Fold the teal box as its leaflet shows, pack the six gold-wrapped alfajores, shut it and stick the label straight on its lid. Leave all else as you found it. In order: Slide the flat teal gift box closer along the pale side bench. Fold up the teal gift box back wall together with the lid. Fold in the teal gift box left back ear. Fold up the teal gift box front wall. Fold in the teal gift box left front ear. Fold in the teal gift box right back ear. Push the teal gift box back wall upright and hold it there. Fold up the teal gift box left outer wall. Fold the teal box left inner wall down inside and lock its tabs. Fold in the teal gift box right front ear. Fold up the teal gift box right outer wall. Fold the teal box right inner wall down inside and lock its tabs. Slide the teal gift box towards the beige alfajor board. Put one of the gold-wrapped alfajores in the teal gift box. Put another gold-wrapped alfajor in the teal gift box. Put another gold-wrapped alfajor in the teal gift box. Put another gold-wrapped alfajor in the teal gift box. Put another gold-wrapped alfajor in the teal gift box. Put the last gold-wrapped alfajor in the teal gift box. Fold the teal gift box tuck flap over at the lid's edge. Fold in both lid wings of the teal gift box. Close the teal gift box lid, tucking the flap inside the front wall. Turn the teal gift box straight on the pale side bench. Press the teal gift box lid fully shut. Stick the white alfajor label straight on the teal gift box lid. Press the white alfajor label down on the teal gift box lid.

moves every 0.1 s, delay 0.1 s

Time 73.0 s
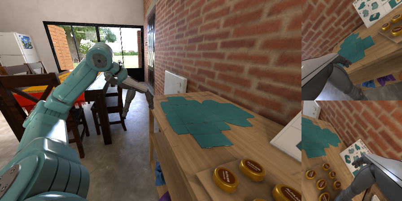C523 R564512271500600500584500555096t515488623i521606624m504606625e573493197 L490554348500600500416500445096t515512623i521394624m504394625e415553332 E557523

hold
R500498500 L500498500
R499494499e501499503 L499494499e501497501
R498488499e502497505 L499489499e501493501
R498483499e500492505 L499483499e500486501
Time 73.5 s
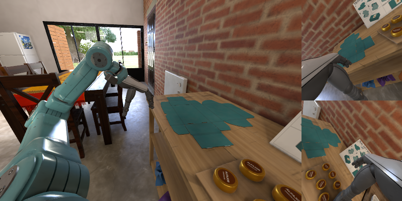C523 R564512272500600500584500555096t515488623i521606624m504606625e574495199 L491554348500600500416500446096t515512623i521394624m504394625e416554333 E557523

R498479499500500499500e497488503 L499479500500500499500e499480500
R499476499e495486503 L499476500e500478501
R499473500e493485503 L499473500e501476502
R500476500e494484502 L500475500501500500500e500476501
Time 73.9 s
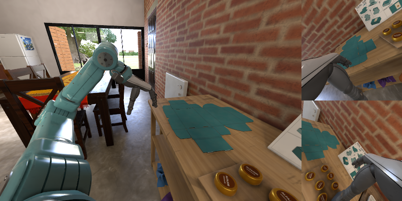C523 R568510274501600500584499555096t515488623i521606624m504606625e576498204 L495552351501600500416501446096t515512623i521394624m504394625e421553336 E557523

R500478500e495484501 L500478500e498475499
R500478500e495483500 L500478499e496474498
R500478500e495482499 L500478499e496474498
R500477500e494482500 L500477500e497473498
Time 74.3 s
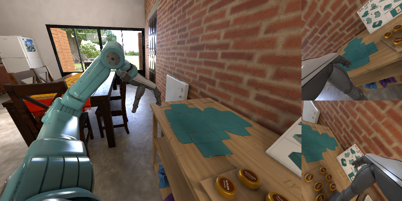C523 R573511277501600500584499555096t515488623i521606624m504606625e578500207 L499553353501600501416501446096t515512623i521394624m504394625e424553338 E557523

R500477500e494482500 L500477501e497473498
R500478500e494482500 L500478500e496473498
R501478500e494482500 L501478500e496473498
R501479501e494483500 L501479500e497474498
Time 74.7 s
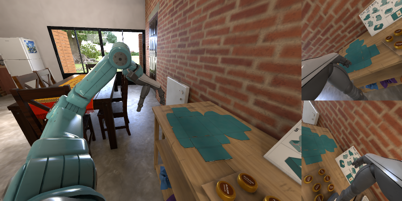C523 R577511280501600500584499555096t515488623i521606624m504606625e580503210 L504553356501600501416501446096t515512623i521394624m504394625e427551340 E557523

R501481501e495483500 L500480500e496476498
R500480501e495483500 L500480500e496475498
R500478500e494482501 L500478501500500500500e496472498
R500478500e494483501 L500478501e497472498
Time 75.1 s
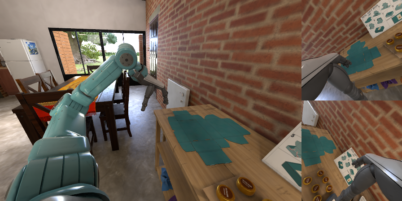C523 R581511283501600500584499555096t515488623i521606624m504606625e581506213 L508553359501600501416501446096t515512623i521394624m504394625e430550342 E557523

R501480501e495484501 L501480500e497475498
R501480501e495484502 L501479500500500500500e497474498
R501480501e495485502 L501479500e497473497
R501483500e497487503 L500483500e496475497
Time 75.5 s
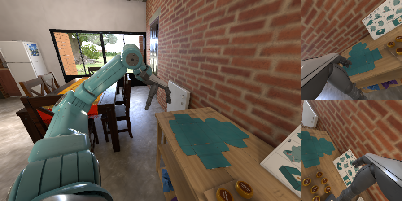C523 R585512285501600500584499555096t515488623i521606624m504606625e582508216 L511554361500600500416500446096t515512623i521394624m504394625e432548343 E557523

R501487501500500501500e499489502 L501487501e496479497
R501492501e500494502 L501492501500500500500e498486498
R502497501e500499502
hold
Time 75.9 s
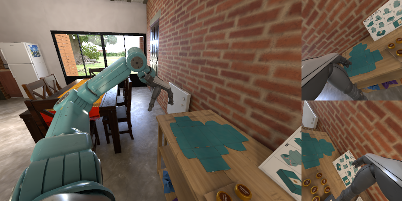C523 R587515287500600500584500555096t515488623i521606624m504606625e584511218 L513557363500600500416500446096t515512623i521394624m504394625e432547343 E557523

hold
R499499499
hold
hold
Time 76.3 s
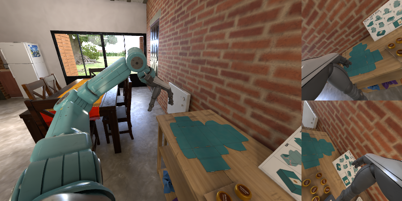C523 R587514286500600500584500555096t515488623i521606624m504606625e584511218 L513556363500600500416500446096t515512623i521394624m504394625e432547343 E557523

B500503499
B500508497
B501514495
B501520494
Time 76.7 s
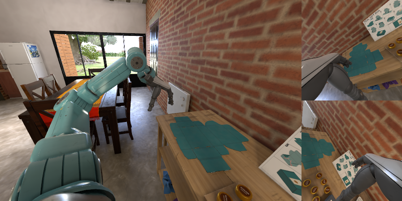C523 R587514286500600500584500555096t515488623i521606624m504606625e583511218 L513556363500600500416500446096t515512623i521394624m504394625e432547343 E557523

B501526492
B501531490
B502536488
B502541486
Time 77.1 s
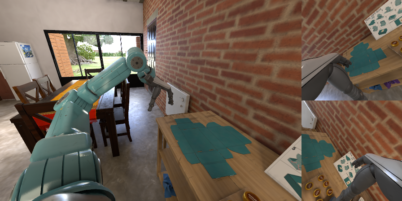C523 R587514286500600500584500555096t515488623i521606624m504606625e584511218 L513556363500600500416500446096t515512623i521394624m504394625e432547343 E557523

B502546484
B502550483
B503554482
B503558481
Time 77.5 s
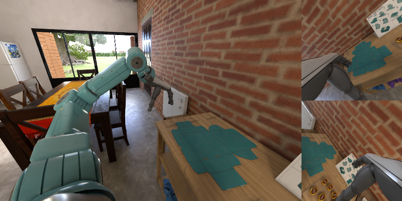C523 R587514286500600500584500555096t515488623i521606624m504606625e584511218 L513556363500600500416500446096t515512623i521394624m504394625e432547343 E557523

B503561480
B504563479
B504566478
B504568477
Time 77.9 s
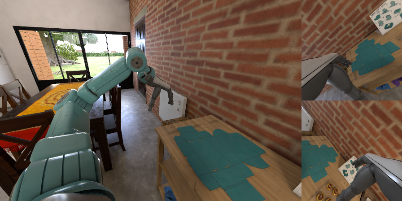C523 R587514286500600500584500555096t515488623i521606624m504606625e585511215 L513556363500600500416500446096t515512623i521394624m504394625e433547339 E557523

B504569477
B504570477
B504571476
B504572476
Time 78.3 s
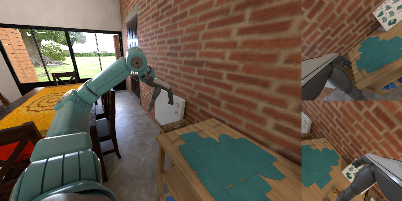C523 R587514286500600500584500555096t515488623i521606624m504606625e586511215 L513556363500600500416500446096t515512623i521394624m504394625e433547339 E557523

B504571476
B504570477
B504569477
B503567478
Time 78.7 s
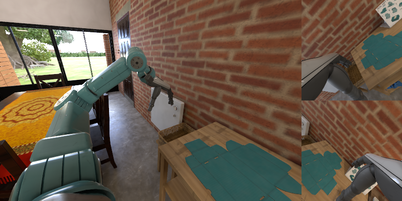C523 R587514286500600500584500555096t515488623i521606624m504606625e584511218 L513556363500600500416500446096t515512623i521394624m504394625e432547343 E557523

B503564478
B503562479
B503559480
B503555482
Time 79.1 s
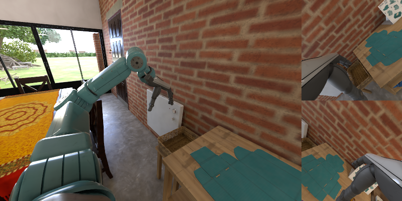C523 R587514286500600500584500555096t515488623i521606624m504606625e585511215 L513556363500600500416500446096t515512623i521394624m504394625e433547340 E557523

B503551483
B503547484
B502543486
B501538488
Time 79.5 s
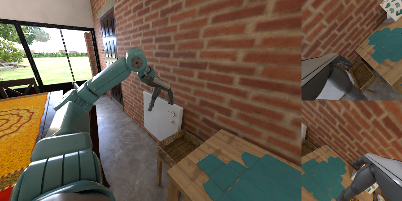C523 R587514286500600500584500555096t515488623i521606624m504606625e583511217 L513556363500600500416500446096t515512623i521394624m504394625e432547343 E557523

B501533489
B501528490
B501522492
B501516495
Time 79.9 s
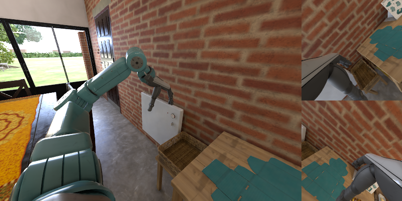C524 R587514286500600500584500555096t515488623i521606624m504606625e584510217 L513556362500600500416500446096t515512623i521394624m504394625e432547342 E557523

B501511497
hold
hold
hold
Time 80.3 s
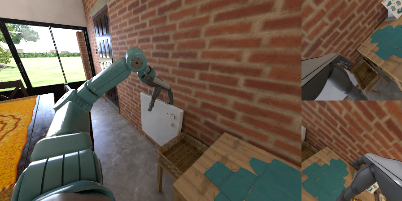C523 R587514286500600500584500555096t515488623i521606624m504606625e583511218 L513556363500600500416500446096t515512623i521394624m504394625e432547343 E557523

hold
hold
hold
hold
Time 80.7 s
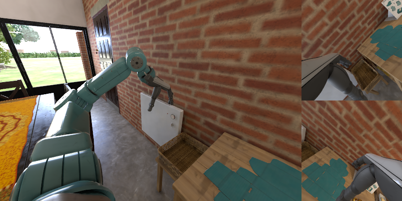C523 R587514286500600500584500555096t515488623i521606624m504606625e583511217 L513556363500600500416500446096t515512623i521394624m504394625e432547343 E557523

hold
E489503
E465510
E432519
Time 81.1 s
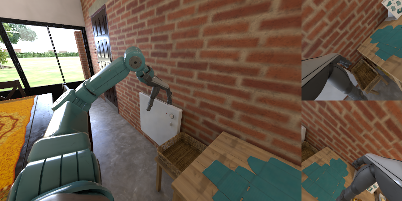C525 R582514293500600500579500562096t515488623i521606624m504606625e584510224 L502556363500600500421500439096t515512623i521394624m504394625e422547337 E552525

E400528
E376534
E364538
E366537
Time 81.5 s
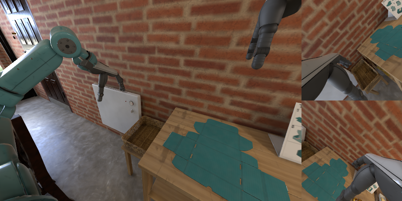C532 R544511322500600500543500590096t515488623i521606624m504606625e576507262 L441553349500600500457500410096t515512623i521394624m504394625e382544290 E526532

E382533
E411525
E447515
hold
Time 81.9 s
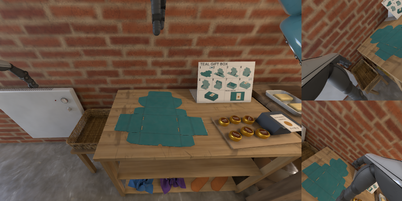C539 R498508332500600500499500600096t515488623i521606624m504606625e554504292 L394550311500600500501500400096t515512623i521394624m504394625e366541232 E500539

hold
hold
hold
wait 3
R500502501
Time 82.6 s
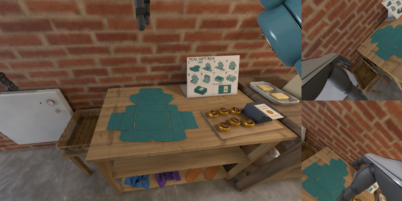C540 R496508332500600500497500600096t515488623i521606624m504606625e553504293 L392550309500600500502500400096t515512623i521394624m504394625e366541229 E499540

R502505504499498500500
R504511509498496501500
R506517514497494502500e506519512
R507523517497493502500e508526514
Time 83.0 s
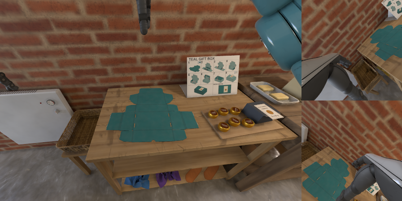C540 R497512335499600497492503600096t515488623i521606624m504606625e555509296 L392550309500600500502500400096t515512623i521394624m504394625e366541230 E499540

R509528520497492502500e510532515
R513534523497491503500e516537515
R517540525497490504500e518542514 Le501500500
R520546527497491504500e519547512
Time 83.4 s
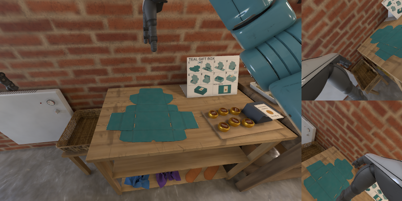C540 R502527345495600492479506597096t515488623i521606624m504606625e561524302 L392550309500600500502500400096t515512623i521394624m504394625e366541230 E499540

R523550526498491504500e519552509
R527554524499492503500e520556504
R531558522499494503500e520557499
R534560520500495502500e521557494
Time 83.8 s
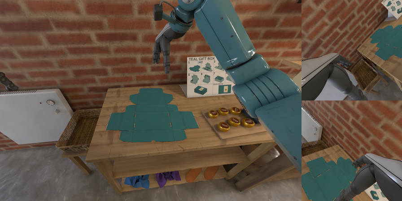C540 R513550355491599489467507594096t515488623i521606624m504606625e569548304 L392550309500600500502500400096t515512623i521394624m504394625e366541229 E499540

R537562516501496500500e522556489
R539562511501497499500e521553484
R540559506501498498500e520549480
R540556502502499497500e519544478
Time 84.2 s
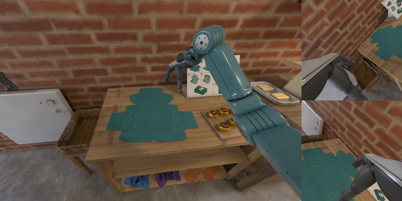C540 R530576360492599490462506592096t515488623i521606624m504606625e578570298 L392550309500600500502500400096t515512623i521394624m504394625e366541229 E499540

R539551499502500496500e517538476
R536545497501500495500e515532477
R532538495501499495500e513526479
R527532494501499495500e511521481
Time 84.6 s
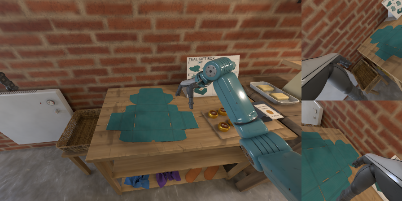C540 R546596360498600493462506592096t515488623i521606624m504606625e585585288 L392550309500600500502500400096t515512623i521394624m504394625e366541229 E499540

R521524494501500496500e508515485
R514516495500500497500e505509490
R508508498
hold
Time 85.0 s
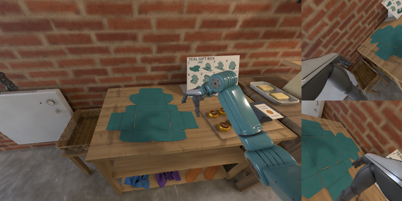C540 R553603358502600493462507592096t515488623i521606624m504606625e588589283 L392550309500600500502500400096t515512623i521394624m504394625e366541229 E499540

hold
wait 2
L498502500
L494506501500498499500
L488512503500496497500
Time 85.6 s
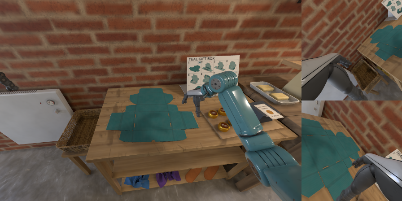C540 R553603358502600493462507592096t515488623i521606624m504606625e588589283 L391551309500600500503500400096t515512623i521394624m504394625e366542229 E499540

L484519505500495495500
L483526506499494494500e502527502
L484533508498494494500e503533504
L488539513498495493500e505537507
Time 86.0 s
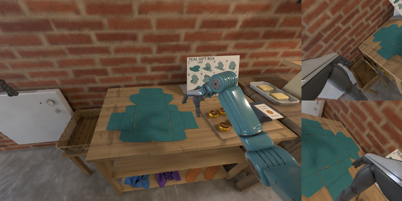C540 R553604358502600493462507592096t515488623i521606624m504606625e588590283 L385562312509600500512498401096t515512623i521394624m504394625e367553230 E499540

L494547516498496493500e508540510
L503550521497498493500e512542517
L514552525497500494500e517542524
L528551530497503495500e521540530
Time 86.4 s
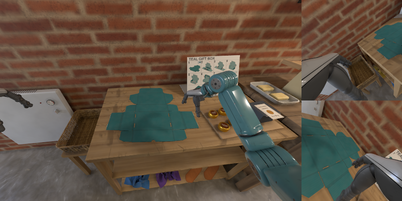C540 R553603358503600493462507592096t515488623i521606624m504606625e588589283 L386583320520598496514493401096t515512623i521394624m504394625e372570237 E499540

L541548534497506496500e525536536
L552542537497509498500e529531541
L561534537498511501500e533524543
L567524536500513503500
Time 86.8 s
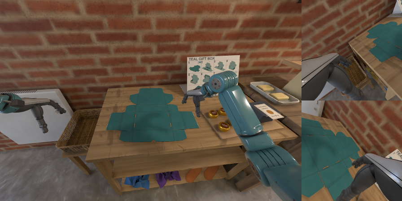C540 R553603358503600493462507592096t515488623i521606624m504606625e588589283 L407601335522597488502487401096t515512623i521394624m504394625e384584254 E499540

L569516533502514505500
L568509528503514507500
L563503524504513507500
L556498519504512507500e528496530
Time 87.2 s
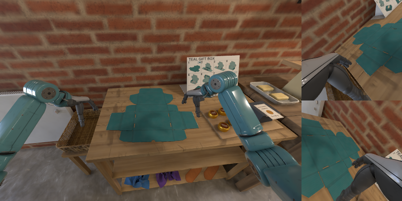C540 R553604358503600493462507592096t515488623i521606624m504606625e588589283 L435605348510599488482490402096t515512623i521394624m504394625e399586271 E499540

L547496514504511507500e523493525
L538496510504509506500e519494519
L527496507504506505500e514496513
L515497504503503503500e508497507
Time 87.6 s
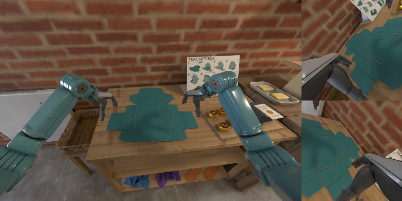C540 R553603358503600493462507592096t515488623i521606624m504606625e588589283 L451604353500600492471492405096t515512623i521394624m504394625e408584280 E499540

L506499501
hold
hold
hold
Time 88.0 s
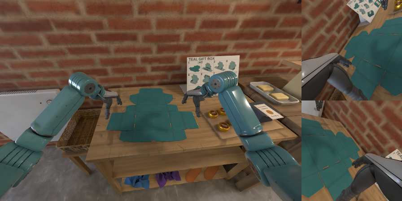C540 R553603358502600493462507592096t515488623i521606624m504606625e588589283 L453604354498600494470493405096t515512623i521394624m504394625e408584281 E499540

Rm500499500
Ri498500500m500488501
Ri496500500m500457488
Ri495500500m501442464
Rm502457455
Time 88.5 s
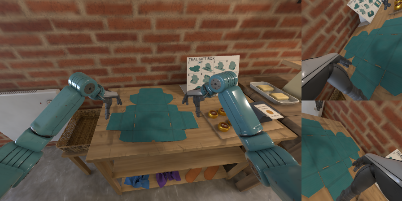C540 R553603358502600493462507592076t515488623i517605624m505553602e588589283 L453604354498600494470493405096t515512623i521394624m504394625e408584281 E499540

Ri498500500m502481466
hold
Rm500498493
Rm500499495
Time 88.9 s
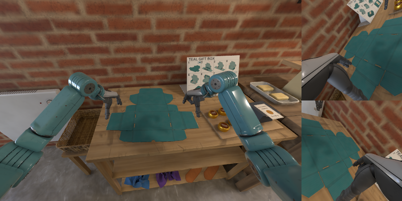C540 R553603358502600493462507592072t515488623i516605624m506544578e588589283 L453604354498600494470493405096t515512623i521394624m504394625e408584281 E499540

R502504503500501500500 L498504503499500500500
R505512509500503499500 L495512509499498500500
R508522516499505499500 L491522517498496500500
R511531523498506499500 L487531523497494501500
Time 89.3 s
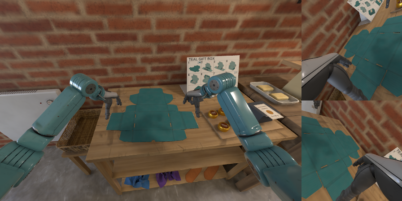C540 R556610363503600492467509594072t515488623i516606624m506543574e587590284 L450610359498600491474491404096t515512623i521394624m504394625e410584281 E499540

R514536527497507499500 L484536527497493501500
R515539528497508499500 L483538529498493501500
R514538526498508499500 L484537527498493501500
R511535521499506499500 L487535521498494501500
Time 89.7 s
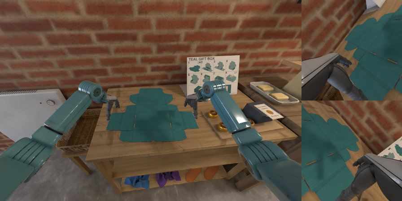C540 R561624373503599487477513596072t515488623i516606624m506543574e582587287 L444624369498599486483486402096t515512623i521394624m504394625e416583285 E499540

R507528513 L492529513
R503520505500502500500 L496521506
R501513502 L499514501
R499510501 L500510500
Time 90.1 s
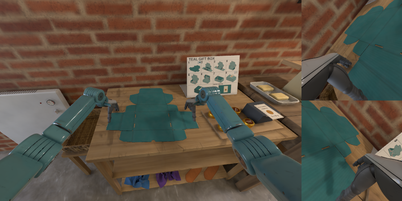C540 R563634376503599486480514597072t515488623i516606624m506543574e579586289 L442634373498599486485486402096t515512623i521394624m504394625e420584286 E499540

R499507500 L500509499500499500500
hold
R500504500
Lm500498501
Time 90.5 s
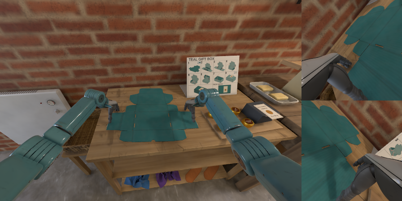C540 R563635377503599487480513597072t515488623i515606624m506543574e579587289 L442634373498599489486488402096t515512623i521394624m504395625e420585286 E499540

Lm500497501
R500503499 L499507497
R500503495 L500506492m500496501
R500502492 L500505488
R500501491 L500505486
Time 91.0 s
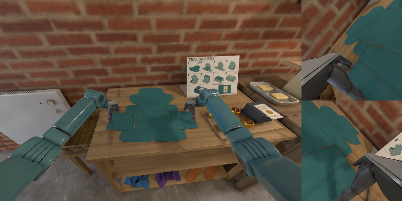C540 R563635375503599488480513597073t515488623i515608623m506543574e580588287 L442634372498599489486489402096t515512623i521394624m503391625e418586284 E499540

R501501489499499500500 L501504483
R502500486i501497501 L502504479496499500500m502507501
R502500484499499500500 L502504475m502508501
R502501482499499500500 L502504474497499500500m501509502
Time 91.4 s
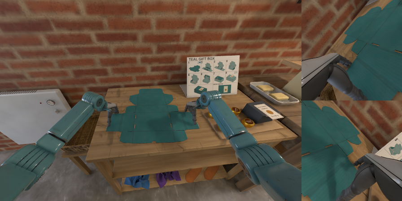C540 R563635370503599488479513597072t515488623i516606623m506543574e583592283 L443634363498599488487488402096t515512623i521394624m504388624e413590278 E499540

R502501481499498500500i500498501 L501504474497498500500m501509502
R502501481 L502504474m500509502
R502501481499499500500i500497501 L502504473497499500500m500509501
R502501481499499500500 L502504473497499500500m500508501
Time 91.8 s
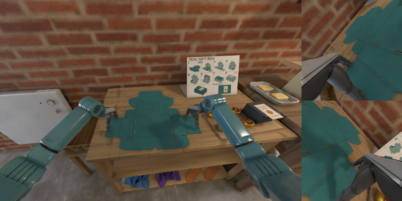C540 R564635361503599488477513596072t515488623i516606624m506543574e588597276 L444634353499599488489488401096t515512623i521394624m505393625e408594271 E499540

R502501481499498500500i500497501 L502504474497498500500e488504486
R502501481 L502504474i500501500
R502501481499499500500 L502504474497499500500
R502501481499498500500 L502504473497499500500m500504502
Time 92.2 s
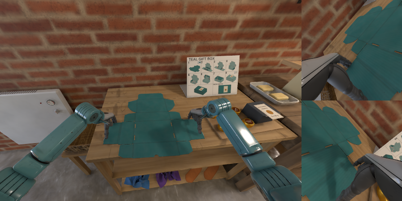C540 R565635354503599487475513596072t515488623i515606624m506543574e592600270 L445634344499599488491488401096t515512623i521394624m505395625e404596265 E499540

R502501482 L502504473497499500500
R502501482499499500500 L502504474497498500500
R502501481499499500500 L502504474m500505501
R502501481499498499500 L502504473497499500500
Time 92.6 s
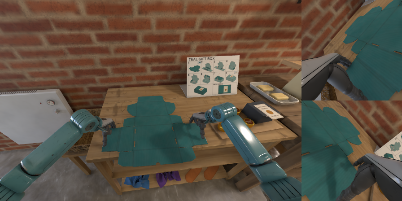C540 R566635346504599487473513596072t515488623i515605624m506543574e596602263 L446634335499599488493488401096t515512623i521394624m504393625e400598259 E499540

R502501482 L502504473497499500500
R502501483499499500500 L502504475
R501501487i500498500 L501504481497499501500
L501504489
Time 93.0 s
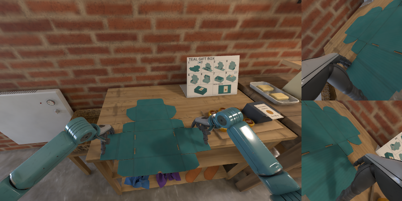C540 R567635339504599487472513595072t515488623i515605624m506543574e599603258 L447634325500599488494488401096t515512623i521394624m504393625e398599253 E499540

L500504495497499500500
R500501500
Ri500497501
Ri500495502
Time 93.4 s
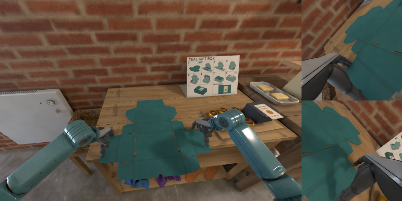C540 R567635338504599487472513595072t515488623i515605623m506543574e599603258 L447634324499599488495488401096t515512623i521394624m504393625e398599253 E499540

Ri501493502
Ri501492502
Ri501491502 Lm500506501
Ri500492502 Li500501500
Ri500492502 Li500502500
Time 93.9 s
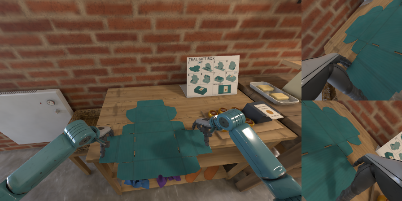C540 R567634338504599488472513595069t515488623i516600625m506543574e599603258 L447634324499599488495488401096t515512623i521395624m504394625e398599253 E499540

R499496500i500492502 L499498501498501500500i500504501
R497487500499501500500i500492502 L500490505498502500500i500506502m499506501
R491478497501497500500i500500501 L507479504500506500500i500502501m499503501
R484473491503490501500i500510498 L518472497502511499500i500497500m500497500
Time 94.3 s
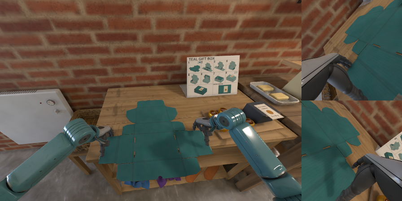C540 R566631338504599487472513595065t515488623i516593627m506543574e600602259 L447631325499599487493487401096t515512623i521399625m504399626e398598255 E499540

R480472487503486501500i500511497 L524471492503514499500i500495499m501495499
R479473487503486502500i500508498 L525473491503514499500
R482478489502489502500i500504499 L521478493502511500500
R487484492502492501500 L516483494502509500500m500499500
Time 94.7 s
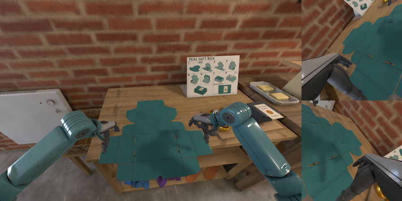C540 R557618332504600493453508588071t515488623i515605624m506543574e601600260 L458618322498600492472491404096t515512623i521395624m504394625e400596260 E499540

R493491495501495500500 L510490496
L504497498500502499500
hold
hold
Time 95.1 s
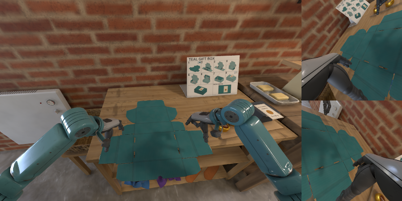C540 R555616331504600494449507586071t515488623i515605624m506543574e601600261 L461616321498600493467493406096t515512623i521395624m504394625e400596261 E499540

R500500500
B494495503
B483486509
B471477514
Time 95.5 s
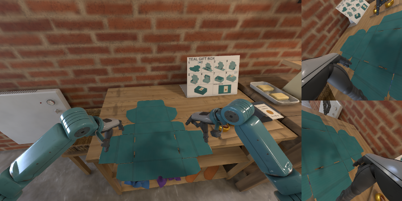C540 R555616330504600494449507586071t515488623i515605624m506543574e603600259 L461616320498600492467492406096t515512623i521395624m504394625e402596259 E499540

L502498498 B464472517
B464472518
B470476515
B481485509
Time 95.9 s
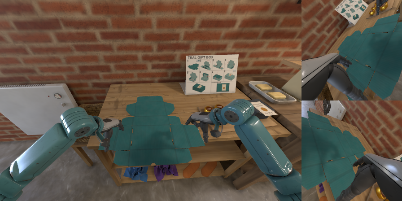C540 R555616331504600494449507586071t515488623i515605624m506543574e602600261 L460615321498600493467493406096t515512623i521395624m504394625e401596260 E499540

hold
hold
hold
hold
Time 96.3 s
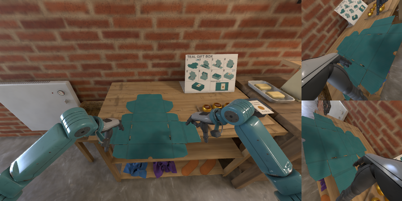C540 R555616331504600494449507586071t515488623i515605624m506543574e601600261 L461616321498600493467492406096t515512623i521395624m504394625e401596261 E499540

hold
hold
hold
R492502500500502500500 L498501511498497494500t500496501i500504501m500504500
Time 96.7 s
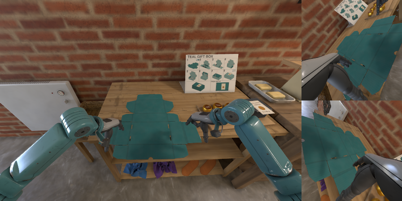C540 R555616331504600494449507586071t515488623i515605624m506543574e601600261 L460616321498600493467493406096t515512623i521395624m504394625e400596261 E499540

R483505499501504500500 L496501523496494489500t500490501i500510501m500510500
R472508499501506501500 L494503530495492486500t500492501i500506501m500512500
R465511499501507501500 L494503531495492484500t500494500i500504500m500505500
R461511499502508501500 L494503532494491484500i500502500
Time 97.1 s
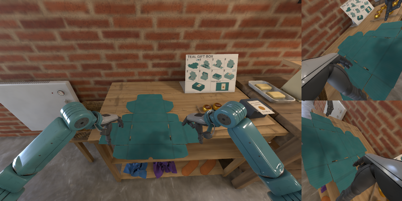C540 R544619330503600495456506590071t515488623i515605624m506543574e594604262 L459616332519597487476492403084t515503624i521403626m504405625e402596263 E499540

R460511499502509500500 L494503532494491484500t500489501i500507501m500502500
R459512499502509500500 L494504532495491484500t500498500i500501500
R458513499502509501500 L494504532495491484500t500494501i500502500
R459513498501509501500 L494504532495491484500t500503500i500500499
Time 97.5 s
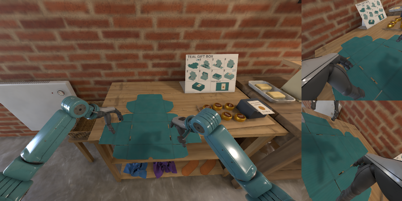C540 R527624330502600497468503595071t515488623i515605624m506543574e580608263 L457618346543588482486487402076t515497625i521407626m504406625e406596267 E499540

R459512498501508501500e471504504 L494504531495491484500
R461511499502508501500e480498509 L495504531495491485500
R465511499502507501500e486495512 L495504531495491485500i500499500
R474511499501506501500e488497508 L495505531495491484500
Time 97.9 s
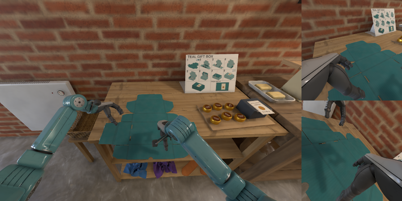C540 R510629329501600499480501598071t515488623i515605624m506543574e570609267 L456619359565574483495482402078t515499625i521407625m504406625e412594274 E499540

R483512499501504501500 L494505531495491485500
R492513499 L495504529495492486500
R497512500 L496504524496493488500
R500507500 L498503514498495493500
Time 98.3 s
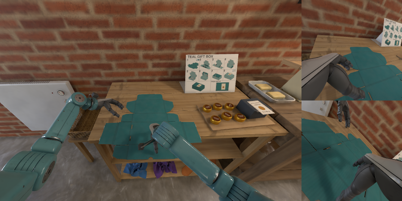C540 R505634329500600500484500599071t515488623i515605624m506543574e567609266 L455619370580558486501476403078t515499625i521406625m504406625e419588282 E499540

R500503500 L499502505499498498500
hold
hold
R500501499505500500500
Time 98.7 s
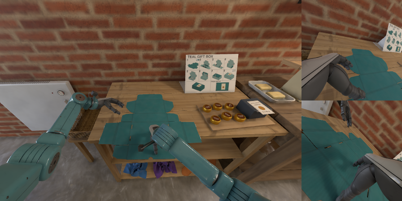C540 R505635329500600500484500599071t515488623i515605624m506543574e567609266 L454620373582555487502474403078t515499625i521406625m504406625e419587283 E499540

R500502497510500500500
R500503496512500500500
R500504497513501500500
R500504497513501500500
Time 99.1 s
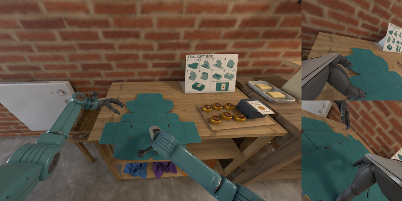C540 R505636329500599514484486598071t515488623i515605624m506543574e570612261 L454620373582555487502474403078t515499625i521406625m504406625e419587283 E499540

R500503497512500500500 L501501499
R500502499 L506506498
R500502500503500500500 L512513498
R500501500501500500500 L514518498
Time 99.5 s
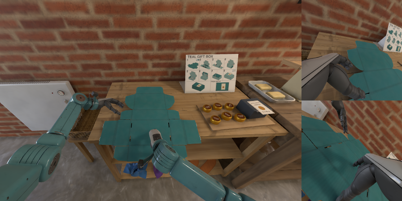C540 R505637328500596527484473595071t515488623i515605624m506543574e572613257 L456622372582555487502474403078t515499625i521406625m504406625e421589283 E499540

L514520497
R500500500t501500500 L517516495
L520510494
L522505494
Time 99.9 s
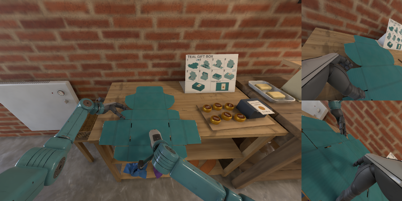C540 R505637328500596527484473595071t515488623i515605624m506543574e572613257 L463629371582555487502474403078t515499625i521406625m504406625e424592281 E499540

R500500501499500500500 L519503495
R500499502493500500500 L511502497
R500497503487500500500 L504501499
R499496504484500500500
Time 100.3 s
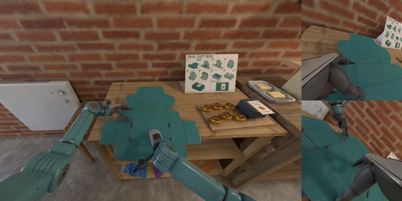C540 R505637329500598521484480597072t516487623i515605624m506543574e570612260 L469630369582555487503474403078t515499625i521406625m504406625e426595279 E499540

R500498504483500500500
R500504503485500500500i500501499e492493516
R500510503488500500500 L501498500
R501512502492500499500 L502493497i501502500
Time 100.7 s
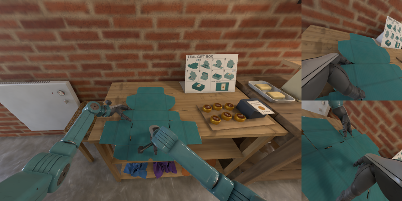C540 R505635330499600500484500599071t516487623i514604624m506543574e567609267 L469630369582555487503474404079t515499625i520405625m504406625e426595280 E499540

Ri502503499 L504486493
Ri503504499 L503483488i502504501
R502513499 L502483483i502506501
Ri504505499 L502486479i503508502
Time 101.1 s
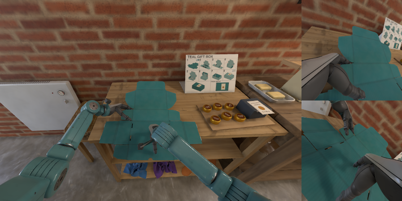C540 R504635330499600499484501599071t516487623i513604624m506543574e567609267 L470624364582556488503474404081t515500625i520401624m504406625e423598275 E499540

L502489476i503510502
Ri504504499 L503492475i502510502
Ri504503499 L502495474i502510501
Ri504503499 L502499473m500502500
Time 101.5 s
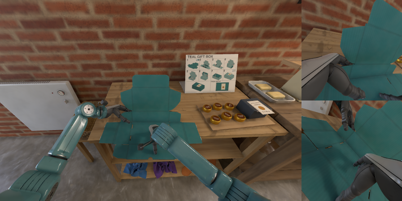C540 R505636330499600498484501599072t516487623i514606624m506543574e567609267 L470620354582556488504474403079t515500625i522407626m504404625e418603266 E499540

Ri504503499 L502503474i500507500m500503500
Rt499500500 L501505476i499504500m500505500
Ri504504499 L501507481m500507500
L501505496i499500500m500510500
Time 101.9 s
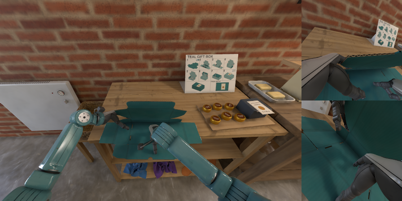C540 R505636330499600498484501599072t515487623i515605624m506543574e567609267 L471621345582556488503475403079t515500625i522412626m504400625e416607258 E499540

L501502511t500496500i499504500m500504501
L501499521t500489501i499507500m500505501
Ri504503499 L500499525t500486501i499509500m500504501
L499503527t500504499i500491500
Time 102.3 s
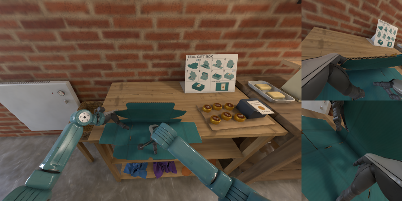C540 R505636330499600498484502599072t515487623i515606624m506543574e566609267 L471620352582555487502474403064t515491626i521417626m504405626e418604265 E499540

L499508526i500486500
L499509523i500485499
L500508519i500494499
L500505512i500499499
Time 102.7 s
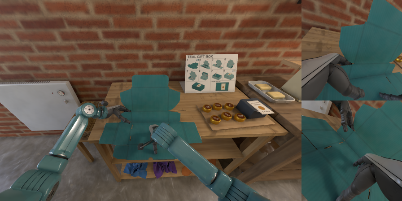C540 R505636330499600498484502599072t515487623i516605624m506543574e566609267 L470623360582555487502474403079t515499624i521403625m504407626e421600273 E499540

hold
Ri503504499 Li500502499
Li500502500
Ri502503499 Li500502500
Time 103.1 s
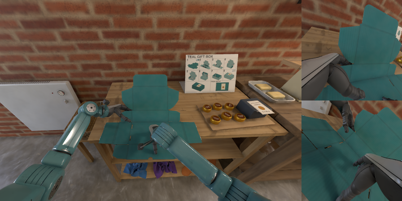C540 R505636330499600498484502599073t515487623i516607623m506543574e566609267 L471623362582555487502474403079t515499624i521404624m504407626e422600273 E499540

Li500502501
Ri502500500 L499501502
Ri502499500 Li501502501
hold
Ri501500500 L500501502
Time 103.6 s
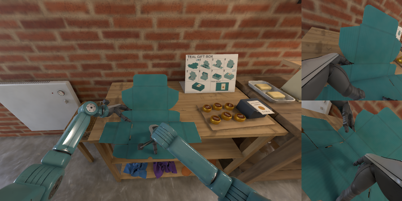C540 R505636330499600498484502599073t515487623i516607623m506543574e566609267 L470624362582555487502474403078t515499624i521406625m504407626e422599273 E499540

Ri501500500 Li500501500
L500501501
R501508499i501499500 L498500500t500503500i500498500m500497499
R501501498498500499500i501499500 L490499500500501500500t500509500i500490500m500492500
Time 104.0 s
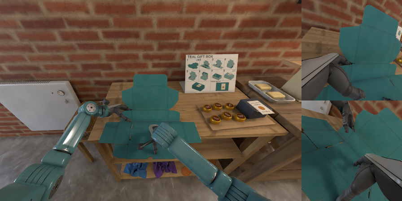C540 R505636330499600498484502599073t515487623i516606623m506543574e566609267 L470623362582555487502474403079t515500624i521406625m504406626e422599273 E499540

R500495498500500499500i501499500 L481499501501502500500t500512499i500486498m500487500
R500491500501498499500 L475501501504503501500i500491498m500490500
R500489502501494500500t500503501i499496500 L472504500509505502500
R502493505501488500500t501509502i499491500 L472507500512506502500i500499500
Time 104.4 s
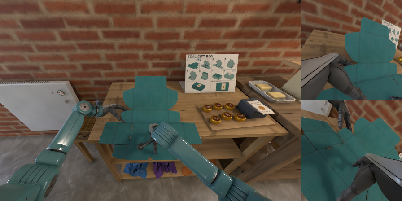C540 R505632330500600500480500598069t515488623i516600626m506543574e567609268 L460624362581557487498480402096t515512623i521396625m504394626e418598273 E499540

R503498508500484500500t501512502i499490500 L473509501513507502500
R503500509500482500500t500511501i499493499 L474509501514507502500
R503500508500481500500t500509499i500499499 L474509501514507502500
R503500508500481500500t500502500i500499500 L477509500512506502500
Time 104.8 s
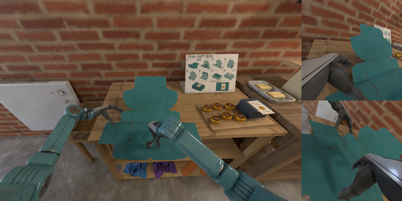C540 R506632333500600500452500588049t516503625i515590625m506543574e573606271 L447628363578562491487503401096t515512623i521394624m504394625e415597272 E499540

R503500509500481501500t500503500 L482506500509505502500
R503500509500481501500t500502500i500495500 L490503500505503501500
R504500508500481500500t500510500i500488500m500500498
R503500508500482500500t499500500i500499500m500501500
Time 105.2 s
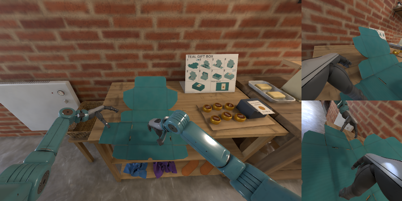C540 R507632337500600500432500573043t516506625i515585626m506543574e578601275 L444629363577564493483509402096t515512623i521394624m504394625e414596273 E499540

R503500508499482500500i500505500
R503499508499481500500i500507500m500500501
R503500508500481500500
R503500508500481500500 L500501500
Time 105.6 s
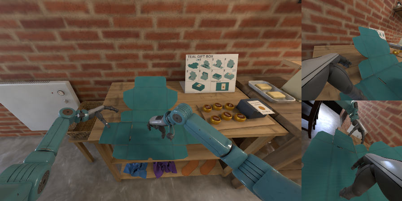C540 R508632340500600500415500552047t515504625i515589626m506544574e580596280 L444629363577564493483509402096t515512623i521394624m504394625e414596273 E499540

R504500508500481500500
R503500509500481500500
R503500508500481500500
R503500508500481500500
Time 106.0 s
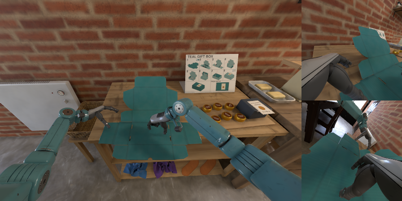C540 R510631344500600500403500522047t515504625i515589626m506543574e578591285 L444630363577564493483509402096t515512623i521394624m504394625e414596273 E499540

R503500508500482500500
R502502507500484500500
R502505506500488500500
R501509503500493500500
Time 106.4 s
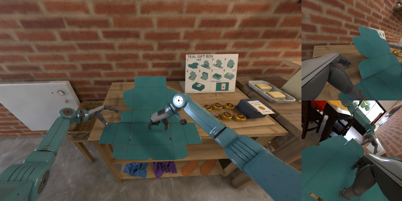C540 R511632347500600500400500503047t515504625i515589626m506543574e573587290 L444630363577564493483509402096t515512623i521394624m504394625e414596273 E499540

R501512501
R500512500
R500511500
R501512499t501506500i500493500m500500499
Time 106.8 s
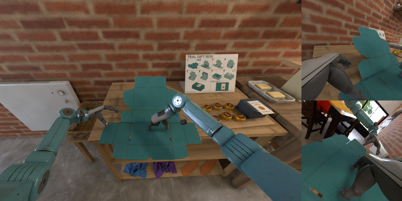C540 R510635348499600500400499500048t515502625i516588626m506543574e571587291 L444630363577564493483509402096t515512623i521394624m504394625e414596274 E499540

Rt501516500i501486500m500500497
Rt501522499i501481499
Rt501519500i501484500m500500497
R502512499t500512500i500492500m500500497
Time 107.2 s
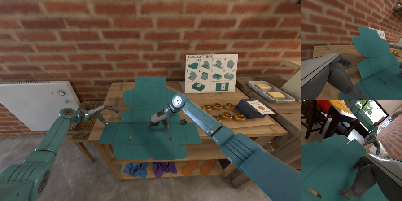C540 R510635348499600500400499500035t515511625i516579626m506544571e571587291 L444630363577564493483509402096t515512623i521394624m504394625e414596274 E499540

Ri500497500m500500497 Li499500500m500508500
Rm500500497 Li497500500m500535493
Rm500500497 Li495500500m501556471
Li495500500m502549455
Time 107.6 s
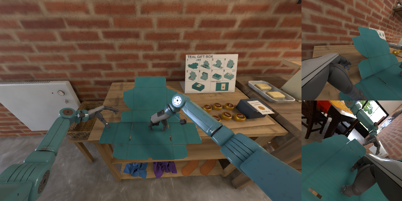C540 R510635348500600500400500500034t515512625i515579626m506544567e571587291 L444630363577564493483509402085t515512623i518394624m503431616e414596274 E499540

Rm500500497 Lm503526462
hold
Lm500502493
Rm500501498 Lm500500495
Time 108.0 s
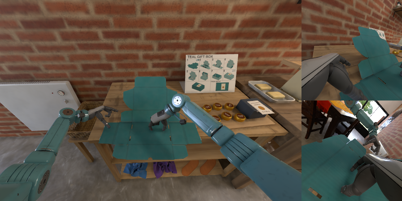C540 R510635348500600500400500500034t515512625i515579626m506544565e571587291 L444630363577564493483509402072t515512623i515394624m506457578e414596274 E499540

Lm500500496
Rt500502500i500501500 L503504502500497500500
Rt500499500i500503500 L510510502500492500500
Rt500498500i500504500m500500501 L518512501500490500500
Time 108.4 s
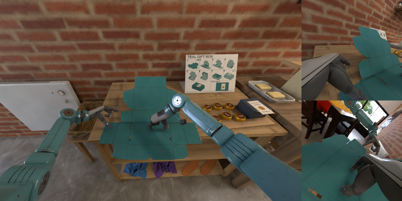C540 R510635348500600500400500500035t515512625i515579625m506545563e571587291 L446631363577564497489509401072t515512623i515394624m506456575e415598271 E499540

Rt500496500i500506500m500500502 L526509500500492500500
Rm500499504 L524505495500498500500
Rt500495500i500507500m500499504 L512502482500506500500
Ri500507500m500499504 L502501472500509500500
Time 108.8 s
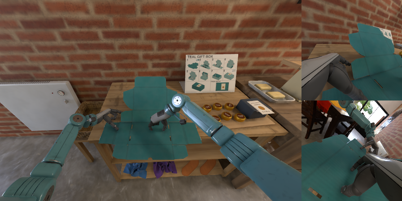C540 R510635348500600500400500500035t515512624i516580625m506544567e571587291 L454634358577564498490509401072t515512623i515394623m506457575e417604265 E499540

Rt500494500i500508500m500500503 L501500468500507500500
Rm500500503 L506498468500505500500
Rm500500503 L512494471
Rt500494500 L519490476
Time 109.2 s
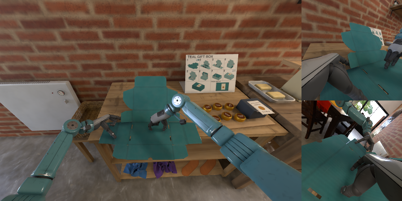C540 R510635348500600500400500500037t515511624i516582625m506543571e571587291 L458632345576564494484509402072t515512623i515393623m506457575e414608254 E499540

L525488484i501502501
Rm500500501 L530489492
L533493501
L534500508
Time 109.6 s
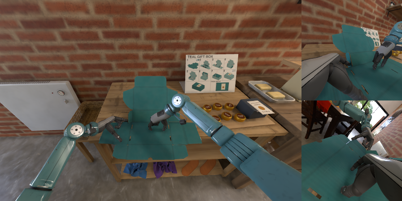C540 R510635348500600500400500500037t515511624i516582625m506543572e571587291 L469628342576564494484509402072t515512623i515395624m506457575e416611251 E499540

L531507514
L526513516
L519515515
L508510509
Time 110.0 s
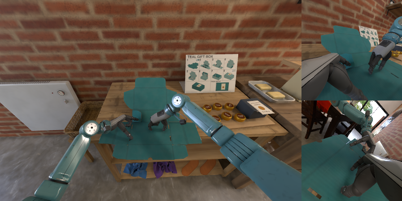C540 R510635348500600500400500500037t515511624i516582625m506543572e571587291 L480632348577564493484509402071t515512623i516395624m506457575e424611257 E499540

Rm500500501 L496497498
L484488489i500499500
L472487485
L466490483
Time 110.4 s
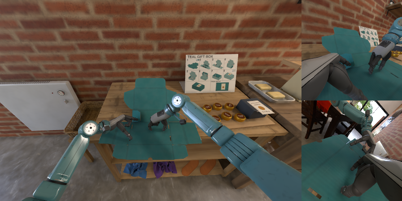C540 R510635348500600500400500500037t515511624i516582625m506543573e571587291 L474629344576564494484509402071t515512623i516396624m506457575e419611253 E499540

L465494483
L470497482i499498499
L479498482
L488498485
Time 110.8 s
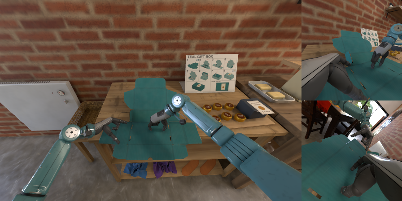C540 R510635348500600500400500500037t515511624i516582625m506543573e571587291 L461626335576564494484509402070t515512623i515397625m506457575e411610245 E499540

L495499492
hold
hold
L502500495503505505500
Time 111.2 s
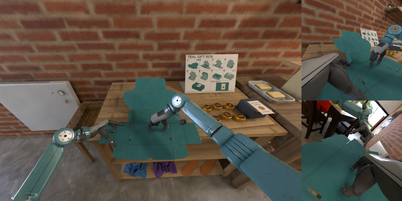C540 R510635348500600500400500500037t515511624i516582625m506543573e571587291 L460626333576565493483510402070t515512623i515397625m506457575e410610242 E499540

L503499488507509510500
L502499485509511513500
L503499485508511513500
L503499485508511512500
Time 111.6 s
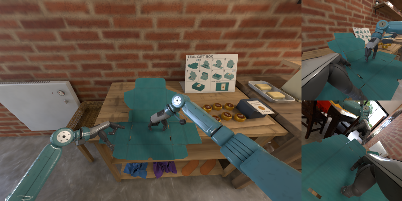C540 R510635348500600500400500500037t515511624i516582625m506543573e571587291 L461625326561579491466517408070t515512623i515397625m506457575e405608241 E499540

L503499484509511512500
L503500484509511513500
L503500485508511513500
L503499485508511512500
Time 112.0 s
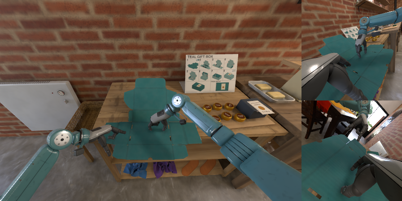C540 R510635348500600500400500500037t515511624i516582625m506543573e571587291 L461626320546589493450520416070t515512623i515397625m506457575e401606239 E499540

L504499485509511512500
L506501485509511512500
L506501486509511512500
L509502487510510511500
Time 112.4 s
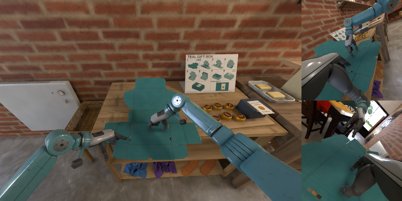C540 R510635348500600500400500500037t515511624i516582625m506543573e571587291 L463626313528596500433520428070t515512623i515397625m506457575e398604238 E499540

L512503487512509510500
L515504488513508509500
L518504489514508509500
L520505491514509508500
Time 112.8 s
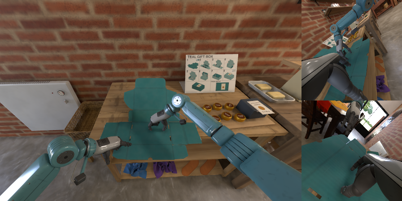C540 R510635348500600500400500500037t515511624i516582625m506543573e571587291 L469627308514597519421522443070t515512623i515397625m506457575e399605234 E499540

L520506491514509508500
L519506491514508508500
L519506491515508508500
L519507491515508508500
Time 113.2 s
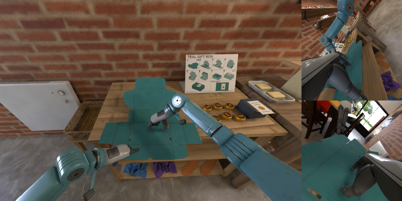C540 R510635348500600500400500500037t515511624i516583625m506543573e571587291 L476629305506593536413523457070t515512623i515397625m506457575e402608231 E499540

L520507490514509508500
L520506490514509508500
L519507491515508508500
L519507491515508508500
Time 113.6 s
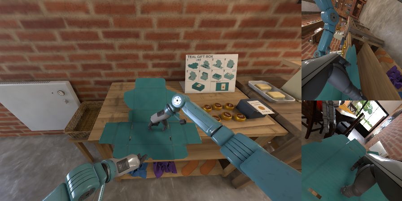C540 R510635348500600500400500500037t515511624i516583625m506543573e571587291 L486632301501582557405518475070t515512623i515397625m506457575e407611226 E499540

L518508491514508508500
L515511494512507507500
L511517498510506506500
L506527505509504504500
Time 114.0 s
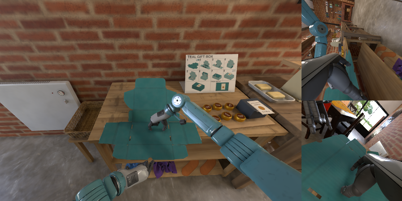C540 R510635348500600500400500500037t515511624i516583625m506543573e571587291 L491636299499572570402512486070t515512623i515397625m506457575e410612223 E499540

L502533512507503503500
L500523519
R503512499 L500508523
L500500517500500500500
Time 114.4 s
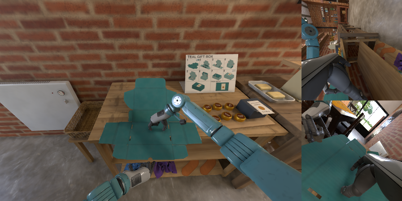C540 R510635348500600500400500500037t515511624i516583625m506543573e571587291 L492645306499567574401510489070t515512623i515397625m506457575e411613226 E499540

hold
hold
hold
L500490501499500500500
L500479502497500500500
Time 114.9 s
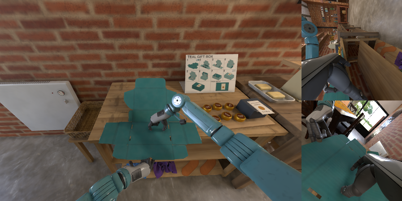C540 R510635348500600500400500500037t516511624i516583625m506543573e571587291 L491644308499567574401510489070t515512623i515397625m506457575e411613228 E499540

L500472505493500500500i500497499
L500470508490500499500i500496499
L500472512487500499500i499496498
L501476513485500499500i498495498
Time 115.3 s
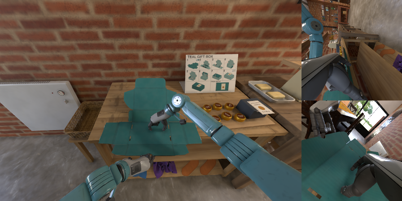C540 R510635348500600500400500500037t516511624i516583625m506543573e571587291 L491633309499575566401509489070t515512623i517397625m506457575e410611239 E499540

L501481515483500499500i497495498e510495536
L501485516482499499500e512494535
L501487517482499499500i496497498
L500488519482499499500
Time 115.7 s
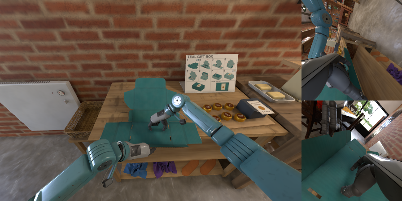C540 R510635348500600500400500500037t515511624i516583625m506543573e571587291 L491626314499589546401506487071t515512623i517395624m506457575e414608255 E499540

L500490524482499499500
L500492529483499500500i496495498
L500497531487499499500i495495498
L500502532492499499500
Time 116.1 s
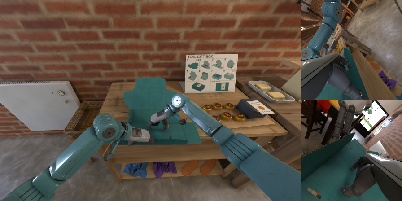C540 R510635348500600500400500500037t515511624i516583625m506543573e571587291 L491622322499598522401502486071t515512623i516395624m506457575e420602269 E499540

L500507529i496496498
L499509523
L499503505
L495495487i497499499
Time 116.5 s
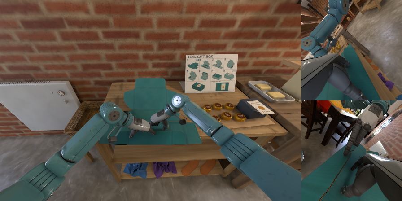C540 R510635348500600500400500500037t515511624i516583625m506543573e571587291 L491624332500599517401503486073t515512623i514391622m506457575e422600273 E499540

L481494475i498501500
L466498471501498500500
L457504472503496500500i500503501
L453510474504494500500i501503502e459503453
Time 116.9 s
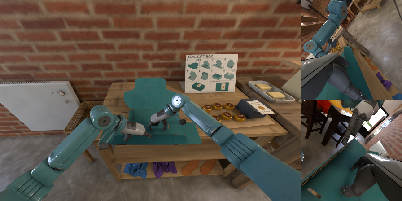C540 R510635348500600500400500500037t516511624i516583625m506543573e571587291 L482622321501598520401504484074t515512623i513389621m506457575e409602262 E499540

L449514479502492501500i501510504e460498453
L449514484500491501500i501505502e463492458
L451515488498491502500i502501501e468488465
L453514491497491503500i501497499e473486470
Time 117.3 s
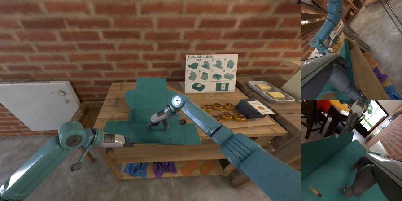C540 R510635348500600500400500500038t516511624i516585625m506543573e571587291 L461627312497597522404504473070t515512623i514398625m506457575e393599243 E499540

L462511493497493503500
L473508496497495503500
L486505498498497502500
hold
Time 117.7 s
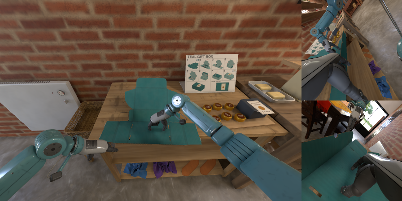C540 R510635348500600500400500500038t516511624i516585625m506543573e571587291 L446631309492598518407499464071t515512623i515395624m506457575e387595236 E499540

hold
hold
hold
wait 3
L499506510500503497500
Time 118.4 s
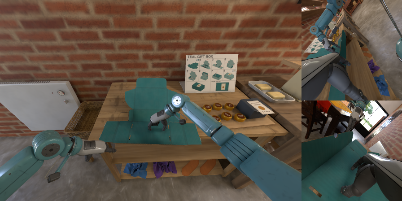C540 R510635348500600500400500500038t516511624i516585625m506543573e571587291 L445631309491598518407498464072t515512623i515395624m506457575e387595236 E499540

L498510520499506494500
L497509528497509495500
L498503533497511498500
L499497535496512500500
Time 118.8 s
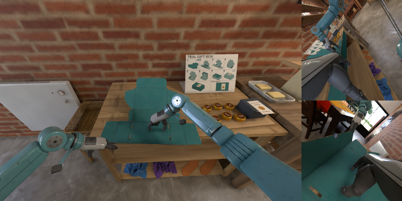C540 R510635348500600500400500500038t516511624i516585625m506543573e571587291 L445634317499599516404504473071t515512623i515395624m506457574e390595246 E499540

L502494535495512501500
L509491533494509501500
L517489529493506501500
L524489523492505501500
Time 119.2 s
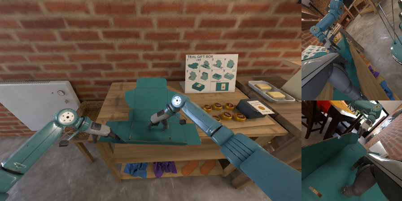C540 R510635348500600500400500500038t516511624i516585625m506543573e571587291 L448630332500600506401501490071t515512623i516395624m506457574e399593265 E499540

L529491517492505501500
L531495510491508500500i499498499
L531500504489511500500
L529505498488512499500
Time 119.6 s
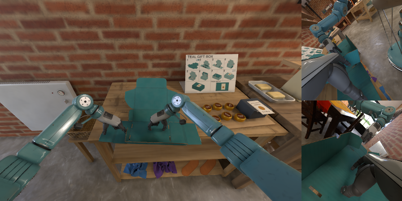C540 R510635348500600500400500500038t516511624i516585625m506543573e571587291 L461628336500600492400500502071t515512623i515396624m506457574e412589279 E499540

L526509493489512499500i500497499
L520511490490511499500i500497499
L513511491492508499500i501498499
L501503499499501500500i501500500
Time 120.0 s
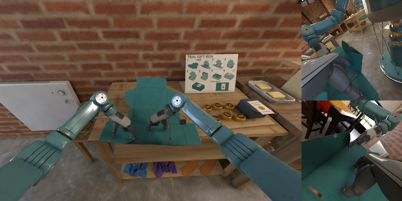C540 R510635348500600500400500500038t516511624i516585625m506543573e571587291 L469631332499597478402503517072t515512623i515394623m506457574e422587285 E499540

L490493508506494501500i501502500
L481490511509489501500i500504501
L477493510510488501500i500505501
L473499511510489501500i500505502
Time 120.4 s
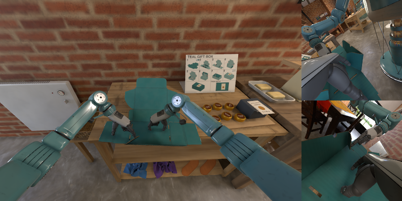C540 R510635348500600500400500500038t516511624i516585625m506543573e571587291 L462628336500599489400501505070t515512623i515398624m506457574e414589281 E499540

L472504511509491501500i500498501
L472501509507493500500i500496500
L475492506505495500500i500496499
L482486501
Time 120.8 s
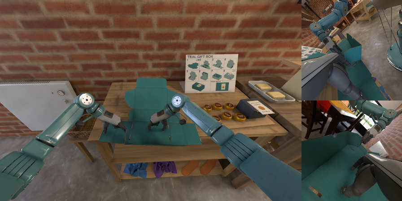C540 R510635348500600500400500500038t516511624i516585625m506543573e571587291 L451627339500600500400500494071t515512623i515395624m506457574e406589275 E499540

L489483499i500499500
L495489499
hold
hold
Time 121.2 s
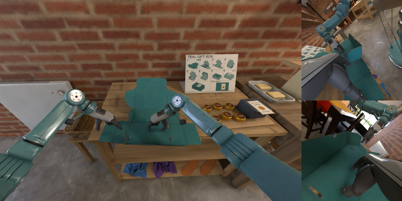C540 R510635348500600500400500500038t516511624i516585625m506543573e571587291 L448623339500600500400500493072t515512623i515394624m506457574e403587274 E499540

hold
hold
Li502500500m499499511
Li504500501m498490532
Li505500500m498462546
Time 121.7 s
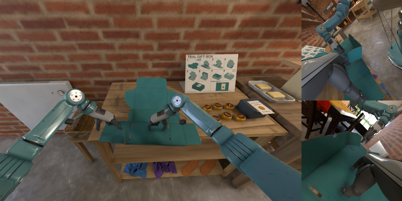C540 R510635348500600500400500500038t516511624i516585625m506543573e571587291 L448623339500600500400500493074t515512623i518394624m505453598e404587275 E499540

Lm499441537
Li502499500m500456519
Lm500475502
Lm500488499
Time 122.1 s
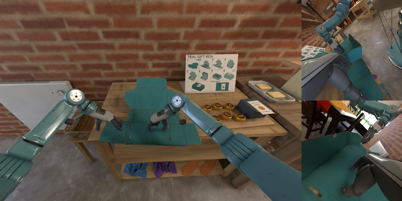C540 R510635348500600500400500500038t516511624i516585625m506543573e571587291 L448623339500600500400500493096t515512623i521395624m504400626e404587275 E499540

Lm500492499
Le504503500
Le511509500
Le517513499
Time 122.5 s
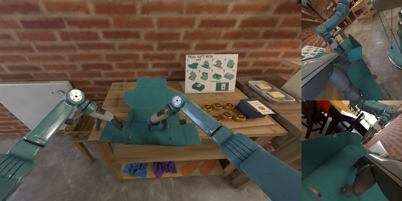C540 R510635348500600500400500500038t516511624i516585625m506543573e571587291 L448623339500600500400500494096t515512623i521394624m504394625e406589274 E499540

L500501501e519514500
Le520513500
hold
hold
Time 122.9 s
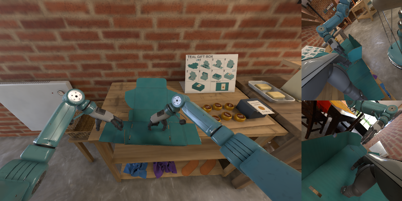C540 R510635348500600500400500500038t516511624i516585625m506543573e571587291 L448623339500600500400500493096t515512623i521394624m504394625e413594274 E499540

R503503498500502500500 L503495503t500499500i500501500m500501500
R504494498499503500500 L506490505500501500500t500494501i500506501m500507500
R506487498498505501500i500502500 L510484507500502500500t500489501i500511501m500512500e509494511
R509483498497508502500t500498500i500502500m500500501 L512480507500503500500t500486501i500514501m500512500
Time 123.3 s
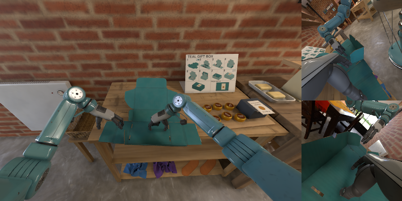C540 R511632347499600499400499505045t515506624i516588625m506543573e574587290 L450619340500600500400500495090t515506624i521401625m504400625e414592277 E499540

R516489498494511503500 L516478508500503500500t500494500i500505500m500510500
R513495500495508502500 L512487505t500495500i500504500m500505500
R506499500 L505496502t500494500i500503500m500502500
Lt500498500i501500500
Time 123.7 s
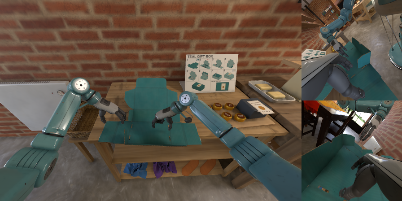C540 R516629346496600493401498515047t515504624i516589625m506543574e578587288 L454613342500600500400500498072t515496624i521409626m504409625e417589281 E499540

Lt500495500i500502500m500502500
Lt500501500i500501500m500501500
R498500500501499500500 L499501499
R493501500503496499500 L494506497e490501495
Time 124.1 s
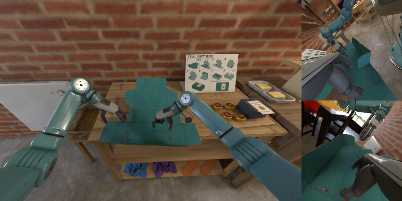C540 R516629346497600494401498515047t515504624i516589625m506543574e578588288 L454613342500600500400500498069t515495624i521411626m504410625e417589281 E499540

R493502500503496499500 L494507497e487499495
R506500500498504501500 L504496501
R521497500493512504500 L518484506500502500500
R528497499490515505500 L529486507
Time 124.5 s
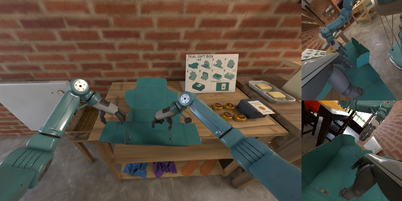C540 R520628346493599490403496523047t515504624i516589625m506543574e580588287 L458610343500600500400500499070t515495624i521411626m504410625e416587282 E499540

R527497498490515505500 L532493506
R526497499491516505500 L532498504
R527497499491516505500 L534500503500501500500
R528497499490516505500 L535500504e517495508
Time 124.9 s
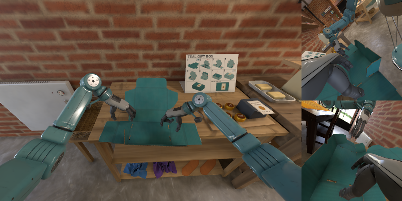C540 R529627345484597480410494543047t515504624i516589625m506543574e589590283 L470609345500600500400500500070t515495624i521411626m504410625e425586286 E499540

R527497499490515505500 L534500504e512491508
R525499501491515506500 L532502504e508489508
R523500502493515507500 L530506503e511493507
R521502502493515508500 L523516502
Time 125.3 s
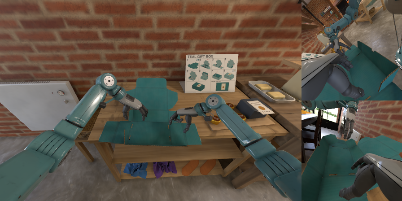C540 R540626345470591473423493563047t515504624i516589625m506543574e595591278 L484610346499600500400499500070t515495624i521411626m504410625e430582290 E499540

R520501503494515509500 L515526502
R519502503494515509500 L506532501500501499500
R519503504494515509500 L501532500
R518504504494516510500 L500531499
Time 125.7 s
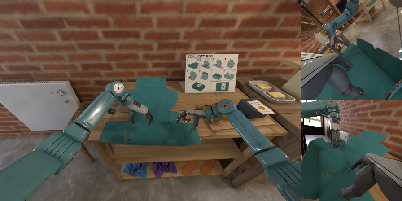C540 R548626347449582474443490581047t515504624i516589625m506543574e600593272 L488624347500600500400500501070t515495624i521411626m504410625e433585288 E499540

R518504504495516509500 L500528500
R516504505495515509500 L500522500
R513504508495515509500 L500517500
R508506513496515508500 L500512500
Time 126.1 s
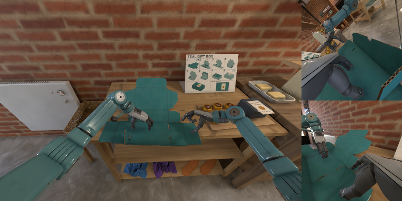C540 R554628350434572482464491593047t515504624i516589625m506543574e601596266 L488633347500600500400500501070t515495624i521411626m504410625e435588287 E499540

R504507519498516507500 L500508500
R498509526499517506500 L500507500
R494511529499517505500 L500507500
R493510528499516504500 L499509500
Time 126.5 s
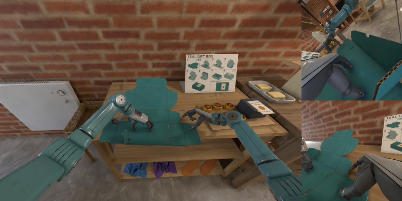C540 R553632362425566497488491599047t515504624i516589625m506543574e596599268 L488635347501600500400501501070t516496624i521411626m505411625e435589287 E499540

R494508522499513503500 L499511500
R497505512 Lt499499500
R499502505 Lm499498501
Li500499500
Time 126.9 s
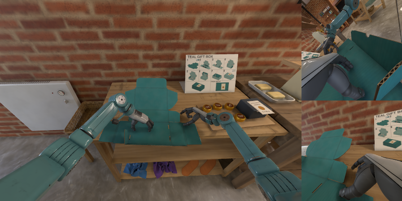C540 R551633367423564503497491600047t515504624i516589625m506543574e593600270 L489635347501600500400501501070t516497624i521411625m505412625e436588287 E499540

R500500501500500500500
hold
R500501501 Lm498497501
R500501502 Lt498498501
R500502503
Lt498497500m499497501
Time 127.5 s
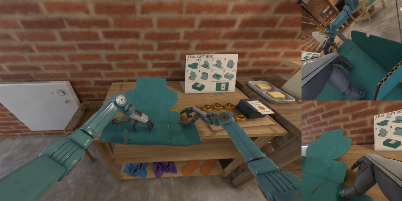C540 R551633367423564503497491600047t515504624i516589625m506543574e592600270 L489635347500600500400500501071t516497625i521411626m504411625e435588287 E499540

Lt498497500i500498500
R500500501 Lt499497500i500501500m500500501
Lt499492500i500505500m500503500
R492501501 Lt500487500i499509500m501505500
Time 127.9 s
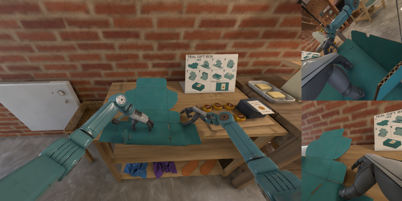C540 R551633367423564503497491600047t515504624i516589625m506543574e592600270 L489635347501600500400501501071t516497624i521411625m504410625e435588287 E499540

R481501502 Lt499488500i499507500
R482501494500496500500 Lt499490500i500505500m500503500
R491501483500491500500 Lt499494500i500502500m500501500
R496501473500491500500 Lt499497500i500501500
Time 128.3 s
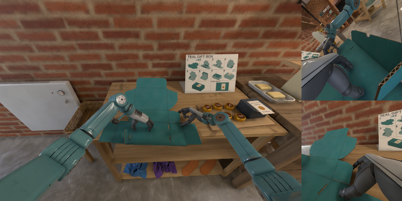C540 R545633362424564498489491599047t515504624i515590625m506543574e592601269 L489635347500600500400500501065t516493624i521413625m504413625e436588287 E499540

R494500469500494501500 Lt499498500i500500501m500499500
R489495470e515506475 Lt499499500i500499500
R484490474500498500500i500499500
R479487481 L498511499500500501500t499500501i500499500
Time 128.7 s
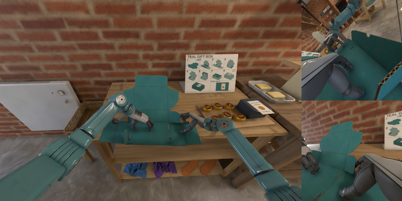C540 R540630349424564495485491598048t515504624i515591625m506543574e598603259 L489635348500600500400500501066t516494624i521413625m504412625e436588287 E499540

R473487488i500498501 Lt499501500
R468490497 Li500498500
R466495505i500498501 Lt499501500m500499501
R468503512
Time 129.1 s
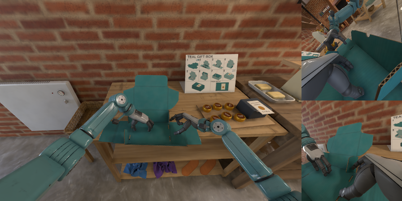C540 R527627348423564494485491598047t515504624i515589626m506543574e595605260 L489635348500600501400500501066t516494624i521413625m504412625e436588287 E499540

R471511515
R477516515
R484516513t500497500i501503499
R495508505t500494500i501508499
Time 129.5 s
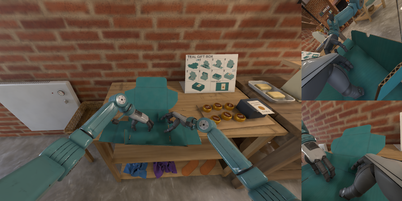C540 R518632353423564494484491598048t515503624i515589626m506543574e586606265 L489635348500600501400500501066t516494624i521413625m504412625e436588287 E499540

R506494497i501509499
R519487490i500508499
R527485486
R533490487499500500500
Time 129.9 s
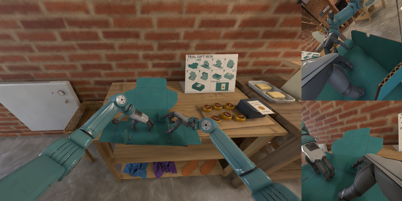C540 R525627349424564494485491598057t515499624i516598625m506543574e592605261 L489635348500600501400500501066t516494624i521413625m504412625e435588287 E499540

R536495492i500499500
R531501503499501499500i500498501
R520505515500503498500i500497501
R508508526500505496500
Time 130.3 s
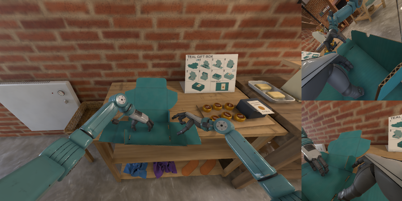C540 R538627351425566497488492599056t515499624i516596626m506543574e598603259 L489635348500600501400500501066t516494624i521413625m504412625e435589287 E499540

R499512533499506495500
R495512532499506495500
R495510525499505496500
R498506516
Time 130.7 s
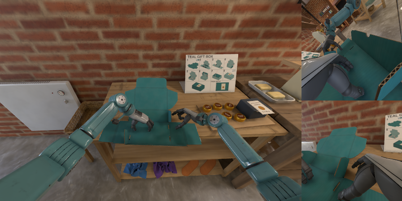C540 R537631362429570501494493600056t515499624i516595626m506543574e591602268 L489635348500600501400500501066t516494624i521413625m504412625e436589287 E499540

hold
hold
hold
R490501501
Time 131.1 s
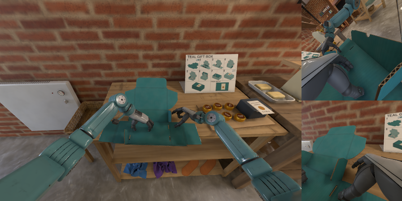C540 R537632364429570501495493600056t515499624i516595626m506543574e590601270 L489635348500600501400500501066t516494624i521413625m504412625e435589287 E499540

R481501501500501500500
R478501497500503499500
R480501491500505499500
R484499484502507498500
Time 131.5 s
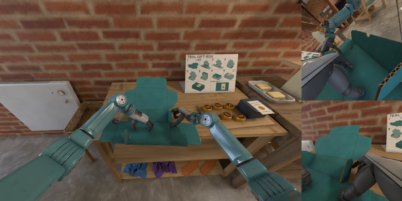C540 R529632362430571504499493600056t515499624i515596625m506543574e587604268 L489635348500600501400500501066t516494624i521413625m505412625e435589287 E499540

R487497479504509498500i500499500
R488497478509509498500
R490497481513507497500i502495501
R492499486513504497500i503494502
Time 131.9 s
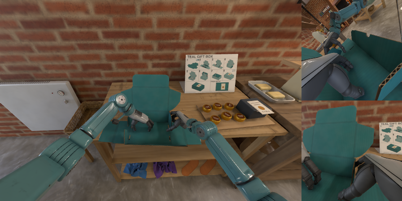C540 R526630354434572523513480597058t515499624i513599624m506543574e584611254 L489635348500600501400500501066t516494624i521413625m505413625e435589287 E499540

R494502491511502498500i503493502
R496506496508500499500i504493502
R497508499505499499500
R497511499i504492502
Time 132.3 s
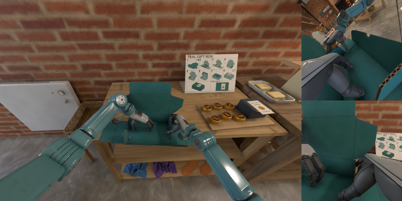C540 R526631353436569534515468594057t515499624i514598625m506543574e582614248 L489635347500600501400500501066t516494624i521413625m505413625e435589287 E499540

R497513499
R496513499i502491502
Rt497499500
hold
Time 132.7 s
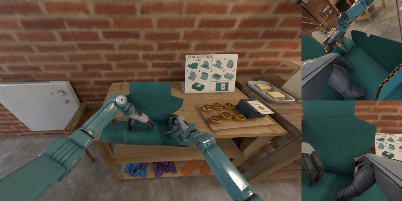C540 R526632353436568534515468593056t519499625i516598625m506543574e583614249 L489635348500600501400500501066t516494624i521413625m504413625e435589287 E499540

R495511498500499499500t495499500i501490502
Rt494498499i500490501
Rt493498499i500489501
hold
R496514499497499498500t493498500i501490502
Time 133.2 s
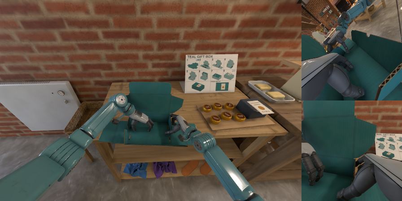C540 R526632353435568534515468593056t518499624i515596625m506543574e583614249 L489635348500600501400500501066t516494624i521413625m504413625e435589287 E499540

R496516499496499498500t492498500i501490502 L497510499
R496516499 L497503499
Rt490497499 L497494499
R496515498499500498500 L498484500
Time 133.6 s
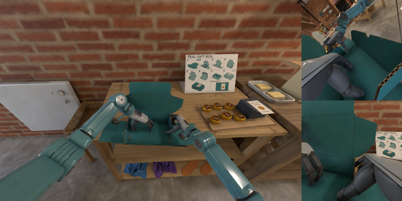C540 R526632353435569531514470594055t519499625i516594626m506543574e584613250 L488634347500600500400500501068t515494624i521412625m504411625e435589287 E499540

R495515497t488498498 L499475501t500501500i500499500
Ri500493501 L499468501
Rt488498498 L500477501
Rt487498498 L500491501
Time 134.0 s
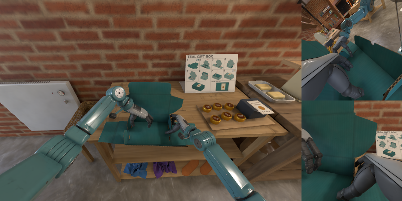C540 R525632353435569531515471595055t518498624i515594626m506543574e583613250 L488623347500600501400500501069t515495624i521411625m504411626e433586288 E499540

Ri500494501
Rt486498499
R500501501500500500500
Rt486499499i501495501
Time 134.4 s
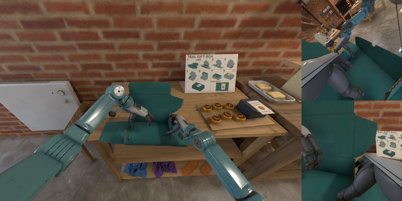C540 R525631353434569530515473595056t513497624i515591626m506543574e583613250 L488623347500600500400500501069t515495624i521411625m504411626e433586288 E499540

Rt488499499
Rt491501499
Rt492501499i501500500
Rt493501499i501501500
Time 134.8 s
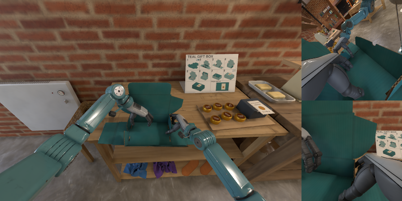C540 R525631353434569531515472595056t512497624i515591626m506543574e583613250 L488622347500600500400500501069t515495624i521411625m504411626e433586288 E499540

R500510497501499498500 L500508500
R499517494502499496500t494502499i501501500 L500518500
R499519494i500501500 L500504500
R498518496t492500499 L500477501
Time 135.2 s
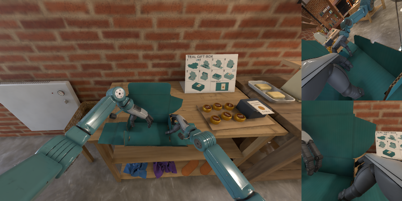C540 R525632353435569531514471595053t517502624i515597625m506543574e583614249 L488624347500600500400500501069t515495624i521411625m504411626e433587288 E499540

Rt490497499 L497462501500499500500
R498515498 L493463500
Rt487494499i500496501 L494476499500499499500e488490505
Rt487493499 L497490500e484487505
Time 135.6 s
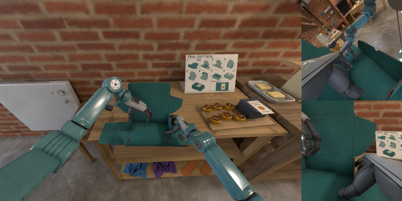C540 R525632352435569531514471595052t518503625i515597625m506543574e583614249 L486611347500600501400500500069t515495624i521411625m504411626e430582290 E499540

Rt486492498 Le483485505
Rt486491497i501495501 Le484483506
Rt485490496 Le485483506
Rt484489496 Le487482506
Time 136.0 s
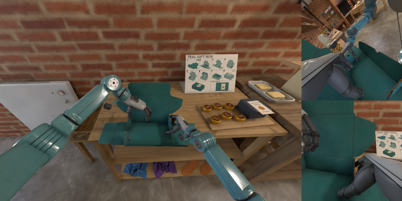C540 R526632353435569531514471595052t518503625i515596625m506543574e583614249 L486611346500600501400500500069t515495624i521411625m504411626e423576292 E499540

Rt484489496 L499501501t500499500i500502500m500502500e487482504
Rt483489496 L489499498500494498500t500493500i500508500m500507500e477491496
Rt483488496i501495500 L477498494501487496500t500488500i500512500m500512500e464502485
Rt482488496 L469499491501483495500t500492500i500505500m500502499
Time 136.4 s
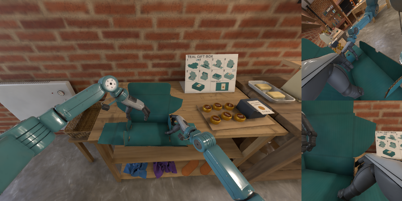C540 R525632353435569532515471594053t518501624i515595626m506543574e583614249 L481610345503600502400503491056t515489625i521418625m504418626e412572290 E499540

L466500490501482494500t500501500m500501500
L466502490501483494500t500498500i500503500m500503500
Rt481489496i500498501 L465502490502483495500t500491499i500507500m500505500
L465502490502483495500t499500500i500501500m500501500
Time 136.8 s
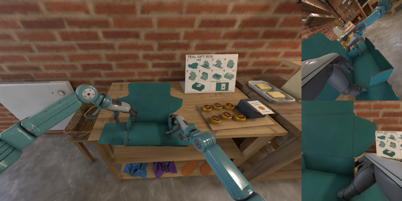C540 R525632353435569531515471595053t517501625i515594625m506543574e583614249 L465610340511599507408512462044t515482624i521424625m504422625e395575277 E499540

Rt481489495 L465502490501483495500t500498500i500502500m500502500
Ri501498501 L467503490501483495500t500501500i500499500m500501500
L469505489502483495500
Rt481489495 L476507491503484495500
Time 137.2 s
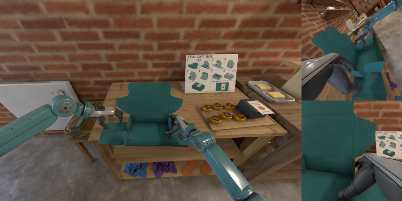C540 R525632353435569532515471595053t517501624i515596626m506543574e583614249 L453611336515598512420519443045t515483624i521423625m504423625e382574261 E499540

Ri501497500 L484507493505485496500
Rt481490495 L489508493506485496500
L491509493507485496500
Rt481491495 L492510493508484495500
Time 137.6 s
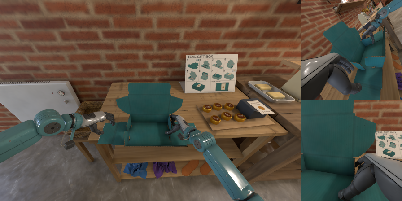C540 R525632353435569532515471595053t517501624i515595625m506543574e583614249 L447614333517595524436530429045t515483624i521423625m504423625e376573250 E499540

Rt480492495i502497501 L493510492508484495500
L494510492508484496500
Rt480491495 L494510493508484496500
Rt481489495 L493511493508484496500e510527471
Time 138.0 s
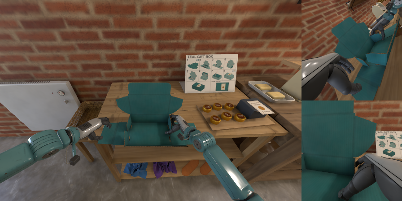C540 R525632353435569532515471595053t517502624i515596625m506543574e583614249 L445618329516590540457543421045t515483624i521423625m504423625e377581238 E499540

Rt480489494 L493511493508484496500
Rt483487495 L493511493508484496500
Rt483487494 L493511493508483496500
Rt484487495 L493511493508483496500
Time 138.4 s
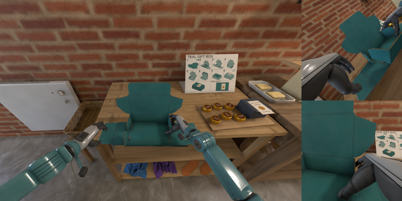C540 R525632353435569532516471594053t518501624i516595625m506543574e583614249 L441623326510583555483556419045t515483624i521423625m504423625e386595223 E499540

Rt486487495 L493511493508484496500
Rt487487495 L493511492508484496500
Rt488486495i500497501 L494511492508484496500
Rt489486495 L494511493508484496500
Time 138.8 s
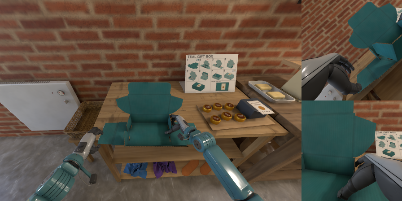C540 R525632353435569532515471594054t519501624i516595625m506543574e583614248 L438626323502576564503564424045t515483624i521423625m504423625e407608207 E499540

Rt491486496 L494511493508484496500
Rt491486496 L496508495505489498500
Rt491489497i500498500
Rt494501501i500495501m500500499 L500501501500499500500
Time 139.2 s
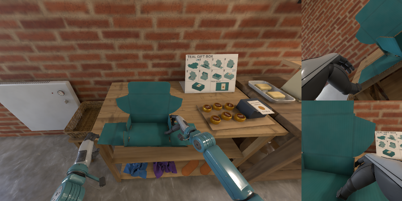C540 R525632353435569532515470594055t521500623i515595626m506543574e583614249 L436629321494571570516570430045t515483624i521423625m504423625e427613200 E499540

Rt494509502i500490501m500500497
Rt494511502i500488501 Le497500501
Rt494506501i500492501m500500497 Le489498503
Rt493501500i500495501m500500497 Le482497505
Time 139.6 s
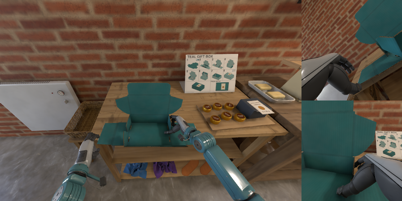C540 R525633352435570531514470594047t523506625i515593626m506543571e583614248 L436629321494572570517569430045t515483624i521423625m504423625e425613200 E499540

Rt492497500i500498501m500500497 Le477495506
Rt492494499i500499500m500500497 Le475495508
Ri500499500 L499509502504497501500e497500503
Rt492493500i500499500m500501500 L501520504508494502500e527508498
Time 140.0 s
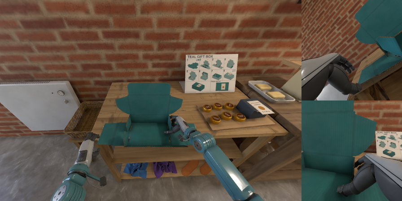C540 R526633352436570532514470594047t523507625i515596625m506543567e583614248 L436631322491568572518572434045t515483624i521423625m504423625e419612202 E499540

Ri500499500m500500502 L504522513507495502500e532511507
Rt492492499i500499500m500500503 L504515526504498501500t500502500i500499500m500499500e514511524
L501500528503500500500
Rm500500502 L500486522501501499500
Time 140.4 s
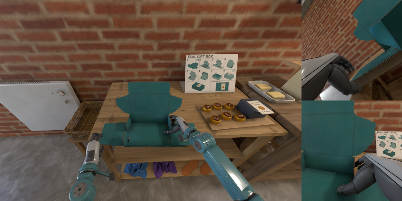C540 R525633352435570531514471595048t523507625i515597625m506544570e583614248 L437635331488564576519577439047t515484624i521423625m504422625e426616209 E499540

Rt492492500i501499501m500500502 L500476513501502497500t500503500i500497500m500497500
L501471506501503497500t500501500i500499500m500499500
L502473503501504497500t500505500i500495500m500495500
Rm500500501 L503478503501504496500t500502500i500499500m500499500
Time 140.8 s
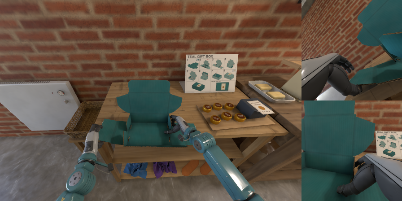C540 R525633352435570532514470594049t524507626i515598625m506544572e583614248 L438624334494563577520577439053t515488624i521420625m504420625e421615213 E499540

Rt491493499i500496500 L504481504501504496500t500507500i500494500m500494500
Rt491497500i500493501m500500499 L505482504501505497500t501502500i500498500m500499500
Ri500493501m500500497 L505482504501505497500t501506500i500493500m500494500e483495509
L505483504501504496500t501502500i500498500m500498500e484495510
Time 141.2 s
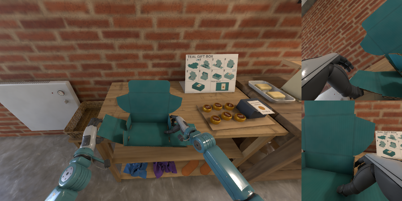C540 R525633352435570532514470594048t524507626i514596625m506544570e583614248 L440615335503562579520577439067t515496624i521414625m504414625e415614216 E499540

Rt491496499m500500497 L505485505500503496500t501506500i500493500m500493500
Rt491495499i501496501m500500499 L506488505499503496500t501502500i500498500m500498500
L506490505498503496500t501506500i500493500m500493500
Rt491494499m500500501 L506492505497503497500t501501501i500498500m500498500
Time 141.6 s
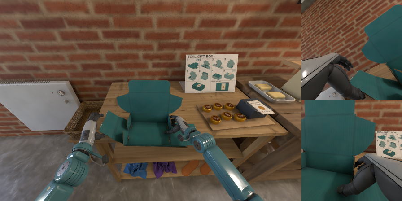C540 R525633352435569532515470594048t524507625i514597625m506544569e583614248 L443610337510563577521574437080t515503624i521408626m504409626e409612221 E499540

Ri501497500m500500502 L506492505497503497500t501505500i500493500m500493500
R499510498500499498500m500500502 L506492505497503497500t501501501i500497500m500497500
Rm500500502 L506493506496502496500t501505500i500494500m500493500
L507494506496502496500t501501500i500497500m500497500
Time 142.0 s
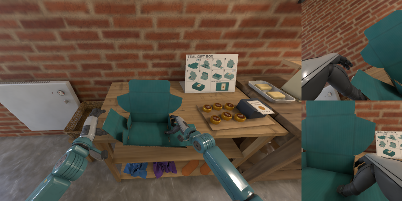C540 R525633352435569532515470594048t525507625i514597625m506544571e583614248 L445607339516565574522571433090t515509624i521403626m504404626e405610226 E499540

Rt490493500m500500501 L509497505495503496500t501503499i500494500m500494500
Rm500500501 L511502506493503495500t502500500i500497500
L513507507490503493500t504503499i500495499m500494500
Rm500500501 L514511506488503493500t503501500i500499500m500498500
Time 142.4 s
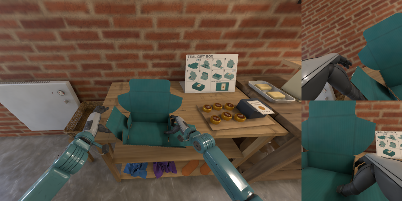C540 R525633352435569532515470594048t526507625i514597625m506543572e583614248 L450608341524571566524562425096t515512623i521397625m504398626e403609233 E499540

L514513501489503494500t502503499i500497499m500496500
L512513495491504496500
L511514484493504498500t501502499
L510515474494504500500e492496486
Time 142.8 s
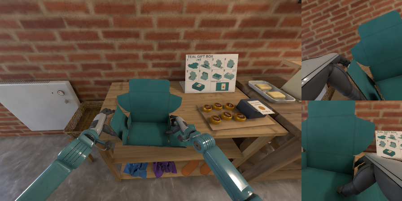C540 R525633352435569531514471594049t526506625i515597625m506543573e583614248 L456614338532578554523549416096t515513622i521394624m504394626e402608235 E499540

L512514470495504502500
L516512472495504504500t500499500
L522506480496503505500t499498501
L527498491498501506500
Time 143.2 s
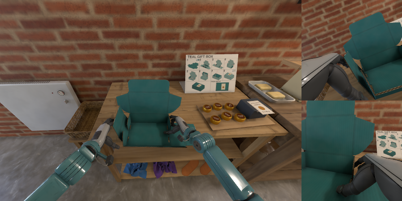C540 R525634352435570531514471595049t526506625i515596625m506543573e583614248 L463619326531583547516544412096t516513622i521393624m504394626e403608230 E499540

L525495499498495506500t499499501
L518497502498489505500
L512498504498484504500i501501500
L510499505497482504500e546513511
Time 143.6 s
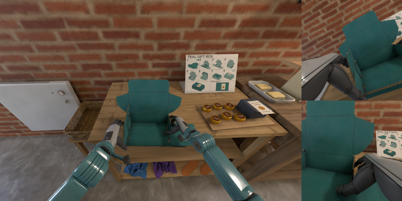C540 R525634352435570531514471595049t526506625i515596625m506543573e583614248 L470617326518586548526543413096t515513623i521395624m504394626e419615235 E499540

L510500506497481504500i501500500e544509515
L511500506497481504500e536503521
L511499506498481504500t501498500e534499523
L510499506498481504500t501498501e537498520
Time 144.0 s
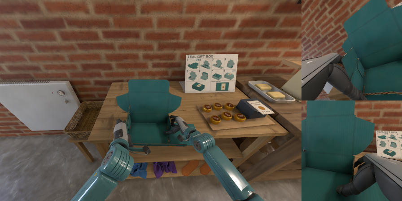C540 R525634352435570531514471595049t526506625i515596625m506543573e583614248 L475617328498588547549542423096t514512623i521395624m504394626e436617243 E499540

L510500507497481504500
L510500507497482504500t502499501e537493520
L508500505498487503500e522493517
L503500503499494501500
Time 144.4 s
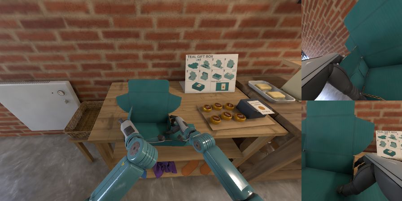C540 R525634352435570531514471595049t526506625i515596625m506543573e583614248 L477616330485590542562542434096t514512623i521395624m504394626e450615250 E499540

Li500499500
Lt503499500
hold
R500509498501500498500
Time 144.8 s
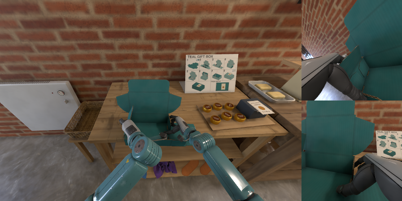C540 R525634352435570531514471595049t526506625i515596625m506543573e583614248 L478616330485590541563541434096t515512623i521394624m504394626e450615251 E499540

R500510498503500498500
R500511498504500498500 Lt503499501
R500512498504500497500
L501501504499504501500t503499500
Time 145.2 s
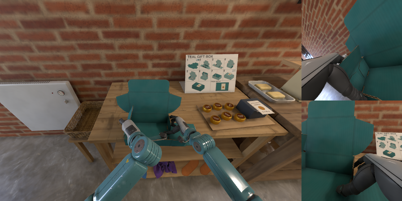C540 R525633352435568534514467593049t527506625i515597625m506543573e583614247 L478616330485590541563541434096t515513623i521394624m504394626e450615251 E499540

L504502507497510501500
R499512498501500498500 L506502509495510500500
L509503509493507500500e499495513
L512504508490504500500t504499501e503492521
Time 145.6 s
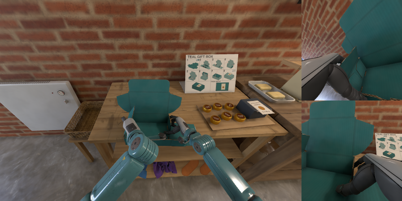C540 R525634352435568534514466593048t527507625i514597624m506543573e583614247 L480617332489592537555537425096t515512622i520393624m504394626e448614253 E499540

L512505507488500500500t504498500i502501500e508489524
L511507506486498499500e510487525
L509508505485497498500t503496500e508486524
L505506504489498498500t504496501i504500500e506490517
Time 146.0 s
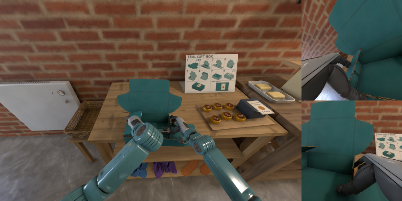C540 R525634352435568535515466593048t527507625i514597624m506543573e583614247 L484619334489598518557521421096t516511622i520396625m503393625e451609263 E499540

L503504503494500499500t503496501
Lt502497501i502497499
Lt503498500m501502500
Lt505499500i501496498
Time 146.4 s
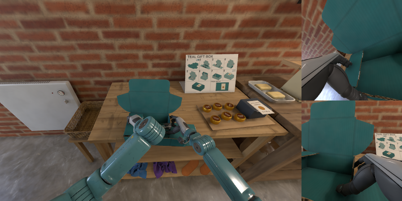C540 R525633352435568535515466593048t527507625i514597624m506543573e583614247 L484619334489598516557519420096t517509623i522396625m503392625e452608265 E499540

L499503502499501499500t504498500i501496498m502503500
L496503501499508499500e484501501
L493503500499515499500t502498500i501495498m502503500e469501502
L490503500499519499500m502503501e465502499
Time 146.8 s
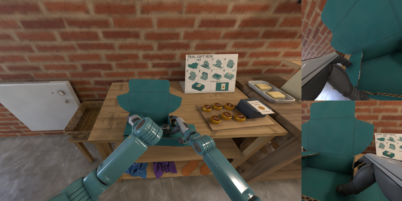C540 R525634352435568535515466593048t527507625i514597624m506543573e583614247 L483619334491598517545519413096t520508623i522396625m504394624e446608266 E499540

L490503500499520500500t499499500i500494498m501502501e467503495
L490504500499519500500t498500501e468502494
L490504500499519500500t497503501i499498499e469502492
L489504500499520500500t497503501i499502501m500500501e472503489
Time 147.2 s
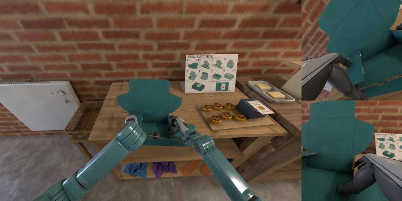C540 R525634352435568535514466593048t527507625i514597624m506543573e583614247 L479619333495598520522520405096t518509623i522392623m505395625e432609263 E499540

L489504500498520499500t497501501i499505502m500503501
L489504500498519499500t498501500i500502501m500501501
L489504501499519500500t499499500i500502501m500502501
L490504503499519500500m500502501
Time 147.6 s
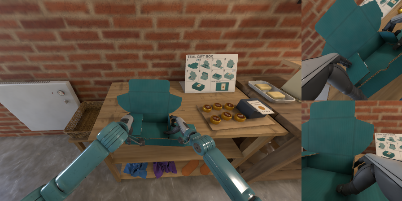C540 R525633352435568535514466593048t527508625i514597624m506543573e583614247 L475619333501598521491521403096t515510624i521396625m504396626e420608260 E499540

L490504504499519500500t500498501i500502501m500503500
L490504505499519500500m500502500
L490504505499519499500t500497501i500503501
L491504505499518499500t500495501i500501500
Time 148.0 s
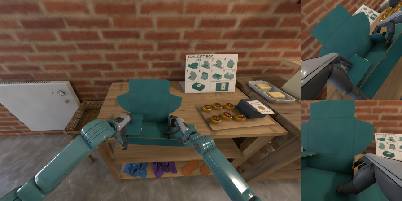C540 R525633352435568535514466593048t527507625i514597624m506543573e583614247 L472619334507598521468522408095t515508624i521399626m504399625e408603258 E499540

L493504505499517499500t500487502i500505501m500503500
L495504506500515499500t500476503i499512503m500507501
L496504506500514499500t501474501i499513502m500509500
L496504505500514499500t501472498i499517502m501510500
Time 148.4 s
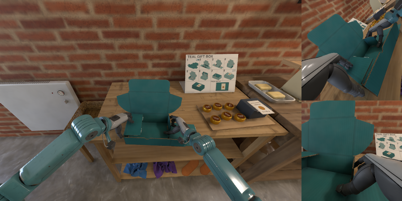C540 R525633352435568535514466593048t528507625i514597624m506543573e583614247 L470619337513597520448524418066t516486627i521408628m503404625e401598259 E499540

L496504505500514499500i500515501m501509500
L496504505500514499500t501478492i500524496m501521498
L496503505500514500500t502480491i500522495m500518498
L495504505500513500500t501494496i500511496m500512498
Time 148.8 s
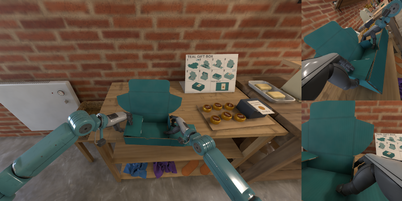C540 R525633352435568535514466593048t528507625i514597624m506543573e583614247 L469619339518596519433526431026t515464622i521428626m505420624e397593261 E499540

L496505505500513499500t501507501i500503498m500507500
L497505505500513499500t500522503i500492500m500499501
L497505505500512499500t500518504i500494501m500501502
L498505505500511498500t500517502i501490501m499494502
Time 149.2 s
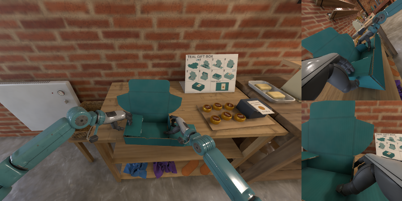C540 R525633352435568535515466593048t528508625i514597624m506543573e583614247 L468619340524596517421529445040t515479624i521424625m505425624e395590264 E499540

L500505505500510498500t500504500i500498500m499496502
L501505505500510498500t500504500i500497500m499492502
L501504504500511498500t500499500i500501500m500496502
L501503504500511497500
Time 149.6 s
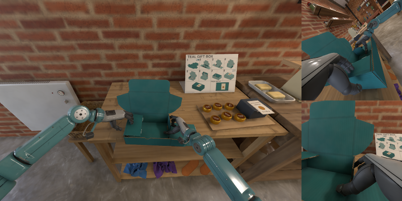C540 R525633352435568535514466593048t528507625i514597624m506543573e583614247 L469619342530594514414533461051t515485625i521421626m504418626e397590266 E499540

L502503504500509497500t500499500m500500501
L501502503500506498500m500501500
Lm500502500
hold
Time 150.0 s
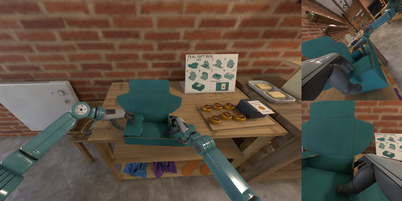C540 R525633352435568535514466593048t528507625i514597624m506543573e583614247 L469619342534593512413536467049t515484625i521421626m504419626e399590268 E499540

Lm501503500
Lt500497500i500503500m501504499
L501502502500504500500t500496500m500503499
L501503503500508498500t501487498i500509498m500506498
L502502503500510497500t501476495i500516497m500510498
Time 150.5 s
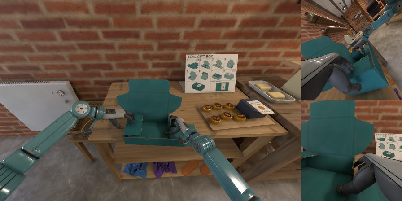C540 R525633352435568535514466593048t528507625i514597624m506543573e583614247 L470619343536593511412537472041t516479624i521425625m504422625e401590270 E499540

L502502504501511497500t502474493i499518496m500511498
L501502504501511498500t502476491i499519495m500511498
L503502504501510498500t501483494i499512497m500506499
L505503504500507501500t500489497i500507499
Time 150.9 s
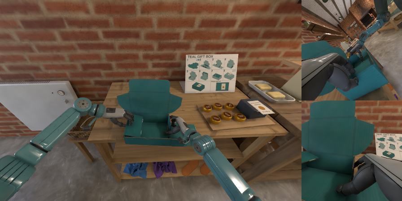C540 R526633352435568535515466593048t527507625i514597624m506543573e583614247 L470620344541591505410541488015t517466622i520438623m504434623e406589275 E499540

L507506503500505505500t499494499i500503500m500501501
L509511502499503509500t499498499i500501499m500499500
L510517502499501512500t499499499i500498500m500498500
L511523501498500515500t499499499i500497500m500497499
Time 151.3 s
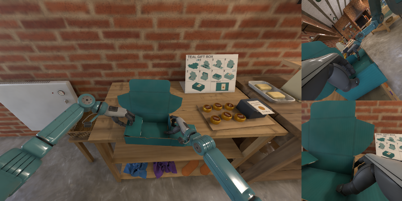C540 R526633352435568535515466593048t528508625i514597624m506543573e583614247 L472622344528596503404528491022t516472623i520437623m504433623e408587279 E499540

L509524500498500517500t500496499i500499500m500499500
L506523500498500516500t501494499
L503520501499500514500t500497500i501497501m500497502
L501514502499501509500t501484497i500506500m500502501
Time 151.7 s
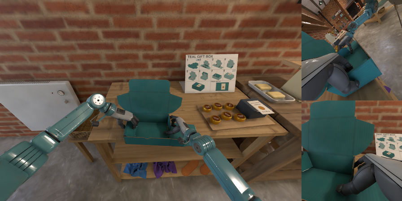C540 R525633352435568535515466593048t528508625i514597624m506543573e583614247 L472630344507600501401507491028t515474623i521433624m504430624e412585282 E499540

L500508502499502505500t503471491i500515496m500507499
L500506503500502503500t503468488i499519494m500509497
L501506503500503503500t503469488i499519493m500509497
L501506504500503503500
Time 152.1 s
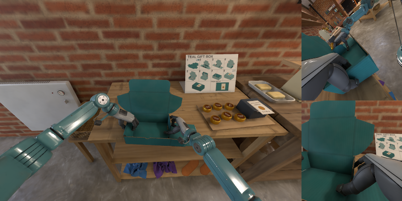C540 R526633352435568535515466593048t527508625i514597624m506543573e583614247 L472631345502600500400502494017t516469623i520438623m504435623e414583285 E499540

L501507505500503502500
L499507504t502471487m501505499
L499507503500500501500i500513495
L499506503
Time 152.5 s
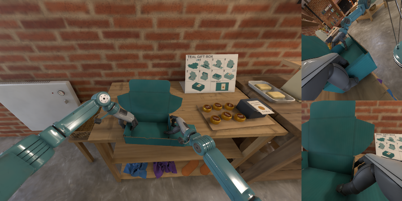C540 R526633352436568535515466593048t528508625i514597624m506543573e583614247 L470631345500600500400500497008t518464621i520442622m504440622e415583286 E499540

L499505503500500499500t501476489
L498504503500500496500
L497502503500500493500t501475489i500516494m500507498
L498500502500499491500i500517494e494502495
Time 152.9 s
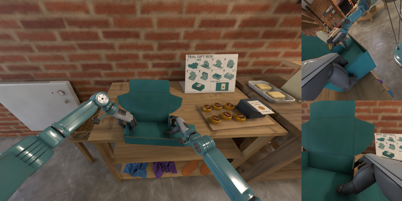C540 R525633352435568535515466593048t528508625i514597624m506543573e583614247 L469631345507600500400507498004t518460621i522442623m505440623e414583284 E499540

L497499502500499491500t501477490i499518493m500508497
L498499502501499494500t501476489i498519492m500509496
Li497520491m500510496
hold
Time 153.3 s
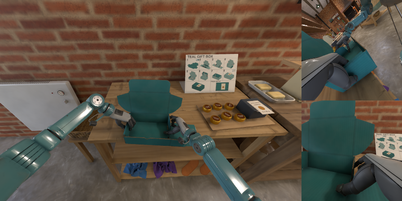C540 R525634352435568535515466593048t528508625i514597624m506543573e583614247 L469631346514599501401514497004t519460622i524442624m505440624e412584283 E499540

Lt499481493i495516493m500508497
hold
Lt500478491i497518492m500509496
L500501502500500501500t502475488i499521491m500511495
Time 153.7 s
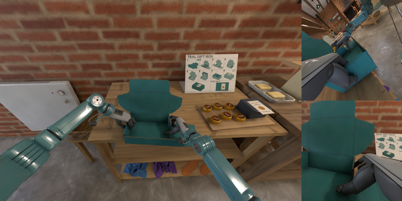C540 R525634352435568535515466593048t528508625i514597624m506543573e583614247 L469631346514599501401514497004t517460622i519442624m504440624e412584283 E499540

L502506503500501508500i501521490
L505510504499502513500t501480491i500517493m501509496
L504509503499501511500t499493498i497506498m500503499
Lt499500500i499498501m500498501
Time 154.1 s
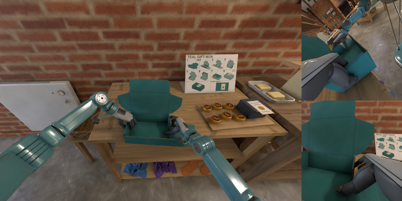C539 R525634352436568536515466593047t528508625i514598624m506543573e583615247 L470631347501600500400501499004t518462623i521443624m504441624e415581287 E499540

L501507503t499500500i498497501m500497501
L500502502t499500499i499497500m500496500
L501485500i499498499
L501470500m500499500
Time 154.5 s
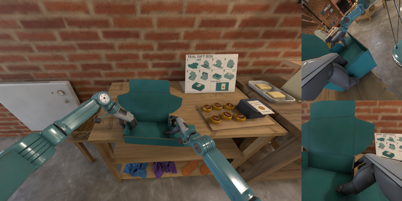C540 R525634352435568535515466593048t528508625i514597624m506543573e583614247 L470630346500600500400500499011t517464623i519440624m504437624e415581286 E499540

L500463501m500501500
L500465501t498504501i503498501m500500501
L500476500500501498500i503500501m500503501
L499490500500503497500i502501501
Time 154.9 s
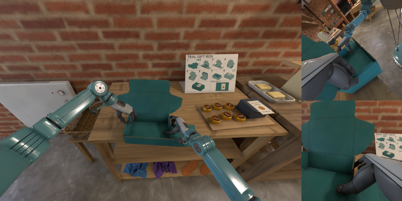C540 R525634352435568535515466593048t528508625i514597624m506543573e583614247 L470616346501600500400501499014t516467624i521438625m504438625e412576288 E499540

L498498500500503496500i501503501m500504501
L498498500500503496500i500503500m500505500
L498498500499503496500i500505500m500505500
L499499500499503496500i500505500m500506500
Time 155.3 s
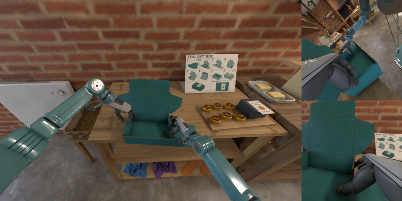C540 R525634352435568535515466593048t528508625i514597624m506543573e583614247 L469614346507600500400507504011t515468624i521442625m504444625e412576288 E499540

L499505500i500504500m500505500
L499510500i500505500m500504500
L500513501t500499500i500502500m500501499
L500514501t501490498i499506498m500503499
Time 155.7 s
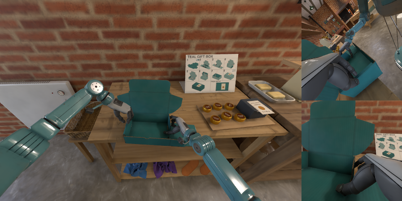C540 R525634352435568535515466593047t528508625i514597624m506543573e583614247 L470617346509600500401509505004t515468624i521447625m504451623e413578287 E499540

L499517501t502478493i499513494m500505498
L497520501
L496519500t500490497i499507497m500499502
L497519500t499497499i499504499m500497503
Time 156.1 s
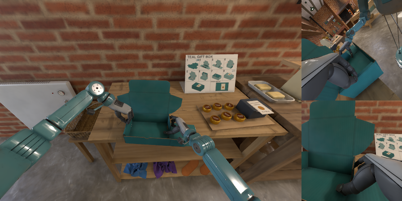C539 R525634352435568536515466593047t528508625i514597624m506543573e582615247 L470617347510600501401510505000t517459622i521449624m505456621e413578288 E499540

Lt499501501i499501500m500495504
Lt499501500i500502499
Rt491491500i501497501
R498507501497499498500t491489500i501499501m500500501 L497517500
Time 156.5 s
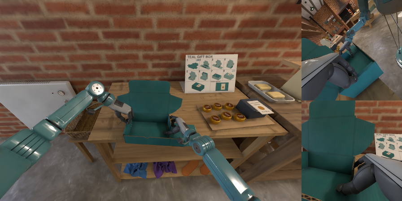C539 R525634352435568535515466593047t528509625i514598625m506543573e582615247 L470617347510600501401510505000t517460622i521448625m505456621e413578288 E499540

R498503501494500498500t490483499i501504500 L497515500
R498498502492501499500t490479498i501507499m500500501 L497512500
R499495501492501500500t490482498i501508499m500500501 L496508500499501501500
R503494502493501500500t489486496i501506499 L497505500
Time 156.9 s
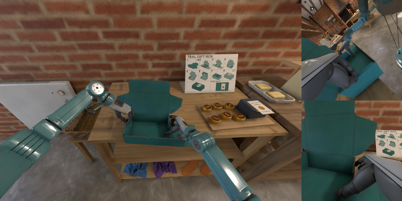C540 R525632352436571529516476596068t520491624i515604624m506543574e581614249 L470617346509600500401509506000t517460622i521448625m505456621e413578287 E499540

R508493502493500501500t491492497i500502500 L497501501
R515496501493497503500t497498499 L498497501
R523499500494494503500t501502501 L499494501t499500500
R529498496496490499500i500499500 L501492501500498503500t499507502i500494502m499489503
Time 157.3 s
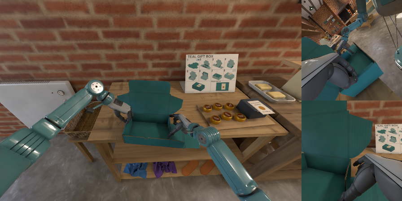C540 R532630351433572518511486598074t514486622i515606623m506543574e588611252 L469615346508600500401508506000t516461623i521449624m504451624e413577287 E499540

R531496492497486495500t502502501 L503492501500496506500t499522503i501477503m499474503e498491503
R531495490498484493500 L505494501500495506500t499531502i500466501m500465501
R529496489499483493500 L507496501500496505500t500527500i500475499m500475499
R524496488500483492500 L510497501i500482498m500483498
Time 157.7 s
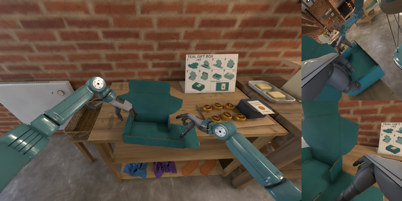C540 R544629347437578503490488599072t515487623i515605623m506543574e605600255 L471613347501600500400501500055t515489625i521419626m504419626e413574289 E499540

R519497488500484491500 L514498500500501501500m500491499
R515498488501484491500 L519499500500502500500
R513499488501484491500 L522500500500502500500
R513499487502484490500 L524502500500502500500
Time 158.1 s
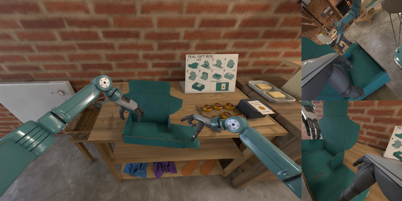C540 R552628341449586491465490593072t515488623i515605623m506543574e612594257 L478612347500600500400500502070t515496624i521411625m504411625e418574291 E499540

R513498486502484490500 L524506500500503500500
R512498486501484490500 L518514500
R510498486501484490500 L510522500
R507499487504485491500 L504527500
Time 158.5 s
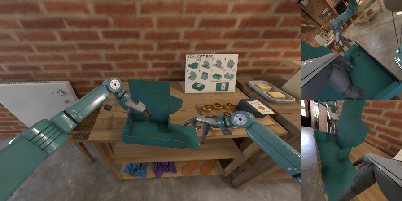C540 R557627335466592483443494582072t515488623i515605623m506543574e615589258 L486618347500600500400500504070t515496624i521411625m504410625e424575292 E499540

R505499489507486492500 L501527499
R504500489509486492500 L500526499
R503499489509486492500 L500524500
R503500489509486492500 L500520501
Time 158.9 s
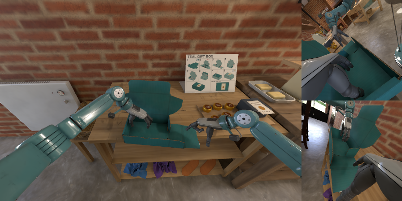C540 R560627330481597489426493567072t515488623i515605623m506543574e618587256 L486629347500600500400500504070t515496624i521411625m504410625e427580291 E499540

R503500489509486491500 L500516500
R501500488509486492500 L500512499
R501501488509486492500 L500508500
R501502489509486492500 L500506500
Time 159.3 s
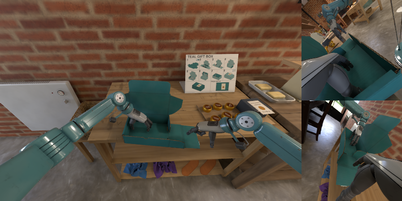C540 R562627326494600501413495549072t515488623i515605623m506543574e621584254 L486634347500600500400500505070t515496624i521411625m504410625e428581290 E499540

R500502488509486492500 L500506500
R500505483508487494500 L500506500
R499508478507489496500 L499508500
R498511477506490498500 L499510500
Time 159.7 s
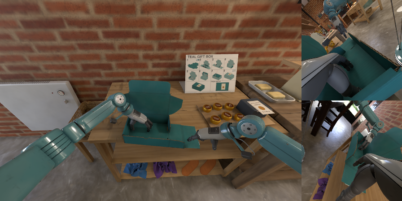C540 R562630318502599514405498530072t515488623i515605623m506543574e624582249 L487635347500600500400500505070t515496624i522411625m504411625e429582290 E499540

R497513479505491499500 L499512500
R498509487503494499500
Li499499500
R500501501 Lt499498500m499498501
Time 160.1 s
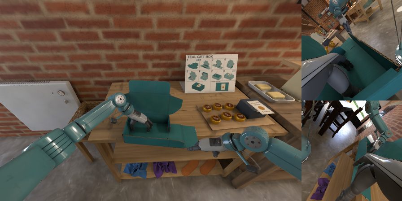C540 R561633313502598519403498523072t515488623i515605623m506543574e626581245 L487635348501600500400501505070t516497624i522411625m505412625e429582291 E499540

hold
Lm499497502
R498501501 Lt499497501
R488502501499501501500
R478503502499502501500 Lt498497501m499496502
R473504504498502501500 Lt498496500
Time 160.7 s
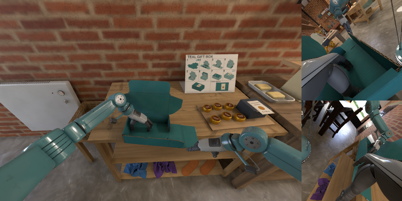C540 R556633313502598518403497524072t515488623i515605623m506543574e624584247 L487635348501600501400501505071t516497625i521411625m505413625e429582291 E499540

R475504509498502501500 Lm499495501
R486502521496500500500 Lt498496500
R497500532494499500500 Lt498496500m498495501
R496498537493497501500 Lm498495502
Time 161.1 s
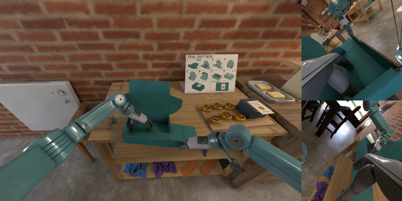C540 R550634319501599513403498525072t515488623i515605624m506543574e616589256 L487635348500600501400500505070t516497624i521411625m505412625e429582291 E499540

R489498536493496501500 Lt498496500
R480498531492496500500i499501500 Li501500500
R474499524492495500500 Lm498494502
R471500518491492501500i499502499
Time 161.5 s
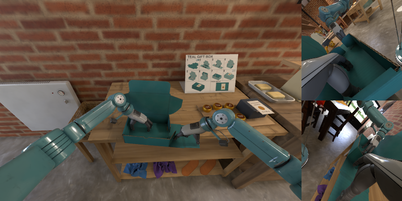C540 R542633333500600500402500518071t515488623i516605624m506543574e604591272 L487635348501600501400501505070t516496624i521411625m504411625e429582290 E499540

R471502512489489502500 Lt497495500
R471502504488488502500
R473503497489488503500i500505498
R478503492490489503500i500507497
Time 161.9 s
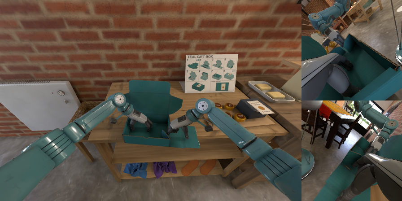C540 R531633334499599485400499503070t515488623i515601625m506543574e589589283 L487635348501600501400501505070t515496624i522411625m504411625e429582290 E499540

R486503491492492503500 Lm498494501
R499501500499499500500i500508497
R512500508506506498500
R521499510509510497500 Lm498494501
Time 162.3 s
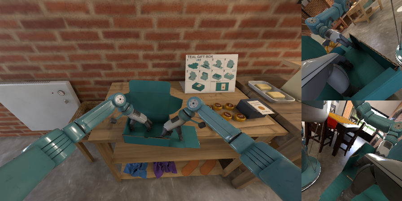C540 R528634333498598481400498498072t515488623i515606623m506543574e588589284 L487635348501600501400501505070t515496624i522411625m504411625e429582290 E499540

R525499508510512497500i501504498 Lm498493502
R529498504510511498500i501503499
R531495500509509499500i501501500
R529487497506507499500i500499500
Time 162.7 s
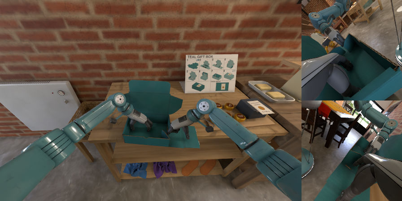C540 R539632335499600494401500512073t515487623i515608623m506543574e600590276 L487635348501600501400501505070t515496624i522411625m504411625e429582290 E499540

R524481495504504499500i500497501 L499513500t497496501m499493502
R516479496502502500500
R510483497
R505491500499500500500 Lt497496500
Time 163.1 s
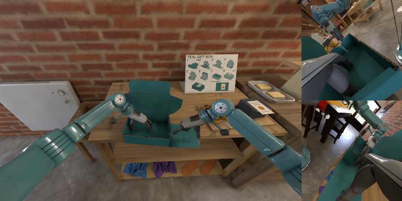C539 R548624333500600500402500518072t515487623i516606624m506543574e608587272 L487635348501600501400501504070t515495625i522411625m504411626e429582291 E499540

R501498501
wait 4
Lm498492501
R500502502
hold
hold
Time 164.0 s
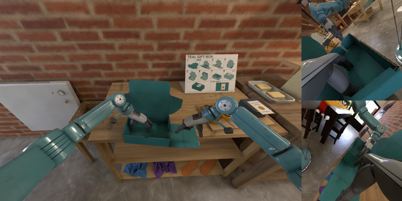C540 R548623332500600500402500518072t515488623i516606624m506543574e608587272 L487635348501600501400501504070t515495625i522411625m504410625e429582291 E499540

R500501502 Lt496497499
hold
Ri501500500m500500504
Ri503500500m499501520
Ri504500500m498522541
Ri504500500m498555544
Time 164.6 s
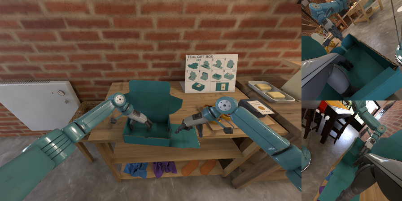C540 R548623332500600500402500518077t515487623i519605624m505553607e608587272 L487635348501600501400501504070t515496624i522411625m504410625e429582290 E499540

Rm499554528
Rm500539509 Lt496497501
Rm500518500
hold
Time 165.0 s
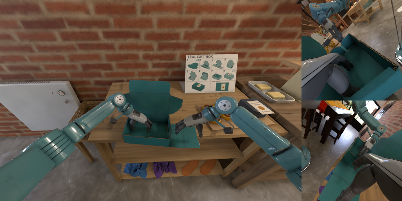C540 R548623332500600500402500518096t515488623i521605624m504603626e608587272 L487635348501600501400501504070t515496624i522411625m504410625e429582291 E499540

hold
Re494507499
R500501502e486516497 Lm499495501
Re482520496 Lt498498500i500501500m499497501
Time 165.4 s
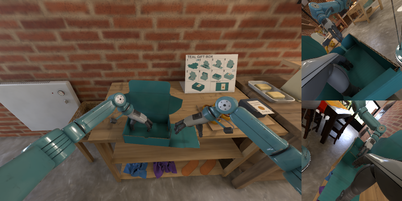C540 R548623333500600500402500518096t516488623i521605624m504606625e605590271 L487635348501600501400501504071t515496625i522411625m504409625e429582291 E499540

Re480520497 Lt500494500i499504500m500501500
Re478519497 Lt500489500i499507500m500504500
Re482514498 Lt500487500i500507500m500505500
Lt500489500i500505500
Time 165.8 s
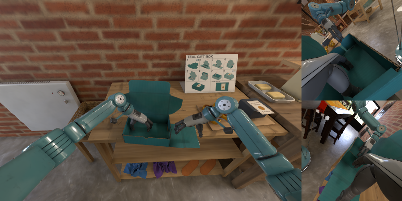C540 R548623333499600500402500518096t516488623i521605624m504606625e597598270 L487635348500600501400500505069t516495624i521414625m504410625e429582291 E499540

Lt500493500i500502500
Lt500496500i500500501m500502500
Lt500498500i500499500m500501500
Rt500501500i501499501m500499500 Lt500499500i500498500
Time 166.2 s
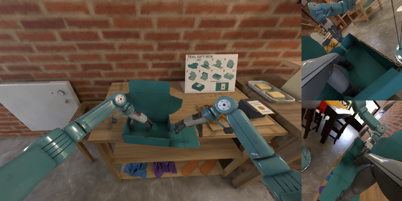C540 R548623332500600500402500518096t516488623i521605624m504606625e596598270 L487635348500600500400500505064t516493624i521414625m504412625e429582291 E499540

R504503496504501499500t500505501i500491501m500494500 Lt499500500
R509507487510502498500t500507501i500491501 Lm500499501
R512510479515503498500t500507501m500494500 Lt499501501i500498501
R513511476517504497500i500499500m500499500
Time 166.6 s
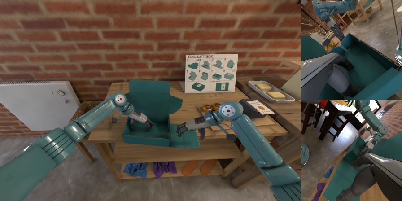C540 R551625328502599513402499521089t516495624i521597625m504600625e602601259 L487635348500600500400500504064t516493624i521414625m504412625e429582291 E499540

R514511476518504497500t500509501i500495501m500497500 Li500497500
R515511477518504497500t499501500i500500501e514506444 Lt500502500
R514512477518504496500i500501500
R514512476517504496500
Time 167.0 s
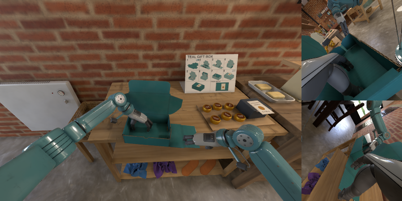C540 R558629318508592539404498526083t515498625i521596626m504597625e609603235 L487635348500600501400500504065t516493625i521414625m504413625e429582291 E499540

R514512476517503497500 L497513498
R513513477518503497500
R510518483518502499500
R507523492517499502500
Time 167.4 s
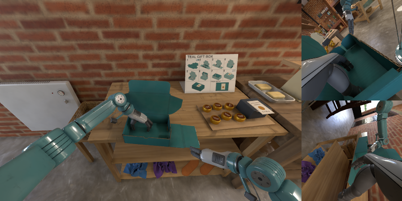C540 R564636309512576564405492529085t515497624i521596625m504597625e609600211 L487635348500600501400500504065t515493625i521413625m504412625e429582291 E499540

R505527500516496504500
R500528504516495505500
R498525508515496505500
R502520509511498504500
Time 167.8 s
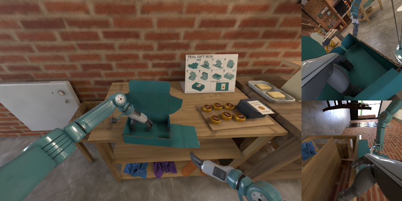C540 R563646311503561579404479519085t515497624i521596625m504597625e619591214 L487635348500600501400500504065t515493625i521413625m504412625e429582291 E499540

R509516509507499502500e529471550
R508512509506499501500e513484536
R504505519504498501500e503496528
R502496531502497501500
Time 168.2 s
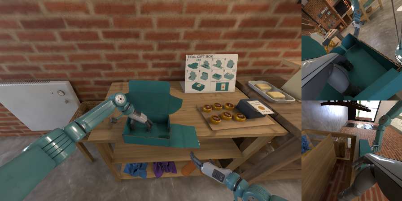C540 R566649316501554584404476516085t515497624i521596625m504597625e627583231 L487635348500600501400500504065t516493625i521413625m504413625e429582291 E499540

R500481527501494502500
R498468515501490502500
R495466509499487502500
R493471509496485502500
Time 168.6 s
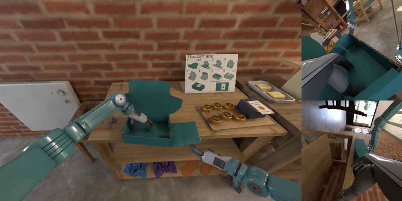C540 R565638324488553584403474503085t515497624i521596625m505597625e631574241 L487635348500600501400500504065t516493625i521413625m504413625e429582291 E499540

R491474510494483501500
R490476510493483501500
R488479510490485501500
R485483510487488502500
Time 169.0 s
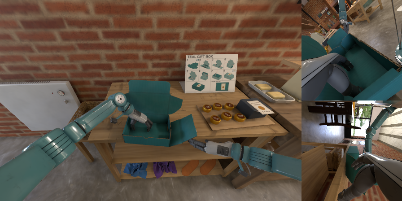C540 R559627327467563571406472482084t515497624i521596625m505596625e632562252 L487635348500600501400500504065t516493625i521413625m504413625e429582291 E499540

R483485512485491503500
R482486512483493504500
R482487511481496504500
R483488510481499503500m499501500
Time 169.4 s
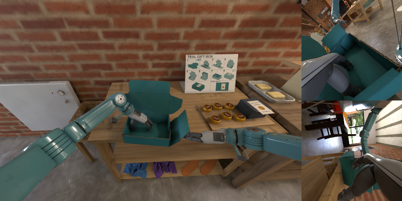C540 R553623330459574553409463480084t515497624i521596625m504596625e628557263 L487635348500600501400500504065t516493625i521413625m504413625e429582291 E499540

R483489509482502502500
R484489509482504501500
R485490508481505500500
R486490508481505500500m499501501
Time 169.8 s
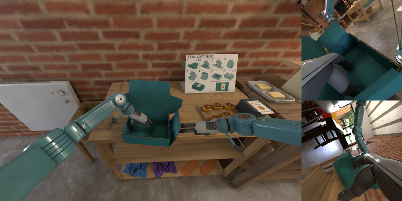C540 R545618333460586530409459497084t515497624i521596625m504596625e624551272 L487635348500600501400500504065t516493625i521413625m504413625e429582291 E499540

R486490510482506500500
R487491512482506500500m500501500
R489492515484507500500
R491492518486507499500
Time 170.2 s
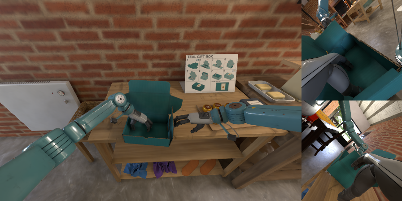C540 R541614336462591514409460514084t515497624i521596625m503597626e618545280 L487635348500600501400500504065t516493625i521413625m504413625e429582291 E499540

R494495514492505498500
R497498507497502499500
Ri500502500m501500500
R500501501
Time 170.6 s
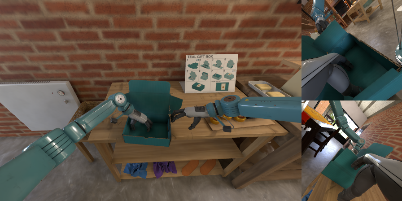C540 R539613339463593508410463521085t515497624i521596626m504597626e615542284 L487635348500600501400500504065t516493625i521413625m504413625e429582291 E499540

Rm500499500
hold
Ri501502500
R499501500
hold
Ri500501499
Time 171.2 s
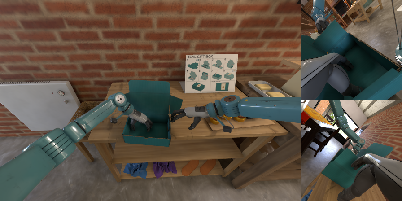C540 R539613339463593508410462521085t515497624i521597626m504597626e615542283 L487635348500600501400500504065t516493625i521413625m504413625e429582291 E499540

hold
hold
R492500502500500501500t500502500i500498500m500498500
R484500503500500502500t500505501i500496501m500499500
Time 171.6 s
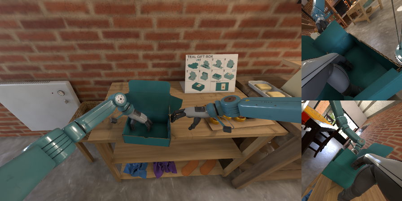C540 R539613339463593508410462521085t515497624i521597625m504597626e615543284 L487635348500600501400500504065t516493625i521413625m504413625e429582291 E499540

R480500504500500502500t501517501i500489501m500494500
R481501504500500502500t501523500i500487500m500492499
R482503503t501530497i500483499m500489499
R484506503t502528494i500482497m500487499
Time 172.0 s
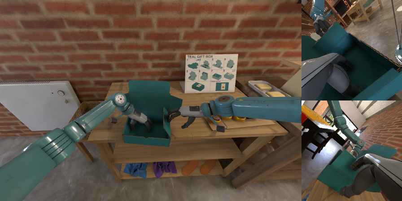C540 R531612340460591509411459520053t516516625i521581626m504588625e611544287 L487635348500600501400500504065t516493625i521413625m504413625e429582291 E499540

R485508503t499486500i500509500m500500501
R486509503t499484502i500508501m501497502
R486511502t499479502i500514501m500504502
R487512502t500496500i500505500m500497500
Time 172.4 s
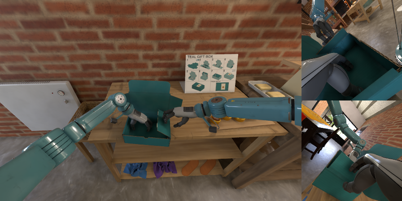C540 R524615341460591509411459520051t515514625i521579626m504582626e608547290 L487635348500600501400500504065t516493625i521413625m504413625e429582291 E499540

R490511503t500498500i501505500m500500499
R492511503500500499500t500502500i500498500m500499500
R493511502499500496500i500497500
R494511502498500492500t500503500i500498500m500498501
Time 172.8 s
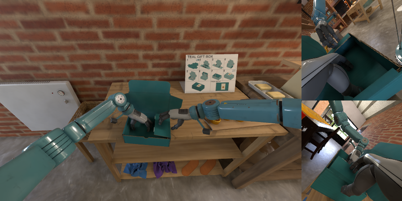C540 R521619341462592508410461520052t515513625i521581626m504580625e604548292 L487635348500600501400500504065t516493625i521413625m504413625e429582291 E499540

R496511502497500488500t500505499i500497500m500499500
R497513502496500485500t500507499i500497500m500499500
R498515502496500484500t500507499i500496499m500498499
R499516502497500486500t501506500i500497500m500497500
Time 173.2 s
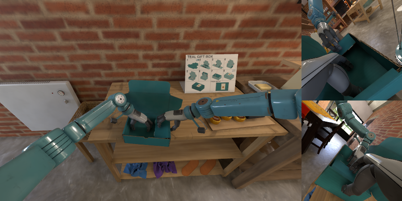C540 R520623341478597505405478522048t515516624i521578626m504579625e594539298 L487635348500600501400500504065t516493625i521413625m504413625e429582291 E499540

R501515502498500490500t501506500i500497500m500497500
R502513502498500494500m500497500
R502512502499500495500t501505500i500497500m500496500
R502512501499500496500t500505500m500496500
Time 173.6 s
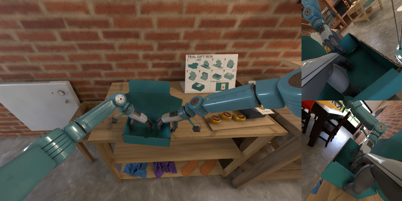C540 R521629342492600502403492522040t515520624i521575625m504576625e587537300 L487635348500600501400500504065t516493625i521413625m504413625e429582291 E499540

R502509502499499496500i500497499m500496500
R503506503499498497500t500506499i500497499m500496500
R502504503499497497500t500507499i500496500m500495500
R502504503499497497500t500507499i500496500e496504502
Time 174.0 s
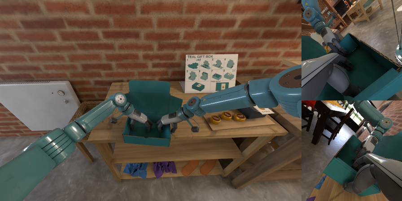C540 R522631342496600501402496520033t516524624i521572625m504572625e585537301 L487635348500600501400500504065t515493625i521413625m504412625e429582291 E499540

R502504504499497497500t500507499i500495500m500496500
R502504504499497498500t500509498i500494499m500495499
R503503503t500509498i500494499m500494499
R504502502500500499500t499510498i500494499m500494499e504503499
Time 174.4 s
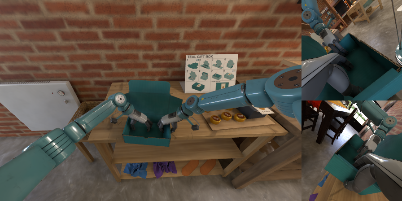C540 R523632343499600500401499515025t516528623i521568625m504569624e584538302 L487635348500600501400500504065t515493625i521413625m504412625e429582291 E499540

R505502502t499510498i500493499m500494499e507504498
R505502502500500500500t499510497i499492498m500493498
R505501502500500504500t499511497i499490497m500491498
R506500502501500507500t499511497i499489497
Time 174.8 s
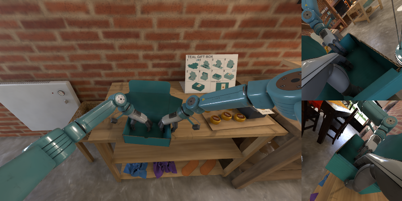C540 R524632342497600500401497515022t516531623i521568625m504569625e587540301 L487635348500600501400500504065t515493625i521412625m504412625e430582291 E499540

R507498501502501509500t499512497i500488497m500490497
R507497502502501508500t499512496
R506497502501500505500i500486496m500489496
Rt500513496i499485495m501487495
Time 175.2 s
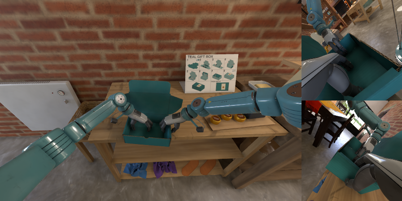C540 R525632342488599502402487515017t516535623i521566625m504568626e594545298 L487635348500600501400500504065t516493625i521412625m504412625e429582290 E499540

Rt500512496i499485495m501487495
Rt500513496i499486495
R501496502500501501500t500514495i499487495
Rt500515495i500489496m500492497
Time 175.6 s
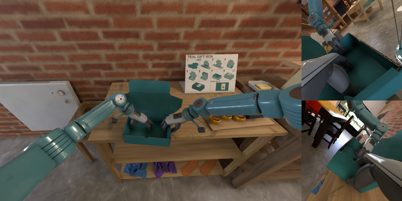C540 R526632342487599502402487515005t516539622i521558623m505560623e594545298 L487635348500600501400500504065t516493625i521413625m504412625e429582290 E499540

R500497502500500500500t501516494i500489496
R497501503499500494500t501517493i500488495m500492497
R494506504498500488500t501516494i499488496m500492497
R494505504499500489500t500507498i499496499m500497499e478490509
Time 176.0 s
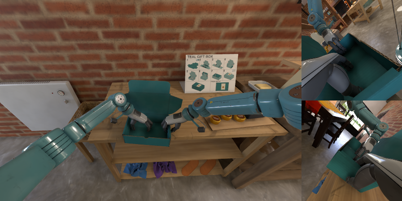C540 R525632343492600501401492515004t516539623i521557623m505559623e588542300 L487635348500600501400500504066t516493625i521413625m504413625e429582291 E499540

Rt500501500i500502501m500502501
R498503503t500501499i500503500
R499501502m500503500
R499487501t499503499i500501500e505493498
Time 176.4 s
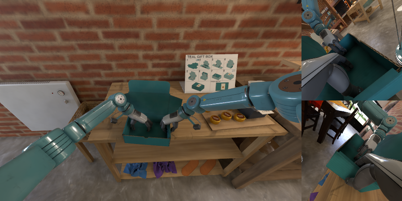C540 R525632343500600501401500515009t516535623i521558623m505560624e587540301 L487635348500600501400500504066t515494625i521413625m504412625e429582291 E499540

R499471501i500499500m500500499e510484495
R499461501t499505499i500498500m500499500e511477493
R499460501t500498501i500505502m500503502e510478493
R499472500499499501500i500502502m500499502
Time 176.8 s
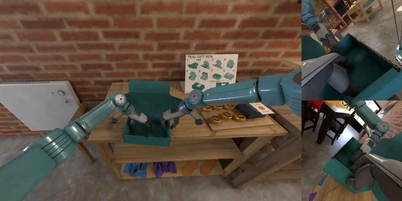C540 R525620343499600501401499515009t515535623i521558623m504560623e591532298 L487635348500600501400500504066t516493625i521412625m504412625e429582291 E499540

R500488500499498503500t500497501
R502497500500497504500i500497501m500496501
R502499500500496504500i500496500m500496500
R501498500500496504500i500495500m500495500
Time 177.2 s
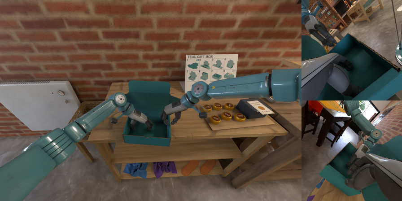C540 R525614343495600501401495511011t515532625i521559626m504558625e594534297 L487635348500600501400500504066t516493625i521412625m504412625e429582291 E499540

R500499500500497504500i500494500m500495500
R501503501i500495500m500495500
R500509501t500501500i500496500m500498500
R499513501t501513496i499493497m500497498
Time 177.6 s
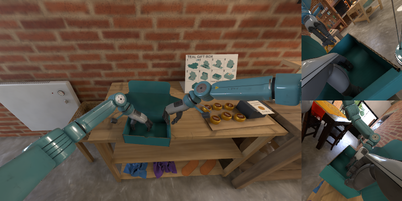C540 R525615342491600501401491508005t515532625i521553626m505552625e596536297 L487635348500600501400500504066t516493625i521412625m504412625e429582291 E499540

R499513501t500502500i500498500m500499500
R500513501t500504500m500498500
R501516501500500500500
R502516501t501503499i500499499m500502501
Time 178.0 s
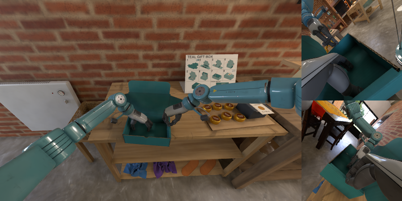C539 R525617343490599502401490508000t515537624i521549625m505549623e595539298 L487635348500600501400500504066t515493625i521412625m504412625e430582291 E499540

Rt501505498i500497499m500502501
hold
hold
hold
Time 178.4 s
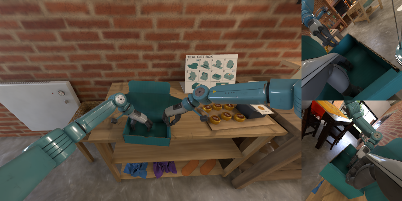C539 R525618343490599502401490508000t515538623i521548625m505550623e595539298 L487635348500600501400500504066t515493625i521412625m504412625e430582291 E499540

hold
R503508501
R503502501
R502497501
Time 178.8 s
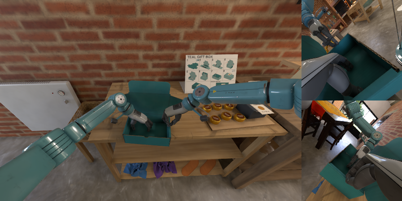C540 R525617343490600501401490508000t515538623i521549625m505551624e596538297 L487635348500600501400500504066t515493625i521412625m504412625e429582291 E499540

R501492501
R500492501500501498500t500501500i500502500m500503501
R499496502500502497500t500495501i501512502m499509501
R498498503499503496500t500492501i500510500m499512501
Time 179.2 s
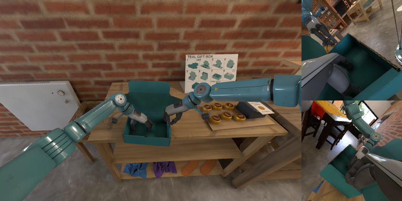C540 R525614343492600501401492509000t515538623i521550625m505553625e595535297 L487635348500600501400500504066t515493625i522412625m504412625e429582291 E499540

R498499502499503496500t500492501i500512500m500510500
R499499502499503496500
R499501502499503497500m500502500 L497512498
R499511502500502498500i500502500 L497508498
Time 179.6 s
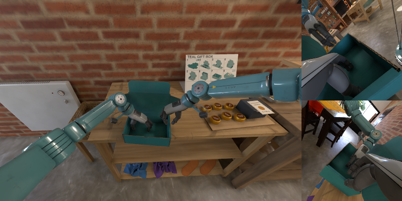C540 R525614343498600500401498514018t515530624i521563625m504564625e592531298 L487635348500600501400500504066t515493625i522412625m504412625e429582291 E499540

R499523501 L496504498499501500500
R500528501 L496500498
R500525501t500503500i500497500m500498500 L497493498t500502500
R499515500t500506500i500495500m500495500 L499476499t500502500i500499500e491490504
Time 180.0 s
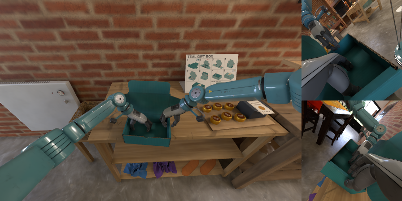C540 R525622343499600500401499515019t515530624i521564625m504564625e591537299 L486634347500600500400500505068t515494625i521412625m504411625e428582290 E499540

R500505500500500500500i500495500 L500459500
Rt500505500i500495500m500495500 L500452500
R502500501t500499500i500495500m500495500 L497454499t500499500i500504500m500503500
R510501507500498500500i500494500m500498500 L482469493500494499500t500493500i500509500m500508500
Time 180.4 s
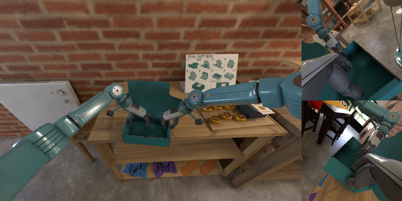C540 R525625343499600500401499515009t515535625i521558626m504559625e590538299 L486617347500600500400500505069t515495625i521411625m504411626e423575292 E499540

R520501514500496500500t501507498i499496499m500498499 L465485486500488498500t500490500i500513500m500512500
R526501517500496500500t502523492i499490495m500495497 L456492482500486498500t500490500i500513500m500512500
R526501517500496500500t504534484i498483491m501491495 L455493482500486498500t500490500i500512500m500512500
R526501517500495500500t505535482i499479489m501489494 L456493482500485498500t500491500i500510500m500511500e454500468
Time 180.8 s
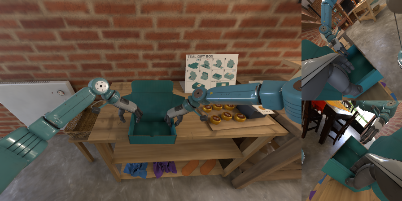C540 R535625350499600500400499509004t514537624i519556625m504558625e593543298 L469609340502600501401503486042t515484625i521427625m504426626e404577282 E499540

R526500517500495500500t506533483m501488494 L456493482500485497500t500490500i500505500m500506500e456496466
R526500517500496499500i503478489 L456493482500485497500t500498499m500502499
R525501517500496499500 L457493482500486498500t501487497i499510498m500506498
R525501517500495500500t505532484 L458493483500486498500t500496500i500501500m500502500
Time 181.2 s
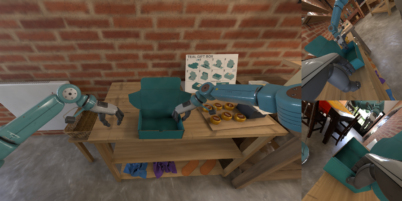C540 R546625357499600500400499502004t515538624i520556625m505558625e590549299 L450606332506600503407506464026t516475624i521435625m504433625e386575266 E499540

R525501517500495500500 L461494485500487498500t500490498i500505498m500503499
R520501513500497499500 L472496489500491499500t499503501i500496501m500498501
R515501511500498499500 L482497493500494499500t499502501
R513500509501498499500t504528487i499482492m500490496 L488498495499496499500
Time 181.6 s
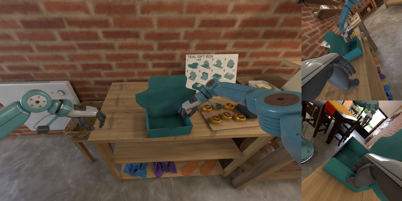C540 R554625362499600500400499497004t515538624i521556625m505558625e580557301 L439604327507600505413508452020t515470624i521436625m504435625e377570254 E499540

Rt501512496i500492497m500496498e472516503 L492499497
R503500502t500499500i501500500m500501500e483510501 L497500499500499500500
Rt501499500i501501500
R500501500t500499500i500501500m500502500
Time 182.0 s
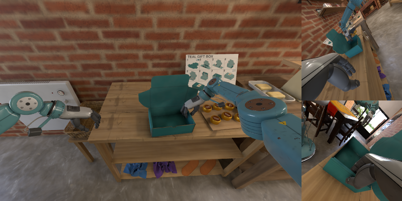C540 R556625364499600500400499495008t514536624i520557625m505559625e573561302 L436604326508600505415509449024t515472625i521434625m504434625e376569252 E499540

R500500500500500500500t500499500i500502500m500502500
Rt500496500i501504500m500504500
Rt501488500i501511500m500510500
Rt501490500m500508500
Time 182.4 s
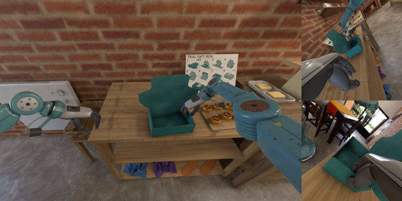C540 R556625364499600500400499495013t514533624i520560625m505562625e573561302 L436604326508600505414509449024t515472625i521434625m504434625e376569252 E499540

hold
Rt500498500
hold
hold
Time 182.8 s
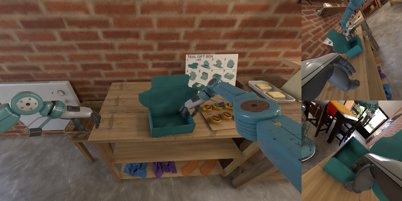C540 R556625364499600500400499495030t515524624i521569625m504569625e573561302 L436604326508600505414509449024t515472625i521434625m504434625e376569252 E499540

hold
Rt500498500i500502500m500502500
R501493501500501500500t500493500i500507500m500507500e519487500
R500485500500503500500t500487500i500512500m500513500e535475499
R502477498499505500500t500484500i500516500m500516500e538470494
R503470496500506500500t500485500i500514500m500514500
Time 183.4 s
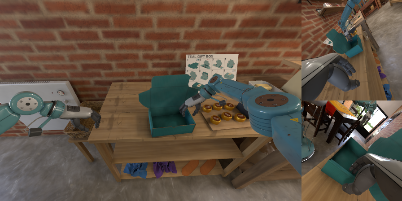C540 R557619364500600500400500499054t515513624i521581626m504582625e584552301 L436603326508600505414509449024t515472625i521434625m504434625e376569252 E499540

R507471491500510500500
R511478483500514500500
R514485476500516501500
R515488474500516501500
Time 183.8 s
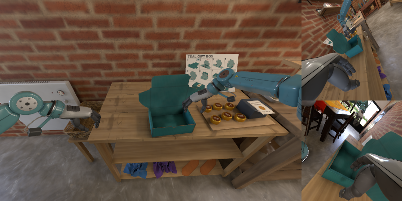C540 R562608357500600501402500521072t515503624i521590626m504590625e603538292 L436603326508600505414509449024t515472625i521434625m504434625e376569252 E499540

R514490475499515501500
R512491478499514501500e528489474
R508493485500509500500e520496480
R504497493500504500500e509500491
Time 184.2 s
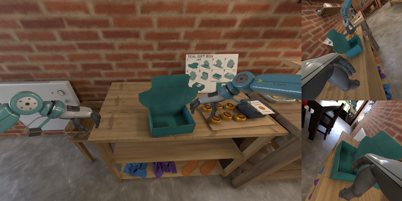C540 R567605349499600501407499537072t515503624i521590626m504590625e616533281 L436603326508600505414509449024t515472625i521434625m504434625e376569253 E499540

Re501499499
hold
hold
hold
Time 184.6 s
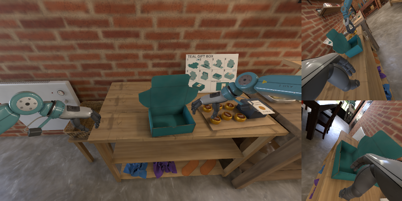C540 R567605349499600500407499538072t515503624i521590626m504590625e616533281 L436603326508600505414509449024t515472625i521434625m504434625e376569252 E499540

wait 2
R500499500 L499500499
hold
R500499499 L499500499
hold
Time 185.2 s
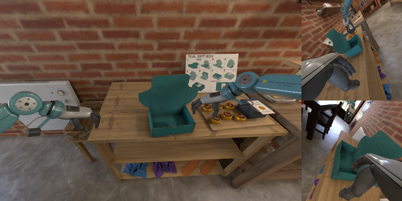C540 R567605349499600500407499538072t515503624i521590626m504590625e616532280 L436603325508600505414509449024t515472625i521434625m504434625e375569252 E499540

hold
R505500494503505504500
R511500488506511509500e526510470
R514499484508513511500e530517463
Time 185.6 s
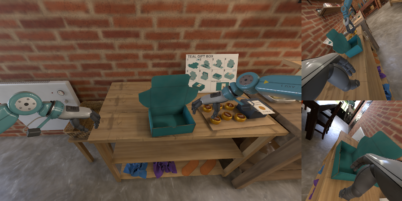C540 R569605346493600505411492545072t515503624i521590626m504590625e622534274 L436603325508600504414509449024t515472625i521434625m504434625e376569252 E499540

R514500484508513511500
R512501485508514510500
R512500486508514510500
R513499485508513511500
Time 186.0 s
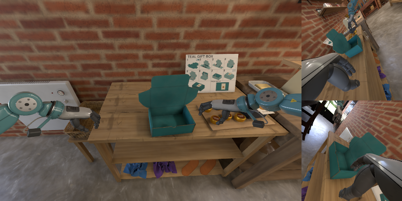C540 R574605340481596520424473560072t515503624i521590626m504590625e632540258 L436603325508600504414509449024t515472625i521434625m504434625e376569252 E499540

R513500484508513511500
R511501484508512511500
R510501486507511509500
R508501492504508505500
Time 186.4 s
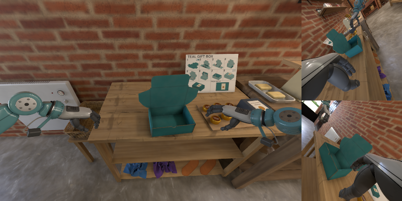C540 R579604335471589535442455568072t515503624i521590626m504590625e637546243 L435603325508600505414509449024t515472625i521434625m504434625e375569252 E499540

hold
hold
hold
hold
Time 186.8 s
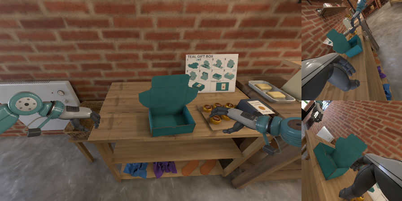C540 R580604334471588537445453569072t515503624i521590626m504590625e637546241 L435603325508600504414509449024t515472625i521434625m504434625e375569252 E499540

R499499500
R498497502501500501500
R497494505502501502500
R496491509503502502500
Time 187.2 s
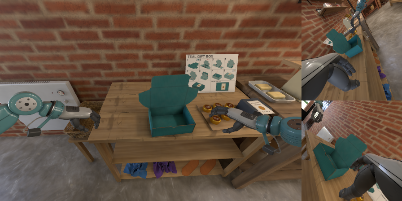C540 R579603335470587538446451568072t515503624i521590626m504590625e637546242 L435603325508600505414509449024t515472625i521434625m504434625e375569252 E499540

R495487511504502502500
R493484513505503503500
R492483514506504503500
R492481516506505503500
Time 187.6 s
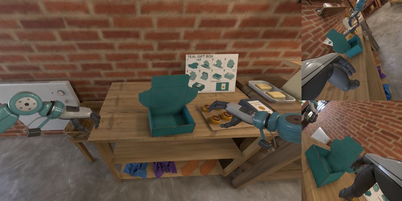C540 R576598340468584544450446567072t515503624i521590626m504590625e636547244 L435603325508600505414509449024t515472625i521434625m504434625e375569252 E499540

R492479517505506504500
R492479517505506505500
R492480516504507505500e497508508
R493481515503508505500e498509506
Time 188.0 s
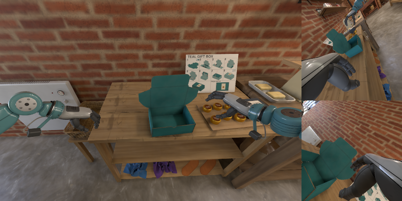C540 R573589348468578553459438567072t515503624i521590626m504590625e635548248 L436603325508600505414509449024t515472625i521434625m504434625e375569252 E499540

R494484513501508504500e497511507
R495486511500508504500e497513506
R496491509499508503500e497514505
R497495508497508501500e496516506
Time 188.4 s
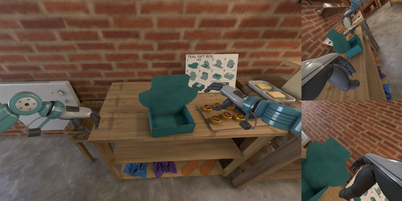C540 R571583353470576557471435571072t515503624i521590626m504590625e634554250 L435603325508600504414509449024t515472625i521434625m504434625e375569252 E499540

R499501505495507499500e495518506
R500507501494505496500e495521503
R501511497493504494500e494524501
R503515493491502493500e494524499
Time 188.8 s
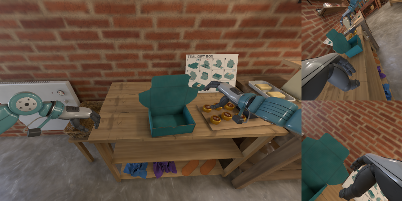C540 R570585354479583552476444579072t515503624i521590626m504590625e632562252 L436603325508600505414509449024t515472625i521434625m504434625e375569252 E499540

R505518488490500492500e494525496
R507520484489498492500e493525493
R508521481489497493500e493524490
R509520478489495493500e493522489
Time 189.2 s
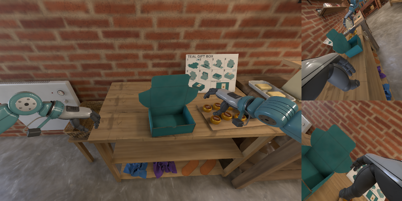C540 R573593348486591540470458586072t515503624i521590626m504590625e629573249 L435603325508600505414509449024t515472625i521434625m504434625e375569252 E499540

R510519476489494494500e494521487
R510517476490493495500e494518486
R510515476491493496500e495516486
R509513476492493497500e495514486
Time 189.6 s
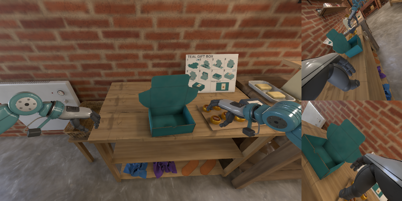C540 R577601337491597525459474587072t515503624i521590626m504590625e627581243 L435603325508600505414509449024t515472625i521434625m504434625e375569252 E499540

R508512478493493498500e496512487
R508509481494494498500e497508488
R506507484495495498500e498506490
R505505488497496499500e498505493
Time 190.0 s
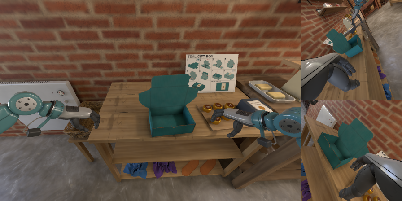C540 R581606327492599515450483585072t515503624i521590626m504590625e625585238 L435603325508600505414509449024t515472625i521434625m504434625e375569252 E499540

R503504492498498499500e498504495
R501502496
hold
hold
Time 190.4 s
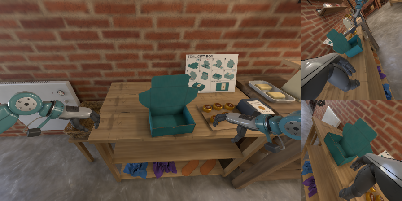C540 R582607324493599512448486584072t515503624i521590626m504590625e625586236 L435603325508600505414509449024t515472625i521434625m504434625e375569252 E499540

hold
B503498500
B511492502
B523483503
B535474504
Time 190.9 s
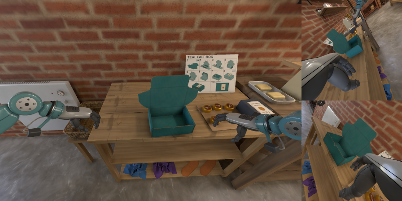C539 R582607325493599512448486584072t515503624i521590626m504590625e626586239 L436603326508600505414509449024t515472625i521434625m504434625e377569254 E499540

B542469505
B543468506
B540471506
B533476504
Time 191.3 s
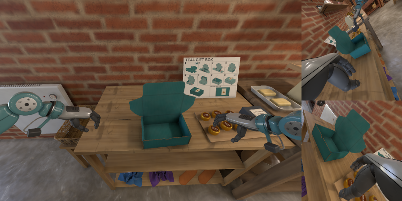C540 R582607324493599512448486584072t515503624i521590626m504590625e624586236 L435603325508600504414509449024t515472625i521434625m504434625e375569252 E499540

B522484503
B509493501
hold
hold
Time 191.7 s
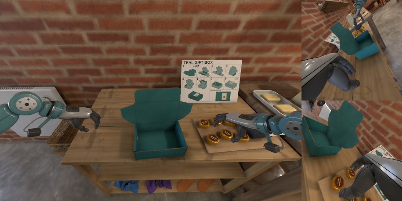C540 R582607324493599512448486584072t515503624i521590626m504590625e624586236 L435603325507600504414509449024t515472625i521434625m504434625e375569251 E499540

hold
R501501501
hold
hold
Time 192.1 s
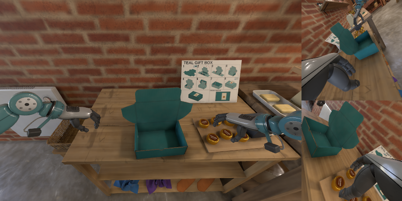C540 R582607324493599512448486584072t515503624i521590626m504590625e625586236 L435603325508600504414509449024t515472625i521434625m504434625e375569252 E499540

hold
hold
E493501
E470503
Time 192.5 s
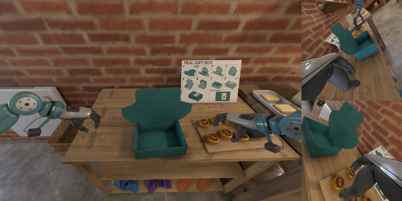C540 R582607325493599512447486584072t515503624i521590626m504590625e625586237 L435603325508600505415509448024t515472625i521434625m504434625e375569251 E499540

E441507
E420510
E419511
E441508
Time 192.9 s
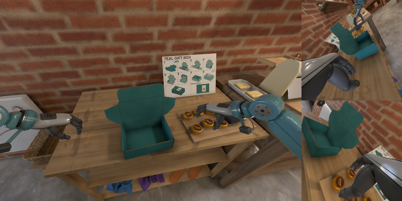C542 R550606344490599509425486565072t515503624i521590626m504590625e617585272 L410603302506600507433509426024t515472625i521434625m504434625e374568214 E482542

hold
hold
hold
hold
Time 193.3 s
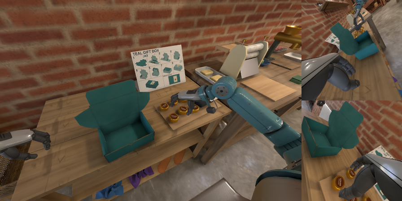C543 R537606349489599508419486556072t515503624i521590626m504590625e611585285 L402602291505600507442509419024t515472625i521434625m504434625e376567200 E476543

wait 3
Rt500499500i500502500m500498500
Rt500495500i498506500m500484495
Rt500490500i496511499m500465479
Rt500487499i495512498m501459458
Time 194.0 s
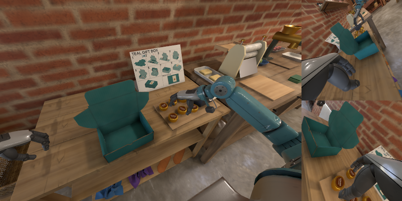C543 R537606349489599508419486556071t515498624i519596625m504571618e611585285 L402602291505600507442509419024t515472625i521434625m504434625e376567200 E476543

Ri496509498m502472457
Rt500495499i498505499
hold
Rm500500497
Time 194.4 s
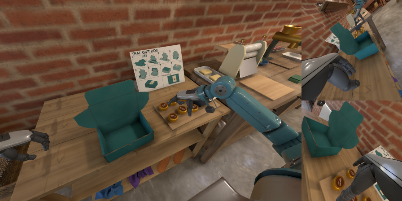C543 R537606349489599508419486556072t515488623i515606624m506543576e611585285 L402602291505600507442509419024t515472625i521434625m504434625e376567200 E476543

Rt500501500i500499500
R497506504500497500500t501506501i500494502
R493514510500492500500t501511501i500489501
R491518513500490500500t500513501i500491501
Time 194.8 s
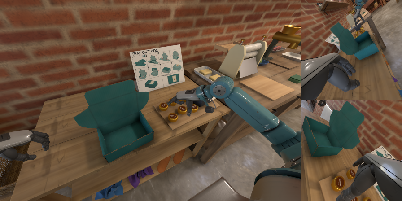C543 R535610351488599507415486550059t516497624i515597626m506544575e610585287 L402602291505600507442509419024t515472625i521434625m504434625e376567200 E476543

R492518513500490500500t500506500i500495500
R494512508500493500500t500505500i500495500
R497505503t500506501i500492501m500500499
R500501500500499500500t500502500i500499500
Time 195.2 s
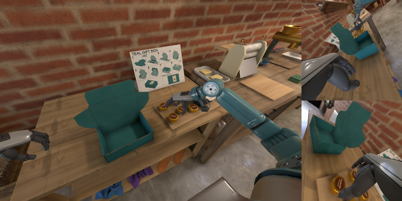C543 R533614354488599506411486543049t516503625i515591626m506544574e606587290 L402602291505600507442509419024t515472625i521434625m504434625e377567200 E476543

Rt500504500i500497500
Rt500513500i500488500m500500498
Rt500498500i499500500m500500501
R500506500i500504500m500500501
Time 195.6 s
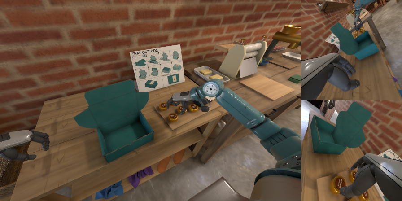C543 R533614354488599506411486542041t516509625i515586626m506544574e606587290 L402602291505600507442509419024t515472625i521434625m504434625e376567200 E476543

R500515500
R500524500
R500529500
R500528500i500501500
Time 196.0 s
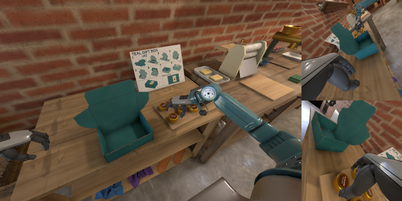C543 R533623354488599506411486542048t516503625i515590626m506544574e605590288 L402602291505600507442509419024t515472625i521434625m504434625e376568200 E476543

R500522500t500504500i500497500m500500498
R500513500t500502500i500499500m501500500
Rt500499500i500502500m500500501
R500501500t500503500i500497500m500500499
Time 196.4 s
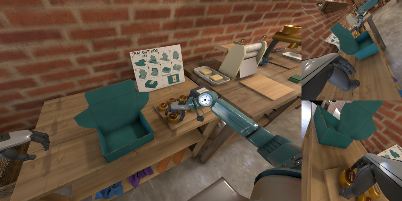C543 R533630354488599506411486543045t516506625i515588626m506544573e604592286 L402602291505600507442509419024t515472625i521434625m504434625e376567200 E476543

Rt500502500i500498500m500500501
Rt500508500i500493500
Rt499510500i499490500m500500501
Rt499510500
Rt500509499i500490499
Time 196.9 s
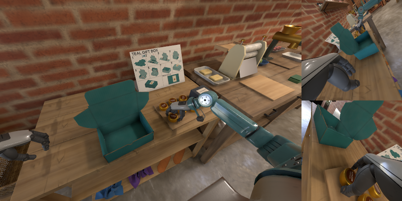C543 R533630354488599506411486543033t515514625i515580626m506544575e604592286 L402602291505600507442509419024t515472625i521434625m504434625e376567200 E476543

Rt500499499i501498499
Rt500501499i501495499m500500497
Rt500502500i501496500
Rt500506500i500495500m500500497
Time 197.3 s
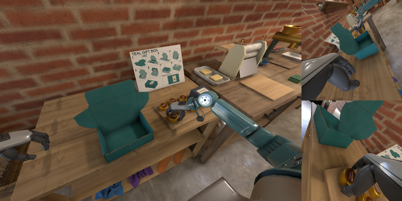C543 R533630354488599506411486543033t515513624i515578625m506544572e604592286 L402602291505600507442509419024t515472625i521434625m504434625e376567200 E476543

Rt501507500m500500497
Ri500495500m500500497
Rm500500497
R500492500m500500497
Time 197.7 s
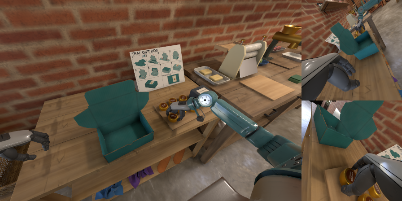C543 R533630354488599506411486543032t515514624i515578626m506544568e604592286 L402602291505600507442509419024t515472625i521434625m504434625e376567200 E476543

R500480500i501494499
R500467500
R499457500
R490457495500499500500
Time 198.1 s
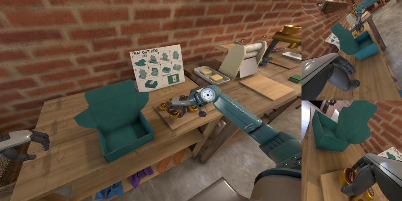C543 R533614354488599506411486542032t516514625i515578625m506544567e606587289 L402602291505600507442509419024t515472625i521434625m504434625e376567200 E476543

R478464487500497500500
R467478481500495500500
R459491477499494500500
R456499475499494500500e474516510
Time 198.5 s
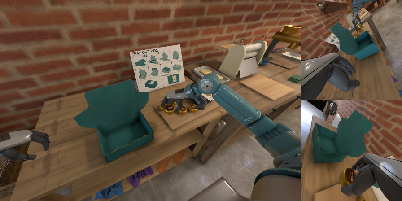C543 R518607345488599505408487536032t516514625i515578625m506544567e601587295 L402602291505600507442509419024t515472625i521434625m504434625e376568200 E476543

R455501474500494501500
R455501474500494501500
R455501474500494501500
R455500474500493501500
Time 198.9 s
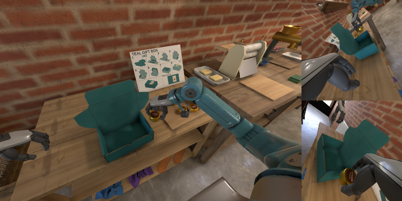C543 R501607335487599504405486529032t516514625i515578625m506544567e588594299 L402602291505600507442509419024t515472625i521434625m504434625e376568200 E476543

R455500474500493500500
R455500474500494500500
R455501474500494500500
R455501474500494501500
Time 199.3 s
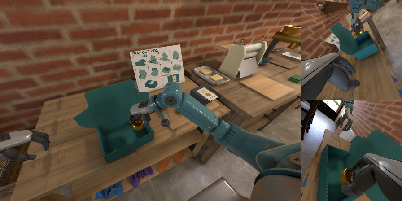C543 R479608322487599503403487518032t516514625i515578625m506544567e572598303 L402602291505600507442509419024t515472625i521434625m504434625e377568200 E476543

R455501475500494501500
R458506476500494500500
R462514478500494500500
R474528485
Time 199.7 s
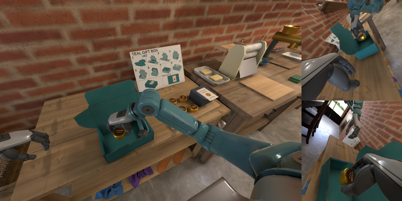C543 R464611313487599502401487511032t516514625i515578625m506544567e556600302 L402602291505600507442509419024t515472625i521434625m504434625e377568200 E476543

R489541493
R498543498
R501537500
R501526500
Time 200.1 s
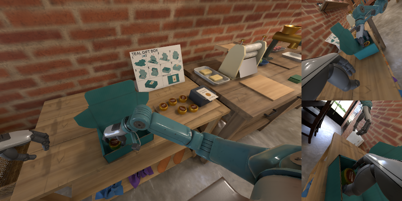C543 R461629311487599501401486510032t516514625i515578625m506544567e558605296 L402602291505600507442509419024t515472625i521434625m504434625e377568200 E476543

R501517500
R500509500
R500503500i500495500
Rt500502500i500498500
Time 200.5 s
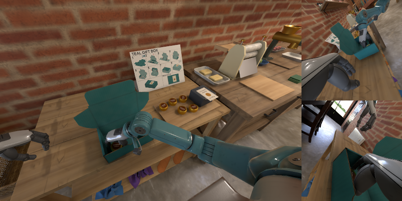C543 R461632311486599502401486510032t516514625i515578625m506544567e559606294 L402602291505600507442509419024t515472625i521434625m504434625e376568200 E476543

Rt500499500i500501500
hold
Rt500498500i500501500
Rt500498500i500502500
Rt500496500i500504500
hold
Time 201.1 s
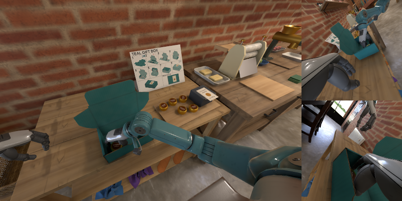C543 R461632311486599501401486510037t515511625i515581626m506544567e559606295 L402602291505600507442509419024t515472625i521434625m504434625e376568200 E476543

Rt500498500i500503500m500500503
Rm500500505
Rm500500506
Rt500501500
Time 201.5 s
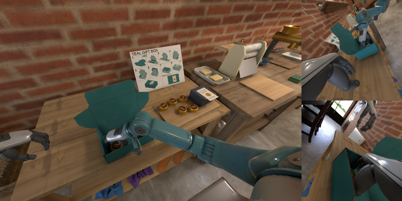C543 R461632311486599501401486510040t515509625i515584626m506544571e559606295 L402602291505600507442509419024t515472625i521434625m504434625e376568200 E476543

Rm500500503
hold
hold
R500488500
R500474500e494497506
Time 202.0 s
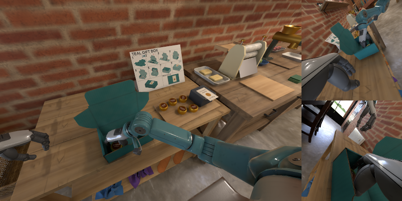C543 R461632311486599501401486510039t515509625i515584626m506544574e559606295 L402602291505600507442509419024t515472625i521434625m504434625e376568200 E476543

R500460500
R502453502t500496500i500503500
R513457509500502499500t500494500i500506500
R526468516499505499500
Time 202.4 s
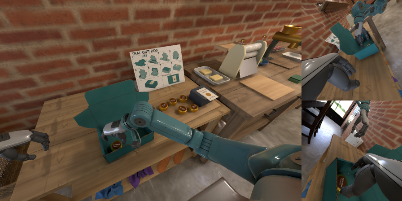C543 R463612313487599502402487511044t515506625i515587626m506544574e556601301 L402602291505600507442509419024t515472625i521434625m504434625e377567200 E476543

R537482523499507498500
R543494528499508498500
R545500530499508498500
R546501530499508498500
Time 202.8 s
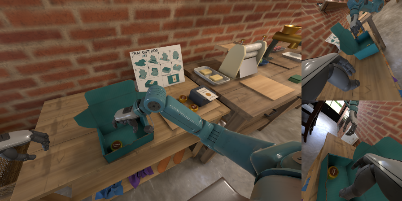C543 R478608323489599502403489521048t516504625i515590626m506544574e570598303 L402602291505600507442509419024t515472625i521434625m504434625e377567200 E476543

R546500530499508498500
R546500529499508497500
R545500529499508497500e530490495
R545500530499508498500
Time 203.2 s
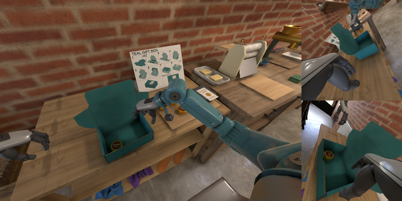C543 R498608336492600502406492533048t516504625i515590626m506544574e585593302 L402602291505600507442509419024t515472625i521434625m504434625e376567200 E476543

R546501530499508498500
R546500530500508497500
R546500529500509497500
R545500529499509497500
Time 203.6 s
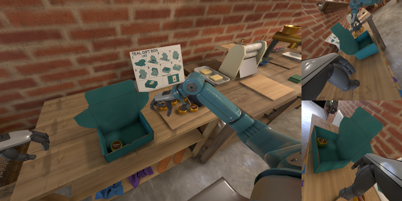C543 R518608349495600501410495544048t516504625i515590626m506544574e596587300 L402602291505600507442509419024t515472625i521434625m504434625e376568200 E476543

R545500530499508498500
R545501530499508498500
R545505528500507498500
R542510526500506498500
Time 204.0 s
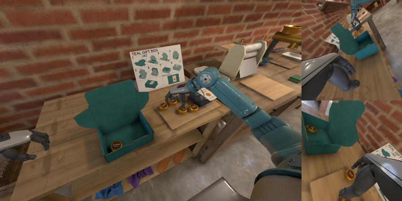C543 R537608361498600500416499554048t515504625i515590626m506544574e604582298 L402602291505600507442509419024t515472625i521434625m504434625e376567200 E476543

R532515520500504498500
R521516512
R510510505
R503503502
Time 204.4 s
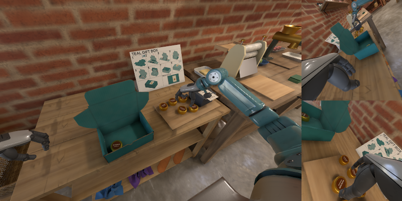C543 R550614369500600500419500558048t515504625i515590626m506544574e605581297 L402602291505600507442509419024t515472625i521434625m504434625e376567200 E476543

hold
hold
R499508500
R500518500
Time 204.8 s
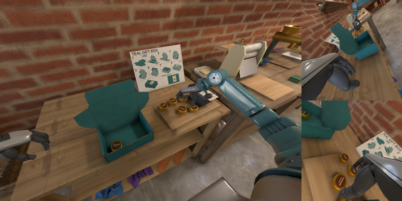C543 R550615369500600500419500558048t515504625i515590626m506544574e605582297 L402602291505600507442509419024t515472625i521434625m504434625e376567200 E476543

R500527500e494513494
R500530500t500502500i500498500
R500527500
R500520500t500505500i500495500m500500497
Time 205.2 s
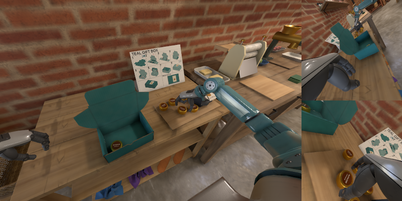C543 R550628369500600500419500558046t515505625i515588626m506544574e603587294 L402602291505600507442509419024t515472625i521434625m504434625e377568200 E476543

R499511500t499500500i500499500m499500500
Rt500504500i500496500m500500499
Rt500499500i500501500m500500502
Rt500501500i500498500
Rt500506500i500493500m500500501
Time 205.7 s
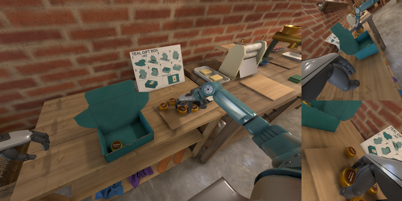C543 R549630369500600500419500558043t515507625i515586626m506543574e602588294 L402602291505600507442509419024t515472625i521434625m504434625e376568200 E476543

Rt500511500i500489500
Rt500510500i500488500
Rt500500499i500493500
Rt500501499i500496499m500500499
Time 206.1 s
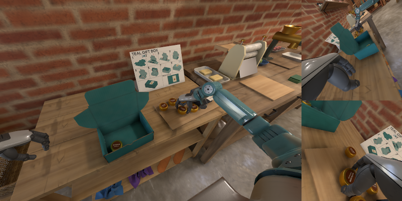C543 R549630369500600500419500558034t515511624i515577626m506543574e602588294 L402602291505600507442509419024t515472625i521434625m504434625e377568200 E476543

Rt501504499i501497499m500500497
Rt501509500i501495499
Rt500508500m500500497
Rm500500497
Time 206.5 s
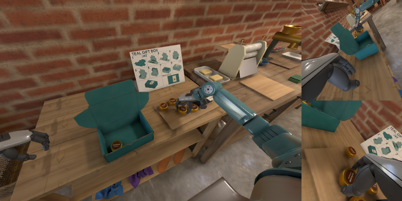C543 R549630369500600500419500558032t516513624i515577625m506544571e602588294 L402602291505600507442509419024t515472625i521434625m504434625e376568200 E476543

Rt499505500m500500497
R500498500
R500487500t500506500m500500497
R500474500
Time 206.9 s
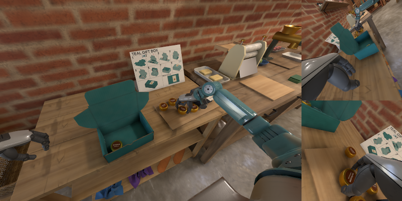C543 R549628369500600500419500558032t515513625i515577625m506544568e603587294 L402602291505600507442509419024t515472625i521434625m504434625e376568200 E476543

R500461500
R496453498
R483458491500497500500
R469471483500494500500
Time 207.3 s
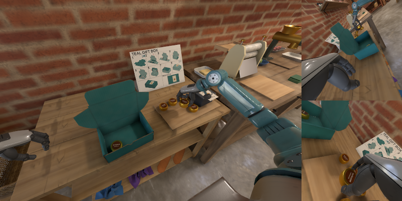C543 R546610368500600501418500557032t515513625i515577625m506544566e604581298 L402602291505600507442509419024t515472625i521434625m504434625e376568200 E476543

R458486478499492500500
R453496476499491500500
R452500475500491500500
R452501474500491501500
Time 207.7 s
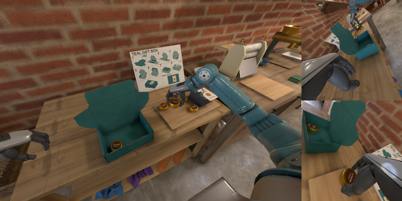C543 R528607357501600500411501546032t515513625i515577625m506544566e597584302 L402602291505600507442509419024t515472625i521434625m504434625e377568200 E476543

R452501474500491501500
R451501474500491500500
R451501474500491500500
R452500474500490501500
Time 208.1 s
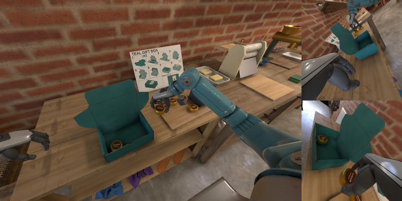C543 R504607344501600500405501532032t515513625i515577625m506544566e585589306 L402602291505600507442509419024t515472625i521434625m504434625e377568200 E476543

R453500475499490501500
R452501475499491500500
R452501474500491500500
R452502475500491501500t502506499
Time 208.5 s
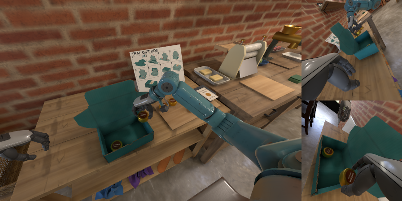C543 R484608333501600500402501518032t515513625i515577625m506544566e569591309 L402602291505600507442509419024t515472625i521434625m504434625e377568200 E476543

R453507479500492501500
R456515486500493501500
R468530499500495500500
R483542510
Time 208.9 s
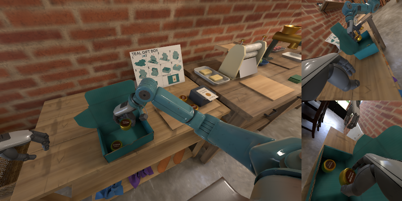C543 R468617330501600500400501510032t517513624i515577625m506544566e555594309 L402602291505600507442509419024t515472625i521434625m504434625e377568200 E476543

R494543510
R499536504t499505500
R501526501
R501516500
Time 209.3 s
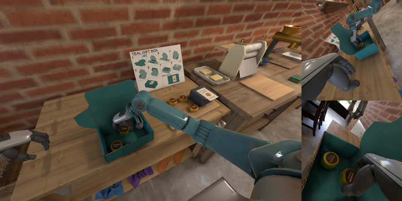C543 R467631331501600500400501510032t516513624i515577625m506544566e555597305 L402602291505600507442509419024t515472625i521434625m504434625e377568200 E476543

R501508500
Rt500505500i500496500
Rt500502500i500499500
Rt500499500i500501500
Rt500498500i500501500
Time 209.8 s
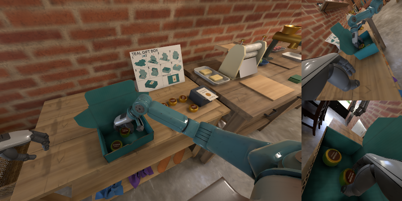C543 R467632331500600500400500510036t516511625i515580625m506544566e555598305 L402602291505600507442509419024t515472625i521434625m504434625e376568200 E476543

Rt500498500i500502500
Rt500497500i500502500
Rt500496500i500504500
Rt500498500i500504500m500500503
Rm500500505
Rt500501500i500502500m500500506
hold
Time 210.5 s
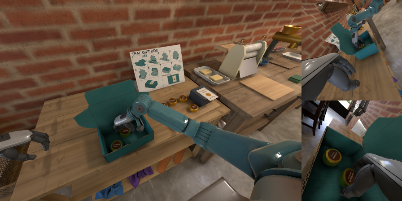C543 R467632331500600500400500510040t516508625i515583625m506543570e555598305 L402602291505600507442509419024t515472625i521434625m504434625e377568200 E476543

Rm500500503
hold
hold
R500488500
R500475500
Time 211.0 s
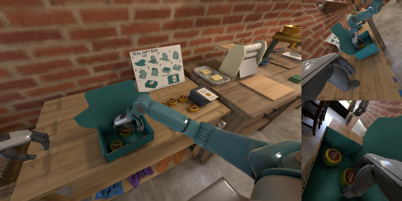C543 R467632331500600500400501510040t515509625i515584625m506543574e555598305 L402602291505600507442509419024t515472625i521434625m504434625e376568200 E476543

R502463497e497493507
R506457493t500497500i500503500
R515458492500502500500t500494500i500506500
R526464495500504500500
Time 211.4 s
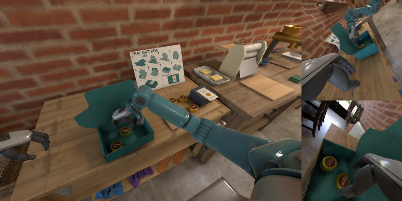C543 R469615329500600500401500510042t515508625i515586625m506543574e556594308 L402602291505600507442509419024t515472625i521434625m504434625e377568200 E476543

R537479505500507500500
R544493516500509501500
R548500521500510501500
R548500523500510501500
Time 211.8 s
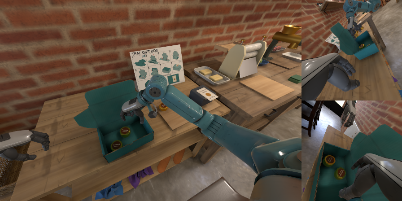C543 R488608334499600501403499523048t516503625i515590625m506543574e571593308 L402602291505600507442509419024t515472625i521434625m504434625e376568200 E476543

R547500522500510501500
R547500522500510500500
R547500522501510500500
R548501522501510501500
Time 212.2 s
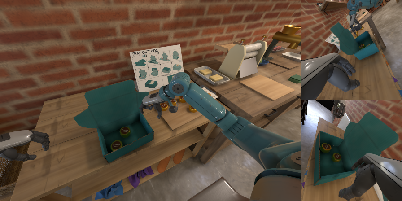C543 R508608344498600502407497537048t516503625i515590625m506543574e588590303 L402602291505600507442509419024t515472625i521434625m504434625e376568200 E476543

R548501522500510501500
R547500523500510500500e528490486
R547500522501510500500e525491486
R547500522501510501500
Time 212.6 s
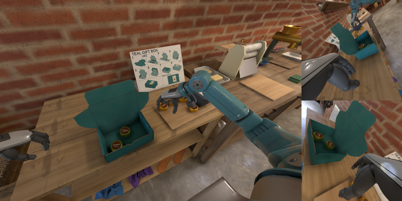C543 R528608354496600503414495551048t516503625i515590625m506543574e601585297 L402602291505600507442509419024t515472625i521434625m504434625e377568200 E476543

R547500522500510501500
R547500522500510500500
R547500522501511500500
R547501522501511500500
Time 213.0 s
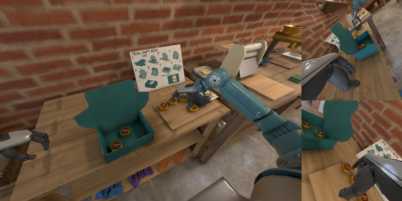C543 R546607362496600503421494562048t516503625i515590625m506543574e610580292 L402602291505600507442509419024t515472625i521434625m504434625e376567200 E476543

R545506521501509501500
R542512520500507500500
R532515515500504500500
R520515511
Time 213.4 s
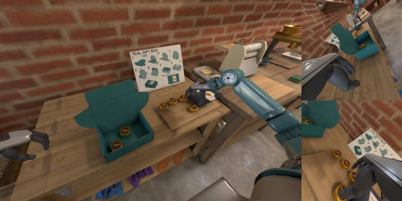C543 R565611371495600504430493571048t516503625i515590625m506543574e612579289 L402602291505600507442509419024t515472625i521434625m504434625e376567200 E476543

R509510505
hold
R500500500
hold
R500502500
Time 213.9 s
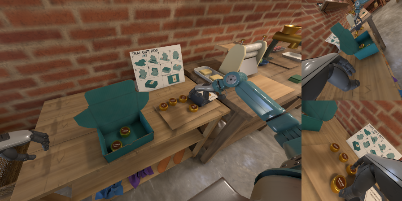C543 R568614373495600505430493571048t516503625i515590625m506543574e612580289 L402602291505600507442509419024t515472625i521434625m504434625e376567200 E476543

R500509500
R500517501
R500525501
R500530500t500502500i500498500
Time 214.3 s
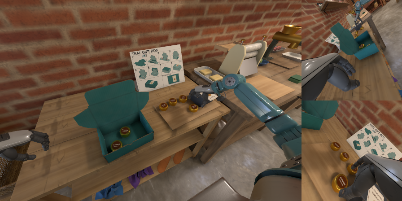C543 R568619374495600505430493571048t516503625i515590625m506543574e611582289 L402602291505600507442509419024t515472625i521434625m504434625e376567200 E476543

R500527500i500497500
R500520500t500505500i500495500m500500497
R500510500t499500500i500499500m500500501
Rt500504500i500496500m500500499
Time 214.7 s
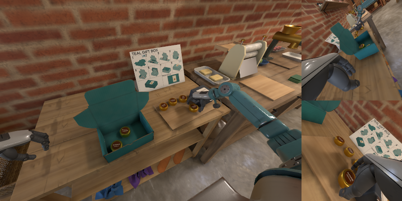C543 R568629374495600505430493571043t515507625i515586625m506543573e609586288 L402602291505600507442509419024t515472625i521434625m504434625e376567200 E476543

R500500500t500499500i500501500m500500502
Rt500501500i500498500
Rt500506500i500493500
Rt500511500i500488500
Rt500510500i500488500
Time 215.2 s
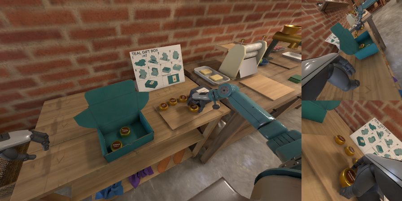C543 R568630374495600505430493571037t515510625i515581626m506543574e609586287 L402602291505600507442509419024t515472625i521434625m504434625e376567200 E476543

Rt499500500i500496500
Rt500502499m500500499
Rt501504499i501496499m500500497
Rt501507499i501494499
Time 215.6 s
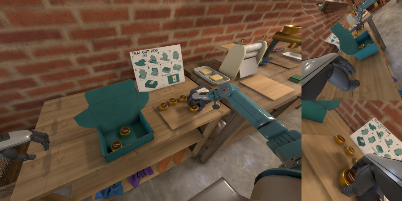C543 R568629374495600505430493571033t515512624i515577626m506543573e609586287 L402602291505600507442509419024t515472625i521434625m504434625e376567200 E476543

Rm500500497
Rm500500497
Rt500506500m500500497
R500498500m500500497
R500488500
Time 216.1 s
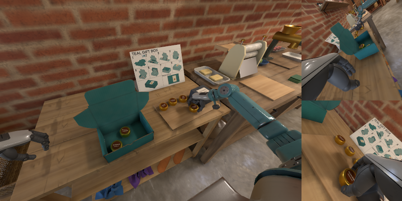C543 R568629374495600505430493571032t515513624i515577625m506543568e609586287 L402602291505600507442509419024t515472625i521434625m504434625e376567200 E476543

R500475500
R500461500m500501499
R496454498
R483459492500498500500
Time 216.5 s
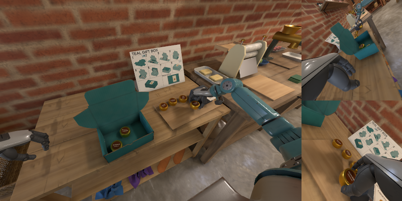C543 R568617374495600505430493571032t515513624i515577625m506544567e612580289 L402602291505600507442509419024t515472625i521434625m504434625e376567200 E476543

R469470485500496500500
R459484480499494500500
R454495478499493500500e490509505
R451501477500493501500
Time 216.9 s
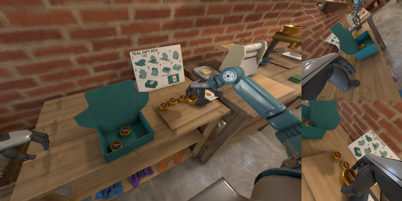C543 R554606367495600504425494566033t515513624i515577625m506544567e611579292 L402602291505600507442509419024t515472625i521434625m504434625e377567200 E476543

R451501476500494501500
R451501476500494500500
R451500477500493500500
R451500477500493501500
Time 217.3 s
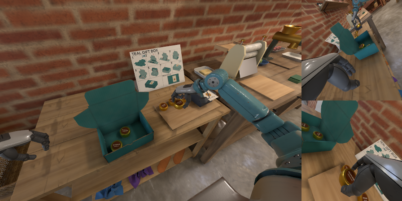C543 R533607356495600504420493559033t515513624i515577625m506544567e603585295 L402602291505600507442509419024t515472625i521434625m504434625e376568200 E476543

R451500476500493501500
R451501476500493500500
R452501477500493500500
R452500477500493501500
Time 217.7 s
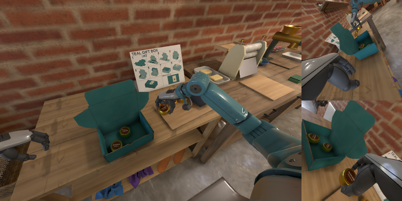C543 R510607345494600504413493549033t515513624i515577625m506544567e591590301 L402602291505600507442509419024t515472625i521434625m504434625e376567200 E476543

R451500476499494501500
R451500476499494500500
R451500477500493500500
R452500477500493500500
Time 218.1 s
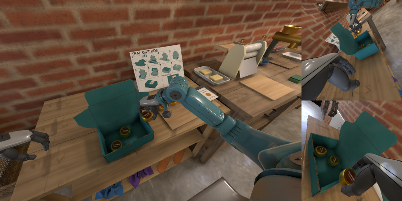C543 R491607336494600503409493542033t515513624i515577625m506544567e574595305 L402602291505600507442509419024t515472625i521434625m504434625e376567200 E476543

R452501476500493500500
R451501476500493501500e456506500
R452502477500494501500
R453507481500494500500
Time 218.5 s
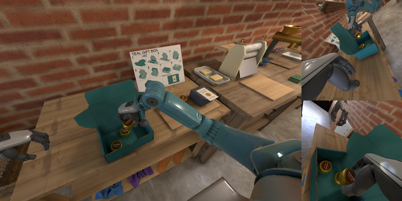C543 R470608325494600502406493532033t515513624i515577625m506544567e556597306 L402602291505600507442509419024t515472625i521434625m504434625e376568200 E476543

R457516489500495500500
R469530501500497501500
R483541511
R494543510
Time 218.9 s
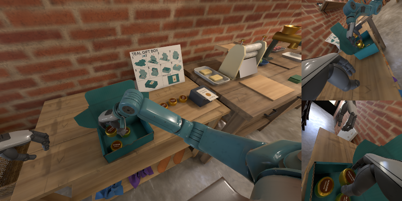C543 R454617322494600501404494527033t515513624i515577625m506544567e546599303 L402602291505600507442509419024t515472625i521434625m504434625e377568200 E476543

R500536504
R501525501
R501516500
R501508500
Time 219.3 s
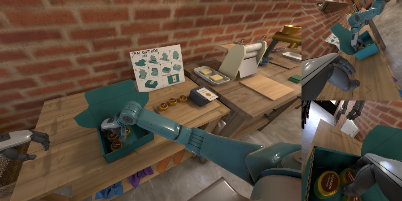C543 R453631324493600501404493527033t515513624i515577625m506544567e548602300 L402602291505600507442509419024t515472625i521434625m504434625e376568200 E476543

R501503500t501504500i500495500
Rt500501500i500498500
Rt500499500i500501500
Rt500499500
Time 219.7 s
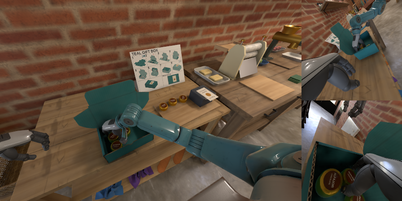C543 R454632324493600502404493527034t516512624i515578626m506544567e548602299 L402602291505600507442509419024t515472625i521434625m504434625e377568200 E476543

Rt500498500i500502500
Rt500498500i500503500
Rt500496500i500504500
Rt500498500i500505500m500500502
Rm500499505
Rt500501500m500499505
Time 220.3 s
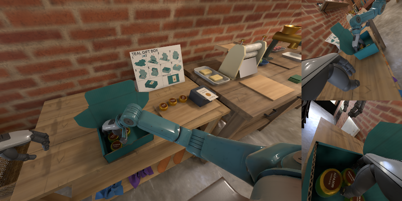C543 R454632324493600502404493527040t515508624i515584626m506544569e548602299 L402602291505600507442509419024t515472625i521434625m504434625e376568200 E476543

Rm500500505
Rm500500503
hold
hold
R500489500
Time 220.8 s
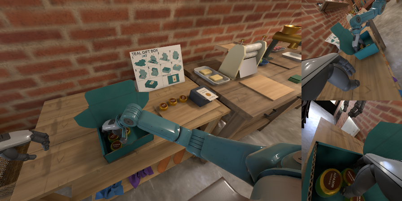C543 R454632324493600502404493527039t515509624i515584626m506543574e548602299 L402602291505600507442509419024t515472625i521434625m504434625e376568200 E476543

R500476500
R502464497
R505458493t500497500i500503500
R514458492t500494500i500506500
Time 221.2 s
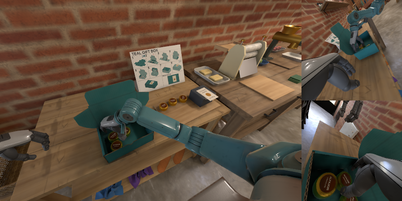C543 R454620323493600502404493527040t515509624i515584626m506543574e547599303 L402602291505600507442509419024t515472625i521434625m504434625e377568200 E476543

R524463495500501499500
R535478505
R542492517499501499500
R545499523499502498500
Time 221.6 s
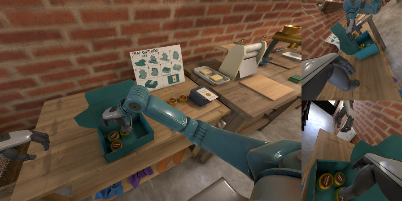C543 R466608323493600502404493528048t515504624i515590626m506543574e556596306 L402602291505600507442509419024t515472625i521434625m504434625e377568200 E476543

R545500524499502498500
R545500524499502498500
R545500524
R545500525500501498500
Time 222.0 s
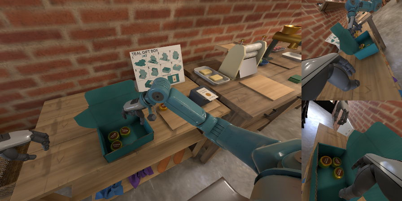C543 R485608334496600501405496531048t515504624i515590626m506543574e573594307 L402602291505600507442509419024t515472625i521434625m504434625e377568200 E476543

R545501525500502498500
R545501524499502498500
R544500524499502498500
R543500527
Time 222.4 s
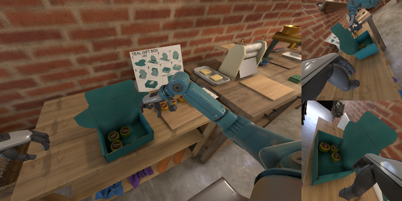C543 R505608345498600500406498533048t515504624i515590626m506543574e587588305 L402602291505600507442509419024t515472625i521434625m504434625e376568200 E476543

R541500530500502499500
R534500536501504500500
R526501541501506502500
R515506544502506504500
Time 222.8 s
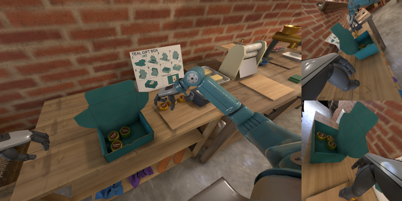C543 R522608361497600501408497538048t515504624i515590626m506543574e593584305 L402602291505600507442509419024t515472625i521434625m504434625e376568200 E476543

R504511542502505504500
R497515532502503502500
R494515521
R495510510
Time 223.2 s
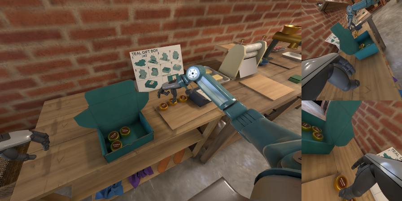C543 R522613374493600503410493543048t515504624i515590626m506543574e586585309 L402602291505600507442509419024t515472625i521434625m504434625e377567200 E476543

R497503503
hold
hold
R500509500
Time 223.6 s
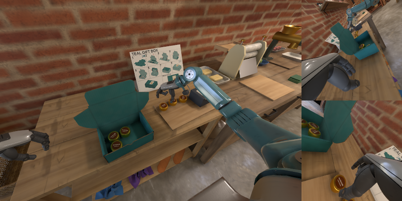C543 R521614376494600503410493543048t515504624i515590626m506543574e585585309 L402602291505600507442509419024t515472625i521434625m504434625e376568200 E476543

R500518500
R500526499
R500530500t500502500i500498500
R500527500t500503500
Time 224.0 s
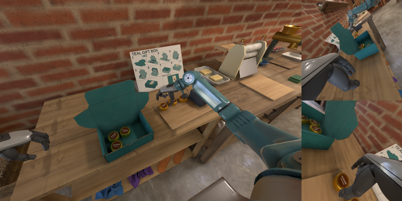C543 R521623376494600503410493543048t515504624i515590626m506543574e584588307 L402602291505600507442509419024t515472625i521434625m504434625e376568200 E476543

R500520500t500505500i500495500m500500497
R500511500t500501500i500500499m500500501
Rt500504500i500496500m500500499
Rt500499500i500501500m500500502
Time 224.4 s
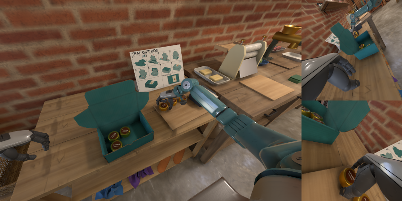C543 R521630376494600503410493543042t515508624i515586625m506543573e583590306 L402602291505600507442509419024t515472625i521434625m504434625e376568200 E476543

Rt500502500i500496500
Rt500506500i500492500
Rt500511500i500488500
Rt500511500i500488500
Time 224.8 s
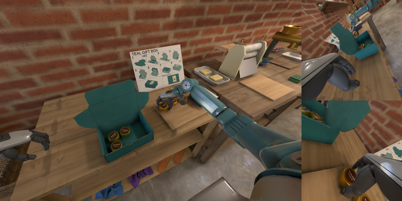C543 R521630376494600503410493543033t515513625i515578625m506543574e583590306 L402602291505600507442509419024t515472625i521434625m504434625e377568200 E476543

Rt500498500i500499500
Rt500502499i501496499m500500499
Rt500503499m500500497
Rt500506500i500495500
Rt500506500i500495500m500500497
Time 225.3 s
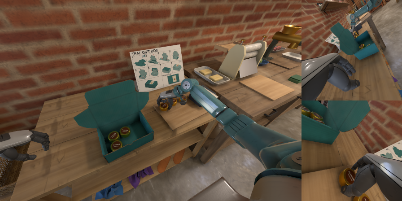C543 R521630376494600503410493543033t515513624i515577625m506543572e583590306 L402602291505600507442509419024t515472625i521434625m504434625e376568200 E476543

Rm500500497
Ri500494499m500500497
R500498500m500500497
R500489500
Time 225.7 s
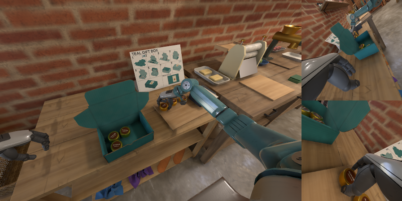C543 R521629376494600503410493543032t515513624i515577625m506544568e583590306 L402602291505600507442509419024t515472625i521434625m504434625e376568200 E476543

R500476500
R500462499
R500455496i501495500m500501499
R500459483499498499500
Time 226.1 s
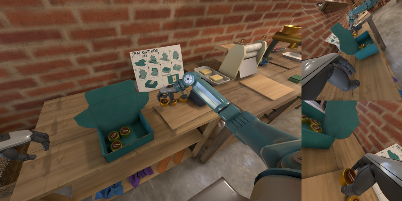C543 R521613375494600503410493542032t515513624i515577625m506544567e586585308 L402602291505600507442509419024t515472625i521434625m504434625e377568200 E476543

R499470468498496497500
R495485457498495496500e513502491
R489497452498495496500
R477502455498496498500
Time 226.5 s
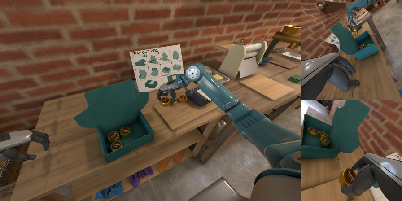C543 R518607356499600501407499536033t515513624i515577626m506544567e591585306 L402602291505600507442509419024t515472625i521434625m504434625e376568200 E476543

R467502461499498500500
R459501468500499502500
R455500472500499503500
R453500475501500503500
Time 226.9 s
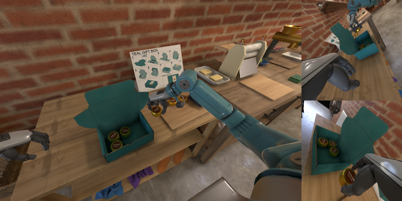C543 R503608344497600501406497535033t515513624i515577626m506544567e584590305 L402602291505600507442509419024t515472625i521434625m504434625e376567200 E476543

R453502476501500502500
R455508481501500502500
R460518489500500502500
R472532502500500502500
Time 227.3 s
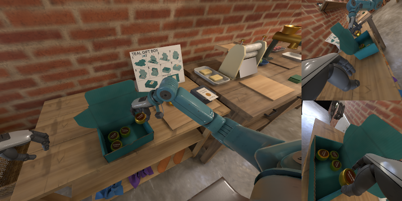C543 R484611336495600502407494535033t515513624i515577626m506544567e570596305 L402602291505600507442509419024t515472625i521434625m504434625e377567200 E476543

R484541510
R494541509
R500534504
R501524500
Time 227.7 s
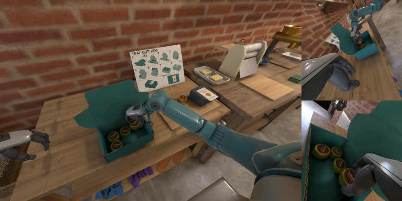C543 R480628339494600502407493535033t515513624i515577626m506544567e568600301 L402602291505600507442509419024t515472625i521434625m504434625e377567200 E476543

R501515500
R500507500
R500502500i500496500
Rt500502500i500499500
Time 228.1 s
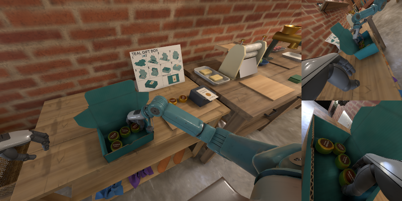C543 R480632339493600502407493535034t515512625i515578626m506544567e569601300 L402602291505600507442509419024t515472625i521434625m504434625e376567200 E476543

Rt500499500i500501500
Rt500498500i500501500
Rt500498500i500502500
Rt500497500i500502500
Rt500495500i500506500m500500501
Rt500498500m500499504
Rm500499505
Rt500501500m500499505
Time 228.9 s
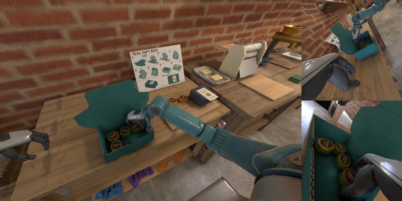C543 R480632339493600502407493535041t515508625i515584626m506544569e569601300 L402602291505600507442509419024t515472625i521434625m504434625e376567200 E476543

Rm500500504
hold
hold
R500489500
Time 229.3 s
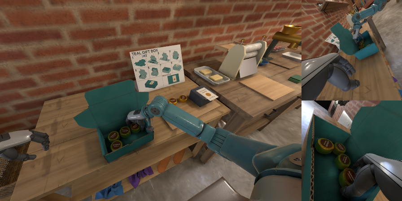C543 R480632339493600502407493535040t515509625i515584626m506543574e569601300 L402602291505600507442509419024t515472625i521434625m504434625e376567200 E476543

R500477500
R502465497
R505458493t500496500i500504500
R514457492t500494500i500506500
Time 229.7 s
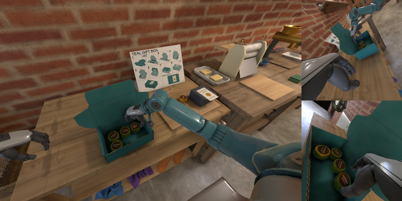C543 R481616337493600503407493535043t515507625i515587626m506544574e569598304 L402602291505600507442509419024t515472625i521434625m504434625e377567200 E476543

R524463494500498499500t500495500
R534478504499496498500
R541492516499494498500e528488501
R545499523499494498500
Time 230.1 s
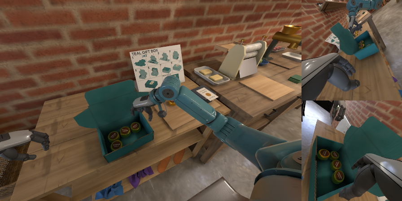C543 R494608339495600502405495530049t515503625i515590626m506544574e579592306 L402602291505600507442509419024t515472625i521434625m504434625e376568200 E476543

R545500524499494497500
R544500525499494497500
R543501527499495497500
R540500530499498497500
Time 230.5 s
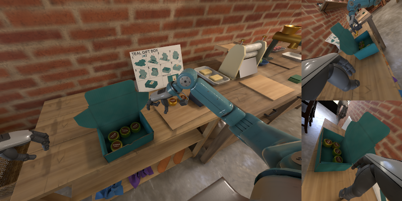C543 R513608350499600500402499522049t515503625i515590626m506544574e590586306 L402602291505600507442509419024t515472625i521434625m504434625e376568200 E476543

R538500533499502497500
R535500536499508497500
R532500539499512497500
R529500542499514497500
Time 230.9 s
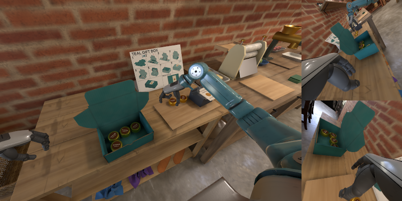C543 R530608368503600498406503534049t515503625i515590626m506544574e592581308 L402602291505600507442509419024t515472625i521434625m504434625e376568200 E476543

R526501543500515497500
R520506542500514497500
R513511539500511498500
R504515530500506498500
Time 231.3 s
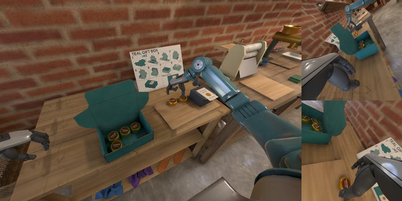C543 R538610383505600496413506549049t515503625i515590626m506544574e587577313 L402602291505600507442509419024t515472625i521434625m504434625e376567200 E476543

R497515519
R496510510
hold
hold
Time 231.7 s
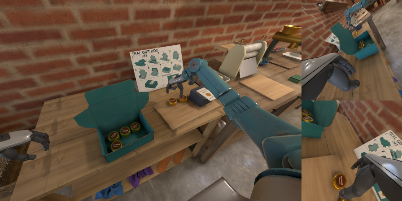C543 R537614389506600496414507550049t515503625i515590626m506544574e582577316 L402602291505600507442509419024t515472625i521434625m504434625e376568200 E476543

hold
R500508499
R500518499
R501527498
R501530498t500502500
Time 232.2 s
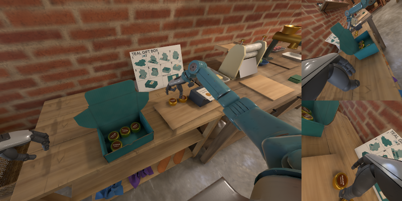C543 R537621388506600496414507550049t515503625i515590626m506544574e582579315 L402602291505600507442509419024t515472625i521434625m504434625e377568200 E476543

R500527499t500503500i500497500
R500520500
R500510500t501500500i500501500
R500503500t500504500i500498500m500500499
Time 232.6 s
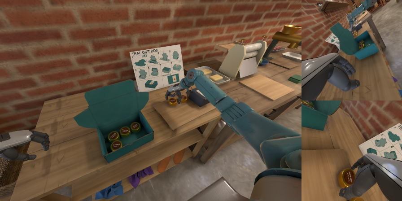C543 R537630388506600496414507550045t515506625i515588626m506544574e580582313 L402602291505600507442509419024t515472625i521434625m504434625e377567200 E476543

R500500500t500501500i500500499m500500501
Rt500506500i500494500
Rt500510500i500490500m500500501
Rt500510500i500488500
Rt500510500i500489500
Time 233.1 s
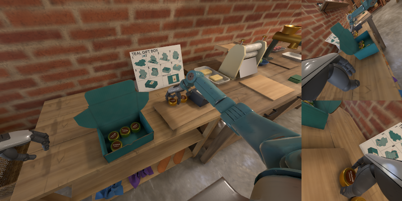C543 R537630388506600496414507550033t515514625i515580626m506543575e580582313 L402602291505600507442509419024t515472625i521434625m504434625e376568200 E476543

Rt500499500i500499500
Rt500503499i501496499m500500497
hold
Rt501506499i501494499m500500497
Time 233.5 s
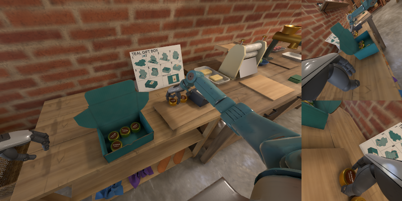C543 R537630388506600496414507550032t515514624i515578625m506544572e580582313 L402602291505600507442509419024t515472625i521434625m504434625e376567200 E476543

Rm500500497
Rm500500497
Rm500500497
R500493500
R500481500m500500498
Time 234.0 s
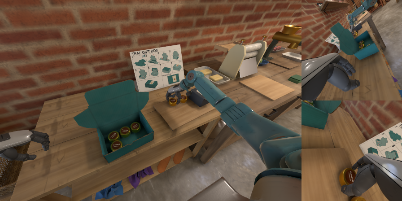C543 R537630388506600496414507550032t515514624i515578625m506544568e581582313 L402602291505600507442509419024t515472625i521434625m504434625e376567200 E476543

R500467500
R499455499
R495455490500497501500
R488465475500493502500
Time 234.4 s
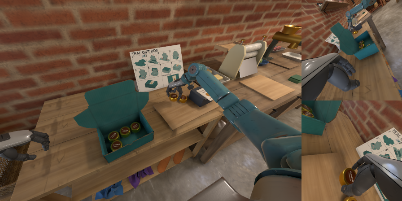C543 R537614387506600497414507550032t515514624i515578625m506544567e584577315 L402602291505600507442509419024t515472625i521434625m504434625e376567200 E476543

R482480461500489502500
R479493454501486502500
R476500451501485503500
R474502451500485503500
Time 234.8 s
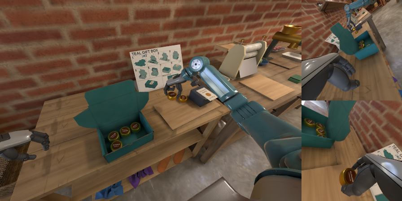C543 R529607371504600499406504535032t515514624i515578625m506544567e590581309 L402602291505600507442509419024t515472625i521434625m504434625e376568200 E476543

R471502453500487503500
R467502455499491501500
R462502458499495500500
R459501462499498499500
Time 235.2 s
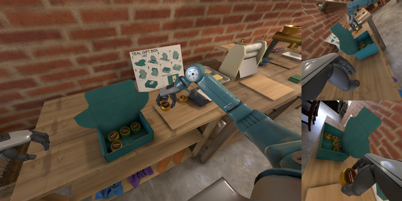C543 R516607351502600500402502519032t515514624i515578625m506544567e589586306 L402602291505600507442509419024t515472625i521434625m504434625e376568200 E476543

R458500464499499498500
R457500465499500498500
R457503467499500498500
R457507468499500498500
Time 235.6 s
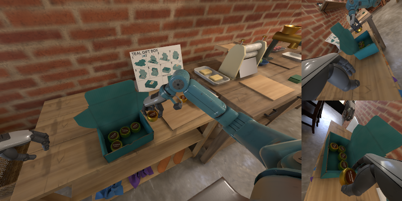C543 R496608333505600499402505518032t516514624i515578625m506544567e577590308 L402602291505600507442509419024t515472625i521434625m504434625e376568200 E476543

R466519475500500498500
R482537486
R495546495
R500542498
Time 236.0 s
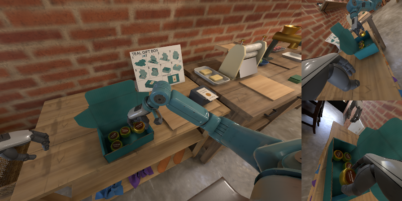C543 R487619326507600499402507518032t516514624i515578625m506544567e571596304 L402602291505600507442509419024t515472625i521434625m504434625e377567200 E476543

R500531500
R500521500
R500511500
hold
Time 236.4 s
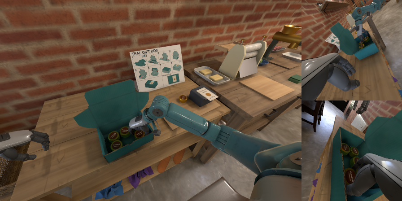C543 R487631326507600499402507518032t516514624i515578625m506544567e573599301 L402602291505600507442509419024t515472625i521434625m504434625e377567200 E476543

R500501500t500503500i500497500
R500500500t500501500i500500501
Rt500499500i500501500
Rt500498500i500501500
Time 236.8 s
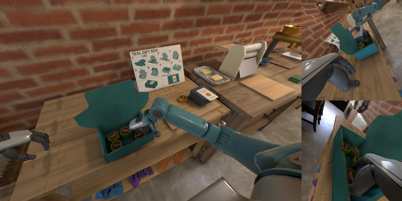C543 R487632326507600499402507518033t515514624i515579626m506544567e573599301 L402602291505600507442509419024t515472625i521434625m504434625e376568200 E476543

Rt500497500i500502499
Rt500497500i500503500
Rt500497500i500504500m500500501
Rm500500504
Rm500500505
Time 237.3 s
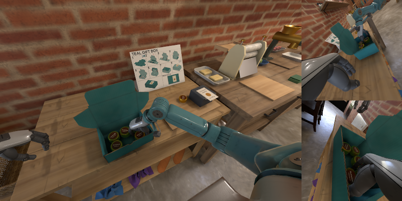C543 R487632326507600499402507518039t515510624i515584625m506543569e573599301 L402602291505600507442509419024t515472625i521434625m504434625e376568200 E476543

Rm500500505
hold
Rm500500502
hold
Rm500500501
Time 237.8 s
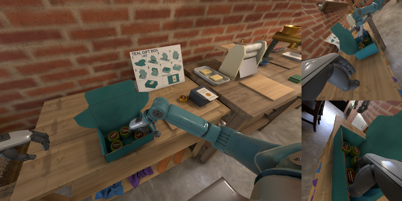C543 R487632326507600499402507518040t515509624i515584625m506543574e573599301 L402602291505600507442509419024t515472625i521434625m504434625e376568200 E476543

hold
R500494500
R500482500
R500468500
R500457500
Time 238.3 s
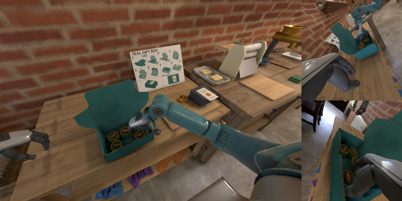C543 R487624326507600499402507518040t515509624i515584625m506543574e572597303 L402602291505600507442509419024t515472625i521434625m504434625e376567200 E476543

R506455505t500495500i500506500
R517461513500501501500t500494500
R529474522500502501500
R537488529500503502500e528491498
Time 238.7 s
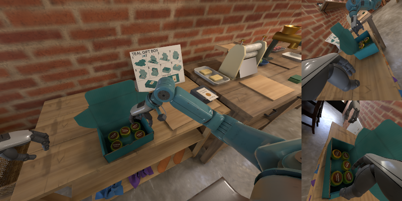C543 R495608333505600499402505520048t515504624i515590625m506543574e575590309 L402602291505600507442509419024t515472625i521434625m504434625e376568200 E476543

R541498532500503502500
R543501533500503502500
R543500533501503502500
R543500534501503502500
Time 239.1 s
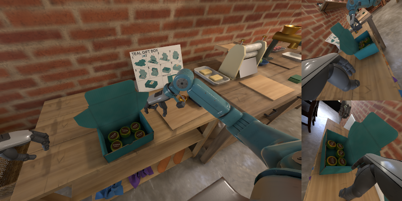C543 R511608345502600500403502524048t515504624i515590625m506543574e589587306 L402602291505600507442509419024t515472625i521434625m504434625e376568200 E476543

R542500535500506501500
R540501535499511499500
R539500536499515498500
R539500537498517497500
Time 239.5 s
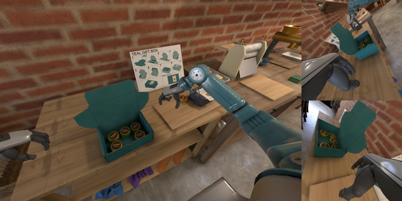C543 R531608363502600498409503541048t515504624i515590625m506543574e596582305 L402602291505600507442509419024t515472625i521434625m504434625e377568200 E476543

R539500537498518496500
R539500537498518496500
R538500537498518496500
R538500537498518496500
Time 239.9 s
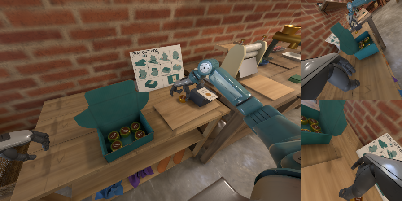C543 R547608379506600492423510563048t515504624i515590625m506543574e596577308 L402602291505600507442509419024t515472625i521434625m504434625e376568200 E476543

R534503537498517496500
R526508535499515496500
R514513530500510497500
R503516524
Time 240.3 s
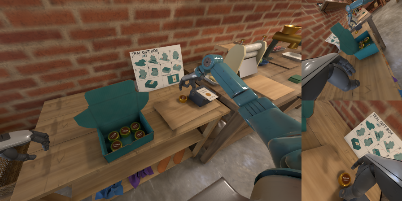C543 R557611393508599489437514576048t515503624i515590625m506543574e590574313 L402602291505600507442509419024t515472625i521434625m504434625e376567200 E476543

R496513515
R496507507
hold
hold
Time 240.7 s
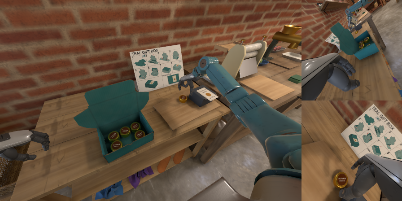C543 R556614395509599490437514576048t515503624i515590625m506543574e586574316 L402602291505600507442509419024t515472625i521434625m504434625e376568200 E476543

hold
R500508500500501500500
R500518500
R500526501
R500530501t500503500i500497500
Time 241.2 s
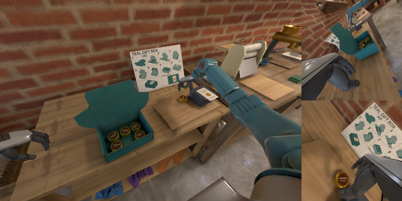C543 R556619396509599489437514577048t515503624i515590625m506543574e585576315 L402602291505600507442509419024t515472625i521434625m504434625e376568200 E476543

R500527500t500505500i500495500m500500499
R500520500t500502500i500498500m500501500
R500511500m500500501
Rm500500501
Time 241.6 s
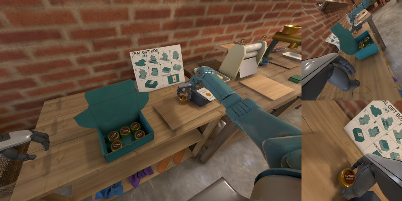C543 R556629396509599489437514577044t515507624i515587625m506544574e583578314 L402602291505600507442509419024t515472625i521434625m504434625e376568200 E476543

hold
Rt500503500i500497500
Rt500509500i500491500
Rt500512500i500488500
Rt500511500i500488500
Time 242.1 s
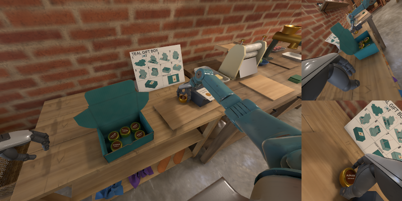C543 R556630396509599489437514577036t515511624i515581625m506544575e583579314 L402602291505600507442509419024t515472625i521434625m504434625e377567200 E476543

Rt500499500i500499500
Rt500502500i501496500m500500498
Rt500504499m500500497
Rt500506499i500495499m500500497
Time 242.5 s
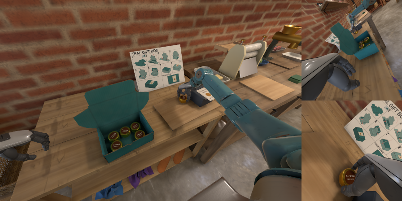C543 R556630396509599489437514577033t515513624i515579626m506544573e583579314 L402602291505600507442509419024t515472625i521434625m504434625e377567200 E476543

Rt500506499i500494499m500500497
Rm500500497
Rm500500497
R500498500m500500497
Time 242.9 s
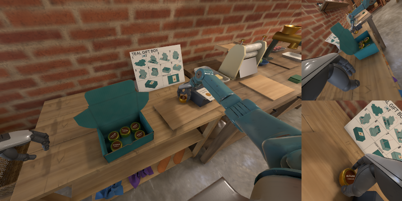C543 R556630396509599489437514577033t515514624i515578625m506544569e583579314 L402602291505600507442509419024t515472625i521434625m504434625e376568200 E476543

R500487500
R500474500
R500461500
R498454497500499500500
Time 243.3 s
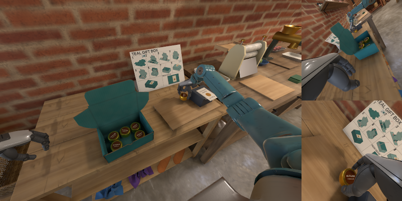C543 R556617396509599490437514577032t515514624i515578625m506544567e585576315 L402602291505600507442509419024t515472625i521434625m504434625e376568200 E476543

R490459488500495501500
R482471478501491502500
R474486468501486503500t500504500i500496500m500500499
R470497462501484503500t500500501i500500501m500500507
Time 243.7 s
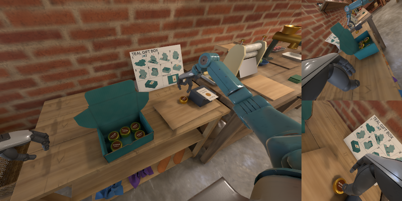C543 R549607387508599493428511568024t515519623i515572625m506544567e590575313 L402602291505600507442509419024t515472625i521434625m504434625e376568200 E476543

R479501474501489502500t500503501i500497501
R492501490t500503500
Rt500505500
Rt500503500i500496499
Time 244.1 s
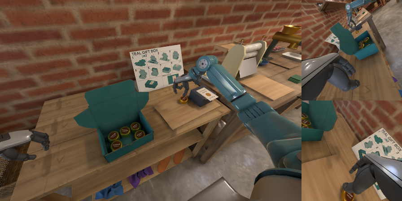C543 R543607380507600494421509561020t515522624i515570626m506544574e592577310 L402602291505600507442509419024t515472625i521434625m504434625e376568200 E476543

R500500500500500500500t500499500i500502499
R502501502t500493500i500508500
R505503504t500487500i500515500
R507504507499501499500t500484500i500517500
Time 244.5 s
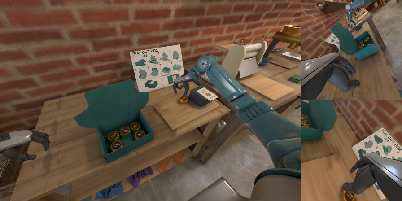C543 R544607381507600494421509561028t515517624i515577625m506544574e592577310 L402602291505600507442509419024t515472625i521434625m504434625e377568200 E476543

R509505509t500486500i500513500
R511507511499501499500
R514508513499502499500
R515508514t500499500
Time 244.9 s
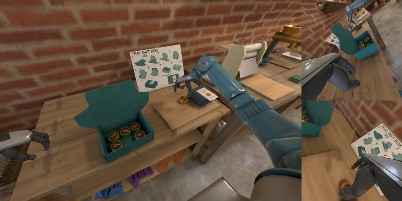C543 R549610386508599492423511563048t515503624i515589625m506544574e591576312 L402602291505600507442509419024t515472625i521434625m504434625e376567200 E476543

R514508514500501498500
R512507512500501498500
R511506510499501498500
R509505509
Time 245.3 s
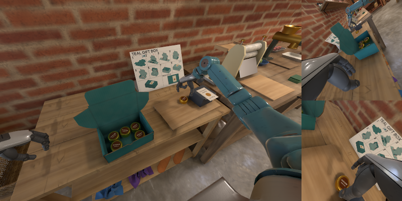C543 R555613391510599491424514564048t515503624i515590625m506544574e588574315 L402602291505600507442509419024t515472625i521434625m504434625e376567200 E476543

R507504507500501499500
R504502504
hold
hold
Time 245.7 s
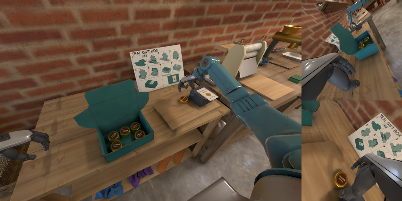C543 R557614393511599491425514564048t515503624i515590625m506544574e587573316 L402602291505600507442509419024t515472625i521434625m504434625e376568200 E476543

R499509500
R499518500
R499527499
R500530499t500503500i500498500
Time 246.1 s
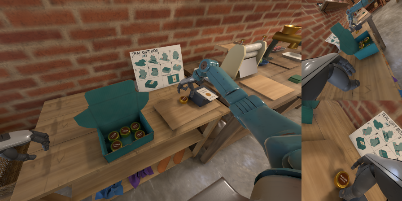C543 R556621393511599491425514564048t515503624i515590625m506544574e586576315 L402602291505600507442509419024t515472625i521434625m504434625e377568200 E476543

R500527500t500504500i500496500
R500520500t500502500i500498500
R500511500t500503500i500497500
Rt499500500i500501500
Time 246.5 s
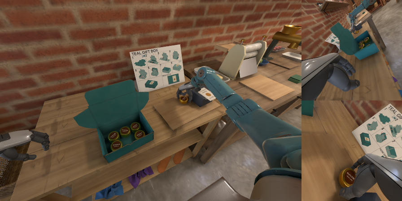C543 R556630393511599491425514564043t515507624i516586625m506544574e584578314 L402602291505600507442509419024t515472625i521434625m504434625e376568200 E476543

hold
Rt500502500i500497500
Rt501508500i500491500
Rt501512500i500488500
Rt500511500i500488500
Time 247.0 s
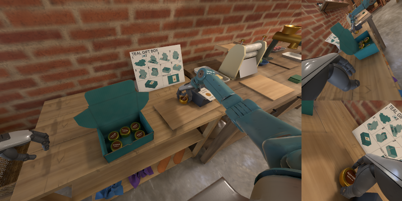C543 R556630393511599491425514564034t515513624i515580626m506544574e584578314 L402602291505600507442509419024t515472625i521434625m504434625e377567200 E476543

Rt500499500i500499500
Rt500502500i500496500m500500499
Rt500503499i500496499m500500497
Rt500506499i500494499
Rt500507499m500500497
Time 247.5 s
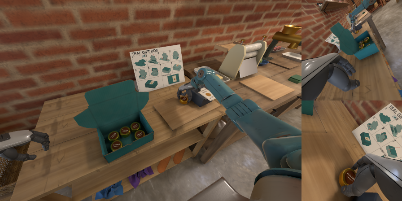C543 R556630393511599491425514564033t515513624i515578625m506544571e584578314 L402602291505600507442509419024t515472625i521434625m504434625e376568200 E476543

Rm500500497
Rt500506500m500500497
R500498500m500500497
R500488500
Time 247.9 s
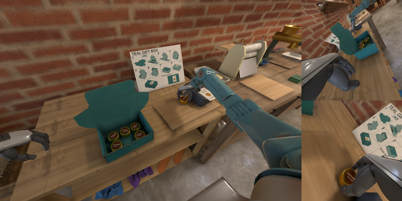C543 R556629393511599491425514564033t515513624i515578625m506544568e584578314 L402602291505600507442509419024t515472625i521434625m504434625e377568200 E476543

R500475500
R500462500
R497454497
R488459487500496501500
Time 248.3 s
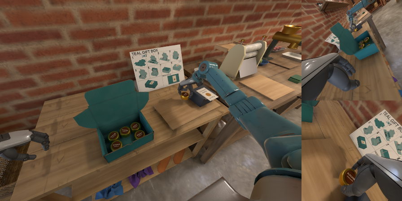C543 R555612392511599492424514564033t515513624i515578625m506544567e587574315 L402602291505600507442509419024t515472625i521434625m504434625e376568200 E476543

R479469476501492503500
R471485466501489503500
R466496461501488504500
R464501460501487504500
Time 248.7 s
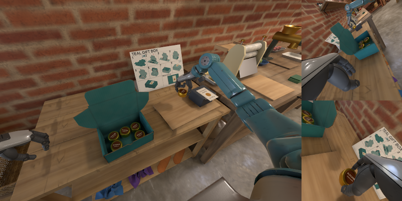C543 R544607379508600495416510553033t515513624i515578625m506544567e592577311 L402602291505600507442509419024t515472625i521434625m504434625e376568200 E476543

R464502460502487504500
R464502460502487504500
R464502461501487504500
R463501462500488504500
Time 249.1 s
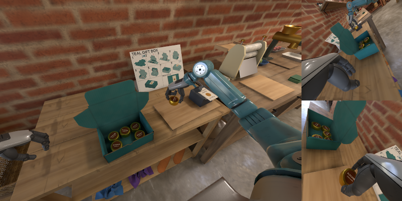C543 R529607362504600499407504536033t515513624i515578625m506544567e594583306 L402602291505600507442509419024t515472625i521434625m504434625e376568200 E476543

R461501463500490503500
R459501465500494500500
R458501466499498498500
R457500468499499497500
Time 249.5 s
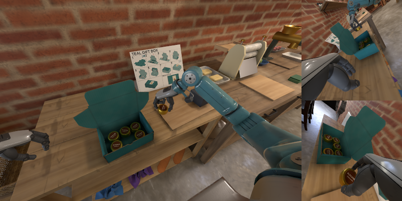C543 R510608345504600499404504527033t515513624i515578625m506544567e588587306 L402602291505600507442509419024t515472625i521434625m504434625e376567200 E476543

R457500469499500497500
R456499469499500497500
R456499469499500497500
R456500469498500497500
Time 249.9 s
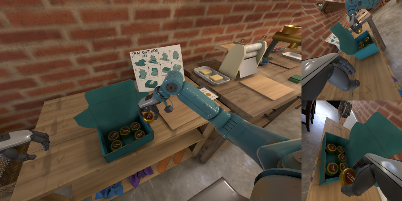C543 R491608331509600498404509527033t515513624i515578625m506544567e573591309 L402602291505600507442509419024t515472625i521434625m504434625e376567200 E476543

R457501470498500497500
R459506471499500497500
R463515473500500498500
R476531483500500499500
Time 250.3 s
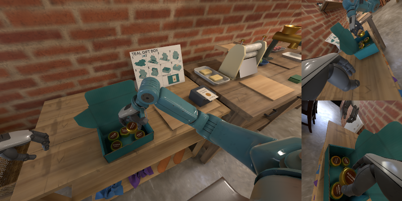C543 R475612319513599497405514527033t515513624i515578625m506544567e556594309 L402602291505600507442509419024t515472625i521434625m504434625e377568200 E476543

R491544494
R499543499t498505500i501494500m500500499
R501535500
R501524500
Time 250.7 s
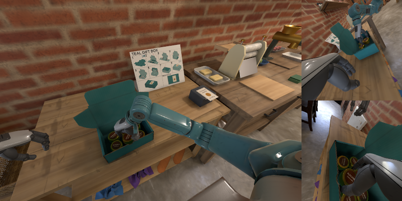C543 R474628318513599496405514527033t514513624i515578626m506544566e558599303 L402602291505600507442509419024t515472625i521434625m504434625e376568200 E476543

R501515501t501506499
R500507500
Rt501504500i500496500
Rt500501500i500498500
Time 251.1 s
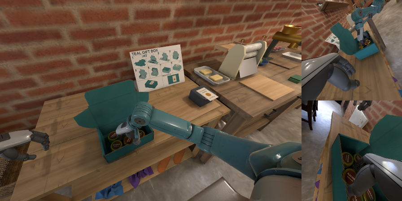C543 R474632319513599496405513527033t514513624i515578626m506544566e559600302 L402602291505600507442509419024t515472625i521434625m504434625e377568200 E476543

Rt499499500i500501500
Rt499499500
Rt499498500i500502500
Rt500497500i500502500
Rt500496500i500504500
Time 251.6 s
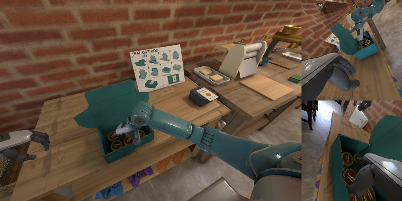C543 R474632318513599496405513527039t513509624i515582626m506544566e559600302 L402602291505600507442509419024t515472625i521434625m504434625e376567200 E476543

Rt500498500i500504500m500500502
Rt501500500m500500505
Rm500500506
Rm500500505
Rt501500500m500500503
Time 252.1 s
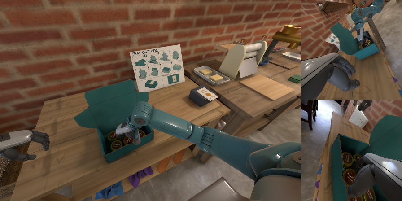C543 R474632318513599496405514527040t514509624i515584626m506544572e559600302 L402602291505600507442509419024t515472625i521434625m504434625e377567200 E476543

Rt501500500m500500502
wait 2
R500491500
R500481500
R500470500
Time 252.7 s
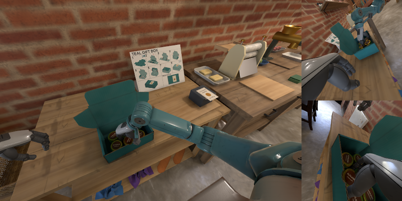C543 R474628318513599496405513527040t515509624i515584626m506544574e558599303 L402602291505600507442509419024t515472625i521434625m504434625e376567200 E476543

R500464500
R500461499
R500462499
R500469499
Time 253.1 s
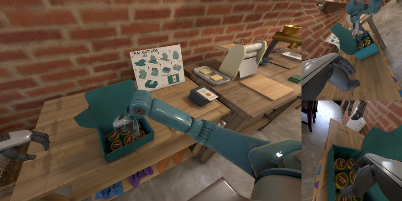C543 R474612318513599497405513527040t515509624i515584626m506544574e554594308 L402602291505600507442509419024t515472625i521434625m504434625e377568200 E476543

R500478499
R501488500
hold
hold
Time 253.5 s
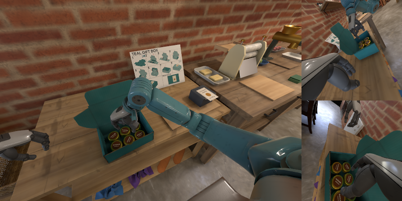C543 R474606318513599497405513527040t515509624i515584626m506544574e552592310 L402602291505600507442509419024t515472625i521434625m504434625e377568200 E476543

R500501500
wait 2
Ri500501500m500500501
Rt500495501i501507501m499501512
Rt500488501i504514500m498509532
Rt500482499i505518498m498538546
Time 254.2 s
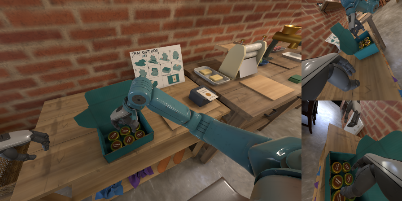C543 R474606318513599496405514527045t515506625i515589627m506543582e552592310 L402602291505600507442509419024t515472625i521434625m504434625e377567200 E476543

Rt500484498i505514498m499559537
Rm500552517
Rm501526502
Rm500510499
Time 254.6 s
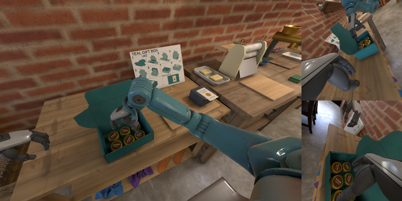C543 R474606318513599496405514527096t515488623i521606624m504603626e552592310 L402602291505600507442509419024t515472625i521434625m504434625e377567200 E476543

hold
R504499502499501500500t500509501i500491501m500495500
R512496507497504501500t500515501i500486501m500488500
R523493514496507503500t500515501i500486501m500488500
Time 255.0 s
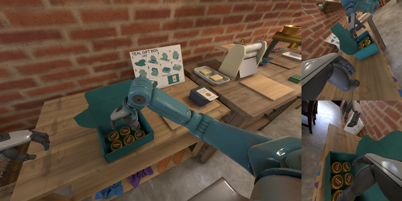C543 R475606319513599495405514528093t515493624i521600625m504602625e554592310 L402602291505600507442509419024t515472625i521434625m504434625e377567200 E476543

R533490519494510505500t500513500i500488500m500488500
R540488522493512505500t500513500i500488500m500488500
R542487524492512505500t500514500i500489500m500488500
R543487525492512506500t500512500i500488500m500488500
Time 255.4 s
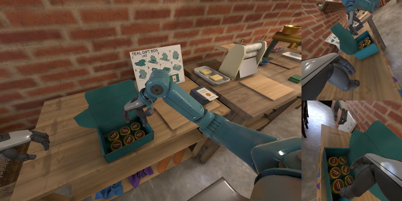C543 R489601327504599485409510541059t515511624i521583625m504586625e569592310 L402602291505600507442509419024t515472625i521434625m504434625e376568200 E476543

R543487525492513506500t500510500i500488500m500488500
R543487524493513505500t500509500i500488500m500488500
R541488523493513505500t500508500i500494500m500493500
R536490520493511504500t500503500i500496500m500495500e521496493
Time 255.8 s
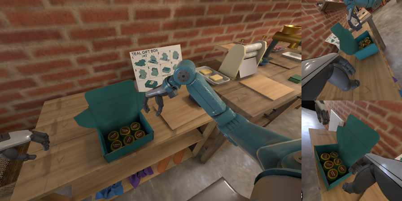C543 R507595337492596474418508556031t515523624i521568626m504571625e583589307 L402602291505600507442509419024t515472625i521434625m504434625e376568200 E476543

R528492516495508503500m500499500
R518495510497505502500t500503499i500496499m500498499
R509498505t500501500i500500499m500498500
Rt500502500i500499500m500499500
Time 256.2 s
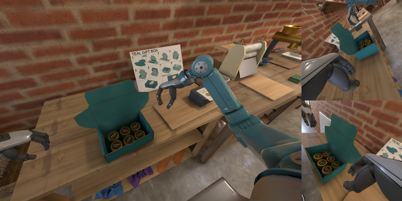C543 R518592343484594468424509564024t515527624i521565625m504568625e588588305 L402602291505600507442509419024t515472625i521434625m504434625e376568200 E476543

Rt501504500i500498500m500499500
Rt501504499
Rt500499500i500502500 B498498501
B489491504
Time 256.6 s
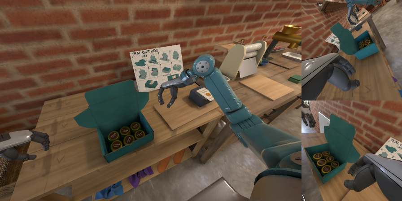C543 R518592343484594469424509564020t516530624i521563625m504567625e588588305 L402603291505600507442509419024t515472625i521434625m504434625e377568200 E476543

B478481509
B467473514
B461468516
B460466517
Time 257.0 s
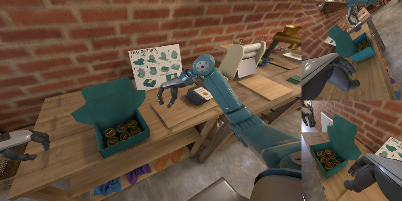C543 R518592343485594469424509564024t515528624i521567625m504567625e590588304 L402602291505600507442509419024t515472625i521434625m504434625e379568198 E476543

B464469515
B471475512
B482484508
B493494503
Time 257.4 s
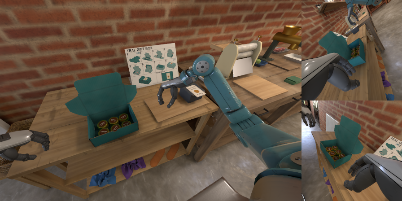C543 R517592343484594469424509564024t515528624i521567625m504567625e587588306 L402602291505600507442509419024t515472625i521434625m504434625e376568200 E476543

hold
hold
hold
hold
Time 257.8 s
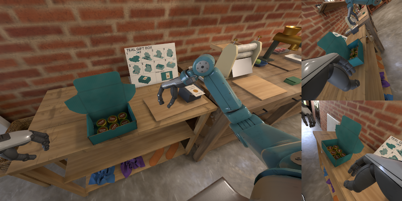C543 R518592343484594469424509564024t515528624i521567625m504567625e588588305 L402602291505600507442509419024t515472625i521434625m504434625e377568200 E476543

hold
hold
E503499
E521495
E549490
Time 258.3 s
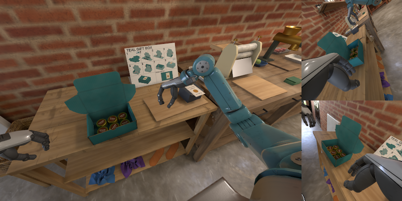C542 R520592343484594469425509566024t515528624i521567625m504567625e589588303 L404603294505600507440509420024t515472625i521434625m504434625e376568203 E477542

E575484
E585482
E573485
E545491
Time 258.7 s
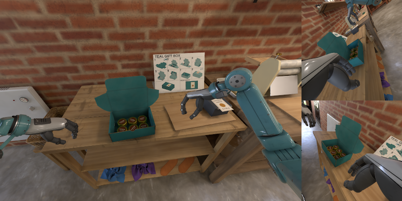C538 R557594330475594476451509587024t515528624i521567625m504567625e609590270 L430604321507600505417509444024t515472625i521434625m504434625e374569245 E496538

hold
hold
hold
hold
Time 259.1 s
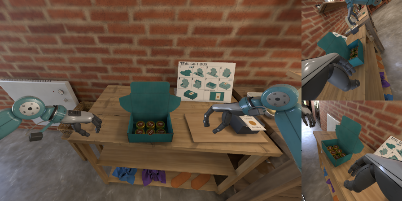C537 R564594325473594478458509590024t515528624i521567625m504567625e612590262 L437604326508600504414509451024t515472625i521434625m504434625e376569254 E500537

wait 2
R500500501
R498498507499502503500
R494495519498507508500e498495508
R490492534497512513500e499490514
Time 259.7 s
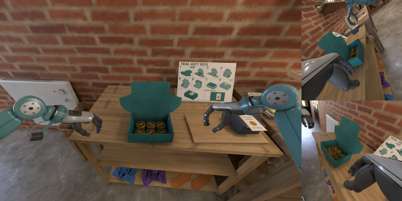C537 R562593331464591478463508593024t515528624i521567625m504567625e611589264 L437604326508600504414509451024t515472625i521434625m504434625e376570254 E500537

R489488546497517517500e497487519
R491486553496520519500e495485521
R495484554496521519500e495483520
R499485549497519517500e496484517
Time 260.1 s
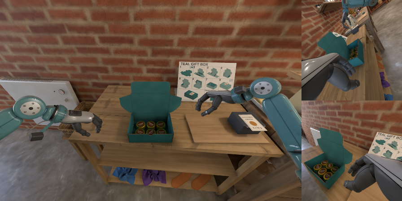C538 R557586353437576486488508599024t515527624i521567625m504567625e609583273 L437605326508600504414509451024t515472625i521434625m504434625e376570254 E500537

R501489538498515513500e498488513
R502493522499510508500e499493507
R501497509e500498501
hold
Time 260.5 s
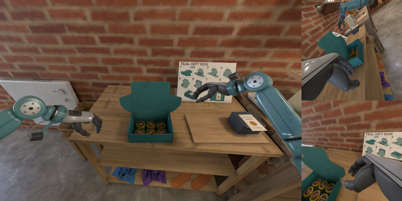C538 R558583362428569493499509600024t515527624i521567625m504567625e608579277 L437604326508600504414509451024t515472625i521434625m504434625e376569254 E500537

hold
R500501500500500500500
hold
L500498503499498499500
L501495509497493497500
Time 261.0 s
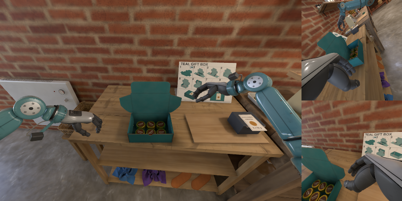C537 R557583362428569493499509600024t515527624i521567625m504567625e608579277 L437604327508600504414509450024t515472625i521434625m504434625e376570254 E500537

R500500500 L502491518495486494500e507507509
L503487525492479490500e511511513
L503483531489474486500e514511517
L504479535487471483500e516511520
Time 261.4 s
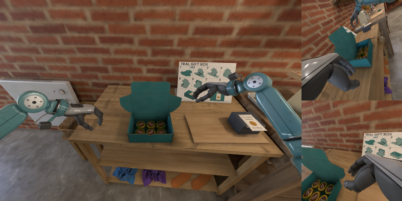C537 R557583362428569493499509600024t515527624i521567625m504567625e608579276 L439599337522597497434513426024t515472625i521434625m504434625e380573260 E500537

L505478537485469481500e518511521
L505478537484469480500e520510521
L505479534484471479500e520509520
L505482530485474479500e519508517
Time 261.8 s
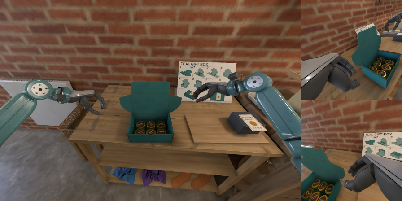C537 R557583362428569493499509600024t515527624i521567625m504567625e608579276 L442588353557582492480504402024t515472625i521434625m504434625e389577269 E500537

L504487524486478482500e516506514
L503489518489484486500e513503511
L502493511493490491500e508502507
L501497505
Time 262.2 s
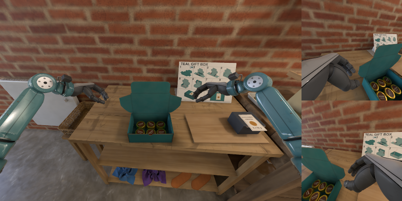C537 R557583362428569493499509600024t515527624i521567625m504567625e608579276 L444583360572569494500491400024t515472625i521434625m504434625e394579274 E500537

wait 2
L500500500500500500500
Rt500498500i500502500m500501500 Lt500501500
R496500503500501503500m500502500 L507497504501499502500t500506500i500494500m500494500
R491501506500502506500 L517491509504499504500t500512500i500488500m500489500
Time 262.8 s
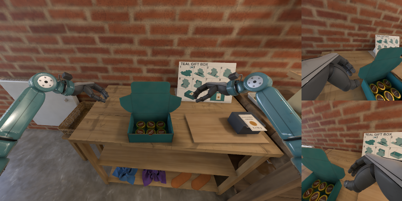C537 R557583362428569493499509600026t515527624i521568625m504567625e608579277 L444583361572569495501491400024t515473625i521434625m504433625e395579275 E500537

R486502510500503509500 L529485515506500506500m500489500
R482501514501504511500 L538480520508500507500
R480501515501505512500 L542477523509499508500
R479502515501505512500 L544476523509498509500
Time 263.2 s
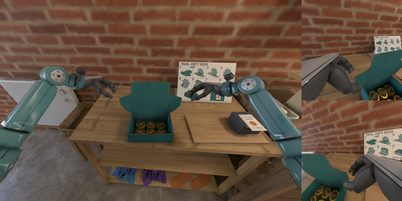C538 R550583367419558497503508600028t515526624i521569625m504569625e602583278 L457576368565576502502501400047t515484625i521422625m504422625e404575285 E500537

R479503514501505512500 L544476523509498509500
R478503514501504512500 L545476523509499509500
R478504511500503510500 L545477523510499509500
R478506506500502505500 L544477523510499509500
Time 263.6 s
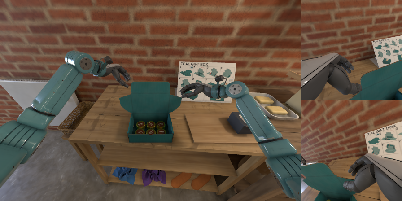C538 R539584373409542503507509599028t515526624i521569625m504569625e595588280 L478565380553584515503516401048t515484625i521422625m504421625e419566295 E500537

R479509502 L545479522509499509500
R478509501 L547483521509499509500
R478510500 L549497515506499506500
R478510500 L549512507
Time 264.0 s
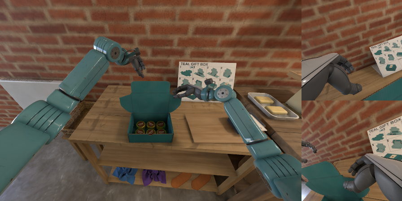C537 R531587374409541504508509599028t515526624i521569625m504569625e590590281 L495559389543587525501527404048t515484625i521422625m504421625e438556301 E500537

R479510500 L548522502
R479510500500500501500 L548526500501500500500e530498498
R486508500 L534519490e512501499
R494503500 L513508477e491511499
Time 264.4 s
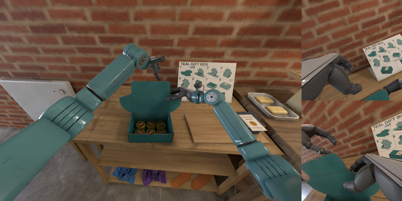C538 R522592374408540504508509599028t515526624i521569625m504569625e585592281 L516568389541587526501528404048t515484625i521422625m504421625e449556301 E500537

L501503469e480518498
L499501467e481517498
L500505468e484516497
L501509469t500501500
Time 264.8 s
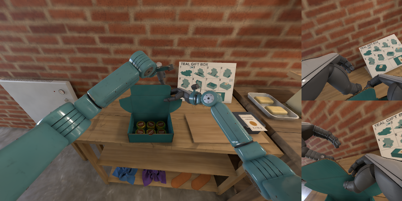C537 R522592374408540504508509599031t515523624i521569625m504569625e585593281 L517569377542587527501529404047t515483625i521422625m504421625e442564300 E500537

L500516472t500503500
Rt502507499 L500523476
Rt503510499 L501527484t500506500
R501499502t504511499 L501528492t499507500
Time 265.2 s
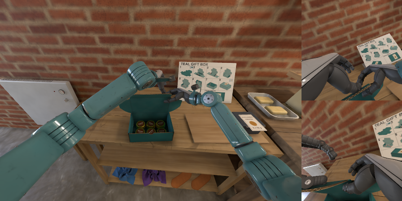C537 R521592374409540504508509599035t513519625i521569625m504569625e585593281 L517575366542587527501529404043t516480624i521422625m504421625e437572297 E500537

Rt504512499 L501523498t498510500
Rt504512498 Lt498511500
Rt504512498 Lt498512501
Rt503510498 Lt497511501
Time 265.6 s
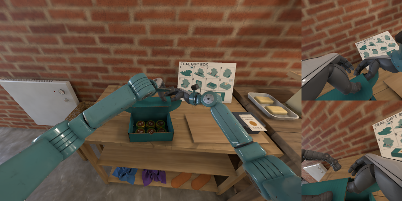C537 R521592374409540504508509599029t515525625i521569625m504569625e585593281 L517581364542587526501528404046t517482624i521422625m504421625e437574296 E500537

hold
R502499501
R510498501501500500500 L500505501501498500500
R520496501501499500500t501504499 L500508501503497500500t498501500i500501500m500502500
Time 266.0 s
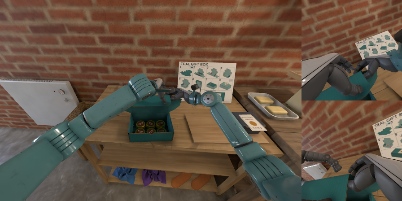C537 R522592374409540504508509599025t516529624i521569625m504569625e586593281 L518582364542587526502528404052t516488625i521422625m504421625e437575296 E500537

R529495501501497499500t500503499 L501511504500497501500t499497500i500502500m500501500
R532495502501496497500t499501500i500499500m500499500 L501513507496498501500t500488499i500507499m500504499
R531495503500496492500t499498500 L500513509493499500500t502478497i500513498m500507499
R526493503500495487500t499497501m500498500 L500513511491500499500t502470493i500519496m500511497
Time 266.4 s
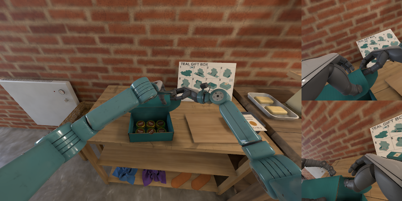C537 R533591374410543501504507600023t516530623i521568625m504568625e591589282 L518585366541587526505526404044t515483624i521425625m504424625e439575296 E500537

R524492504499494485500t499500500i500499500m500499500 L499514511491500500500t501477494i499515497m500508498
R523493505499494485500t500506499i500496499m500499499 L499513511493500500500t501480494i499517496m500509498
R521494504499495485500t501512497i500492498m500497499 L499511509t500485495i499515496m500508499e503496502
R519494503499496487500t500497501i500500501m500500501 L499510506t500485495i500515496m500507499
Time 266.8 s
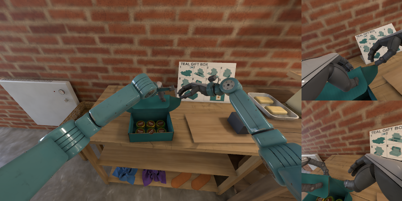C537 R544588375421561493497507600019t516532623i521565625m504567624e595578287 L518589369542589516505515401012t517463621i521437623m504435623e441573297 E500537

R512496502499498492500i500503501m500500501 L498510505t501484495i500514496m500506500
Rt499492502 L499511505t501484494i499513496m500505499
R500501501 L499510506t500488496i499511497
L499510506t500487495i499513496m500505499
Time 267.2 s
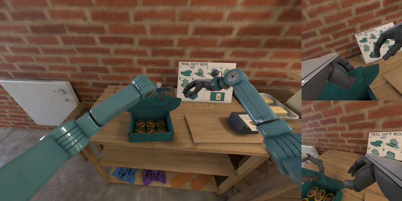C537 R548587376428569491496509600023t515528624i521566625m504566625e595575288 L518591371542589516505516401001t518458620i521442623m504441622e442573297 E500537

L499511506t500486494i500515495m500506499
L499512505t500484493i499516494m501507498
L499513506t500483493i499517494m501507498
L499514506t501481492
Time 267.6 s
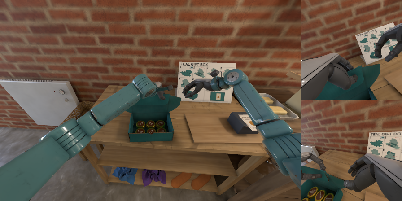C537 R548587376428569491496509600024t515528624i521567625m504566625e595575289 L518591373543589517505517402000t518458620i520443623m504443623e442573297 E500537

hold
Li499517493
R501501502 L500515502
hold
L500514501
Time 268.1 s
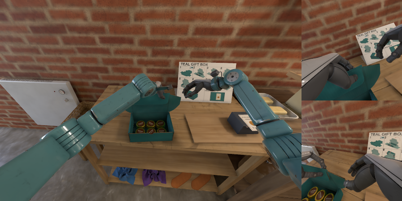C537 R549587376428569491496509600024t515528624i521567625m504566625e595575289 L517591374543589517505517402000t519458621i522443624m505443623e442573297 E500537

L500514500t499484493i498516493
L500513499t499488495i498513495m500505498
L501512499t499492497i498509496m500503499
L501512499t500497499i499504499m500501500
L500511499t500500499i501500500m500499500
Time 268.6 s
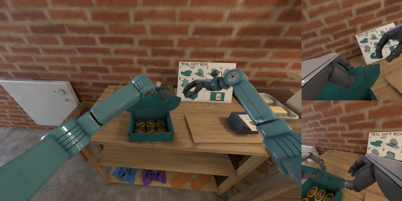C537 R549587376428569491496509600024t515528624i521567625m504566625e595575289 L517591372543589517505517402001t519458621i522442624m505442624e442573297 E500537

L500510499t500501500i501499500m500499500
L500506499t500501500i500499500m500499500
Lt500501500i500499500m500498500
Lt499501500
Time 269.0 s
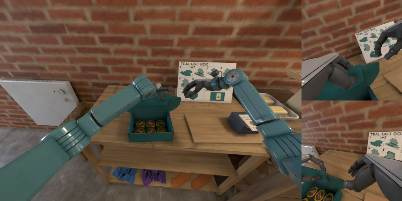C537 R549587376428569491496509600024t515528624i521567625m504566625e595575288 L517592371542589516505516401007t520461621i523439625m505439624e442574297 E500537

L500503501i500500499m500500499
Li500501499
hold
hold
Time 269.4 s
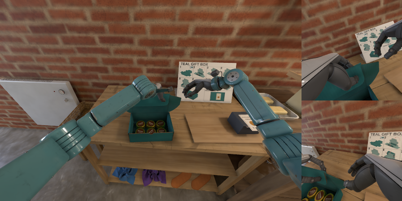C537 R549587376428569491496509600024t515528624i521567625m504566625e595575288 L517592371542589516505515401010t520462621i523438625m505438624e442574296 E500537

Li500502499m500502499
R499501501
Lt499498499i499503499
Lt495506502i498500500m499498501
R500501500 Lt496501502i498502500m499499501
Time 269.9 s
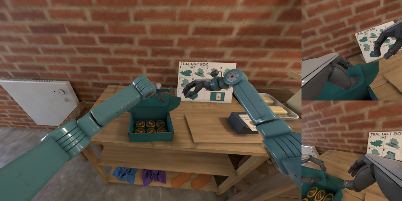C537 R548587376428569491496509600024t515528624i521567625m504566625e595575288 L517593371542589516505515401011t519464621i522438624m505438624e442574296 E500537

Lt498494499i498506498m500501500
Lt500492498i500505499
L499501500t501498499i501501500m500501500
L499499499t501501499i501500500
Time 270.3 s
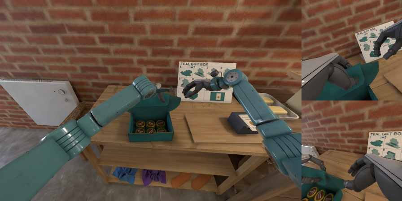C538 R548587376428569491496509600024t515528624i521567625m504566625e595575288 L517593371542589516505515401012t517464623i522438625m504437624e442574296 E500537

L500497498t501502500i500499500m500499500
L500496497t500499499i500501499m500501499
L500495497t500499499i500501499m500500499
L500493497t500501499i500498499m500498499
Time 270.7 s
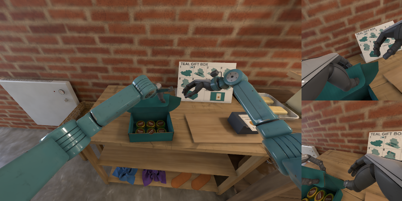C538 R548587376428569491496509600024t515528624i521567625m504566625e595575288 L517591370542590516505515401018t518468623i522435625m504435625e441574296 E500537

L500491496502500501500t499509501i500491500m500491500
L500490495503500501500t498507501i499495500m500494500
R500500500 L500491495504500500500t498513501i499490500m500490500
L500486496506500500500t497511501i499496501m500496501
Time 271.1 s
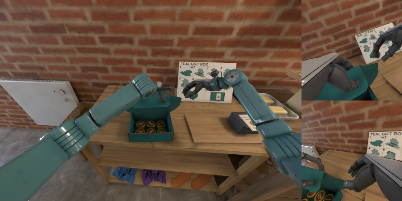C537 R548587376428569491496509600024t515528624i521567625m504566625e595575288 L517587368541589519505519402036t517477624i522427625m504426625e440574297 E500537

L498471498510500500500t497513501i500494501m500495501
L491462499513500501500t498507500i500498500e487490503
L474472499509500501500t500501500i500499500e473493501
L458487499t501497500e463500496
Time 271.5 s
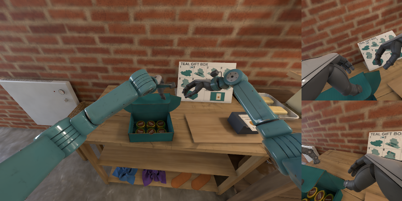C537 R548587376428569491496509600024t515528624i521567625m504566625e595575288 L514576368540586532505533406052t514488624i521422625m504422625e434571297 E500537

L450495499e458503491
L448496498e457502488
L448497497t500499500e457501486
L449498498e459500484
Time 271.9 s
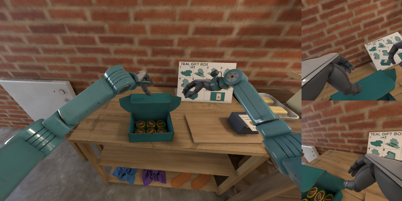C537 R548587376428569491496509600024t515528624i521567625m504566625e595575288 L490573367540586533505534406049t515485624i521422626m504422626e416572292 E500537

L449498499e461499482
L452500499499500499500e465498481
L460503501498500498500
L468508503496500496500t500496500i500504500m500504500
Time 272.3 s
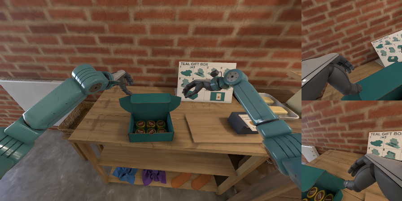C537 R548587376428569491496509600024t515528624i521567625m504566625e595575288 L472572366541585532505533406048t515485624i521422626m504422626e401571284 E500537

L474511505491501492500t500490500i500510500m500510500
L478513506488501489500t500495500i500506500m500505500
L480515507487501488500t501490499i500506499m500503499
L481517508487501488500t500499500i500503500m500503500
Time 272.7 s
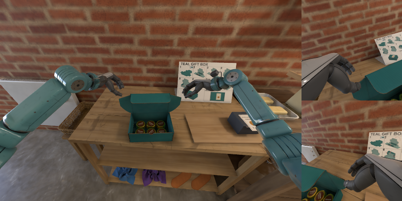C537 R548587376428569491496509600024t515528624i521567625m504566625e595575288 L462577368552583520507519402034t515478624i521429626m504429626e397572281 E500537

L481519508487501488500t500497500i500504500m500505500
L481519508487501488500t499498500
L483517507488501488500t500489498i500507498m500503499
L486514506490501490500t500501500i500501500m500501500
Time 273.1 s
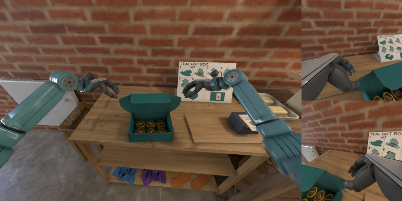C538 R548587376428569491496509600024t515528624i521567625m504566625e595575288 L453585370569573502507496400023t515472624i521435625m504433625e397573280 E500537

L493508503t500498500i500502500m500502500
L498502501t500503501i500497501m500499500
L500500500500499500500m500499500
Lm500499500
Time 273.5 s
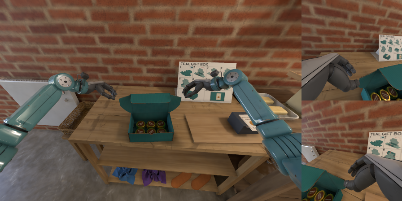C537 R548587376428569491496509600024t515528624i521567625m504566625e595575288 L452587371572569498506491401023t515472624i521434625m504433625e398574281 E500537

L500501500500500500500
hold
L500500500
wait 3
R500499500
hold
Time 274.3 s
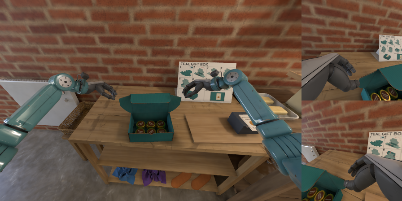C537 R548587376428569491496509600024t515528624i521567625m504566625e595575288 L452587371572569498506491401024t515473624i521434625m504433625e398574281 E500537

hold
hold
R496505499 L505505501500499500500
R491510498 L510509502
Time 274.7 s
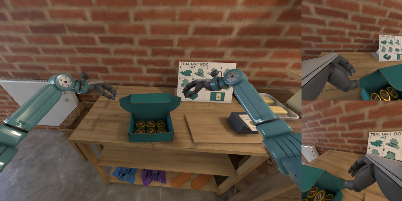C537 R548588376428569491496509600024t515528624i521567625m504566625e595576288 L452588371572569499507491401024t515473624i521434625m504433625e398574281 E500537

R487514498 L514513502
R487513499 L515513501
R487512499 L513513500
R489510499 L511511500
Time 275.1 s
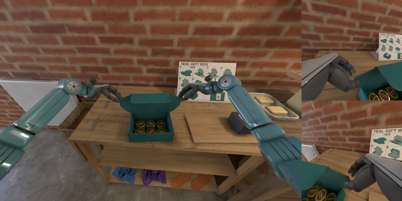C538 R542593375428569491496509600024t515528624i521567625m504566625e593579287 L458593372572569499507491401024t515473624i521434625m504433625e401577281 E500537

R493507499 L507507499
hold
hold
Rt500503500i500498500m500497500 Lt500497500i500503500m500502500
Rt500506500i500495500m500495500 Lt500495500i500505500m500505500
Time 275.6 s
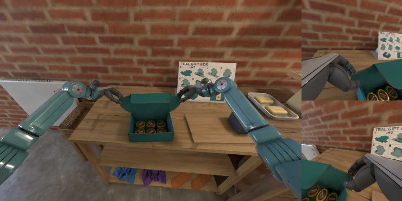C537 R540595375428569491496509600023t515528625i521566625m504566625e592580287 L460595372572569499507491401023t515472624i521434625m504434625e402578281 E500537

Rm500495500 Li500505500
Rt500505500i500495500m500495500 Lt500496500i500505500m500505500
Rt500505500i500495500m500495500 Lt500496500i500505500m500505500
Rt500504500i500495500m500495500 Lt500496500i500505500m500505500
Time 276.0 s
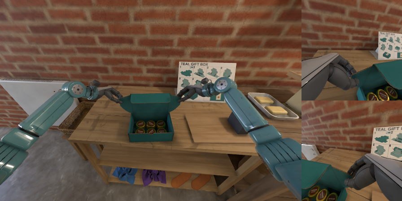C537 R541595375428569491496509600010t515535625i521560625m504559625e592580287 L460595372572569499507491401011t515467624i521441626m504440625e402578281 E500537

Rt500505500i500495500m500495500 Lt500496500i500505500m500505500
Rt500505500i500495500m500495500 Lt500496500i500506500m500505500
Rt500505500i500495500m500494500 Lt500496500i500506500m500505500
Rt500501499m500499499 Lt500496500m500503500
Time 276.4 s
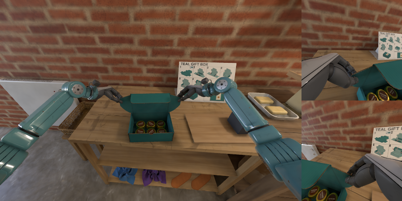C538 R541595375428569491496509600001t515538625i521555626m504555626e592580287 L460595372572569499507491401002t515463624i521446626m504445626e402578281 E500537

Rt500507497i500497498m500498498 Lt500497499i500503499m500501499
Rt501513495i499495497m500496497 Lt501492497i499505497m500502498
Rt501516494i499493496m500495497 Lt501486495i499508496m500504498
Rt501514495 Lt501486495i499509496m500505498
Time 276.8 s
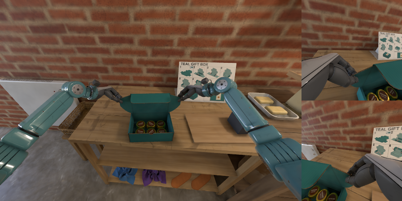C538 R540595375428569491496509600000t515540624i521553625m504555625e592580287 L460595372572569499507491401000t515462624i521448625m504446625e402578281 E500537

Li499510496
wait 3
R501500497500509500500 L500500497499492500500
R501500493499516500500 L501500494499484499500
R500500490499519501500 L501501491500481499500
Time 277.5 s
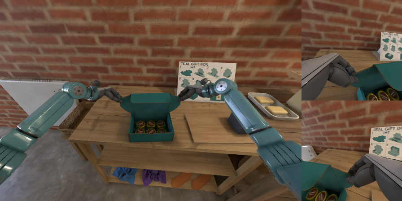C537 R541595374427569501511509599000t515540624i521553624m504555625e595583284 L460595371572569509522491403000t515461624i521449625m504446625e400579279 E500537

R499500492499519502500 L502501491500481499500
R498501491499519502500 L503501491499482498500e497508492
R497501489499519502500 L504502489499482497500e500509493
R495501487499519503500t503513495i500494498m500492497 L506502487499481497500i499508497m501507497
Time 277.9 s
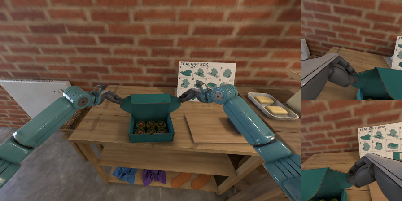C538 R540595371429567519535510593000t514540624i521553624m504556626e597589278 L461595368569567526544490411000t514461624i521449625m504445626e398583275 E500537

R493502486499519503500 L509502486499481496500
R491502486499518504500 L510502487499482496500
R489502486499518504500e488514494 L511502487500482496500
R487503486500518505500 L514503487501482495500
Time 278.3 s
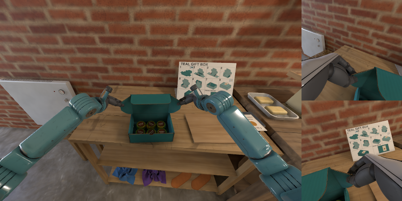C537 R538595366434564538559513580000t514541624i521553625m503556626e594595274 L463596363562564545566487426000t514461624i521448625m504445626e403589273 E500537

R485503486502517507500 L517504488502483493500
R483503487503517508500 L518504489504484492500
R482504489503517508500 L520504490505484493500e527517499
R480504491504517508500 L521504493505484493500t502486495m500504498e530515501
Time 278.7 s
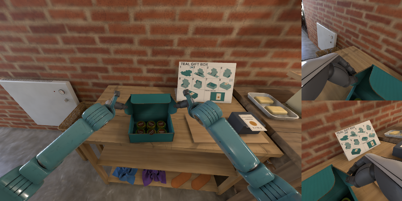C537 R533596361440555558576517563000t516540624i521553625m503554625e584603270 L469596359554555564582484444000t516462624i521448626m504448624e412597272 E500537

R479504493505516507500 L521504495505484493500e533514501
R481507493507514507500m501496498 L518508494507487493500
R484510491509511508500e486512486 L515512491509490493500
R489516487511506509500e499513478 L511517486511494493500
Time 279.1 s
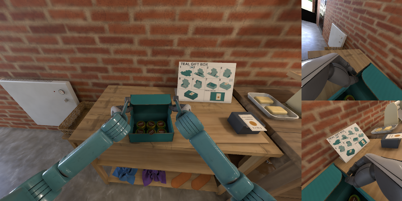C537 R528598358450543576587519546001t517539624i521555625m504555625e574609266 L474598356544542580590481461001t516463625i521447626m504446624e423604270 E500537

R493520484513503509500e505516469 L508521484513497493500
R495523482512501507500 L506524483512499494500e499519468
R495525484510499505500 L504525485509501496500e502518466
R497525487506498502500 L503526487505502499500e503515468
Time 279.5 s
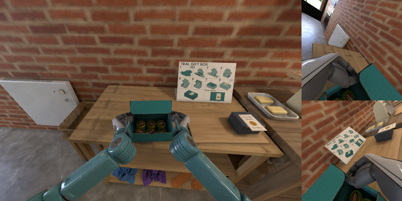C537 R527604351452523584587519545002t514539624i522555625m504557626e577614253 L475605349542523588591481462002t514463624i521447626m504445626e423611258 E500537

R498526488502496500500i499491497m500491497 L502526489502504501500e502512472
R501522492500494499500 L499522493500506501500e495507478
R504517496498492500500 L496517496499507500500e488502485
R502511498 L498510498498506500500t506485495e490499492
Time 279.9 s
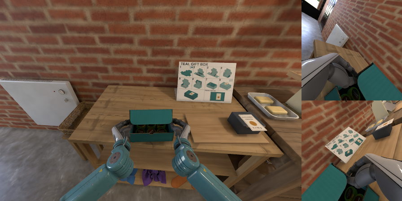C537 R529612347446521582584517551003t513538624i522554625m504557627e582615246 L474612346546521586588484456002t513463624i521448626m504444626e422614248 E500537

R499507499498496500500t506515495i499492497m501490495
R499505500 L500505500
hold
L500500500500500500500t506483494
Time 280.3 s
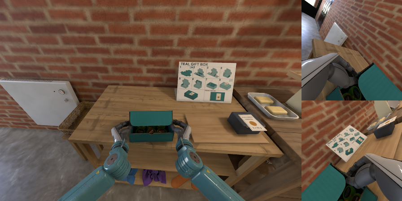C537 R529612347446521581584517552003t514538624i522554625m505557626e583615246 L474613346547521586588484456003t513464625i521448626m504445626e421614247 E500537

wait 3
Lt505486495i499508497m500505498
Lt502494498i500503499m500502499
Rt505516495i499493497 Lt500501500i500499500m500499500
Lt500501500
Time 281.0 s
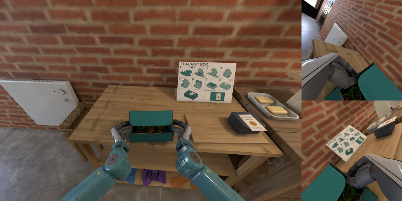C537 R529612347446521581584517552003t515538624i522554625m505557626e583615246 L474612345546521586589484457003t513464624i521448626m504445625e422615247 E500537

Lt500501500i500498500m500497500
Lt501501500i500498500m500497500
Lt501503500i500495500m500495500
Lt502509500i500485500m500491500
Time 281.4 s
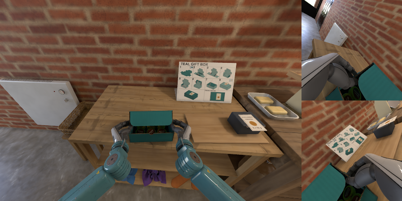C537 R529612347446521581584517552003t515538625i522554625m505557626e583615246 L474613345547521586588484456008t513467625i521445626m504442625e421614247 E500537

Li500488500
Rt506516494 Lt501505500i500493500
Lt501500500
Lt500498500
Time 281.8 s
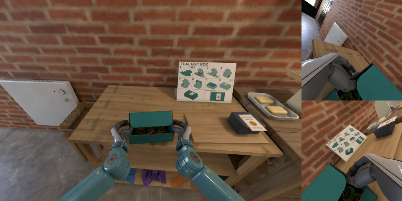C537 R529612347446521581584517552001t516539624i522554625m505557626e583615246 L474612345547521586588484456026t515474625i521433626m504434625e421614247 E500537

hold
hold
hold
hold
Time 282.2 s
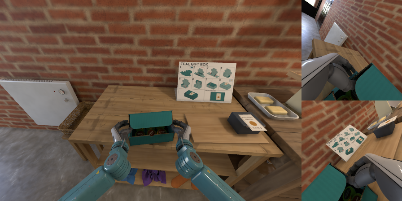C537 R529612347445521581584517552001t516539624i522553625m505556626e584615246 L474612345547521586588484456025t515473625i521433626m504433625e421614247 E500537

hold
L500502492499501500500t500498499
L499504483498502500500
L497503480497503502500
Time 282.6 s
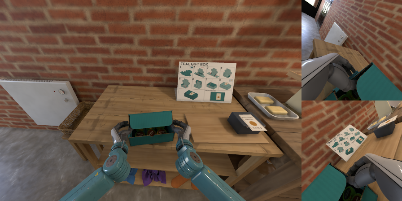C537 R529612347445521581584517552001t516539624i522553625m505556626e584615246 L474614341549523584587483454024t515472624i521433626m504433625e420615245 E500537

L495499483496503505500t500501500i500499500m500499500
L493495489495505508500t500508501i500493500m500493500e482493501
L490492494493507511500t500512500i500491500m500490500e477489509
L488491496491508513500t501512500
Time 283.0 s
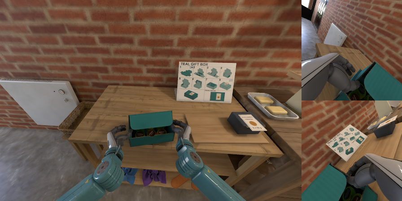C537 R529612347445521581583517552001t517539624i522553625m505556626e584615246 L471612336551534579586489450036t515479625i521427626m504427625e413612244 E500537

L489490497490509513500t501509500
L490490498491509513500t500501500
L491490499491508514500t500498500
L493488499493508514500t500497500
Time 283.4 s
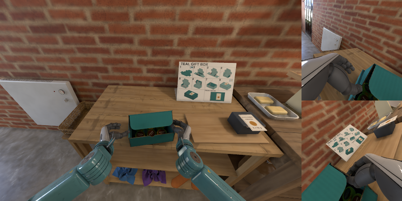C537 R529612347445521581583517552001t517539624i522553625m505556626e584615246 L466608334551557565579499439045t515484624i521424626m504423625e405606250 E500537

Rt504514495m499490495 L496486500495509514500
L498483502497510514500e489483520
L500481505499510515500e491482521
L502480506501510515500e495484521
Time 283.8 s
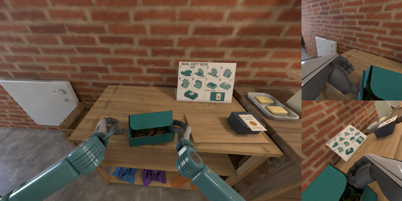C537 R529613347445521581584517552001t516539624i522553625m504556626e584615246 L465602335546568556570511429045t515483624i521424626m504423625e401600258 E500537

L504479506501510515500e498485521
L505479506501510515500
L506479506501511515500
L507482506500511515500
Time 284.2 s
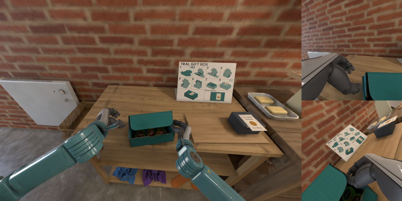C537 R529613347445521581584517552001t516539624i522553625m503556625e584615246 L467594337538577551554526420045t515483624i521424626m504423625e400593267 E500537

L508485506500510514500
L506490504500506509500
hold
hold
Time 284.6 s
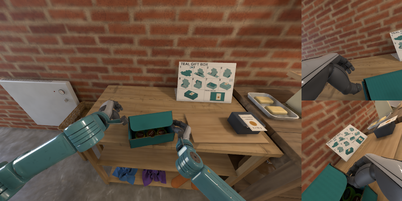C537 R529613347445521581583517552001t517539624i522553625m503556625e584615246 L469589339531582547542533415045t515483624i521424626m504423625e401589272 E500537

L500500500501500500500
Rt503515495i499495498
hold
L501500501
L508497503500503505500
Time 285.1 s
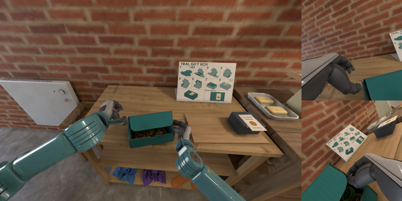C537 R529613347445521581583517552001t516539624i521553625m503556625e584615246 L469589339531582548542533415045t515483624i521424626m504423625e401589272 E500537

L517494505500507511500
L527496507500509514500e520490524
L534500508500509515500e527490525
L538503509501509515500e532492524
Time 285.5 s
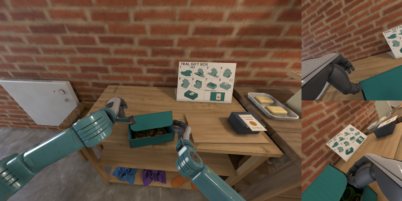C537 R529613347445521581583517552000t516539624i521553625m503556625e584615246 L479588341521587545525540412045t515483624i521424626m504423625e410586281 E500537

L539504508501509515500e533492522
L539505508501509516500e533491520
Rt502515495 L538505508501509515500e533489517
L530508507500508511500
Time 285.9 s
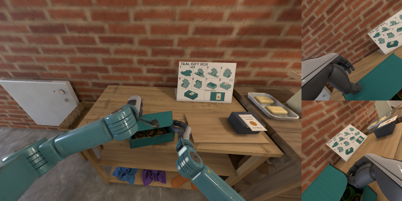C538 R529613347445521581583517552000t516539624i521553625m503556625e584615246 L493590345508589544506544410045t515483624i521424626m504423625e424582290 E500537

L520512508500505507500
L509516508500502504500
Rt502512496i499496499m501491496 L503517509
Rt501505498i500498499m501496498 L500513507t501498500
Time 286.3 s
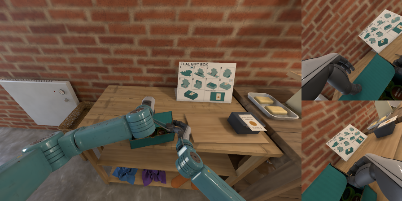C537 R529613347445522581583517553000t516539624i521553625m503556626e584615246 L501596348501590543496543410046t515485624i521424626m504423625e429582291 E500537

Rt500499500i500500499m500501500 Lt500497500
Rt500499500i500501500
Rt500499500i500502500m499502500 L499501501t500496500
Rt500498500i500503500m500503500
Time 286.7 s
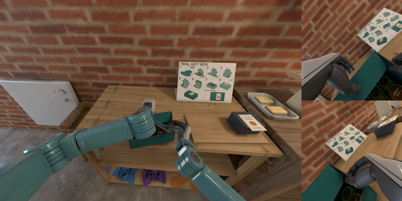C537 R529613347445522580583517553004t516537625i521555625m503557626e584615246 L501597349501590543495544410046t515484624i521424626m504423625e429583291 E500537

Rt500496500i500505500m500505500
Rt499490500i500510501m500509500 Lt500499500
Rm500507500
Rm501504500
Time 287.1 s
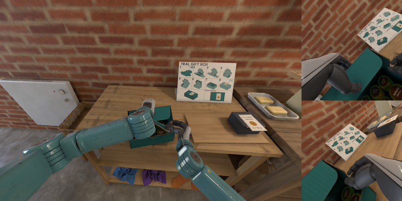C537 R529613347445522580583517553017t515531625i521562625m503564626e584615246 L500597349501590544496544410044t515482625i521423626m504423625e429583291 E500537

Rt500498500
Ri500501500 Li500501499
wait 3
Li500502500
R500500499 Lt500500499
R501500492
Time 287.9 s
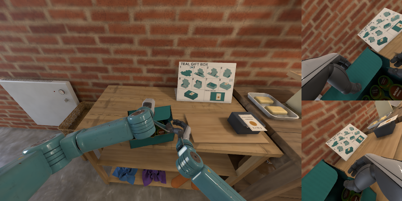C537 R529613347445522580583517553024t515527625i521566626m504566626e584615246 L500597349501590544496544410044t515482625i521423625m504423625e429583291 E500537

R502500483
R507498480498499498500
R514495482496497495500
R522490487493495491500e532487500 Lt500500501
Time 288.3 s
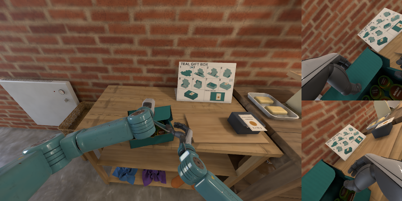C537 R531613341444525579583517553024t515527625i521566626m504566626e589614241 L500597349502590544496544410045t515483624i521423625m504423625e429583291 E500537

R527487491491494488500e538480508
R526486494491494489500e536478510
R522488496493494490500 Li500502500
R514493497495496494500 Lt499499500
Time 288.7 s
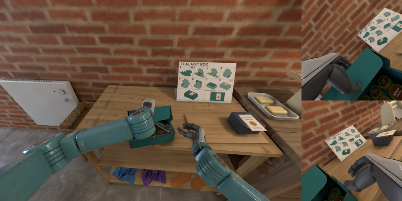C537 R543608336443544569580510559024t515527625i521566626m504566626e604606244 L500597349501590544496544410045t515483625i521423625m504423625e429583291 E500537

R506497499498499497500
hold
hold
L501505494506497500500
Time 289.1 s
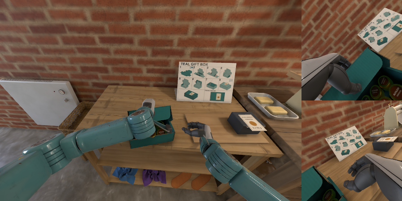C537 R544607336444547568580509560024t515527625i521566626m504566626e605604245 L500597349501590544496544410045t515483625i521423625m504423625e429583291 E500537

L501510488512493500500
L501512485515492501500
L502512484515492501500i499503501
L502512484515492501500i499504500e511513493
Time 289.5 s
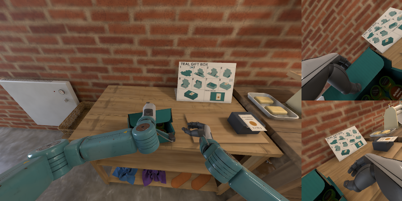C538 R544607336444547568580509560024t515527625i521566626m504566626e605604245 L501601344495580560505560420045t515482625i521422626m504423625e432589287 E500537

L502513486515493501500e511511493
L502515488515495501500m501501500e508511492
L502516490515498501500t501500500e505512490
L502517491514500502500i500504499e503515487
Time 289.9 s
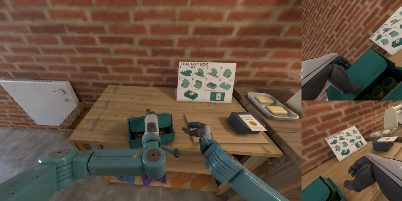C538 R544607336444547568580509560024t515527625i521566626m504566626e605604245 L502606340489564576509577436045t514483625i521423626m504423626e435594284 E500537

L501517492513500502500e502517484
L501517492511500501500i500504499m500502499e503515486
L502516493509501501500t502499499e503513487
L501510496505501501500e502509491
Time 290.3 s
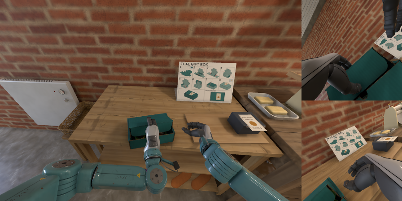C538 R544607336444547568580509560024t515527625i521566626m504566626e605604245 L502613337488550586507586450045t515483624i521424625m505423625e437600278 E500537

hold
R500500500 Lm499501500
hold
R500500500500499500500 L500500499499500500500t500499501
R503499503500495495500 L500499498493500499500
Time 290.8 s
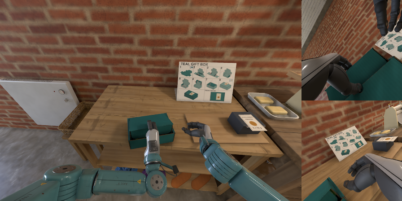C538 R544607336444547568579509560024t515527625i521566626m504566626e605604245 L502614336489549586506587451044t516483624i521424625m504424625e437601277 E500537

R507497505501491490500 L500497497486500498500
R509496506501488487500 L499497496482500498500
R508496507501488487500 L499497495482500498500
R508496507501488487500 L499497496482500498500t499500500m501501500
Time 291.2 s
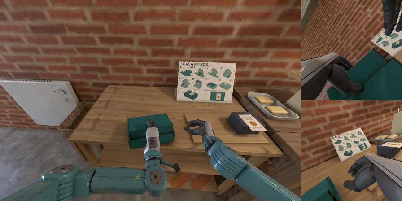C538 R547606338442555561571497571024t515527625i521566626m504566626e613597247 L502613335490566574508575434044t516482625i521424625m504424625e435601277 E500537

R508496506501488487500 L500497497482500498500e501496505
R508496506500488488500 L500497498482500498500
R508497507500488488500 L500497499482500498500m500502500
R508497507501488487500 L500498499482500498500
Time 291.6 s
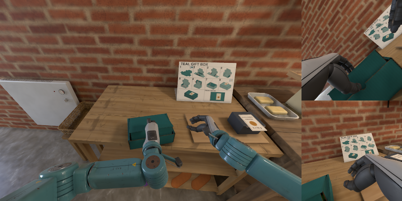C538 R550605340443565551555484582024t515527625i521566626m504566626e620588250 L502612333493584554510554417043t515482625i521424625m504423625e436599279 E500537

R508496506501488487500 L500499499482500498500i500503500
R507496506501488487500e512477507 L500500499482500498500m500502499
R507496506501488487500 L500502500482500498500
R508497506501488487500 L501504500482500498500i500501500e507495505
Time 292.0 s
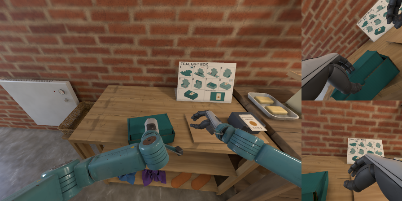C537 R553604343449575543536473590024t515527625i521566626m504566626e625578252 L502612332496595530512530405042t515482625i521426625m504424625e440598280 E500537

R508497506500488488500 L501505500482500498500e506495505
R507497507500489488500 L500507500483500498500i501500500e506497503
R507496507501489487500 L500510500485500498500m500499500e506499501
R507496506501488487500 L500511500486500498500e505498501
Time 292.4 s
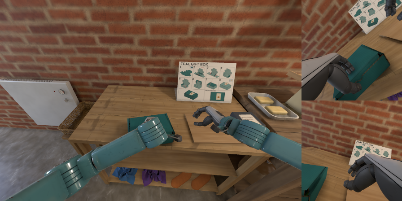C538 R557603346458584534511467594024t515527625i521566626m504566626e627571255 L502616331499600502512502401043t515482625i522424625m504425625e442597282 E500537

R507496505501489488500 L500511500487500498500i500501500e503495504
R504498504501493493500 L500507501492500499500e501496504
Le500498502
L500504499
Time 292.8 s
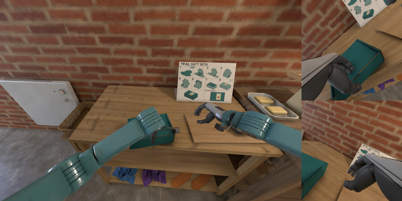C537 R559602347464588531497465594024t515527625i521566626m504566626e628568256 L503617331502600491512490401043t515482625i521425625m504424625e443595283 E500537

Li500500501
R500500500 L500503499
L500495500i500499501e498494506
L498487500t500497500i500503500m500502501e494487512
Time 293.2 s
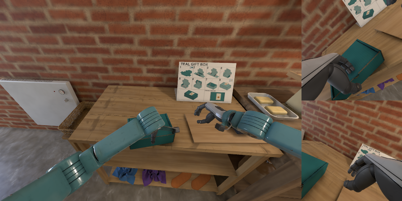C537 R559602347464588531497465594024t515527625i521566626m504566626e628568256 L503617331501600490512490401043t515482625i521424626m504424625e443594284 E500537

L489483500500504500500t500495499i500505499m500501500e483484512
L478485500501508500500t501485497i499511497m500504499e469487508
L465489500503513499500t500499500i500501500m500501500e454492500
R500500500 L456492500504516499500t501493499i500505499m500503500
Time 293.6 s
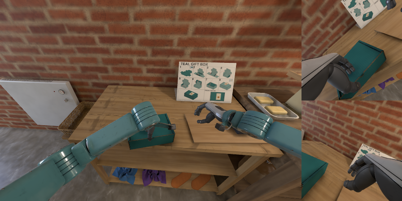C537 R559602347464588531498465594024t515527625i521566626m504566626e628568256 L496611330501600491504491400029t516473623i521432624m504427625e430589287 E500537

L451493499504518499500t499506501i500496501m500501501
L450493498504519499500
L450493499504519499500
L450494499503518499500i500498500
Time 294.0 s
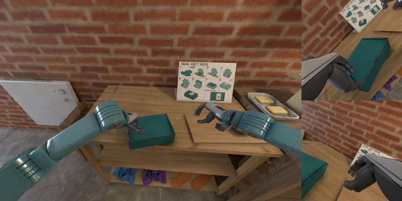C537 R559602347464588531498465594024t515527625i521566626m504566626e628568256 L473608330501600499473499404035t515478624i521429625m504428625e405587277 E500537

L450494499503518499500t500501500e451486466
L452494499504518499500
L460495500503515499500
L470496500502511500500
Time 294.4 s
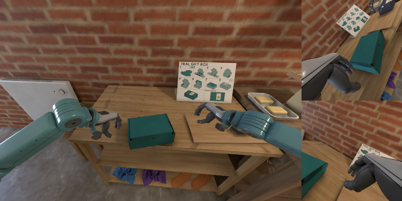C537 R559602347464588531498465594024t515527625i521566626m504566626e628568256 L453605330503600503450504413036t515479624i521428625m504428626e386580263 E500537

L484498500501506500500
hold
hold
hold
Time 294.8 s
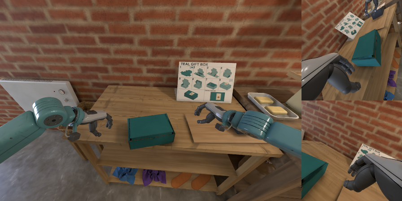C538 R559602347464588531498466594024t515527625i521566626m504566626e628568256 L449605329503600504445505416036t515479624i521428625m504428626e383577260 E500537

hold
R496504503497499500500t500498500i500502500m500502500 L502504503499493497500t500503500i500497500m500497500
R492508505494499500500t500492500i500508500m500508500 L503507506498486494500t500509500i500491500m500491500
R489512508491498500500t500487500i500513500m500513500 L504509507497484493500t500512500i500489500m500489500
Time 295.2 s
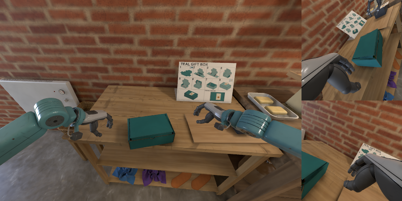C538 R557604348464590526496471596033t515523625i521571626m504571626e627569259 L450607331508600503457506410047t515484624i521422625m504422626e384579260 E500537

R486513510490498500500t500484500i500515500m500515500 L504509507497484493500
R485514510489497500500 L504509507497484493500
R485514510489497500500 L504509506497484493500m500498500
R485515510489498500500 L504509506497484493500
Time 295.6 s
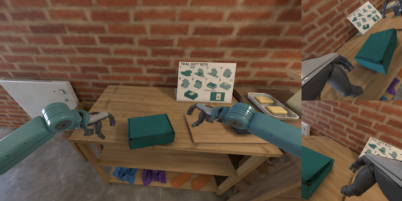C538 R552610352463592511493485599059t515510625i521583626m504584626e621571268 L452610334517599501477505403060t515491624i521416625m504416626e387584261 E500537

R485515510489498500500 L504509506497484493500
R485515510489498500500 L504509506497484493500
R485515509489498500500 L504509506497484493500
R485517505492498500500 L504509506497484493500
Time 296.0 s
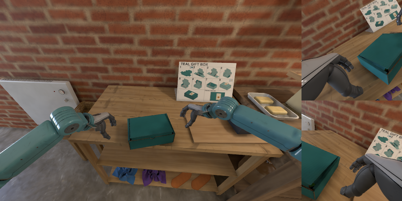C538 R545616355463593494490502599060t515509625i521584626m504584626e612573277 L454614336527596502502501400060t515491624i521416625m504416626e391589261 E500537

R484519502 L504509506497484493500
R484521500499500500500 L505510505497484493500
R485521498 L506511504497485494500
R488518498 L510515504498491496500
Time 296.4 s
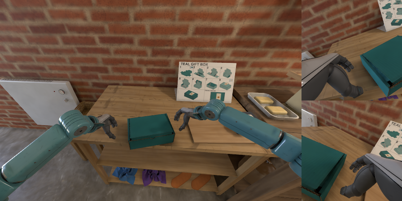C538 R538626355463592490489506599060t515509625i521584626m504584626e607577280 L457619339537593505526495404060t515491624i521416625m504416626e397595261 E500537

R489514498 L514521505
R491508498 L517525505
R493504498 L518524504
R494501499 L515516502
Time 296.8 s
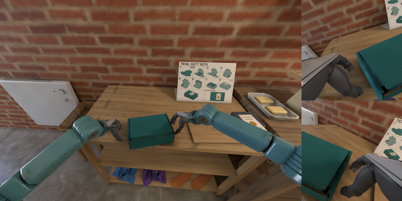C538 R534629354463592491489505599060t515509625i521584626m504584626e604579280 L463627341537593505527494404060t515491624i521416625m504416626e404600261 E500537

R493501499 L512507502
R493500499 L511503502
R494500499 L510501503
R497500499500503500500e500499501 L506500510500504500500e502496509
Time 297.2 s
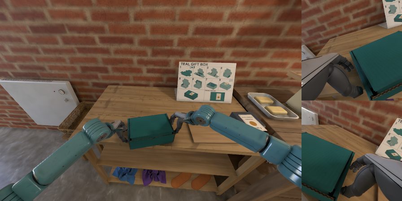C537 R532629354463593491489505599060t514509625i521584626m504584626e603580281 L468630342537593505527494404060t515491624i521416625m504416626e408601263 E500537

R500500499500507500500 L502499517501507500500e499491513
R501500500500509500500i500501500 L501499521501509500500e501491514
R502500500500509500500t502500500 L502499521500509500500t502499501
R502500500500509500500 L502499521500509499500i501499501
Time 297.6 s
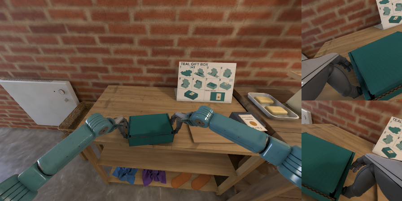C537 R532629354463593495500505600060t514509624i521584626m504584626e603581280 L468629349537593501516495401061t514492624i520417625m504416626e408598269 E500537

R502500500500509501500 L502500521500508499500
R501500500500509501500 L502500520500508500500t502498500i502499500
R500500500500508500500t503501500 L503500518500508500500t502499500i501499500m500501500
R500500500500505500500 L502500511501505500500t501492499i500504499m500503499
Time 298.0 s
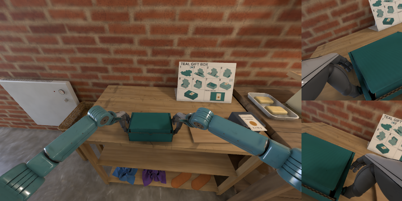C537 R533629354462593500513505599060t514509624i521584626m504584626e602582279 L469629358537593496503494400060t514491625i521415626m504416626e411594275 E500537

L501500504501502500500t502485499i500510499m500505499
R499500500500501500500i500501499
Rt504501500i500500499 Lt501495500i500504500m500501500
L501500499t500503500i500499500m500499500
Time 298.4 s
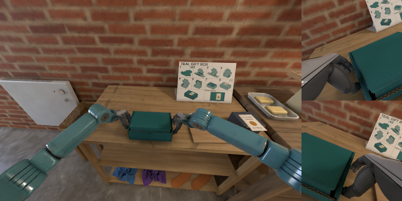C537 R533629354462593500515506599060t514509624i521584625m504584626e602583279 L469629359537593496501495400042t515479624i520423625m504420625e411593276 E500537

R500500500i500500501 L500500499t500507500i501497500m500497500
R504500500i500500501 L493498499t500507500i501496500
R508500500t505501500 L486493500t500506500
R511499499t503500500 L486483501t500504501m500501501
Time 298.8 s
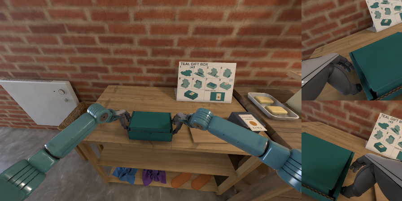C537 R535629354462592501515505599059t518510624i521585626m504584626e603582279 L466627359537593496501495400053t515486624i521419625m504417625e410593275 E500537

R511498498t498503500i500498500m500497500 L492472501t500505501i500497501m500498501
R509497498501499499500t497509500i500493500m500491500 L498472499t500504500
Rt497512500i500489500m500488500 L500485499i500498500
Rt499511500i500489500m500487500
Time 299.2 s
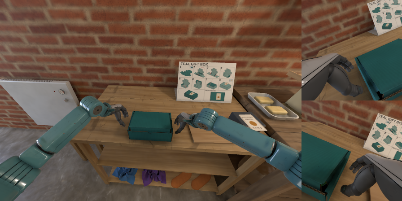C537 R538628353463593501514504599045t516517624i521578626m504576626e606581277 L465618359537593496501495400059t515490624i521416626m504416626e407590277 E500537

R500500500t500510500i500488500m500494500
R500500500t500493500i500506500m500508500 L500501500
R499502501t500486500i500513500m500515500 L500506500
Rt500503500i500496500m500494500 L500504500
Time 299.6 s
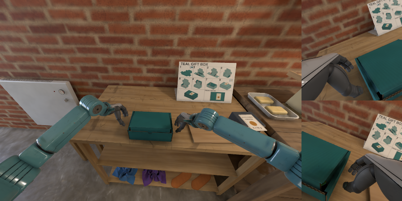C537 R538629354463593501514504599051t515514625i521580626m504580626e606581277 L465620359537593496501495400060t515491624i521416625m504416626e407590277 E500537

R503497499501498499500t500506500i500493500m500491500 L502486499
R508491496502496498500t500509500i500491499m500488499 L506469496500502501500t500495500i500504500m500504500
R511486493504495497500t500506500i500495499 L512472492500507504500t500494500i500505500m500505500
R512483491505493496500 L519484489501512507500i500505500m500505500
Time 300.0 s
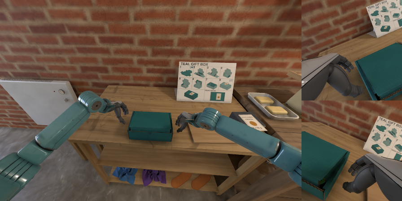C537 R541625352465594502509501600030t515524625i521569625m504568625e609580276 L467611357535594494497495400053t515487624i521419625m504419626e408587279 E500537

R512481491505492495500t500502499 L525493486501515509500t500496500i500505500m500505500
R512481491505492495500t500501500i500500501 L529497483501516510500t500495500m500502499
R512481491505492495500t500504499i500498500m500499500 L531498482502516510500t500501500i500501500m500501500
R512481490505492495500t500509498i500495498m500497499 L530499482502516510500t500497500i500503500m500502500
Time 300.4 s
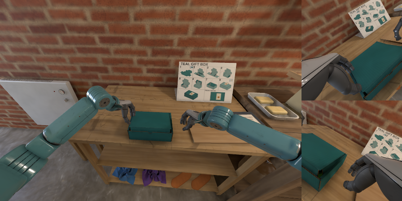C537 R546617348472596506497493600025t516527624i521567626m504567625e616575272 L478609350519598490475495403045t515483624i521423625m504422625e413585284 E500537

R512481490505493495500t499500500i500499500m500499500 L530499482501516510500t501486498i500510499m500506499
R512482491505493496500m500501500 L530499482501516510500t500499500i500501500m500501500
R511483492504493496500t500496501 L529500482502516510500i500497500
R510485492504493496500i500501500 L526502484502515509500
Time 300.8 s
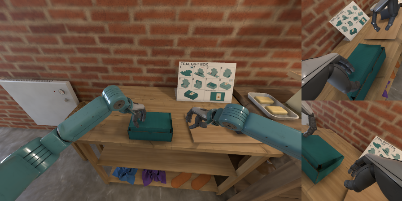C537 R552608344478597511485485598024t515528624i521566626m504566625e622569267 L492609342500600491451492413041t515481624i521425625m504424625e420583288 E500537

R508488494503495497500 L519507488501510506500
R506492496502497498500 L512510493500505503500
R502496498 L505508497
hold
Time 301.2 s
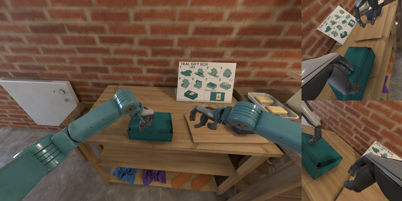C537 R554606343480597513480483596024t515528624i521566626m504567625e624566265 L496611339495599491446490417043t515482624i521424625m504424625e425583290 E500537

hold
hold
L500506500
L500512499500501501500
L500513499i500499501
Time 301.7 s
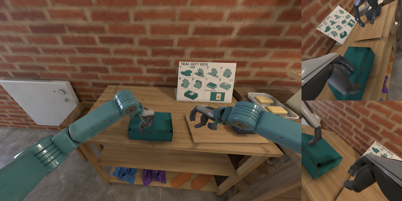C537 R554606343480597513480483597024t515528624i521566626m504567625e624566265 L496614339494599492445490417043t515482624i521425625m504424625e424584289 E500537

L500511499
L500510500i500498501
L500509500
L500507500i501498500
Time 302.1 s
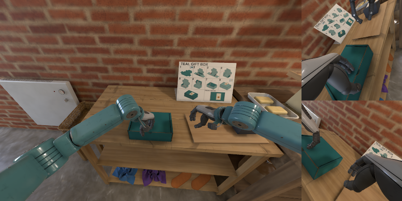C537 R554606343480597513480483597024t515528624i521566626m504567625e624566265 L496617339494599492445490417043t515482624i521425626m504424625e424585288 E500537

L499509500
L499510499
Li501496500
L499509499498500501500i501495500
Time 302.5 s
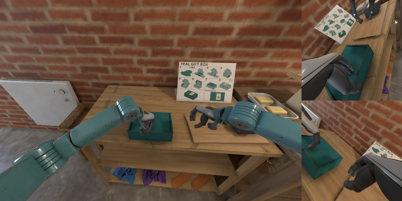C537 R554606343480597513480483597024t515528624i521566626m504567625e624567265 L496618339495600493445492417042t515482624i521426625m504425625e424586288 E500537

Li501494501m499498501
hold
Li501493501m499497501
hold
Li501492501m500497501
hold
Li501492502m500496502
Li500491502
hold
Li500490501
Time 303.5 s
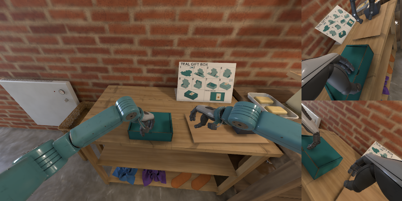C537 R554606343480597513480483597024t515528624i521566626m504567625e624567265 L496618339496600493445492417042t515482624i521426626m504424625e424586288 E500537

hold
Lm500496501
L500507499
L500504499i501489500
L500502500
L500501500
L500500500
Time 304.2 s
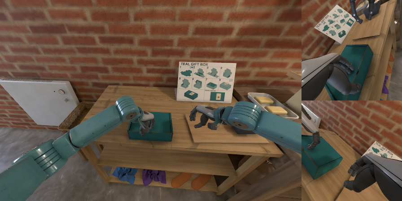C537 R554606343480597513480483597024t515528624i521566626m504567625e624567265 L496617339495600492445491417046t515482624i522420625m504423626e424586288 E500537

L501499501i500496501m500498501
L501498501i500499501
L500496500i499501500
L500490500i499504500m500502499e499493504
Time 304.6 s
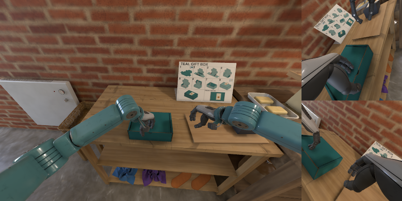C538 R554606343480597513480483597024t515528624i521566626m504567625e624566265 L496617339494599491445490417049t515482624i522416626m504421627e424585288 E500537

L500484500i500506499m500503499
L500482500i500506499
L500483500
L500489500
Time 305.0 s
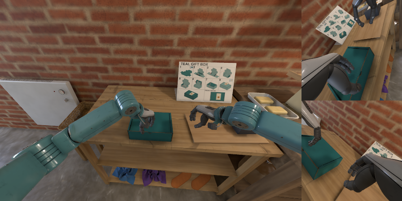C537 R554606343480597513480483597024t515528624i521566626m504567625e624566265 L496610339494599492445490417045t515483624i521423625m504423626e424582290 E500537

hold
hold
hold
L490500503501501499500t500496500i500504500m500504499
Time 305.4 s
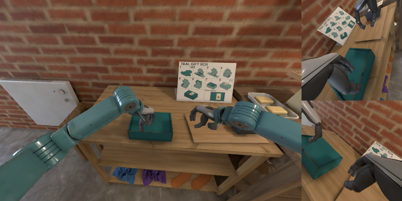C537 R554606343480597513480483597024t515528624i521566626m504567625e624566265 L496608339494599491445490417044t515483624i521423625m504423626e424581290 E500537

L479499506501503499500t501493499m500503499
L467497508502505498500t500499500i500501500m500502500
L459497510503507497500t500496500i500503500m500502500
L454497511503507497500t501485497i500510498m500506499
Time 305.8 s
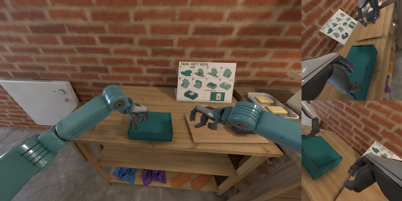C538 R554606343480597513480483597024t515528624i521566626m504567625e624566265 L483607342497600495439494421037t515479624i521427625m504427625e413581287 E500537

L453497512503507497500t500497500i500502500m500501500
L452496512503507497500t500504501i500498501
L452497512503507498500
L454497512503507498500
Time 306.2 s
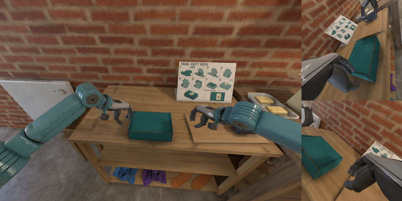C537 R554606343480597513480483597024t515528624i521566626m504567625e624566265 L463606347500600500431500428033t515476624i521429625m504428625e400579279 E500537

L457497511503506497500t500502500i500499500
L465497509502505498500
L475498507502504499500
L488499504
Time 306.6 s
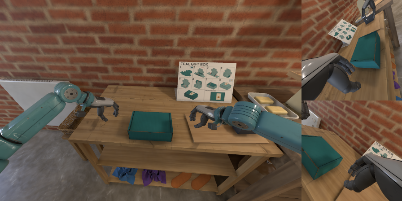C537 R554606343480597513480483597024t515528624i521566626m504567625e624566265 L448604351504600503426505433036t515478624i521428626m504428625e393576275 E500537

L496500501
hold
hold
B500499499
B502494490
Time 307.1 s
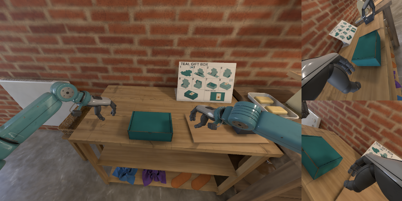C537 R554606343480597513480483597024t515528624i521566626m504567625e624567265 L447604351504600504425505434036t515478624i521428626m504428625e393576274 E500537

B504487477
B505483471
B505486477
hold
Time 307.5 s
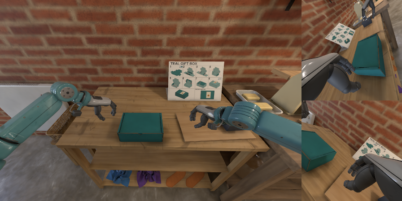C538 R554606343479597513480483597024t515528624i521566626m504567625e623566265 L446604351503600504425505434036t515478624i521428626m504428625e391576274 E500537

hold
hold
L501500500
hold
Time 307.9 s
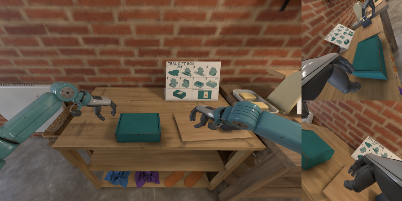C537 R554606343480597513480483597024t515528624i521566626m504567625e624567265 L447604351504600504425505434036t515478624i521428626m504428625e393576275 E500537

hold
hold
hold
hold
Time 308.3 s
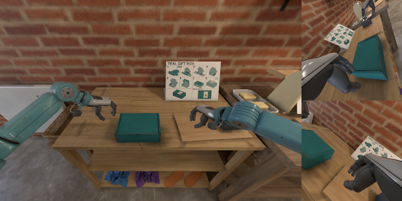C537 R554606343480597513480483597024t515528624i521566626m504567625e624567265 L447604351504600504425505434036t515478624i521428626m504428625e393576275 E500537

hold
R499499500
R498498501501499501500
R497496502502497501500e498507499
R496495503502496502500e497512498
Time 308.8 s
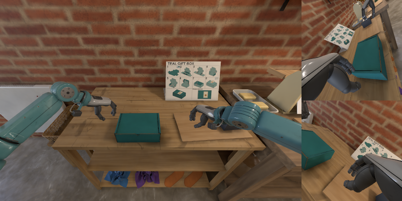C537 R553605343479597514479482596024t515528624i521566626m504567625e624568264 L447604351504600504425505434036t515478624i521428626m504428625e393576275 E500537

R496494504503495502500e496514497
R496491505504495503500e496515496
R499490506505495503500e495517495
R502490507506496504500e495519492
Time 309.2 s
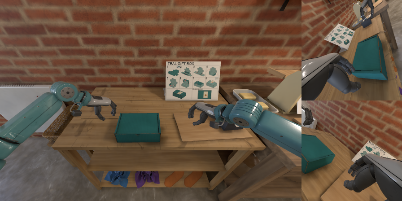C537 R552601345474595517472475593024t515528624i521566626m504567625e622574263 L447604351504600504425505434036t515478624i521428626m504428625e393576275 E500537

R507490507507496504500e494521490
R512490507508497504500e494523487
R519492507509499504500e494524484
R526494506509501503500e493524481
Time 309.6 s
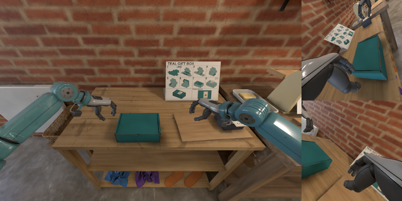C537 R555597348468591525470465589024t515528624i521566626m504567625e620583258 L447604351504600504425505434036t515478624i521428626m504428625e393576275 E500537

R534496505509502502500e493523478
R541498502509504501500e493522476
R548502499509506500500e494521473
R553505496508508499500e494518471
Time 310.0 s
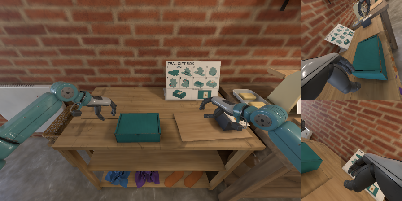C537 R574596350467585540476451584024t515528624i521566626m504567625e617593247 L447604351504600504425505434036t515478624i521428626m504428625e393576275 E500537

R556507492507509498500e493515471
R557508487506510496500e493513471
R557509483505510495500e494511471
R554510481504510495500e495509473
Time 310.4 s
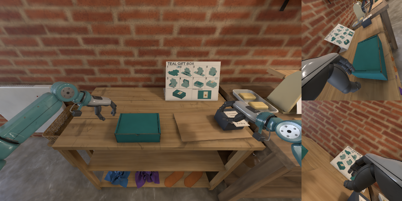C537 R595599347475582551484444582024t515528624i521566626m504567625e614599234 L447605351504600504425505434036t515478624i521428626m504428625e393576275 E500537

R550509480503509494500e496506475
R544508481503508494500e496504478
R536506482502507495500e496503482
R528505485501506496500
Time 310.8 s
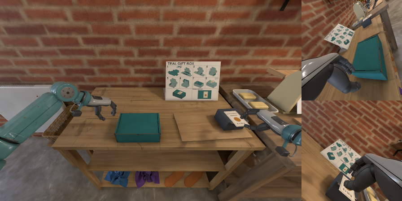C537 R617602339488581558490441580024t515528624i521566626m504567625e613601225 L447604351504600504425505434036t515478624i521428626m504428625e393576275 E500537

R519503489500504497500
R510502494500503498500
hold
hold
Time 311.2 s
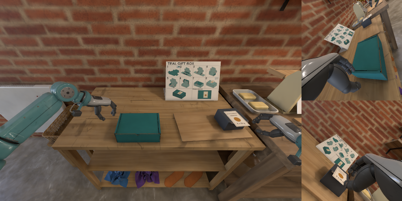C537 R624603335495581559493441580024t515528624i521566626m504567625e612601222 L447604351504600504425505434036t515478624i521428626m504428625e393576275 E500537

R499505508
R498510516
R497513521499499500500
R496514522
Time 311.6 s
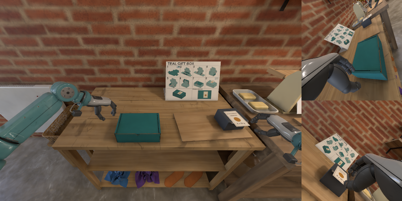C537 R623606339495581558493441581024t515528624i521566626m504567625e612601226 L447604351504600504425505434036t515478624i521428626m504428625e393576275 E500537

R496517522
R497519520
R498519513
R499517506t500502500i500497500m500498500
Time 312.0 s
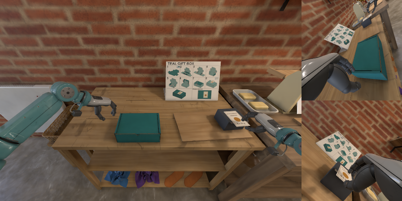C538 R622614348494581558492442581024t515528624i521566626m504567625e611602233 L447604351504600504425505434036t515478624i521428626m504428625e393576275 E500537

R499510503t500503500m500499500
R500502503t500506499i500496499m500499500
R500499503t500503500i500497500m500496500
R500498503t500502500i500498500m500499500
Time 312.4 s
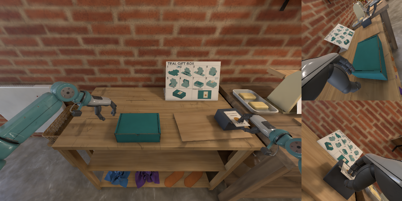C538 R622617349494581558492442581018t515532624i521563625m504565625e610603234 L447604351504600504425505434036t515478624i521428626m504428625e393576275 E500537

R500498502t500499500m500499500
R500497502t500503500i500495500m500495500
R499497503m500495500
R499498503i500495500m500495500
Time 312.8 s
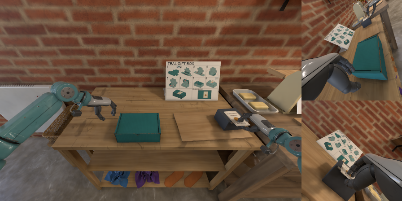C537 R621616351494581558492442581010t515534624i521558626m504560625e610603235 L447604351504600504425505434036t515478624i521428626m504428625e393576275 E500537

R500498503t500503500i500495500m500495500
R500498503t500503500i500498500m500495500
Rt500504500i500501500m500495500
Rt499504500m500495500
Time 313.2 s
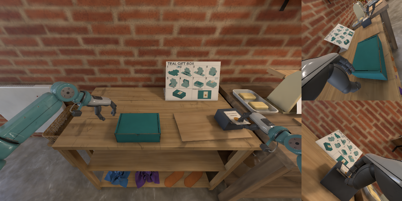C537 R621615352494581558492442581005t516535624i521556626m504555625e610602237 L447604351504600504425505434036t515478624i521428626m504428625e393576275 E500537

Rt500502499i500496499m500500499
Rt500506497i500493498m500499498
Rt500505498
Rt500505499m500498499
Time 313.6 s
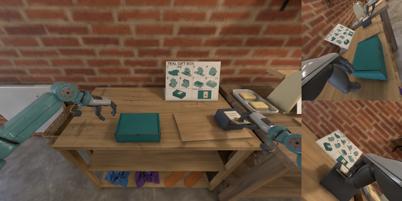C537 R621615352494581558492442581001t516538623i521553625m504554625e610602237 L447604351504600504425505434036t515478624i521428626m504428625e393576275 E500537

R500501500
R500496503
R500491505t500503499
R500488507i499496499m500498500
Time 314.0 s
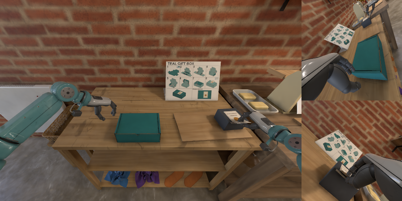C537 R621614352494581558492442581000t516539623i521553625m504553624e611602238 L447604351504600504425505434036t515478624i521428626m504428625e393576275 E500537

R501486506m500499500
R501487506
R501487507t500503499i500497499
R501487507
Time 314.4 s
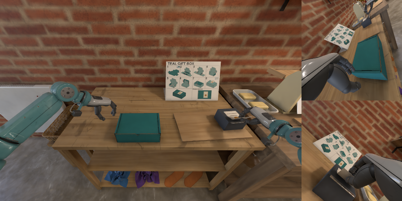C537 R621608356494581558492442581000t516539623i521552625m504553624e612600241 L447604351504600504425505434036t515478624i521428626m504428625e393576275 E500537

R501485507
R500484508
R499484509
R499484509e500496513
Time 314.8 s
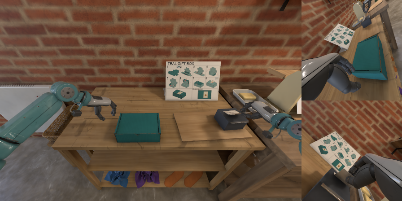C537 R621602359494581558492442581000t516539623i521551625m504553624e613597245 L447604351504600504425505434036t515478624i521428626m504428625e393576275 E500537

R499483509
R499481508
R500479507
R499478507m500499499
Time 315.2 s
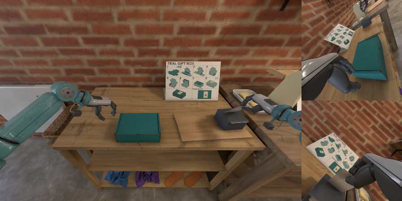C538 R621594362494581558492442581000t516539623i521551625m504553625e614595251 L447604351504600504425505434036t515478624i521428626m504428625e393576275 E500537

R500480506
R500488503
Rt499502500m500499500
hold
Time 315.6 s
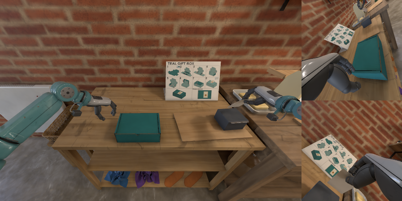C537 R621587364494581558492442581000t516539623i521551625m504553624e615592253 L447604351504600504425505434036t515478624i521428626m504428625e393576275 E500537

hold
R487501500t500503499i500497499m500498499 L501500501500502500500
R473501499 L502501502500503500500
R459502499 L503501502500504500500
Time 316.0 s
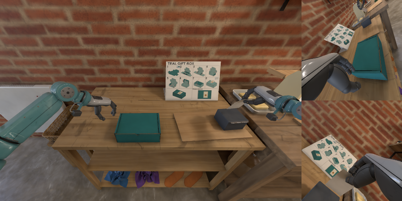C537 R615588364494581558492442581000t516539624i521551625m504552624e613594253 L447604352504600504424505435036t515478624i521428626m504428625e393576275 E500537

R451502498 L503501502499504501500
R446502498500501500500 L503501502499504501500
R445502499e469520508 L502501502500504501500
R444502499 L502501502500504500500
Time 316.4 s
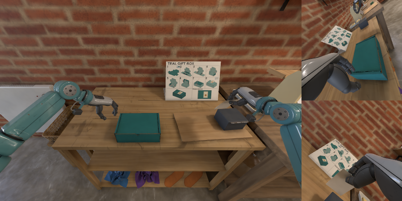C537 R596588363495581558493442581000t516539624i521551625m504552624e603602255 L448605352503600502421504439036t515478624i521428626m504428625e395576277 E500537

R444501498 L503501502500504500500
R444502498500500501500 L503501502500504500500
R445502498500501501500 L503501502500504501500
R445502498 L502501502500504501500
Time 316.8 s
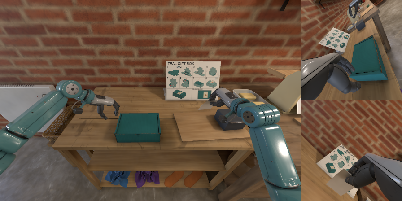C537 R572589362495581558494442581000t515539624i521551625m504552624e588608259 L449605353503600502417504444036t515478624i521428626m504428625e397576279 E500537

R444502499 L503501502500504500500
R444502499e473503509 L503501502499504500500
R445502498e487497512 L502501502499504501500
R445502498500501500500e494493515 L503501502500504501500
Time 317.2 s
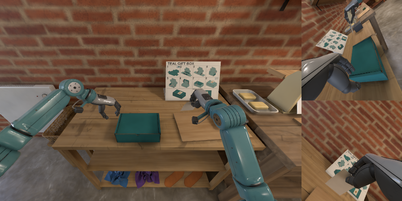C537 R545590361495581558494442581000t515539624i521551625m504552624e577610263 L451606354502600501413502450036t515478624i521428626m504428625e399575281 E500537

R445502498e492491519 L503502502500504500500
R445502498e490488522 L503501502500504500500
R445503498500500500500e487486524 L503501502500504501500
R445503498500501500500e484483526 L503500502500504501500
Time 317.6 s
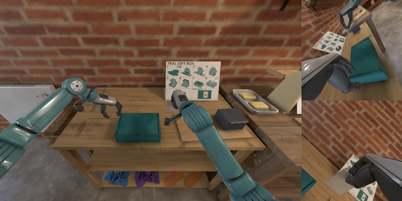C538 R521591360496581558495441581000t515539624i521551625m504552624e572605272 L452606355501600501410502456036t515478624i521428626m504428625e401575283 E500537

R445503498e479482526 L502501502499504500500
R445502498e469486519 L502501502500504500500
R447502498500500500500e461491510 L503501502500504500500
R457505498e466494504 L503501502500504501500
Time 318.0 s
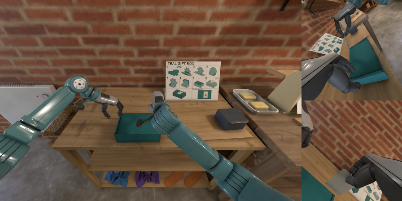C538 R498592359497581559496441581000t515539624i521551625m504552624e559599280 L453607356501600501408501461036t515478624i521428626m504428625e404574285 E500537

R469508499e479494504 L503501502500504501500
R483514500e495495505 L503501502500504500500
R494518499e503500501 L504501502499504500500
R499517493e505506495 L509502504
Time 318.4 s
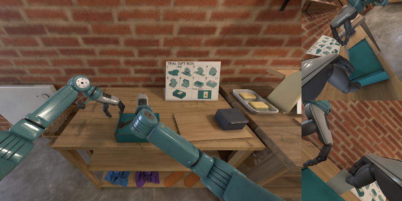C538 R489596359498581559496441581000t515539624i521551625m504552624e555597281 L454607357501600500406501466036t515478624i521428626m504428625e406573287 E500537

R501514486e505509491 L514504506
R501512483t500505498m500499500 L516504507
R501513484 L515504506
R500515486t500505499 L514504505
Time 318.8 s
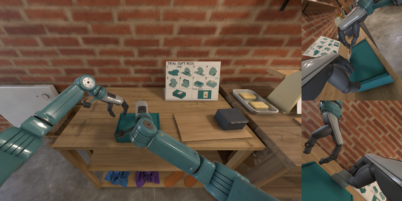C537 R489603352497581559496441581000t515539623i521551625m504552624e557601277 L461609359500600500405500467036t515478624i521428626m504428625e411573290 E500537

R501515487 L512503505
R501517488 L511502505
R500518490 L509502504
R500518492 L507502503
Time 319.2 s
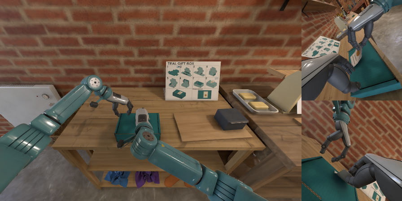C537 R489609348497581559496441581000t515539624i521551625m504552625e558605272 L465610361500600500406500467036t515478624i521428626m504428625e416573292 E500537

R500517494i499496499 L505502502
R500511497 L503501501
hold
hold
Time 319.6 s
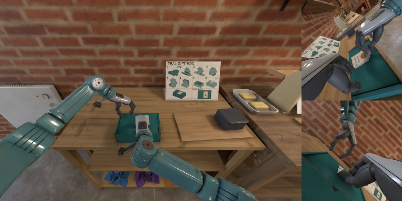C538 R489615346497581559496441581000t515539624i521551625m504552625e559607270 L467611362500600500406500467036t515478624i521428626m504428625e417573292 E500537

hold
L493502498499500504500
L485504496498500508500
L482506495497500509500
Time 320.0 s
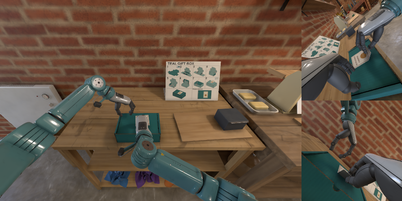C538 R489615346497581559496441581000t515539624i521551625m504552625e559607270 L463611361495600498406495467036t515478624i521428626m504428625e416572292 E500537

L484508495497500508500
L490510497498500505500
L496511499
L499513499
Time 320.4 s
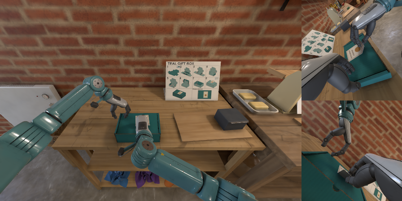C537 R489615346497581559496441581000t515539624i521551625m504552625e559607270 L459615360487599495406486468036t515478624i521428626m504428625e415572292 E500537

R500499500e501498503 L500512500
R500492502e500496506 L500508500
R500486505e499495507
R500483508e497494508
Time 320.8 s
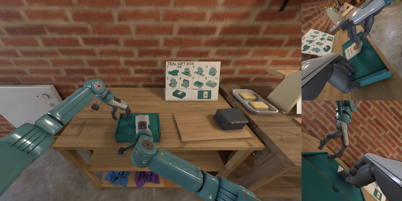C537 R489613346497581559496441581000t515539624i521551625m504552625e559606272 L459617360488599496406487468034t515478624i521430625m504429625e415573292 E500537

R500482510m501497499e496493509 Li500497501m500498501
R500484511e496492510 Li500496501m500497501
R499484513
R499486514 Li500495501
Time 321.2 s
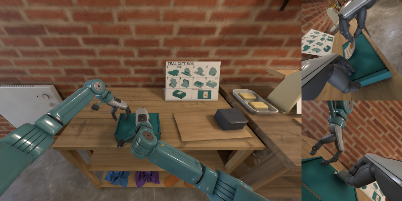C537 R489606350497581559496441581000t515539624i521550625m505551624e557602276 L459617360488599496406488468034t515478624i521430625m504429625e415573292 E500537

R499486515 Lm500497502
R499488516 Li500495501m500496502
R499489516500501500500 Li500494501
R499487511500504500500e494487513
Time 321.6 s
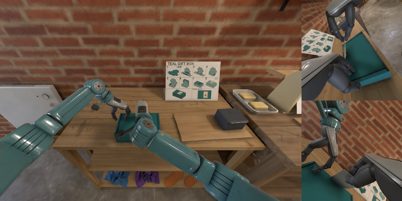C537 R489599357497581558496441581000t515539624i521550625m505551624e555599280 L459617360488599496406488468034t515478624i521430625m504429625e415573292 E500537

R500486506500507500500e494484515 Lm500496502
R500497502500505500500e499488511 Li500493501
R499511498e505494505 Lm500495502
R500515492e506501500
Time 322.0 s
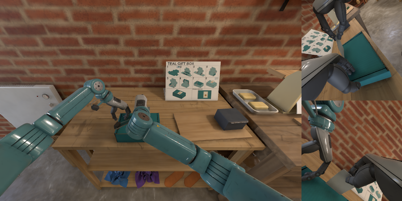C537 R489597358501581559502441581000t515539624i521550625m505551624e554594285 L459617360488599496406488468035t515478624i521429625m504428625e415573292 E500537

R500513487 Li500493501
R499513485
R499514487 Lm500495502
R500515488 Li500492501
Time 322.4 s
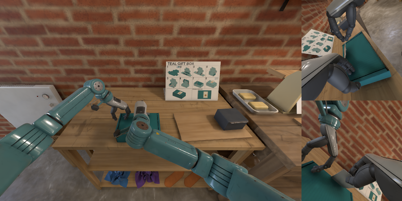C537 R489603353501581559502441581000t515539624i521550625m505551624e556597282 L459617360488599496406488468035t515478624i521429625m504428625e415573292 E500537

R500516489
R500517490 Li500492502m500495502
R499518491t502505499m500499500
R499519493 Lm500495502
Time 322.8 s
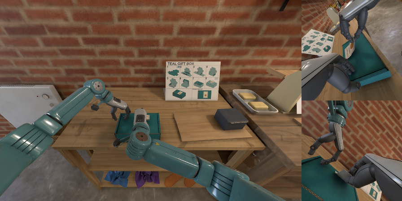C537 R489610347501581559502441581000t515539624i521550625m505551625e557601278 L459617360488599496406488468036t515478624i521428626m504428625e415573292 E500537

R500518496e502504496 Li500492501
R500511498 L500507500
L500505500
L500503500
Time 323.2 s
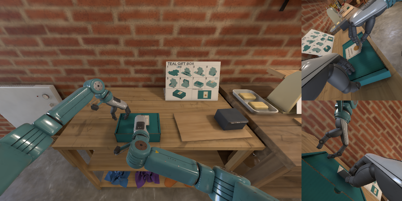C537 R489615346501581559502441581000t516539624i521551625m505552625e558602277 L459616360488599496406488468036t515478624i521428626m504427626e415573292 E500537

L500501500
L501497500i500494500
L502493500
L510490502501500497500i500502499m500501499
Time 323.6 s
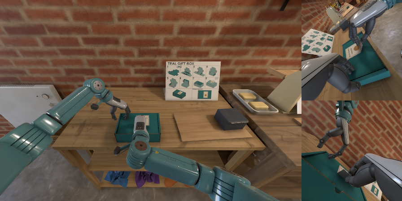C538 R489615345501581559502441581000t516539624i521551625m505552625e558602276 L459615360487599496406487468041t515478624i521421626m504423627e415572292 E500537

L517489504503500492500i500506499m500504498
L520492505503500491500i500506499
L518496505503500492500
L511499503
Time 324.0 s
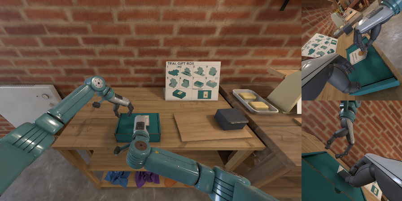C537 R489615346501581559502441581000t516539624i521551625m505552625e558602276 L466612361497600499405497468037t515479624i521427625m504427625e417573292 E500537

hold
L500500500500500499500
hold
L500500500
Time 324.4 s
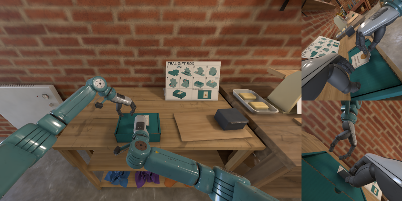C537 R489615346501581559502441581000t516539624i521551625m505552625e558602276 L468611362501600500405501467036t515479624i521427625m504427625e418574292 E500537

Rt500505498m500498499 L502500501
L512501501
L524502502
L537502503
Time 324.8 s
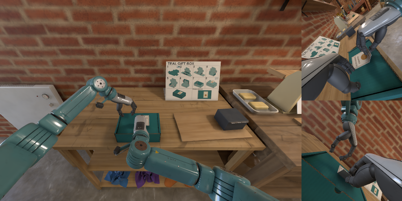C537 R489615346501581559502441581000t516539624i521550625m505551625e558602276 L473612362501600500405500468036t515479624i521427625m504427625e421574293 E500537

L543503503
L537506502
L526508502
L513511502
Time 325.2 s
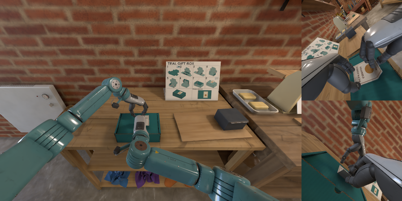C538 R488615345501581559502441581000t516539624i521550625m505551625e558602276 L487614364500600500405500467036t515479624i521427625m504427625e432573296 E500537

L505514501
L502515500
L501514500
L500515499t500496500i500502500
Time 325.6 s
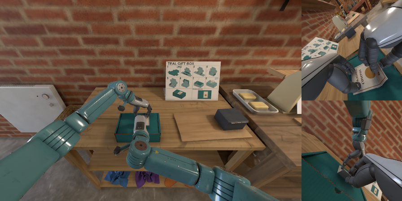C537 R489615346501581559502441581000t516539624i521550625m505551625e558602277 L490617364501600500405501467038t515480624i521427625m504428625e434574296 E500537

Lt501488498i500506499m500502499
L499515499t501480496i500511498m500505499
Lt502477495i500512498m500506499
Rt500504499i500498499 Lt501481496i500506498
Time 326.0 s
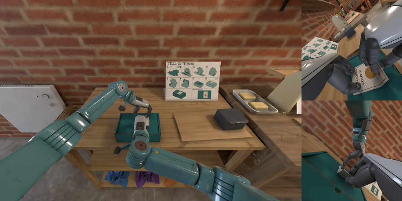C537 R489615346501581559502441581000t515539624i521550625m505551625e558602277 L489617365499600500405499467030t515478624i521435624m504431624e435574297 E500537

R500499502t500501500i500499500m500499500 Lt501488498i500499500m500500501
R501498503t500499500i500501500m500501500 Lt500496500i500495501m500498501
R501498504t500499500i500501500m500502500 Lt500501501i500494502m500496501
R501498504t500501500i500500499m500500499 Lt500504502i500495502
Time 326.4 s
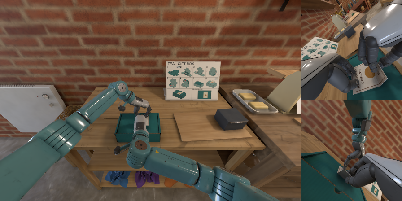C537 R489615346501581559502441581000t516537624i521551625m505552625e558602277 L490618365500600500405500467020t516470622i521436623m504434624e435574297 E500537

R500498503t500500499i500501500m500501500 Lt500505501i500495501m500496501
R500498503t499498499i500503500m500502500 Li500494501m500497501
R500498503t499491499i500511500m500510500 Lt500505502
R500497502t499489499i500512500m500511500 Lm500497501
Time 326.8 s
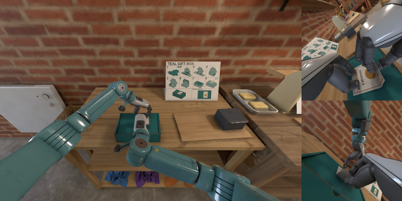C537 R489614347501581559502441581007t516533624i521555625m505556625e558601278 L490617365501600501405501467024t516472622i521434624m504431624e434574296 E500537

R500498496t499491500 Lt500505502i500495501
R500499490t499495500m500504501
R500499486
R499498484 Lt498505501
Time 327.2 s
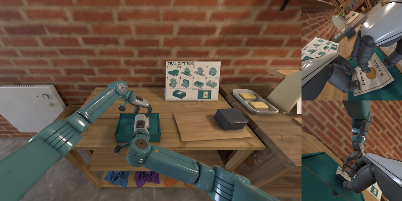C537 R489614345501581559502441581025t516525624i521564625m505564625e558602276 L490617364501600500405501468029t519474623i521430625m504429625e434574296 E500537

R499498484t499499499
R499498485t498499500
R499498489t498499500
Rt499502500
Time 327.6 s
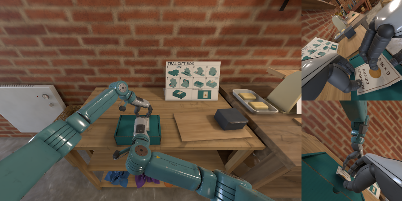C537 R489613339501581559502441581025t515524624i521564625m505564625e558604275 L490617365501600501405501467031t520476623i521430624m504429624e434574297 E500537

R500502501499501500500t500505500
hold
hold
hold
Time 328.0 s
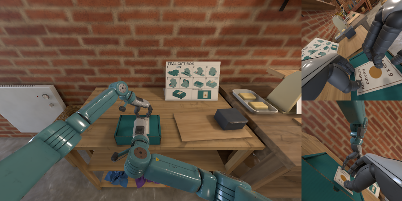C537 R489613339501581559502441581020t515529624i521564625m505564625e558604275 L491617364501600501405501467031t520476623i521430624m504429624e434574297 E500537

hold
R500502503
R499502504
hold
hold
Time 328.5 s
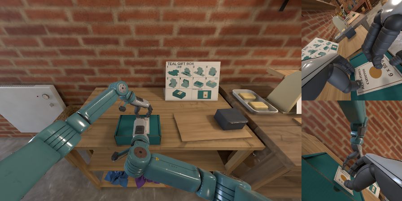C537 R489613340501581559502441581020t515529624i521564625m505564625e558604275 L491617364501600501405501467031t520476623i521430624m504429624e434574297 E500537

hold
R506497495e508499501
R514491488
R525482486
R534477487499499500500 L496513500t496502501
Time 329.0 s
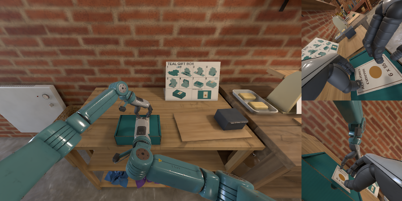C537 R493610336501581559502441581020t515529624i521564625m505564625e564604274 L491618365501600501405501467031t520476623i521430625m504429624e434574297 E500537

R541483492497497500500e540497498 L496503496e491501499
R546492498495495499500e549494497 L496493490
R548496501495494499500e553490493 L498491480t498501500
R548497499494494499500e554486489 L499495471500501500500t499502500i500499500m500499500
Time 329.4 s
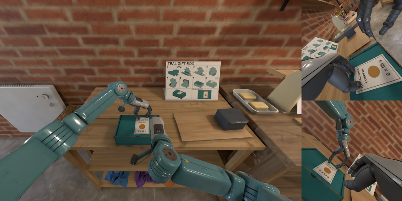C538 R511604332498584555497445584020t515529624i521564625m505564625e584602272 L490615361500600500406500467034t516477624i521429625m504428625e428575294 E500537

R548497499494494499500e554481486 L499502473
R538498500495495500500e544482488 L499505484
R519499500 L500504494
hold
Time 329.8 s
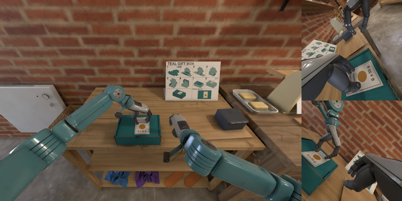C537 R528603332494588548490452587020t515529624i521564625m505564625e601595268 L489616352500600500405500468036t515479624i521428625m504427625e423579291 E500537

hold
hold
R485502501502502500500 L500498505
R476502501503504500500 L500496508
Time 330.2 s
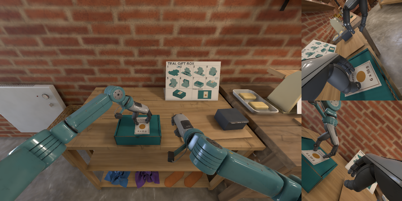C537 R526603332495587549491451587020t515529624i521564625m505564625e598597268 L489616353500600500405500468036t515479624i521428625m504427625e423579292 E500537

R497501500501501500500 L500500501
R530498499497496499500 L500505492
R546497499495494499500e551472483 L501510491
R544497499494494500500 L501512496
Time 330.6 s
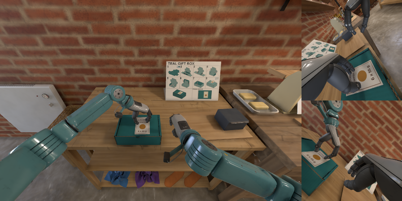C537 R534603332495588547488453588020t515529624i521564625m505564625e606593265 L489617351500600500405500468036t515479624i521428625m504427625e422580291 E500537

R534498500495495500500 L499510500
R524499500497497500500 Lm500500501
R512499501 L499500499
R504500501499499500500 L499492496
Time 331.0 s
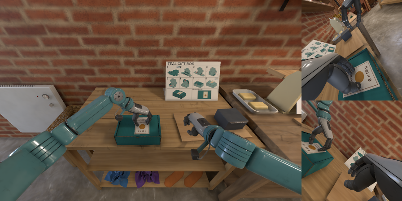C537 R545602332492590542484457589020t515529624i521564625m505564625e618584259 L490617351500600500405500468036t515479624i521428625m504428625e423580291 E500537

L499491484i500500501m500500501
L499495473
L500507477
L500514488
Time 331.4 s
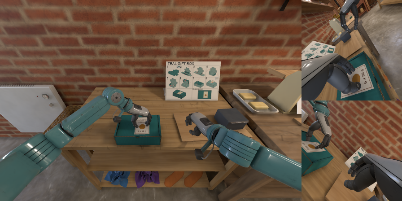C537 R545602332492591541483458589020t515529624i521564625m505564625e619584259 L490615343500600500405500468036t515479624i521428626m504428626e418583287 E500537

L500512497m500500499
L500509499
hold
hold
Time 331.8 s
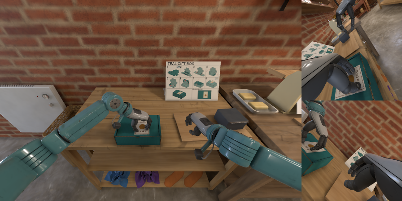C537 R545602332492591541483458589020t515529624i521564625m505564625e619584259 L490618342501600501405501468036t515479624i521429625m504428625e417584287 E500537

hold
Lt500499500i501499499
R500500500 Li501498500
Lm500500501
R501500500
hold
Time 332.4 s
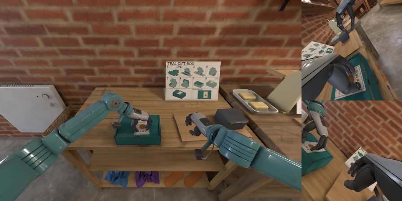C537 R545602331492591541483458589020t515529624i521564625m505564625e619584259 L490618342501600501405501468036t515479624i521428625m504428625e417584287 E500537

R500500501 Lt500498501m500499501
L499508499499500501500
R500500501 L499507499
L499505500
L499503500
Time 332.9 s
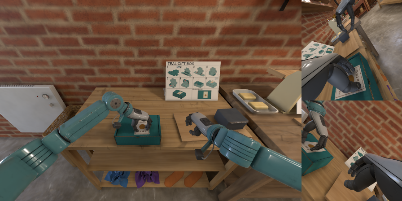C537 R545602331492591541483458589020t515529624i521564625m505564625e619584259 L490618342500600500405500468036t515478625i522427625m504428625e417584287 E500537

L499502500
L499501500t500499499i500501500
L500499500
L500497500t500501500
L500494500t500501500
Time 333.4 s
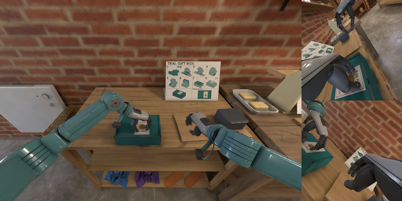C538 R545602331492591541483458589020t515529624i521564625m505564625e619584259 L490617342500600500405500468035t515477624i522428625m504427626e417583287 E500537

L498488500t500501500
L494482500500499500500
L483481499501496499500t500505500i500495500m500496500
L467487497502493497500t500511500i500489500m500490500
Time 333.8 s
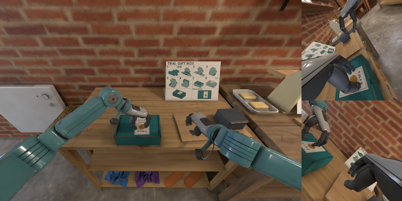C538 R545602331492591541483458589020t515529624i521564625m505564625e619584259 L486611341500600501406501465038t515479624i522427625m504426626e414581287 E500537

L454492495502491497500t500512500i500489500m500489500
L449493494501489497500t500508500
L447493495502489496500
L447493495502489496500
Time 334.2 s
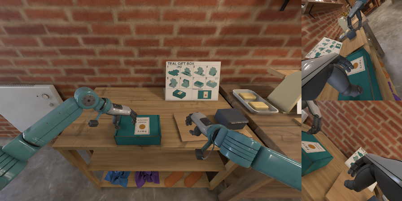C538 R545602331492591541483458589020t515529624i521564625m505564625e619584259 L466607339506600505413507452059t515490625i522416626m504416626e397581275 E500537

L447493495502489497500
L447493495502488497500e465486466
L447494495502488496500
L448494495502489496500
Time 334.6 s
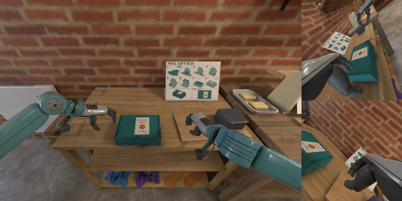C537 R545602331492591541483458589020t515529624i521564625m505564625e619584259 L443604337510599509423514438060t515490625i522416625m504415626e382576260 E500537

L455494496501491497500
L466495497501493498500
L479497498501495499500
L491499499
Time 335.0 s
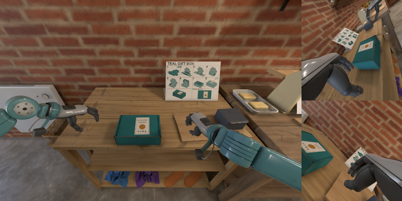C537 R545602331492591541483458589020t515529624i521564625m505564625e619584259 L428602336512598513431518430060t515490625i522416625m504415626e375570250 E500537

hold
hold
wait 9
L499500500
hold
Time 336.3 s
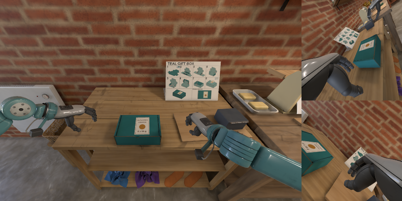C537 R545602331492591541483458589020t515529624i521564625m505564625e619584259 L427602335512598513431517430060t515490625i522416625m504415626e375570250 E500537

hold
hold
hold
hold
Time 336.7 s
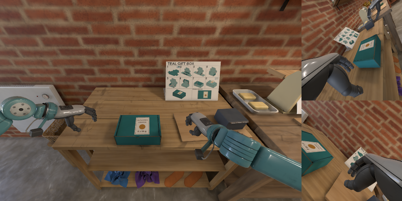C537 R545602331492591541483458589020t515529624i521564625m505564625e619584259 L427602336512598513431517430060t515490625i522416625m504415626e375570250 E500537

done
